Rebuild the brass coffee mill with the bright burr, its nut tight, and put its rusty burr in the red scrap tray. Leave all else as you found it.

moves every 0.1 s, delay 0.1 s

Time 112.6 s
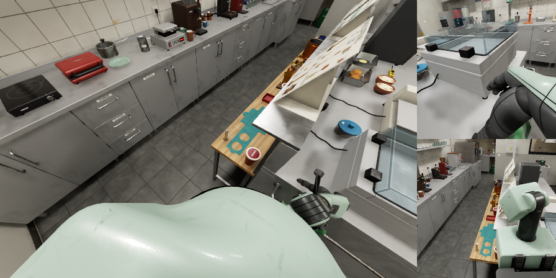C554 R609647293525575561591503458115t519487648i527625649m505626650r484626645e508666247

hold
R500498500
R500492500e500492500
R500485500e499484500
R500479500e501480500
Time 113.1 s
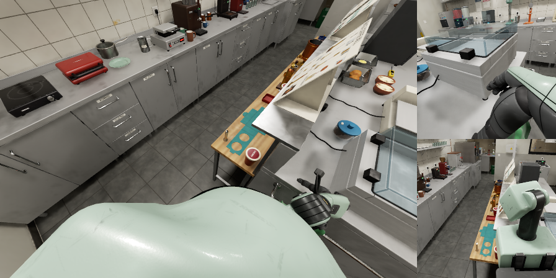C554 R609646293525575561591503458115t519487648i527625649m505626650r484626645e509668247

R500475500e505480502
R500476500e504480501
R500480500e500480500
R500480500e500480500
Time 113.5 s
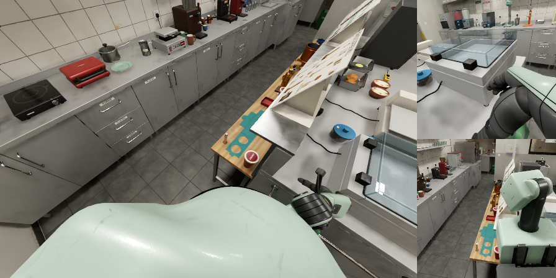C554 R609645293525575561591503458115t519487648i527625649m505626650r484626645e510667248

R500480500e500480500
R500480500e500480500
R500481500e499480500
R500481500e499480500
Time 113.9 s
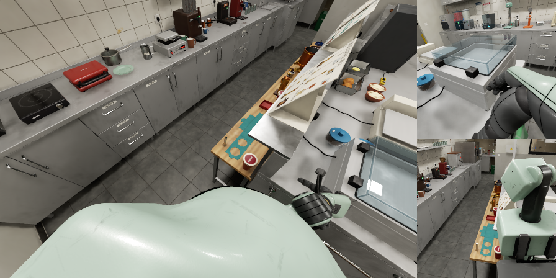C554 R609645293525575561591503458115t519487648i527625649m505626650r484626645e510667248

R500481500e499480500
R500484500e495480498
R500492500e494486498
R499498500
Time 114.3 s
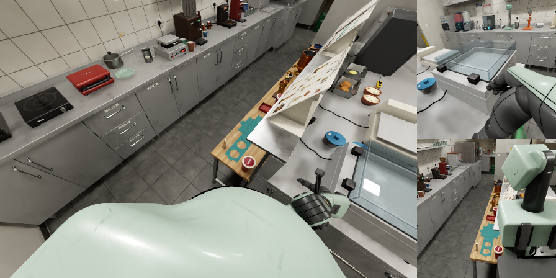C554 R609646293525575561591503458115t519487648i527625649m505626650r484626645e509667248

hold
hold
hold
hold
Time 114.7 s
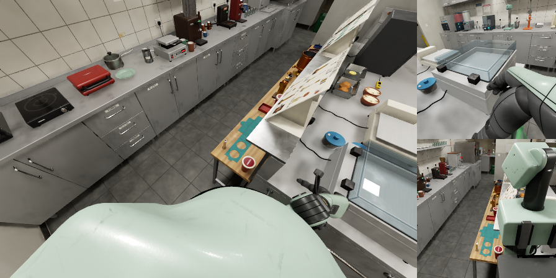C554 R609647293525575561591503458115t519487648i527625649m505626650r484626645e508666247

R502490508501504499500
R504480516502507498500
R505473524502510498500
R504469529503512497500
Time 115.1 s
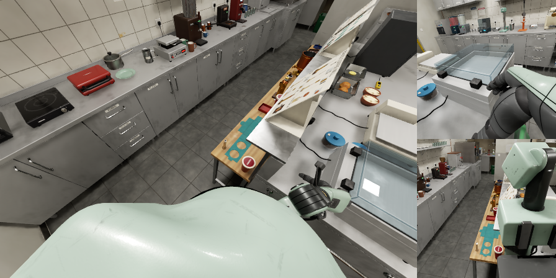C554 R610641298532574560587502451115t519487648i527625649m505626650r484626645e512666250

R500470532503512497500
R495473534503511497500
R490478536503510497500
R486482537502510497500
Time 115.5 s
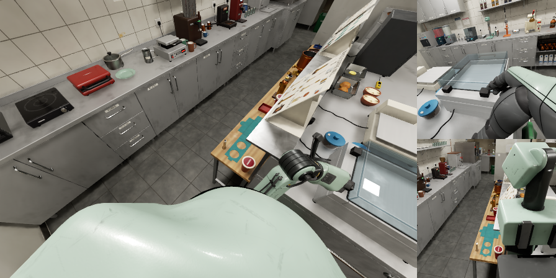C554 R610628312546569556577501436115t519487648i527625649m505626650r484626645e523663263

R486485532502508498500
R489488526502506498500
R494493515
hold
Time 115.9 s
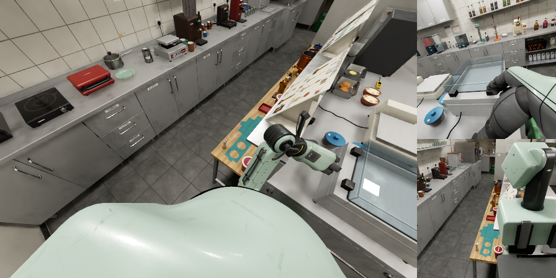C554 R605621325555565552568500427115t519487648i527625649m505626650r484626645e524660276

R500500499500500500500
hold
hold
R500500501
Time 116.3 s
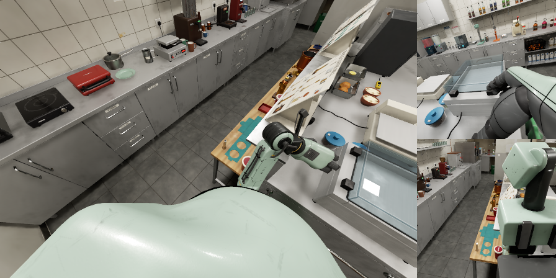C554 R604621326555565552568500427115t519487648i527625649m505626650r484626645e524659277

hold
Ri501500500m501500500r500485501
Ri502500500m502500500r500454492
Ri503500500m502500500r502428461
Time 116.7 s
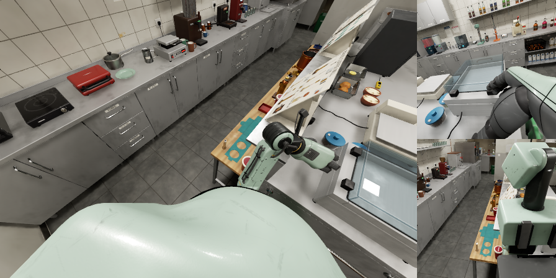C554 R604621326555565552568500427115t519487648i528625649m506626650r484616646e524659277

Rm502500500r503442442
Rr503473450
Rr501495475
Rr500499492
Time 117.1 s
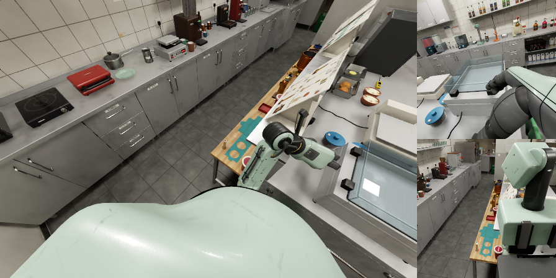C554 R604621326555565552568500427115t519487647i530625649m508626650r487548587e524659277

Rr500500494
B500500502
B500500506
B500500512
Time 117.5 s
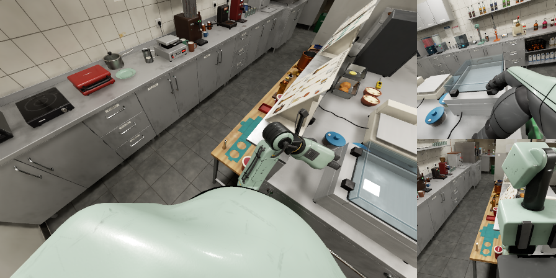C554 R604621326555565552568500427115t519487647i530625649m508626650r487548580e524659277

B500500519
B500500525
B500500530
B500500534
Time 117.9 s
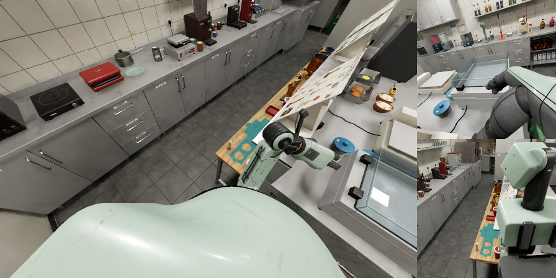C554 R604621326555565552568500427115t519487647i530625649m508626650r487548580e524659277

B500500539
B500500544
R499500501 B500500548
B500500552
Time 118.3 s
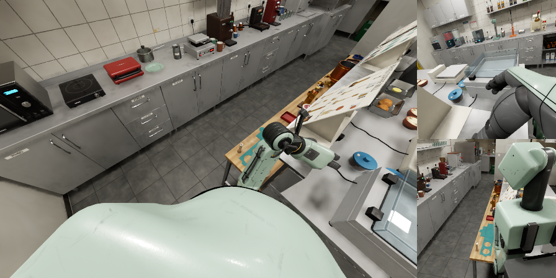C554 R604621326555565552568500427115t519487647i530625649m508626650r487548580e525659277

B500500556
B500500559
B500500562
B500500564
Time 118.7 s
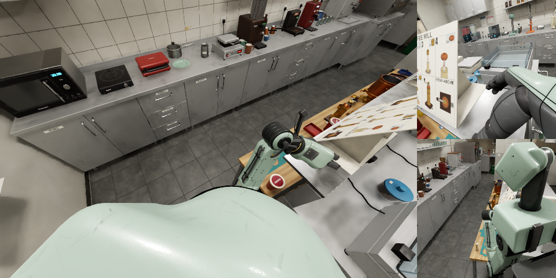C554 R604621326555565552568500427115t519487647i530625649m508626650r487548580e525659277

R500500500500499500500 B500500566
B500500567
B500500568
B500500568
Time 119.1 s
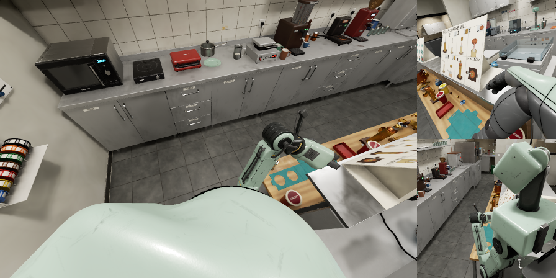C554 R604621326555565552569500428115t519487647i530625649m508626650r487548580e525659276

B500500568
B500500568
B500500566
B500500565
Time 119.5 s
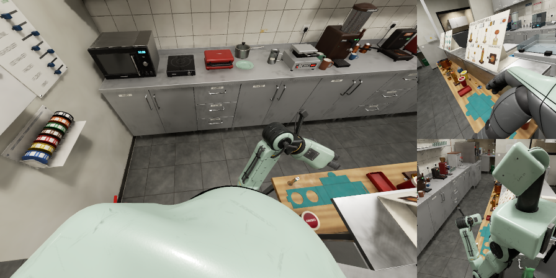C554 R604621326555565552569500428115t519487647i530625649m508626650r487548580e525659276

B500500562
B500500560
B500500557
B500500553
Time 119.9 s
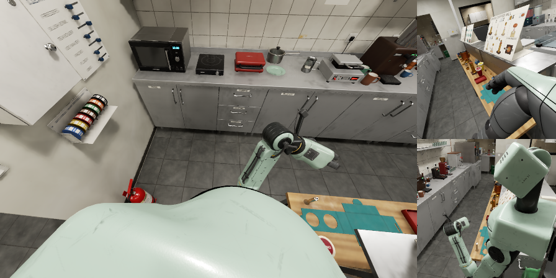C554 R604621326555565552569500428115t519487647i530625649m508626650r487548580e525659276

B500500549
B500500546
B500500541
B500500536
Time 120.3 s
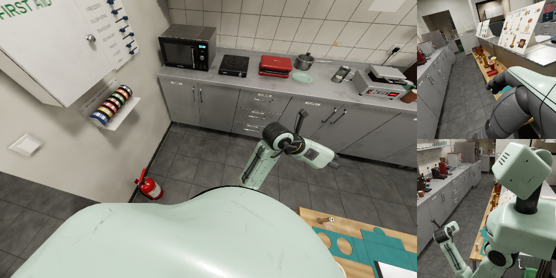C554 R604621326555565552569500427115t519487647i530625649m508626650r487548580e525659277

B500500531
B500500526
R500500499 B500500520
B500500514
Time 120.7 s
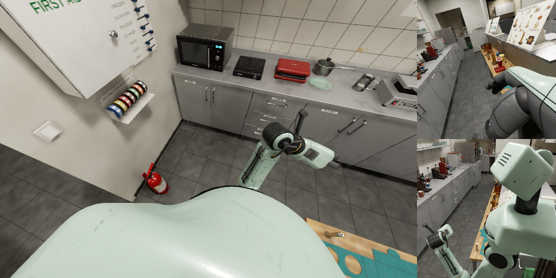C554 R604621326555565552569500428115t519487647i530625649m508626650r487548580e524659277

R501500499 B500500508
R501500499500501500500
hold
hold
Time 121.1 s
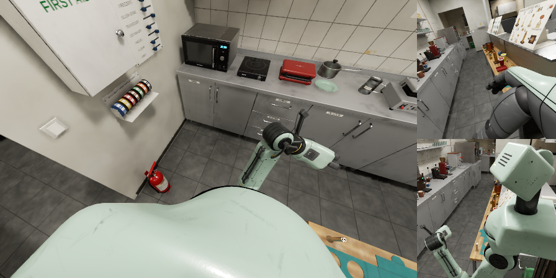C554 R604621325555565551568500427115t519487647i530625649m508626650r487548580e524659277

hold
B504500500
B511500500
B518500500
B525500500
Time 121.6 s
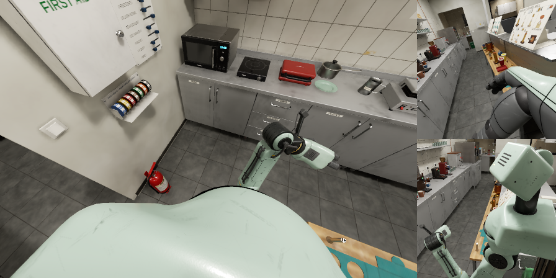C554 R605621326556565552568500427115t519487647i530625649m508626650r487548580e524659278

B532500501
B538500501
B543500500
B548500500
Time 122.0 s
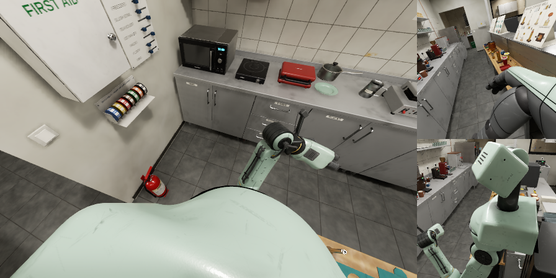C554 R604621326555565552568500427115t519487647i530625649m508626650r487548580e524659277

B552500500
B556500501
B559500501
B561500501
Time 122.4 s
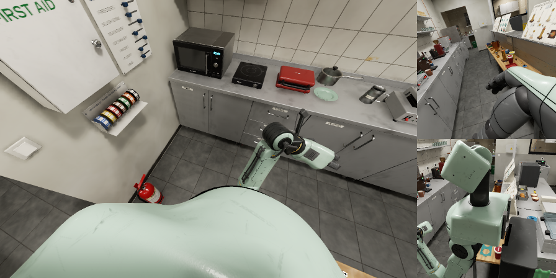C554 R604621325555565552568500427115t519487647i530625649m508626650r487548580e524659277

B561500500
B562500500
B562500501
B561500501
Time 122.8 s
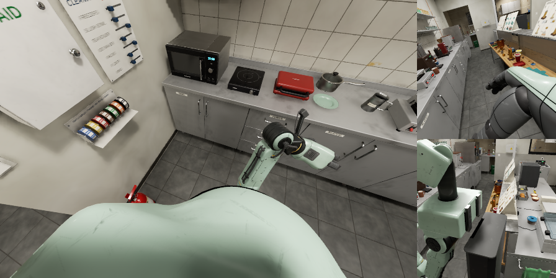C554 R604621325555565551568500427115t519487647i530625649m508626650r487548580e524659277

B558500500
B555500500
B552500501
B547500501
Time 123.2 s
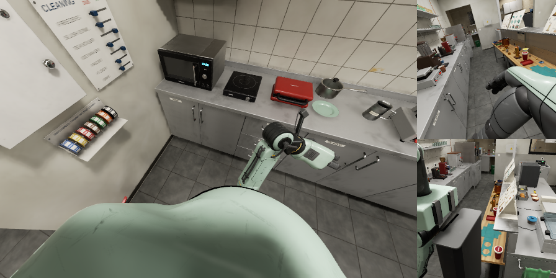C554 R604622325555566551568500427115t519487647i530625649m508626650r487548580e524659277

B541500500
B536500500
B530500500
B523500500
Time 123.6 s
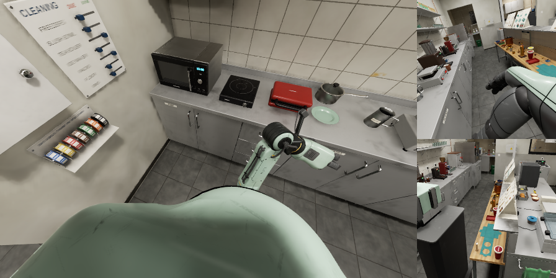C554 R604622325555566551568500427115t519487647i530625649m508626650r487548580e524659277

B517500500
B510500500
hold
B502500497
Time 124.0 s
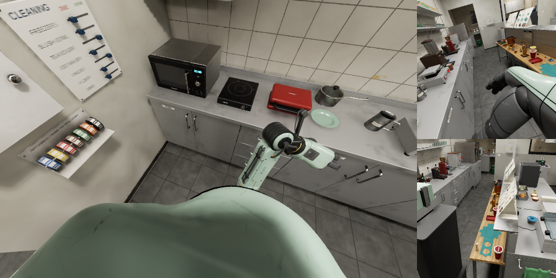C554 R604622325555566551568500427115t519487647i530625649m508626650r487548580e524659277

B506500491
B511500486
B515500481
B518500476
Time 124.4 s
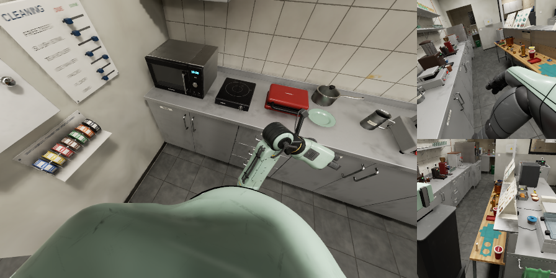C554 R605621326556565552568500427115t519487647i530625649m508626650r487548580e524659278

R501500500 B522499472
B526499467
B529499464
B532499460
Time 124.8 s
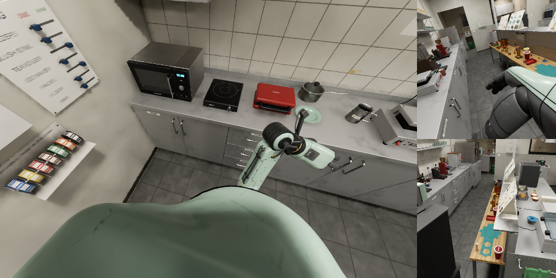C554 R605621326556565552568500427115t519487647i530625649m508626650r487548580e524659278

R501501501 B536499456
B539498452
B542498447
B544498445
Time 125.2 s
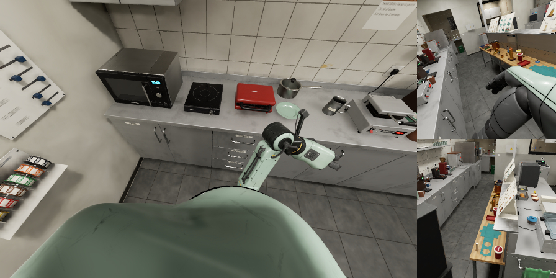C554 R605621325555565551568500427115t519487647i530625649m508626650r487548580e524659277

B546498443
B548497439
B550497437
B552497437
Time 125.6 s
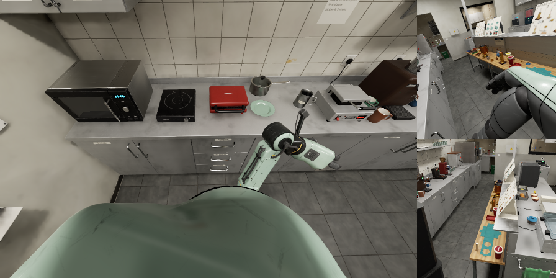C554 R605621325555565551568500427115t519487647i530625649m508626650r487548580e524659277

B553497435
R501500500 B554496432
R501500499 B554496431
B555496433
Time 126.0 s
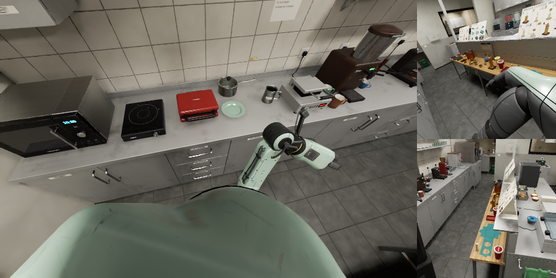C554 R605621325555565551568500427115t519487647i530625649m508626650r487548580e524659277

B555496433
B555496432
B554496433
B554496434
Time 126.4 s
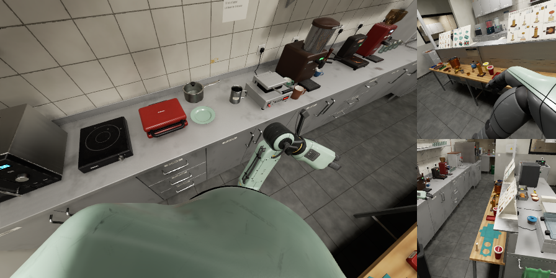C554 R605621325555565551568500427115t519487647i530625649m508626650r487548580e524659277

B553496436
B551496438
B550497439
B548497442
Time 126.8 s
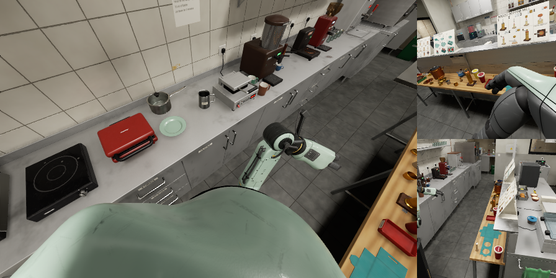C554 R605621325555566551568500427115t519487647i530625649m508626650r487548580e524659277

B546497443
B543497446
B541497449
B538498454
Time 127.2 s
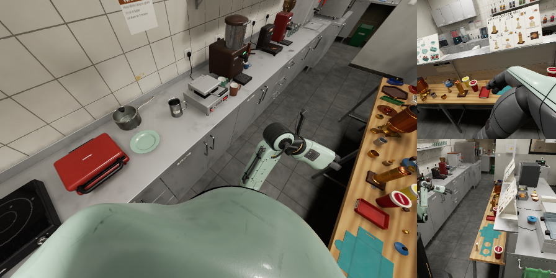C554 R605621325555566551568500427115t519487647i530625649m508626650r487548580e524659277

B535498458
B532498461
B529498466
R499500500 B526499472
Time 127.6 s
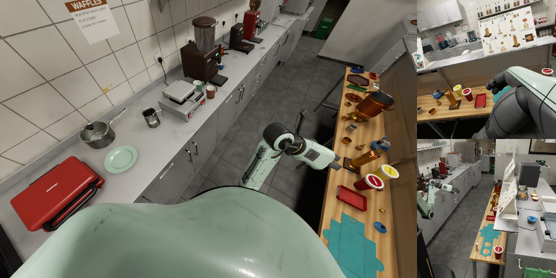C554 R605621325555566551568500427115t519487647i530625649m508626650r487548580e524659277

B522499477
B518499480
R499499499 B514499484
R499499499 B510499488
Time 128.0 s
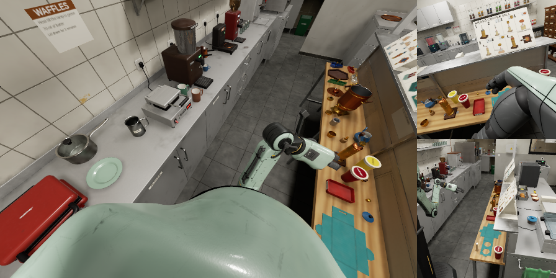C554 R604622325555566551568500427115t519487647i530625649m508626650r487548580e524659277

B506499492
B503499496
B503499497
B507499498
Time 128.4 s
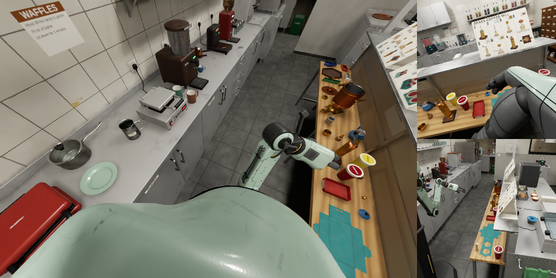C554 R604622325555566551568500427115t519487647i530625649m508626650r487548580e524659277

B513499499
B519499502
B525499505
B531500507
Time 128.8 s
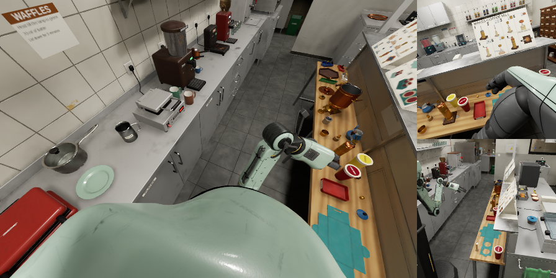C554 R605621326555565552568500427115t519487647i530625649m508626650r487548580e524659278

B536500509
B540500508
B544501508
B549501508
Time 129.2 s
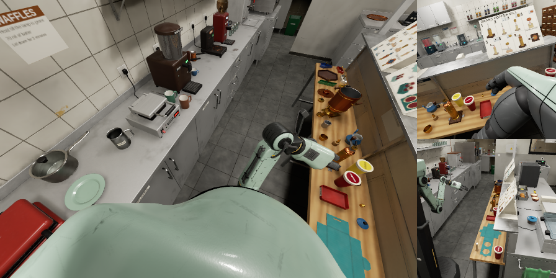C554 R605621326555565552568500427115t519487647i530625649m508626650r487548580e524659277

B553501506
B555501506
B558502505
B561502504
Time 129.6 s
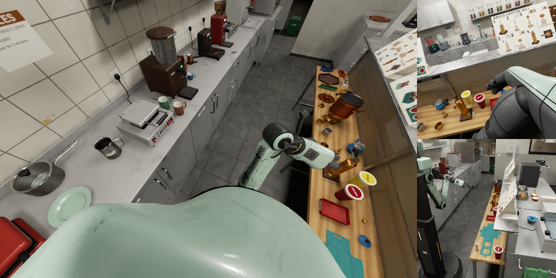C554 R604621325555565551568500427115t519487647i530625649m508626650r487548580e524659277

B562502502
B563501501
B564501499
B564501499
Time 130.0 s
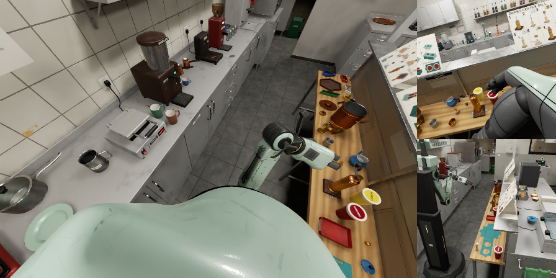C554 R605621325555565551568500427115t519487647i530625649m508626650r487548580e524659277

B564501499
B562501499
B560501498
B558501498
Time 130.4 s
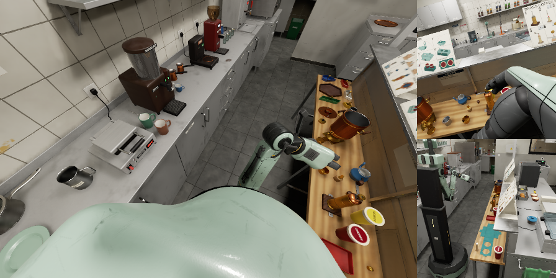C554 R604622325555566551568500427115t519487647i530625649m508626650r487548580e524659277

B556501498
B553501498
B550501497
B545500497
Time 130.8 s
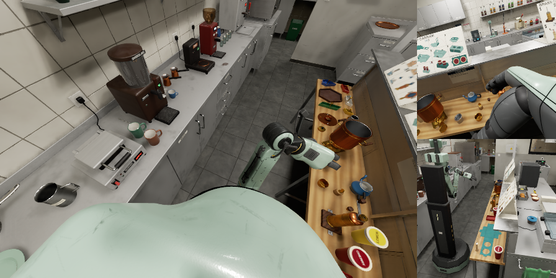C554 R604622325555566551568500427115t519487647i530625649m508626650r487548580e524659277

B540500498
B536501500
B532501500
B526500498
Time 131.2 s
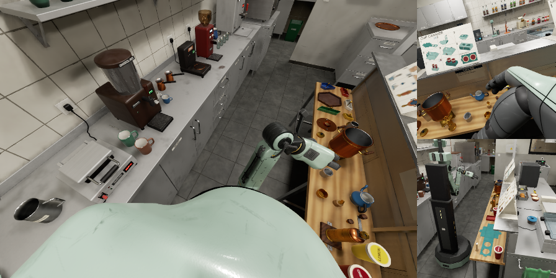C554 R604622325555566551568500427115t519487647i530625649m508626650r487548580e524659277

B520500498
B514500500
B509500501
B504500500
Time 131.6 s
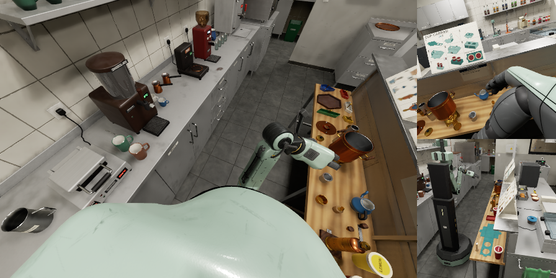C554 R604622325555566551568500427115t519487647i530625649m508626650r487548580e523659277

B500500498
B499500494
B500500489
B500500483
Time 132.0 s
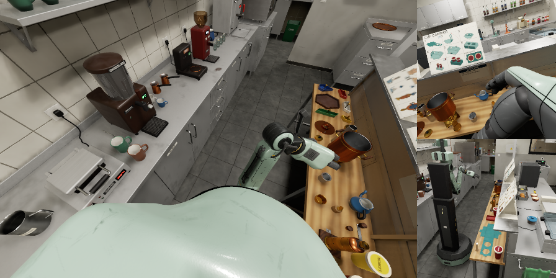C554 R605621325555565551568500427115t519487647i530625649m508626650r487548580e524659277

B500500478
B500500473
B500500468
B500500463
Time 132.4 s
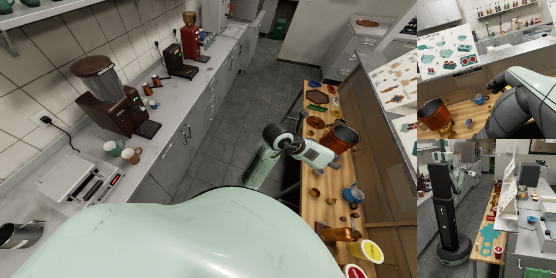C554 R604622325555565551568500427115t519487647i530625649m508626650r487548580e524659277

R501500499 B500500459
R501500499 B500500454
B500500451
B500500448
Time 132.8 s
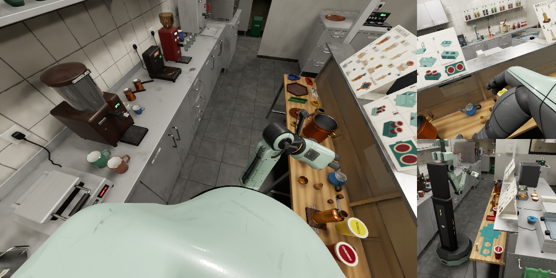C554 R605621325555565551568500427115t519487647i530625649m508626650r487548580e524659277

B500500444
B500500441
B500500439
B500500437
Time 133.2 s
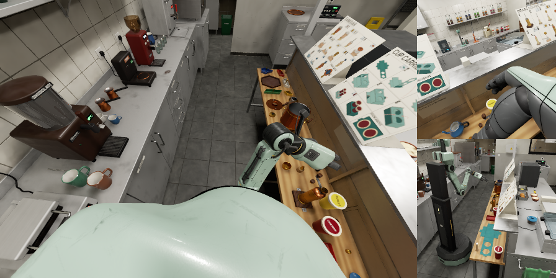C554 R605621325555565551568500427115t519487647i530625649m508626650r487548580e524659277

B500500435
B500500433
B500500432
B500501431
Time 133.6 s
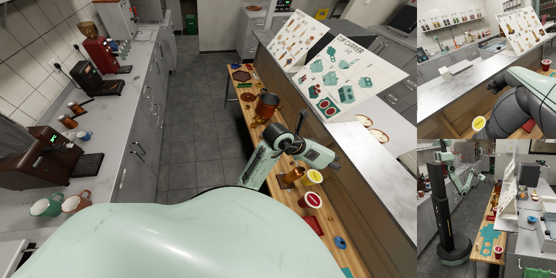C554 R605621325555565551568500427115t519487647i530625649m508626650r487548580e524659277

B500501431
B501501432
B501501432
R500500500 B500501432
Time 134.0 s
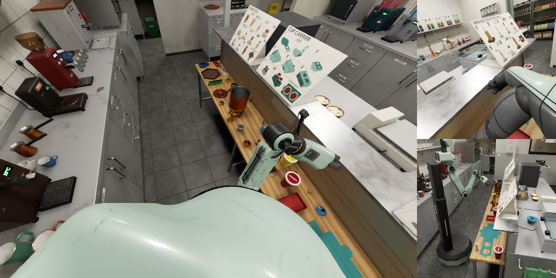C554 R605621325555565552568500427115t519487647i530625649m508626650r487548580e524659277

B500501433
B500501435
B500501436
B500501439
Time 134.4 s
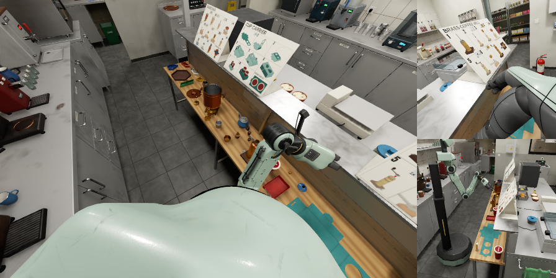C554 R605621325555565552568500427115t519487647i530625649m508626650r487548580e524659277

B501501442
B501501445
B500501447
B500501451
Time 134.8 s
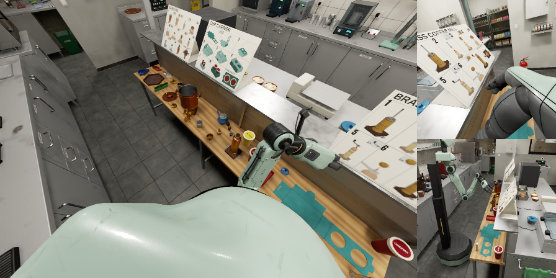C554 R605621325555565552568500427115t519487647i530625649m508626650r487548580e524659277

B501501455
B501501459
B500501462
B500501467
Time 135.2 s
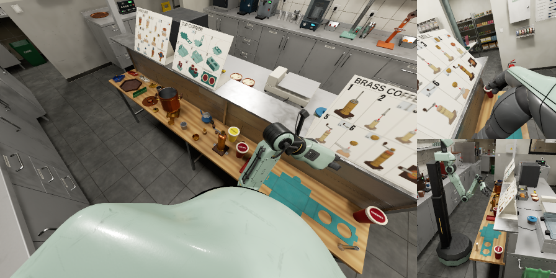C554 R605621325555565552568500427115t519487647i530625649m508626650r487548580e524659277

R499499500 B501501473
B501501477
B500501481
R499501501 B500501487
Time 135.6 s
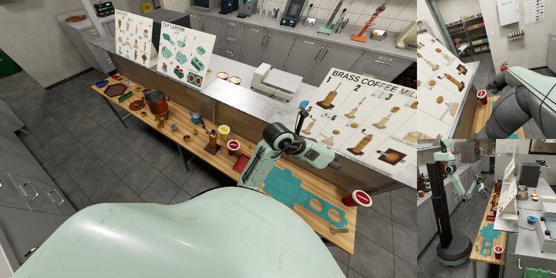C554 R605621325555565552568500427115t519487647i530625649m508626650r487548580e524659277

R499500500 B500501493
hold
hold
hold
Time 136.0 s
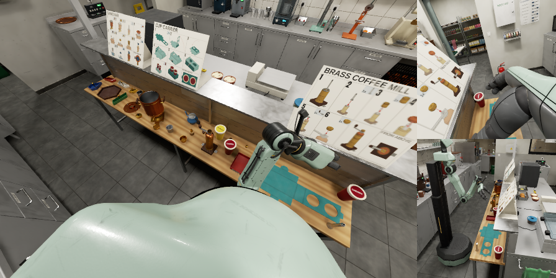C554 R604621325555565552568500427115t519487647i530625649m508626650r487548580e524659277

R500498500 B500500500
R500491500e500491500
R500484500e499483499
R500482500e499481498
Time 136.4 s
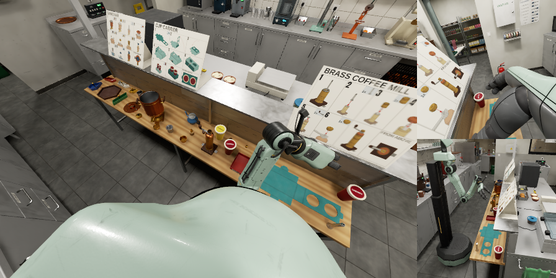C554 R604621325555565551568500427115t519487647i530625649m508626650r487548580e524659277

R500485500e499485499
R500492500e500492500
hold
hold
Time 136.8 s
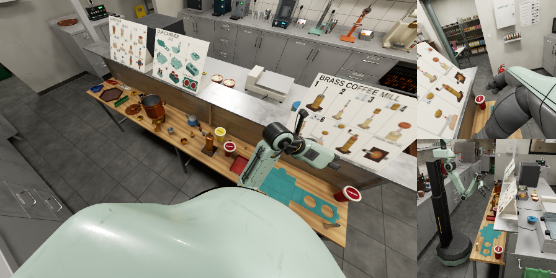C554 R604621325555565551568500427115t519487647i530625649m508626650r487548580e524659277

hold
hold
R489505505500497500500t500503501i500495501m500497500
R477511512499494500500t500506501i500491501m500494500
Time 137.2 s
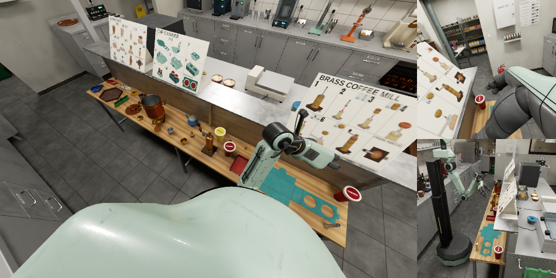C554 R604621325555565551568500427115t519487647i530625649m508626650r487548580e524659277

R467516517498492501500t500509501i500489500m500491500
R461518520498490501500t500510500i500490500m500490500
R458519521498489501500t500510500i500490500m500489500
R458520521498488501500t500510500i500490500m500489500
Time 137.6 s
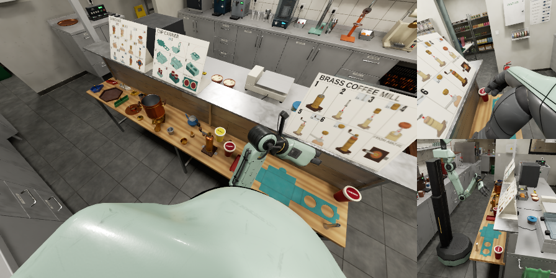C554 R591628332549567556576498435099t520497649i530612650m508616650r487548580e516662272

R459521522498488501500t500510500i500489500m500489500
R459521522498488502500t500511500i500490500m500489500
R458520522498488502500t500511500i500490500m500489500
R458520523498488501500t500510500i500489500m500489500
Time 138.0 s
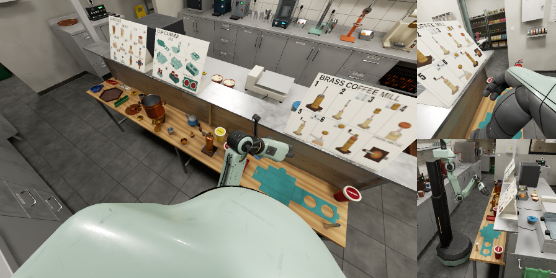C554 R571637342538570561586497449072t520509649i530599650m508602650r487548580e508665264

R458521523498488501500t500510500i500495500m500489500
R459521522498488502500t500508500i500495500m500495500
R459520522498488502500t500502500m500496500
R458521523498489502500t500503500
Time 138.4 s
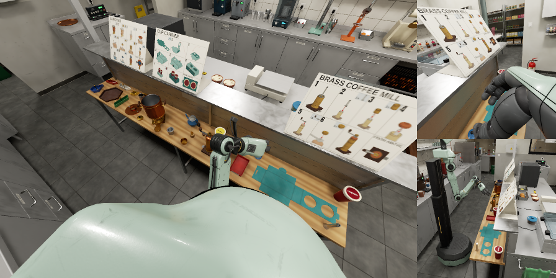C554 R552646352527572564594497465049t520522649i530590650m508589650r487548580e504666258

R458521523498488502500t500505499i500497499m500496499
R459520523498488502500t500501500i501500500m501500500
R459520522498488502500t499500500m500501500
R458520523498488502500t500499500
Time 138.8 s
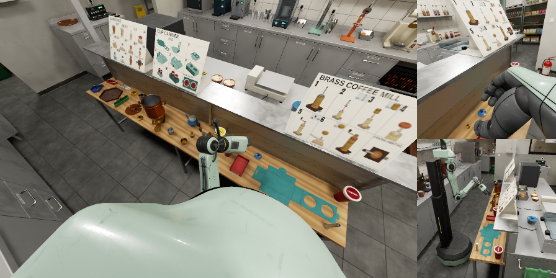C554 R533656362514575565598497481042t520526648i530586650m508586649r487548580e502666257

R458520523498488501500
R459520523498489501500
R459520523498489502500
R461519521498489502500
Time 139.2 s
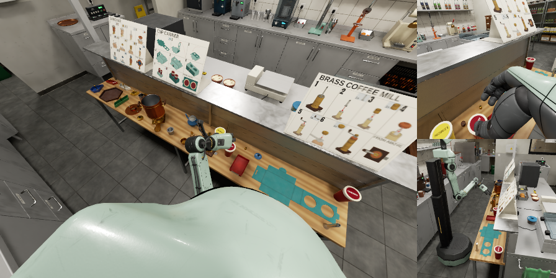C554 R514665371503577564600498498044t520525648i531587650m508588650r487548580e500666259

R468515518499490501500
R477511513499493501500
R488505507
hold
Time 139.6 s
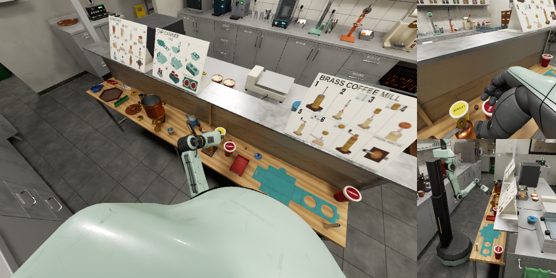C554 R499672379494579562599499511044t520525648i531587650m508588650r487548580e497665262

R500500500500499501500
hold
hold
R500503507495503500500
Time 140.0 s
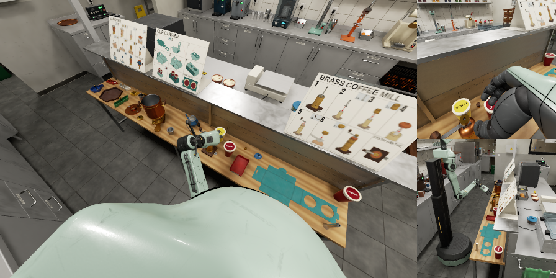C554 R498672379492579561599500513044t520525648i531587650m508588650r487548580e497665262

R499507514488506501500
R499510517485508501500
R499510517485508501500
R499509516485508501500
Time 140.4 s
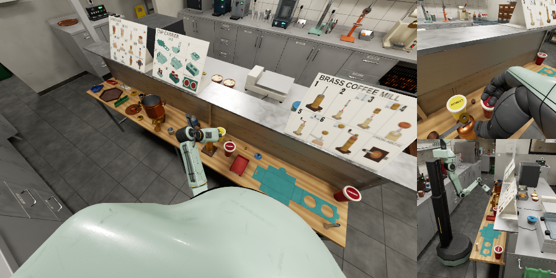C554 R498675384496586550600502505044t520525648i531587650m508588650r487548580e494662275

R499509516484508501500
R499509516484508501500
R499509517485508501500
R500510516486508501500
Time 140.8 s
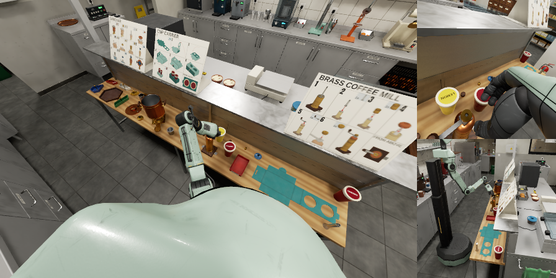C554 R497680390500596529600503491044t520525648i531587650m508588650r487548580e489653294

R500509515486507501500
R500508514487506501500
R500507513489506501500
R500505508492504501500
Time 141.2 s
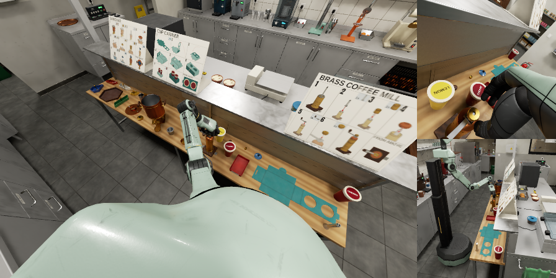C554 R497685396501600507598500480044t520525648i531587650m508588650r487548580e486641311

R500502503
hold
R500499499
hold
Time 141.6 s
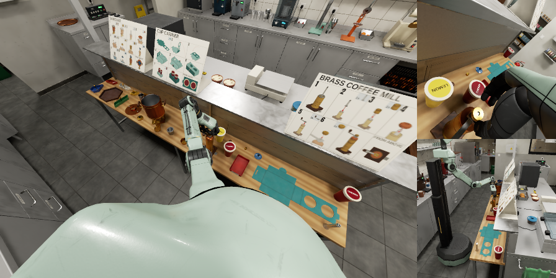C554 R497686398500600500597499476044t520525648i531587650m508588650r487548580e486635317

R500503500t500503500i500496500m500497500
R500508501t500505500i500494500m500495500
R501510501
R501510500t500500501i499499500m501500500
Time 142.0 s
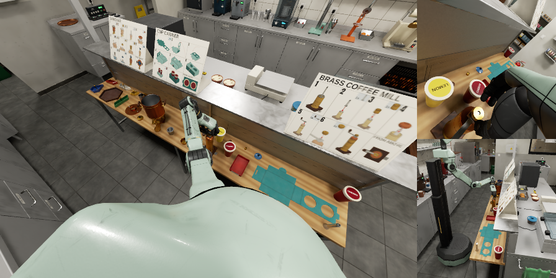C554 R497688398500600500597500476039t520527648i531584650m508585650r487548580e486635317

R501510500t500506499i499496499m500497499r500500499
R501511500500501500500t499500500i500499500m500499500r500501500
R501508501t500503500i500498500
R501504500t501509498i500496499m500496499r500500498
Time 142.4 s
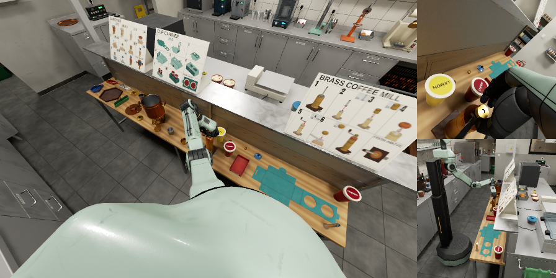C554 R497693398500600500597500476031t520531648i530580650m508582649r487548579e486635318

Rt500500501i500501500m500499500r500500501
Rt500498500
hold
hold
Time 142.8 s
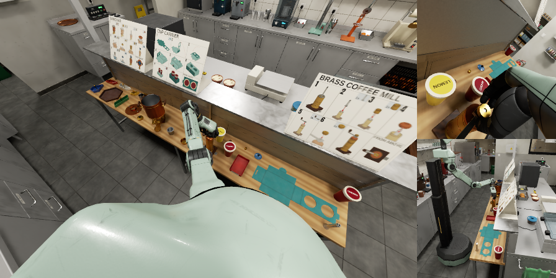C554 R498694398500600500597500475030t520531649i531580650m508581649r487549580e486635318

Rt500502500i500499500m500499500
R500500500500499500500t500505500i500495500m500496500
R500500500500496500500
R500499500500492500500t500499500i500495500m500496500
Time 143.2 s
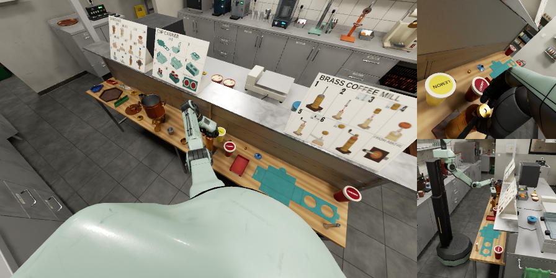C554 R498694398500600500597500476029t520532649i531580650m508580649r487549580e486635317

R501500499500487500500i500495500m500496500
R501500499500483501500i500495500m500496500
R500500499500480500500i500500499m500496500
R500500499501478500500i500501500m500496501
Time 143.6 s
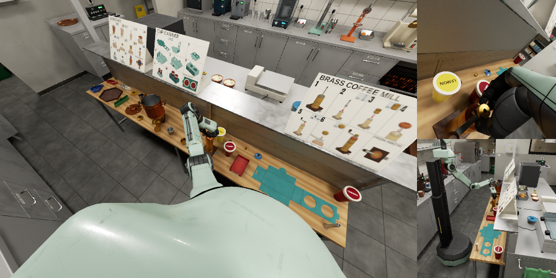C554 R498694398500600500600500495026t520530649i531575650m508575649r487549580e487640312

R499500499501477500500m500496500
R500500499500478500500t500509499i499495499m500498499r500500499
R500501500500478500500t502523494i498487496m499492495r500500496
R500501500500477500500t504536487i497481493m499485492
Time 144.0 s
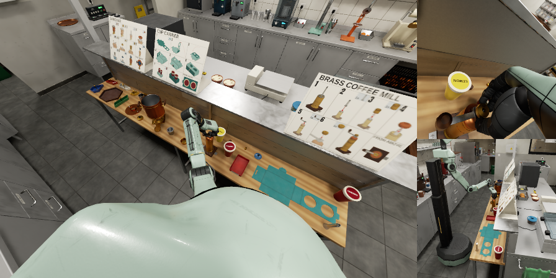C554 R498693398500600500596500529023t520532649i531576650m508571650r487549580e490648302

R501500500501472500500t503535487i497480493r500500496
R501500501501466501500t502526491i498483494m500491496r500500497
R500499502501473500500t500526491m500494497r500500497
R499499502501488500500t498530488i497479492m500493496r500500497
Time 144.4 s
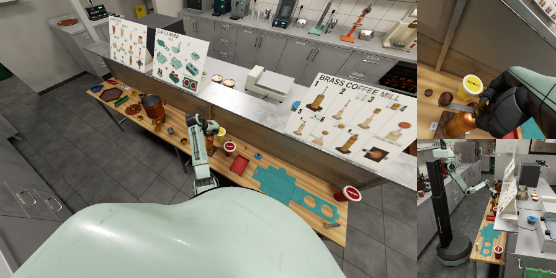C554 R498694397500600500575500566017t523535648i531577650m508566647r487549575e494655292

Rt498534486i497477491m499492495r500501497
Rt498536485i497476491m499491495r500501497
Rt498535485r500501497
R498500502500496500500t497530488i497481493m500494497r500501497
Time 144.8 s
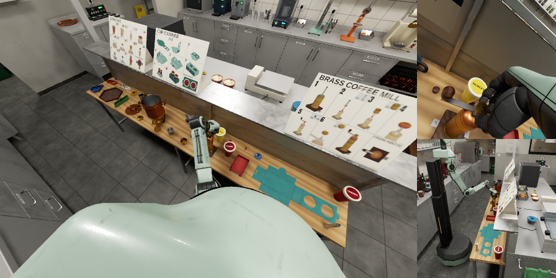C554 R498694397500600500568500574017t523536648i532577650m507566647r487550571e495656289

R498500502500491500500t497526490i496483494m500496498
R498499502500485500500t498523492i497484495m500496498r500501498
R498499502500479501500t499521493m501496498r500501499
R498500501500474501500t501519494
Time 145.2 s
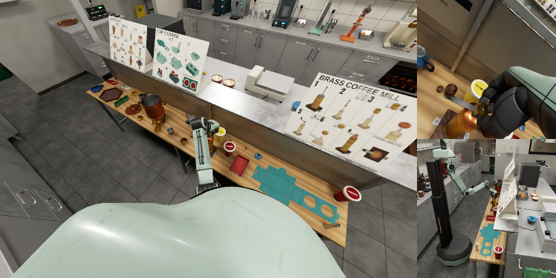C554 R498694398501600500557499582018t518536647i531576650m507569648r487551568e497657288

R498499501500470500500t503518495i497486496
R498499500499467500500t504517495
R498499500499467501500i497487496
R498499500500468501500t504516495m499494498
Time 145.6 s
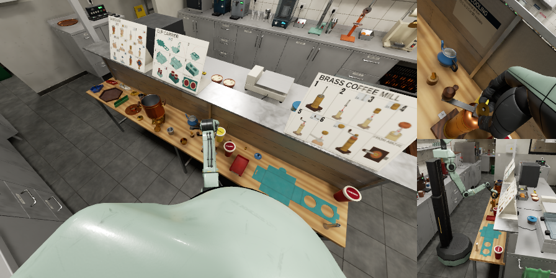C554 R498694398501600500516500599018t517536648i532576650m508571649r487552567e501659285

R497499499500468501500
R497499498499468501500m500495498
R498499498499467501500
R498499498499466501500t504516496i497486495
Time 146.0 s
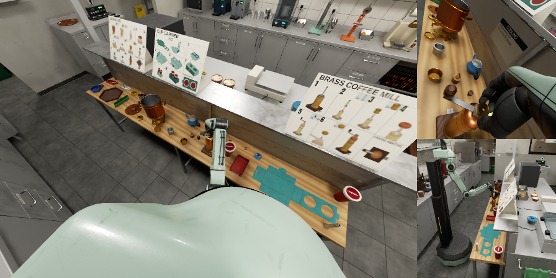C554 R498693398501600501467500594018t517536648i532576650m507570649r487552567e506657288

R498499497499465501500
R498499497498464501500
R498499496498462500500
R499499496498464500500
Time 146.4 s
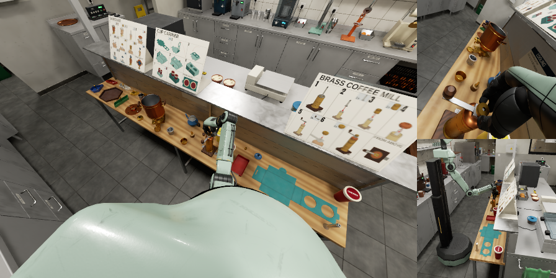C554 R498693399500600501424500565019t518536648i531576650m508570649r487552567e511651298

R499499495498477501500
hold
hold
hold
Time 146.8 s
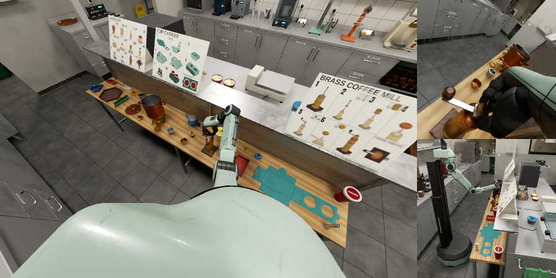C554 R498693399500600501406500535019t518535648i531576650m508570649r487552567e514644307

R500499495t505517495m500496498
Rt503508498i499493498m500498499
Rt499500500i500499500m500499500
R501499496t500499500i500501500m500501500
R501499496499501500500
R500500496499502500500t500499500i500500499m500501500
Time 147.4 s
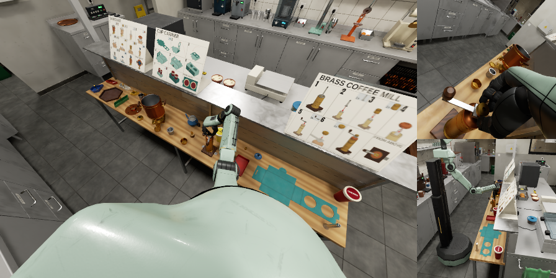C554 R498693399500600501406499535022t517534648i531578651m508572649r487552567e514644308

R500500496498503500500i500500499
R500500497498507500500t500496500i499503499m500503499
R500500497499512500500i499503500
R500500497499520500500t500498500m501502499
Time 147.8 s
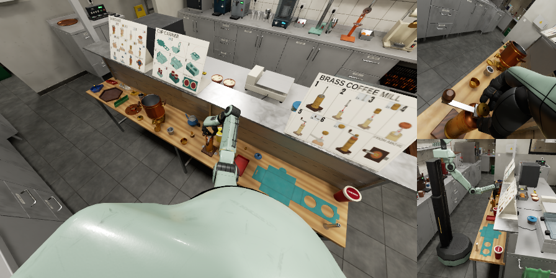C554 R498693399500600500410499543027t517532648i531580650m507575649r487552567e514645307

R500500498499530500500t501501500
R499501499500535500500
R500501499500536499500i500499500
R500501499500535499500
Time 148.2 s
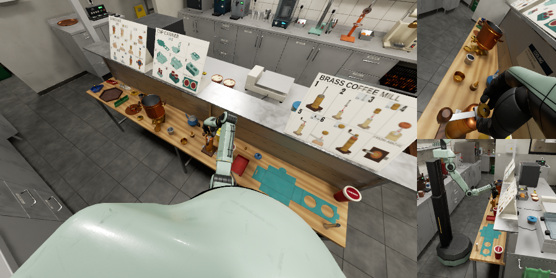C554 R498693398500600500438500578029t518532648i530582650m508577649r487552567e510653296

R500501499500534500500m499498499
R499500499500533500500m499498500
R500500499500533499500
R500501500500533499500m500498500
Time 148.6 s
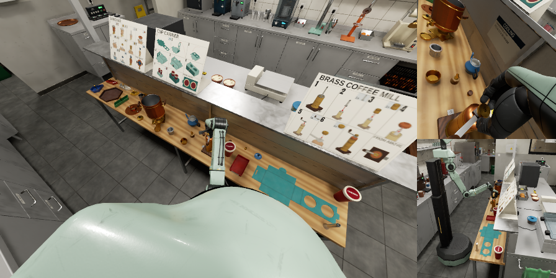C554 R498693398499600500485500599028t518532648i530581650m508576649r487552567e505658287

R499501500500533500500
R499501500500533500500
R500501499499533499500
R500500499499533499500
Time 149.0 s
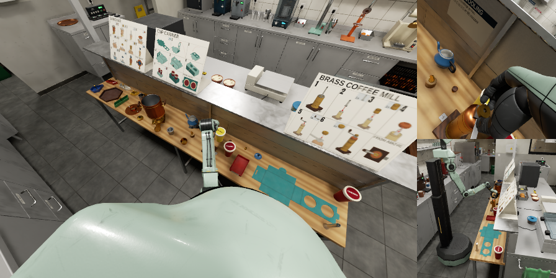C554 R497693398499600500534500594028t518532648i530581650m508576649r487552567e500659285

R500500500499534499500m500498499
R500501500499536499500
R499500500499538499500
R499500500499539499500
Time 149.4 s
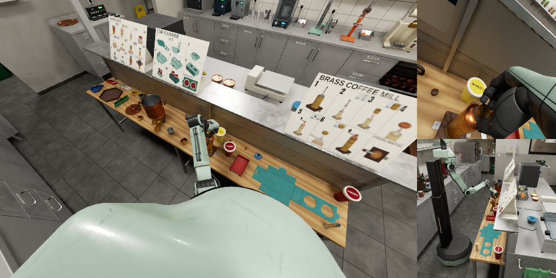C554 R497693398499600500577500564027t518532648i530581650m508575648r487552567e494655291

R499500500499540499500
R500500500499540499500
R500499500499537500500m500498500
R499499500499533500500
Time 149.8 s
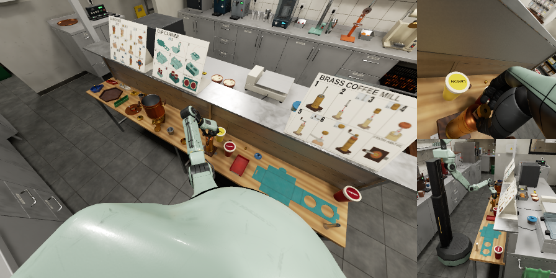C554 R497693398500600501600500509028t518532648i530581650m508575649r487552567e488646306

R500499500499532500500
R500499499499522500500
R499498499499509499500
R499499499
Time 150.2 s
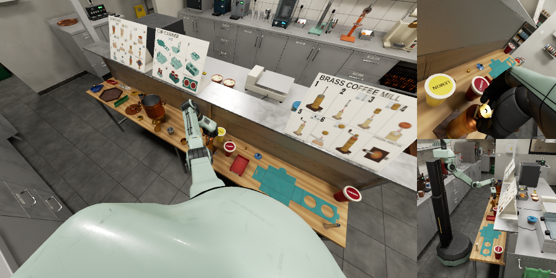C554 R497693398500600501596500471028t518532648i530581650m508576649r487552567e486634318

hold
Rt501500501m500499500r500498506
Rt501503500i500496500m500501500r500497512
R501500500500499501500t501505500i500495500
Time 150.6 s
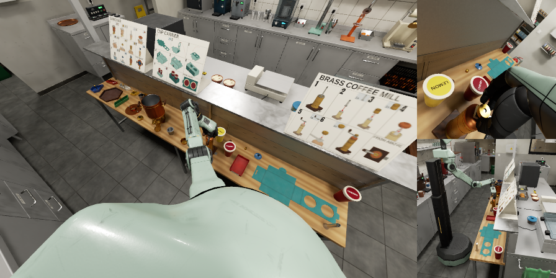C554 R497693398500600500596500471028t518532649i530581650m508576650r487550571e486633319

R501499500500498500500t501506500i500495500
R501499500500498500500t501500500i500495500
R500500500500497500500t501506498i500497499m500498499
R501500500500495500500t502514496i499494498m500494498r500500497
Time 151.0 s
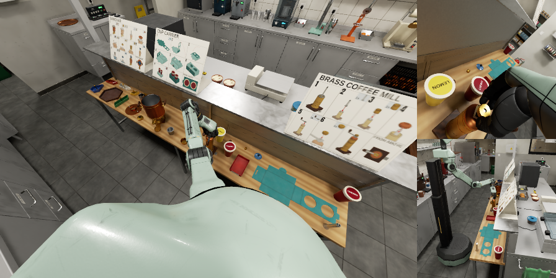C554 R498693398500600500596500473025t519533649i531576651m508577649r487549579e486634319

R500500500500489500500t502515496
R500500500500482500500t501513497m500496499r500500496
R501499500500474500500t501514497i499494498m500496499r500500497
R501499500501467500500t500514496m500495498r500500497
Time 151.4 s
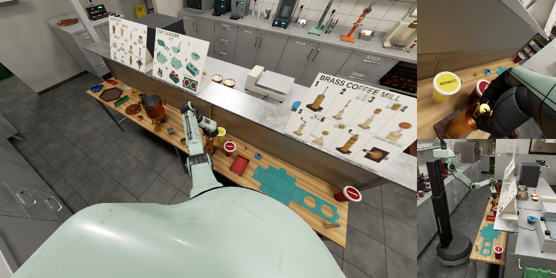C554 R497693398500600500600500495022t520535648i530576650m508576649r487549575e487639314

R501500500501462500500t501517495i499492497m500494497r500500497
R501500500501461500500t501519494m500493497r500501497
R501500500501460500500i499491497r500501497
R501499500500462500500r500501497
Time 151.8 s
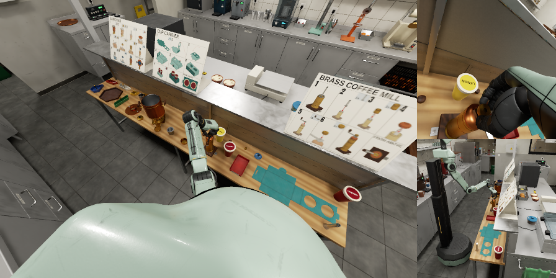C554 R497693398500600500586500551021t520535648i530576649m508575649r487549572e491651299

R501499500501464500500r500501497
R501500500501465501500
R501499500501466501500
R501499500500467501500t499519495r500501499
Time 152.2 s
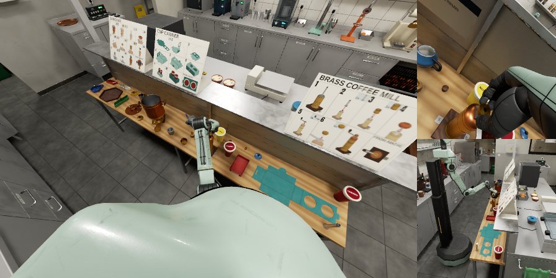C554 R497693398500600499546500589021t521536648i531576649m508575649r487550568e497657288

R501500501500467501500
R501500501501467501500
R501499500501468501500
R501500500500468501500
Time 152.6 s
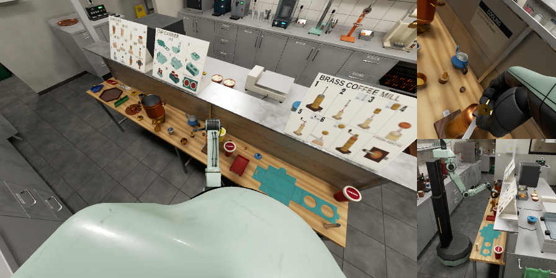C554 R498693398501600500497500600021t520536649i531576649m508575649r487551568e503659285

R501500501499467501500
R501500501499467501500
R501500500500466501500t498518494
R501499500500465501500
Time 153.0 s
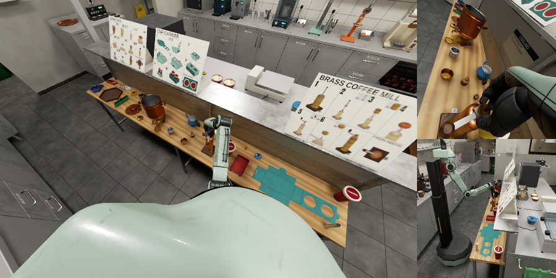C554 R498693398501600500449501586021t520536649i531576650m508575649r487551568e507656291

R501500500499464501500
R501500501499462501500
R501499500499465501500
R501499500499480501500
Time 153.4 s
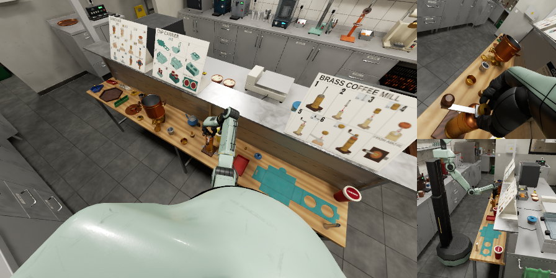C554 R498693398501600501411500545021t519536648i531576650m508576649r487551568e512648303

R500499500499494501500
R500499500
hold
R500499500499500500500t499512496i499493498m500494498
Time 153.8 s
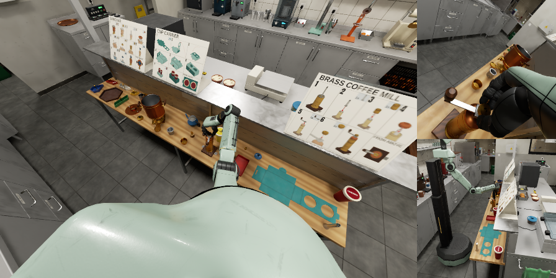C554 R498693398500600500406500535021t519536648i531576650m508576649r487551568e514644308

Rt500504499i500498499m500498499
R501500500t500499500i500501500m500501500
R501500500500501500500
R501499500500502500500t500499500i500501500m500501500
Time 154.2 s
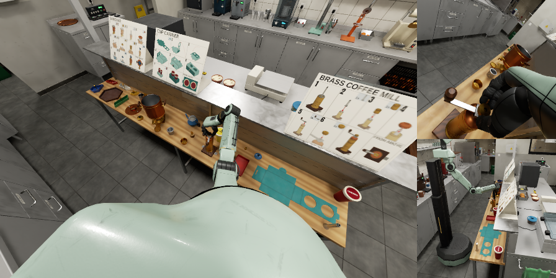C554 R498693398500600500406500535024t519535648i531578650m508577649r487551568e514644308

R500500500500503500500m500501500
R500500500500505500500t500498500i500501500m500502500
R500500499500509500500
R500500499500516500500i499501500
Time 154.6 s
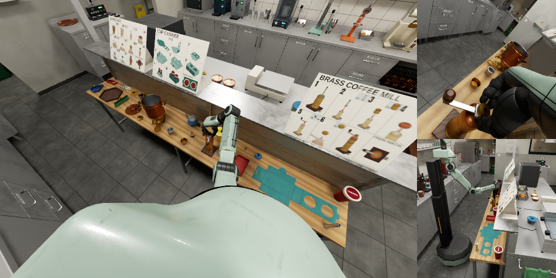C554 R498693398500600500409500541027t519533648i531579650m508579649r487551568e514645307

R500500499500526500500m500499500
R500500499500533500500m500499500
R499500499500536500500r500499502
R499500500500536500500
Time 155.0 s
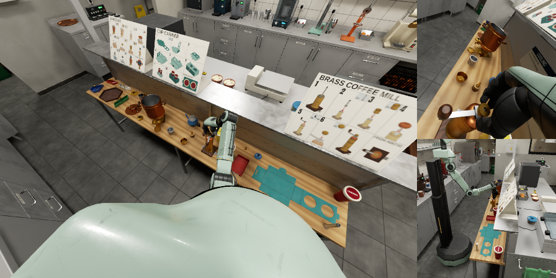C554 R498693398500600499434500575028t519533648i530580650m508579649r487551568e511652298

R500500500501534499500
R500501500501533499500r500500501
R499501500500533499500t500499500m500501500r500499505
R499500500500533499500r500499507
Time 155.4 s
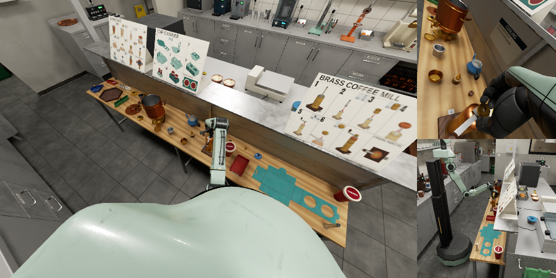C554 R498693398499600500481500598028t519533648i530580650m508579649r487550570e506658287

R499500500500532499500r500499507
R499501500500532499500r500499505
R500500500500533499500m500501500
R500500500500533499500r500500502
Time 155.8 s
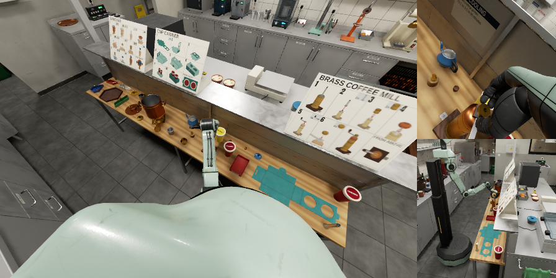C554 R497693398499600500531500595029t519532648i530580650m508580649r487549578e501659285

R499500500500533499500i500501500r500500501
R499500500499535499500
R499500500499537500500
R499500501499538500500
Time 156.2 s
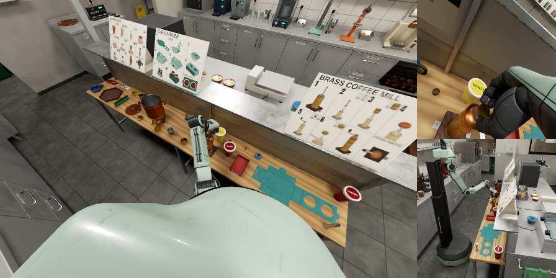C554 R497693398499600501575500566030t519532648i530581650m508581649r487548579e495656291

R500500501499539499500
R500500500499539499500
R499500500499537499500
R499499500498534500500
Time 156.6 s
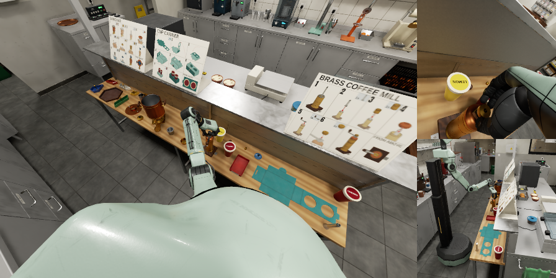C554 R497693398500600502599500513030t519532648i530581650m508581649r487548579e489647304

R500499500498532500500
R501499500499525500500
R500499499499512500500
R500499499
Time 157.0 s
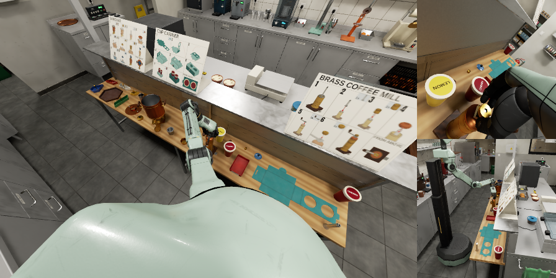C554 R497693398500600501596500471030t519532648i530581650m508581649r487548579e486634318

hold
hold
Rt500502500i500497500m500498500
R501500500500498500500t500504500i500496500m500496500
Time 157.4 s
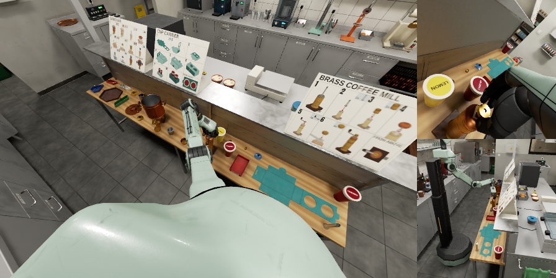C554 R497693398500600500596500471030t519532648i530581650m508581649r487548579e486633320

Ri500496500
R500500499500498500500t500499500i500495500m500496500
R500500500500496500500i500495500m500496500
R500500500500494500500i501500500m500496500
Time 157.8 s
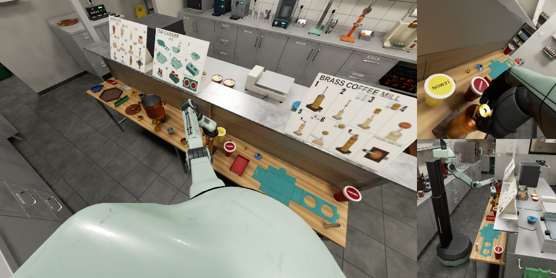C554 R497693398500600500597500474025t519532649i531576650m508576650r487548579e486634319

R500500500500488500500t501503500i500498500m500499500
R500500500500480500500t501511498i499495498m500497498r500500498
R500500500500471500500t501518495i499491497m500494497r500500496
R500500500500464500500i499492497
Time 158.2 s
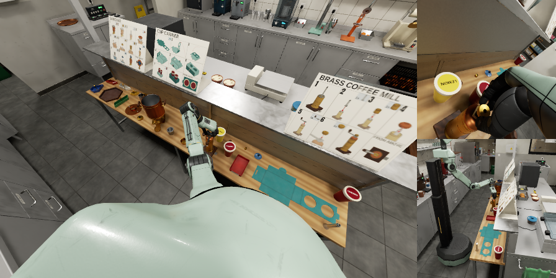C554 R497693398500600500600500498022t520534648i531575650m508575649r487549578e487639313

R500500500501462500500t501517495i499491497m499493497r500500496
R501500500501461501500t501518495m499492497r500500497
R501500500500460500500i498491497r500500497
R501500500501462500500r500501497
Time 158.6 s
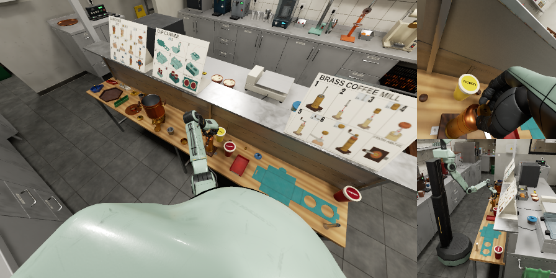C554 R497693398500600499584501555021t520535648i531574650m507574649r487549573e491651298

R501500499501465501500r500501497
R501500499500466501500
R501500500500466500500r500501497
R501500500501467500500
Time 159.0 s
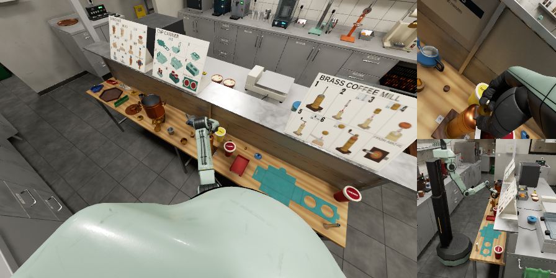C554 R497693398500600499542500591021t520535648i531575650m507574649r487550570e498657287

R501500500500468501500
R501500500500468501500t500518495r500502499
R501500500500468501500
R501500500500467501500
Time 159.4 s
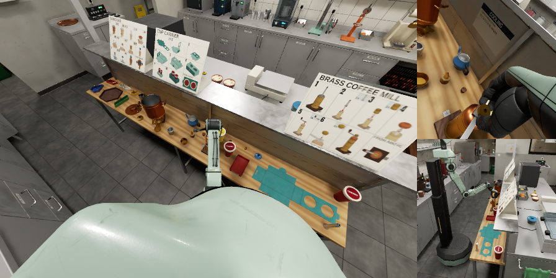C554 R497693398501600500493500600021t520535648i531575650m507574649r487551568e503658285

R501500500499467501500
R501500500499467501500
R501500500499466501500
R501500500499464501500
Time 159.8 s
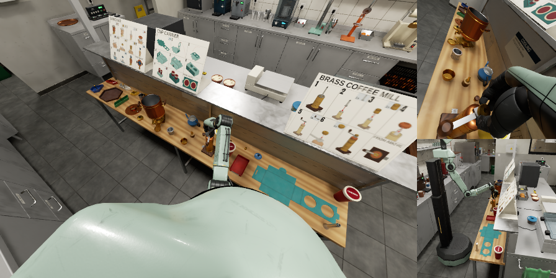C554 R497693398501600500445500584020t520535648i531575650m507574649r487552568e508656291

R501500500499463501500
R502500500499462501500
R502500500499469501500
R501500500499485501500t499517495
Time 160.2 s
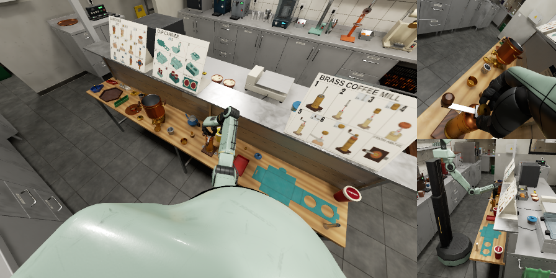C554 R497693398500600501409500542020t520535648i531575650m507574649r487552568e513647304

hold
hold
R501500500498500500500
hold
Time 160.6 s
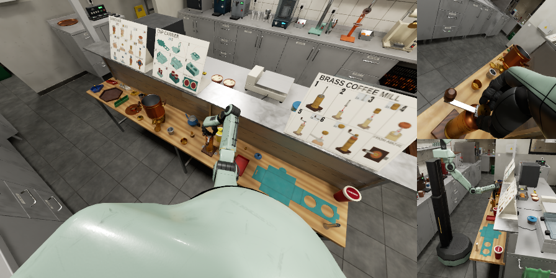C554 R498693398500600501406499535020t519535648i531575650m507575649r487552568e514645308

hold
Rt500509497i499494498m500495498
R501500500500501500500t500501500i500499500m500499500
Rt500499500i500501500m500501500
R502500500500502500500
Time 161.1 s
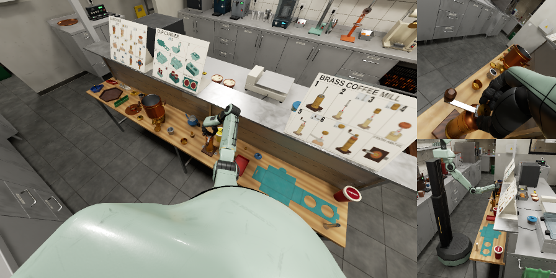C554 R498693398500600500406500535022t519535648i531575650m507575649r487552568e514644308

R501500500499503500500t500499500i500501500m500501500
R501500500499504500500
R500500500500509500500t500498500i500502500m500502500
R500500499500515500500
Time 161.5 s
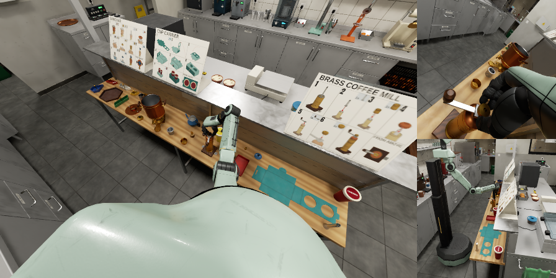C554 R498693398500600500408500539025t519533648i531578650m507577650r487552568e514645308

R500500499500525500500t500499500i499501499m500501499
R500500500500533499500
R499500499500536499500
R499500499501535500500i500499500
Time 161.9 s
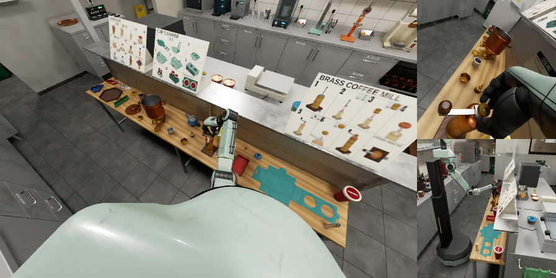C554 R498693398500600499428501569028t519532648i531580649m507579649r487552568e511652298

R499501500501534500500
R500501500500534500500i500500501m500501501r500499502
R500500500500533499500i500501500
R499500500500532499500i500501500r500499503
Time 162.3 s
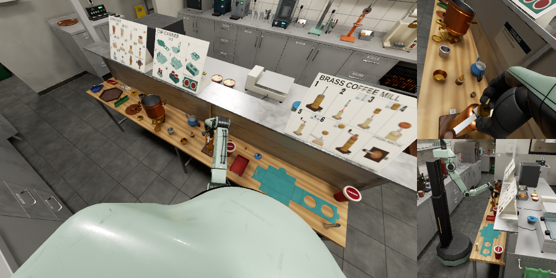C554 R498693398499600499474500596028t519532648i531579650m507579649r487552568e506657288

R499500500500532499500m500501500r500498504
R499501499500533499500r500499506
R499501500500533499500r500499506
R499500500500532499500r500499506
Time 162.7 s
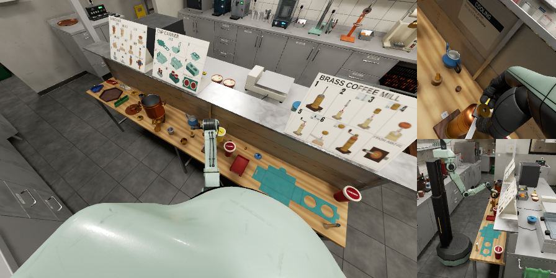C554 R498693398499600500524500597029t519532648i531580650m508580650r487550573e501659285

R499500500500533499500m501500500
R499501500499535499500i500501500
R499500501499536499500
R499500501499538500500r500500501
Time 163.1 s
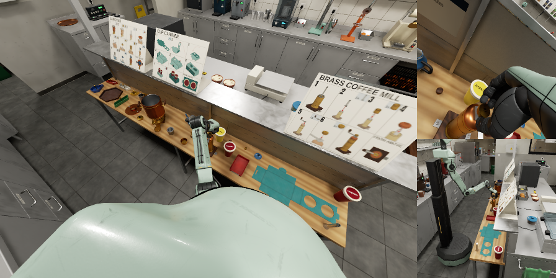C554 R497693398499600501569500572029t519532648i531580650m508580650r487549579e495656290

R499500500499539500500
R499500500499539499500
R500499500498537499500
R500499500498534500500
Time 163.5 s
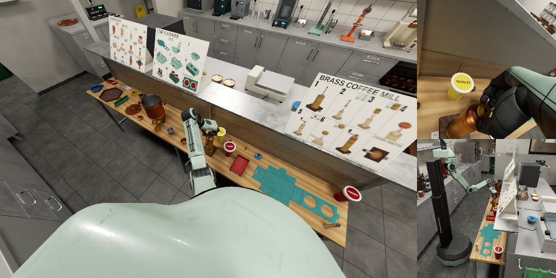C554 R497693398500600502598500522030t519532648i531581650m508580650r487549580e489647304

R500499500499533500500
R500499500499527500500
R500499499499514500500
hold
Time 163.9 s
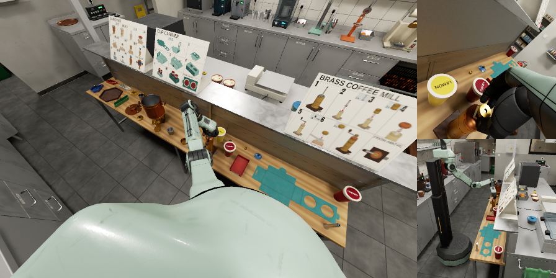C554 R497693398500600501596500473030t519532648i531581650m508580650r487549580e486634318

hold
hold
R500500500500499501500t500502500i500498500m500497500
R500500501500498501500t500504500i500496500m500495500
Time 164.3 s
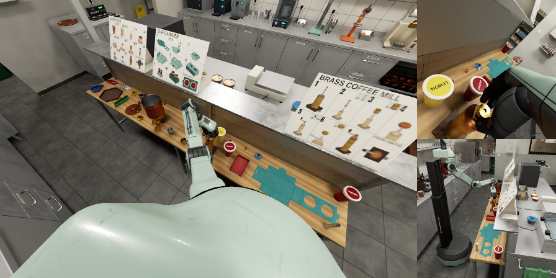C554 R497693398500600500595500470030t519532648i531581650m508580650r487549580e486633319

R501500500500498500500
R501500499500498500500t500499500i500496500m500495500
R500500499500496500500i500496500m500501500
R500500500500494500500i500496500
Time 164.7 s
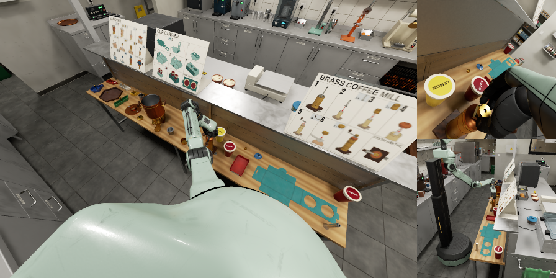C554 R497693398500600501596501473025t519533649i531577650m509576650r487549580e486634318

R500500500500487500500t500501500i500501500m500498499
R500500500500480500500t501509498i499497499m499494498r500500498
R499500499500471500500t501516496i499494498m499491497r500500496
R500500500500464499500t502521494i499491497m499490496
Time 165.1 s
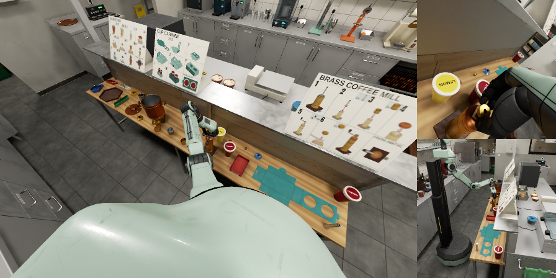C554 R497693398499600500600501492024t520532648i531576650m508575650r487549579e487640313

R500500500501462500500t500519495i499491497r500500496
R501500500501461500500r500500497
R501500500501461500500i498491497r500500497
R501500500501463500500m500491497r500501497
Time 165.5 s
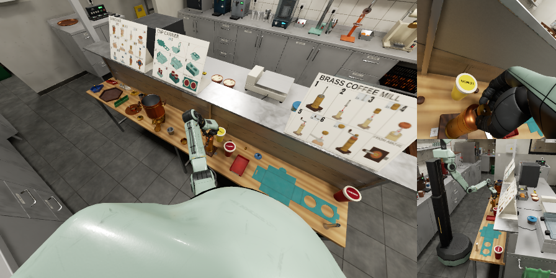C554 R497693398500600500588500548021t521535648i531575649m507574649r487549574e491651298

R501500500500464500500t499518495r500501497
R501500500500465501500
R501500500501466501500r500501497
R501500500501467501500
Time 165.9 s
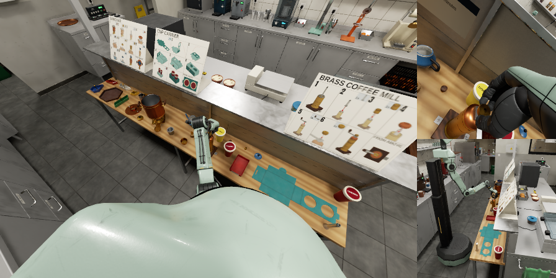C554 R497693398500600499548501588021t521535648i530575649m508574650r487550571e498657288

R501500500500468501500
R501500500500468501500t498518494r500501498
R501500500500468501500
R501500500500468501500
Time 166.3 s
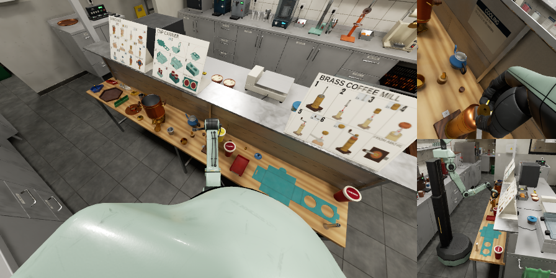C554 R497693398500600500500500600021t521535648i530575649m508574650r487551568e503658285

R501500500500467501500
R501500500499466501500
R501500500499466501500t497517495
R501500500499465501500
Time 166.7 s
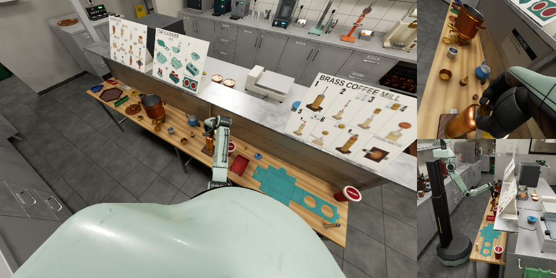C554 R497693398501600500451500587021t521535648i530575649m508574650r487551567e508656291

R501500500499463501500
R501500500499462501500
R501500500499469501500
R501499500499485501500
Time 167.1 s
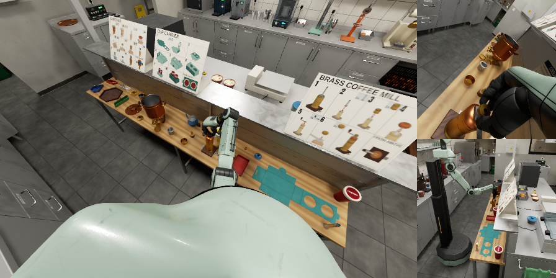C554 R497693399500600501412500547021t520535648i530575649m508574650r487551567e513647304

R501499500499496500500
hold
Rt496517495m500490496
Rt498510498i500495499m500495498
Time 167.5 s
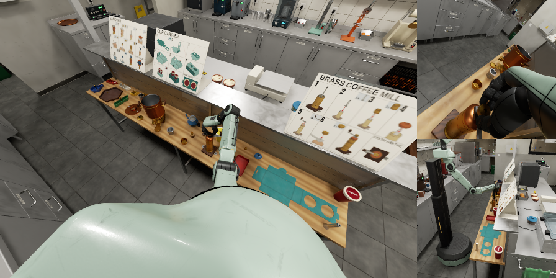C554 R498693398500600501406500534021t520535648i530575649m508574650r487551567e514644308

R502500500t500501500i500499500m500499500
R502500500499501500500t501500500i500501500m500501500
R501500500499502500500t500499500
R501500500500502500500t500499500i499500500
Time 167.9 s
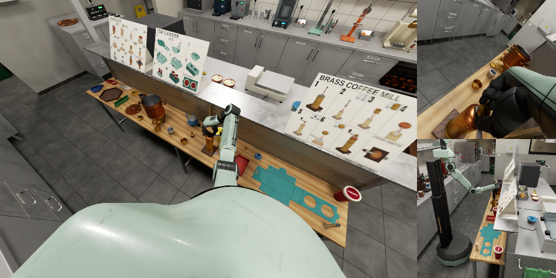C554 R498693398500600500406500535023t520534648i531577650m508576650r487551567e514644309

R501500500500503500500t500499500i499501500m500500499
R501500500500506500500t500498500i499502500m500502500
R501500499500511500500i500501499
R500500499500519500500t500499500m500501500
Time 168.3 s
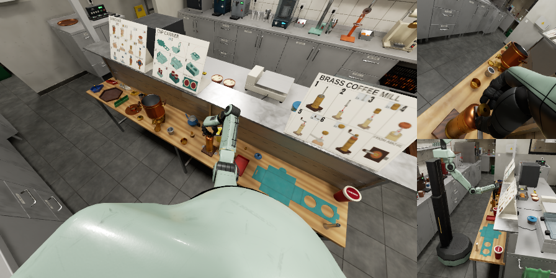C554 R498693398500600500408500540027t520533648i530579650m508578650r487551567e514645307

R500500500500529500500
R499500500500535500500t500501500m500499500
R499500499500536500500
R499500499500535500500
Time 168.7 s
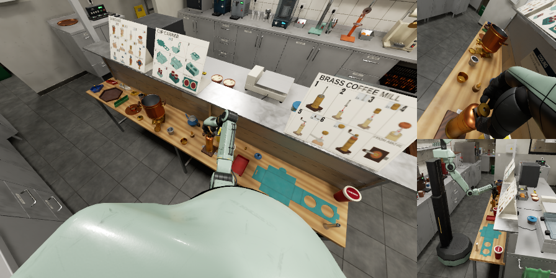C554 R498693398500600499432500573028t520532648i530579649m508579650r487551567e510653297

R500501500500534499500
R500501500501533499500
R499500500501532499500
R499500500500532499500m500501500r500499502
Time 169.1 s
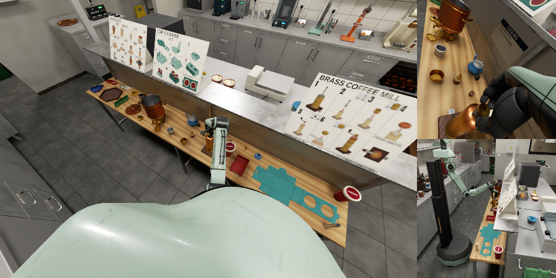C554 R498693398499600500479500598027t520533648i530579649m508578650r487551567e505658287

R499500500500533499500
R499501500500533499500r500499502
R499501500500532499500m500502500r500499502
R500500500500532499500t500499500i500501501r500499505
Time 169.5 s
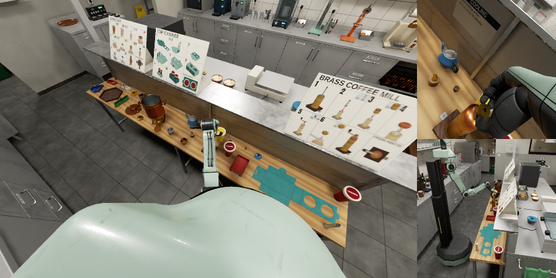C554 R497693398499600500529500596027t520533648i530579649m508579650r487550569e500658285

R500500500499534500500r500499505
R499500500499536500500
R499500500499537499500r500500502
R499500500499538499500r500499503
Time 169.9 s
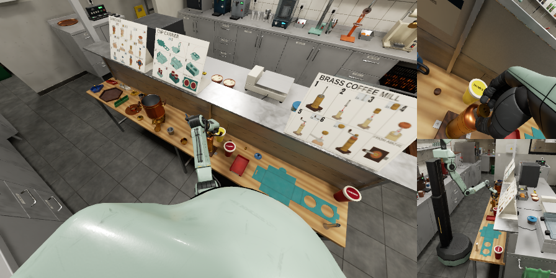C554 R497693398499600501573500568030t520532648i530580650m508581650r487549574e494655292

R499500501499539499500r500499504
R500500500498539499500
R499500500498537500500r500500502
R499499500499534500500
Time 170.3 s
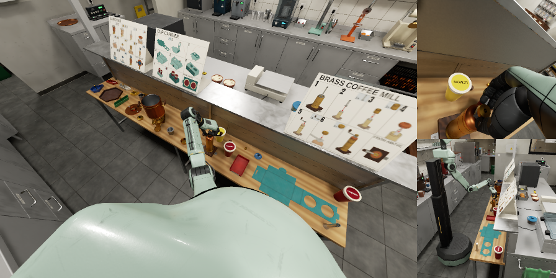C554 R498693398500600501599500516030t520532648i530580650m508581650r487548578e488646306

R500499500499532500500
R500499500499521500500r500500501
R500499500499508500500
hold
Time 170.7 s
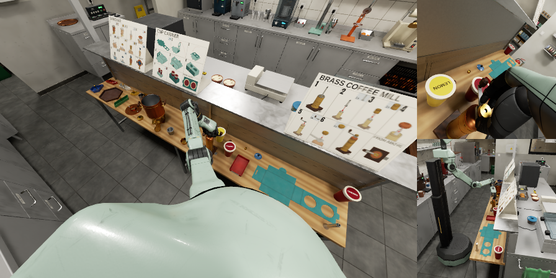C554 R497693398500600501596500472030t520532648i530580650m508581650r487548579e486633319

R500499499
hold
Ri500498500m500498500
R500500500500499500500t499504501i500495500m500495500
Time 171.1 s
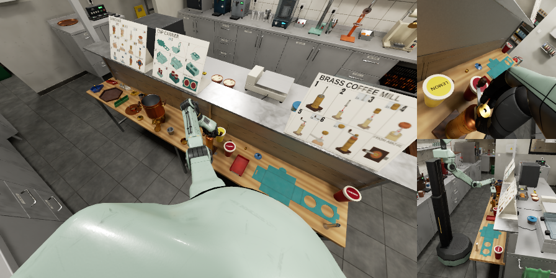C554 R497693398500600500595500470030t520532648i530580650m508581650r487548580e486633319

R500500500500498500500i500494500m500494500
R500500500500498500500t500505500i500494500m500494500
R501500500500498500500t500500499i500499499m500497499
R501500500500497500500t501509498i500496499m500497498r500500499
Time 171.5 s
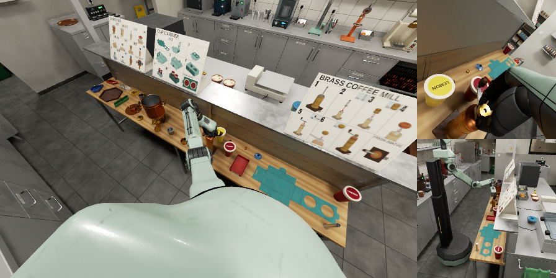C554 R497693398500600500596500473023t520533649i531575651m508575651r487548580e486633319

R500500500500495500500t501517496i499493498m500494497r500500497
R500499500500489500500t502524493i498490497m500491496r500500496
R501499499500481500500r500500496
R501500500500473500500i498489496m500490496r500500497
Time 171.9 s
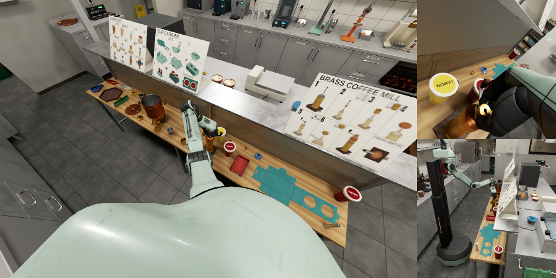C554 R497693398500600500599500486021t520535649i531575650m508575650r487548576e486637316

R501499500500466500500r500500497
R501499499500462500500i499489497r500500497
R501500500501461500500t501522493r500501497
R501500500501460500500r500501497
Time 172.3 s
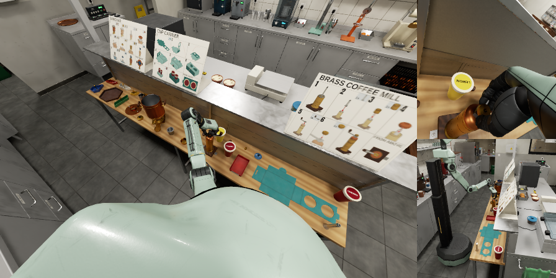C554 R497693398500600499592500538020t520535649i531575650m508574650r487548572e490648302

R501499500501462500500
R501500500501464501500r500501497
R501500500500465501500
R501499500500466500500
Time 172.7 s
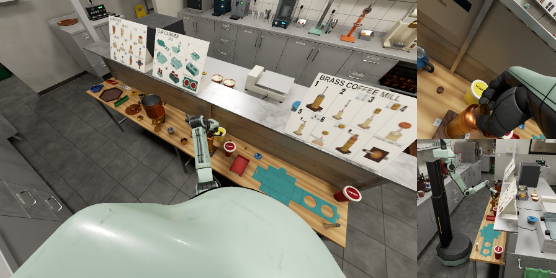C554 R497693398500600500556500583020t520535649i531575650m508574650r487550569e496656289

R501500500501467501500r500502499
R501500500501467501500
R501500500500468501500
R501500500500468501500
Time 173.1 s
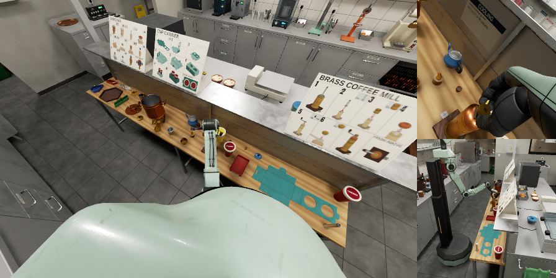C554 R497693398501600500508500600020t520536649i531575650m508575650r487552567e501659285

R501500500500467501500
R501500500499467501500
R501500500499467501500
R501500500499466501500
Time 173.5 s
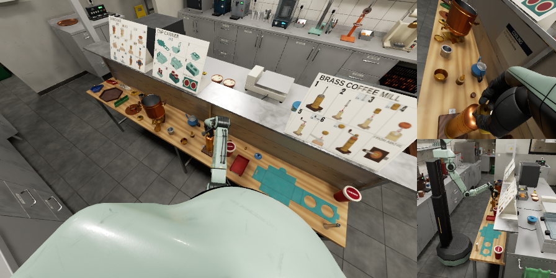C554 R498693398501600500459500591020t520536649i531575650m508575650r487552567e506657289

R501500500499465501500
R501500500499463501500
R501500500499462501500
R501499500499466501500
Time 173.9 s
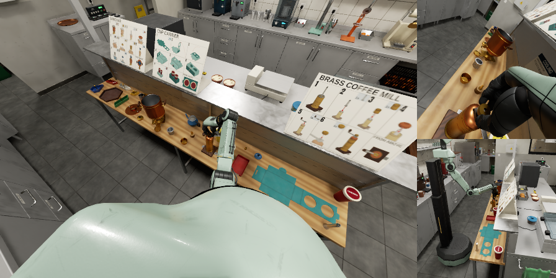C554 R498693398501600500417500556020t520536649i531575650m508575650r487552567e512651300

R501499500499481501500
hold
hold
hold
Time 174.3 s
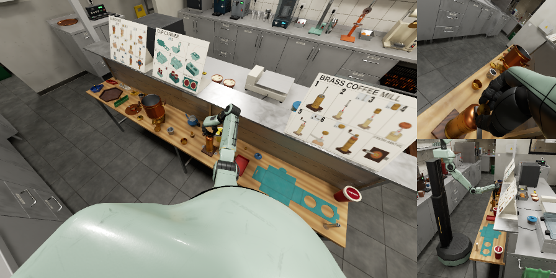C554 R498693398500600500406500534020t521536649i531575650m508575650r487552567e514644308

Rt500519494m500491496
R501500499t500509498i499495499m500496499
R501500499500501499500t500499500i500501500m499500500
Rm500501500
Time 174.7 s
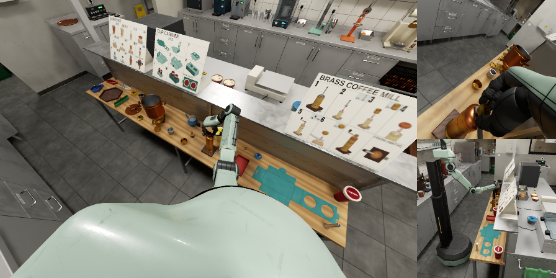C554 R498693398500600500406500535021t520536649i532576651m508576650r487552567e514644308

R501500499500502500500t500499500
R501500500500505500500t500499500i500500499
R500500500500509500500t500498500i500501500m500501500
R500500499500515500500t500496500i500504500m500504499
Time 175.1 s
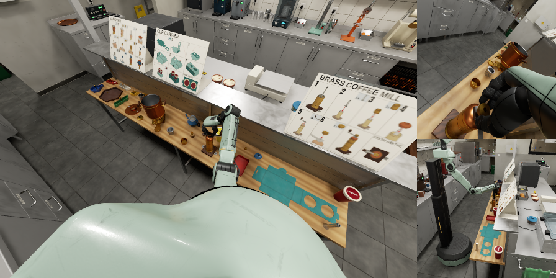C554 R498692398500600500409500541025t520534649i532578650m508577651r487552567e514645307

R500500499500525500500i499504500
R500500499500533500500t500499500
R500500499500536500500r500499503
R499500500500535500500r500499506
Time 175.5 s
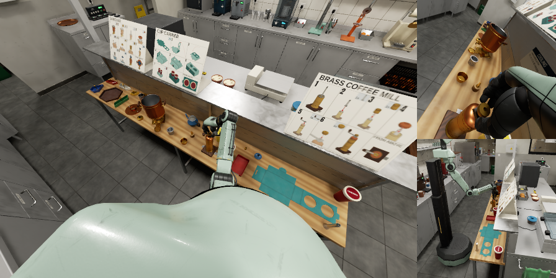C554 R498692398500600499433500574032t520531649i531581650m508581650r487552567e511652298

R499500500501534500500t499500500i500499500r500499506
R499500500501534499500t499500500m500499500r500499506
R499501500500534499500r500498505
R499500500500533499500r500498505
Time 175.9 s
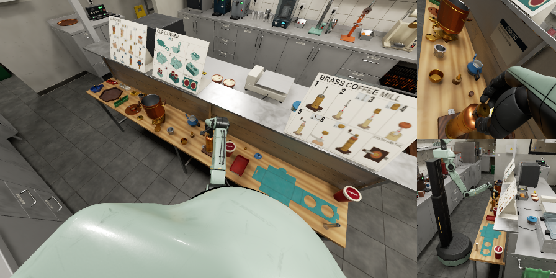C554 R498692398499600500480500598031t520531649i531581650m508581650r487550575e506657288

R499500500500532499500
R499500500500532499500
R499500500500533499500r500500501
R499500500500533500500
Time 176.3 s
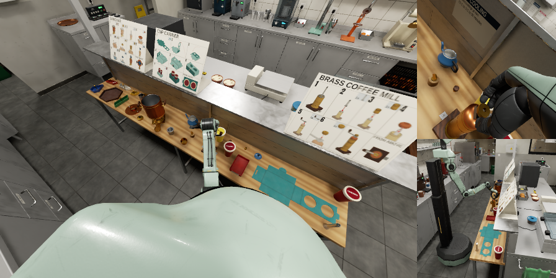C554 R498692398499600500530500596031t519531649i531581650m508580650r487548579e501658285

R499501500500533500500
R499500500500535499500
R499500501499537499500
R499500501499537499500
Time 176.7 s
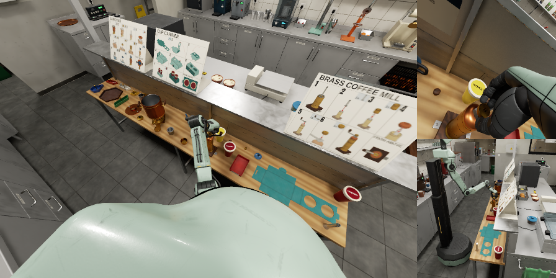C554 R497693398499600501574500567031t519531649i531581650m508580650r487548580e495656290

R499500501499539499500
R499500500499540500500
R500499500499538500500
R500499500499534499500
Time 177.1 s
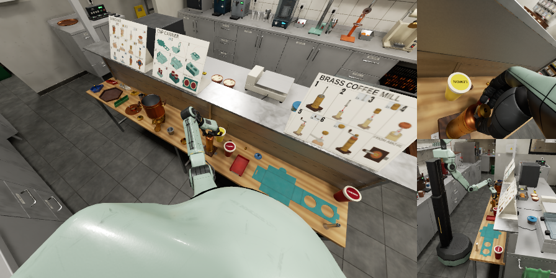C554 R497693398499600501599501514031t519531649i531581650m508580650r487548580e489647304

R499499500498533500500
R499499500499526500500
R500498500499513500500
hold
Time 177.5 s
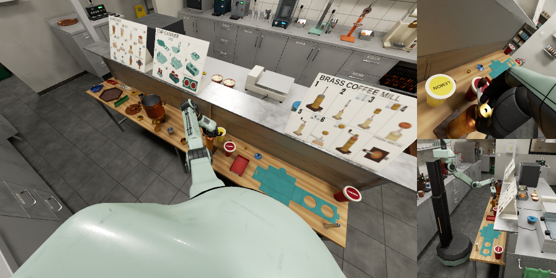C554 R497693398500600501596500471031t519531649i531581650m508580650r487548580e486634318

hold
hold
R500500500500499500500t500504500i500496500m500497500
R501501500500498500500t500506500i500494500m500495500
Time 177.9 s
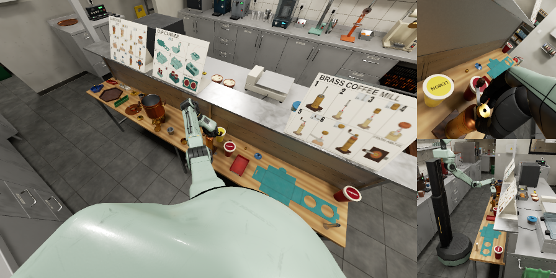C554 R497692398500600500596500471030t519531649i531581650m508580650r487548580e486633319

R501500500500498500500i500494500
R500500500500498500500t500500499i500494499m500495500
R500500500500497500500t500505499i499497499m500499500
R500500500500494500500t501513497i499494498m500496498r500500498
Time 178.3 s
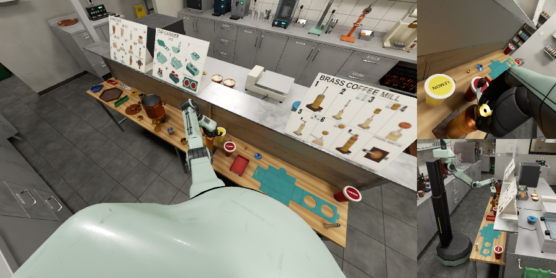C554 R497692398500600500596500474024t519533649i531575650m508576650r487548580e486634319

R500500500500487500500t502521494i498491497m499493496r500500496
R500500499500480500500t502523493i498490496m499491496
R500500499500471500500i498489497r500500496
R501500499500464500500r500500497
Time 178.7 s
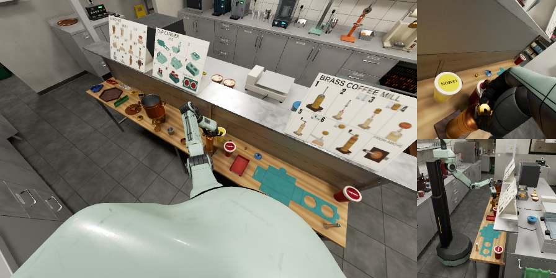C554 R497693398500600500600500498021t520536648i531575650m508575649r487548576e487639313

R501499499501462500500t501521494r500500497
R501500499501461500500r500501497
R501500500501460500500
R501500500500462500500r500501497
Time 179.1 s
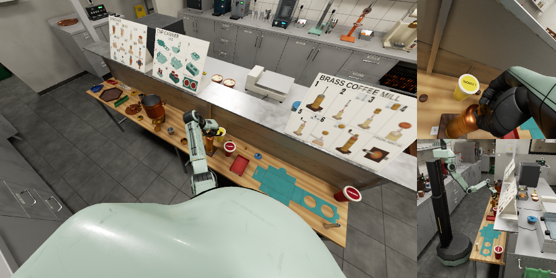C554 R497693398500600500584500555021t519536649i531575650m508575649r487549572e491651298

R502500500500465500500
R502500500501465501500r500501497
R501500500501466501500
R501500500501467501500
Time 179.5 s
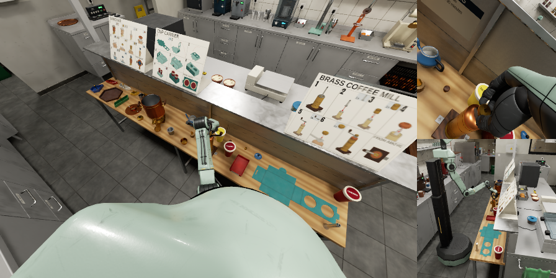C554 R497692398500600500543500590021t519536649i531575650m508575649r487550569e498657288

R502500500500467501500r499501499
R502500500500468500500
R501500500500468500500
R501500500500467501500
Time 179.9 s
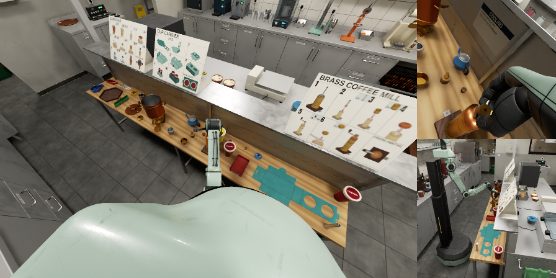C554 R497692398501600500494500600021t519536649i531575650m508575649r486551567e503658285

R502500500500467501500
R502500501500466501500
R501500501499465501500
R501500501499465501500
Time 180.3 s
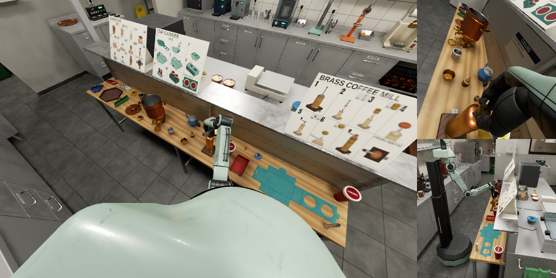C554 R497692398501600500445500583021t519536649i531575650m508575649r486551567e508656291

R502500501499464501500
R501500501499462501500
R501500501500469501500
R501499500500484501500
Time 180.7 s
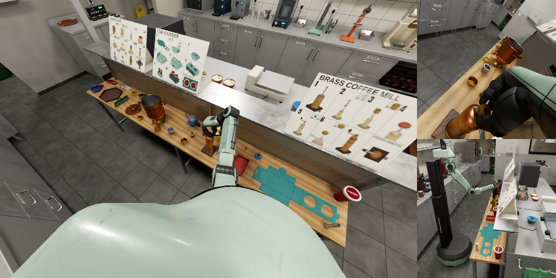C554 R497692398500600500409500542021t519536649i531575650m508575649r486551567e513647305

hold
R501500501499500500500
hold
hold
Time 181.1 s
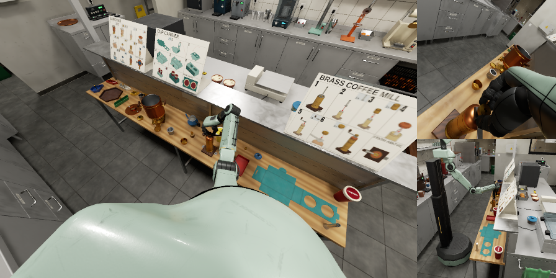C554 R498692398500600500406500534020t519536649i531575651m508575649r486551567e514644309

R501500500t500511497i499493498m500495498
R501500500500501500500t500501500i500499500m500499500
Rt500499500i500501500m500501500
R501500500500501500500
R501500500500503500500t500499500i500501500
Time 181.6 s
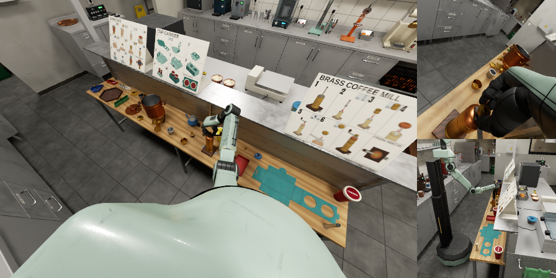C554 R498692398500600500406500535024t519534649i531577651m508577650r486551567e514644308

R501500500500505500500m500501500
R500500500500509500500t500496500i499504500m500504500
R500500500500515500500i499504499m500504499
R500500500500524500500t500498499m500502499
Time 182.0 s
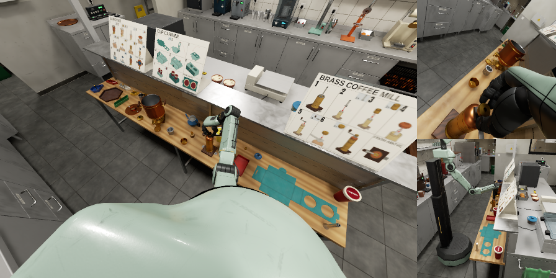C554 R498692398500600500411500546029t519532649i531580651m508580650r486551567e513646306

R499500499500533500500r500498504
R499500499500536500500t500501500m500499501r500499506
R499500499500535499500i500499500r501499506
R499500500500534499500r501499507
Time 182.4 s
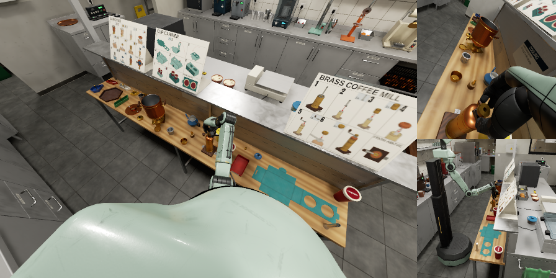C554 R498692398499600499444500583031t519531648i530582650m508581650r486550572e510654295

R500501500501534500500r500499506
R500501500501533500500r500499505
R499500499500533499500
R499499500500533499500
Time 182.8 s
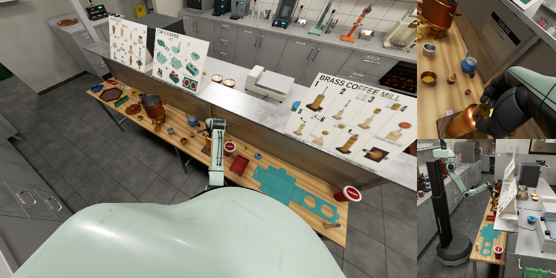C554 R498692398499600500492500600030t519532649i530581650m508580650r486549579e505658286

R499500500500532499500
R499501500500532499500m500501500
R499501500500533499500
R499500500499533499500
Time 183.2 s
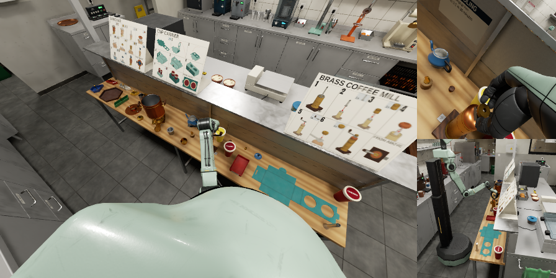C554 R498692398499600500541500591030t519532649i530581650m508581650r487548579e499658286

R499500500499535499500
R499500500499537499500
R499500501499538499500
R499500501499539500500
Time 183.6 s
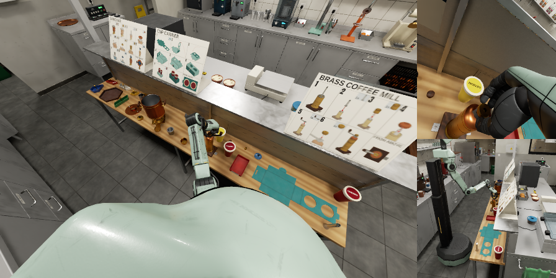C554 R497692398499600501583500556031t519532649i530581650m508581650r487548579e493654293

R499500500499539500500
R500499500499537499500
R500499500499535499500
R500499500499533500500
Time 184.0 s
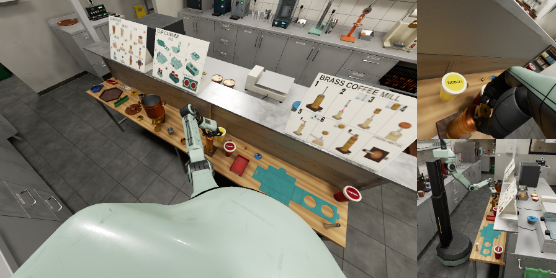C554 R497693398500600501600500501031t519532649i530581650m508581650r487548580e488644308

R500499500499526500500
R500499500499513500500
R500499499
hold
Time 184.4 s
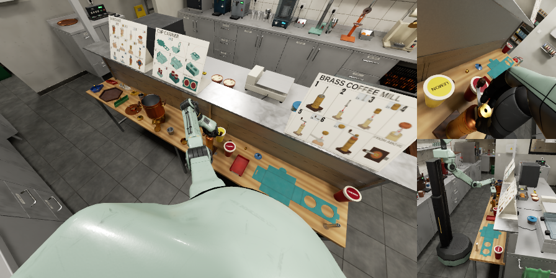C554 R497693398501600501595500470031t519532649i530581650m508581650r487548580e486633319

hold
Rt500503500i500497500m500497500
R501500500500498500500t500505500i500495500m500495500
R501500500t500505500i500495500m500495500
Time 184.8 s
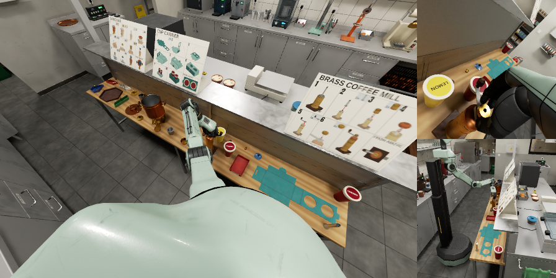C554 R497692398500600500596500471028t519533649i530579650m508580650r487548580e486633319

R500500500500498500500t501500500i500495500m500495500
R500500500500496500500i500499500m500495500
R501500500500494500500t501506499i500497499m500498499
R500500500500487500500t501516496i499494498m500496497r500500497
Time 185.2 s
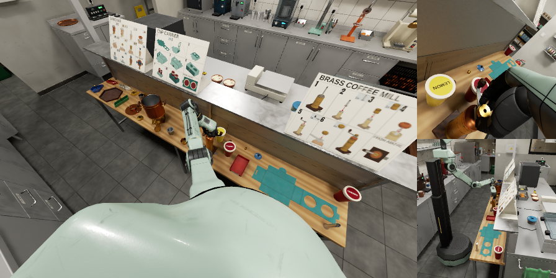C554 R497692398500600500597500476025t520532649i531576650m508575651r487548580e486634318

R500500500500479500500t501518495i499493498m500495497r500500496
R500500500500471500500
R501500499500465500500t501518495i499492497m500493497r500500497
R501500499500462500500t501519495i499491497m500492497r500500497
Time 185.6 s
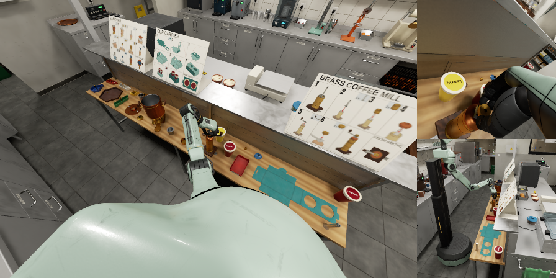C554 R497692398500600500599500513022t520535648i531576650m508576650r487549576e488643309

R501500500500461500500t501521494i499490497m500491496r500500497
R501500500501461500500r500501497
R501500500501463501500r500501497
R501500500501464501500r500501497
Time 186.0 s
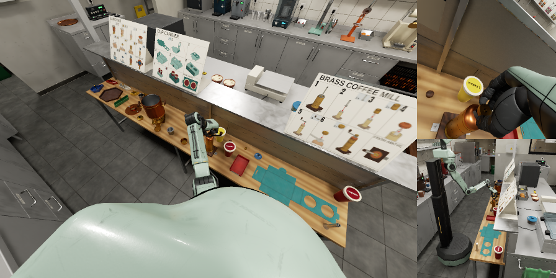C554 R497692398500600500575500566021t519535649i531575650m508575649r487549572e493654294

R501500500501465500500
R501500500500467500500i498491497r500501498
R501500500500467501500
R501500500500467501500
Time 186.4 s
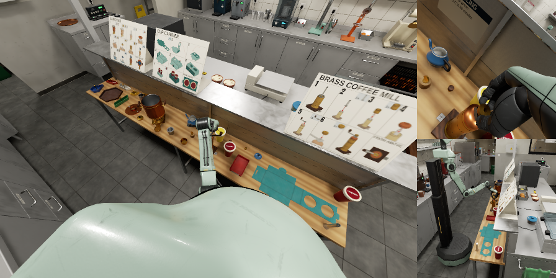C554 R497692398501600499531500595021t519535649i531575650m508575649r487550569e499658286

R501500500500468501500r500501499
R501500500500468501500
R501500500500467501500
R501500500500467501500
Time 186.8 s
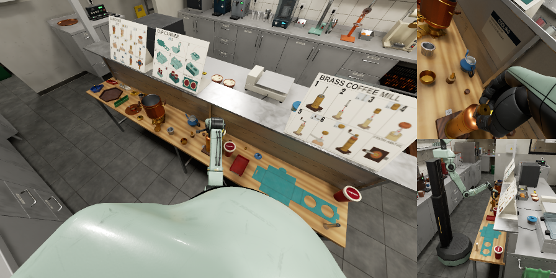C554 R497692398501600500481500598021t519536649i531575650m508575649r487551568e504658286

R501500501499466501500
R501500501499466501500
R501500501499465501500
R501500501499463501500
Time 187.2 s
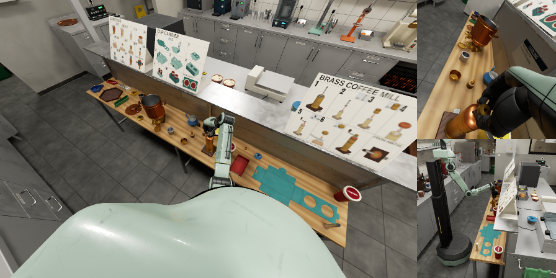C554 R497692398501600500434501575021t519536649i531575650m508575649r487551568e509654294

R501500500499462501500
R501499500499469501500
R501499500499485501500
hold
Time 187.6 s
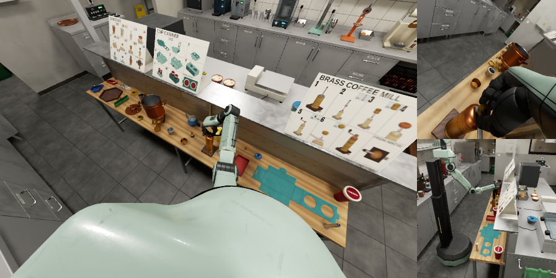C554 R498692398501600501406500535021t520536649i531576650m508575649r487551568e513645307

hold
hold
R501500500t501511497i499494498m500495498
Rt500501500i500499500m500499500
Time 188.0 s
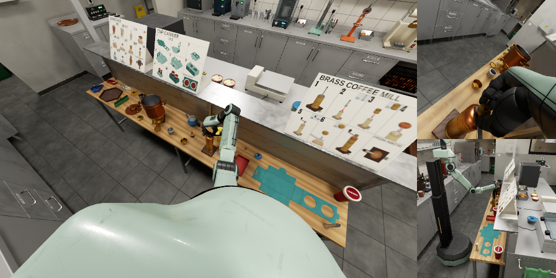C554 R498692398500600500406500535021t519536649i531576650m508576649r487551568e514644308

R501500500500501500500t500499500i500501500m500501500
hold
R501500500500502500500t500499500i500501500
R500500500500505500500t500499500m500501500
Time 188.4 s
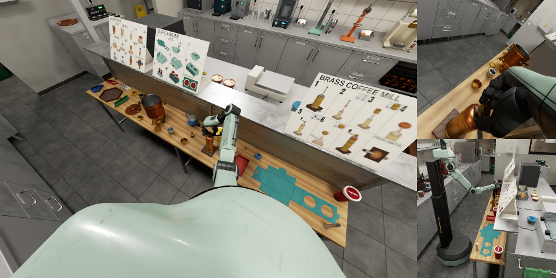C554 R498692398500600500407500536025t519534649i532578650m508578650r487551568e514644308

R500500500500510500500t500497500i500502500m500502500
R500500499500515500500
R500500499500524500500
R499500499500533500500r500499502
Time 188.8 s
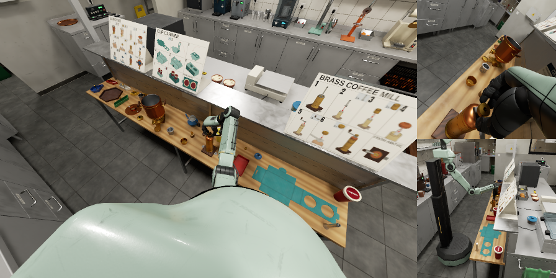C554 R498692398500600500415500553029t519532649i532580650m508580650r487551568e513648304

R499500499500536500500i499500500r500498504
R500500500500535500500r500498506
R500500500500534500500m500501500r500499507
R499500500501534499500r500499506
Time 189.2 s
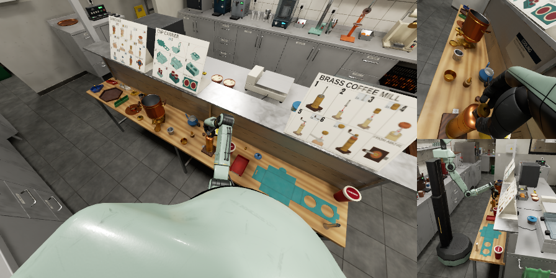C554 R498692398499600499455501589030t519531649i531580650m508580650r487549573e509655292

R499501500501534499500r500499504
R499500500500533499500i500501500r500500502
R499500500500532499500r500500502
R499501500500532499500
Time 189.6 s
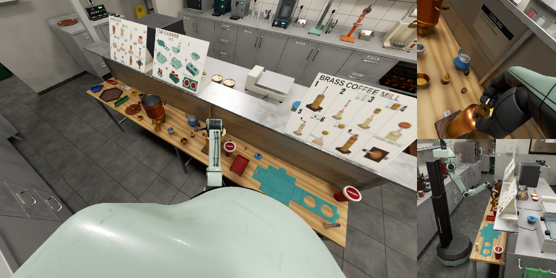C554 R498692398499600500505500600030t519531649i531580650m508581650r487549578e503658286

R499500500500533499500
R499500500500533499500
R499501500500533499500
R500500500499535500500
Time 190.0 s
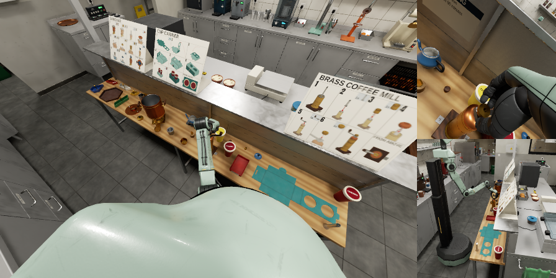C554 R497692398499600500553500585031t519531649i531581650m508581650r487548579e498658287

R500499500499537500500
R499500501499537499500
R499500501499538499500
R499499500499540499500
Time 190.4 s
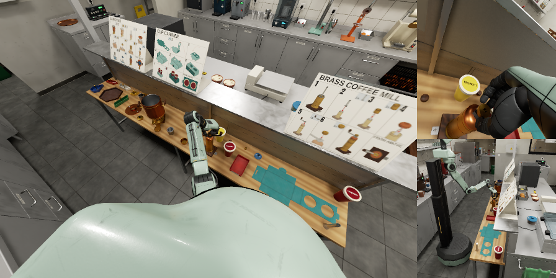C554 R497692398499600501590501544031t519531649i531581650m508581650r487548579e492652296

R499499500499538499500
R500499500499535500500
R500500500499533500500
R500499500499526500500
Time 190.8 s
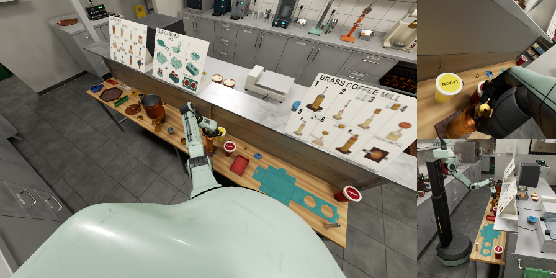C554 R497692398500600501599500488031t519531649i531581650m508581650r487548579e487641312

R500499500499513500500
hold
hold
hold
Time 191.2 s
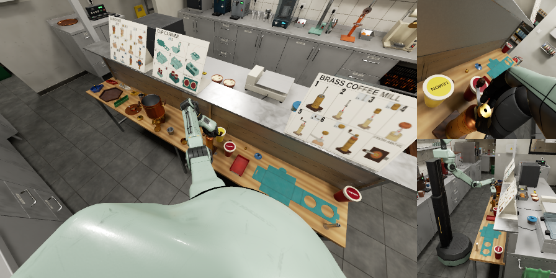C554 R497692398500600501595500470031t519531649i531581650m508581650r487548579e486633319

hold
R500500500500499500500t500503500i500496500m500497500
R500500500500498500500t500505500i500495500m500495500
R500500500500498500500t500505500i500494500m500495500
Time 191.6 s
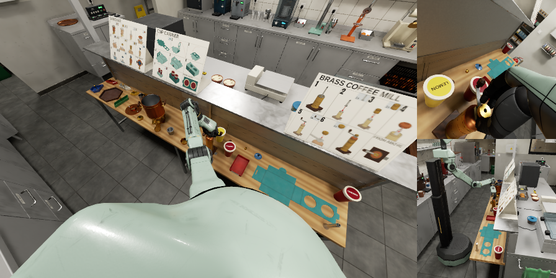C554 R497692398500600500596500471028t519532649i531579650m508579650r487548579e486633319

R501499499500498500500t500499500i500494500m500495500
R501500499500497500500t500504499i500498499m500498499
R500500500500494500500t501513497i499495498m500495498r500500498
R500500500500487500500t502522494i499493497m499493496r500500496
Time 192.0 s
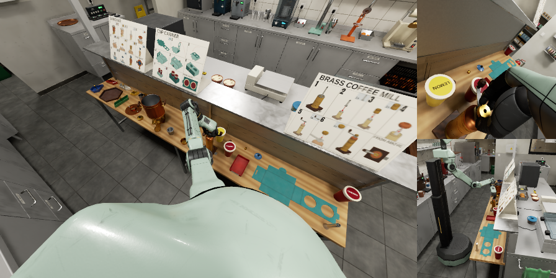C554 R497692398500600500597500476024t519533649i531575650m508576650r487548579e486634318

R500499500500480500500t502522493i498491497m499492496
R501499499500471500500t501522493i498491497m500491496r500500497
R501499499500464500500i498490497r500500497
R501499500501462500500t500520494m500491497r500500497
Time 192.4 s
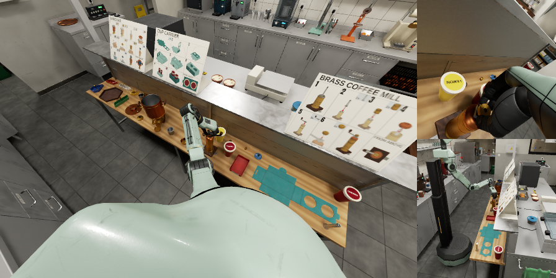C554 R497692398500600500599500513021t521536648i530576650m508575649r487549575e488643309

R501499500501461500500r500501497
R501499500501461500500r500501497
R501500500500462500500
R501499500500464500500r500501497
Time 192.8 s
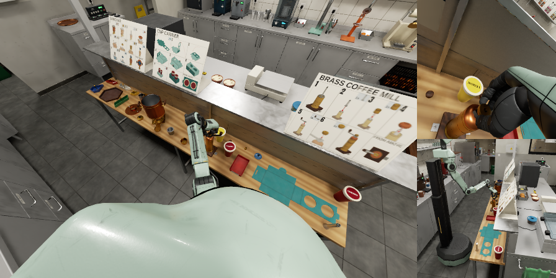C554 R497692398500600499575500566021t521535649i530575650m508575650r487549571e493654294

R501499500501466501500
R501499500501466501500
R501499500501467501500t499521494r500502499
R501500500500467501500
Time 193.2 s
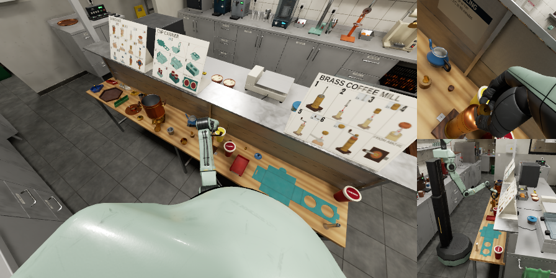C554 R497692398501600500531500595021t521535649i531575650m508575650r487550568e499658286

R501500500500467501500
R501499500500468501500
R501499500500468501500
R501500501500467501500
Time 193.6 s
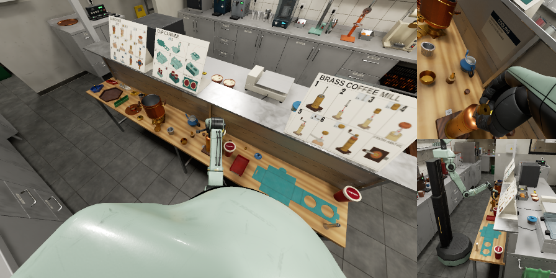C554 R497692398501600500481500598021t521536649i531576650m508575650r487552568e504658286

R501500501500466501500t498520494
R501500500499465501500
R501500501499465501500
R501500501499464501500
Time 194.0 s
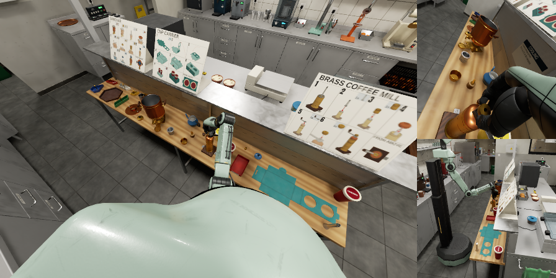C554 R497692398501600500434501575021t520536649i531575650m508575650r487552568e509654294

R501499500499462501500
R501499500499469501500
R501499501499484501500
hold
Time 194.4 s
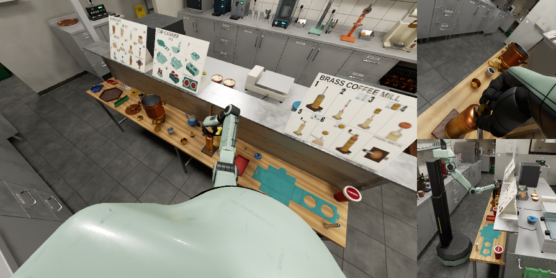C554 R498692398500600500407500536021t520536649i531576650m508575650r487552568e513645307

hold
hold
R501500500t499511497i499494499m500495498
R501500500500501500500t500501500i500499500m500499500
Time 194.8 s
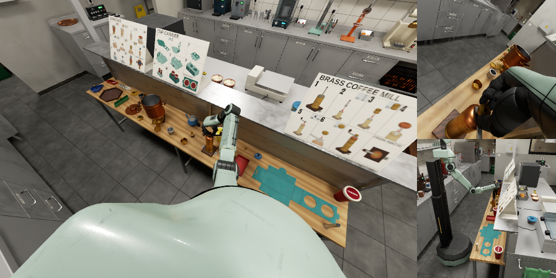C554 R498692398500600500406500534021t520536649i531576650m508576650r487552568e514644309

Rt500499500i500501500m500501500
R501500500500501500500
R501500500500503500500t500499500
R500500500500505500500i500500499m500501500
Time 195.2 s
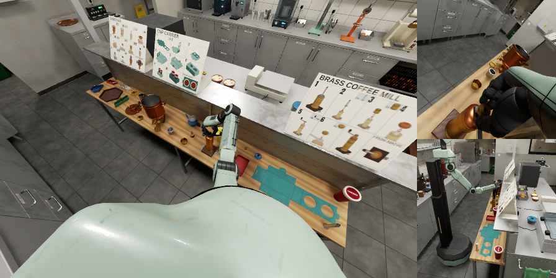C554 R498692398500600500407500536025t520534649i531578650m508578650r487552568e514644308

R500500500500509500500t500497500i499503500m500503500
R500500499500515500500i499503500
R500500499500524500500
R500500499500533500500r500499503
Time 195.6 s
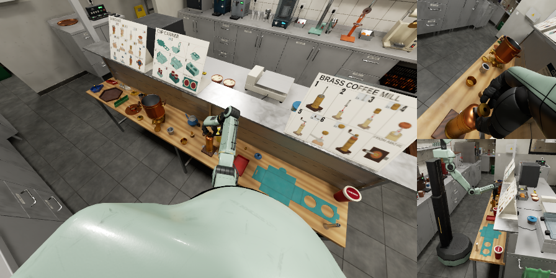C554 R498692398500600500416500554030t520531649i530581650m508580650r487552568e513647304

R499500499500536500500i501500500r500498506
R499500499500535500500r500499506
R499500500500534499500r500499506
R500500500500534499500r500498505
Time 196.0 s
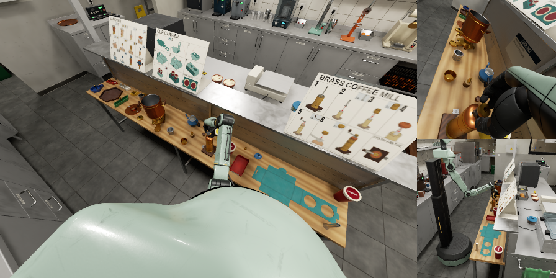C554 R498692398499600499455500589031t520531649i531581650m508581650r487551574e509655292

R499501500501533499500r500498505
R499501500501533499500
R499500500500533500500
R499500500500532500500
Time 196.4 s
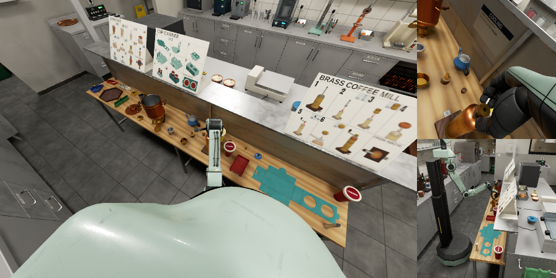C554 R498692398499600500505500600031t520531649i531581650m508581650r487548579e503658285

R499500500500532499500
R499500500500533499500
R499500500499533499500
R499500500499535499500
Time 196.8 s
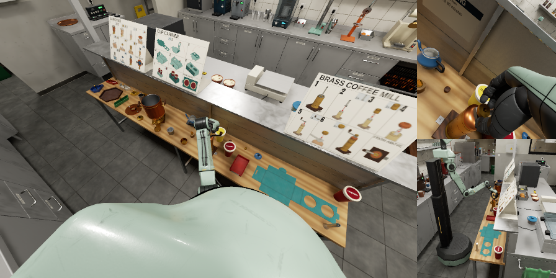C554 R497692398499600501553500585031t520531649i531581650m508581650r487548579e498658287

R499500501499537499500
R500500501499538499500
R500500501499539499500
R499500500499539500500
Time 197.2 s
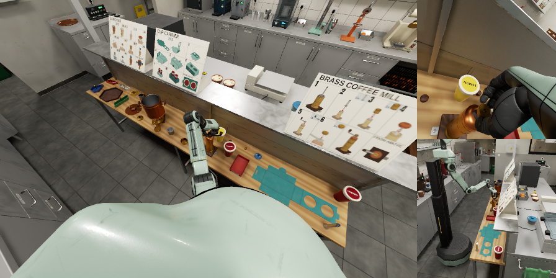C554 R497692398499600501590500543031t520531649i531581650m508581650r487548579e492652297

R499499500499537500500
R500499500499535499500
R500499500499533500500
R500499500499526500500
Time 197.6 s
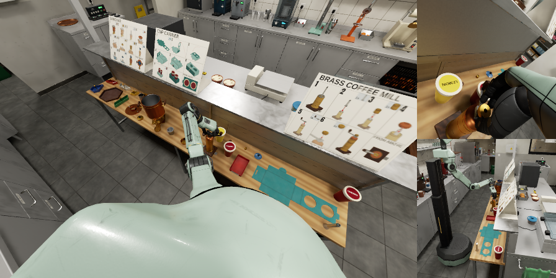C554 R497692398500600501599500488031t520531649i531581650m508581650r487548579e487640312

R500499500499513500500
hold
hold
hold
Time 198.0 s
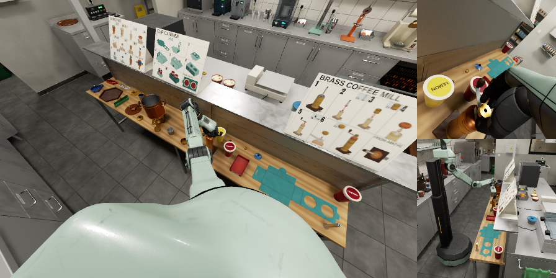C554 R497692398500600501595500470031t520531649i531581650m508581650r487548579e486633319

R500500500t500504500i500496500m500496500
R500500500500499500500t500505500i500494500m500494500
R501500500500498500500t500505500i500494500m500494500
Rt499500500i500494500m500494500
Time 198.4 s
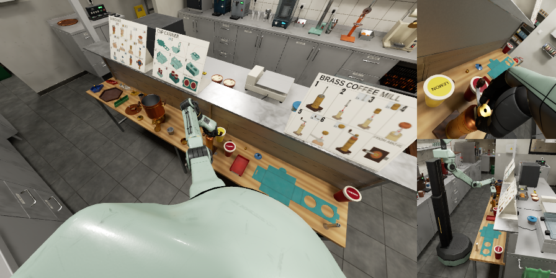C554 R497692398500600501596500471024t520534649i531577650m508577650r487548579e486633319

R500500499500498500500t500502499i499499499m500498499
R500500499500496500500t500510498i499496499m500496498r500500499
R500500500499492500500t501518495i499494497m500493496r500500496
R500500500500488500500t502523493i499490497m500490496
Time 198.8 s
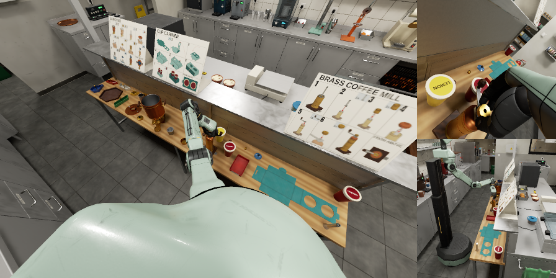C554 R497692398500600500597500477022t520534649i531575650m508575650r487548579e486635317

R500500499500481500500r500500496
R501500499500474500500t501521494r500500497
R501500500500468500500i498490497r500500497
R501500500501463500500r500501497
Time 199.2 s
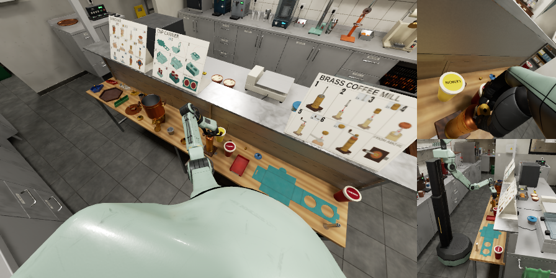C554 R497692398500600500599500510020t521535649i531574650m508574650r487549574e487642310

R501500500501461500500
R501500500501462500500r500501497
R501500500501463500500
R501500500500464500500r500501497
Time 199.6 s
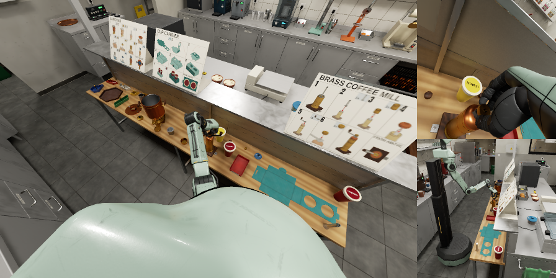C554 R497692398500600500577500564020t521535649i531574650m508574650r487550570e493653295

R501500500500465501500
R501500500501466501500
R501500500501467501500t500521494r500501499
R501500500500467501500
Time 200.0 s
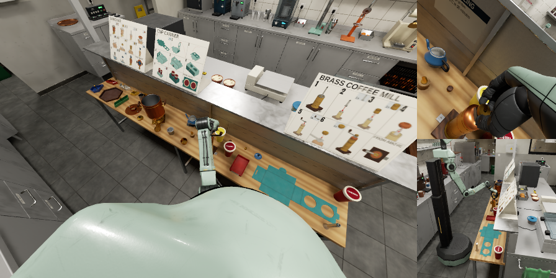C554 R497692398500600500533500594020t521535649i531575650m508574650r487551568e499658286

R501500500500467501500
R501500500500468501500
R501500500500468501500
R501500500500467501500
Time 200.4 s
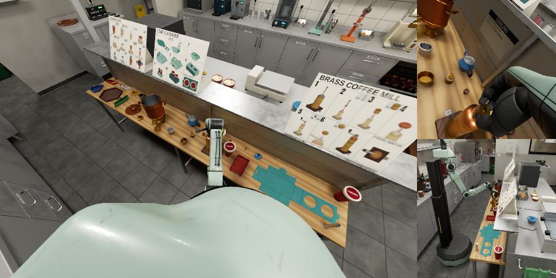C554 R497692398501600500483500599020t521536649i531575650m508574650r487551567e504658286

R501500500500467501500
R501500500499466501500
R501500500499465501500
R501500500499464501500
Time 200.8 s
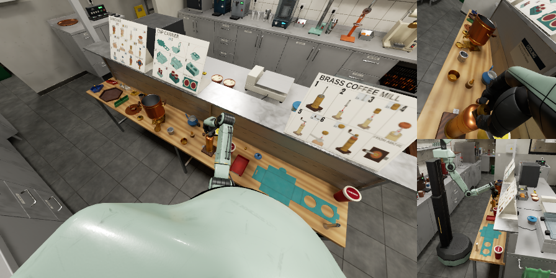C554 R498692398501600501436500577020t520536649i531575650m508575650r487551567e509654293

R501499500499474501500
R501498500
R500497500
hold
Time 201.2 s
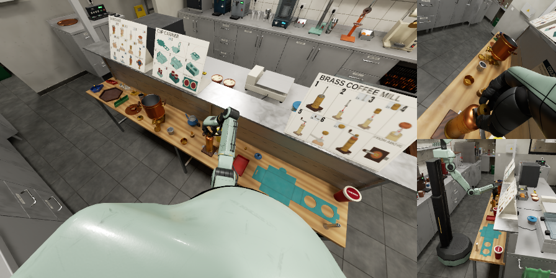C554 R498692398500600500416500555020t520536649i531575650m508575650r487551567e512649302

R500499500499500500500
hold
hold
R500494500
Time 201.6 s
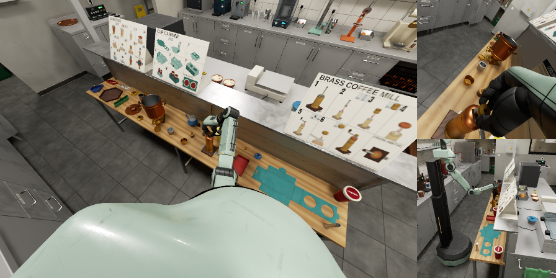C554 R497691398500600500416500555020t520536649i531575650m508575650r487551567e512649303

R500485499
R492484497500502500500
R479490494500505500500
R468505492500505500500
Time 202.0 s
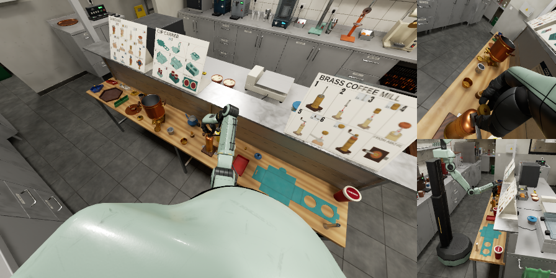C554 R495686398500600500418500557020t520536649i531575650m508575650r487551567e512649303

R461522490500505500500
R462535490500505500500
R467540491500505500500
R473544492500505501500
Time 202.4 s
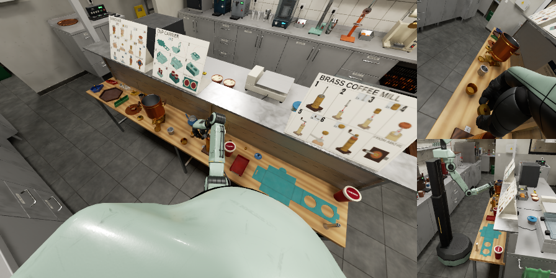C554 R479697393501600499422501563020t520536649i531575650m508575650r487551567e505654295

R479548494501504501500
R486551496501504500500
R493552498501505500500
R497552499501505500500
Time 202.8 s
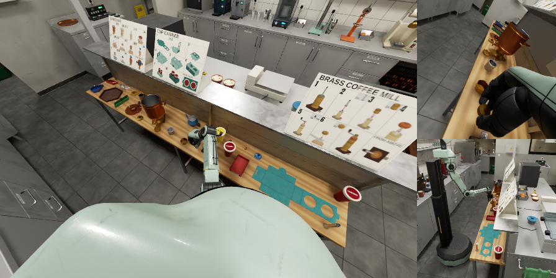C554 R471719391500600499427501568020t520536649i531575650m508575650r487551567e501657289

R499551499501504500500
R501543500501503500500
R501533500501503500500
R501523500
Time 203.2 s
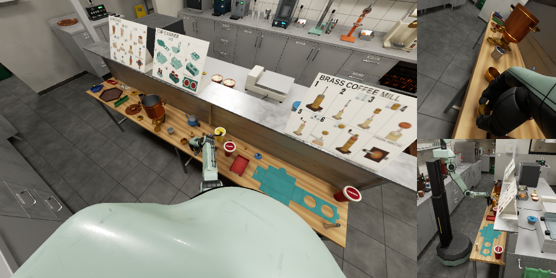C554 R470739391500600499431501572020t520536649i531575650m508575650r487551567e500656291

R501516499
R501508500
hold
hold
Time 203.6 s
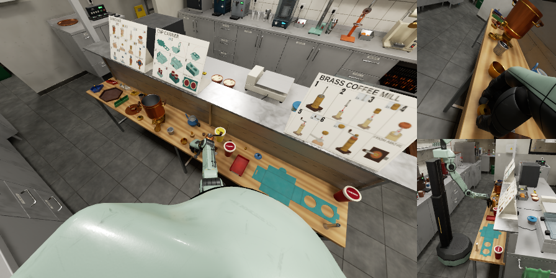C554 R470745391500600500432500573020t520536649i531575650m508575650r487551567e500655293

R500501500t501518494i498491497m499491496
Rt501508498i499496499m500496498
Rt500499500i500501500m501500500
R500500500m500501500
Ri500501500m500501500
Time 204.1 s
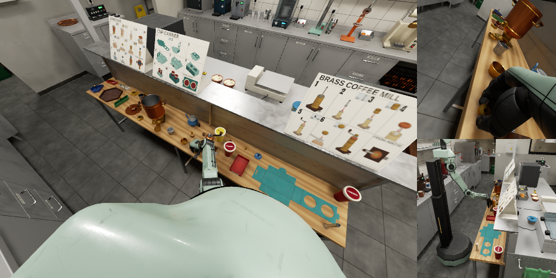C554 R470745391500600500432500573022t520535649i531575650m508575650r487551567e500655293

Rt500500499i500501500m500501500
Rt500499500i500502500m500502500
Rt500495500i500506500m500507500r500499502
Rt500491500i499511500m500512500r500498506
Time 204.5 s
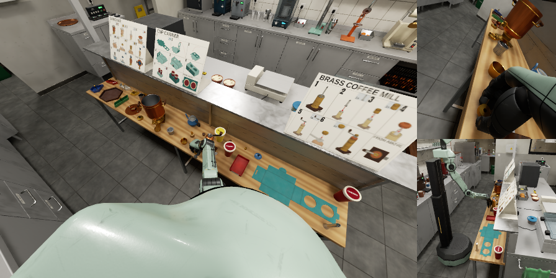C554 R470745391500600500432500573025t520533648i531577650m508577650r487551567e500655293

Rt500488500i499512500m500512500r500499506
Rt500494500i499507500m500510499r500499507
Rt500499500i500504500r500499506
Rt500502500m500501500r500499505
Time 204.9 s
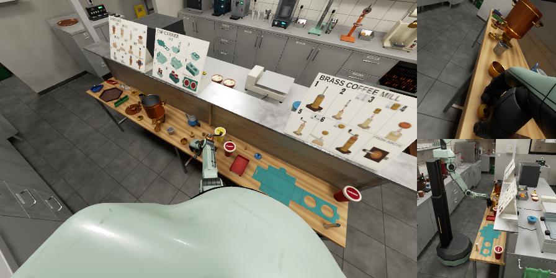C554 R470745391500600500432500573048t519522649i530589650m508590650r487550574e500655293

Ri500501500m500497501
Rm500496501r500500502
R500499500m500497500
R500498500i500498500m500498500
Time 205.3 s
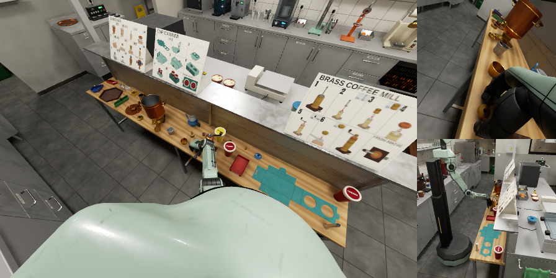C554 R470745391500600500432500573047t519524649i530590650m508590650r487549579e500655293

R501490500500502501500
R501478499500503501500
R504472495499508502500
R508472490497514505500
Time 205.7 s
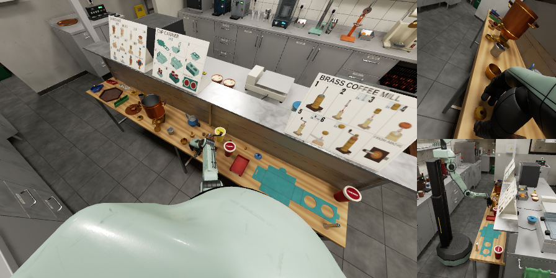C554 R470740390499600500434500575045t519524649i530588650m508588650r487549580e500656290

R513475485497517506500
R516478481498518506500
R518480478498518507500
R519481476498518507500
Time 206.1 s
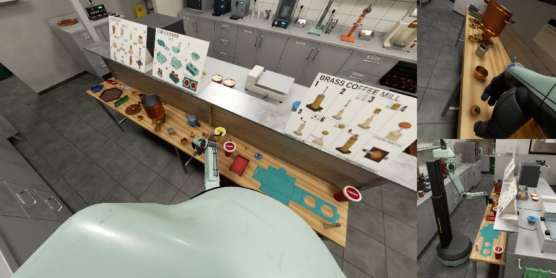C554 R475728384491600498454498589045t519524649i530588650m508588650r487549580e502662276

R520483475498517506500
R521484474498517506500
R522484475498518507500
R522484477498518507500
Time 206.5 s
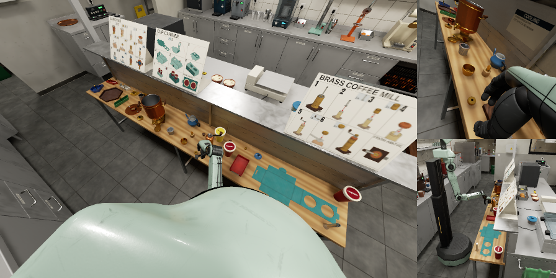C554 R484720374480598500479496598045t519524649i530588650m508588650r487549580e504666260

R521484482499518507500
R521484487500518506500
R520485492500517506500
R520485496500517506500
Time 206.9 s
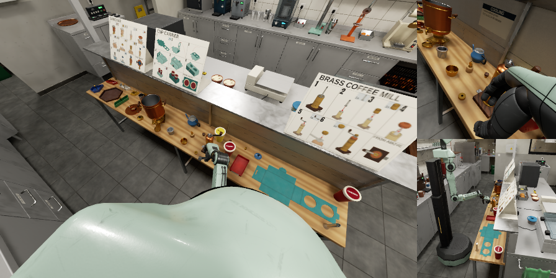C554 R493713366470595506508496600045t519524649i530588650m508588650r487549580e503667247

R520484501501518506500
R520484505502518506500
R519484510502518506500
R519484514503518506500
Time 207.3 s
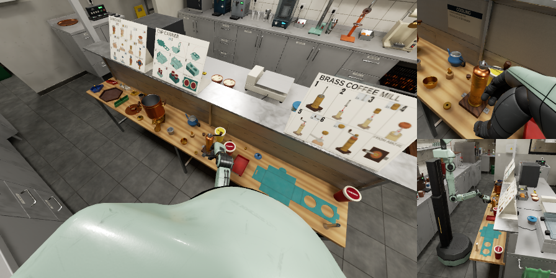C554 R502705366463592517535497594045t519524649i530588650m508588650r487549580e503667243

R518484519503517505500
R518485523504517505500
R517485526504518505500
R517484527504518505500
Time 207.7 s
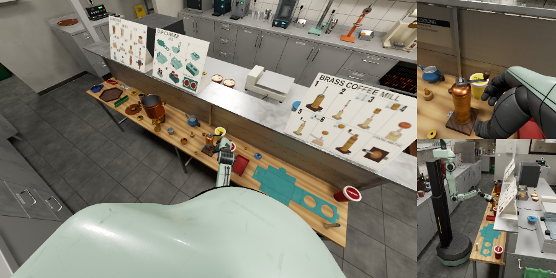C554 R510698375461587531559497581045t519524649i530588650m508588650r487549580e503667247

R517484527504518505500
R516484527504518504500
R515486525504516504500
R513488522503514504500
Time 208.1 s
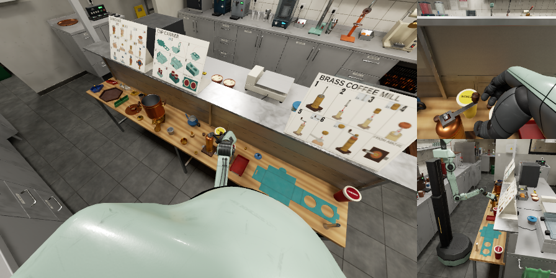C554 R517691388465582546579499561045t519524649i530588650m508588650r487549580e505666257

R508492514502509502500
hold
hold
hold
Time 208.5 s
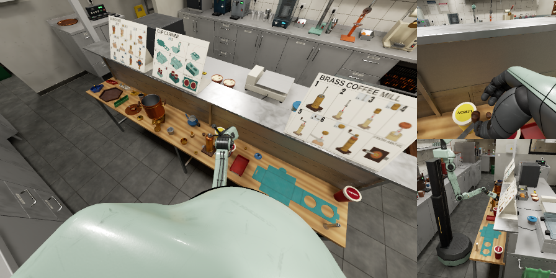C554 R521687395469579553587500550045t519524649i530588650m508588650r487549580e505665263

R498505503
R496511507
R496513509
R496512509
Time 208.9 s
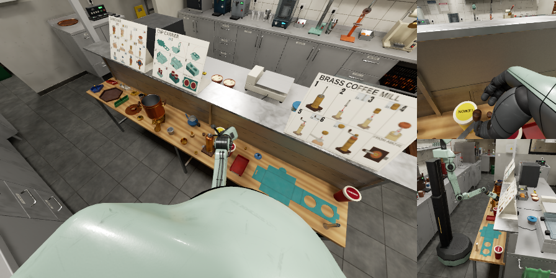C554 R520689396469579553587500550045t519524649i530588650m508588650r487549580e505665264

R496511507
R496509506
R497506504
hold
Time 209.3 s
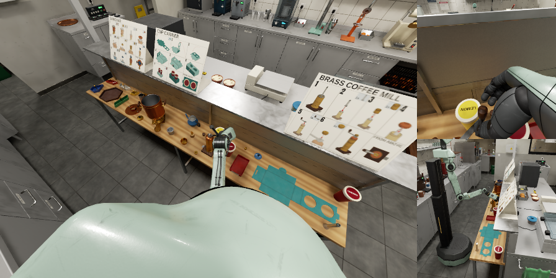C554 R518694400469579553587500550045t519524649i530588650m508588650r487549580e505664266

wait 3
Rt500501500i500499500m500498500
Rt500504500i500495500m500495500
Rm500495500
Rt500504500i500495500m500495500
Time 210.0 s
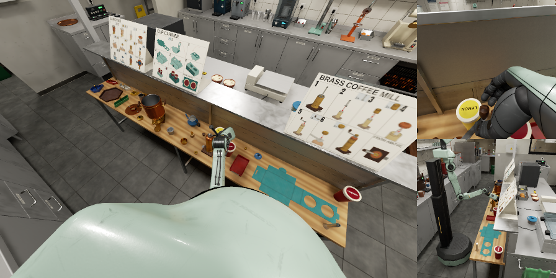C554 R518695400469579553587500550042t520525649i530586650m508586650r487549580e505664266

Rt500504500i500495500m500495500
Rt500504500i500495500m500495500
Rt500504500i500495500m500495500
Rt500504500i500495500m500495500
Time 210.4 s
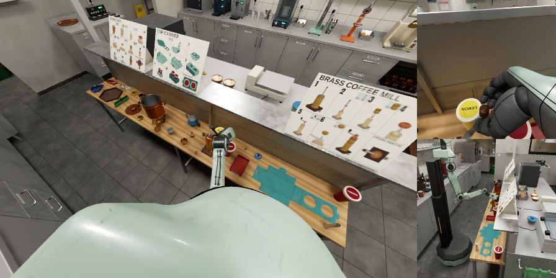C554 R518695400469579553587500550030t520530649i530579650m508579650r487549580e505664266

Rt500504500i500495500m500495500
Rt500505500i500495500m500494500
Rt500505500i500495500m500494500
Rt500505500i500495500m500494500
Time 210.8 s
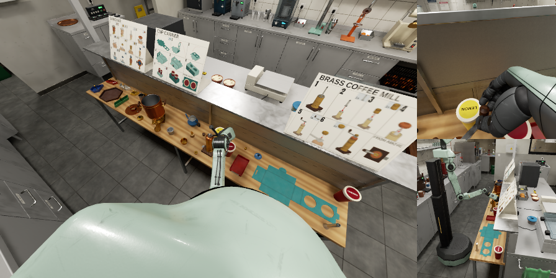C554 R518695400469579553587500550019t520535649i531574650m508573650r487549580e505664266

Rt500506498i500497499m500497498r500500499
Rt501516495i499493497m500493496r500500497
Rt502526490i498489495m499489493r500500496
Rt503527490i498488495m499488494
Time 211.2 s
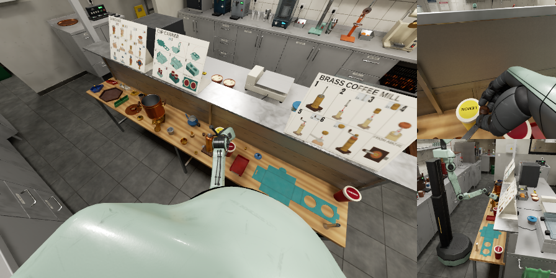C554 R518695400469579553587500550015t520537649i531571650m508571650r487549579e505664266

R500499500t503527491i498487496m499486494r500500497
R499495500500501495500r500500497
R497491501500500490500r500500497
R496489501499500489500t503527490i497488495r500501497
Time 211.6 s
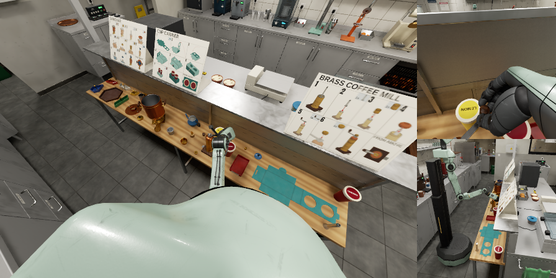C554 R518694400472580553587497550013t520538648i531570650m508570650r487549574e504664266

R496488501499500490500r500501497
R498486501500500494500
R499484500r500501497
R500483498500501500500
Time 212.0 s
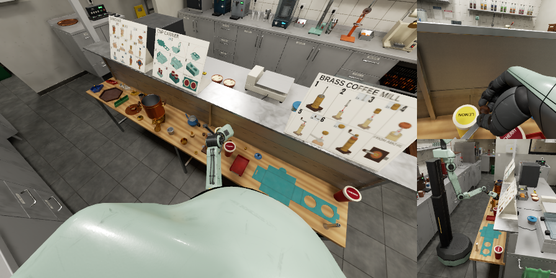C554 R517689400483583553585485550013t520538648i531570649m508570650r487550571e503664267

R500483494500503500500
R499493480500507500500r500501498
R499506465500510500500
R500519458500511500500
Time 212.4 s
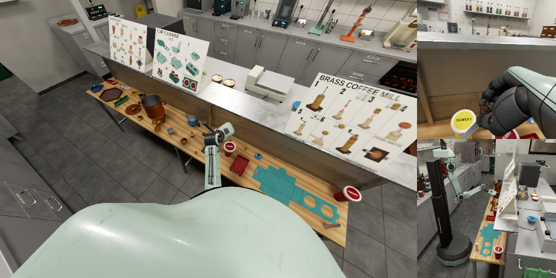C554 R517683396487583554588485545013t520538648i531570649m508570650r487551568e502665265

R500528457500510500500
R500534459500510500500
R501538462499510500500
R503543468499510500500
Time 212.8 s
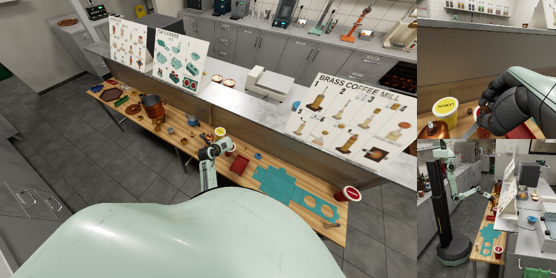C554 R518694378496583556594485530013t520538648i531570649m508570650r487551567e503667249

R504546474500510500500
R506548484500509499500
R508550492499509499500
R507551497499509500500
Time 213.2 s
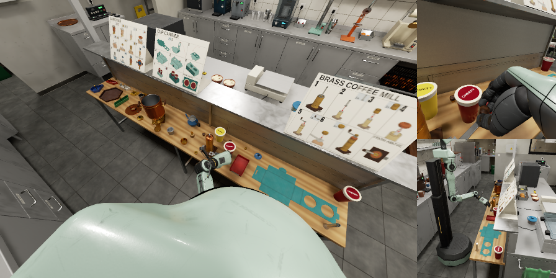C554 R520714367505583556597484515013t520538648i531570649m508570650r487551567e504667242

R505549500499508500500
R503539500499506500500
R501528500500505500500
R500519499
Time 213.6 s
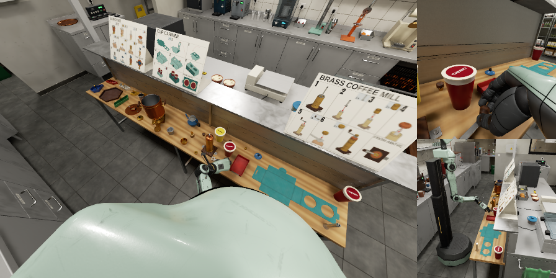C554 R523735366512583554599483504013t520538648i531570649m508570650r487551567e502666250

R500513499
R500507500499500501500
hold
hold
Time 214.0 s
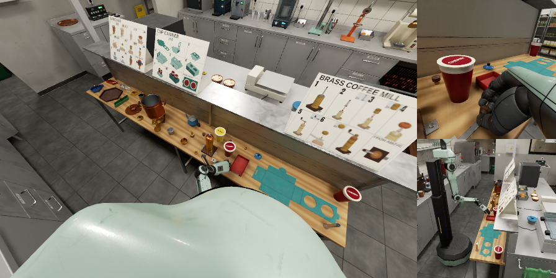C554 R523741366513583554599484501013t520539648i531571650m508570650r487551567e501666254

Rt502520493i498490497m499489495
Rt501507498i499497499m500496498
Rt500499500i500501500m500501500
hold
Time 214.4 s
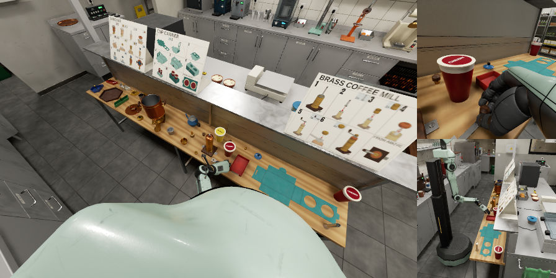C554 R523741366513583554599484501014t521538648i531571650m508570650r487551567e501666254

Rm500501500
Rt500499500i500501500m500501500
Rt500498500i500503500m500503500
Rt500494500i500507500m500509500r500499504
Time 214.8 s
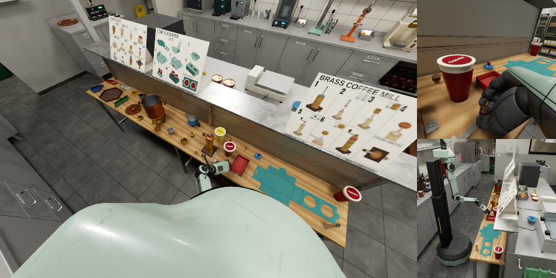C554 R523742366513584554599484501018t520536649i531573650m508573650r487551567e501666254

Rt499491500i500510500m500512499r500498506
Rt499490500i500511500m500512499r500499507
Rt499489500i500511500m500510500r500499507
Rt500489500i500511500m500510500r500499506
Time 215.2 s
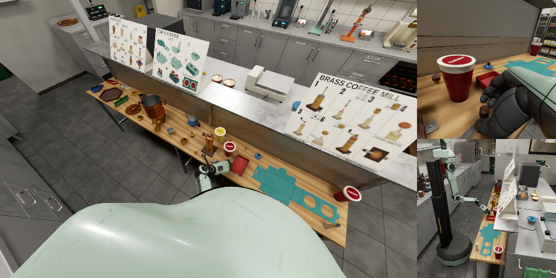C554 R523741366513583554599484501038t520527649i531583650m508584650r487550573e501666254

Rt500489500i500511500m500510500
Rt500489500i500511500m500511500r500499502
Rt500490500i500510500m500510500r500500501
Rt500494500r500500501
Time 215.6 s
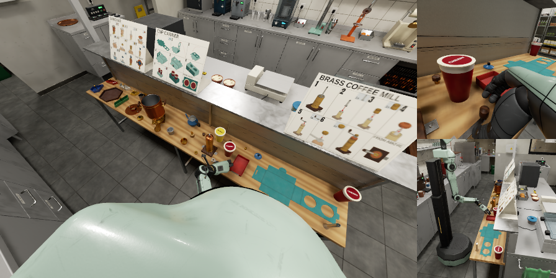C554 R523741366513583554599484501065t519514649i531597650m508597650r487548579e501666254

Rt500498500
hold
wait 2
R500499499
hold
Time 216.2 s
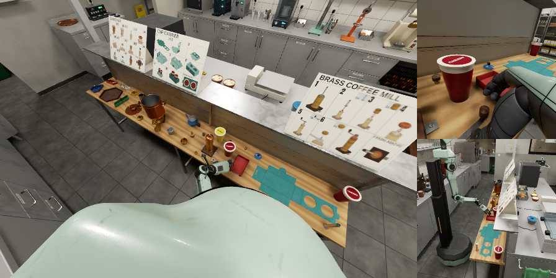C554 R523741366513583554599484501076t519509649i531604650m509604650r487548580e501666254

R500497498
R498489493
R496479489
R491470493502499502500
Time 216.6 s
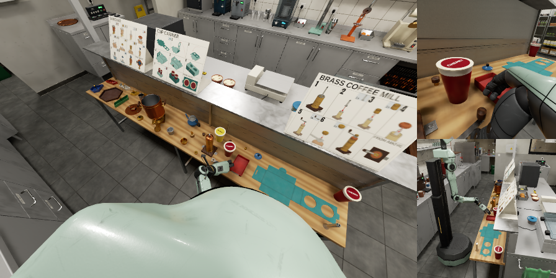C554 R522738363513584553599484501076t519509649i531604650m509604650r487548580e502666251

R486463501503498503500
R483460511503497504500
R480461519503496504500
R479462523503497504500
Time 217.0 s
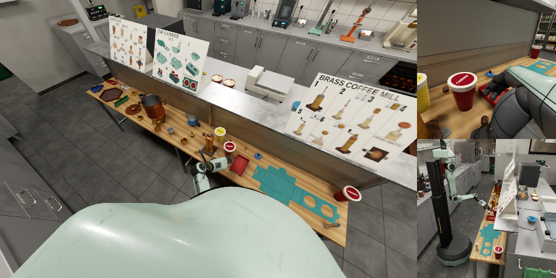C554 R516721366506582557599489504076t519509649i531604650m509604650r487548580e503667246

R478463525503497504500
R478465527504497504500
R479468529504497504500
R480475531503496505500
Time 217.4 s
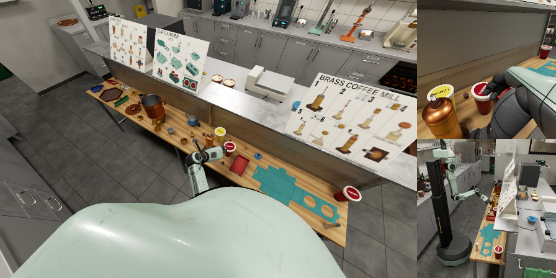C554 R505705377499579562600495508076t519509649i531604650m509604650r487548580e501666252

R482486531503496505500
R489501526503498503500
R495512519
R498517515
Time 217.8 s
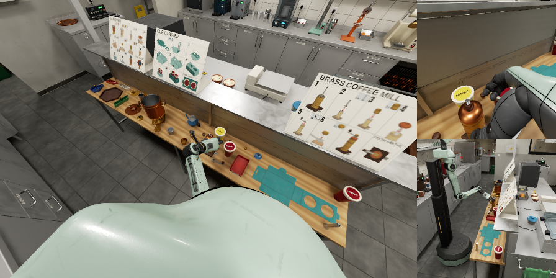C554 R499701389492576564599500512076t519509649i531604650m509604650r487548580e498665262

R499517514
R499516514
R499515512
R499509507
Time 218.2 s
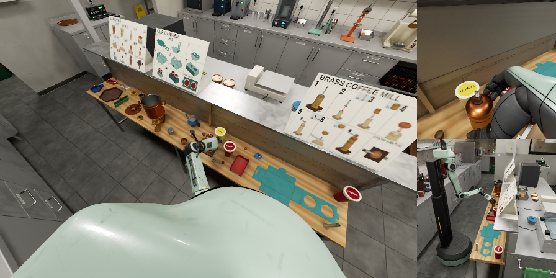C554 R498709396492576564599500512076t519509649i531604650m509604650r487548580e496664269

hold
hold
hold
hold
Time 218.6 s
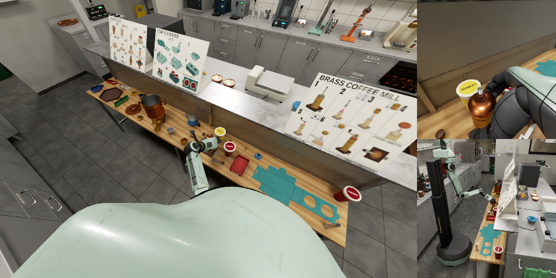C554 R497710397492576565599500512076t519509649i531604650m509604650r487548580e496663271

Rt500504500i500496500m500497500
Rt500506500i500495500m500495500
Ri500495500
Rt500505500i500495500m500495500
Rt500504500i500495500m500495500
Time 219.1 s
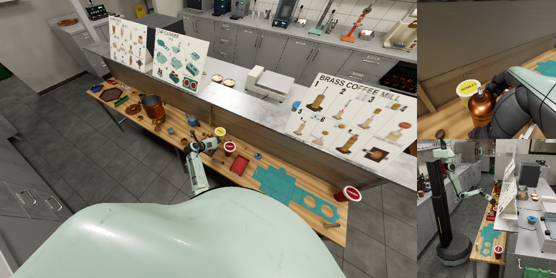C554 R497710397492576564599500512067t519513649i531599650m508600650r487548580e496663271

Rt500504500i500495500m500495500
Rt500504500i500495500m500495500
Rt500504500i500495500m500495500
Rt500504500i500495500m500495500
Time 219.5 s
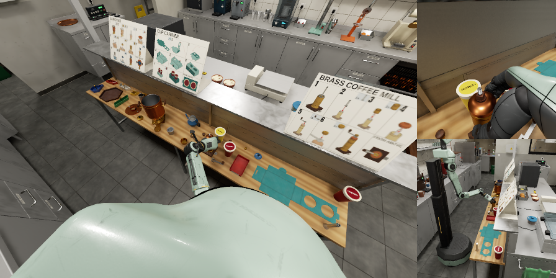C554 R497710397492576564599500512056t519518649i531593650m508594650r487548580e496663271

Rt500499500i499500500m500495500
Rt501507499i499497499m500498499r500500499
Rt501516498i499493499m499495498r500500496
Rt502523496i499489498m499491497
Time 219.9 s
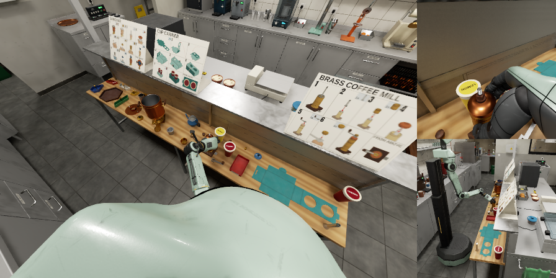C554 R497710397492576564599500512052t519519649i530591650m508590650r487549579e496663271

Rr500500496
R501493500t502522496i499488498m500489498r500500497
R501481500r500500497
R500471500r500501497
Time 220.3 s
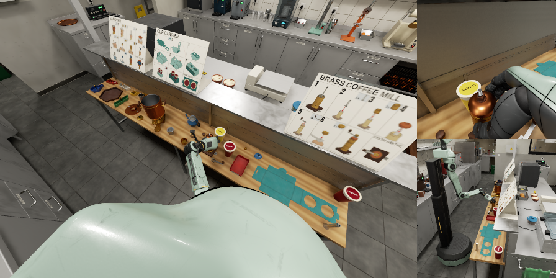C554 R498708397492576564599500512050t519521649i530590650m508590650r487549574e496663270

R500467500r500501497
R500465500
R500466500t501522496m500490497r500501497
R499466501500499500500
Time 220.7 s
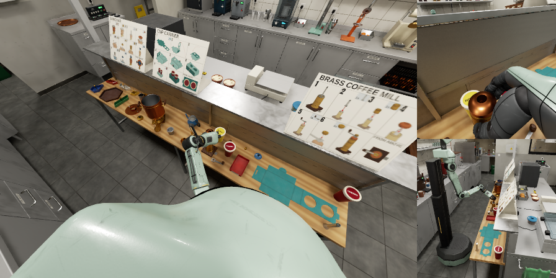C554 R498694397492576564599500512050t519521649i530590650m508590650r487550571e496663271

R496466503500498500500
R488479509500497500500t502522496r500501498
R474503518500496500500
R466523523500495500500
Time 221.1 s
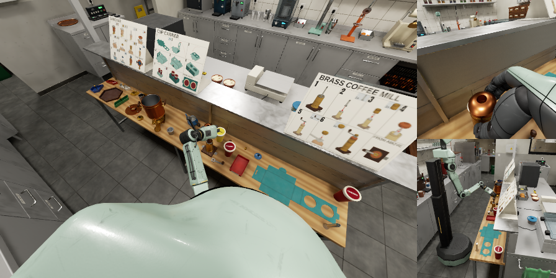C554 R493683400490576564599500516050t518521649i531590650m508590650r487551568e494662274

R465532521500495500500
R466536515500495501500
R467538507501495501500
R468540498501495500500
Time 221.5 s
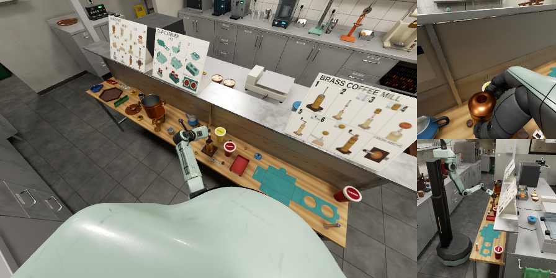C554 R478698408485576563597500523050t519521649i531590650m508590650r487551567e489659281

R468540491500496500500
R470542487500496501500
R475545486500495501500
R482546488500495500500
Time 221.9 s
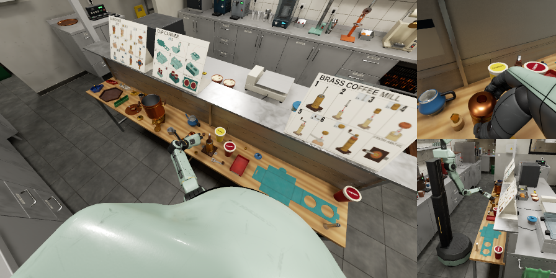C554 R464717404481576562596500529050t518521649i531590650m508590650r487551567e485658282

R489545491500496500500
R493540495500496501500
R497531498
R500522498499499500500
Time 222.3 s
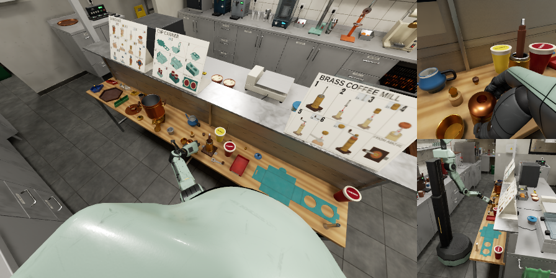C554 R459736401477576561594500535050t518521649i531590650m508590650r487551567e482656284

R500515499
R501510500
hold
hold
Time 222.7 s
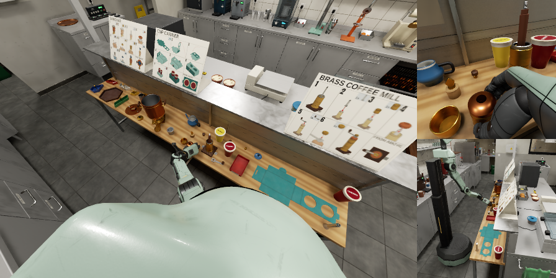C554 R459742401477576561593500536050t519521649i531590650m508589650r487551567e479653290

hold
R500501500t502518497i499491499m499492498
Rt501507499i500497499m500497499
R500501499t500499500i500501500m500501500
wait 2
R500500500t500499500i500501500m500501500
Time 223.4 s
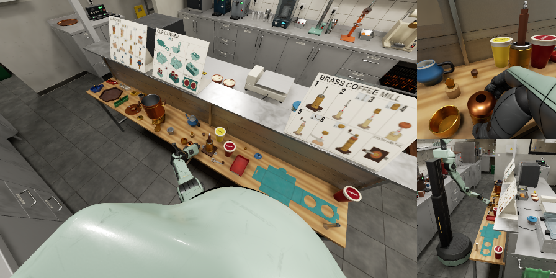C554 R459742401477576561594500535054t520519649i531592650m508591650r487551567e479653290

Rt500498500i500503500m500503500
Rt500494500i500507500m500507500r500499503
Rt500492500i500509500m500509500r500499506
Rt500492500i500508500m500509500r500499506
Rr500499507
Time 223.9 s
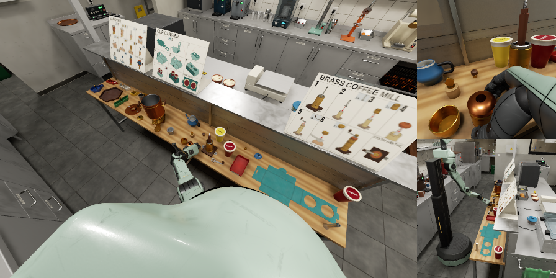C554 R459742401477576560594500535069t519512649i531600650m508599650r487550571e479653290

Rt500498500r500499506
Rr500499505
Rr500499503
R500499500
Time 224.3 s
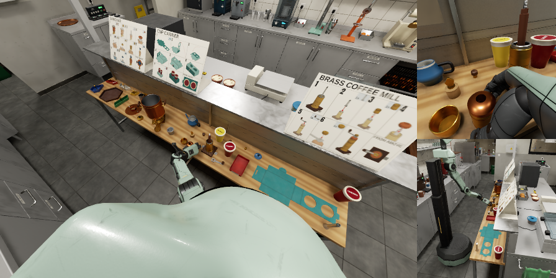C554 R459742401477576561594500535075t519509649i531603650m508603650r487549579e479653290

R500499499
R501498498
R503492494
R505486489
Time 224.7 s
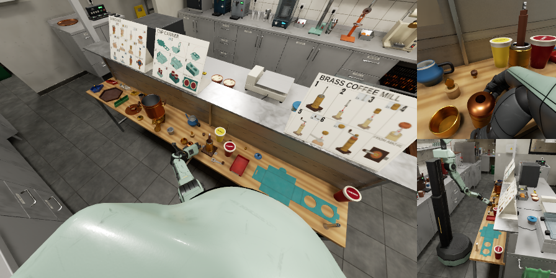C554 R459741400477576560594500535075t519509649i531603650m508603650r487548579e479654289

R505479486
R504473487
R504468490
R503463493
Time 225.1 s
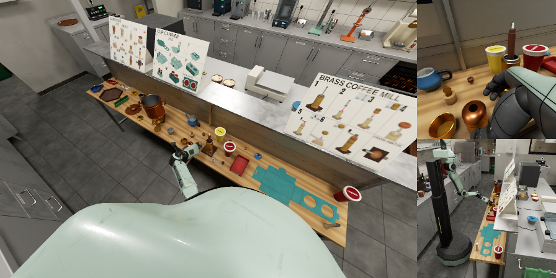C554 R461731395477576560594500535075t519509649i531603650m508603650r487548579e485660277

R502464495
R501471497
R500481499
R500492499
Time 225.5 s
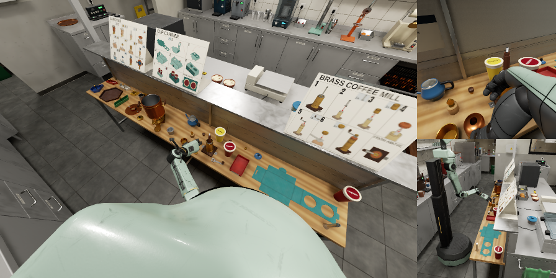C554 R462716393477576560594500535075t519509649i531603650m508603650r487548579e489663270

hold
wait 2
Ri499502500m500499500
Rt500495501i497507501m499487497
Rt500487501i493515501m498460476
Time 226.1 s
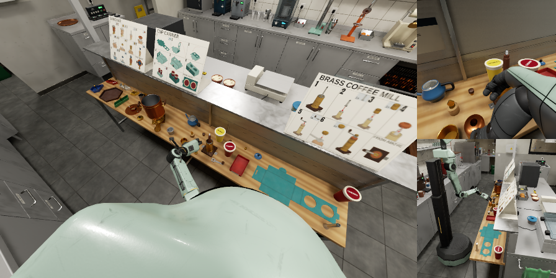C554 R462715392477576560594500535075t519509649i531603650m508603650r487548579e489663270

Rt500482499i493517499m499454454
Rt500484498i492513498m501468451
hold
Rm501497489
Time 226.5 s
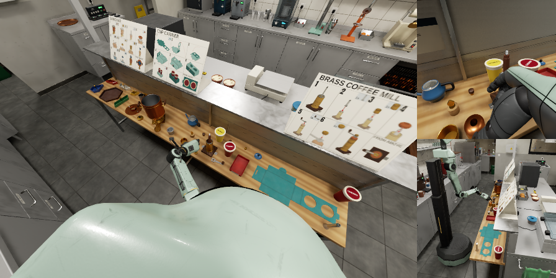C554 R462715392477576561594500535079t519491648i522622649m507555605r487548579e490663270

Rm500499493
Rm500500495
hold
hold
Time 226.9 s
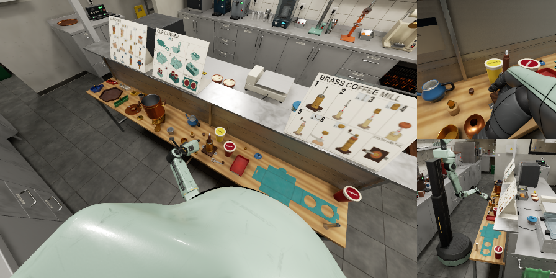C554 R462715392477576561594500535082t519487647i520623649m508552591r487548579e489663270

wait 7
R508495492500501500500t500505501i500499500
R517490484500503500500t500509501i500495501
R523486477499504500500t500511501i500493501
R527484474499504500500t500511500i500494499
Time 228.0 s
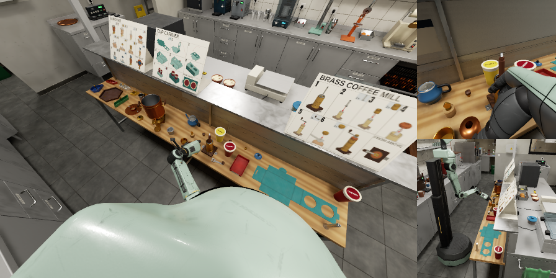C554 R466713389478576561594500533075t519492648i520618650m508552590r487548579e492664265

R530482475499505499500t500511500i500496498
R532481478499506499500t500511500i500497498
R533479488499506500500t500511500i500495499
R535477499499506499500t500511500i500493500
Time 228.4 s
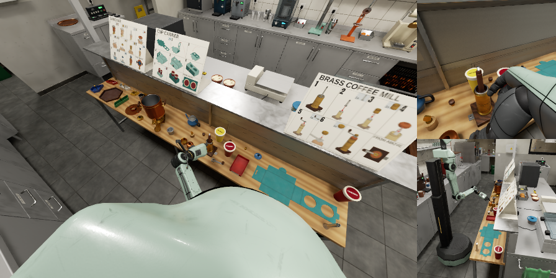C554 R479705378483577561596500526056t519506649i520610650m508552590r487548579e498666255

R533477512499506499500t500510500i500490500
R529481522499506499500t500510500i499490500
R524489527499506499500t500509500i499489500
R518499528498506500500t500508500i500489500
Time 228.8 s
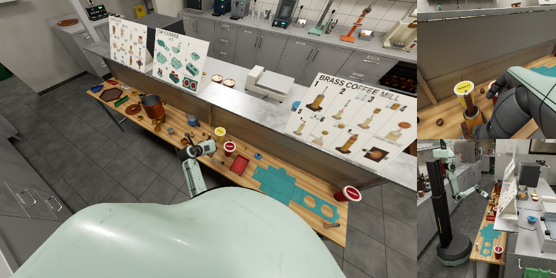C554 R493696382488578561598500518038t519519649i520599650m508552590r487548579e498666258

R509507522499504500500t500507500i500489500
R501512514t500502500i500495500
R499514510t500502500i500495500
R499513510
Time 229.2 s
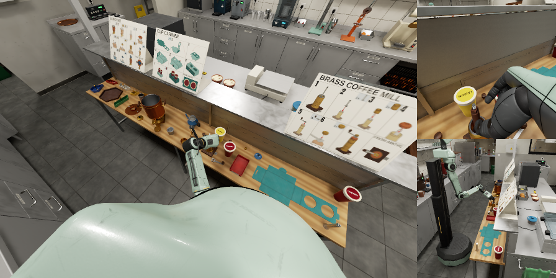C554 R498698392492580560599501513023t519528649i519587650m508552590r487548579e497664268

R499513511t501509498i501490498m500500497r500501498
R499513510t500501500i500498500m500501500r500500501
R499508506t501505499i501495499m500500499r500500499
Rt500496501i500503501m500500502r500500501
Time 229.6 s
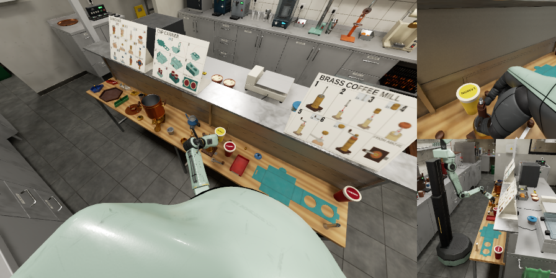C554 R498704397492579560599500513015t520532648i520581649m508552588r487549579e496663272

hold
Ri499503501r500500501
Rt500501500i500499500
Rt500506500i500495500
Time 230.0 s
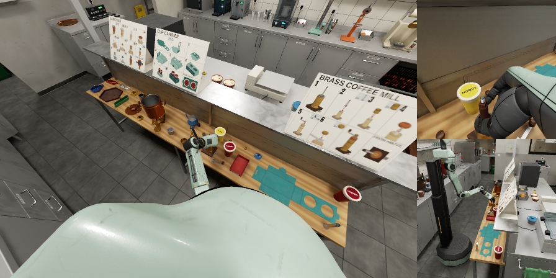C554 R498705397492579560599500513020t520529649i520583650m508552589r487549580e495663273

hold
Ri500495500
Rt500504500i501495500
Rt500504500i501495500
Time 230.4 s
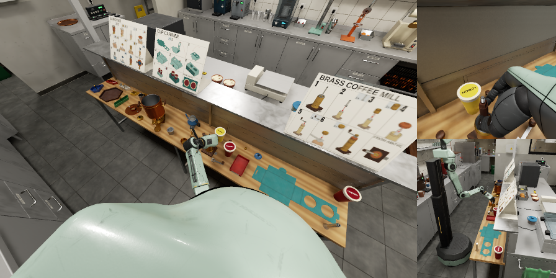C554 R498705397492579560599500513012t520535649i520579650m508552590r487548580e495663272

Ri500495500
Rt499504500i500495500
Rt499500500i500495500
Rt500503499i500497499
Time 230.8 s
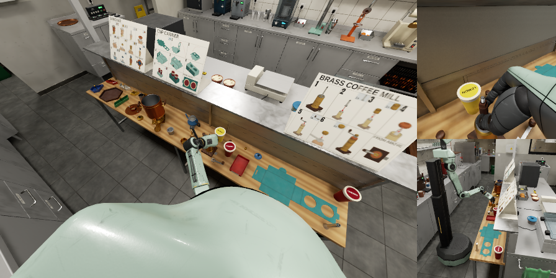C554 R498705397492579560599500513006t520538649i521573650m508552590r487548580e495663272

Rt501508497i501493497m500500497r500500497
Rt502514496i502489496m500499496r500500496
R500498500i502489496
R500487500t501512497m500500496r500500497
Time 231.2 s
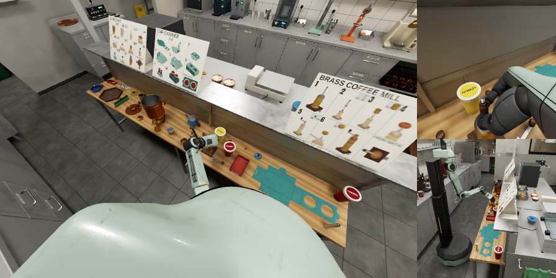C554 R498705397492579560599500513004t520539648i521572650m508552587r487549577e495663272

R500475500m500500496r500500497
R500469499i502489497m500500496r500500497
R500467499m500500496r500500497
R500466500m500500496r500501497
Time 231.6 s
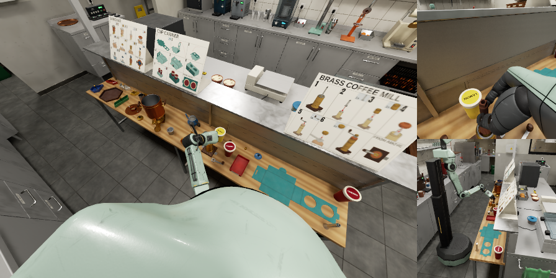C554 R497694397492579560599501513004t520539648i522572650m508552582r487549573e495663273

R500466500
R500466500m500501497r500501497
R501467500
R507471497500503500500
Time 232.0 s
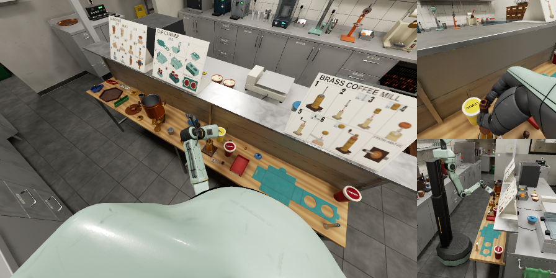C554 R497679397492579560599501513004t520540648i522572650m508553578r487550569e495662275

R514477491500506500500m500501498r500502499
R526493484500507499500
R536511477500509499500
R540522474500509500500
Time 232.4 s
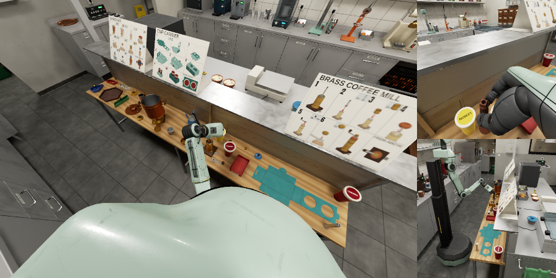C554 R507673392498579561600500504005t520540648i522572650m508554576r487552568e496662276

R539525475500508500500
R538526476500508500500
R537527476500508500500
R536528477500508499500t502511497r499500499
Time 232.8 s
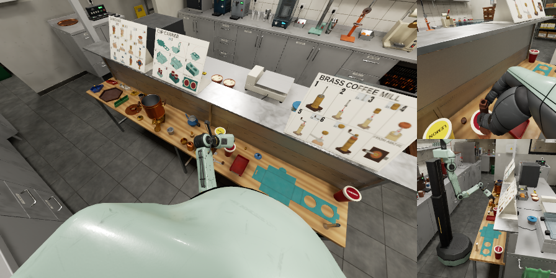C554 R524684381505579561600501491005t520540648i522572650m508554575r487552568e500665265

R536529477500508499500
R536530476500508500500
R535531477500508500500
R534532479500508499500
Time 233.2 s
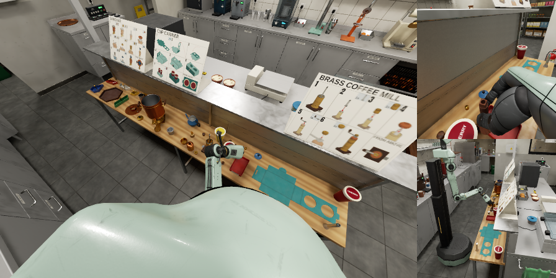C554 R541698371512580560598501480005t520539648i522572650m508554575r486552567e503666255

R530532481500507499500
R522530485500506499500
R513525491500505500500
R506513496500503500500
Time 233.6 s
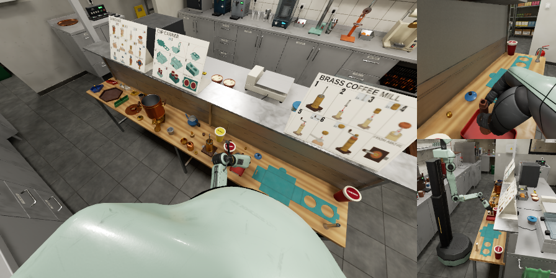C554 R553712363518579558596501470005t520539648i522572650m508554575r486552567e503666250

hold
hold
hold
R501509500499500500500
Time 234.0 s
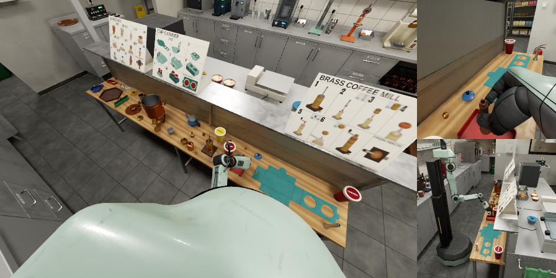C554 R554714363519579558595500469005t520539648i522572650m508554575r486552567e504666250

R502519499t503512497i501489496
R502523499
R501522499499500501500
R500519499
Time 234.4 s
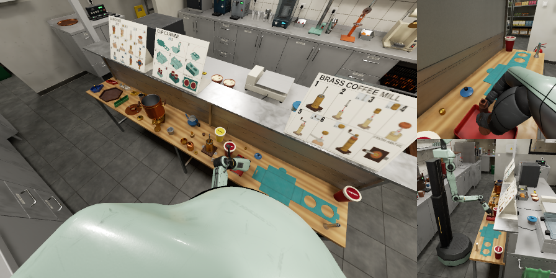C554 R555722362518580557595500469005t522539649i521572650m508554575r486552567e504666251

R500514499
R500510499
R500508499
Rt500512497
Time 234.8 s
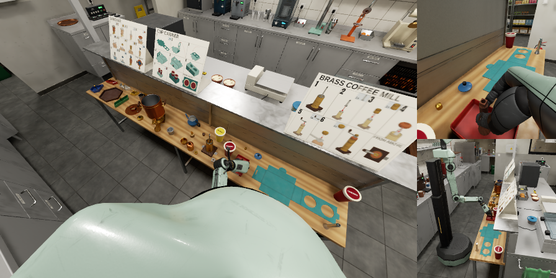C554 R555728362518580557595501469004t522539649i521572650m508554575r486552567e504666253

hold
R500500500
hold
Rt499509497i501492498
Rt500503499i501497499
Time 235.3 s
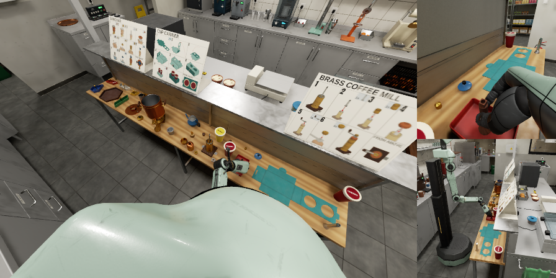C554 R555729362518580557595501469005t522539649i521571650m508554575r486552567e504666253

Rt500499500i500501500
hold
Rt500499500i500501500
hold
Rt500497500i499503500
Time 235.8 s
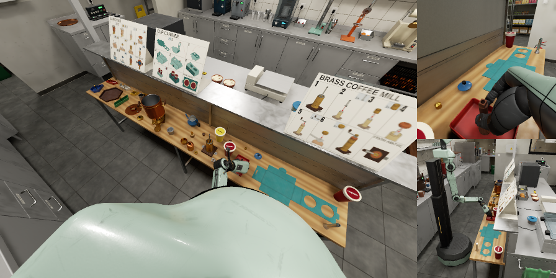C554 R555729362518581557595501469008t522537649i521573650m508554575r486552567e504666253

Rt500493500i499507500m500498503r500499504
Rt498489499i498510500m500499505r501497507
Ri499509500m500499510r501497508
Rt498496500r501498507
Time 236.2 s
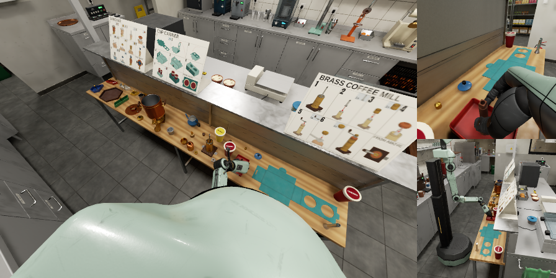C554 R555729362518581557595501469020t521529649i520582650m508552579r486549572e504666253

Rm500500504r500500505
Rm500500503r500500504
hold
Rm500500503
R500499499m499500503
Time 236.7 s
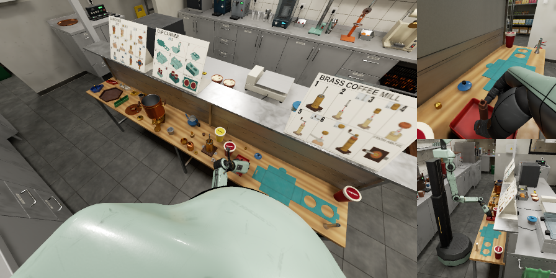C554 R555729362518581557595501469024t520526649i520585650m508552587r487548580e504666253

R500497498
R498488494
R496479489m500501500
R496474485500501500500
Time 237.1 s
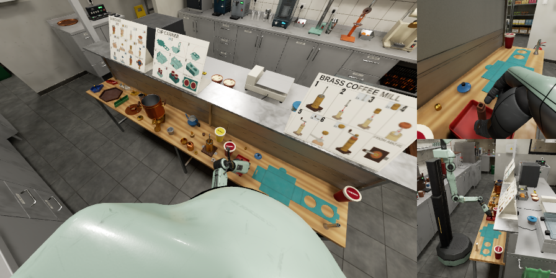C554 R554725360518581556595501469023t520526649i520586650m508552590r487548580e504666251

R500474483500503500500
R512479476500506499500
R525486469501510499500
R533492466501512500500
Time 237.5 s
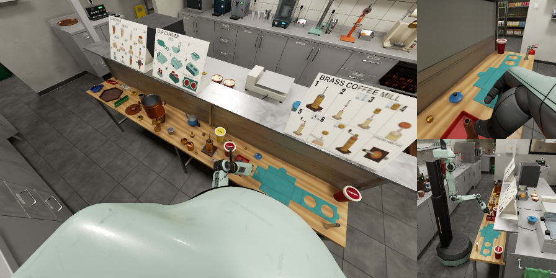C554 R558715351522580555593500462024t520526649i520586650m508552589r487548580e503667243

R536495466500512499500
R538497467500512499500
R539499467500512499500
R539500466500511498500
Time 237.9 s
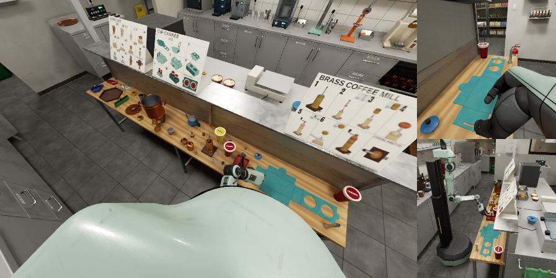C554 R574712336531580551585501447024t520526649i520586650m508552589r487548580e501666239

R539500467500511498500
R539501467500511499500
R540501468500512499500
R540501468500512499500
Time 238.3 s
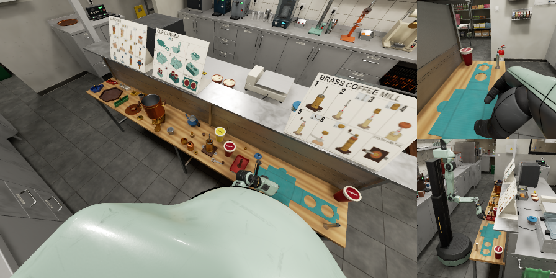C554 R592713321540579546575501434024t520526649i520586650m508552589r487548580e499666239

R540502468500511498500
R540503468499511498500
R540502468499511499500
R541502468500511499500
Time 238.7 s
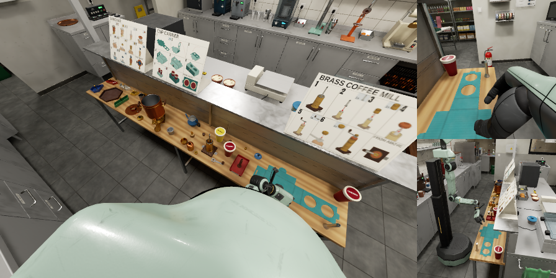C554 R610713307548579539563500423024t520526649i520586650m508552589r487548580e501667243

R540503469500511499500
R540503469500511499500
R541502468500511499500
R541502468500511499500
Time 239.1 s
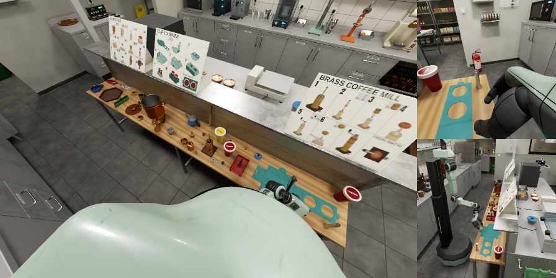C554 R629715292554578532551501414024t520526649i520586650m508552589r487548580e508666249

R540502468499511499500
R540502469499511499500
R541502469500511499500
R540502469500511499500
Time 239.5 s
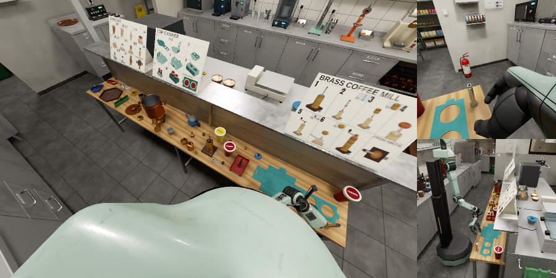C554 R647716278559577523536500407024t520526649i520586650m508552589r487548580e520665254

R538502470500511499500
R531501476500509500500
R522500483499506500500
R512500491
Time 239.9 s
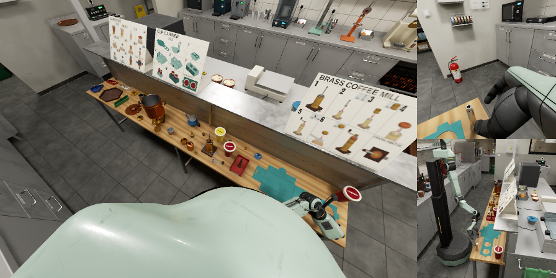C554 R662716266562577515523501403024t520526649i520586650m508552589r487548580e535661257

hold
hold
hold
R505508501500501500500
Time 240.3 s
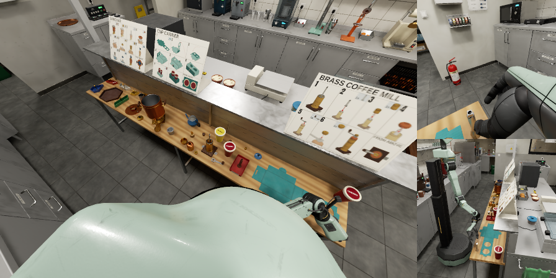C554 R664716265562577514522500402024t520526649i520586650m508552589r487548580e539659258

R511516501
R514517502
R514517502
R512515502
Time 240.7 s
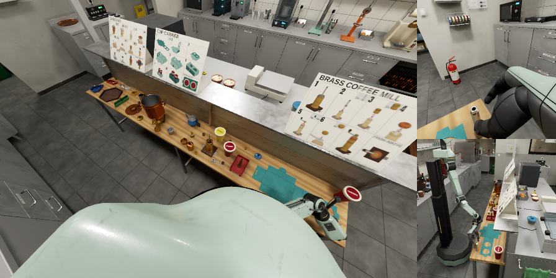C554 R669723265563577513521500402024t520526649i520586650m508552589r487548580e544657260

R510513502
R509511502
R508510502
R505506501
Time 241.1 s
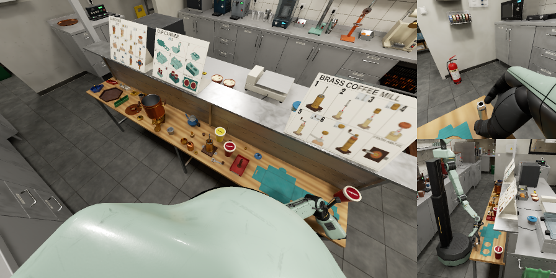C554 R673729266563577513521500402024t520526649i520586650m508552589r487548580e553652263

hold
hold
hold
R499500500t500503500
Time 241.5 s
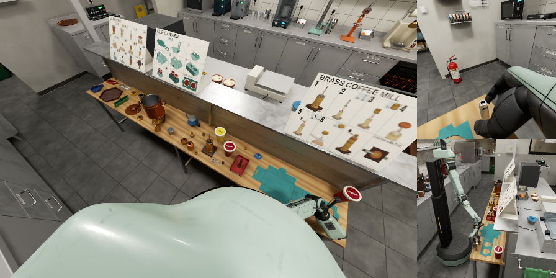C554 R674730266563577513521500402024t520526649i520586650m508552589r487548580e556650264

Rt500502500
R499500501t500506499i500496499m500500499r500500499
Rt500501500i500499500m500500501r499500500
Ri500501500m500500501r500500501
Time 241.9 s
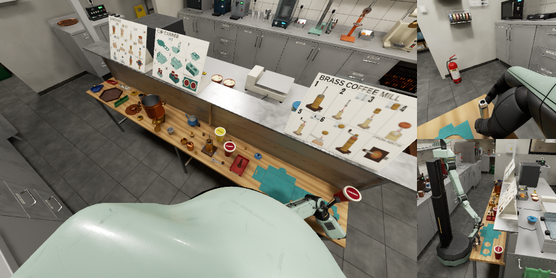C554 R674730267563577513521500402019t520530648i520584649m508552589r487548579e556650263

Rt500504499i500497500m500500499r500500499
Rt500501500i499500500m500500501r501500500
Rt500504500i500497500m500500501
Ri500497501m500500501r500500501
Rt500504500
Rt500504500i501495500
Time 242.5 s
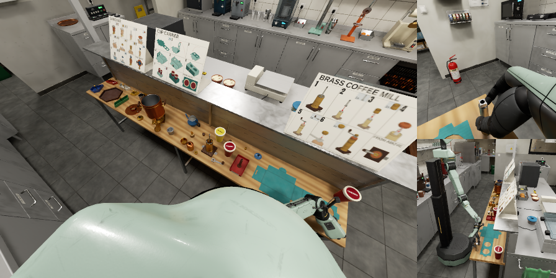C554 R674730267563577513521500402014t520534649i520582650m508552590r487548580e556650263

Ri501493500
Rt500503500i501493500
Rt499503500i500494500
Rt499504500i500494500
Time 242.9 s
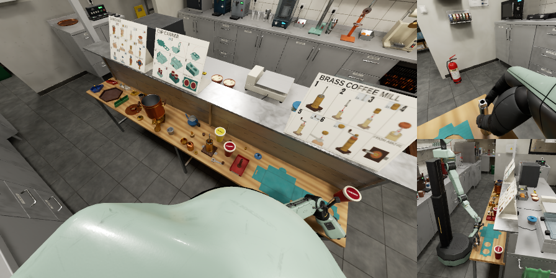C554 R674730267563577513521500402007t520538649i521575651m508552590r487548580e556650263

Rt500499500i501494500
Rt501503499i501496499
Rt501508498i501492497m500500497r500500497
Rt501514496i501489496m500500496r500500496
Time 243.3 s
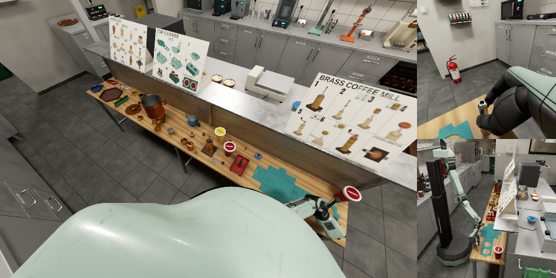C554 R674730267563577513521500402005t520538649i522571651m508552590r487548580e556650263

R500500500i502489496
R500498500t501514496i502488496m500500496r500500496
R500490500m500500496
R498481501500499500500m500500496r500500497
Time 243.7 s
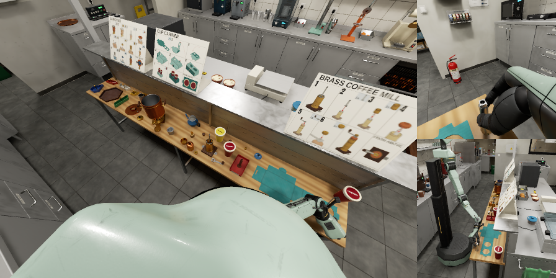C554 R674729266562577513521500402003t519539648i522571650m508552584r487548575e555650263

R490479507500496500500m500500496r500501497
R483479512500493500500
R477480516500492499500m500500496r500501497
R471481521500491499500
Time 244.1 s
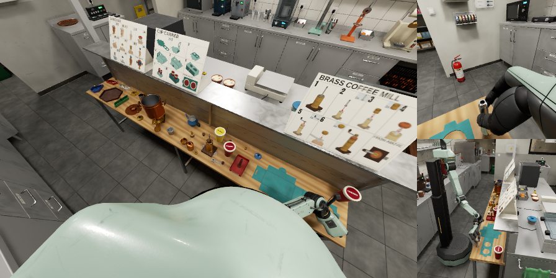C554 R668720270561577518528500404003t519539648i521571650m508553580r487549571e545656261

R465483526500490500500m500501497r500501497
R462484528500490500500
R461486530501490499500
R460487530501490499500m500501499r500501499
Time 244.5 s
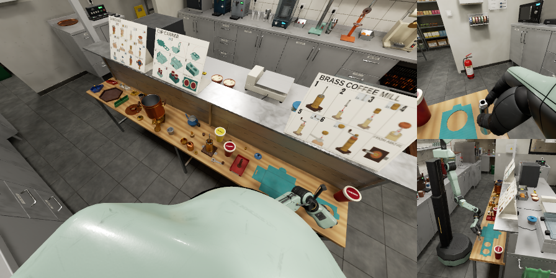C554 R652712282558577526542500409004t519539648i521571650m508554577r487550568e528663257

R460488530500489500500
R460489531500489500500
R460489531501490500500
R460489530501490500500
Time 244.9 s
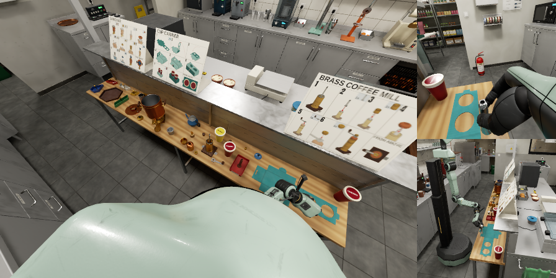C554 R634707296554577535555500417004t519539648i521571650m508554576r487551567e513666252

R460490531500490500500
R460490531500490500500
R460489531501490500500
R460490531501489501500
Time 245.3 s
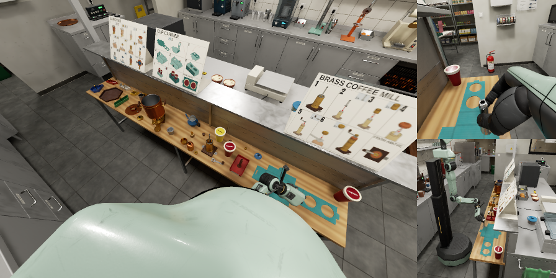C554 R615702309548577542567499425004t519539648i521571650m508554576r487551567e504667246

R460490531500489501500
R460490531500490500500
R460490531501490500500
R460490532501489501500
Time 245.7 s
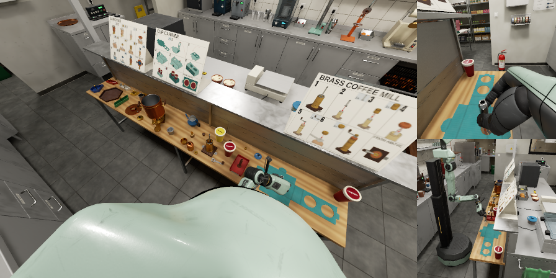C554 R597697323541577549577499436004t519539648i521571650m508554576r487551567e500666241

R460490532501489501500
R461490531501490501500
R460489531500490500500
R460489532500490500500
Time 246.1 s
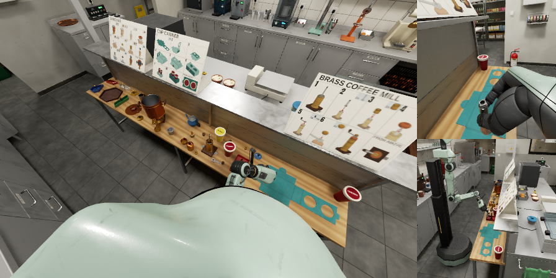C554 R578693336533577555586500448004t519539648i521571650m508554576r487551567e500666239

R460490532500489501500
R460490532500489501500
R460489532501490501500
R460489532501490501500
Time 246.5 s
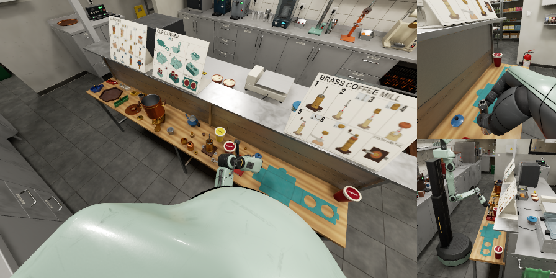C554 R560688350525577559592499462004t519539648i521571650m508554576r487551567e502667242

R460490532500489501500
R460489533500489500500
R460489533501490500500t503514496
R460489532501490501500
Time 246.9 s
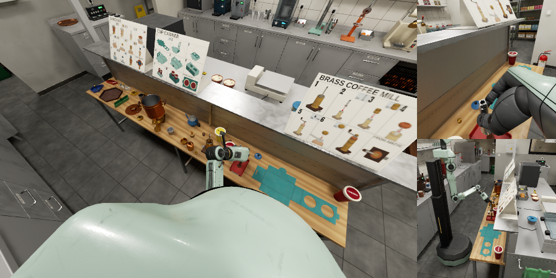C554 R542683364516577562597499476004t519539648i521571650m508554576r487551567e503667249

R460489532500490501500
R460489532500490501500
R460489532500489501500
R460489532500489500500
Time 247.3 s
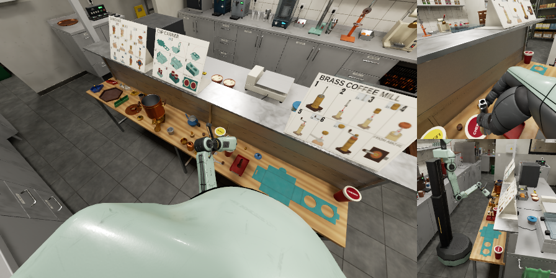C554 R523678378506577564600500491004t520539649i521571650m508554576r487551567e501666259

R460489531500490500500
R461489530501490501500
R464490528501491501500
R472491523500493500500
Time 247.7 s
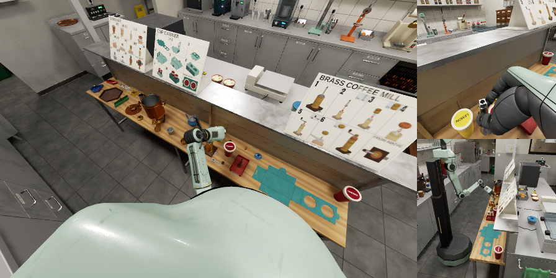C554 R505674391496577564600500506004t520539649i521571650m508554576r487551567e497663270

R481494516500495500500
R490497507
hold
hold
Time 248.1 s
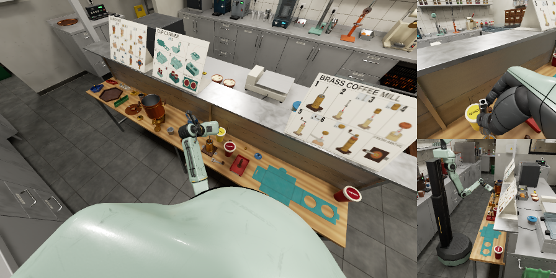C554 R497672397493577563599500512004t521539649i521571650m508554576r487551567e494661276

R501499499500499501500
hold
hold
R500503500500500499500
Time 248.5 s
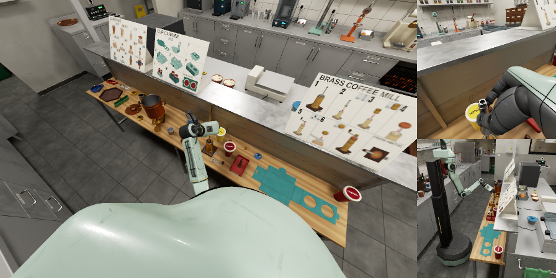C554 R497672397492577563599500513004t521539649i521571650m508554576r487551567e494661276

R500506500500500498500
R500507500t501513496
R500506500
R500505500
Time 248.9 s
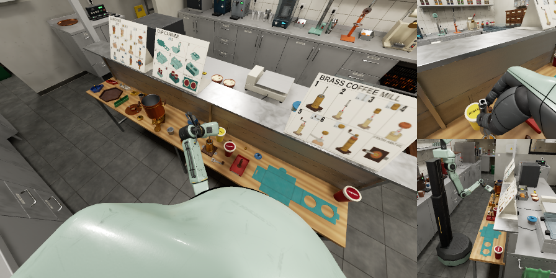C554 R497674397493577563599499513004t520539648i521571650m508554576r487551567e494662276

R501504499
R501502499
hold
hold
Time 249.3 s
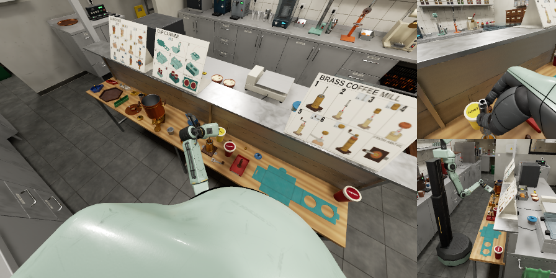C554 R498676397493577563599499513004t520539648i521571650m508554576r487551567e494662275

R500510500
R500522500
R500527500
R500527500
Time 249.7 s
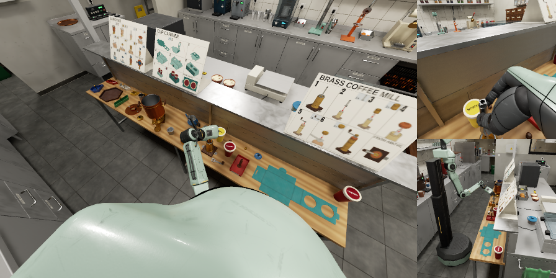C554 R498682397493577563599499513004t520539648i521571650m508554576r487551567e495662274

R500528499
R500528499
R500528499
R500526499
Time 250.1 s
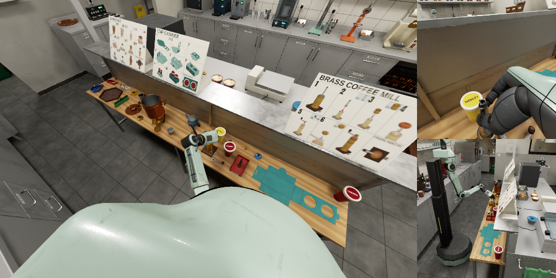C554 R498695397493577563599499513004t520539648i521571650m508554576r487551567e495663272

R500519500
R500512500
R500509499
R500508499
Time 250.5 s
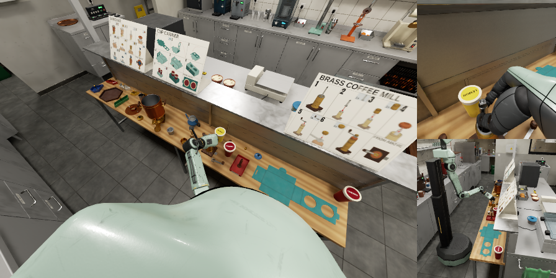C554 R498703397493577563599499513004t520540648i521571650m508554576r487551567e496663271

R500504500
hold
hold
Rt500511497i502491498m500499501
R500500500t499498501i500507502m499496513r500500501
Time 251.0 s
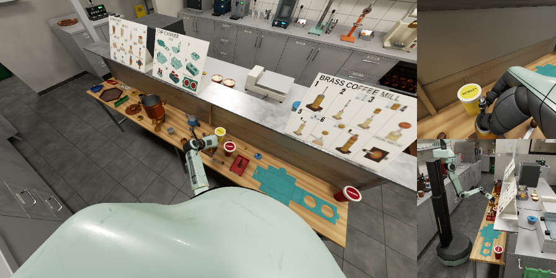C554 R498705397493577563599499513004t520540648i521571650m508554576r487551567e496663271

Rt499478503i503529503m498504542r500499504
Rt498461502i506544501m499545568r500499506
Rt500453498i505534500m502565558r500499506
Ri504517498m504559529r500499507
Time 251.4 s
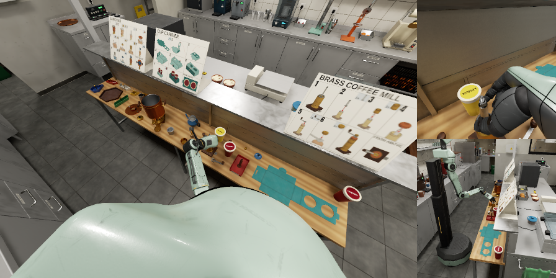C554 R498705397493577563599499513041t519520652i525599654m507559622r487550571e496663271

Rt501484496i503511497m500527504r500499506
Ri503511497m500516499r500499505
Rm499510499
Rt500499500
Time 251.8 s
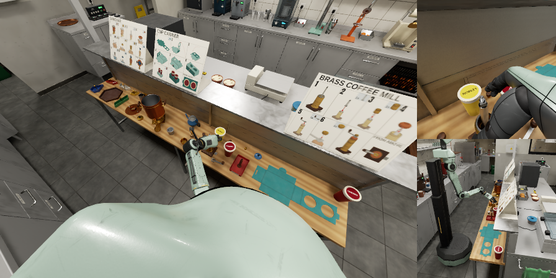C554 R498705397493577563599499513112t520488648i530620651m509618650r487549579e496663271

hold
hold
hold
R501492493t500508501i500497501m500497500
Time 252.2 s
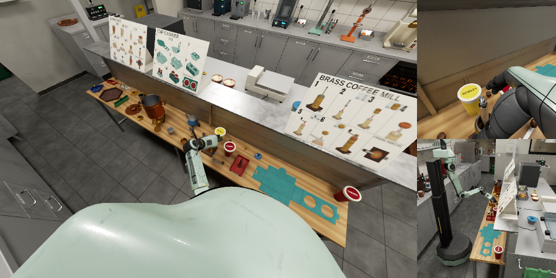C554 R498705397493577563599499513115t520487647i530625649m509625650r487549580e496663271

R501483485t500511501i500493501m500493500
R501478481t500513501i500490501m500490500
R500479480500499500500t500511500i500490500m500490500
R493490474499497500500t500510500i500491499m500490500
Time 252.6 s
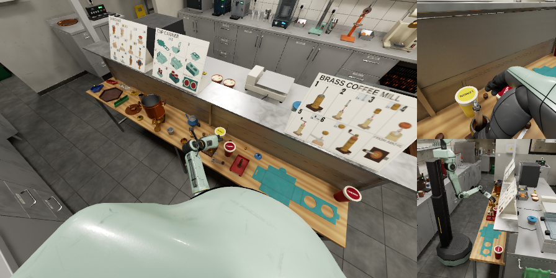C554 R498699392493577563599499513101t520498649i530617651m508619650r487549580e497664266

R484504469498495500500t500504500i500490500m500490500
R476517471498494500500t499504500i500497500m500495500
R472526476499494500500i501496500m500495500
R470531487498494500500i501500500m499500500
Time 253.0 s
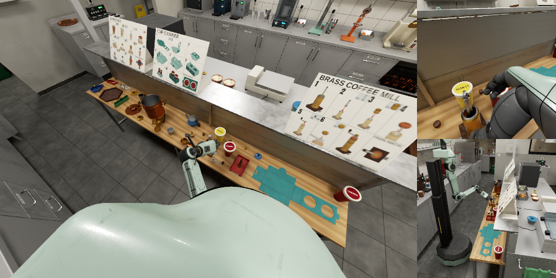C554 R492699379489578561598499519081t520507649i530606650m508607650r487549580e499666255

R468532499498494500500t500506500i500498500m500498500r500500498
R467529512498494500500t501500500m500498500r500499500
R468528520498494500500t501502500
R471524524498495501500t500497500i500499500m500499500r500500501
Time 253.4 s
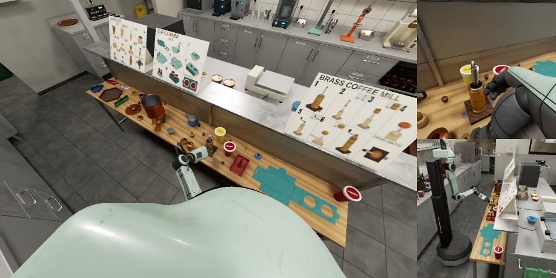C554 R477713378485580558596499527075t519511649i531605650m508605650r487548579e497666257

R473522524498495501500t500498500
R479517521499496500500
R486512515499497500500
R493505508
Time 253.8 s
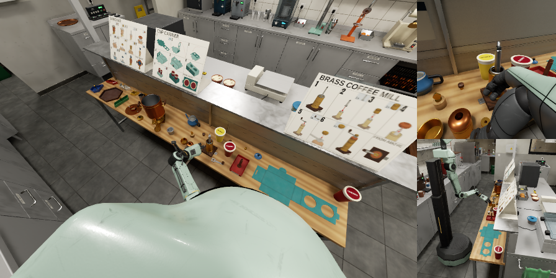C554 R465723388481581555594499534076t520509649i531604650m508604650r487548580e490663269

R498501502
hold
hold
R498509507
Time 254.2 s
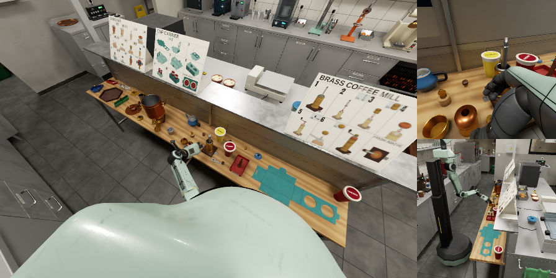C554 R463725390480581554594500535076t520509649i531604650m508604650r487548580e489662271

R495519513
R494522516
R495521515
R496519513
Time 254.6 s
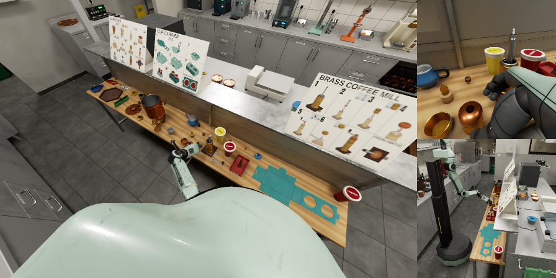C554 R462731394480581554594500535076t520509649i531604650m508604650r487548580e485660278

R496517511
R496516510
R497514510
R498508506
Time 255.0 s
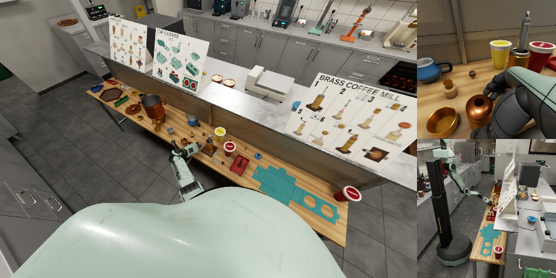C554 R459740400480581555594500535076t520509649i531604650m508604650r487548580e480654288

hold
R500500499
hold
hold
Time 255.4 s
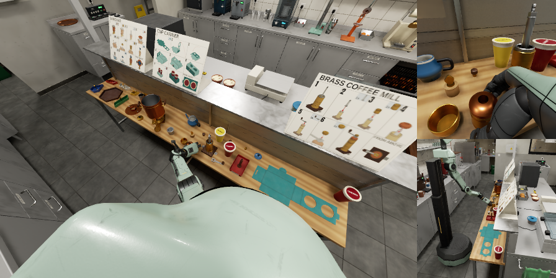C554 R459742401480581554594500535076t520509649i531604650m508604650r487548580e478652292

Rt500501500m500498500
Rt500504500i500496500m500495500
Rm500495500
Rt500504500i500496500m500495500
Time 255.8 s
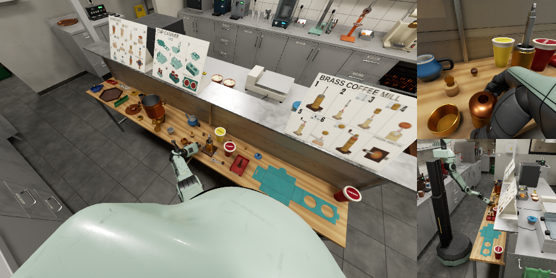C554 R459742401480581554594500535074t520510649i531603650m508602650r487548580e478652292

Rt500504500i500496500m500495500
Rt500504500i500496500m500495500
Rt500504500i500495500m500495500
Rt500504500i500495500m500495500
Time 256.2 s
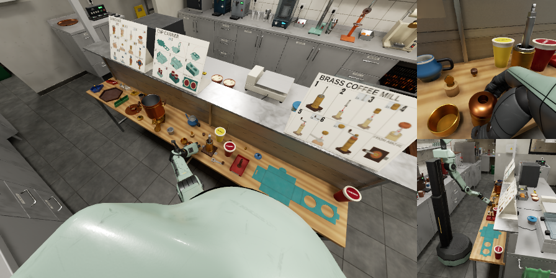C554 R459742401480581554594500535063t520515649i531598650m508595650r487548580e478652292

Rt500504500i500495500m500495500
Rt500504500i500495500m500495500
Rt500499500i500494500m500499500
Ri500494500
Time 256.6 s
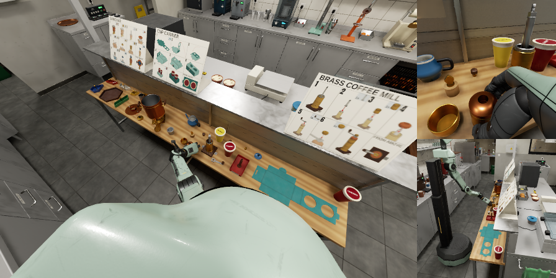C554 R459742401480581554594500535054t520518649i531591650m508590650r487548580e478652292

Rt500505499i500498499m500497499
Rt501516498i500496499m500493498r500500497
Rt501523496i499492498m500490497r500500496
Rt501523496i499490498m500489497
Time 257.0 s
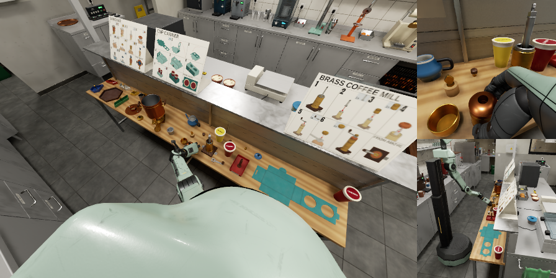C554 R459742401480581554594500535051t520519649i531589650m508589650r487548578e478652292

R500498500t501523496i499489498m500488497r500500496
R500489501
R501479501t502523496r500500497
R505469502500502500500r500501497
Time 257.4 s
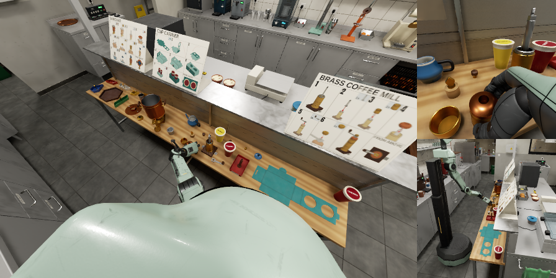C554 R459739401480581554594500535050t519520648i531589650m508589650r487549574e478652291

R510461504500503500500
R516457509501504500500m499488497r500501497
R521456513501504500500
R525455514500504500500r500501497
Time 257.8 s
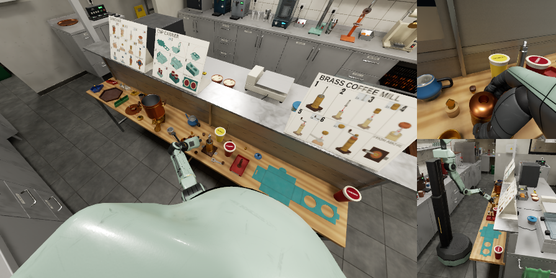C554 R465722404482581555595500531050t519520648i531589650m508588650r487550570e483656285

R528456511500505500500
R530457505500505500500
R531457498500504500500r499501499
R531457491501504500500
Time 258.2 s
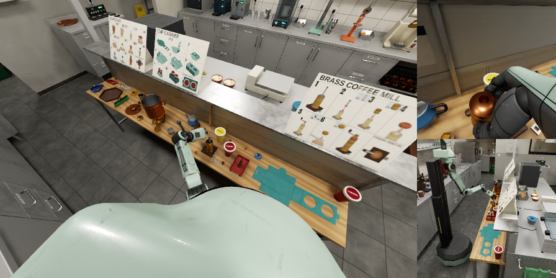C554 R477702408486582556597501524050t520520648i531589650m508588650r487551568e487657285

R530459486501505499500
R531463482500505499500
R530468480500505500500
R524485483500505500500
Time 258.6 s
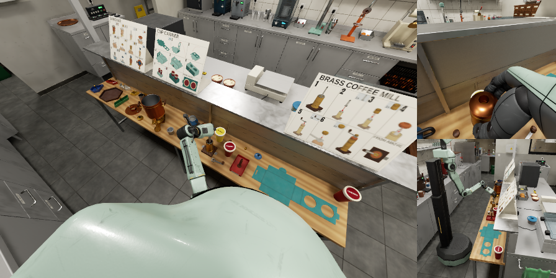C554 R491685401489581557598500518050t520520648i531589650m508588650r486551567e492660280

R516500489500505499500
R509505494
hold
hold
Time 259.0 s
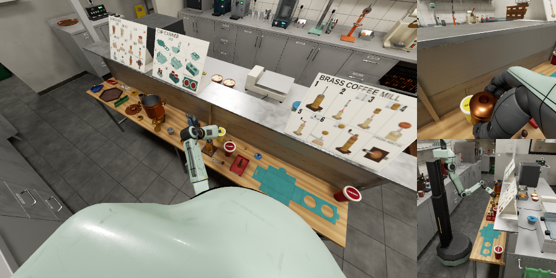C554 R498684397493581557599500512050t520520648i531589650m508588650r486551567e494661277

hold
R500508500499500501500
R500517500498500501500
R500522500498500501500
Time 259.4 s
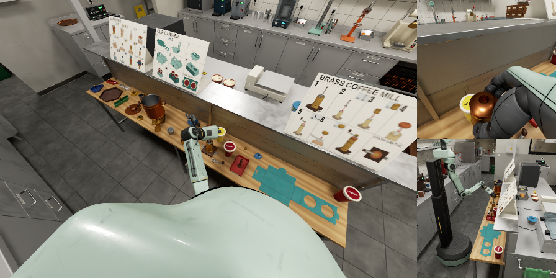C554 R498686397492582557599501512050t520520648i531589650m508588650r486551567e494661277

R500523500
R500521500
R500518499
R500514499
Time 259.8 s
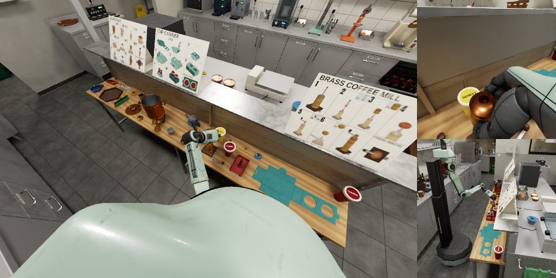C554 R498696397492583555599502512050t520520648i531589650m508588650r486551567e495662276

R500510499
R500509500
R500509500
R500508499
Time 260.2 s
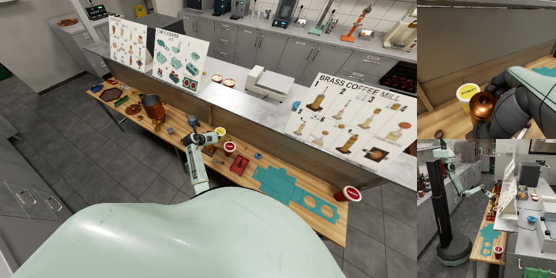C554 R498702397492583555599502512050t520520648i531589650m508588650r486551567e495662275

R500508499
R500509500
R500509500
R500508500
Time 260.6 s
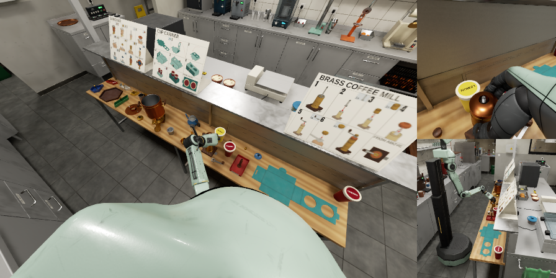C554 R498706397492583555599502512050t520520648i531589650m508588650r486551567e495662275

R500508500
R500509499
R500508499
R500505499
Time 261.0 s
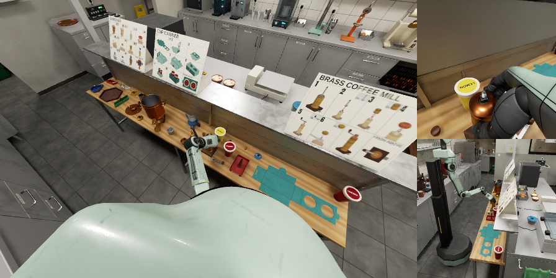C554 R498710397492583555599501512050t520520649i531589650m508588650r486551567e495662275

R499501500
Rt503523496i498489498
hold
Rt502517498i499492499m500491498
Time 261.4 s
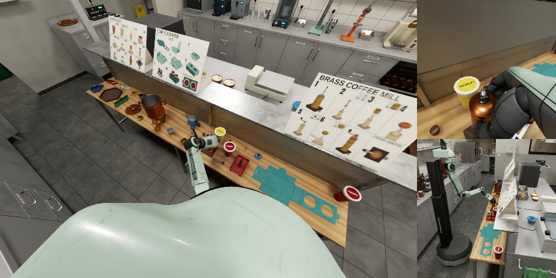C554 R498711397492583555599501512050t520520649i531589650m508588650r486551567e495662275

Rt500506499i500497499m500497499
Rt499500500i501500500m500501500
Rt500499500i500501500
R500500500t500499500
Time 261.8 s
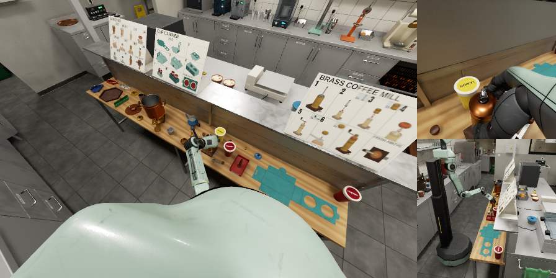C554 R498711397492583555599501512053t519518649i531590650m508590650r486551567e495662275

Rt500499500i500501500m500501500
Rt500497500i500503500m500503500
Rt500494500i500508500m500509500r500499504
Rt500492500i500510500m500511500r500499506
Rt500495500m500508500r501499506
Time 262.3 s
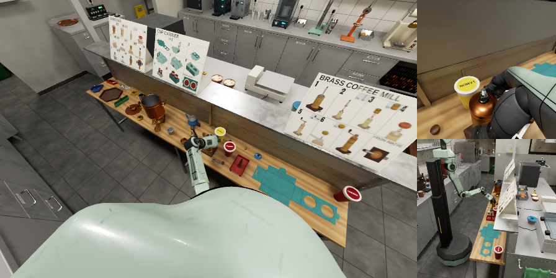C554 R498711397492583555599502512064t519514649i531596650m508597650r486551569e495662275

Rt500498500r501499506
Rr500499506
Rr500499505
Rr500499503
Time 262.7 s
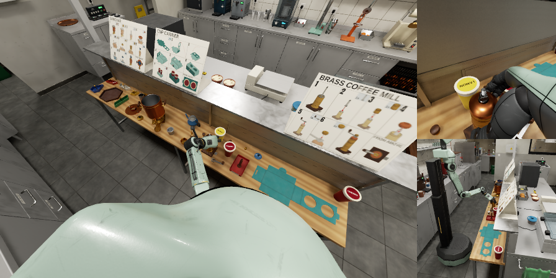C554 R498711397492583555599502512073t519510649i531602650m508602650r486549578e495662275

hold
R500499499
R500497498
R501489493
R502481487
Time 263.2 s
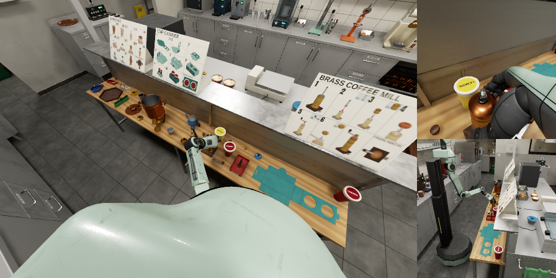C554 R498710397492583555599502512073t519510649i531602650m508602650r487548579e495662275

R503476483
R505476481500498500500
R514484475500493500500
R524495468500489500500
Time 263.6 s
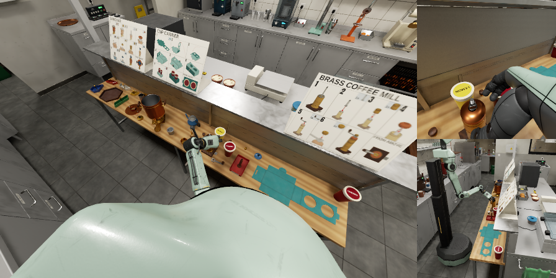C554 R499700390491583555599502514073t519510649i531602650m508602650r487548579e497664268

R532506465500489499500
R534515466501489499500
R534520468501489500500
R533523470501490500500
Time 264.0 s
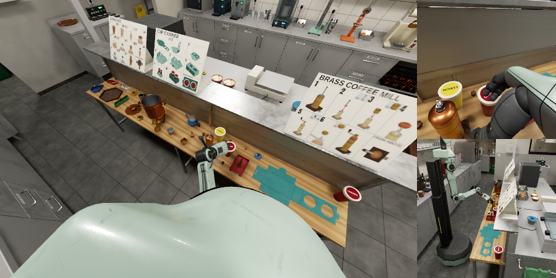C554 R511702375482583553595501531073t519510649i531602650m508602650r487548579e503667247

R532527472500489499500
R529531474500489499500
R522537481501490499500
R513541489501490499500
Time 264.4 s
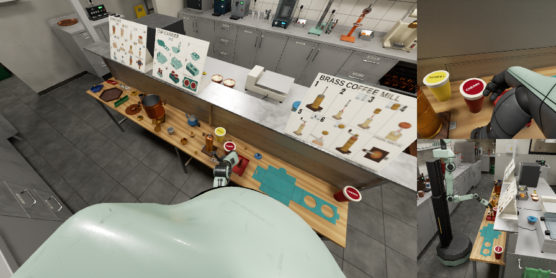C554 R525714363473583549588501547073t519510649i531602650m508602650r487548579e501666232

R506536496500492500500
R503527500500495500500
R501515500
R500505499
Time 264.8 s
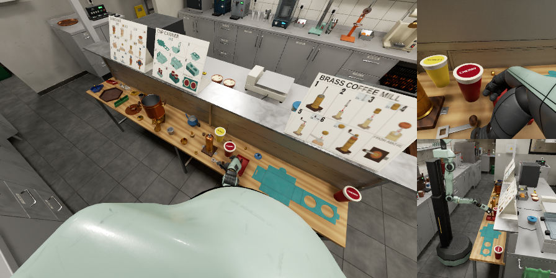C554 R529729360467583546582500558073t519510649i531602650m508602650r487548579e499666233

hold
hold
R497508505t500502500i500498500m500498500
R494516509t500505500i500495500m500495500
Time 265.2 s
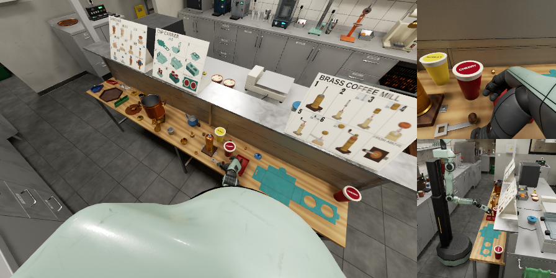C554 R529730360467583546582500558073t519510649i531602650m508602650r487548579e499666233

R493517509t500509500m500495500
R494514508t500505500i500495500m500495500
R495512506t500504500i500495500m500494500
R496510505t500503500i500495500
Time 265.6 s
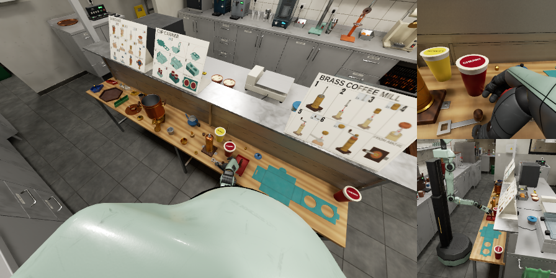C554 R526737363467583546582500558061t519517649i531596650m508597650r487548579e501666237

R497509505t500505500i499498500m500498499
R497508505t500499500i500499500m500499500
Rt500500499i500499500m500499500
R499501501t499500500
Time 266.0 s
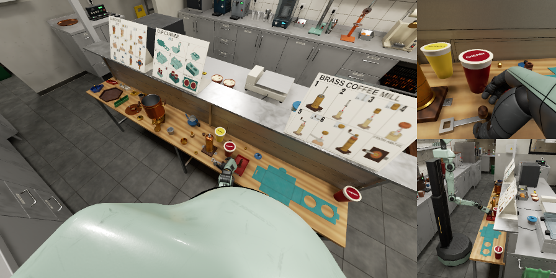C554 R524741366467583546582500558053t520521649i531592650m508593650r487548579e502666240

Rt500501500
hold
Rt500501500i500498500m500498500
Rt500505500i500495500m500495500
Ri500495500m500495500
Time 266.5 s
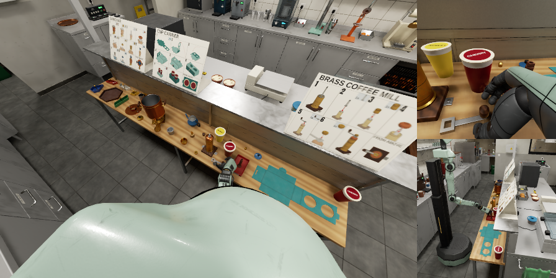C554 R524742366467583546582500558052t519520649i531591650m508591650r487548579e502666241

Rt500504500i500495500m500495500
Rt500504500i500495500m500495500
Rt500504500i500495500m500495500
Rt500504500i500495500m501495500
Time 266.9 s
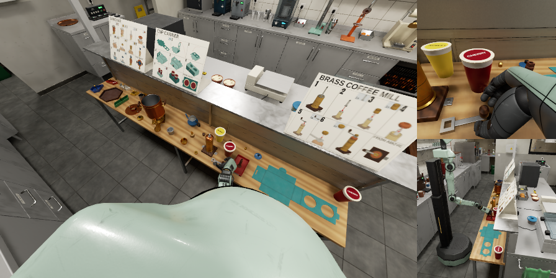C554 R524742366467583546582500558040t519526649i531584650m508585650r487548579e502667241

Rt500504500i500495500m501495500
Rt500504500i500495500m500495500
Rt500504500i500495500m500495500
Rt500504500i500495500m500495500
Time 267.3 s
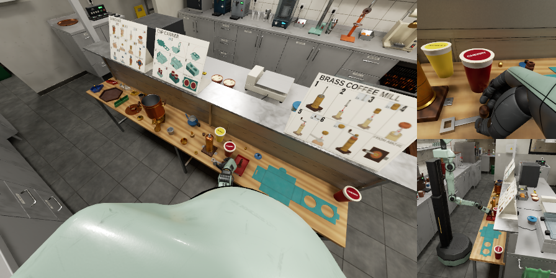C554 R524742366467583546582500558029t520530649i531578650m508578650r487548579e502667241

Rt500505500i500495500m500495500
Rt500505500i500494500m500494500
Rt500505500i500494500m500494500
Rt499500500i500494500m500499500
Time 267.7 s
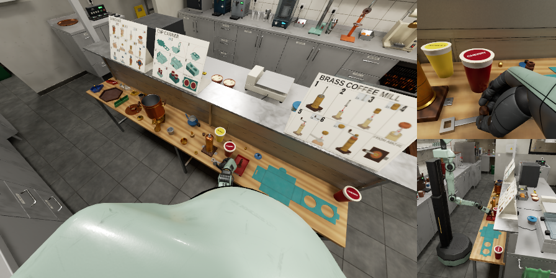C554 R524742366467583546582500558018t520535649i531572650m508572650r487548579e502666241

Rt501512497i499495498m499495497r500500499
Rt502524492i498491495m499490494r500500496
Rt503529490i497489495m499488494
R500498500t502522493i498491497m500490496r500500496
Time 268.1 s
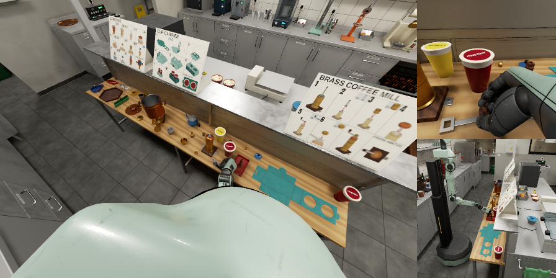C554 R524742366467583546582500558014t520537649i531569650m508570649r487548578e502667241

R500490500r500500497
R500481500i498490496r500500497
R500471500500503499500r500501497
R500464499499506499500t502523492i498489496m499489495r500501497
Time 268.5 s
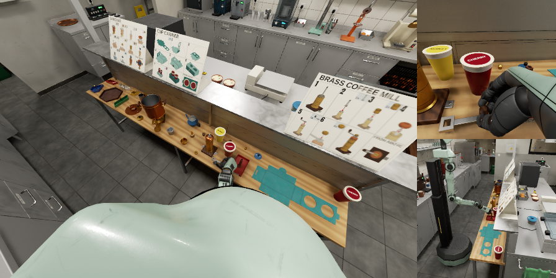C554 R524737366467583546582500558013t520538648i531569650m509570650r487548573e502666239

R499457500499507500500t503526490i497488495m499487494r500501497
R498452501500507500500t503529489i497486495m498486493r500501497
R498451500500508500500t503530489
R499451500499508500500t503529489r500501498
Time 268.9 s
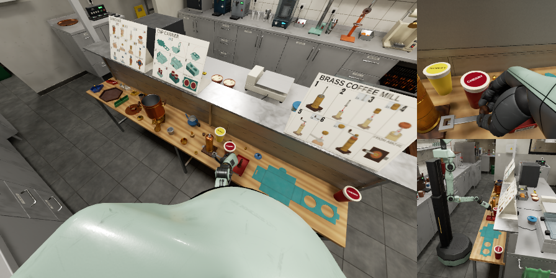C554 R524719366473583548587499549013t520538648i531570650m508570650r487550569e502666235

R497450503499508499500i497485494r500502499
R495450506499509499500
R491454510499509500500
R486458517500510500500
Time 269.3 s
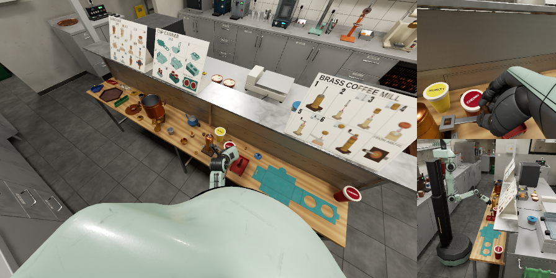C554 R523697367481584551593499537012t520538648i530570650m507570649r487552568e503666239

R480470526499509499500
R475483532499508499500
R477492530499506500500
R483496522499504500500
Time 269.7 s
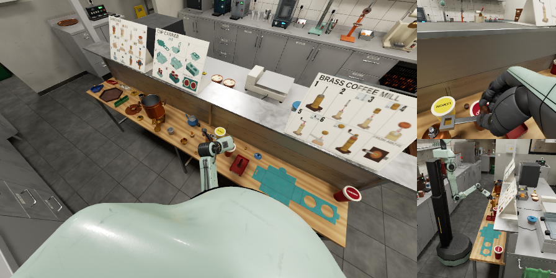C554 R515683377490584553597498523012t520539648i530570650m507570649r487552568e502666256

R491497511
hold
R500500499501500501500
hold
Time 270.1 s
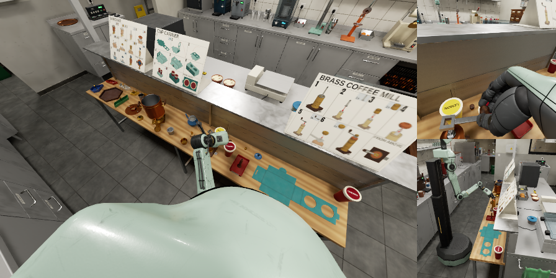C554 R511682383492585552598498519012t520539648i530570650m507570649r487552568e500665263

R500500500t502529489
R500500500
R501506500499497502500
R503511501498494503500
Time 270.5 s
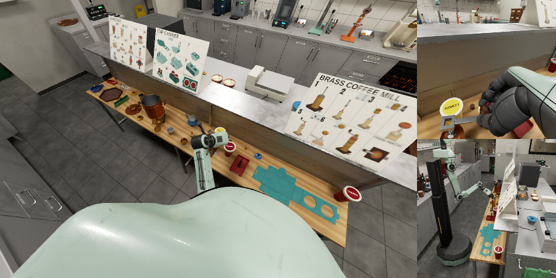C554 R511683383491585553598498519012t519539648i530570650m507570649r487552568e500665263

R504512501499495504500
R504511500500497505500
R504510500500498505500
R503508500500499504500
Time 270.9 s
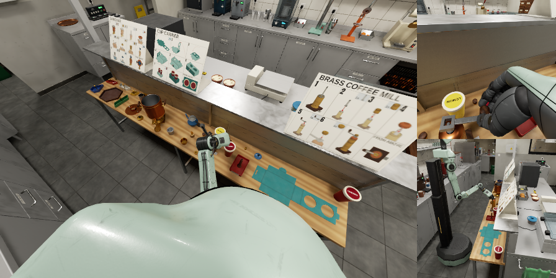C554 R511688383483585550597505526012t519539648i530570650m507570649r487552568e501665261

R502506500
R500504500
R500502500
R500502500
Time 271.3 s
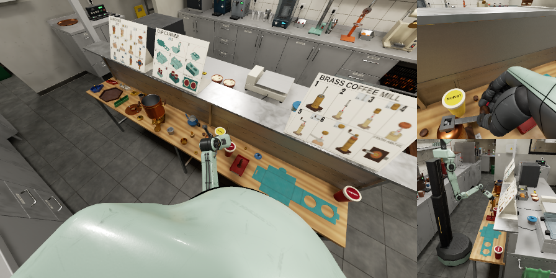C554 R512691383479584550596508526012t519539648i530570650m507570649r487552568e502666260

R499501499
hold
R499500499
R498500499
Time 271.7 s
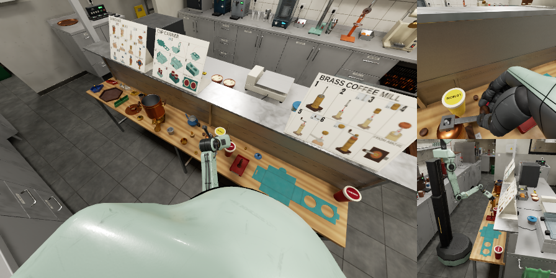C554 R512691383479584550596508526012t519539648i530570650m507570649r487552568e502666260

Rt501529489
R498500500
R498500500
R498500500500501500500
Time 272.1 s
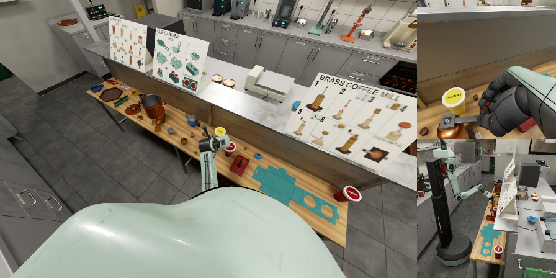C554 R511691383479584550596508526012t519539648i530570650m507570649r487552568e502666260

R497499499500503499500
R496498499500503497500
R498498501500499495500
R501498502499495495500
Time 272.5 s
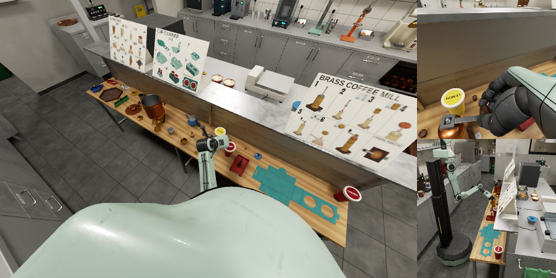C554 R510691382483584551597506523012t519539648i530570650m507570649r487552568e501665260

R500499501499497495500
R498500500500501496500
R498501499500502497500
R500502499501501498500
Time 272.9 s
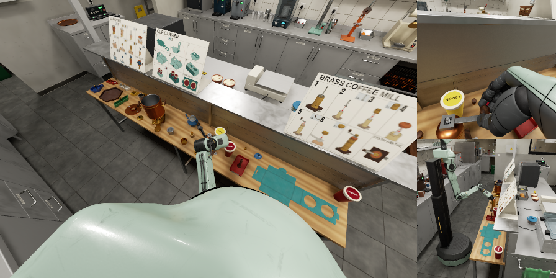C554 R510691383488586550597499526012t519539648i530570650m507570649r487552568e501665261

R501503499
R501503499501500501500
R501502499
hold
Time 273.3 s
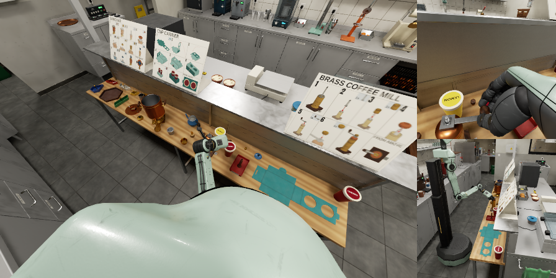C554 R510692383490586551597497525012t519539648i530570650m507570649r487552568e501666260

hold
Rt500522493i498488496m500490496
Rt500508498i499496499m500497499
Rt500499500i500501500m500501500
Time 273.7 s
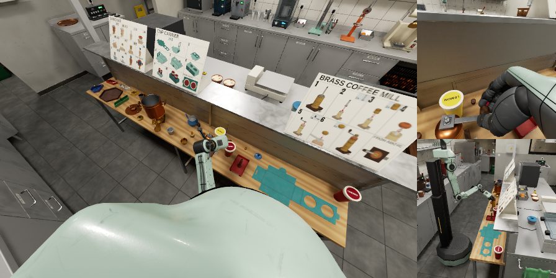C554 R511692383489585551597497525013t519538648i530570650m507570650r487552568e501666259

hold
Ri500501500
Rt500500499m500501500
Rt500498500i500503500m500503500
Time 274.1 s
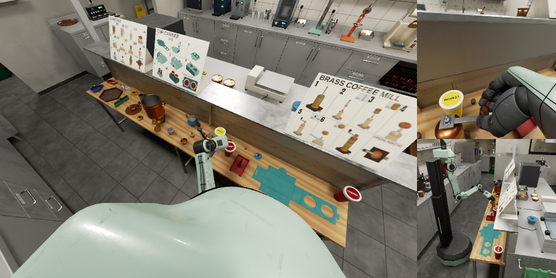C554 R511692383489585551597497525017t519536648i530572650m507572650r487552568e501666259

Rt500494500i500509500m500508500r500498503
Rt500491500i500512499m501512499r500497507
Rt500489500i500512500m501512500r500497508
Rt501493500i500508500m501508500r500499507
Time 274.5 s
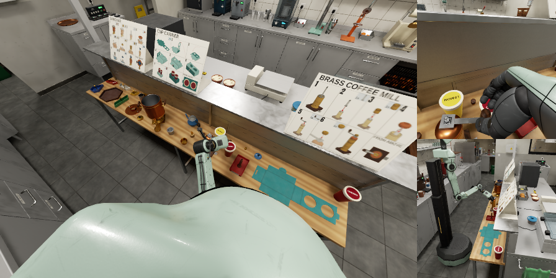C554 R511692383489585551597497525034t519529648i530582650m507582649r487549573e501666259

Rt501497500r500500505
Rr500500503
hold
hold
R500499500r500500501
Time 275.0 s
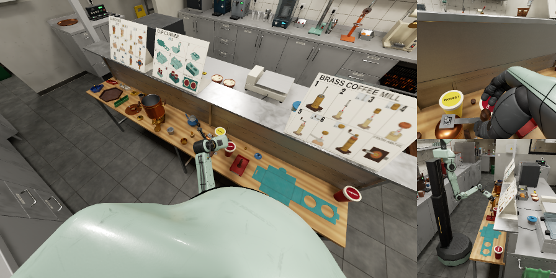C554 R511692383489585551597497525045t520524648i530588650m508587650r487549579e501666259

hold
R500499501
R500497501
R500486500500499500500
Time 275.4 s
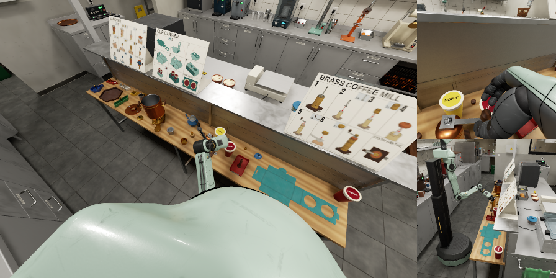C554 R510692383489585551597497525045t520524648i530588650m508587650r487549580e501666260

R498477500499496499500
R491477502496491498500
R483483505494486498500
R475492507494484497500
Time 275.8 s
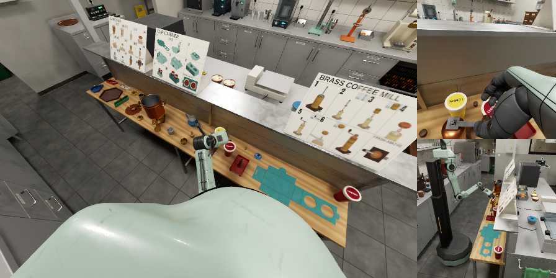C554 R507683383486587547594497534045t520524648i530588650m508588650r487549580e500665262

R469499509494483496500
R464506509493483496500
R462510509494483497500
R463514509494483497500
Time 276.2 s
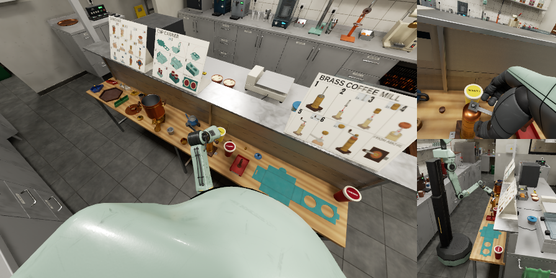C554 R493684386481592533582496557045t520524648i530588650m508588650r487549580e499664267

R466517509494483496500
R469520508495483496500
R473524507495483495500
R478528506496483495500
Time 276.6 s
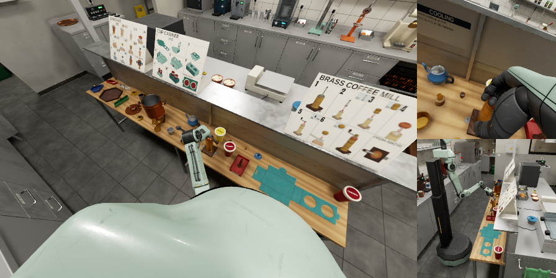C554 R478692389481596520564497577045t520524648i530588650m508588650r487549580e496663272

R483531504496483495500
R488535503497484495500
R492538503497484494500
R496541502497483494500
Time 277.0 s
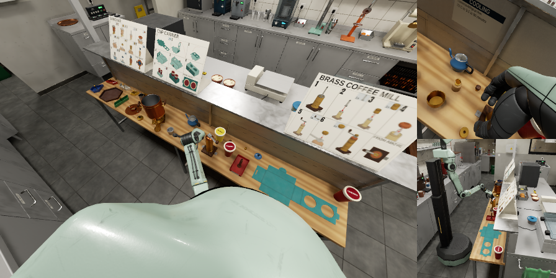C554 R471707391487599509541497591045t520524648i530588650m508588650r487549580e495662274

R499543501498483494500
R500544500498484494500
R500542500498485494500
R500536500499487495500
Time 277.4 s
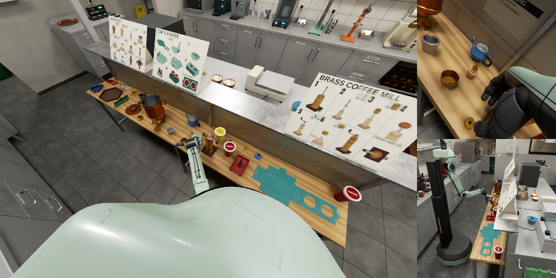C554 R470726391495600502516499599045t520524648i530588650m508588650r487549580e495661276

R500528500499490496500
R501515499500495498500
R501504499500498500500
R501500499
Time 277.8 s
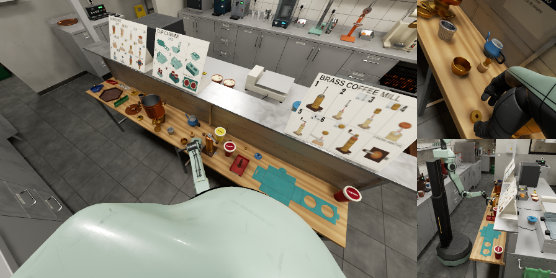C554 R470736391500600500504500600045t520524648i530588650m508588650r487549580e494660279

hold
hold
hold
R500509500
R500516499
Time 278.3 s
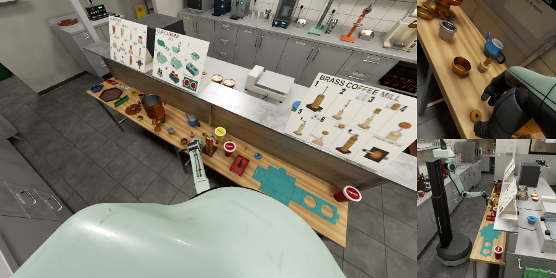C554 R470736391500600500503500600045t520524648i530588650m508588650r487549580e495661279

R500517499
R500514500
R500511500
R500509500
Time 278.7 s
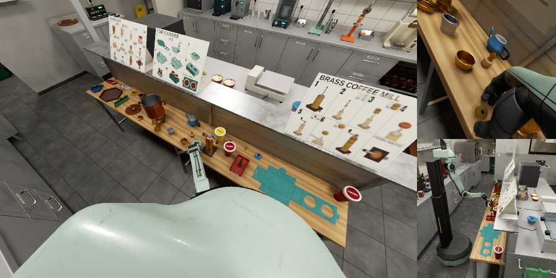C554 R470743391500600500503500600045t520524648i530588650m508588650r487549580e494660281

R500505500
hold
hold
Rt500503500i500497500m500497500
Rt500504500i500495500m500496500
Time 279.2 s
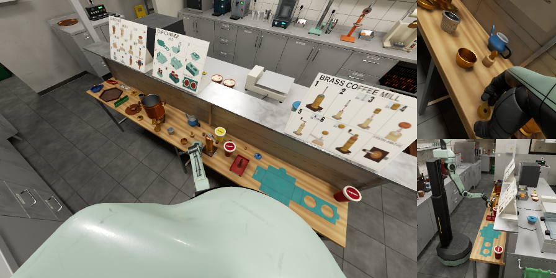C554 R470745391500600500503500600044t520524648i530588650m508587650r487549580e494660282

Rm500496500
Rt500503500i500495500m500496500
Rt500503500i500495500m500496500
Ri500495500m500496500
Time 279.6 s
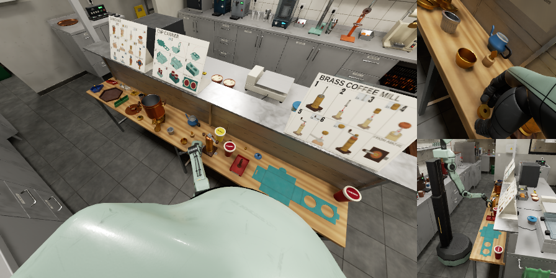C554 R470745391500600500504500600035t520529648i530583650m508582650r487549580e494660282

Rt500503500i500494500m500496500
Rt499503500i500494499m500496500
Rt499503500i500494499m500496500
Rt500503500i500495500m500496500
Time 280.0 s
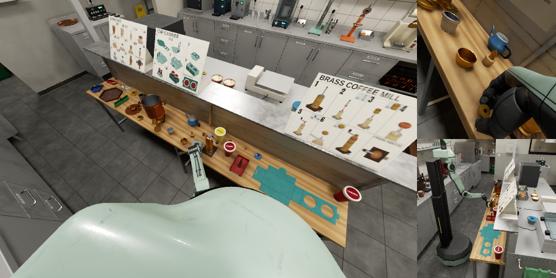C554 R470745391500600500504500600026t520532648i531576650m508577650r487549580e494660282

Rt500498500i500501500m500495500
Rt500503499i500499499m500499499
Rt501511497i499496498m500497498r500500497
Rt502519495i499492498m500494497r500500496
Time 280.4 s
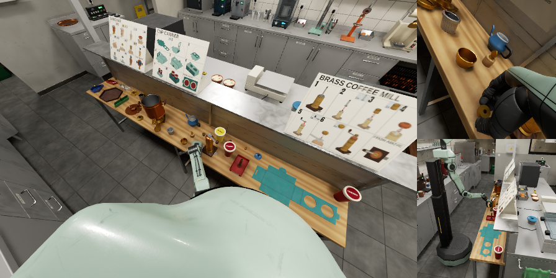C554 R470745391500600500503500600025t520531648i531575649m508575650r487549580e494659282

R500495501500499500500t502519495m500493497
R500485501500497500500t501517496i499492498m500492497r500500497
R500473501501493500500i498491497r500500497
R500464500501487500500r500500497
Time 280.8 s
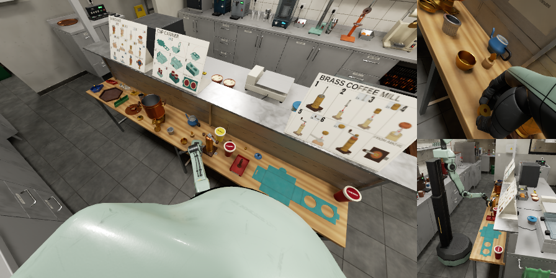C554 R470741390500600500500500600021t520535648i531575650m508575649r487549575e494660280

R501459500500483500500t502516496r500501497
R503459501499481500500r500501497
R506459503499481500500
R511461504500481500500r500501497
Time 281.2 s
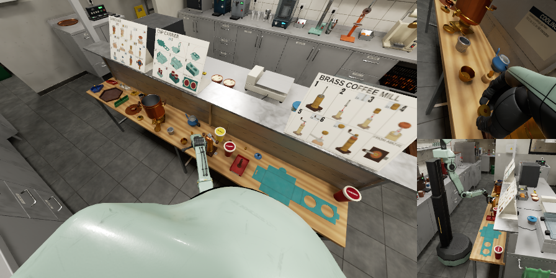C554 R471723391500600500474500597022t519534648i530574649m508575649r487550571e497661278

R515462505500481501500
R518463505499482501500
R520464506499482500500i499492498r500501498
R522464507499481500500
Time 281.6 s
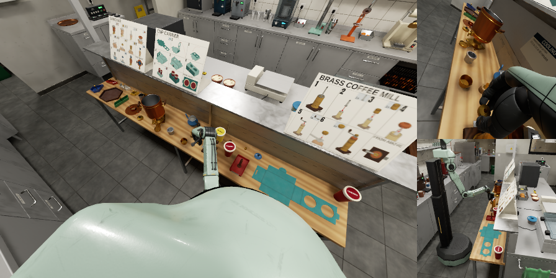C554 R478707393500600501448499585022t519534648i530574649m508575649r487551569e501660282

R523465508499481500500
R524467508499481500500
R524471507499481500500
R523474506499482500500
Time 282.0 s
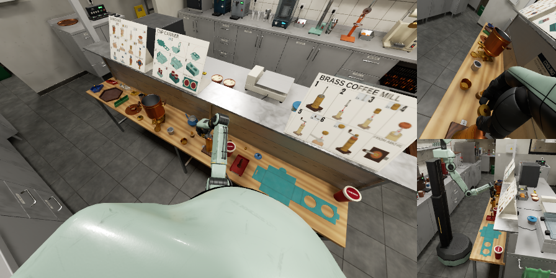C554 R488692396500600501425499567021t519535648i530575650m508575649r487551567e506655293

R520480506499482500500
R517489505499481500500
R513499504499484500500
R507509503499488500500
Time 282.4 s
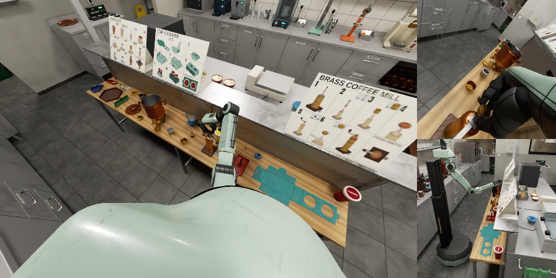C554 R496686398500600501410500543021t519535648i530575650m508575649r487551567e512647305

R503511501500493500500
R501505500
R500500499500500500500
hold
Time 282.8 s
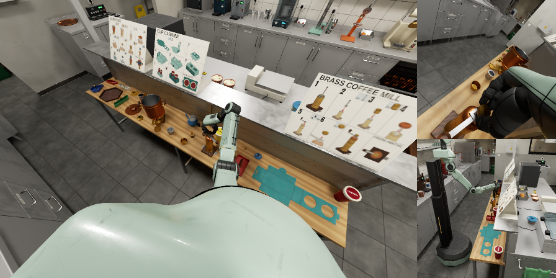C554 R497689398500600500406500535021t519535648i530575650m508575649r487551567e514644309

R500500500
R500501501
R500502501
R500503501
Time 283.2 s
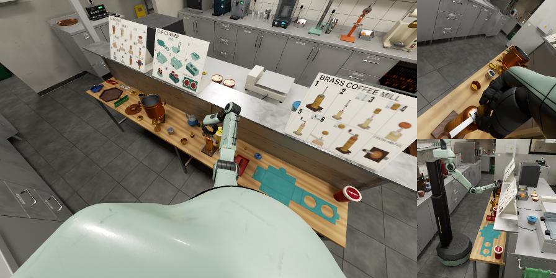C554 R497689398500600500406500535021t519535648i530575650m508575649r487551567e514644309

R500503500
R500502500
Rt503517496i499491497
R500501500
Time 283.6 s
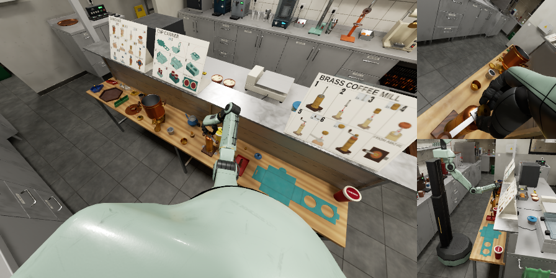C554 R497690399500600500406500535021t519535648i531575650m508575649r487551567e514644309

hold
R501502500
hold
R500501501
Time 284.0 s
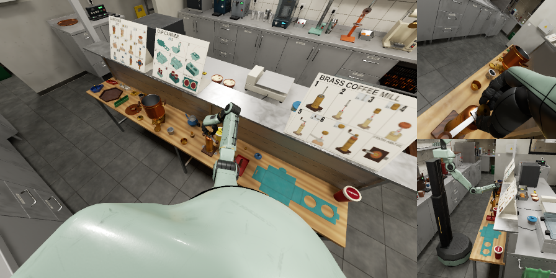C554 R497691399500600500406500535021t520535648i531574650m508575649r487551567e514644309

hold
R500500501
R499501500
hold
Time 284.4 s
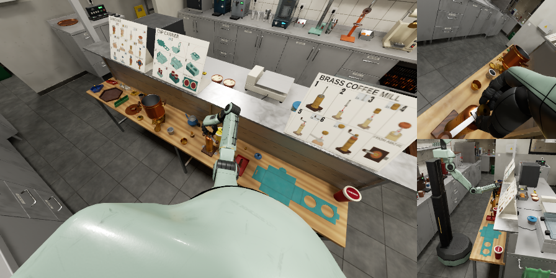C554 R497691399500600500406500535021t520534648i531574650m508575649r487551567e514644309

R500501500
R501502500
R501503500
R500502501
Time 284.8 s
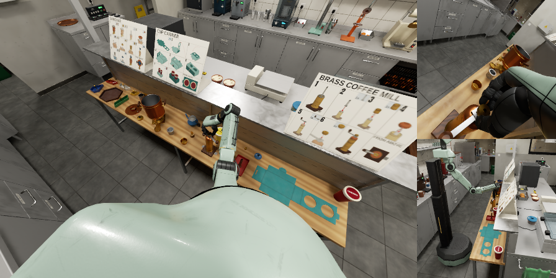C554 R497692399500600500406500535021t520534648i531575650m508574649r487551567e514644309

R500502501
hold
hold
R501502500500503500500t502520494i498490497m499492497
R501502500500507500500i498489497
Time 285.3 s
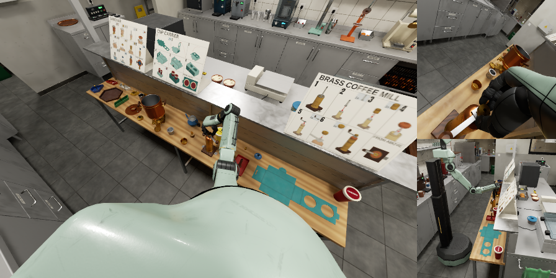C554 R497692399500600500406500535021t520534648i531574650m508574649r487551567e514644309

R501502500500513500500
R501502500500520500500i498489496
R501502500500528500500
R501502500500534500500
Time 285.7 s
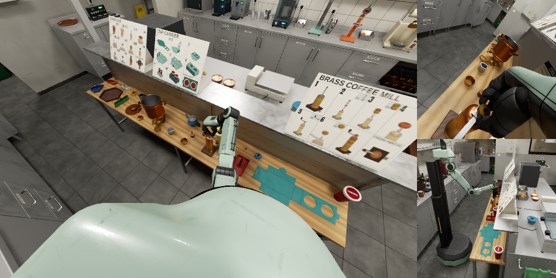C554 R497692399500600500418500557020t520535648i531575650m507574649r487551567e513648303

R500502500500537499500
R500502500500536499500
R501502500500534500500
R501502500500533500500
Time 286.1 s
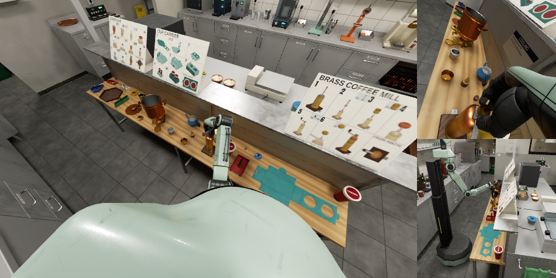C554 R497692399500600500459500591020t520535648i531574649m507574649r487551567e508656292

R500502500501533499500
R500502500501533499500
R501502500500533500500
R501502500500534500500
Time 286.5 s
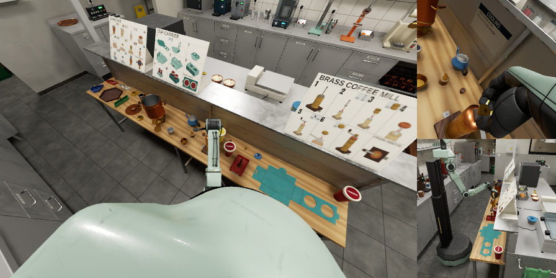C554 R497692399499600500508500600020t520535648i531574649m507574649r487551567e503659286

R500502500500534499500
R500502500499534499500
R501502500499535499500
R501502500500536499500
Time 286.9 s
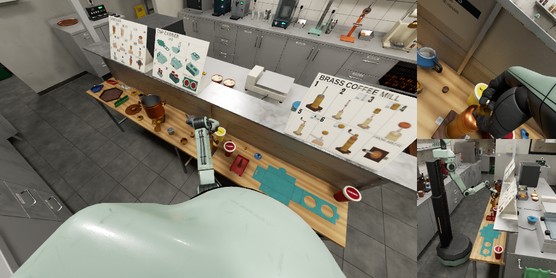C554 R497692399499600500557500582020t519535648i531574649m507574649r487551567e497657288

R501502500500537500500
R501502500499538500500
R500502500499540499500
R500502500499540499500
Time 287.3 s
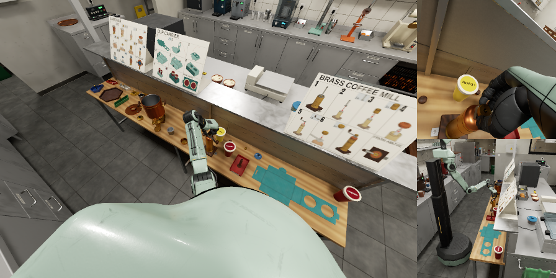C554 R497692399499600501592500539020t519535648i531574649m507574649r487551567e491651298

R500502500499538500500
R501502500499535500500t504520494
R501502500499533500500
R500502500499527500500
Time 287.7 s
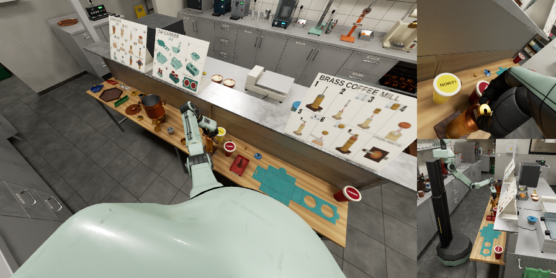C554 R497692399500600501599500484020t519535648i531574649m507574649r487551567e487639314

R500502500499514500500
hold
hold
Rt504517495i498491497m500493498
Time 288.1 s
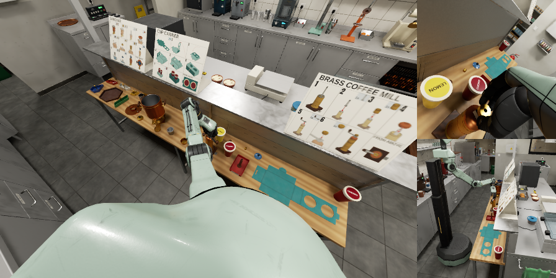C554 R497692399500600500594500466020t519535648i531574649m507574649r487551567e486631321

Rt502507498i499496499m500497499
R500502500500499500500t499500500i500501500m500501500
R500502500500498500500t500499500
R500502500500497500500m500501500
R500501500500494500500t500499500i500501500m500501500
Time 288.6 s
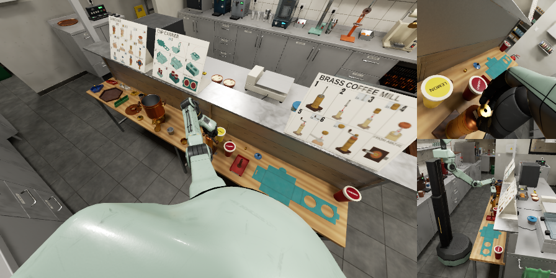C554 R497692399500600500594500467023t518533648i531576649m507576649r487551567e486631321

R500501500500488500500t500498500i500502500m500502500
R500501499500481500500i500502500m500502500
R500500499500473500500
R500500499500467500500i500501500m500502500r500499502
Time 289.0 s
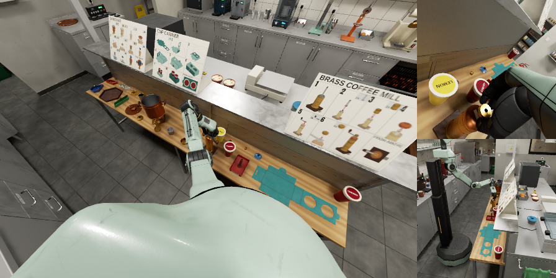C554 R497693398500600500599500485027t518532648i531578649m507578649r487551567e486637315

R500500499500465500500t501500500i500501500r500498506
R500501500501463500500i500502500m501502500r500497508
R501501500501461500500r500498508
R501500499500461500500r500499506
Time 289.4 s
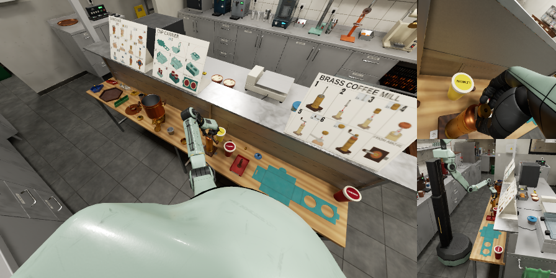C554 R497693399500600500592500538029t519531648i531579649m508580649r487549573e490649301

R501500499501463500500r500500504
R500500500501465501500
R501501500500466501500
R501500500500467501500r500500501
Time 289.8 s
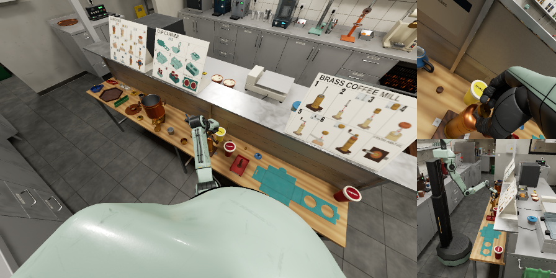C554 R497692398501600500556500583030t519531648i531580649m508581649r487548579e496657289

R501500500501467501500
R500500500501467501500
R500501500500468501500
R501500501500468501500
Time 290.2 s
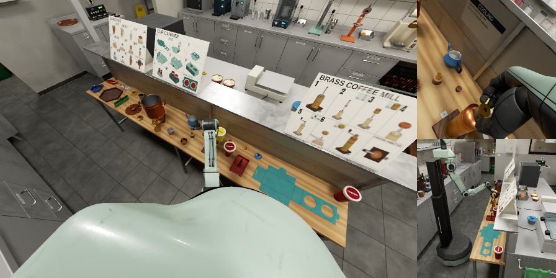C554 R497692398501600500508500600030t519531648i531580649m508581649r487548580e502659285

R501500501500468502500
R500501500499467502500
R500500501499466501500
R501500501500465501500
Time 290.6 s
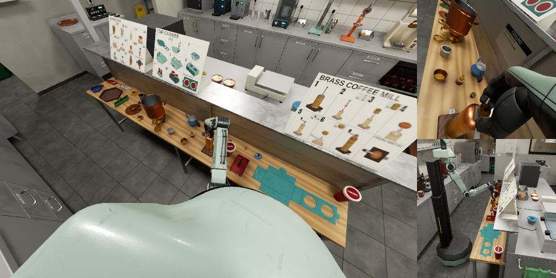C554 R498693398501600500459500591030t519531648i531580649m508581649r487548580e507657289

R501500500499465501500
R501500500499463501500
R500499501499462501500
R500499501499474501500
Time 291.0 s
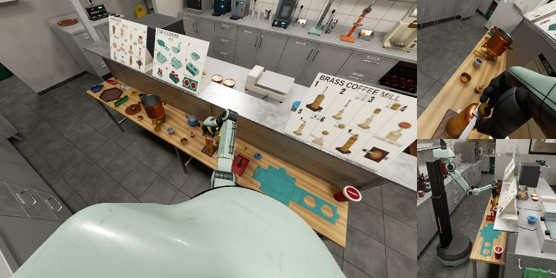C554 R498693398501600501417500556030t519531648i531580649m508581649r487548580e512649301

R500498500499489501500
hold
hold
R500500500499502500500i499501500
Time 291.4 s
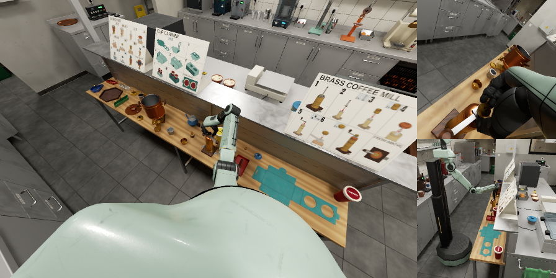C554 R498692398500600501406500534030t519531648i531580649m508581649r487548580e514644308

Rt500503500i499497500m500496500
R500501501500502500500t500504500
R500500500500503500500m500496500
R500500499500504500500t500503500i500502500m500496500
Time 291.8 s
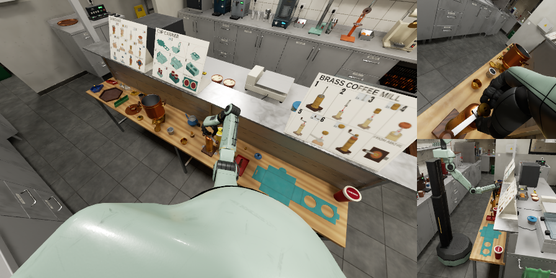C554 R498693399500600500407500536026t519533648i530578649m508578650r487548580e514644308

R500500500500506500500t500498500m500499500
R500500500500514500500t501507499i500497500m500497499r500500499
R500500499500522500500t502515496i499492498m499494497r500500496
R499500499500529500500t502516496i499492498m499493497
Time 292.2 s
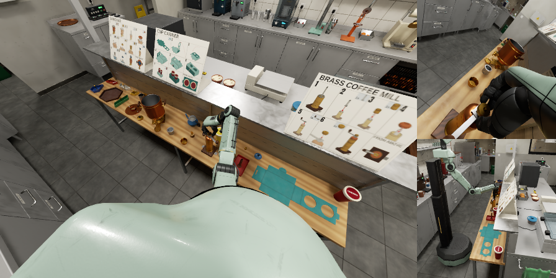C554 R498693399500600500412500548025t519534648i530579650m508576650r487548580e513647305

R499500499501534500500t503517495i499492498m499492497r500500496
R499500500501536500500t503520494i499491498m500491497r500500497
R499500500500535500500r500500497
R499500500500533499500t503521493i499490497m500490496r500500497
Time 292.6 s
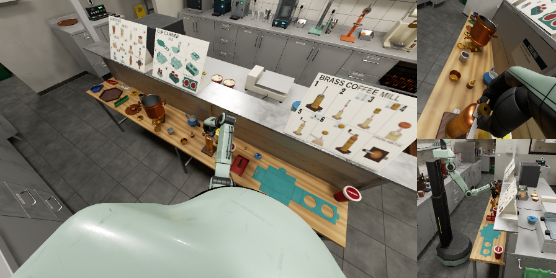C554 R498693399500600500446500584021t519536648i531577649m508575649r487548575e509655293

R499500500501533499500r500501497
R499500500501533499500r500501497
R499500501500532499500
R499500501500532500500t504521494r500501497
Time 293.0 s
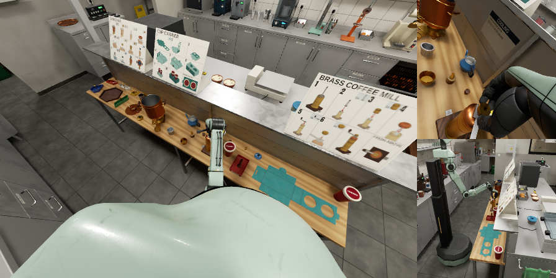C554 R498693398500600500494500600020t518536648i531577649m508575649r487549571e504658286

R499500501500533500500
R499500501500534499500
R499500502500534499500t505521493r500502499
R499500502500535499500
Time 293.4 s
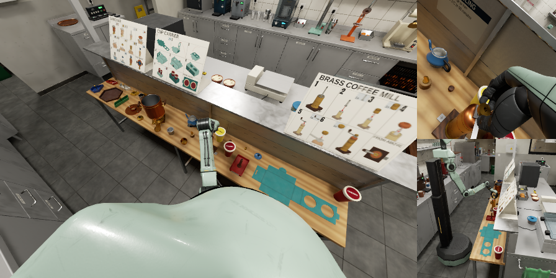C554 R498693398499600500543500590021t518536648i531576649m508575649r487550568e498658286

R499499502499536499500
R500499502499537500500
R500500502500538500500
R500499502499539499500
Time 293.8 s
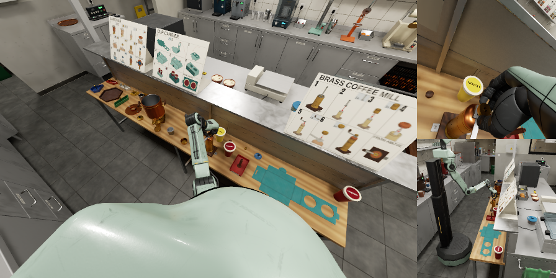C554 R497693398499600500584500554021t518536648i531576649m508574649r487552567e492653296

R500499502499540499500
R500499502499537500500
R501499502499533500500
R501499502499532500500
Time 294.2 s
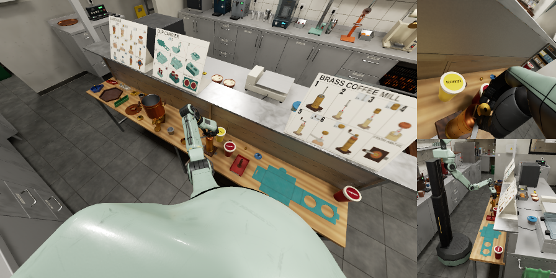C554 R497693398500600501600500498020t518536648i531576649m508575649r487552567e487641311

R501499501499524500500
hold
R501499501500502500500t506522493i498491497
hold
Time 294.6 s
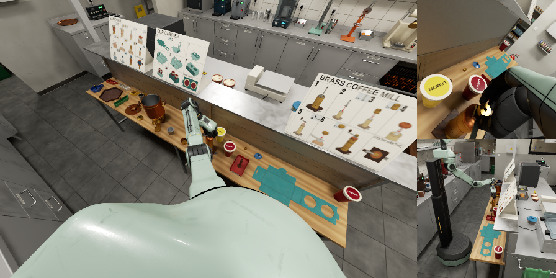C554 R497693398500600500594500466020t518536648i531576649m508575649r487552567e486631321

hold
hold
Rt505521494m500492497
Rt502510498i499495499m500496499
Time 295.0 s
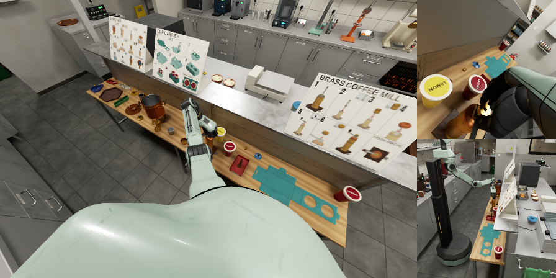C554 R497693398500600500594500465021t519536648i531576649m508574649r487552567e486631321

R501499502500499500500t500499500i500501500m500499500
Rm500501500
R500500501500498500500i500501500
R500500501500496500500t501500500i500501500m500501500
R500500501499494500500t501499500i500502500m500501500
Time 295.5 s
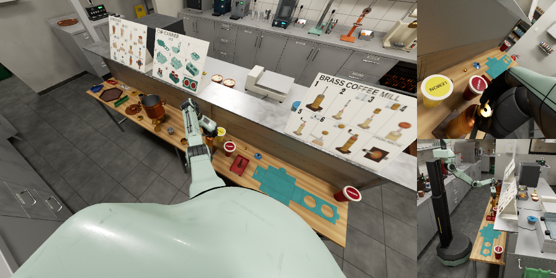C554 R497693398500600500595500468024t518534648i531578649m508576650r487552567e486632320

R500500500499488500500m500502500
R500500500500481500500i500500499m500501499
R500500499500473500500i500499500
R500500499500467500500
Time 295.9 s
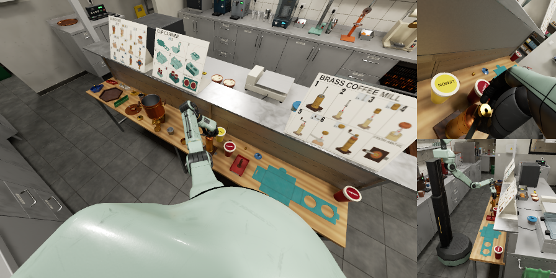C554 R497693398500600500600500491027t519533648i531579649m508578649r487552567e486637315

R500500499501465500500
R500500499501463500500
R501501500500461500500
R501501500500461500500
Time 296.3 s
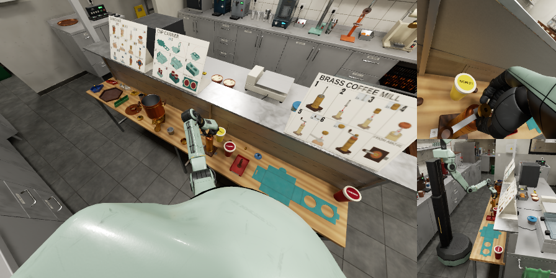C554 R497693398500600499589500545027t519533648i531579649m508578649r487552567e490650300

R501500500501463501500
R501500499501465501500
R501500499501466501500
R500501500500467501500
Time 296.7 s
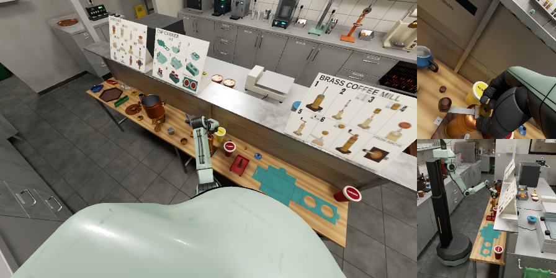C554 R497692398501600500550500586027t519533648i531579649m508578649r487552567e496657289

R500501501500468501500
R501501500500468501500r500499501
R501501500500468501500m500502501r500498504
R501500500500467501500
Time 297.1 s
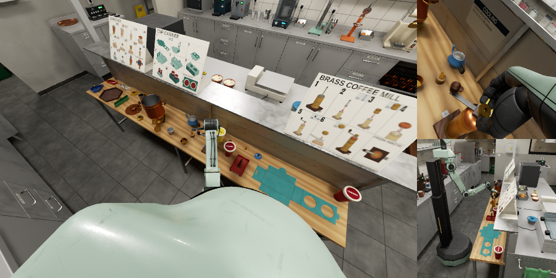C554 R497693398501600500502500600027t519533648i531579649m508578649r487551568e502659285

R501500500500467501500
R501500501500467501500
R500500501499466501500
R500501500499466501500
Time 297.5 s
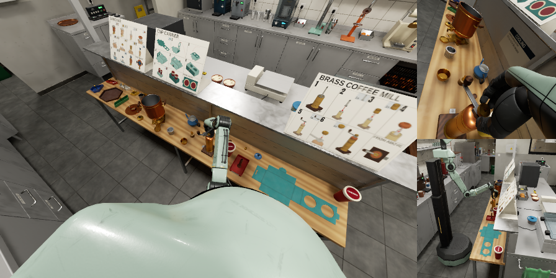C554 R498692398501600501453500588028t519533648i531579649m508580650r487550571e507657289

R501500500499465501500
R501500500499463501500
R500500501499462501500i500501500
R501499500498473501500
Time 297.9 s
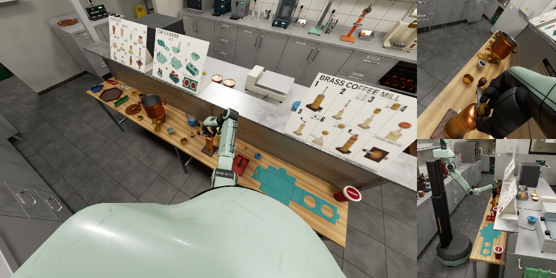C554 R498693399501600502413500550028t519533648i531579649m508580650r487550571e512650301

hold
R500499499499498501500i500499500
hold
Ri500501500r500499507
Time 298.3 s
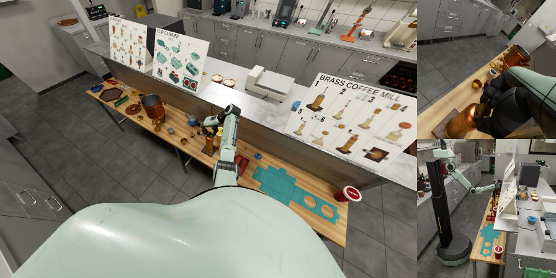C554 R498693398500600500406500534028t519533648i531580650m508580650r487550571e514644308

R500500501500501500500t500503500i500498500m500496500r500498509
R499501501500502500500t500504500i500496500m500495500r500499507
R499501500500502500500m500495500
R500500499500502500500t500499500i500502500m500495500
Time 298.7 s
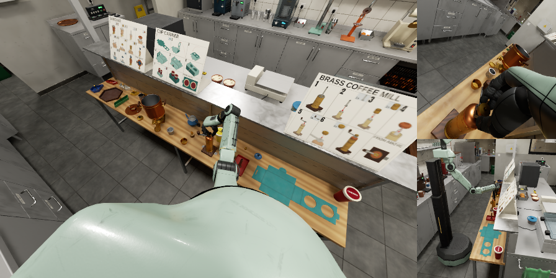C554 R498693399500600500407500536024t519534648i531578650m508576650r487548580e514644308

R500500499500503500500t501506499i499498500m500498499r500500499
R500500500499505500500t502514496i499494498m500494497r500500497
R500501500499512500500t503520494i499490497m500492495r500500496
R500500499500520500500t502515496i499493498m500493497
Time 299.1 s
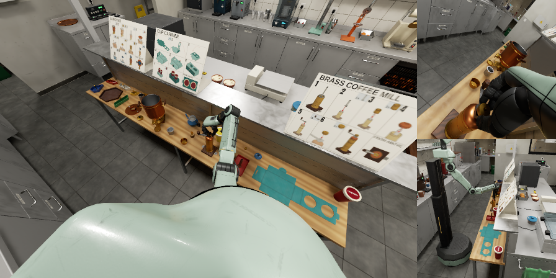C554 R498693399500600500410500543022t519536648i531577650m508575650r487548578e514645307

R500500499501527500500t502515496r500500497
R499500500500533500500t502517495i498492498m500492497r500500497
R499500500500536499500t503520494i499491497m499491496r500500497
R499500500501535499500m499490496r500501497
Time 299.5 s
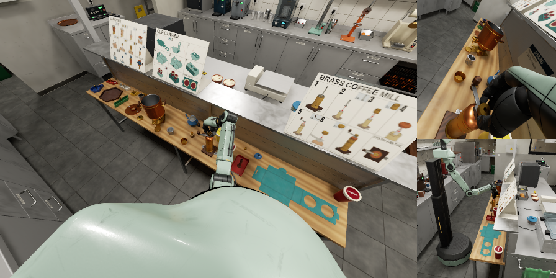C554 R498693399500600499437500578021t519536648i531577650m508575649r487549574e510652297

R499500500501533500500t503521493r500501497
R499500500501533500500i498491498r500501497
R499500501500533499500
R499499501500533499500t503520494m500491497r500501498
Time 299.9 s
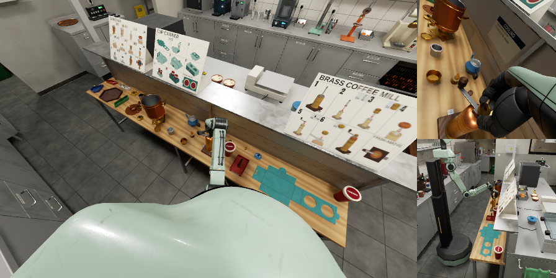C554 R498693398499600500484500599020t519537648i531577649m507575649r487550570e505658287

R499500501501533499500
R499500501500533499500
R499500501500533500500r500501499
R499500501500534500500
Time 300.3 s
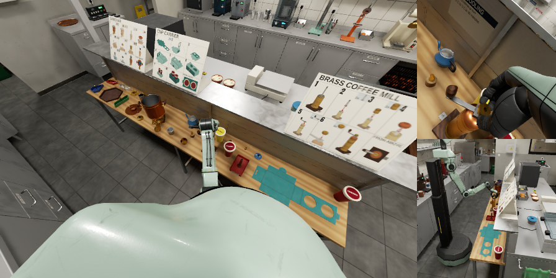C554 R498693398500600500534500594021t519536648i531576650m507575650r487551568e500658285

R499500501500535499500
R499500502499536499500
R499500502499537499500
R499500502500538499500
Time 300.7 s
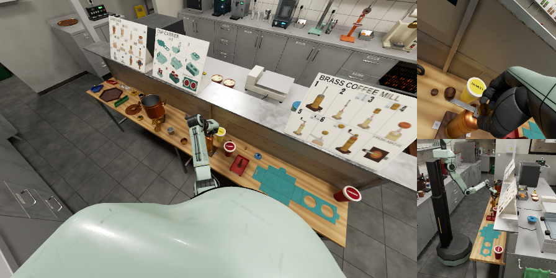C554 R497693398499600500577500563021t518536648i531576650m507575650r487551568e494655292

R500500501500539500500
R500500501499540500500
R500500502499537500500t505521494m500491496
R500500501499533500500
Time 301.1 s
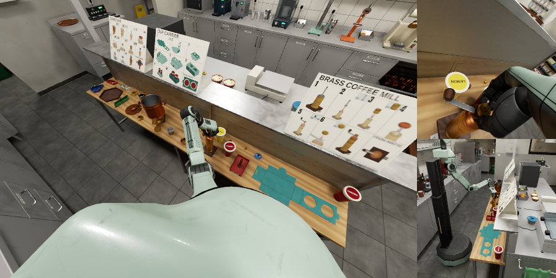C554 R497693398500600501600500509021t518536648i531576650m507575650r487551568e488646306

R500500501499532500500
R500500501499527500500
R501500501499515500500
hold
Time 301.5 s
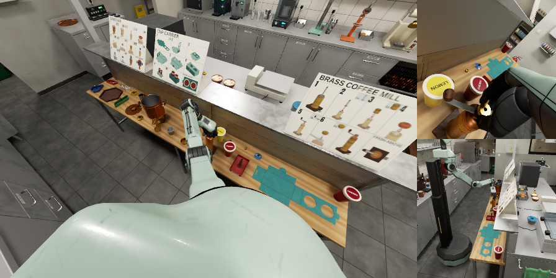C554 R497693398501600500594500467020t519536648i531577650m508575649r487551568e486633319

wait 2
R501500501t504519494m500492496
Rt502509498i499496499m500496499
R500500501500499501500t500499500i500501500m500500501
R500500501500498501500m500501500
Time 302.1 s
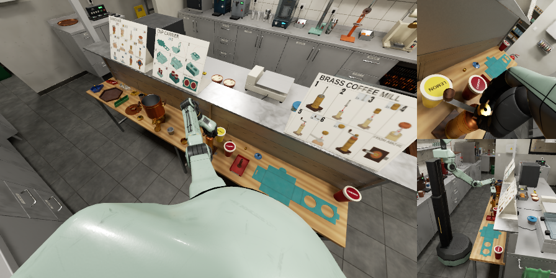C554 R497693398501600500594499466021t519536648i531577650m508575649r487551568e486631321

R501500501500496500500t500499500
R500500501500494500500i500501500m500501499
R500500500500488500500t500499500i500502500m500502500
R500500500500481500500t501498500m500502500
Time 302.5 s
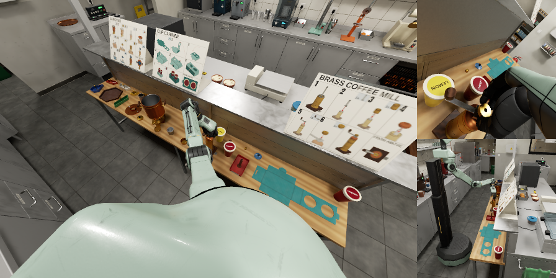C554 R497693398500600500596500471025t519534648i531578650m508577650r487551568e486633319

R500500499500474500500m500502500
R500500499500467500500t500499500m500501500
R500500499501464500500
R500501499501463500500m500501500r500498505
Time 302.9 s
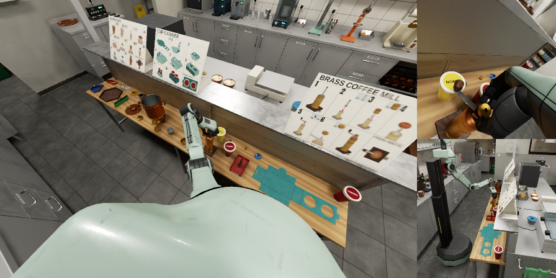C554 R497693398500600499599500511029t519532648i531580650m508579650r487551568e488644308

R501501500500461500500r500497508
R501500500500461500500i500501500r500497508
R501500499501464500500r500499506
R501501499501465500500r500500504
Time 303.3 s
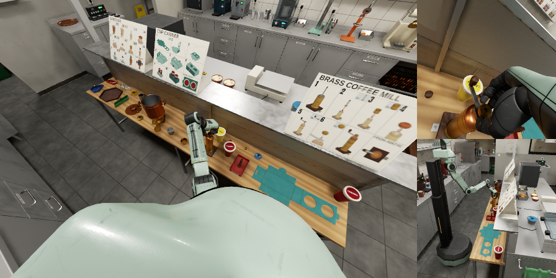C554 R497693398500600499577500564029t519532648i531580650m508580650r487548575e493654294

R501501500501465501500
R500500500501467501500m501501500r500500502
R501500500500468501500t501500500
R501501500500468501500
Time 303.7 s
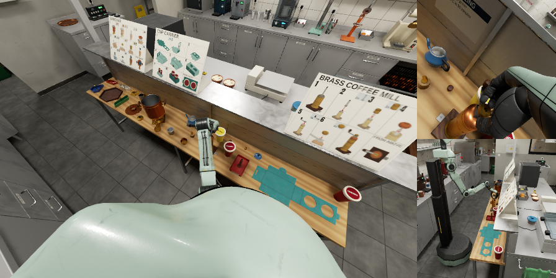C554 R497693398501600500533500594030t519532648i531581650m508580650r487548579e499658286

R501501501500468501500
R500500501500468501500
R500500500500468502500
R501500500500468502500
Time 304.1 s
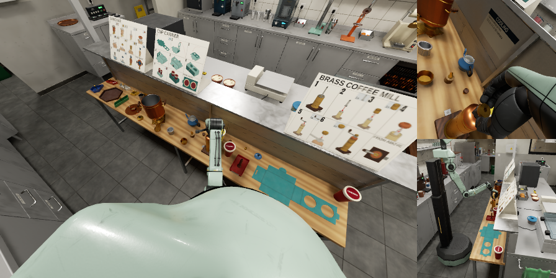C554 R497693398501600500484500599030t520532648i531581650m509581650r487548580e504658286

R501500501499467501500
R500500500499466501500
R501500500499464501500
R501500501499463501500
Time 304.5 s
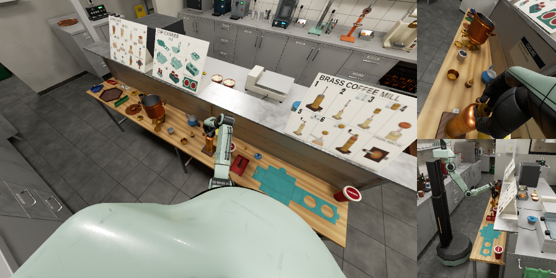C554 R497693398501600501438500578030t520532648i531581650m509581650r487548580e509654294

R500499501499462501500
R500499500499472501500
R500499500499488501500
R500499499
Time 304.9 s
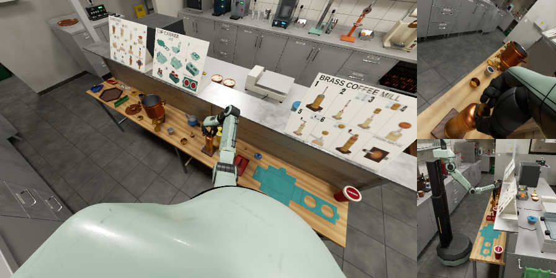C554 R498693398500600501407500537030t520532648i531581650m509581650r487548580e514645307

hold
hold
hold
R500501501500501500500t500501500i500498500m500498500
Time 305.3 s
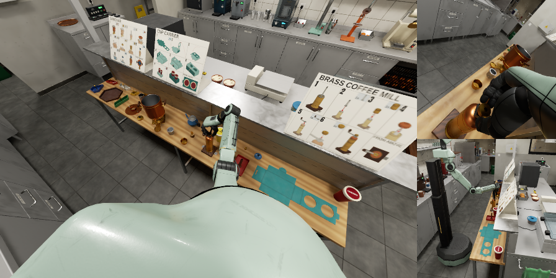C554 R498693399500600500406500535030t520532648i531581650m509581650r487548580e514644309

R499500501500502500500t500504500i500495500m500495500
R499500500500502500500
R500500499500502500500t500504500i500495500m500495500
R500500499500504500500t500499500i500500499m500495500
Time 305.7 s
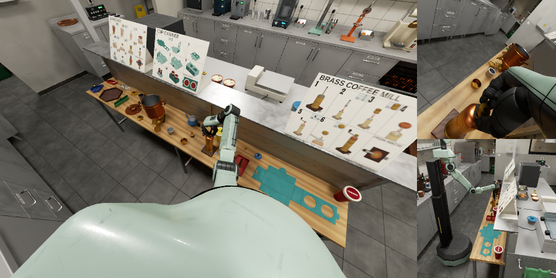C554 R498693399500600500407500537025t520534649i531578650m509577650r487548580e514644308

R500500499500507500500t500504499i499497499m499498499
R500500499500513500500t501513496i499493498m499495497r500501497
R501500499500521500500t503522494i498489498m499491496r500500496
R500500500500529500500t503520494i499490497
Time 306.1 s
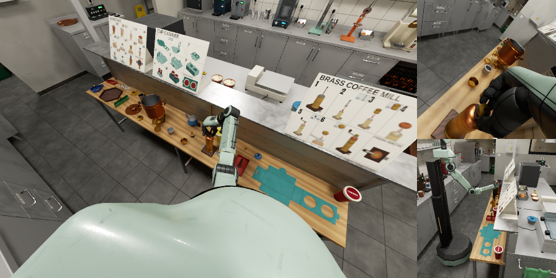C554 R498693398500600500412500548023t518534648i531577650m508576650r487548579e513647304

R500500500500535500500t504520494i498489496r500500497
R499500500501536500500t504521493m500491496r500500497
R499500500501534499500t504521494r500500497
R499500500500533499500i498489497r500501497
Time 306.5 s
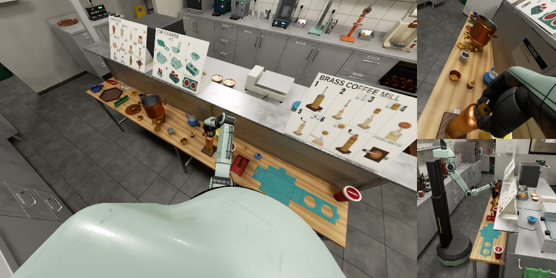C554 R498693399499600500446500584021t519536648i531576649m508574649r487549574e509655293

R499500500500533500500m500492497r500501497
R499500500501533500500
R499500500500532499500r500501497
R499500501500532499500
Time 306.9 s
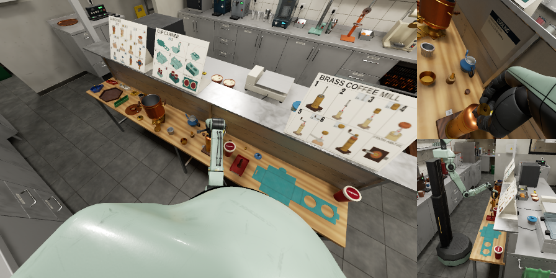C554 R498693398499600500494500600021t519536648i531576650m508574649r487549571e504658286

R499500501500533499500
R499500501500534499500r500501498
R499500501500534499500
R499500501500534499500
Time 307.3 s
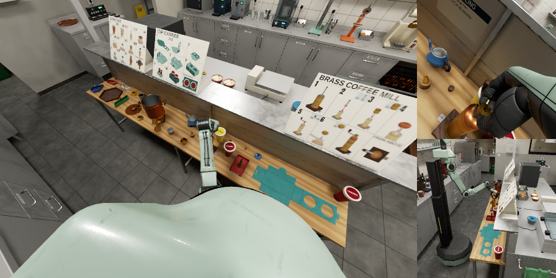C554 R498693398499600500543500590021t519536648i531576650m508574649r487551568e498658286

R499500502499536499500
R499500502499537500500
R499500502499538500500
R499500502499539499500
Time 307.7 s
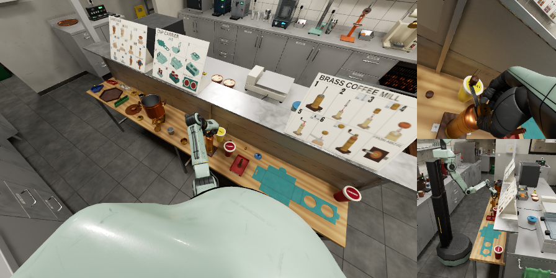C554 R497693398499600501584500554021t518536648i531576650m508574649r487551567e492653296

R499500502499539499500
R500500501499536500500
R500500501499533500500
R500500502499532500500t506522493r500501500
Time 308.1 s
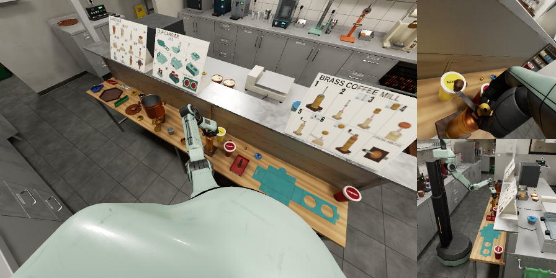C554 R497693398500600501600500499021t518536648i531576650m508574649r487551567e487642311

R500500501499524500500
R500499501499511500500
hold
hold
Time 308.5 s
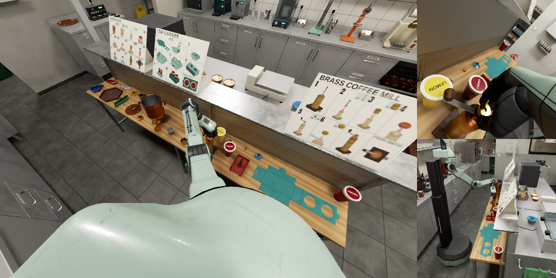C554 R497693398501600500594499465021t518536648i531576650m508575649r487552567e486631321

Rt504516495i499491497m500493497
R500500502500499501500t501506499i500497499m500498499
R500500502500498501500t499500500i500501500m500501500
R500500502500498500500t500499500
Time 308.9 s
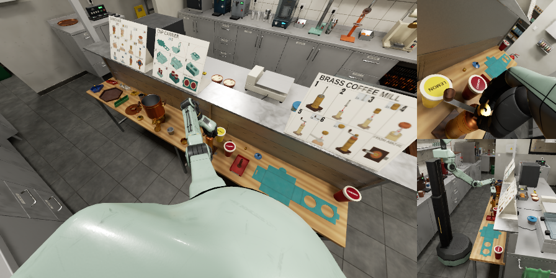C554 R497693398500600500594500466021t518536648i531576650m508575649r487552567e486631321

R500500501500497500500t500499500i499501500
R500500501500494500500m500501500
R500500501500488500500t501498500i500503500m500502500
R500500500500481500500t501497500i500502500m500502500
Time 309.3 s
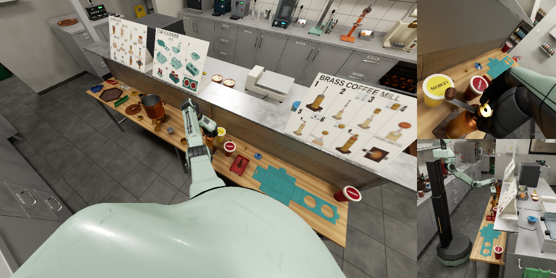C554 R497693399500600500596500471025t518533648i530578650m508577650r487552567e486633319

R500500499500473500500
R500500499500467500500t500500499
R500500499500464500500t500501500
R500501499500462500500r500500501
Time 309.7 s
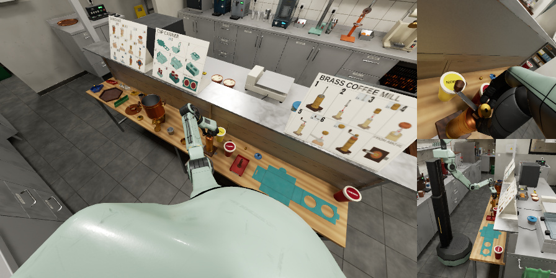C554 R497693399500600500599500510030t518531648i530580650m508579650r487552567e488644308

R501501499501461500500m500501500r500498505
R501500499501462500500t501500500r500499506
R501500499501463500500m500501500r500499506
R500501500501465500500m500501500r500499506
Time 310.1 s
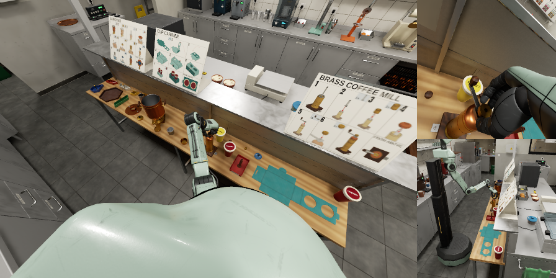C554 R497693398500600499577500564029t519532648i530580650m508580650r487550571e493654293

R501501500500466501500r500498505
R501501500500467501500r500498504
R501500500501468501500r500499503
R500500500500469501500
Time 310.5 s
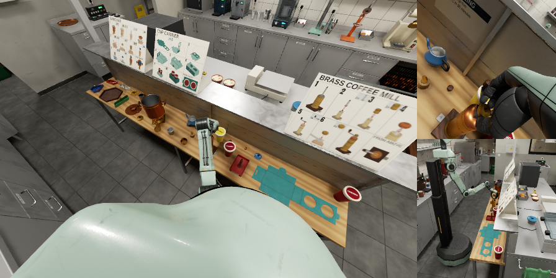C554 R497693398501600500533500594030t519532648i530580650m508581650r487549578e499658286

R500501500500469501500
R501501501500468501500
R501501500499469501500
R501500500499468501500
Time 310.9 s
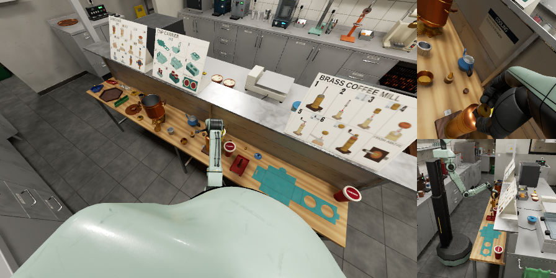C554 R498693398501600501485500599030t519532648i530580650m508581650r487548580e504658286

R500500501500466501500
R500500501499466502500
R501500500499465501500
R501500500499463501500
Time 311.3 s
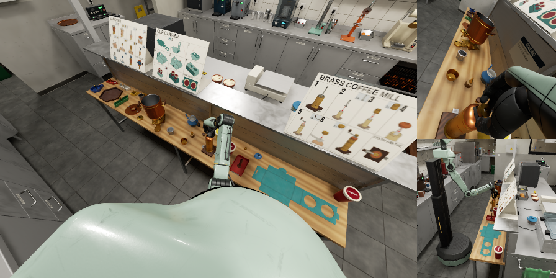C554 R497693398501600501438500579030t519532648i530580650m508581650r487548580e509654294

R501500500499462501500
R501499501499471501500
R500498500499487501500
R500499499499497501500
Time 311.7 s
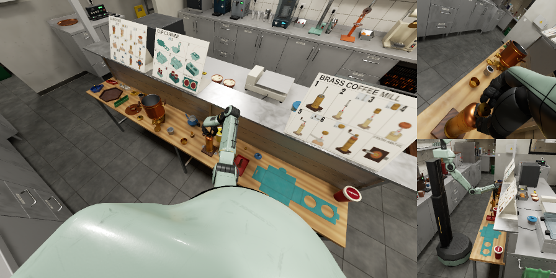C554 R498693398500600501407500537030t519532648i530580650m508581650r487548580e514645307

hold
R500499500
Rt500502500i500496500m500496500
R499500501500501500500t500504500i500495500m500495500
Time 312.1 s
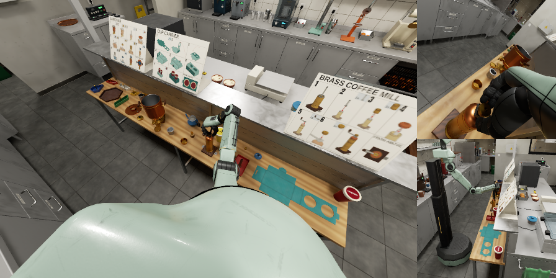C554 R498693399500600500406499534030t519532648i530580650m508581650r487548580e514644309

R499500500500502500500i500498500m500495500
R500500499500503500500t500499501i500501500m500495500
R500501500500503500500t500501500i500498500m500499500
R500501500500504500500t501509498i499493499m500496498r500500498
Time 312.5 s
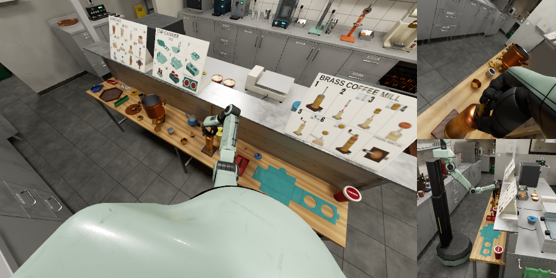C554 R498693399500600500407499537025t519533649i531578650m508576651r487548580e514645308

R500500500500510500500t502516495i499490497m500493496r500500496
R500500499500518500500t502514496i499493497m500494497
R500500499500526500500t502515496i499492498m500494498r500500496
R500500500500532500500t503516496i499492498m499493498r500500497
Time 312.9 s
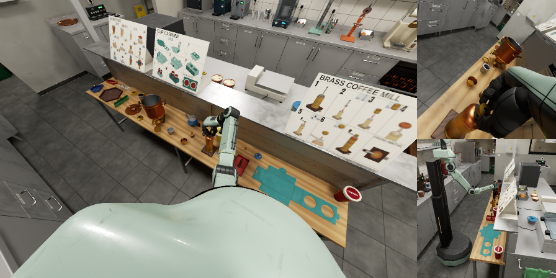C554 R498693398500600500414500552022t518535648i531576650m508575649r487548576e513648303

R499500500500536499500t503519495i498490497m499492497r500500497
R499500500500536499500t504521493i498489496m499491496r500501497
R499500500501534500500r500501497
R500500500501532500500r500501497
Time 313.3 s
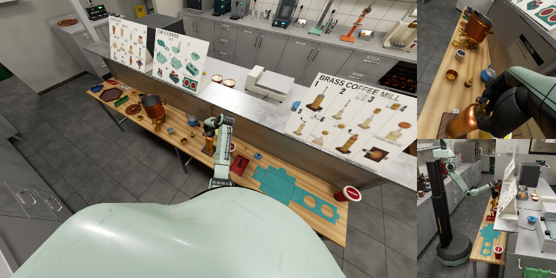C554 R498693399500600499452500588021t518535648i531576650m508574649r487549572e508655292

R500499500500532499500r500501497
R499499501500532499500
R499499501500532499500
R499499501500532499500t504521494m500492497r500502499
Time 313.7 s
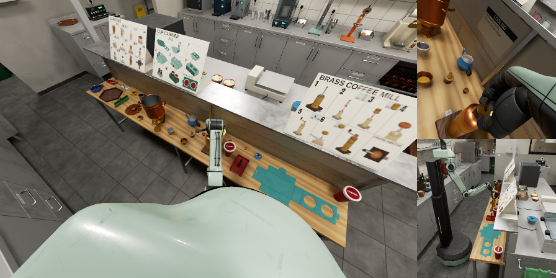C554 R498693398500600500499500600021t518535648i531576649m507574649r487550569e503658285

R499499501500533499500
R499499501500534499500
R499500501500534499500
R499499501500535499500
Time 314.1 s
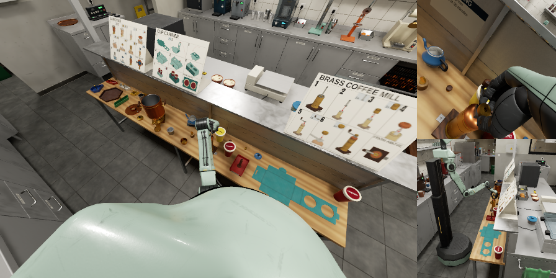C554 R497693398500600500548500588021t518535648i531575649m508574649r487552568e498658287

R499499502500536500500
R499500502500537500500
R499499501499539499500
R499499501499540499500
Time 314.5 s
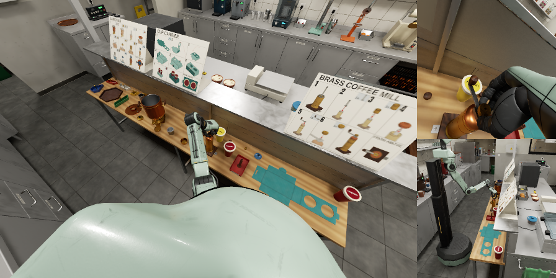C554 R497693398499600501587500549021t517535648i531575649m508574649r487552568e492652297

R500499502499538500500t506521494i498489497
R500499501499535500500
R500499501499532500500
R500500502499530500500
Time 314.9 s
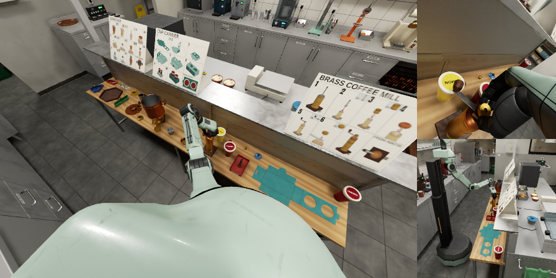C554 R497693398500600501600500494021t518535648i531575650m508574649r487552568e487640312

R500499501499519500500
R500499501
hold
R500499501500500501500
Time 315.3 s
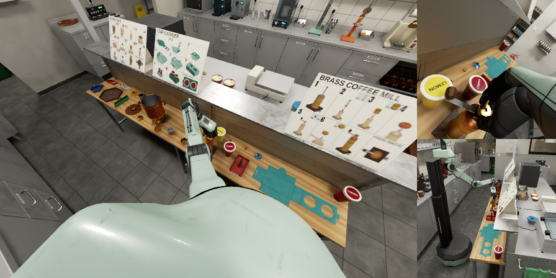C554 R497693398501600500594499466021t518535648i531575650m508574649r487552568e486631321

hold
Rt505517495i498491497m500493497
Rt502507499i499496499m500497499
Rt500499500i500501500m500501500
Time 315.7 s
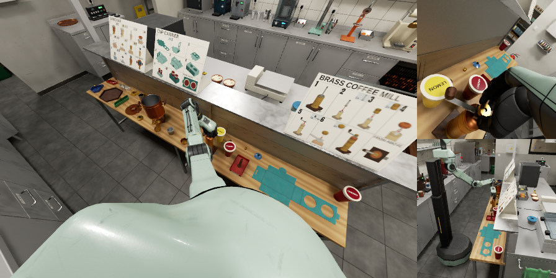C554 R497693398500600500594500466021t518535648i531576650m508574649r487552568e486631321

R500500501500499500500
R500500501500498500500i500501500m500501500
R500500501500497500500t501500500m500501500
R500500501500495500500t501498500i500502500m500502500
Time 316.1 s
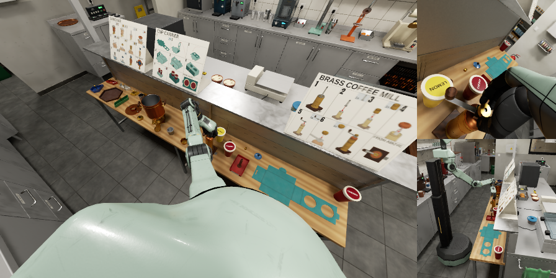C554 R497693398500600500594500467025t518533648i531578650m508576650r487552568e486631321

R500500500500488500500i500502500m500502500
R500500500500481500500t500498500
R500500499500474500500t499500500
R500500499500468500500t500501500
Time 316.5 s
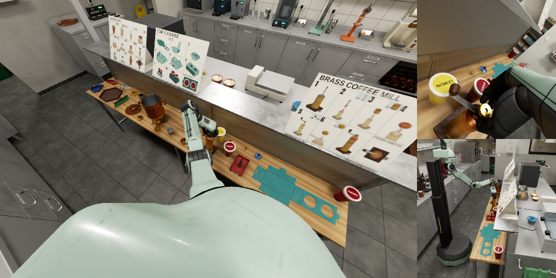C554 R497693399500600500599500484029t518532648i531580650m507579650r487552568e486637315

R500500499500465500500
R500501499500463500500t501500500i500501500m500501500r500498505
R501501499501461500500
R501501499501461500500r500498505
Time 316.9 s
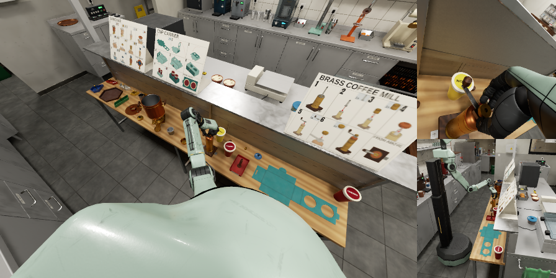C554 R497693399500600499593500537028t518532648i531580650m508579650r487551569e490649301

R501500499501463500500m501501500r500499505
R501500500501465500500r500499505
R501501500500466501500r500499505
R500501500500467501500
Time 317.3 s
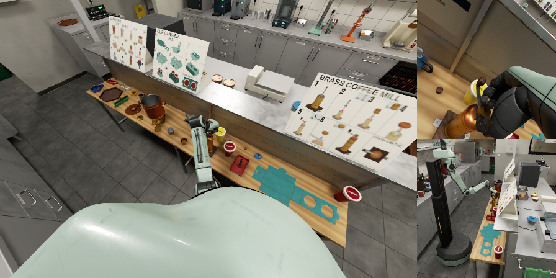C554 R497693398501600500558499582030t519532648i531581650m508580650r487549576e496657289

R500500500501468501500
R501500500500468501500r500500501
R501501500500469501500
R501501500500469501500
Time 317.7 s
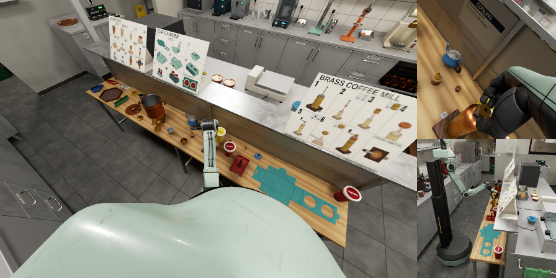C554 R497693398501600500510500599030t519532648i531581650m508580650r487548579e502659285

R501501500499469501500
R500500500499468501500
R500500501500466501500
R501500501500466501500
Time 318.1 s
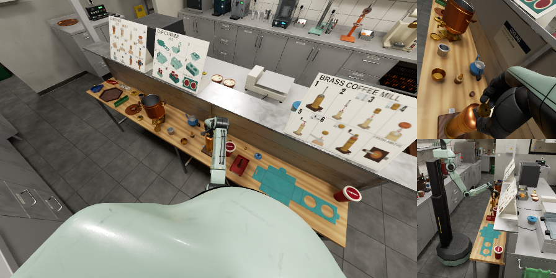C554 R497693398501600500463500593030t519532648i531581650m508580650r487548580e506657289

R501500500499465501500
R501500500498463501500
R501500501498462501500
R500499500499469501500
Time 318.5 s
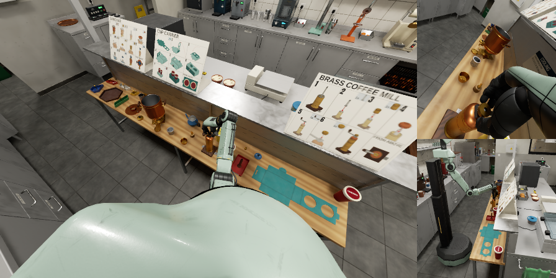C554 R498693399501600501420500559030t519532648i531581650m508580650r487548580e512650300

R500499500499485501500
hold
R500499499499500501500
R500499499
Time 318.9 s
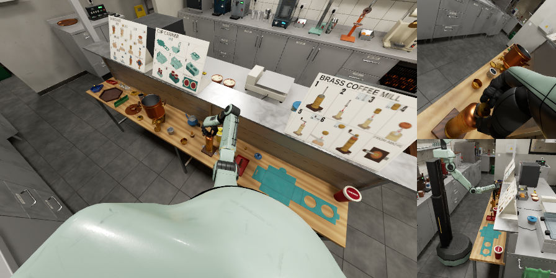C554 R498693398500600500406500535030t519532648i531581650m508580650r487548580e514644308

hold
Rt500502500i500496500m500497500
R500500500500501500500t500504500i500494500m500495500
R499500500500502500500i500494500m500495500
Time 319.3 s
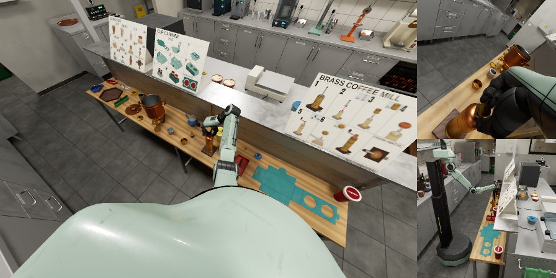C554 R498693398500600500406500535029t519532648i531580650m508580650r487548580e514644308

R500500500500502500500t500503501i500499500m500495500
R500500500500503500500t501506499i499496499m499497499r500500499
R500500500500505500500t502515496i499492497m499494497r500500497
R500501500500509500500t502517495i499490497m499493496r500500496
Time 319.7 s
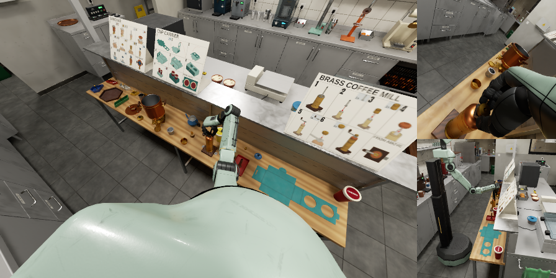C554 R498693399500600500407500538023t519534649i531577651m508576650r487548580e514645308

R500500500500517500500t502515495i499492497m500494497
R500500500500525500500t502518495i498490497m500492497r500500497
R500500500500532500500t503519494i498489497m500491497r500500497
R500500500501535499500t504522493i498487496m500490496r500500497
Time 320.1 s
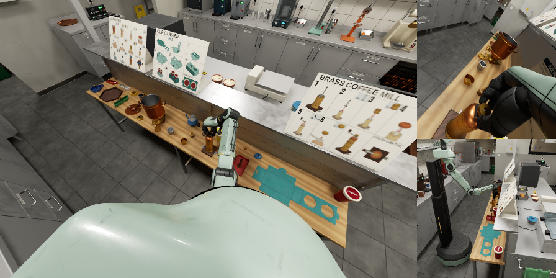C554 R498693399500600500420500560021t518536648i531575650m508575649r487549575e512650301

R499500500501535499500t504523493r500501497
R499500500500534500500r500501497
R499500500500533500500r500501497
R500500500500532499500
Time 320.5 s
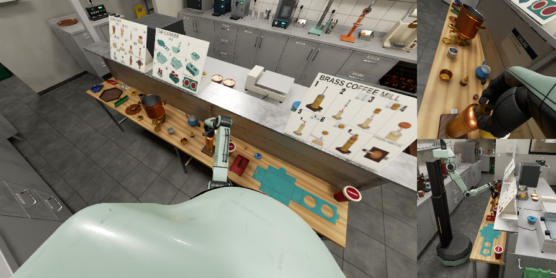C554 R497693398499600500462500593020t518536648i532575650m509575649r487549571e507657289

R499500501500531499500t505523493i497488497r500501498
R499500501500531499500
R500500501500532500500
R500500501500532500500r500501499
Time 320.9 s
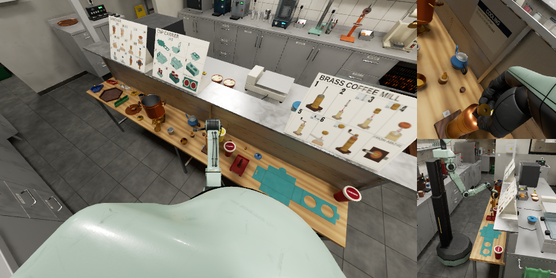C554 R497693399500600500510500599020t518535648i531575650m509574649r487550569e502659285

R499500501500532499500
R499500501500533499500
R499500501499534499500
R499500501499536499500
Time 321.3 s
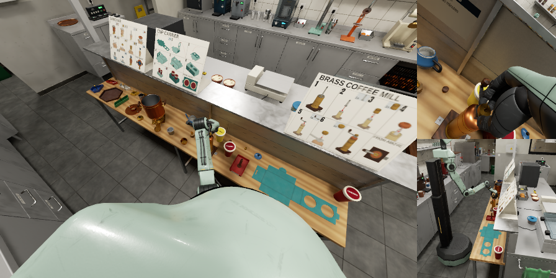C554 R497693398499600501557500582020t518535648i531574650m509574649r487551568e497657288

R499500501499537499500
R500500501499538500500
R500500501499540500500
R499500501498539500500
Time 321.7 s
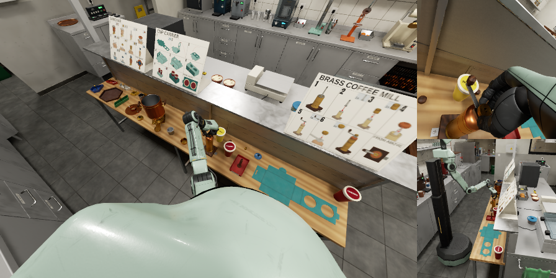C554 R497693398500600501592500538020t517535648i531574650m509574649r487551568e490650299

R499500501498535500500t507523493m499491497
R500500501499532500500
R500500501499531500500
R500500501498522501500
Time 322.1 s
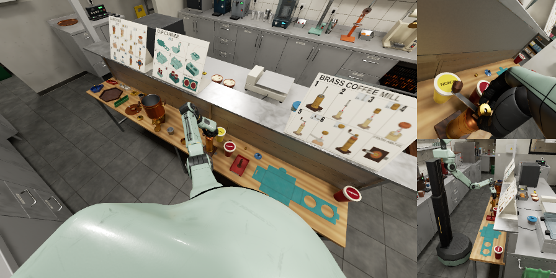C554 R497693399500600501599500484020t518535648i531574650m508575649r487551568e486638315

hold
hold
hold
Rt506521494i498489496
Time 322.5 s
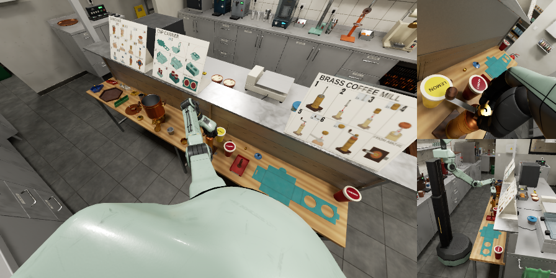C554 R497693398500600500594500465020t518536648i531575650m508575650r487551568e486631321

R499500501t502510498i499495499m500496499
R499500501500499500500t499500500i500499500m500501500
R499500501500498500500t500499500i500501500
R500500501499496501500
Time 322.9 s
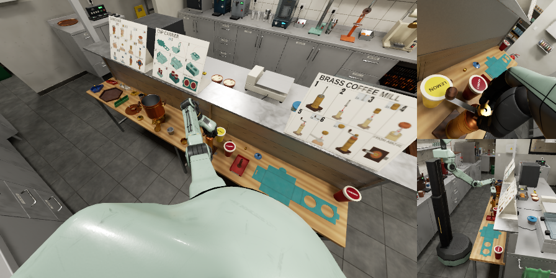C554 R497693399501600501594500466022t518535649i531576651m508575650r487551568e485631321

R500500500499493501500t501499500m500501500
R500501500499488500500t501498500i500501500m500502500
R499501500499481500500t500496500i500504500m500504500
R499500500500473500500i500504499m500504499
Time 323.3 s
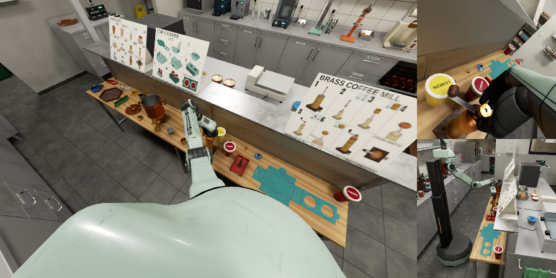C554 R497693399500600500597500477026t518533649i531577651m508578650r487551568e486634318

R500500499500467500500t500499499
R501500498500464500500t500501500i500501500m500501500r500499501
R501501499500462500500t501501500i500501500r500498506
R501501499500461500500m500499500r500497508
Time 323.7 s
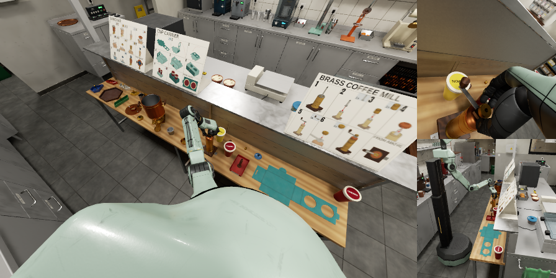C554 R497693399500600500597500524032t518531648i531581650m508581649r487551568e489647304

R501501499501462500500r500498508
R501501499501463501500i500499500r500499506
R500500500500464501500
R501500500500466501500r500500502
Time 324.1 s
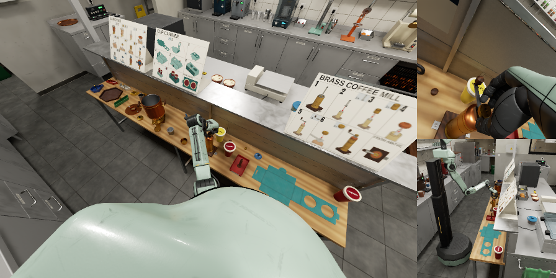C554 R497693398501600500567500574031t519531648i531581650m508581649r487548577e495656291

R501501500501467501500
R501501500501468501500
R501501500500469501500
R500501500500469501500
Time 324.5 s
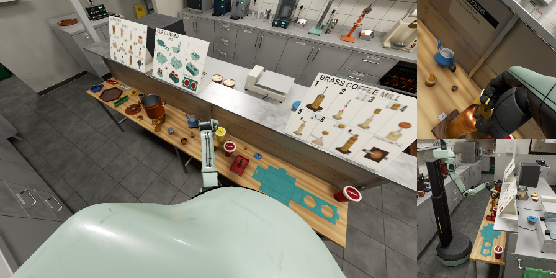C554 R497693398501600500522500598031t519531648i531580650m508581649r487548579e500659285

R500501500500468501500
R501500500500468501500
R501500500499468501500
R501501500499467501500
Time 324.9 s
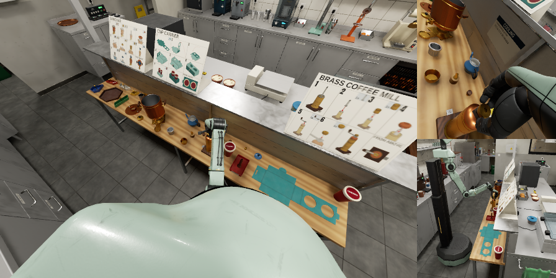C554 R497693398501600501473499596031t519531648i531580650m508581649r487548579e505658287

R501500501499466501500
R501500501499465501500
R500500500499463501500
R500500500499462501500
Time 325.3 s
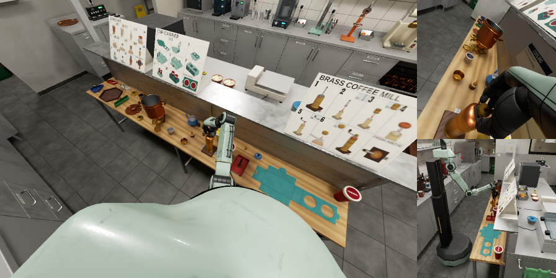C554 R498693399501600501428500570031t519531648i531580650m508581649r487548579e511652297

R501499500499470501500
R501498500499486501500
hold
hold
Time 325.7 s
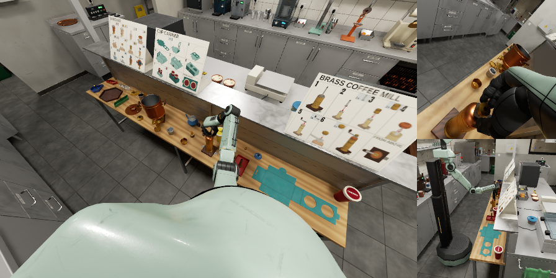C554 R498693398500600501406500535031t519531648i531580650m508581649r487548579e514644308

hold
Rt501503500i500497500m501498500
R499501501499502500500t501505500i500495500m501496500
Ri500495500
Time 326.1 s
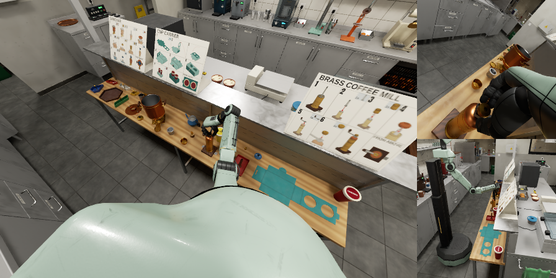C554 R498693399500600500406500535029t519532648i531580650m508580649r487548579e514644308

R500500499500502500500t500504500i499500500m500496500
R500500499501504500500t500499500m500496500
R500500500500507500500t500501500i500498500m499500500
R500500500500514500500t501509498i500493499m499497499r500500499
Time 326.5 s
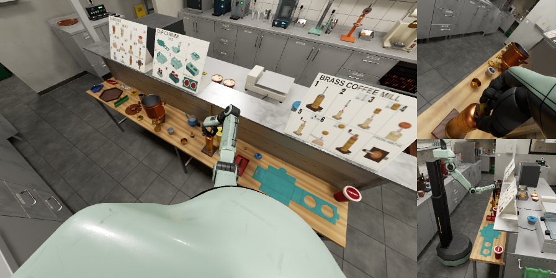C554 R498693399500600500408500539024t519534649i531578650m509576650r487548579e514645307

R500501500500522500500t502516495i499490497m499494497r500500496
R500500499500529500500t503518495i498491497m500493497
R500500500500534500500t503519495i498490497m500493497r500500496
R499500500501536500500t504522493i498488496m500491496r500500497
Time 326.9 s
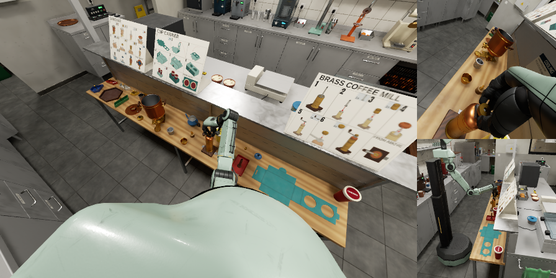C554 R498693398500600500425500566021t518536648i531576650m508575649r487548576e511651299

R499500500501535499500r500500497
R499500500500533499500m500492497r500501497
R499500501500532500500r500501497
R499500501501532500500
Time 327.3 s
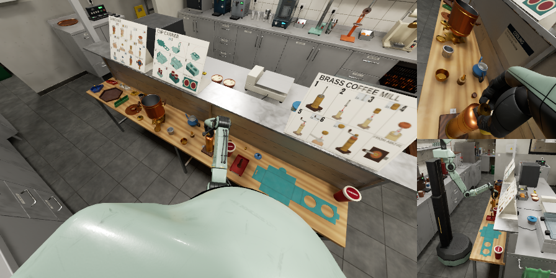C554 R498693398500600500469500595020t518536648i531576650m508575649r487548572e506657288

R499499501501532499500i498489497r500501497
R499499501500532499500
R499500501500532499500
R499500501500532499500t505522493r500502499
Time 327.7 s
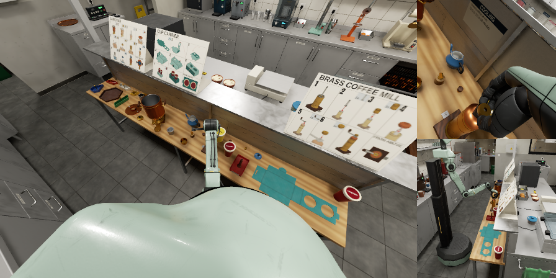C554 R498693398499600500518500598020t518536648i531575650m508575649r487550569e501659285

R499500501500532499500
R499500502499534499500
R499500502499536500500
R499500502500537500500
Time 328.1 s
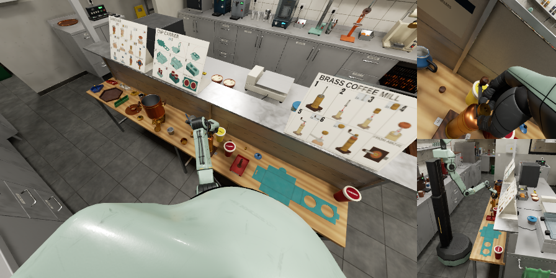C554 R497694398500600500563500577020t518536648i531575650m508575649r487552568e496656290

R499500502499538499500
R499500502499539499500
R499500502499539500500
R500499502499536500500
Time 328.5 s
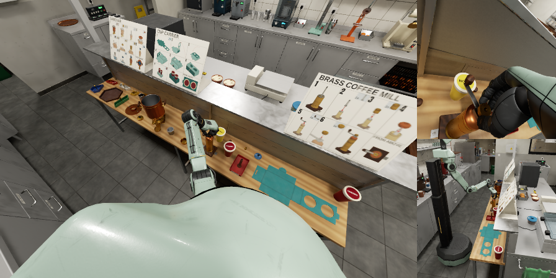C554 R497694398500600501596500529020t518536648i531575650m508575649r487552568e489648302

R500499502499533500500t507522493
R500500502499532500500
R500500502499526500500
R500499501499513500500
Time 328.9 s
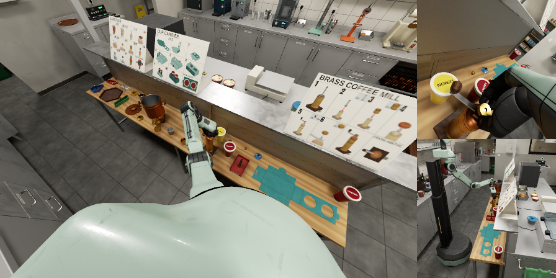C554 R497694399500600501597500477020t518536648i531575650m508575649r487552568e486635317

R500499501499504501500
hold
hold
R500500502500499500500t503513497i498492498m500495498
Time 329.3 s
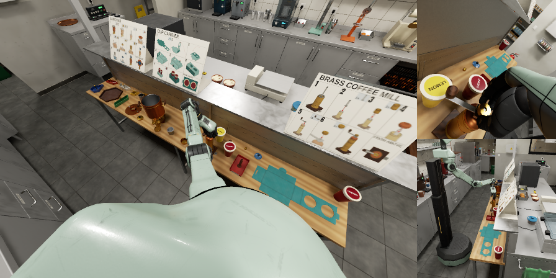C554 R497694398500600500594500465020t519536648i531576650m508575649r487552568e486631321

Rt500502500i500499500m500499500
R500499502500499500500t500499500i500501500m500501500
R500500502499498500500
R500500501499496501500t501500500i500501500m500501500
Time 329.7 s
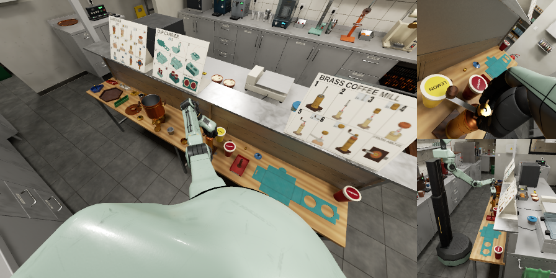C554 R497693399501600500594500466023t518535649i532577651m508576650r487552568e485631321

R500499501500494501500t501500500i500501500m500501500
R500500500500488500500t501497500i500503500m500502500
R500500499500481500500m500502499
R500500499500473500500t500498500
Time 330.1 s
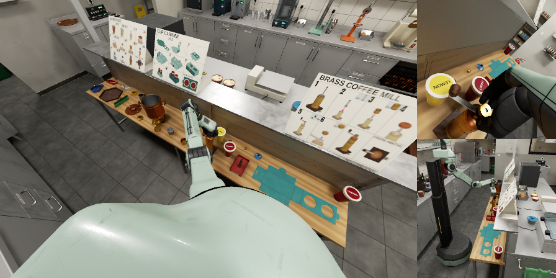C554 R497693399500600500597500477026t519533649i531579650m508578650r487552568e486634318

R500500499500467500500t500501500
R500501499500464500500t500501500r500500501
R501501499501462500500m500500501r500498505
R501501499501461500500t500499500m500501501r500497508
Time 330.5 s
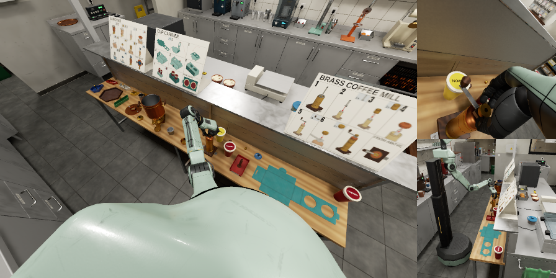C554 R497693399500600499597500524029t519532648i532581650m508580649r487552568e489647304

R501500500501461500500i499500500r500497508
R501500500501464500500r500499506
R500501500500465500500r500500504
R501501500500466501500
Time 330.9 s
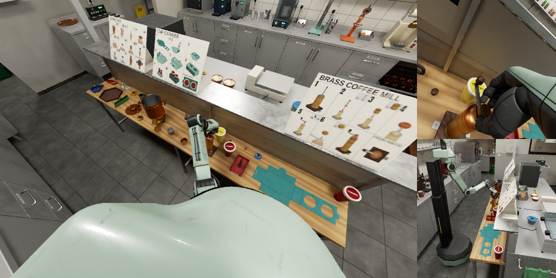C554 R497693398501600500567500574030t519532648i531581650m508581650r487548577e495656291

R501500500501467501500
R501500500501468501500r500500501
R500501500500469501500
R500501500500469501500
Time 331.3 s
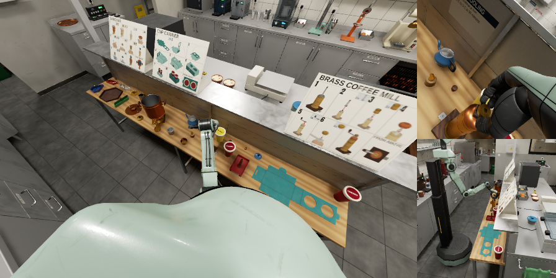C554 R497693398501600500522500598030t519532648i531581650m508581650r487549579e500659285

R501501500500468501500
R501500500500468501500
R501500500499468501500
R501500500499467501500
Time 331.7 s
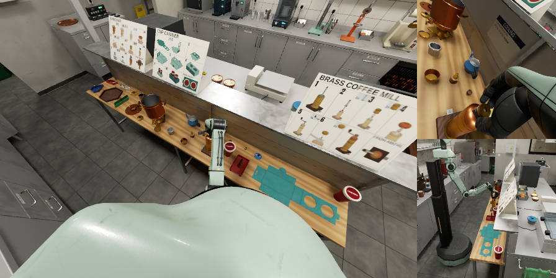C554 R498693398501600501473500596030t519532648i531581650m508581650r487549580e505658287

R500500501499466501500
R500500501499465501500
R501500501499463501500
R501500500499462501500
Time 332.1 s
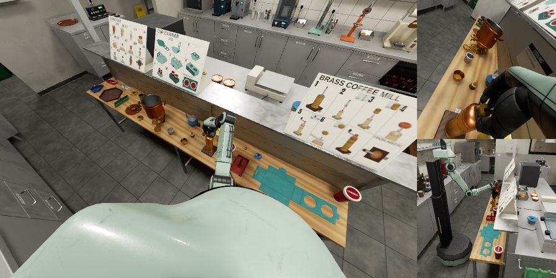C554 R498693398501600501428500570030t519532648i531581650m508581650r487549580e510652297

R501499500499470501500
R500499500499486501500
hold
R500499499
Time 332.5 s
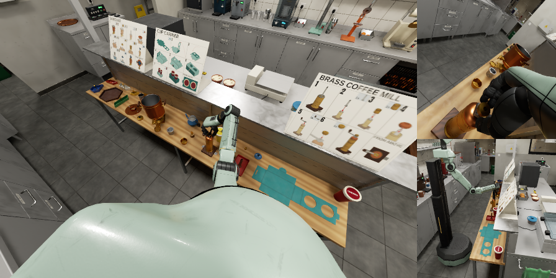C554 R498694398500600501406500534030t519532648i531581650m508581650r487549580e514644308

hold
hold
Rt500501500i500497499m500499500
R499500500500502500500t500504500i500493499m500495500
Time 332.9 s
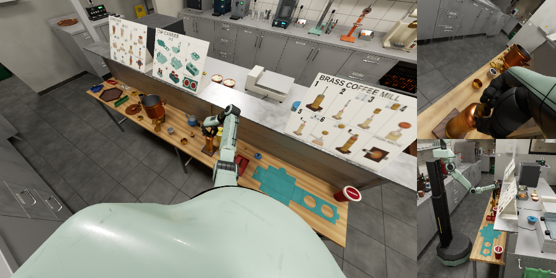C554 R498693399500600500406500535030t519532648i531581650m508581650r487549580e514644308

R499500500i500494500
R500500500500502500500t500504500i500501500m500495500
R500500500500504500500t500499500m500495500
R500500500500507500500t500504499i499495499m500498499
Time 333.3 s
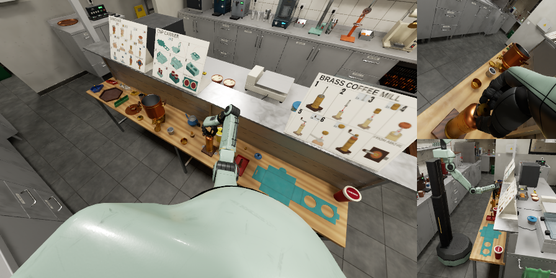C554 R498693399500600500407500537024t519534649i531578650m508576650r487549580e514645308

R500501499500513500500t501513497i499490498m500495497r500500497
R500501499500520500500r500500496
R500500499500528500500t503515496i499492498m499494497
R500500500500534500500t504517496i499491498m499493498r500500497
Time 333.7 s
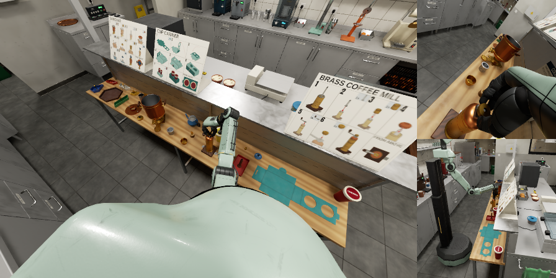C554 R498693399500600500416500555022t517535648i531576650m508575649r487549577e512649302

R500500500500535500500t505519494i498490497m500493497r500500497
R499500500501534500500t505521493i498488496m500493497r500500497
R499501500501533500500t505522493m500492497r500500497
R499500500500533499500i498488496r500501497
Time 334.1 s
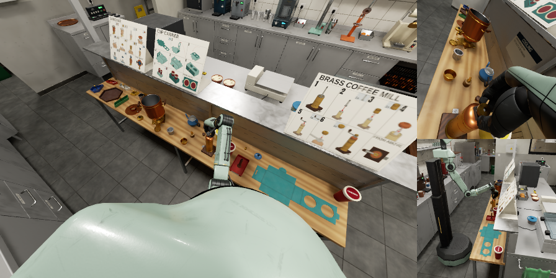C554 R498693399499600500455500589020t518535648i531576650m508574649r487549573e508656291

R499500500500533499500r500501497
R498500500500532499500
R498500500500531499500t506522493m500493497r500501497
R499500501500532499500
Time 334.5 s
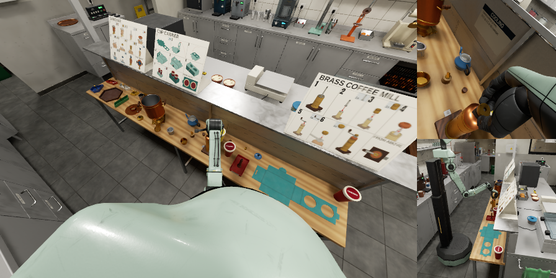C554 R498693398500600500503500600020t517536648i531576650m508573649r487550570e503659285

R499500501500533500500
R498500501500533500500r500501499
R498500502500534499500
R498500502500536499500
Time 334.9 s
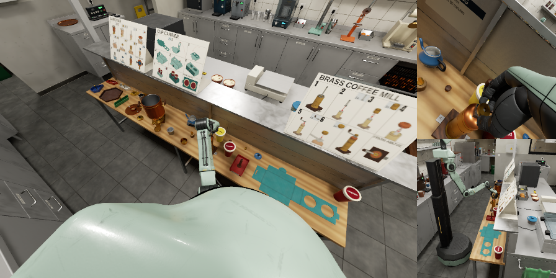C554 R498694398499600500551500586020t518536648i531576650m508573649r487551567e498658287

R498500502500537499500
R499500502499538499500
R499500502499539500500
R499500503499539500500t507522493i498488496
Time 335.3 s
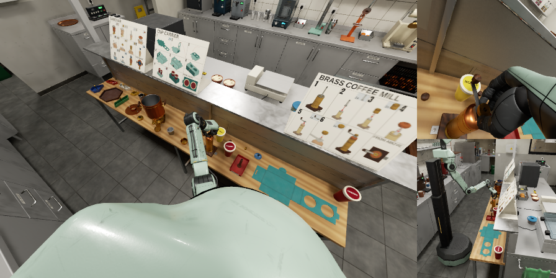C554 R497694398500600501589500545020t518536648i531576650m508573649r487551567e491652298

R499500503499537500500
R499500502499534500500
R499500503499532500500
R500500503499525500500
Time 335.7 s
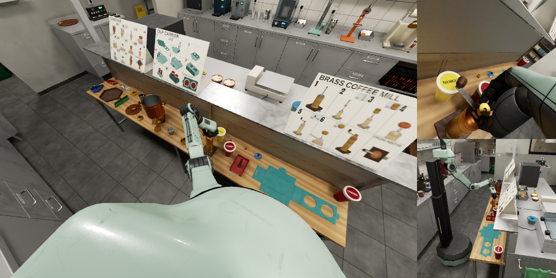C554 R497694398500600501600500491020t518536648i531576650m508574649r487551567e487639313

hold
R500499502500502500500
hold
Rt508522494i497487496m499493498
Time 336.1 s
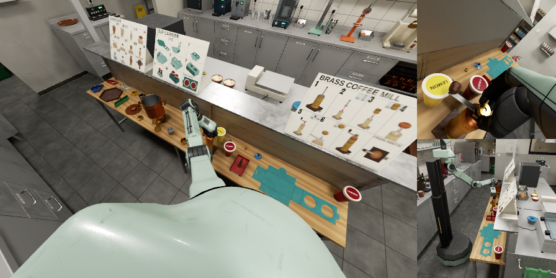C554 R497694398501600500595500469020t518536648i531576650m508574649r487551567e486632320

Rt504511497i499493498m500497499
Rt499500500i501500500m501500500
R500500502t500499500i501500500m501501500
R500500502500499501500i500501500
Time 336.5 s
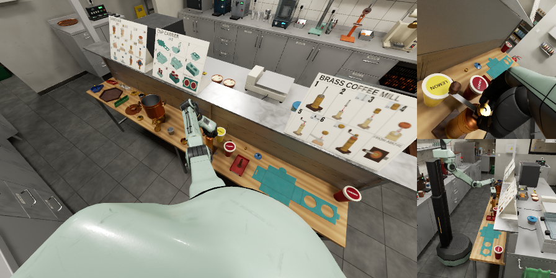C554 R497694398501600500595499469022t518535648i532577650m508574649r487551567e486632320

R500500502500497501500t501500500m500501500
R500500502500496500500t501499500i499501500
R500500502500493500500t501498500i500503500m500503500
R500500501500487500500t501498499m500502499
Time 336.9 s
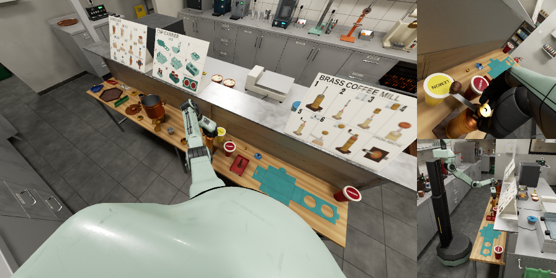C554 R497694398500600500596500472025t517533648i531578650m508576649r487551567e486633319

R500500501500479500500t500499500i500501500m500502499
R500501500500470500500m500500499
R500500499500465500500
R500500498500464500500t500501500m500499500
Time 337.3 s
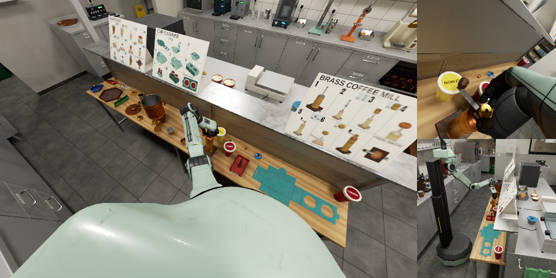C554 R497694399500600500600500504029t518532648i531580650m508579649r487551567e487642310

R500501499501462500500
R501501500501461500500
R501500500501462500500
R501500499501464500500
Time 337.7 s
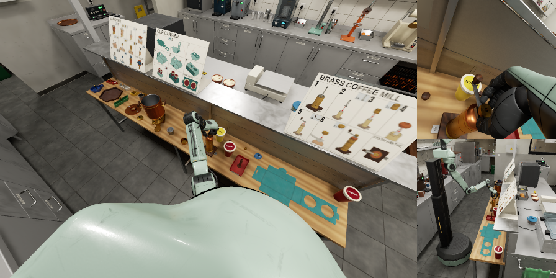C554 R497694399500600499581500558028t518532648i531580650m508578649r487551567e492653295

R501501499500466500500
R500501500500467501500m500501501r500499502
R500501500500468501500t501500500i500501500m500502501r500498506
R501500500500468501500r500497507
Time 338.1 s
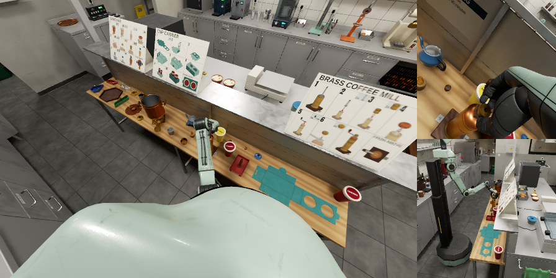C554 R497694398501600500539500592028t518532648i531580650m508578649r487551567e498658286

R501501500500468501500r500499506
R501501501500469501500r500500505
R501500500500469502500t500499500r500500504
R501500500500469502500r500500503
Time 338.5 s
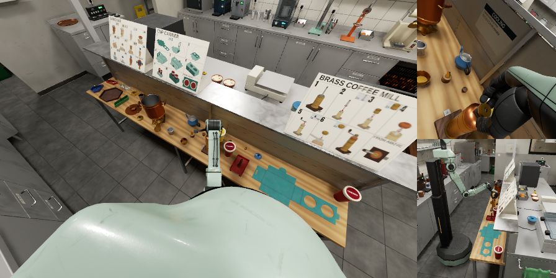C554 R497694398501600500491500600029t519532648i531581650m508580649r487549576e503658286

R501501500499467501500
R501500501499466501500i499500500r500500501
R501500501499465501500r500500501
R501500500499464501500
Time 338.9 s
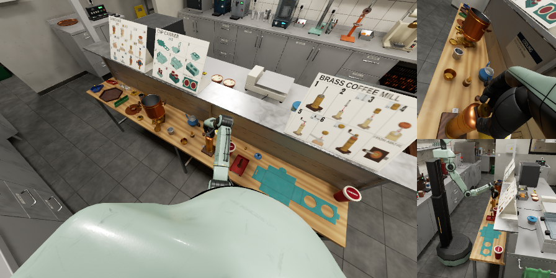C554 R498694398501600500444500583030t519531648i531581650m508580649r487549579e509655293

R501500500499463501500
R500500500499465501500
R500499500499478501500
hold
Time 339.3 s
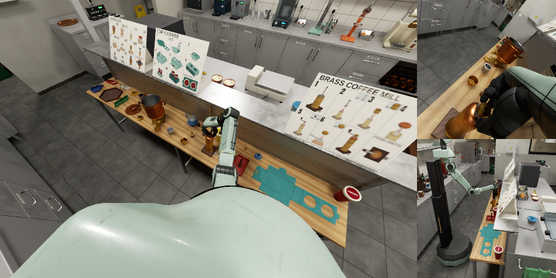C554 R498694398500600501409500541030t519531648i530581650m508580649r487549579e513646306

hold
hold
Rt501501501i500498500m500499501
R500500501500501500500t501504501i500494500m500496501
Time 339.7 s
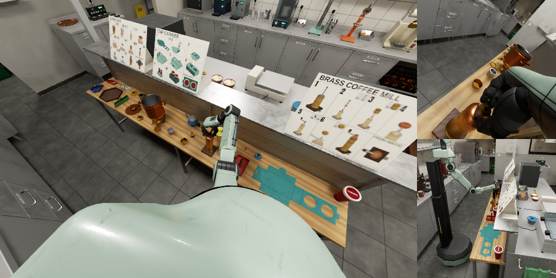C554 R498694399500600500406500535030t519531648i530581650m508580649r487549579e514644308

R500500501500502500500m500495500
R500500500500502500500t500506500i500497500m500494500
R500500499500503500500t500501499i500500499m500494499
R500501499500505500500t501516495i499491497m499493497r500500499
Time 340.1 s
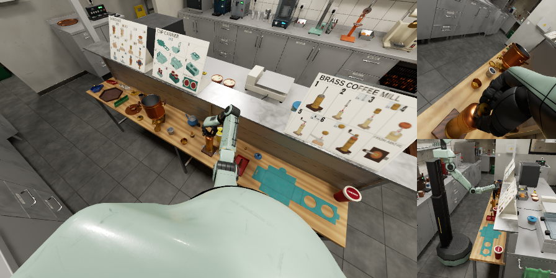C554 R498694399500600500407500537024t520534649i531577651m508576650r487549579e514645308

R500501500500511500500t503529490i498484495m499487494r500500496
R500500500500517500500t505539484i497480493m499482491
R500500500500526500500t505535487i497483495m499485493r500500496
R500500500500534500500r500500497
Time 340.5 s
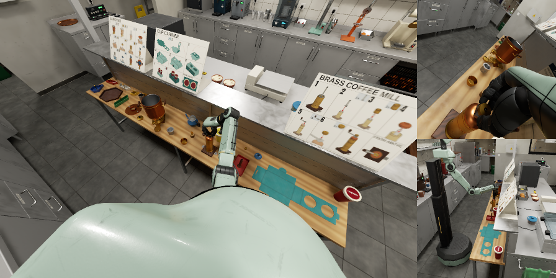C554 R498694398500600500414500552020t518536648i531575650m508574650r487549576e513648303

R500500500500535499500t506537485i497482494m499484492r500500497
R499500500500534499500t507539483i497480492m499482491r500501497
R499500501501534500500r500501497
R499500501501533500500r500501497
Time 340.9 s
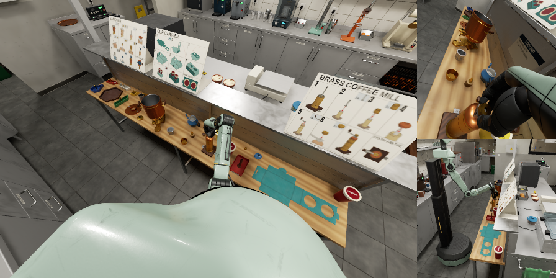C554 R498694398500600500452500588019t518536648i531575650m508574650r487549572e508656291

R499500501500532499500
R500500501500532499500t510539483i497482493r500501498
R500500501500532499500
R500500501500532500500
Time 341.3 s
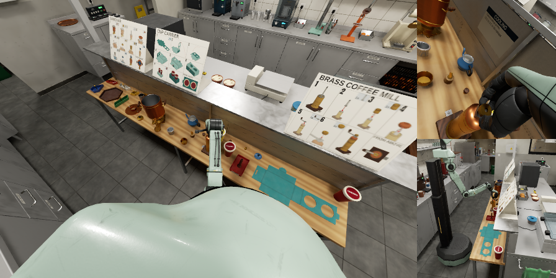C554 R497694398500600500500500600018t513537648i531573649m507575650r487550569e503659285

R500500502500532500500t515538484r500501499
R500500502499533499500t517538484
R500500501499535499500t519539484m500481491
R500500501499536500500
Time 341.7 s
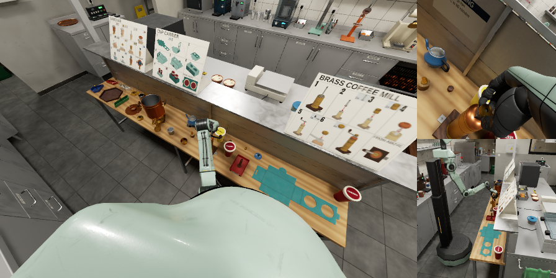C554 R497694399500600501546499589017t509538647i532572649m506575649r487552568e498658287

R499499502499534500500t523538484i496483494
R498499502499521500500i496481493m501485493
R497498502500508500500t526537483
R496498504t526536484i496479492m500488494
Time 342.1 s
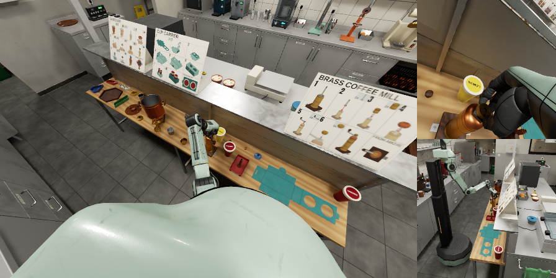C554 R498694398500600501580500560012t508541646i531574649m507569648r487552568e493654294

R496498505499500500500
Rt527536483i495478491
hold
hold
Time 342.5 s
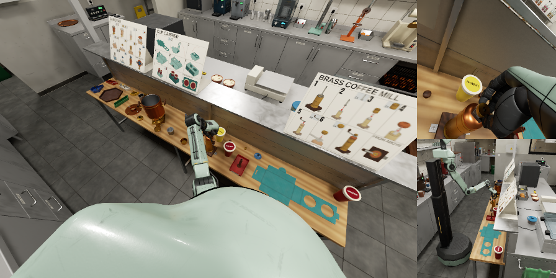C554 R498694398501600500581499559012t509541646i531574650m507569648r487552568e492654294

hold
hold
hold
hold
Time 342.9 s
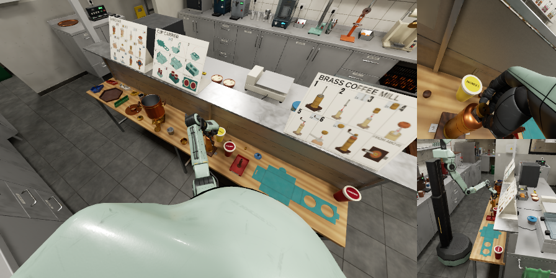C554 R498694398501600500581499559012t509541646i530574650m507569647r487552568e492654294

Rt516521493i498487495m500494497
Rt502502500i500499500m500499500
Rt500499500i500501500m500501500
R495499504
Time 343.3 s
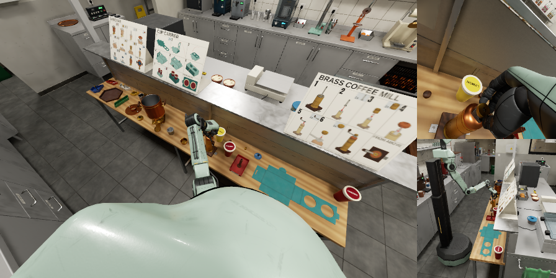C554 R498694398501600500581499559014t507539647i531575650m507570648r487552568e492654294

Rt503500500i500501500m500500499
Ri500501500m500500499
Rt504497500i500505500m500503499
Rt510492501i500508500m501509500r500498505
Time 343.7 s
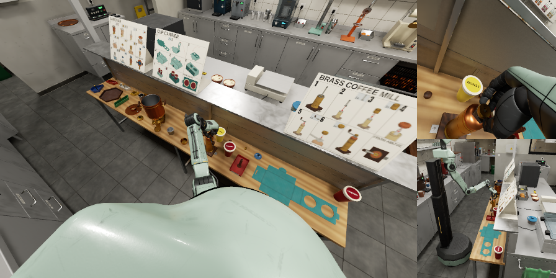C554 R497694399501600500581499558019t506537647i531577650m507573648r487552568e492654295

Rt513492502i500506500m501510501r500499506
Rt513493502i500502500m502510502r500499506
Rt505499501i500499500m501503501r500499506
R501500499500498500500t500502500i500498500m500499501r500499505
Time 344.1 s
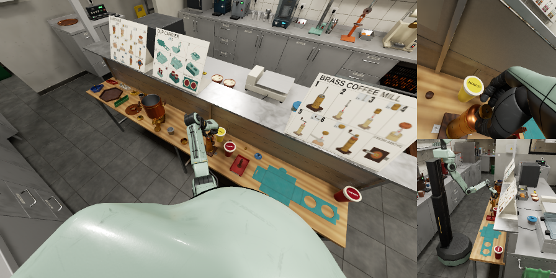C554 R497694399500600500581500558037t521528649i531583650m508584649r487550574e493653295

R501500499500493500500r500499505
R501500499500487500500
R500500499500480500500m500499500
R500500499500473500500
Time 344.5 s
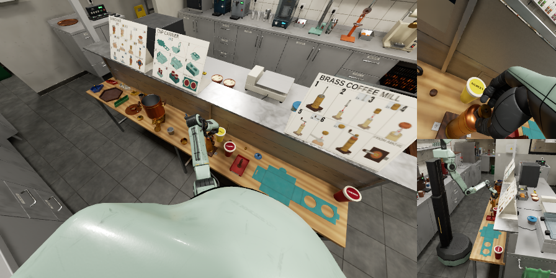C554 R497694399501600500571500570033t520530648i531581650m508582650r487549580e494655292

R501500499500474500500
R501500499500486501500
hold
hold
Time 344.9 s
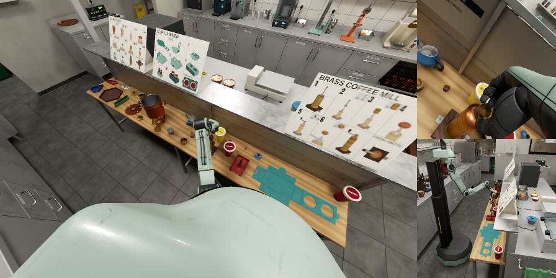C554 R497694398500600500548500587032t519530648i531581650m508582650r487549580e497658287

Ri500499500m500498500
Rt500504500i500495500m500495500
Rm500495500
Rt500504500i500495500m500495500
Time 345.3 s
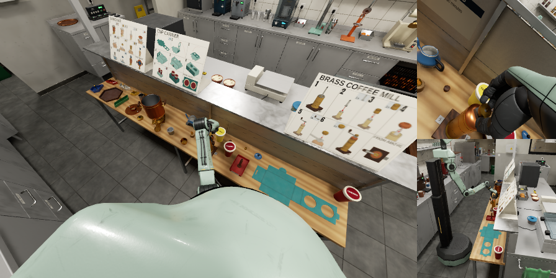C554 R497694398500600500549500587027t520532648i531579650m508578650r487549580e498658287

Rt500499500i500495500m500495500
Rt500499500i500499500m500499500
Rt501513497i499494498m500494497r500500498
Rt503529491i498488496m499488494r500500496
Rt504539484i497481493m499482491
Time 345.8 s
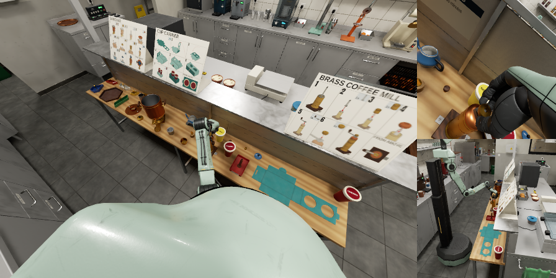C554 R497694398500600500549500587022t520534648i531575650m508575650r487549579e497658287

R500500501500503500500t504537485r500500496
R500499501500507500500t504537485i497480493m499481492r500500497
R500499501500512500500r500500497
R500500502500515500500r500500497
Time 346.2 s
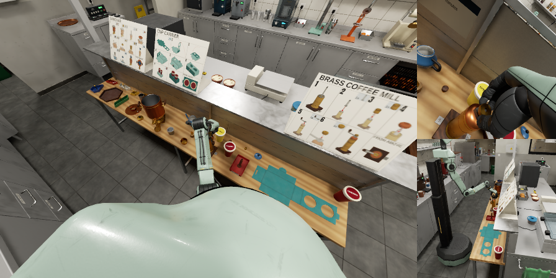C554 R497694398500600500555500583019t518536648i531573650m507574650r487549574e497657288

R500500501500518500500
R500500501500520499500t509538484i497483493m500481491r500501497
R500500501500520499500
R500500501500520500500t514538484i497485494m499479490r500501497
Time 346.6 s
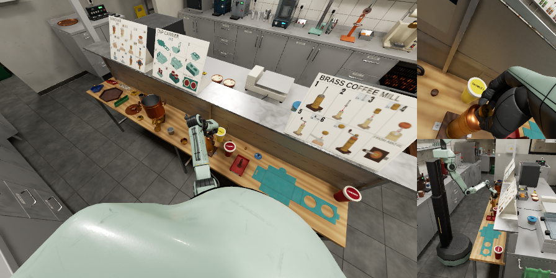C554 R497694399500600500576499565018t512536648i531571649m508576650r487550570e494655292

R500500501499520500500
R501499501499521500500t518538484m498477489r500501498
R501499501500528500500t520537485i496486494r499502499
R502499501500535500500
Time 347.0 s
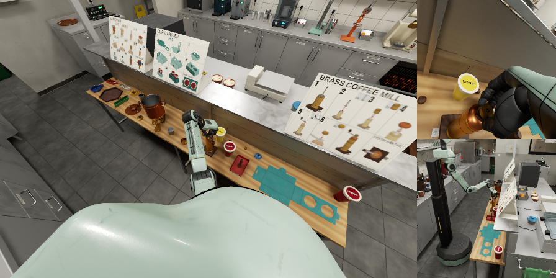C554 R497694399500600500592500538017t508538647i532569649m508577650r487551568e491650299

R502499500499525500500t520537485
R502499498499510500500
Rt516537484i497491496m498474488
Rt501530486i498490496m498471486
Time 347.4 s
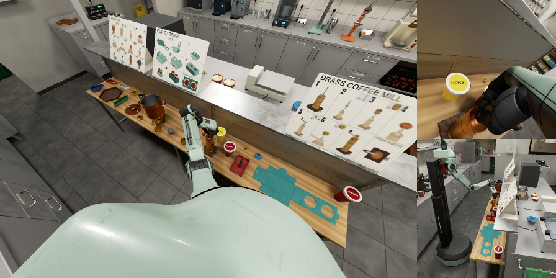C554 R497694400501600500599499510001t532550644i530564647m508576650r486552567e487643308

Rt492523489i498488496m499479491
R496499495
Rt493519491i497485494m498483492
R493499495t492510495i498490496m499489494r501499502
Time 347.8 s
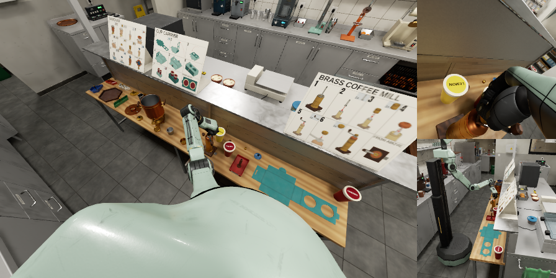C554 R498694400501600501600499509000t532556643i530568648m508570649r486552567e487643308

Rt491492503i500503500m499501498r501499506
Rt488477505i501512501m500510500r501496509
Rt487473506i501512501m500511500r500499508
R495500495t484467507m500510501r500499506
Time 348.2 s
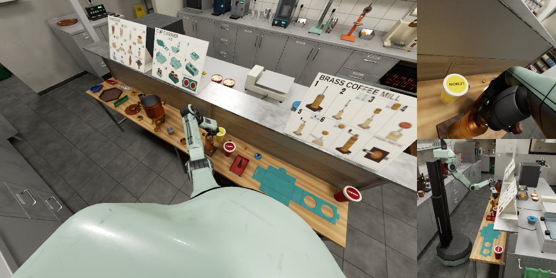C554 R498693400501600501600499509001t532556642i531576649m508576649r487549575e487643309

Rt482464507m500504501r500500504
Rt481472503m500500501r500499502
Rt496496500m500499500
R502500500500497501500t504508500
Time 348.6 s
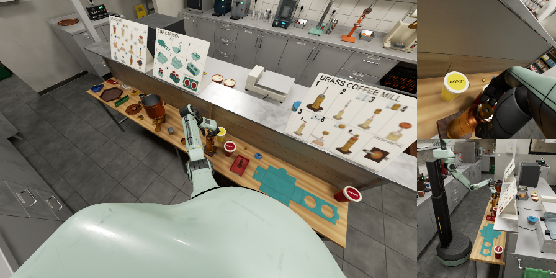C554 R497694400501600500600499510045t513518649i531581650m508582650r487549580e488643309

R502501500500494501500t507512500
R500500499500487500500
R499499499500480500500t502504499
R499500498500471500500
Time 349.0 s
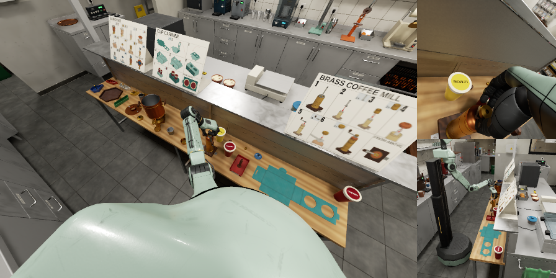C554 R497694399500600500597500525033t519530649i531581650m508582650r487548580e488646305

R499500499500464500500
R500500499501470500500
R501500499501486500500
hold
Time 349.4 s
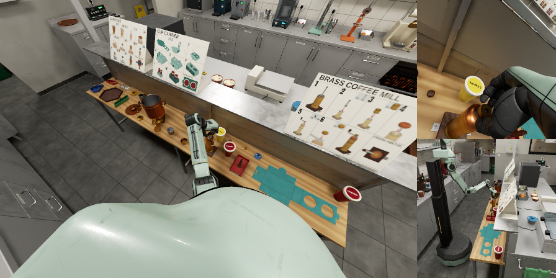C554 R497694399500600500577500564032t519531648i531581650m508582650r487548580e493654294

hold
hold
hold
Rt500502500i500498500m500497500
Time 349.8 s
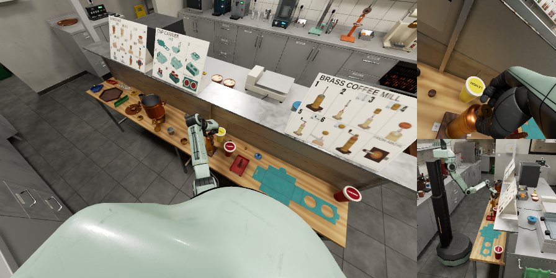C554 R497694399500600500577500564032t519531648i531581650m508582650r487548580e493654293

Rt500504500i500496500m500495500
hold
Rt500504500i500496500m500495500
Rt500498500i500496500m500500501
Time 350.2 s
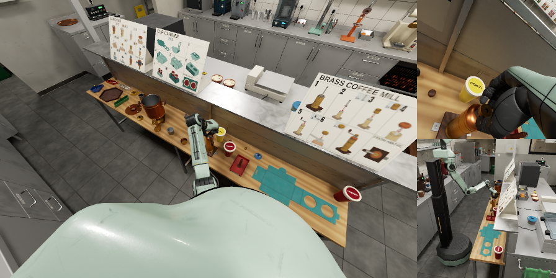C554 R497694399500600500577500564026t519533649i531578650m508578650r487548580e493654293

Ri500496500m500501500
Ri500496500
Rt501515497i499495498m500492497r500500499
Rt503528492i498489496m499486495r500500496
Rt503533489i497486495m499484494
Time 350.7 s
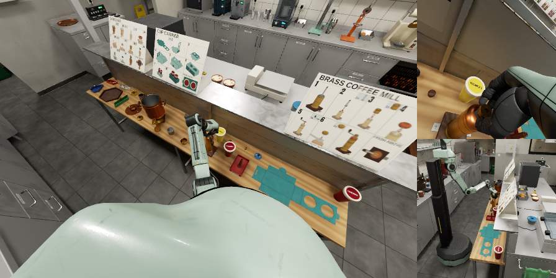C554 R497694399500600500577500564024t519533648i531574650m508577650r487548579e493654293

R500500500500502500500t502527491i498488496m499487495r500500496
R501500500500505500500m500486494r500500497
R501500500500509500500r500500497
R501500500500514500500r500500497
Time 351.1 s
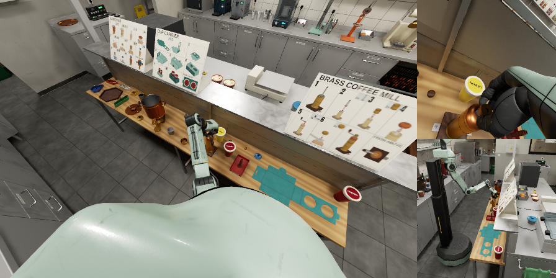C554 R497694399500600500579500561020t519536648i531573649m508576650r487549574e493654294

R500500501500517500500t504527491i497488496r500501497
R500500501500519500500
R501500501500520500500t508531488i497487495m498483493r500501497
R501500500500520500500t510535486i497485494m498480491
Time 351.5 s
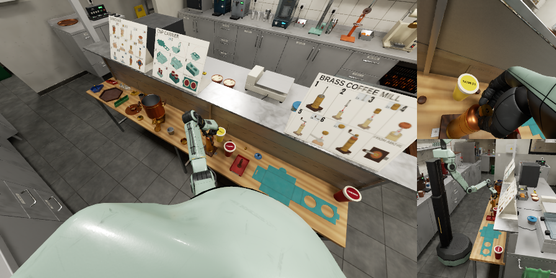C554 R497694399500600500592500540020t515536648i531572649m509577650r487549571e490650300

R501499500499520500500t513537485i497485494m498479491r500501498
R501499500499520500500t515537485r500502498
R501499500500523500500t517537485m499478490
R501499499500528500500t520537484i498488495
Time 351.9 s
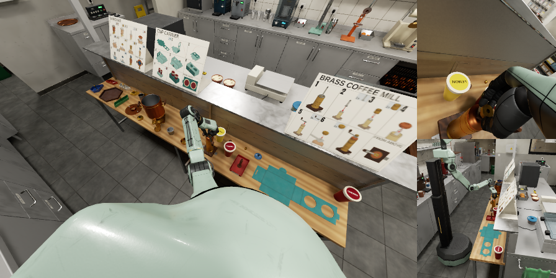C554 R497694399500600500599500511018t509537647i530569648m508577650r487551568e488643308

R501499498499530501500
R501499498499520501500t523537485m498476489
hold
Rm498474488
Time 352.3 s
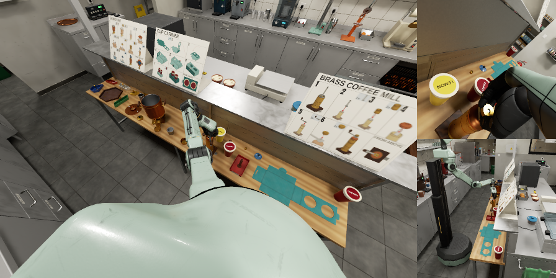C554 R497694399500600500597500475017t513538647i531567647m509579651r487552567e486633318

Rt501529487i497490496m498471486
Rt493521490i498488496m499479491
R494499498500500500500
R492499499t495519491i498486495m494483493
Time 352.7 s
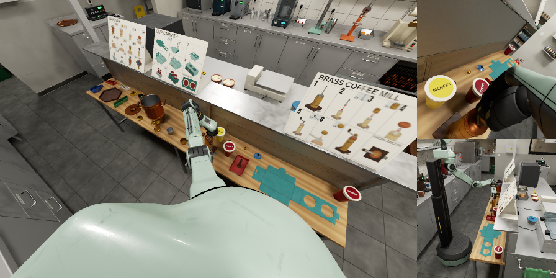C554 R498694399500600500596500473000t533555643i530567648m513570648r487552567e485632320

R492499498t494509496i498492497m498490495r500499503
Rt490490503i499504500m500501498r500497507
Rt488476506i501512501m501509500r500499509
Rt487473506i500512501m501511500r500499507
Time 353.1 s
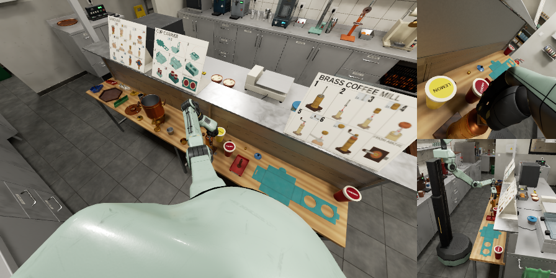C554 R498694400501600500596499473000t532556643i530569648m508572649r487550570e485632320

R493499497t485468507m500510501r500499506
Rt482464507i500503501m500503501
Rt480461506
Rt477458505
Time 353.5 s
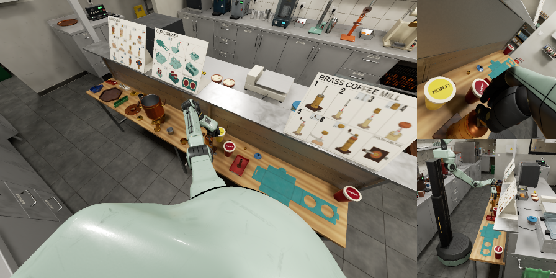C554 R499694400501600500596499472012t532551643i530581650m508583650r487548579e485632320

Rt475460502
Rt496497500
R502500500500497501500t508515501
R504501500500494501500t510519501
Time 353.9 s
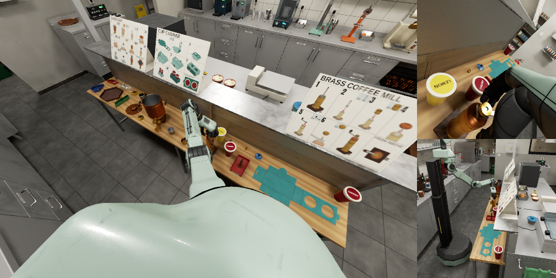C554 R498694399501600500596499473053t509510648i531581650m508582650r487548580e487632320

R502500500500487500500t507513500
R499499500500480500500t503506499
R497500499500472500500
R498500498501466500500
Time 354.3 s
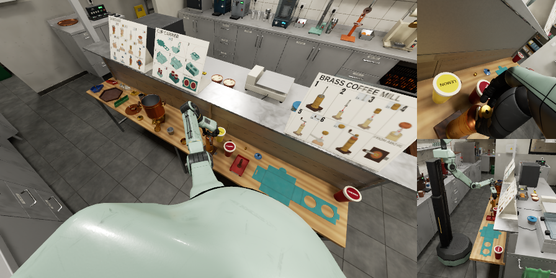C554 R498694399500600499600500492033t519530649i531581650m508582650r487548580e487639314

R500500498501462500500
R501501499501461500500
R500501499501463500500
R500500499501477500500
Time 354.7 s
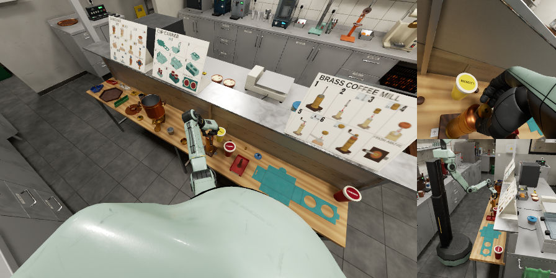C554 R497694399500600500588500547033t519530649i531581650m508582650r487548580e491651298

R500500500
hold
R500501501500500500500
R500500500
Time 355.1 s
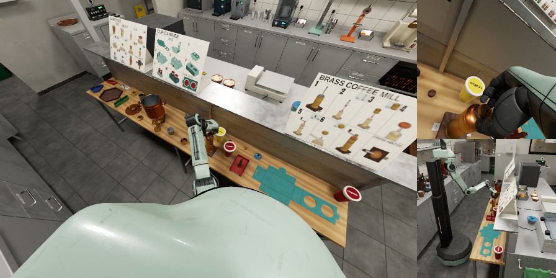C554 R497694399500600500577500564033t519530649i531581650m508582650r487548580e493654293

Rt500501500i500497500m500497500
Rt500504500i500494500m500494500
Ri500494500m500494500
Rt500504500i500494500m500494500
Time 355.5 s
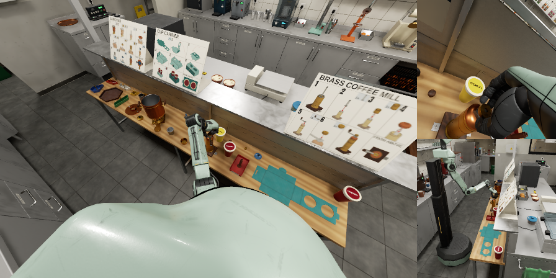C554 R497694399500600500577500564029t519531649i531579650m508579650r487548580e493654293

Rt500499500i500494499m500499499
Rt501514497i499493498m499493497r500500499
Rt503529490i498487495m499486493r500500496
Rt504535487i497484494m499484493
R500499500500501500500t503527491i497487496m500488495r500500496
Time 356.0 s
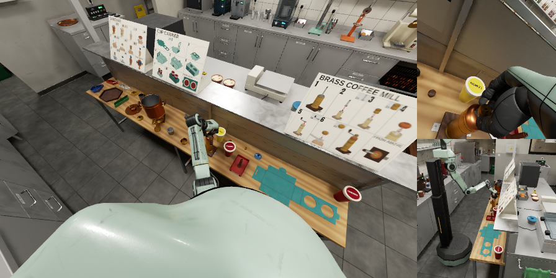C554 R497694399500600500577500564021t519535648i531574650m508575650r487548578e493654293

R501499500500504500500i497487495r500500497
R501499500500507500500r500500497
R500500501500511500500r500500497
R500500501500515500500r500501497
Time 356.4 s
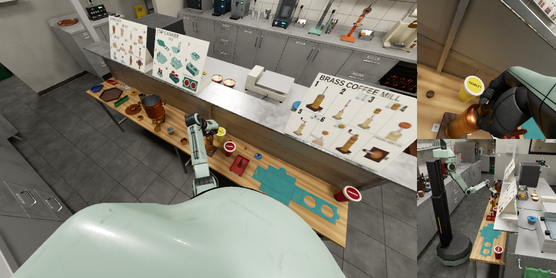C554 R497694399500600500580500559020t519535648i531574650m508575650r487548573e493654294

R500499501500518500500t505528490m499486494r500501497
R500499501500520500500t507530489i498486495m499484493r500501497
R501499501499520500500t509533487i497485495m498482492
R501499500499520500500t512537485i497484494m498480491r500501498
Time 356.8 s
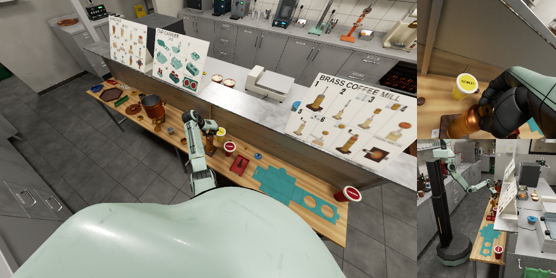C554 R497694399500600501593500536019t513536648i531572649m509576650r487550570e490649301

R501499500500520500500t515537485r499502499
R501499500500521500500i497486494
R501499499500526500500t519537485m499479491
R501499499499530500500
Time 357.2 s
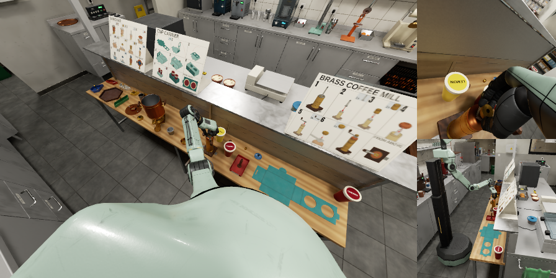C554 R497694399500600500600500507017t508537647i531569649m507577650r486551568e487642309

R501499499499525500500t523536485m500479490
R501499498499513501500
Ri497489496m500476489
Rt504534486i497487496m499472488
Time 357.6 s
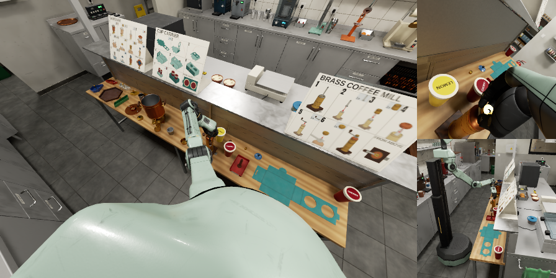C554 R497694399501600500597499475013t524541647i531567648m507578650r486552568e486632319

Rt493521490i498488495m500478491
R495499497t493514494i498489496m502484493
Rt492496502i500499499m503494497r501498505
R493499498t489478507i501510501m501507500r501497509
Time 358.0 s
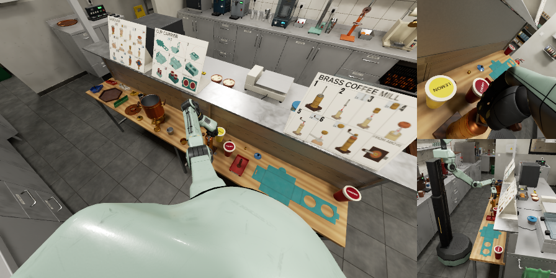C554 R498694399500600500596500473000t533559641i530567649m507570649r486552568e485632320

Rt488472508i501513501m500511501r500500508
Rt486466509m501512501r500499507
Rt483462508m500506501
R492503497t481460506
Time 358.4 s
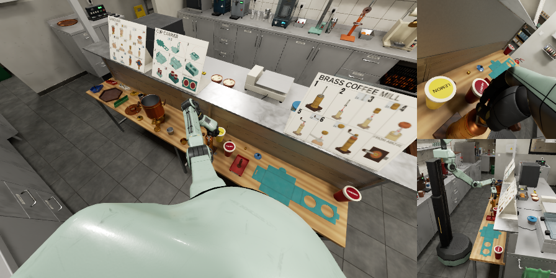C554 R498693400500600500596500472008t533554643i531580650m508581650r486550577e485632320

Rt481474500m500499500
Rt497502500
R503500501t504513500
Rt507515500
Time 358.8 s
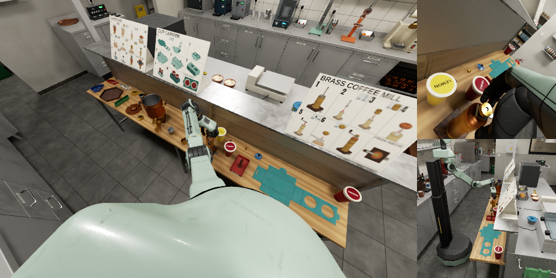C554 R498694399500600500596500473048t512515649i531581650m508582650r487548580e486632320

R501500500
R499500499500499500500
R498500499500497500500
R499500499500491500500
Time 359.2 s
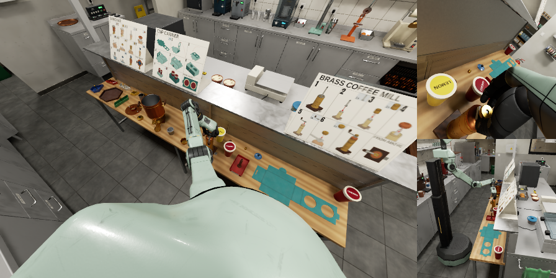C554 R498694399500600500597500474033t519530649i531582650m508582650r487548580e486633319

R499500500500484500500
R499500499500476500500
R499500499501468500500
R500500498501463500500
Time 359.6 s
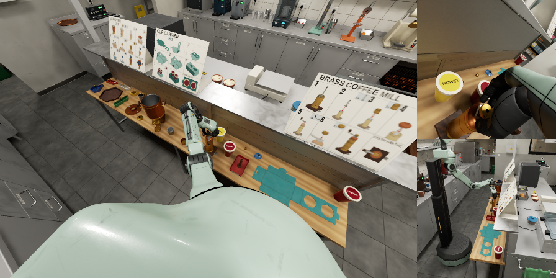C554 R497694399500600499600500498033t519530649i531582650m508582650r487548580e487640312

R501500498501461500500
R501500499501461500500
R501500499501470500500
R501500500501486500500
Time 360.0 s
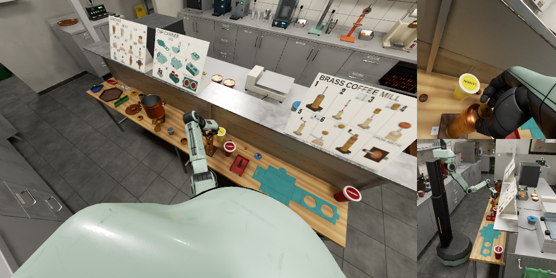C554 R497694399500600500584500554033t519530649i531582650m508582650r487548580e492652296

hold
R499501500500500500500
hold
Rt500503500i500497500m500496500
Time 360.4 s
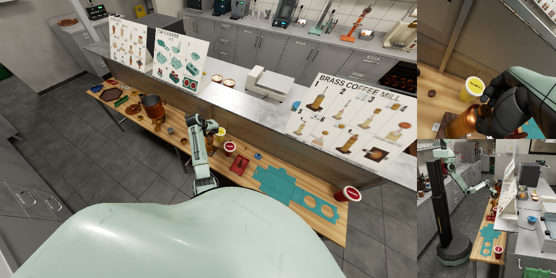C554 R497694399500600500577500564033t519530649i531582650m508582650r487548580e493654293

Rt500504500i500495500m500495500
Rt500505500i500495500m500495500
Rt500505500i500495500m500494500
Rt500500499i500495500m500499500
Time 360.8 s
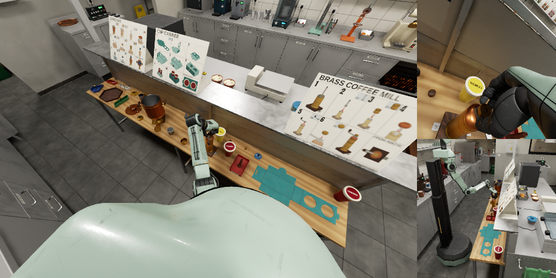C554 R497694399500600500577500564026t519533649i531577650m508578650r487548580e493654293

Rt501507498i499497499m500496498
Rt502523493i498491496m499490495r500500497
Rt504536487i497484494m499483492r500500496
R500500500500502500500t505540484i498482493m499482492
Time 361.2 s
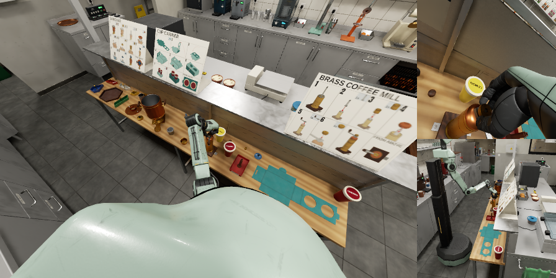C554 R497694398500600500577500564021t519535648i530575649m508575649r487548578e493654293

R501499501500505500500t504538484r500500497
R501499501500509500500i497482493m499482492r500500497
R500500501500514500500r500500497
R501500501500517500500r500501497
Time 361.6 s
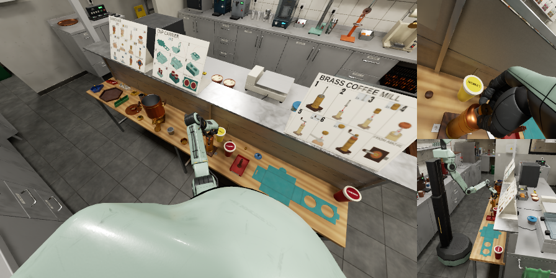C554 R497694399500600500583500556019t518537648i531574649m507575649r487548574e493653295

R501500501500519500500t507537485r500501497
R501499501500520500500
R501499501500520500500t511537484i497484494m500480491r500501497
R501499501499520500500
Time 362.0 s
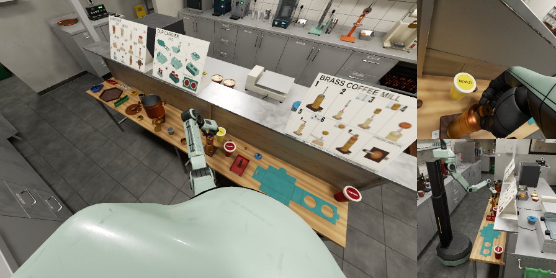C554 R497694399500600501596500529018t511537647i530572649m507576650r487549570e490649302

R501499500499520500500t516537485r500501498
R501499500500523500500
R501499499500528500500t521537485m498478490r500501499
R501499498499530500500t524538485i498488496
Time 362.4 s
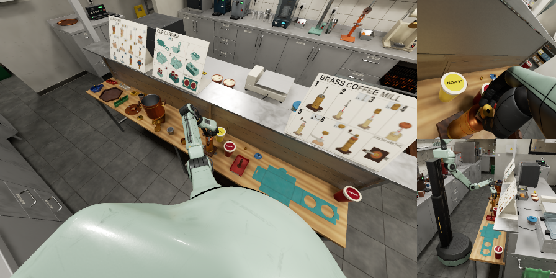C554 R497694400500600501600500497017t505538646i530569648m510578650r487551568e487641311

R501499498499520500500t527537485m497476489
Rt529537484i497488495
Ri496485494m498480490
Rt528537484i496484493
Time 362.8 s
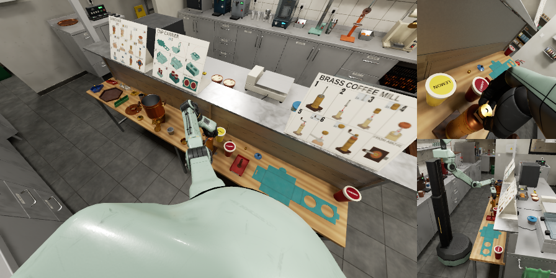C554 R497694399501600499597499475015t507539646i532572649m507574649r487551567e486633319

Rt527537484i495481492m500484492
Rt518528490i496485494m500488494
R501498504501501501500t508510498i499495498m500496498
Rt500500499i501500500m499500500
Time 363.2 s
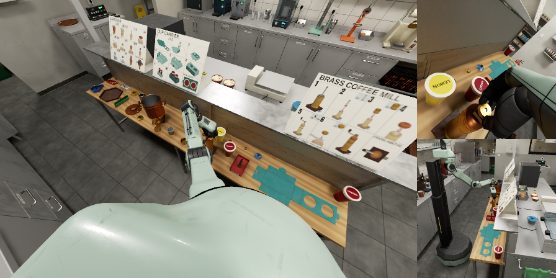C554 R497694399501600499597499475015t508539646i532573649m508573649r487551567e486633319

Rt501500500i500501500
R500499504t501500500m500500499
Rt502500500i499502500m501501499
Rt503498500i500504500m501503500
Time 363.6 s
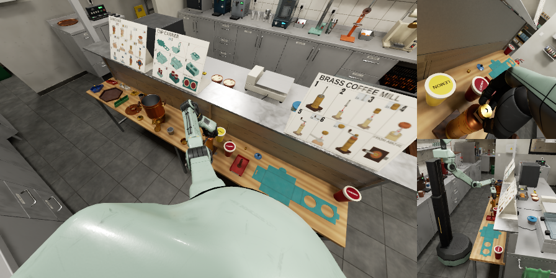C554 R497694399501600500596499473020t506536646i532575649m507575649r487551567e486633319

Rt507493501i500508500m501507500r500499503
Rt511489502i499510501m501511501r500497507
Rt510488502i499511501m501514501r500497508
Rt506489501i499510500m500512500r500499507
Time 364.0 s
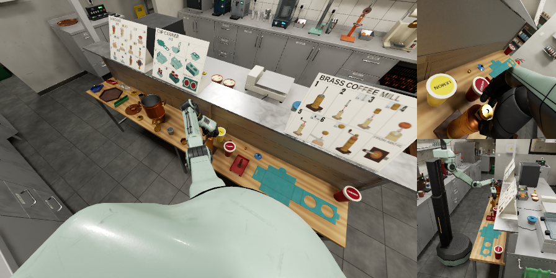C554 R497694399500600500596500473038t515528648i531584650m508585649r487549572e486633319

Rt502491501i500510500m500510500r500500505
Rt501494500m500504500
Rr500500502
hold
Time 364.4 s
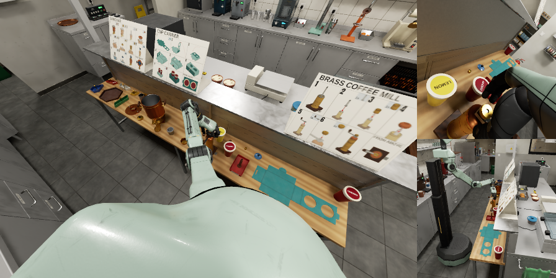C554 R497694399500600500596500474060t519517649i531595650m508596650r487548579e486633320

Rr500500501
hold
R500499500
hold
R500499500
R500497500
R500491499504498500500
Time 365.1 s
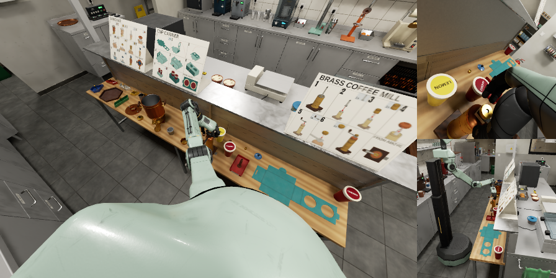C554 R497694399500600500596500474060t519517648i531596650m508596650r487548580e486633319

R500484497508495499500
R500481494510494499500
R500481492512494499500
R501481491513494499500
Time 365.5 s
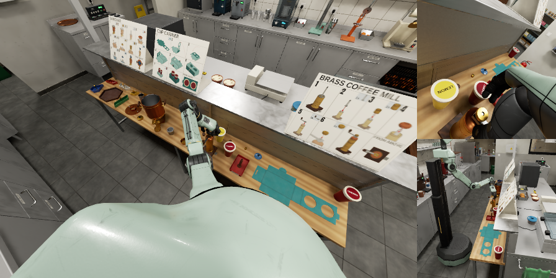C554 R497687399500599510598502480060t519517648i531596650m508596650r487548580e487640312

R501483488513493499500
R501486482512493498500
R501489475512494498500
R501490469514493499500
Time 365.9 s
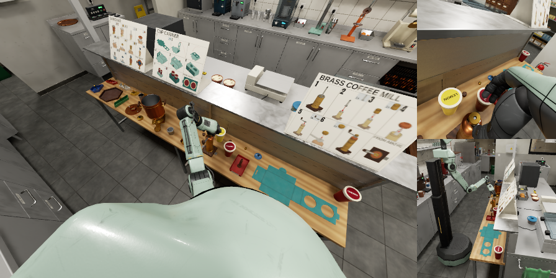C554 R497680394500596529599503490060t519517648i531596650m508596650r487548580e489651297

R501492464514493499500
R502493461514493499500
R502494462514493499500
R502494463513493498500
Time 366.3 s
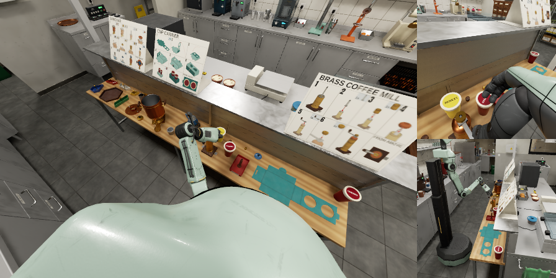C554 R498675380496587549600503502060t519517648i531596650m508596650r487548580e494662273

R501494467512494499500
R501496474510495499500
R501498487
hold
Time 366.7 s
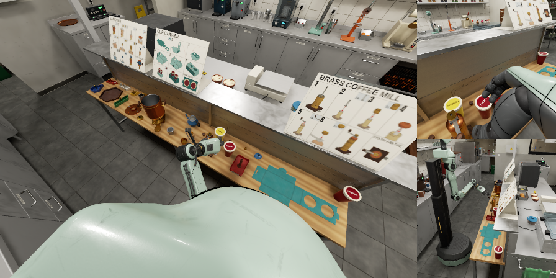C554 R498672366493577563599500512060t519517648i531596650m508596650r487548580e501666251

R500501501
hold
hold
hold
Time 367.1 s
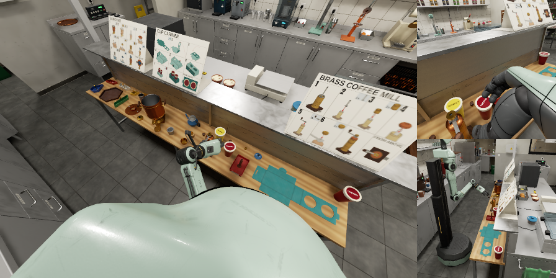C554 R499672365492577564599500512060t519517648i531596650m508596650r487548580e502667249

R501499499
hold
R500500500
hold
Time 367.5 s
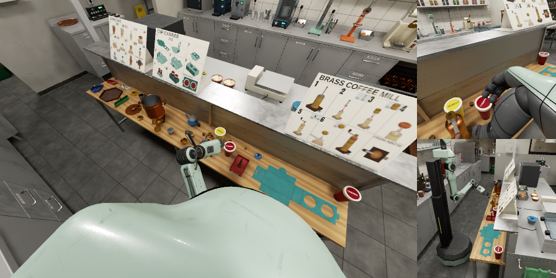C554 R499672365492577564599500512060t519517648i531596650m508596650r487548580e502667249

R500500499
hold
hold
hold
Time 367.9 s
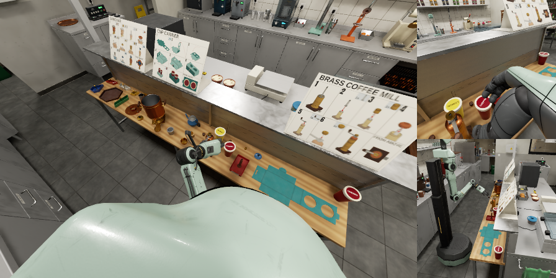C554 R499672365492577564599500512060t519517648i531596650m508596650r487548580e502667249

hold
hold
hold
hold
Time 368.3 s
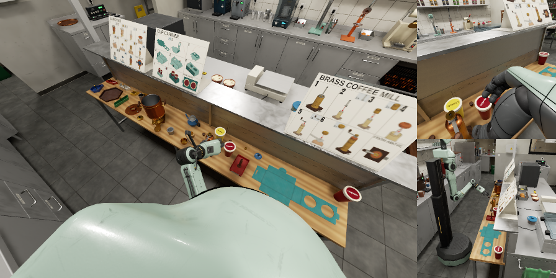C554 R499672365492577564599500512060t519517648i531596650m508596650r487548580e502667249

hold
hold
hold
hold
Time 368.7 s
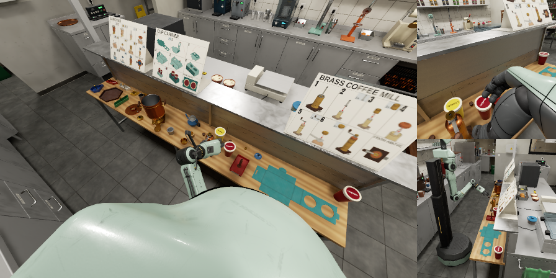C554 R499672365492577564599500512060t519517648i531596650m508596650r487548580e502667249

done
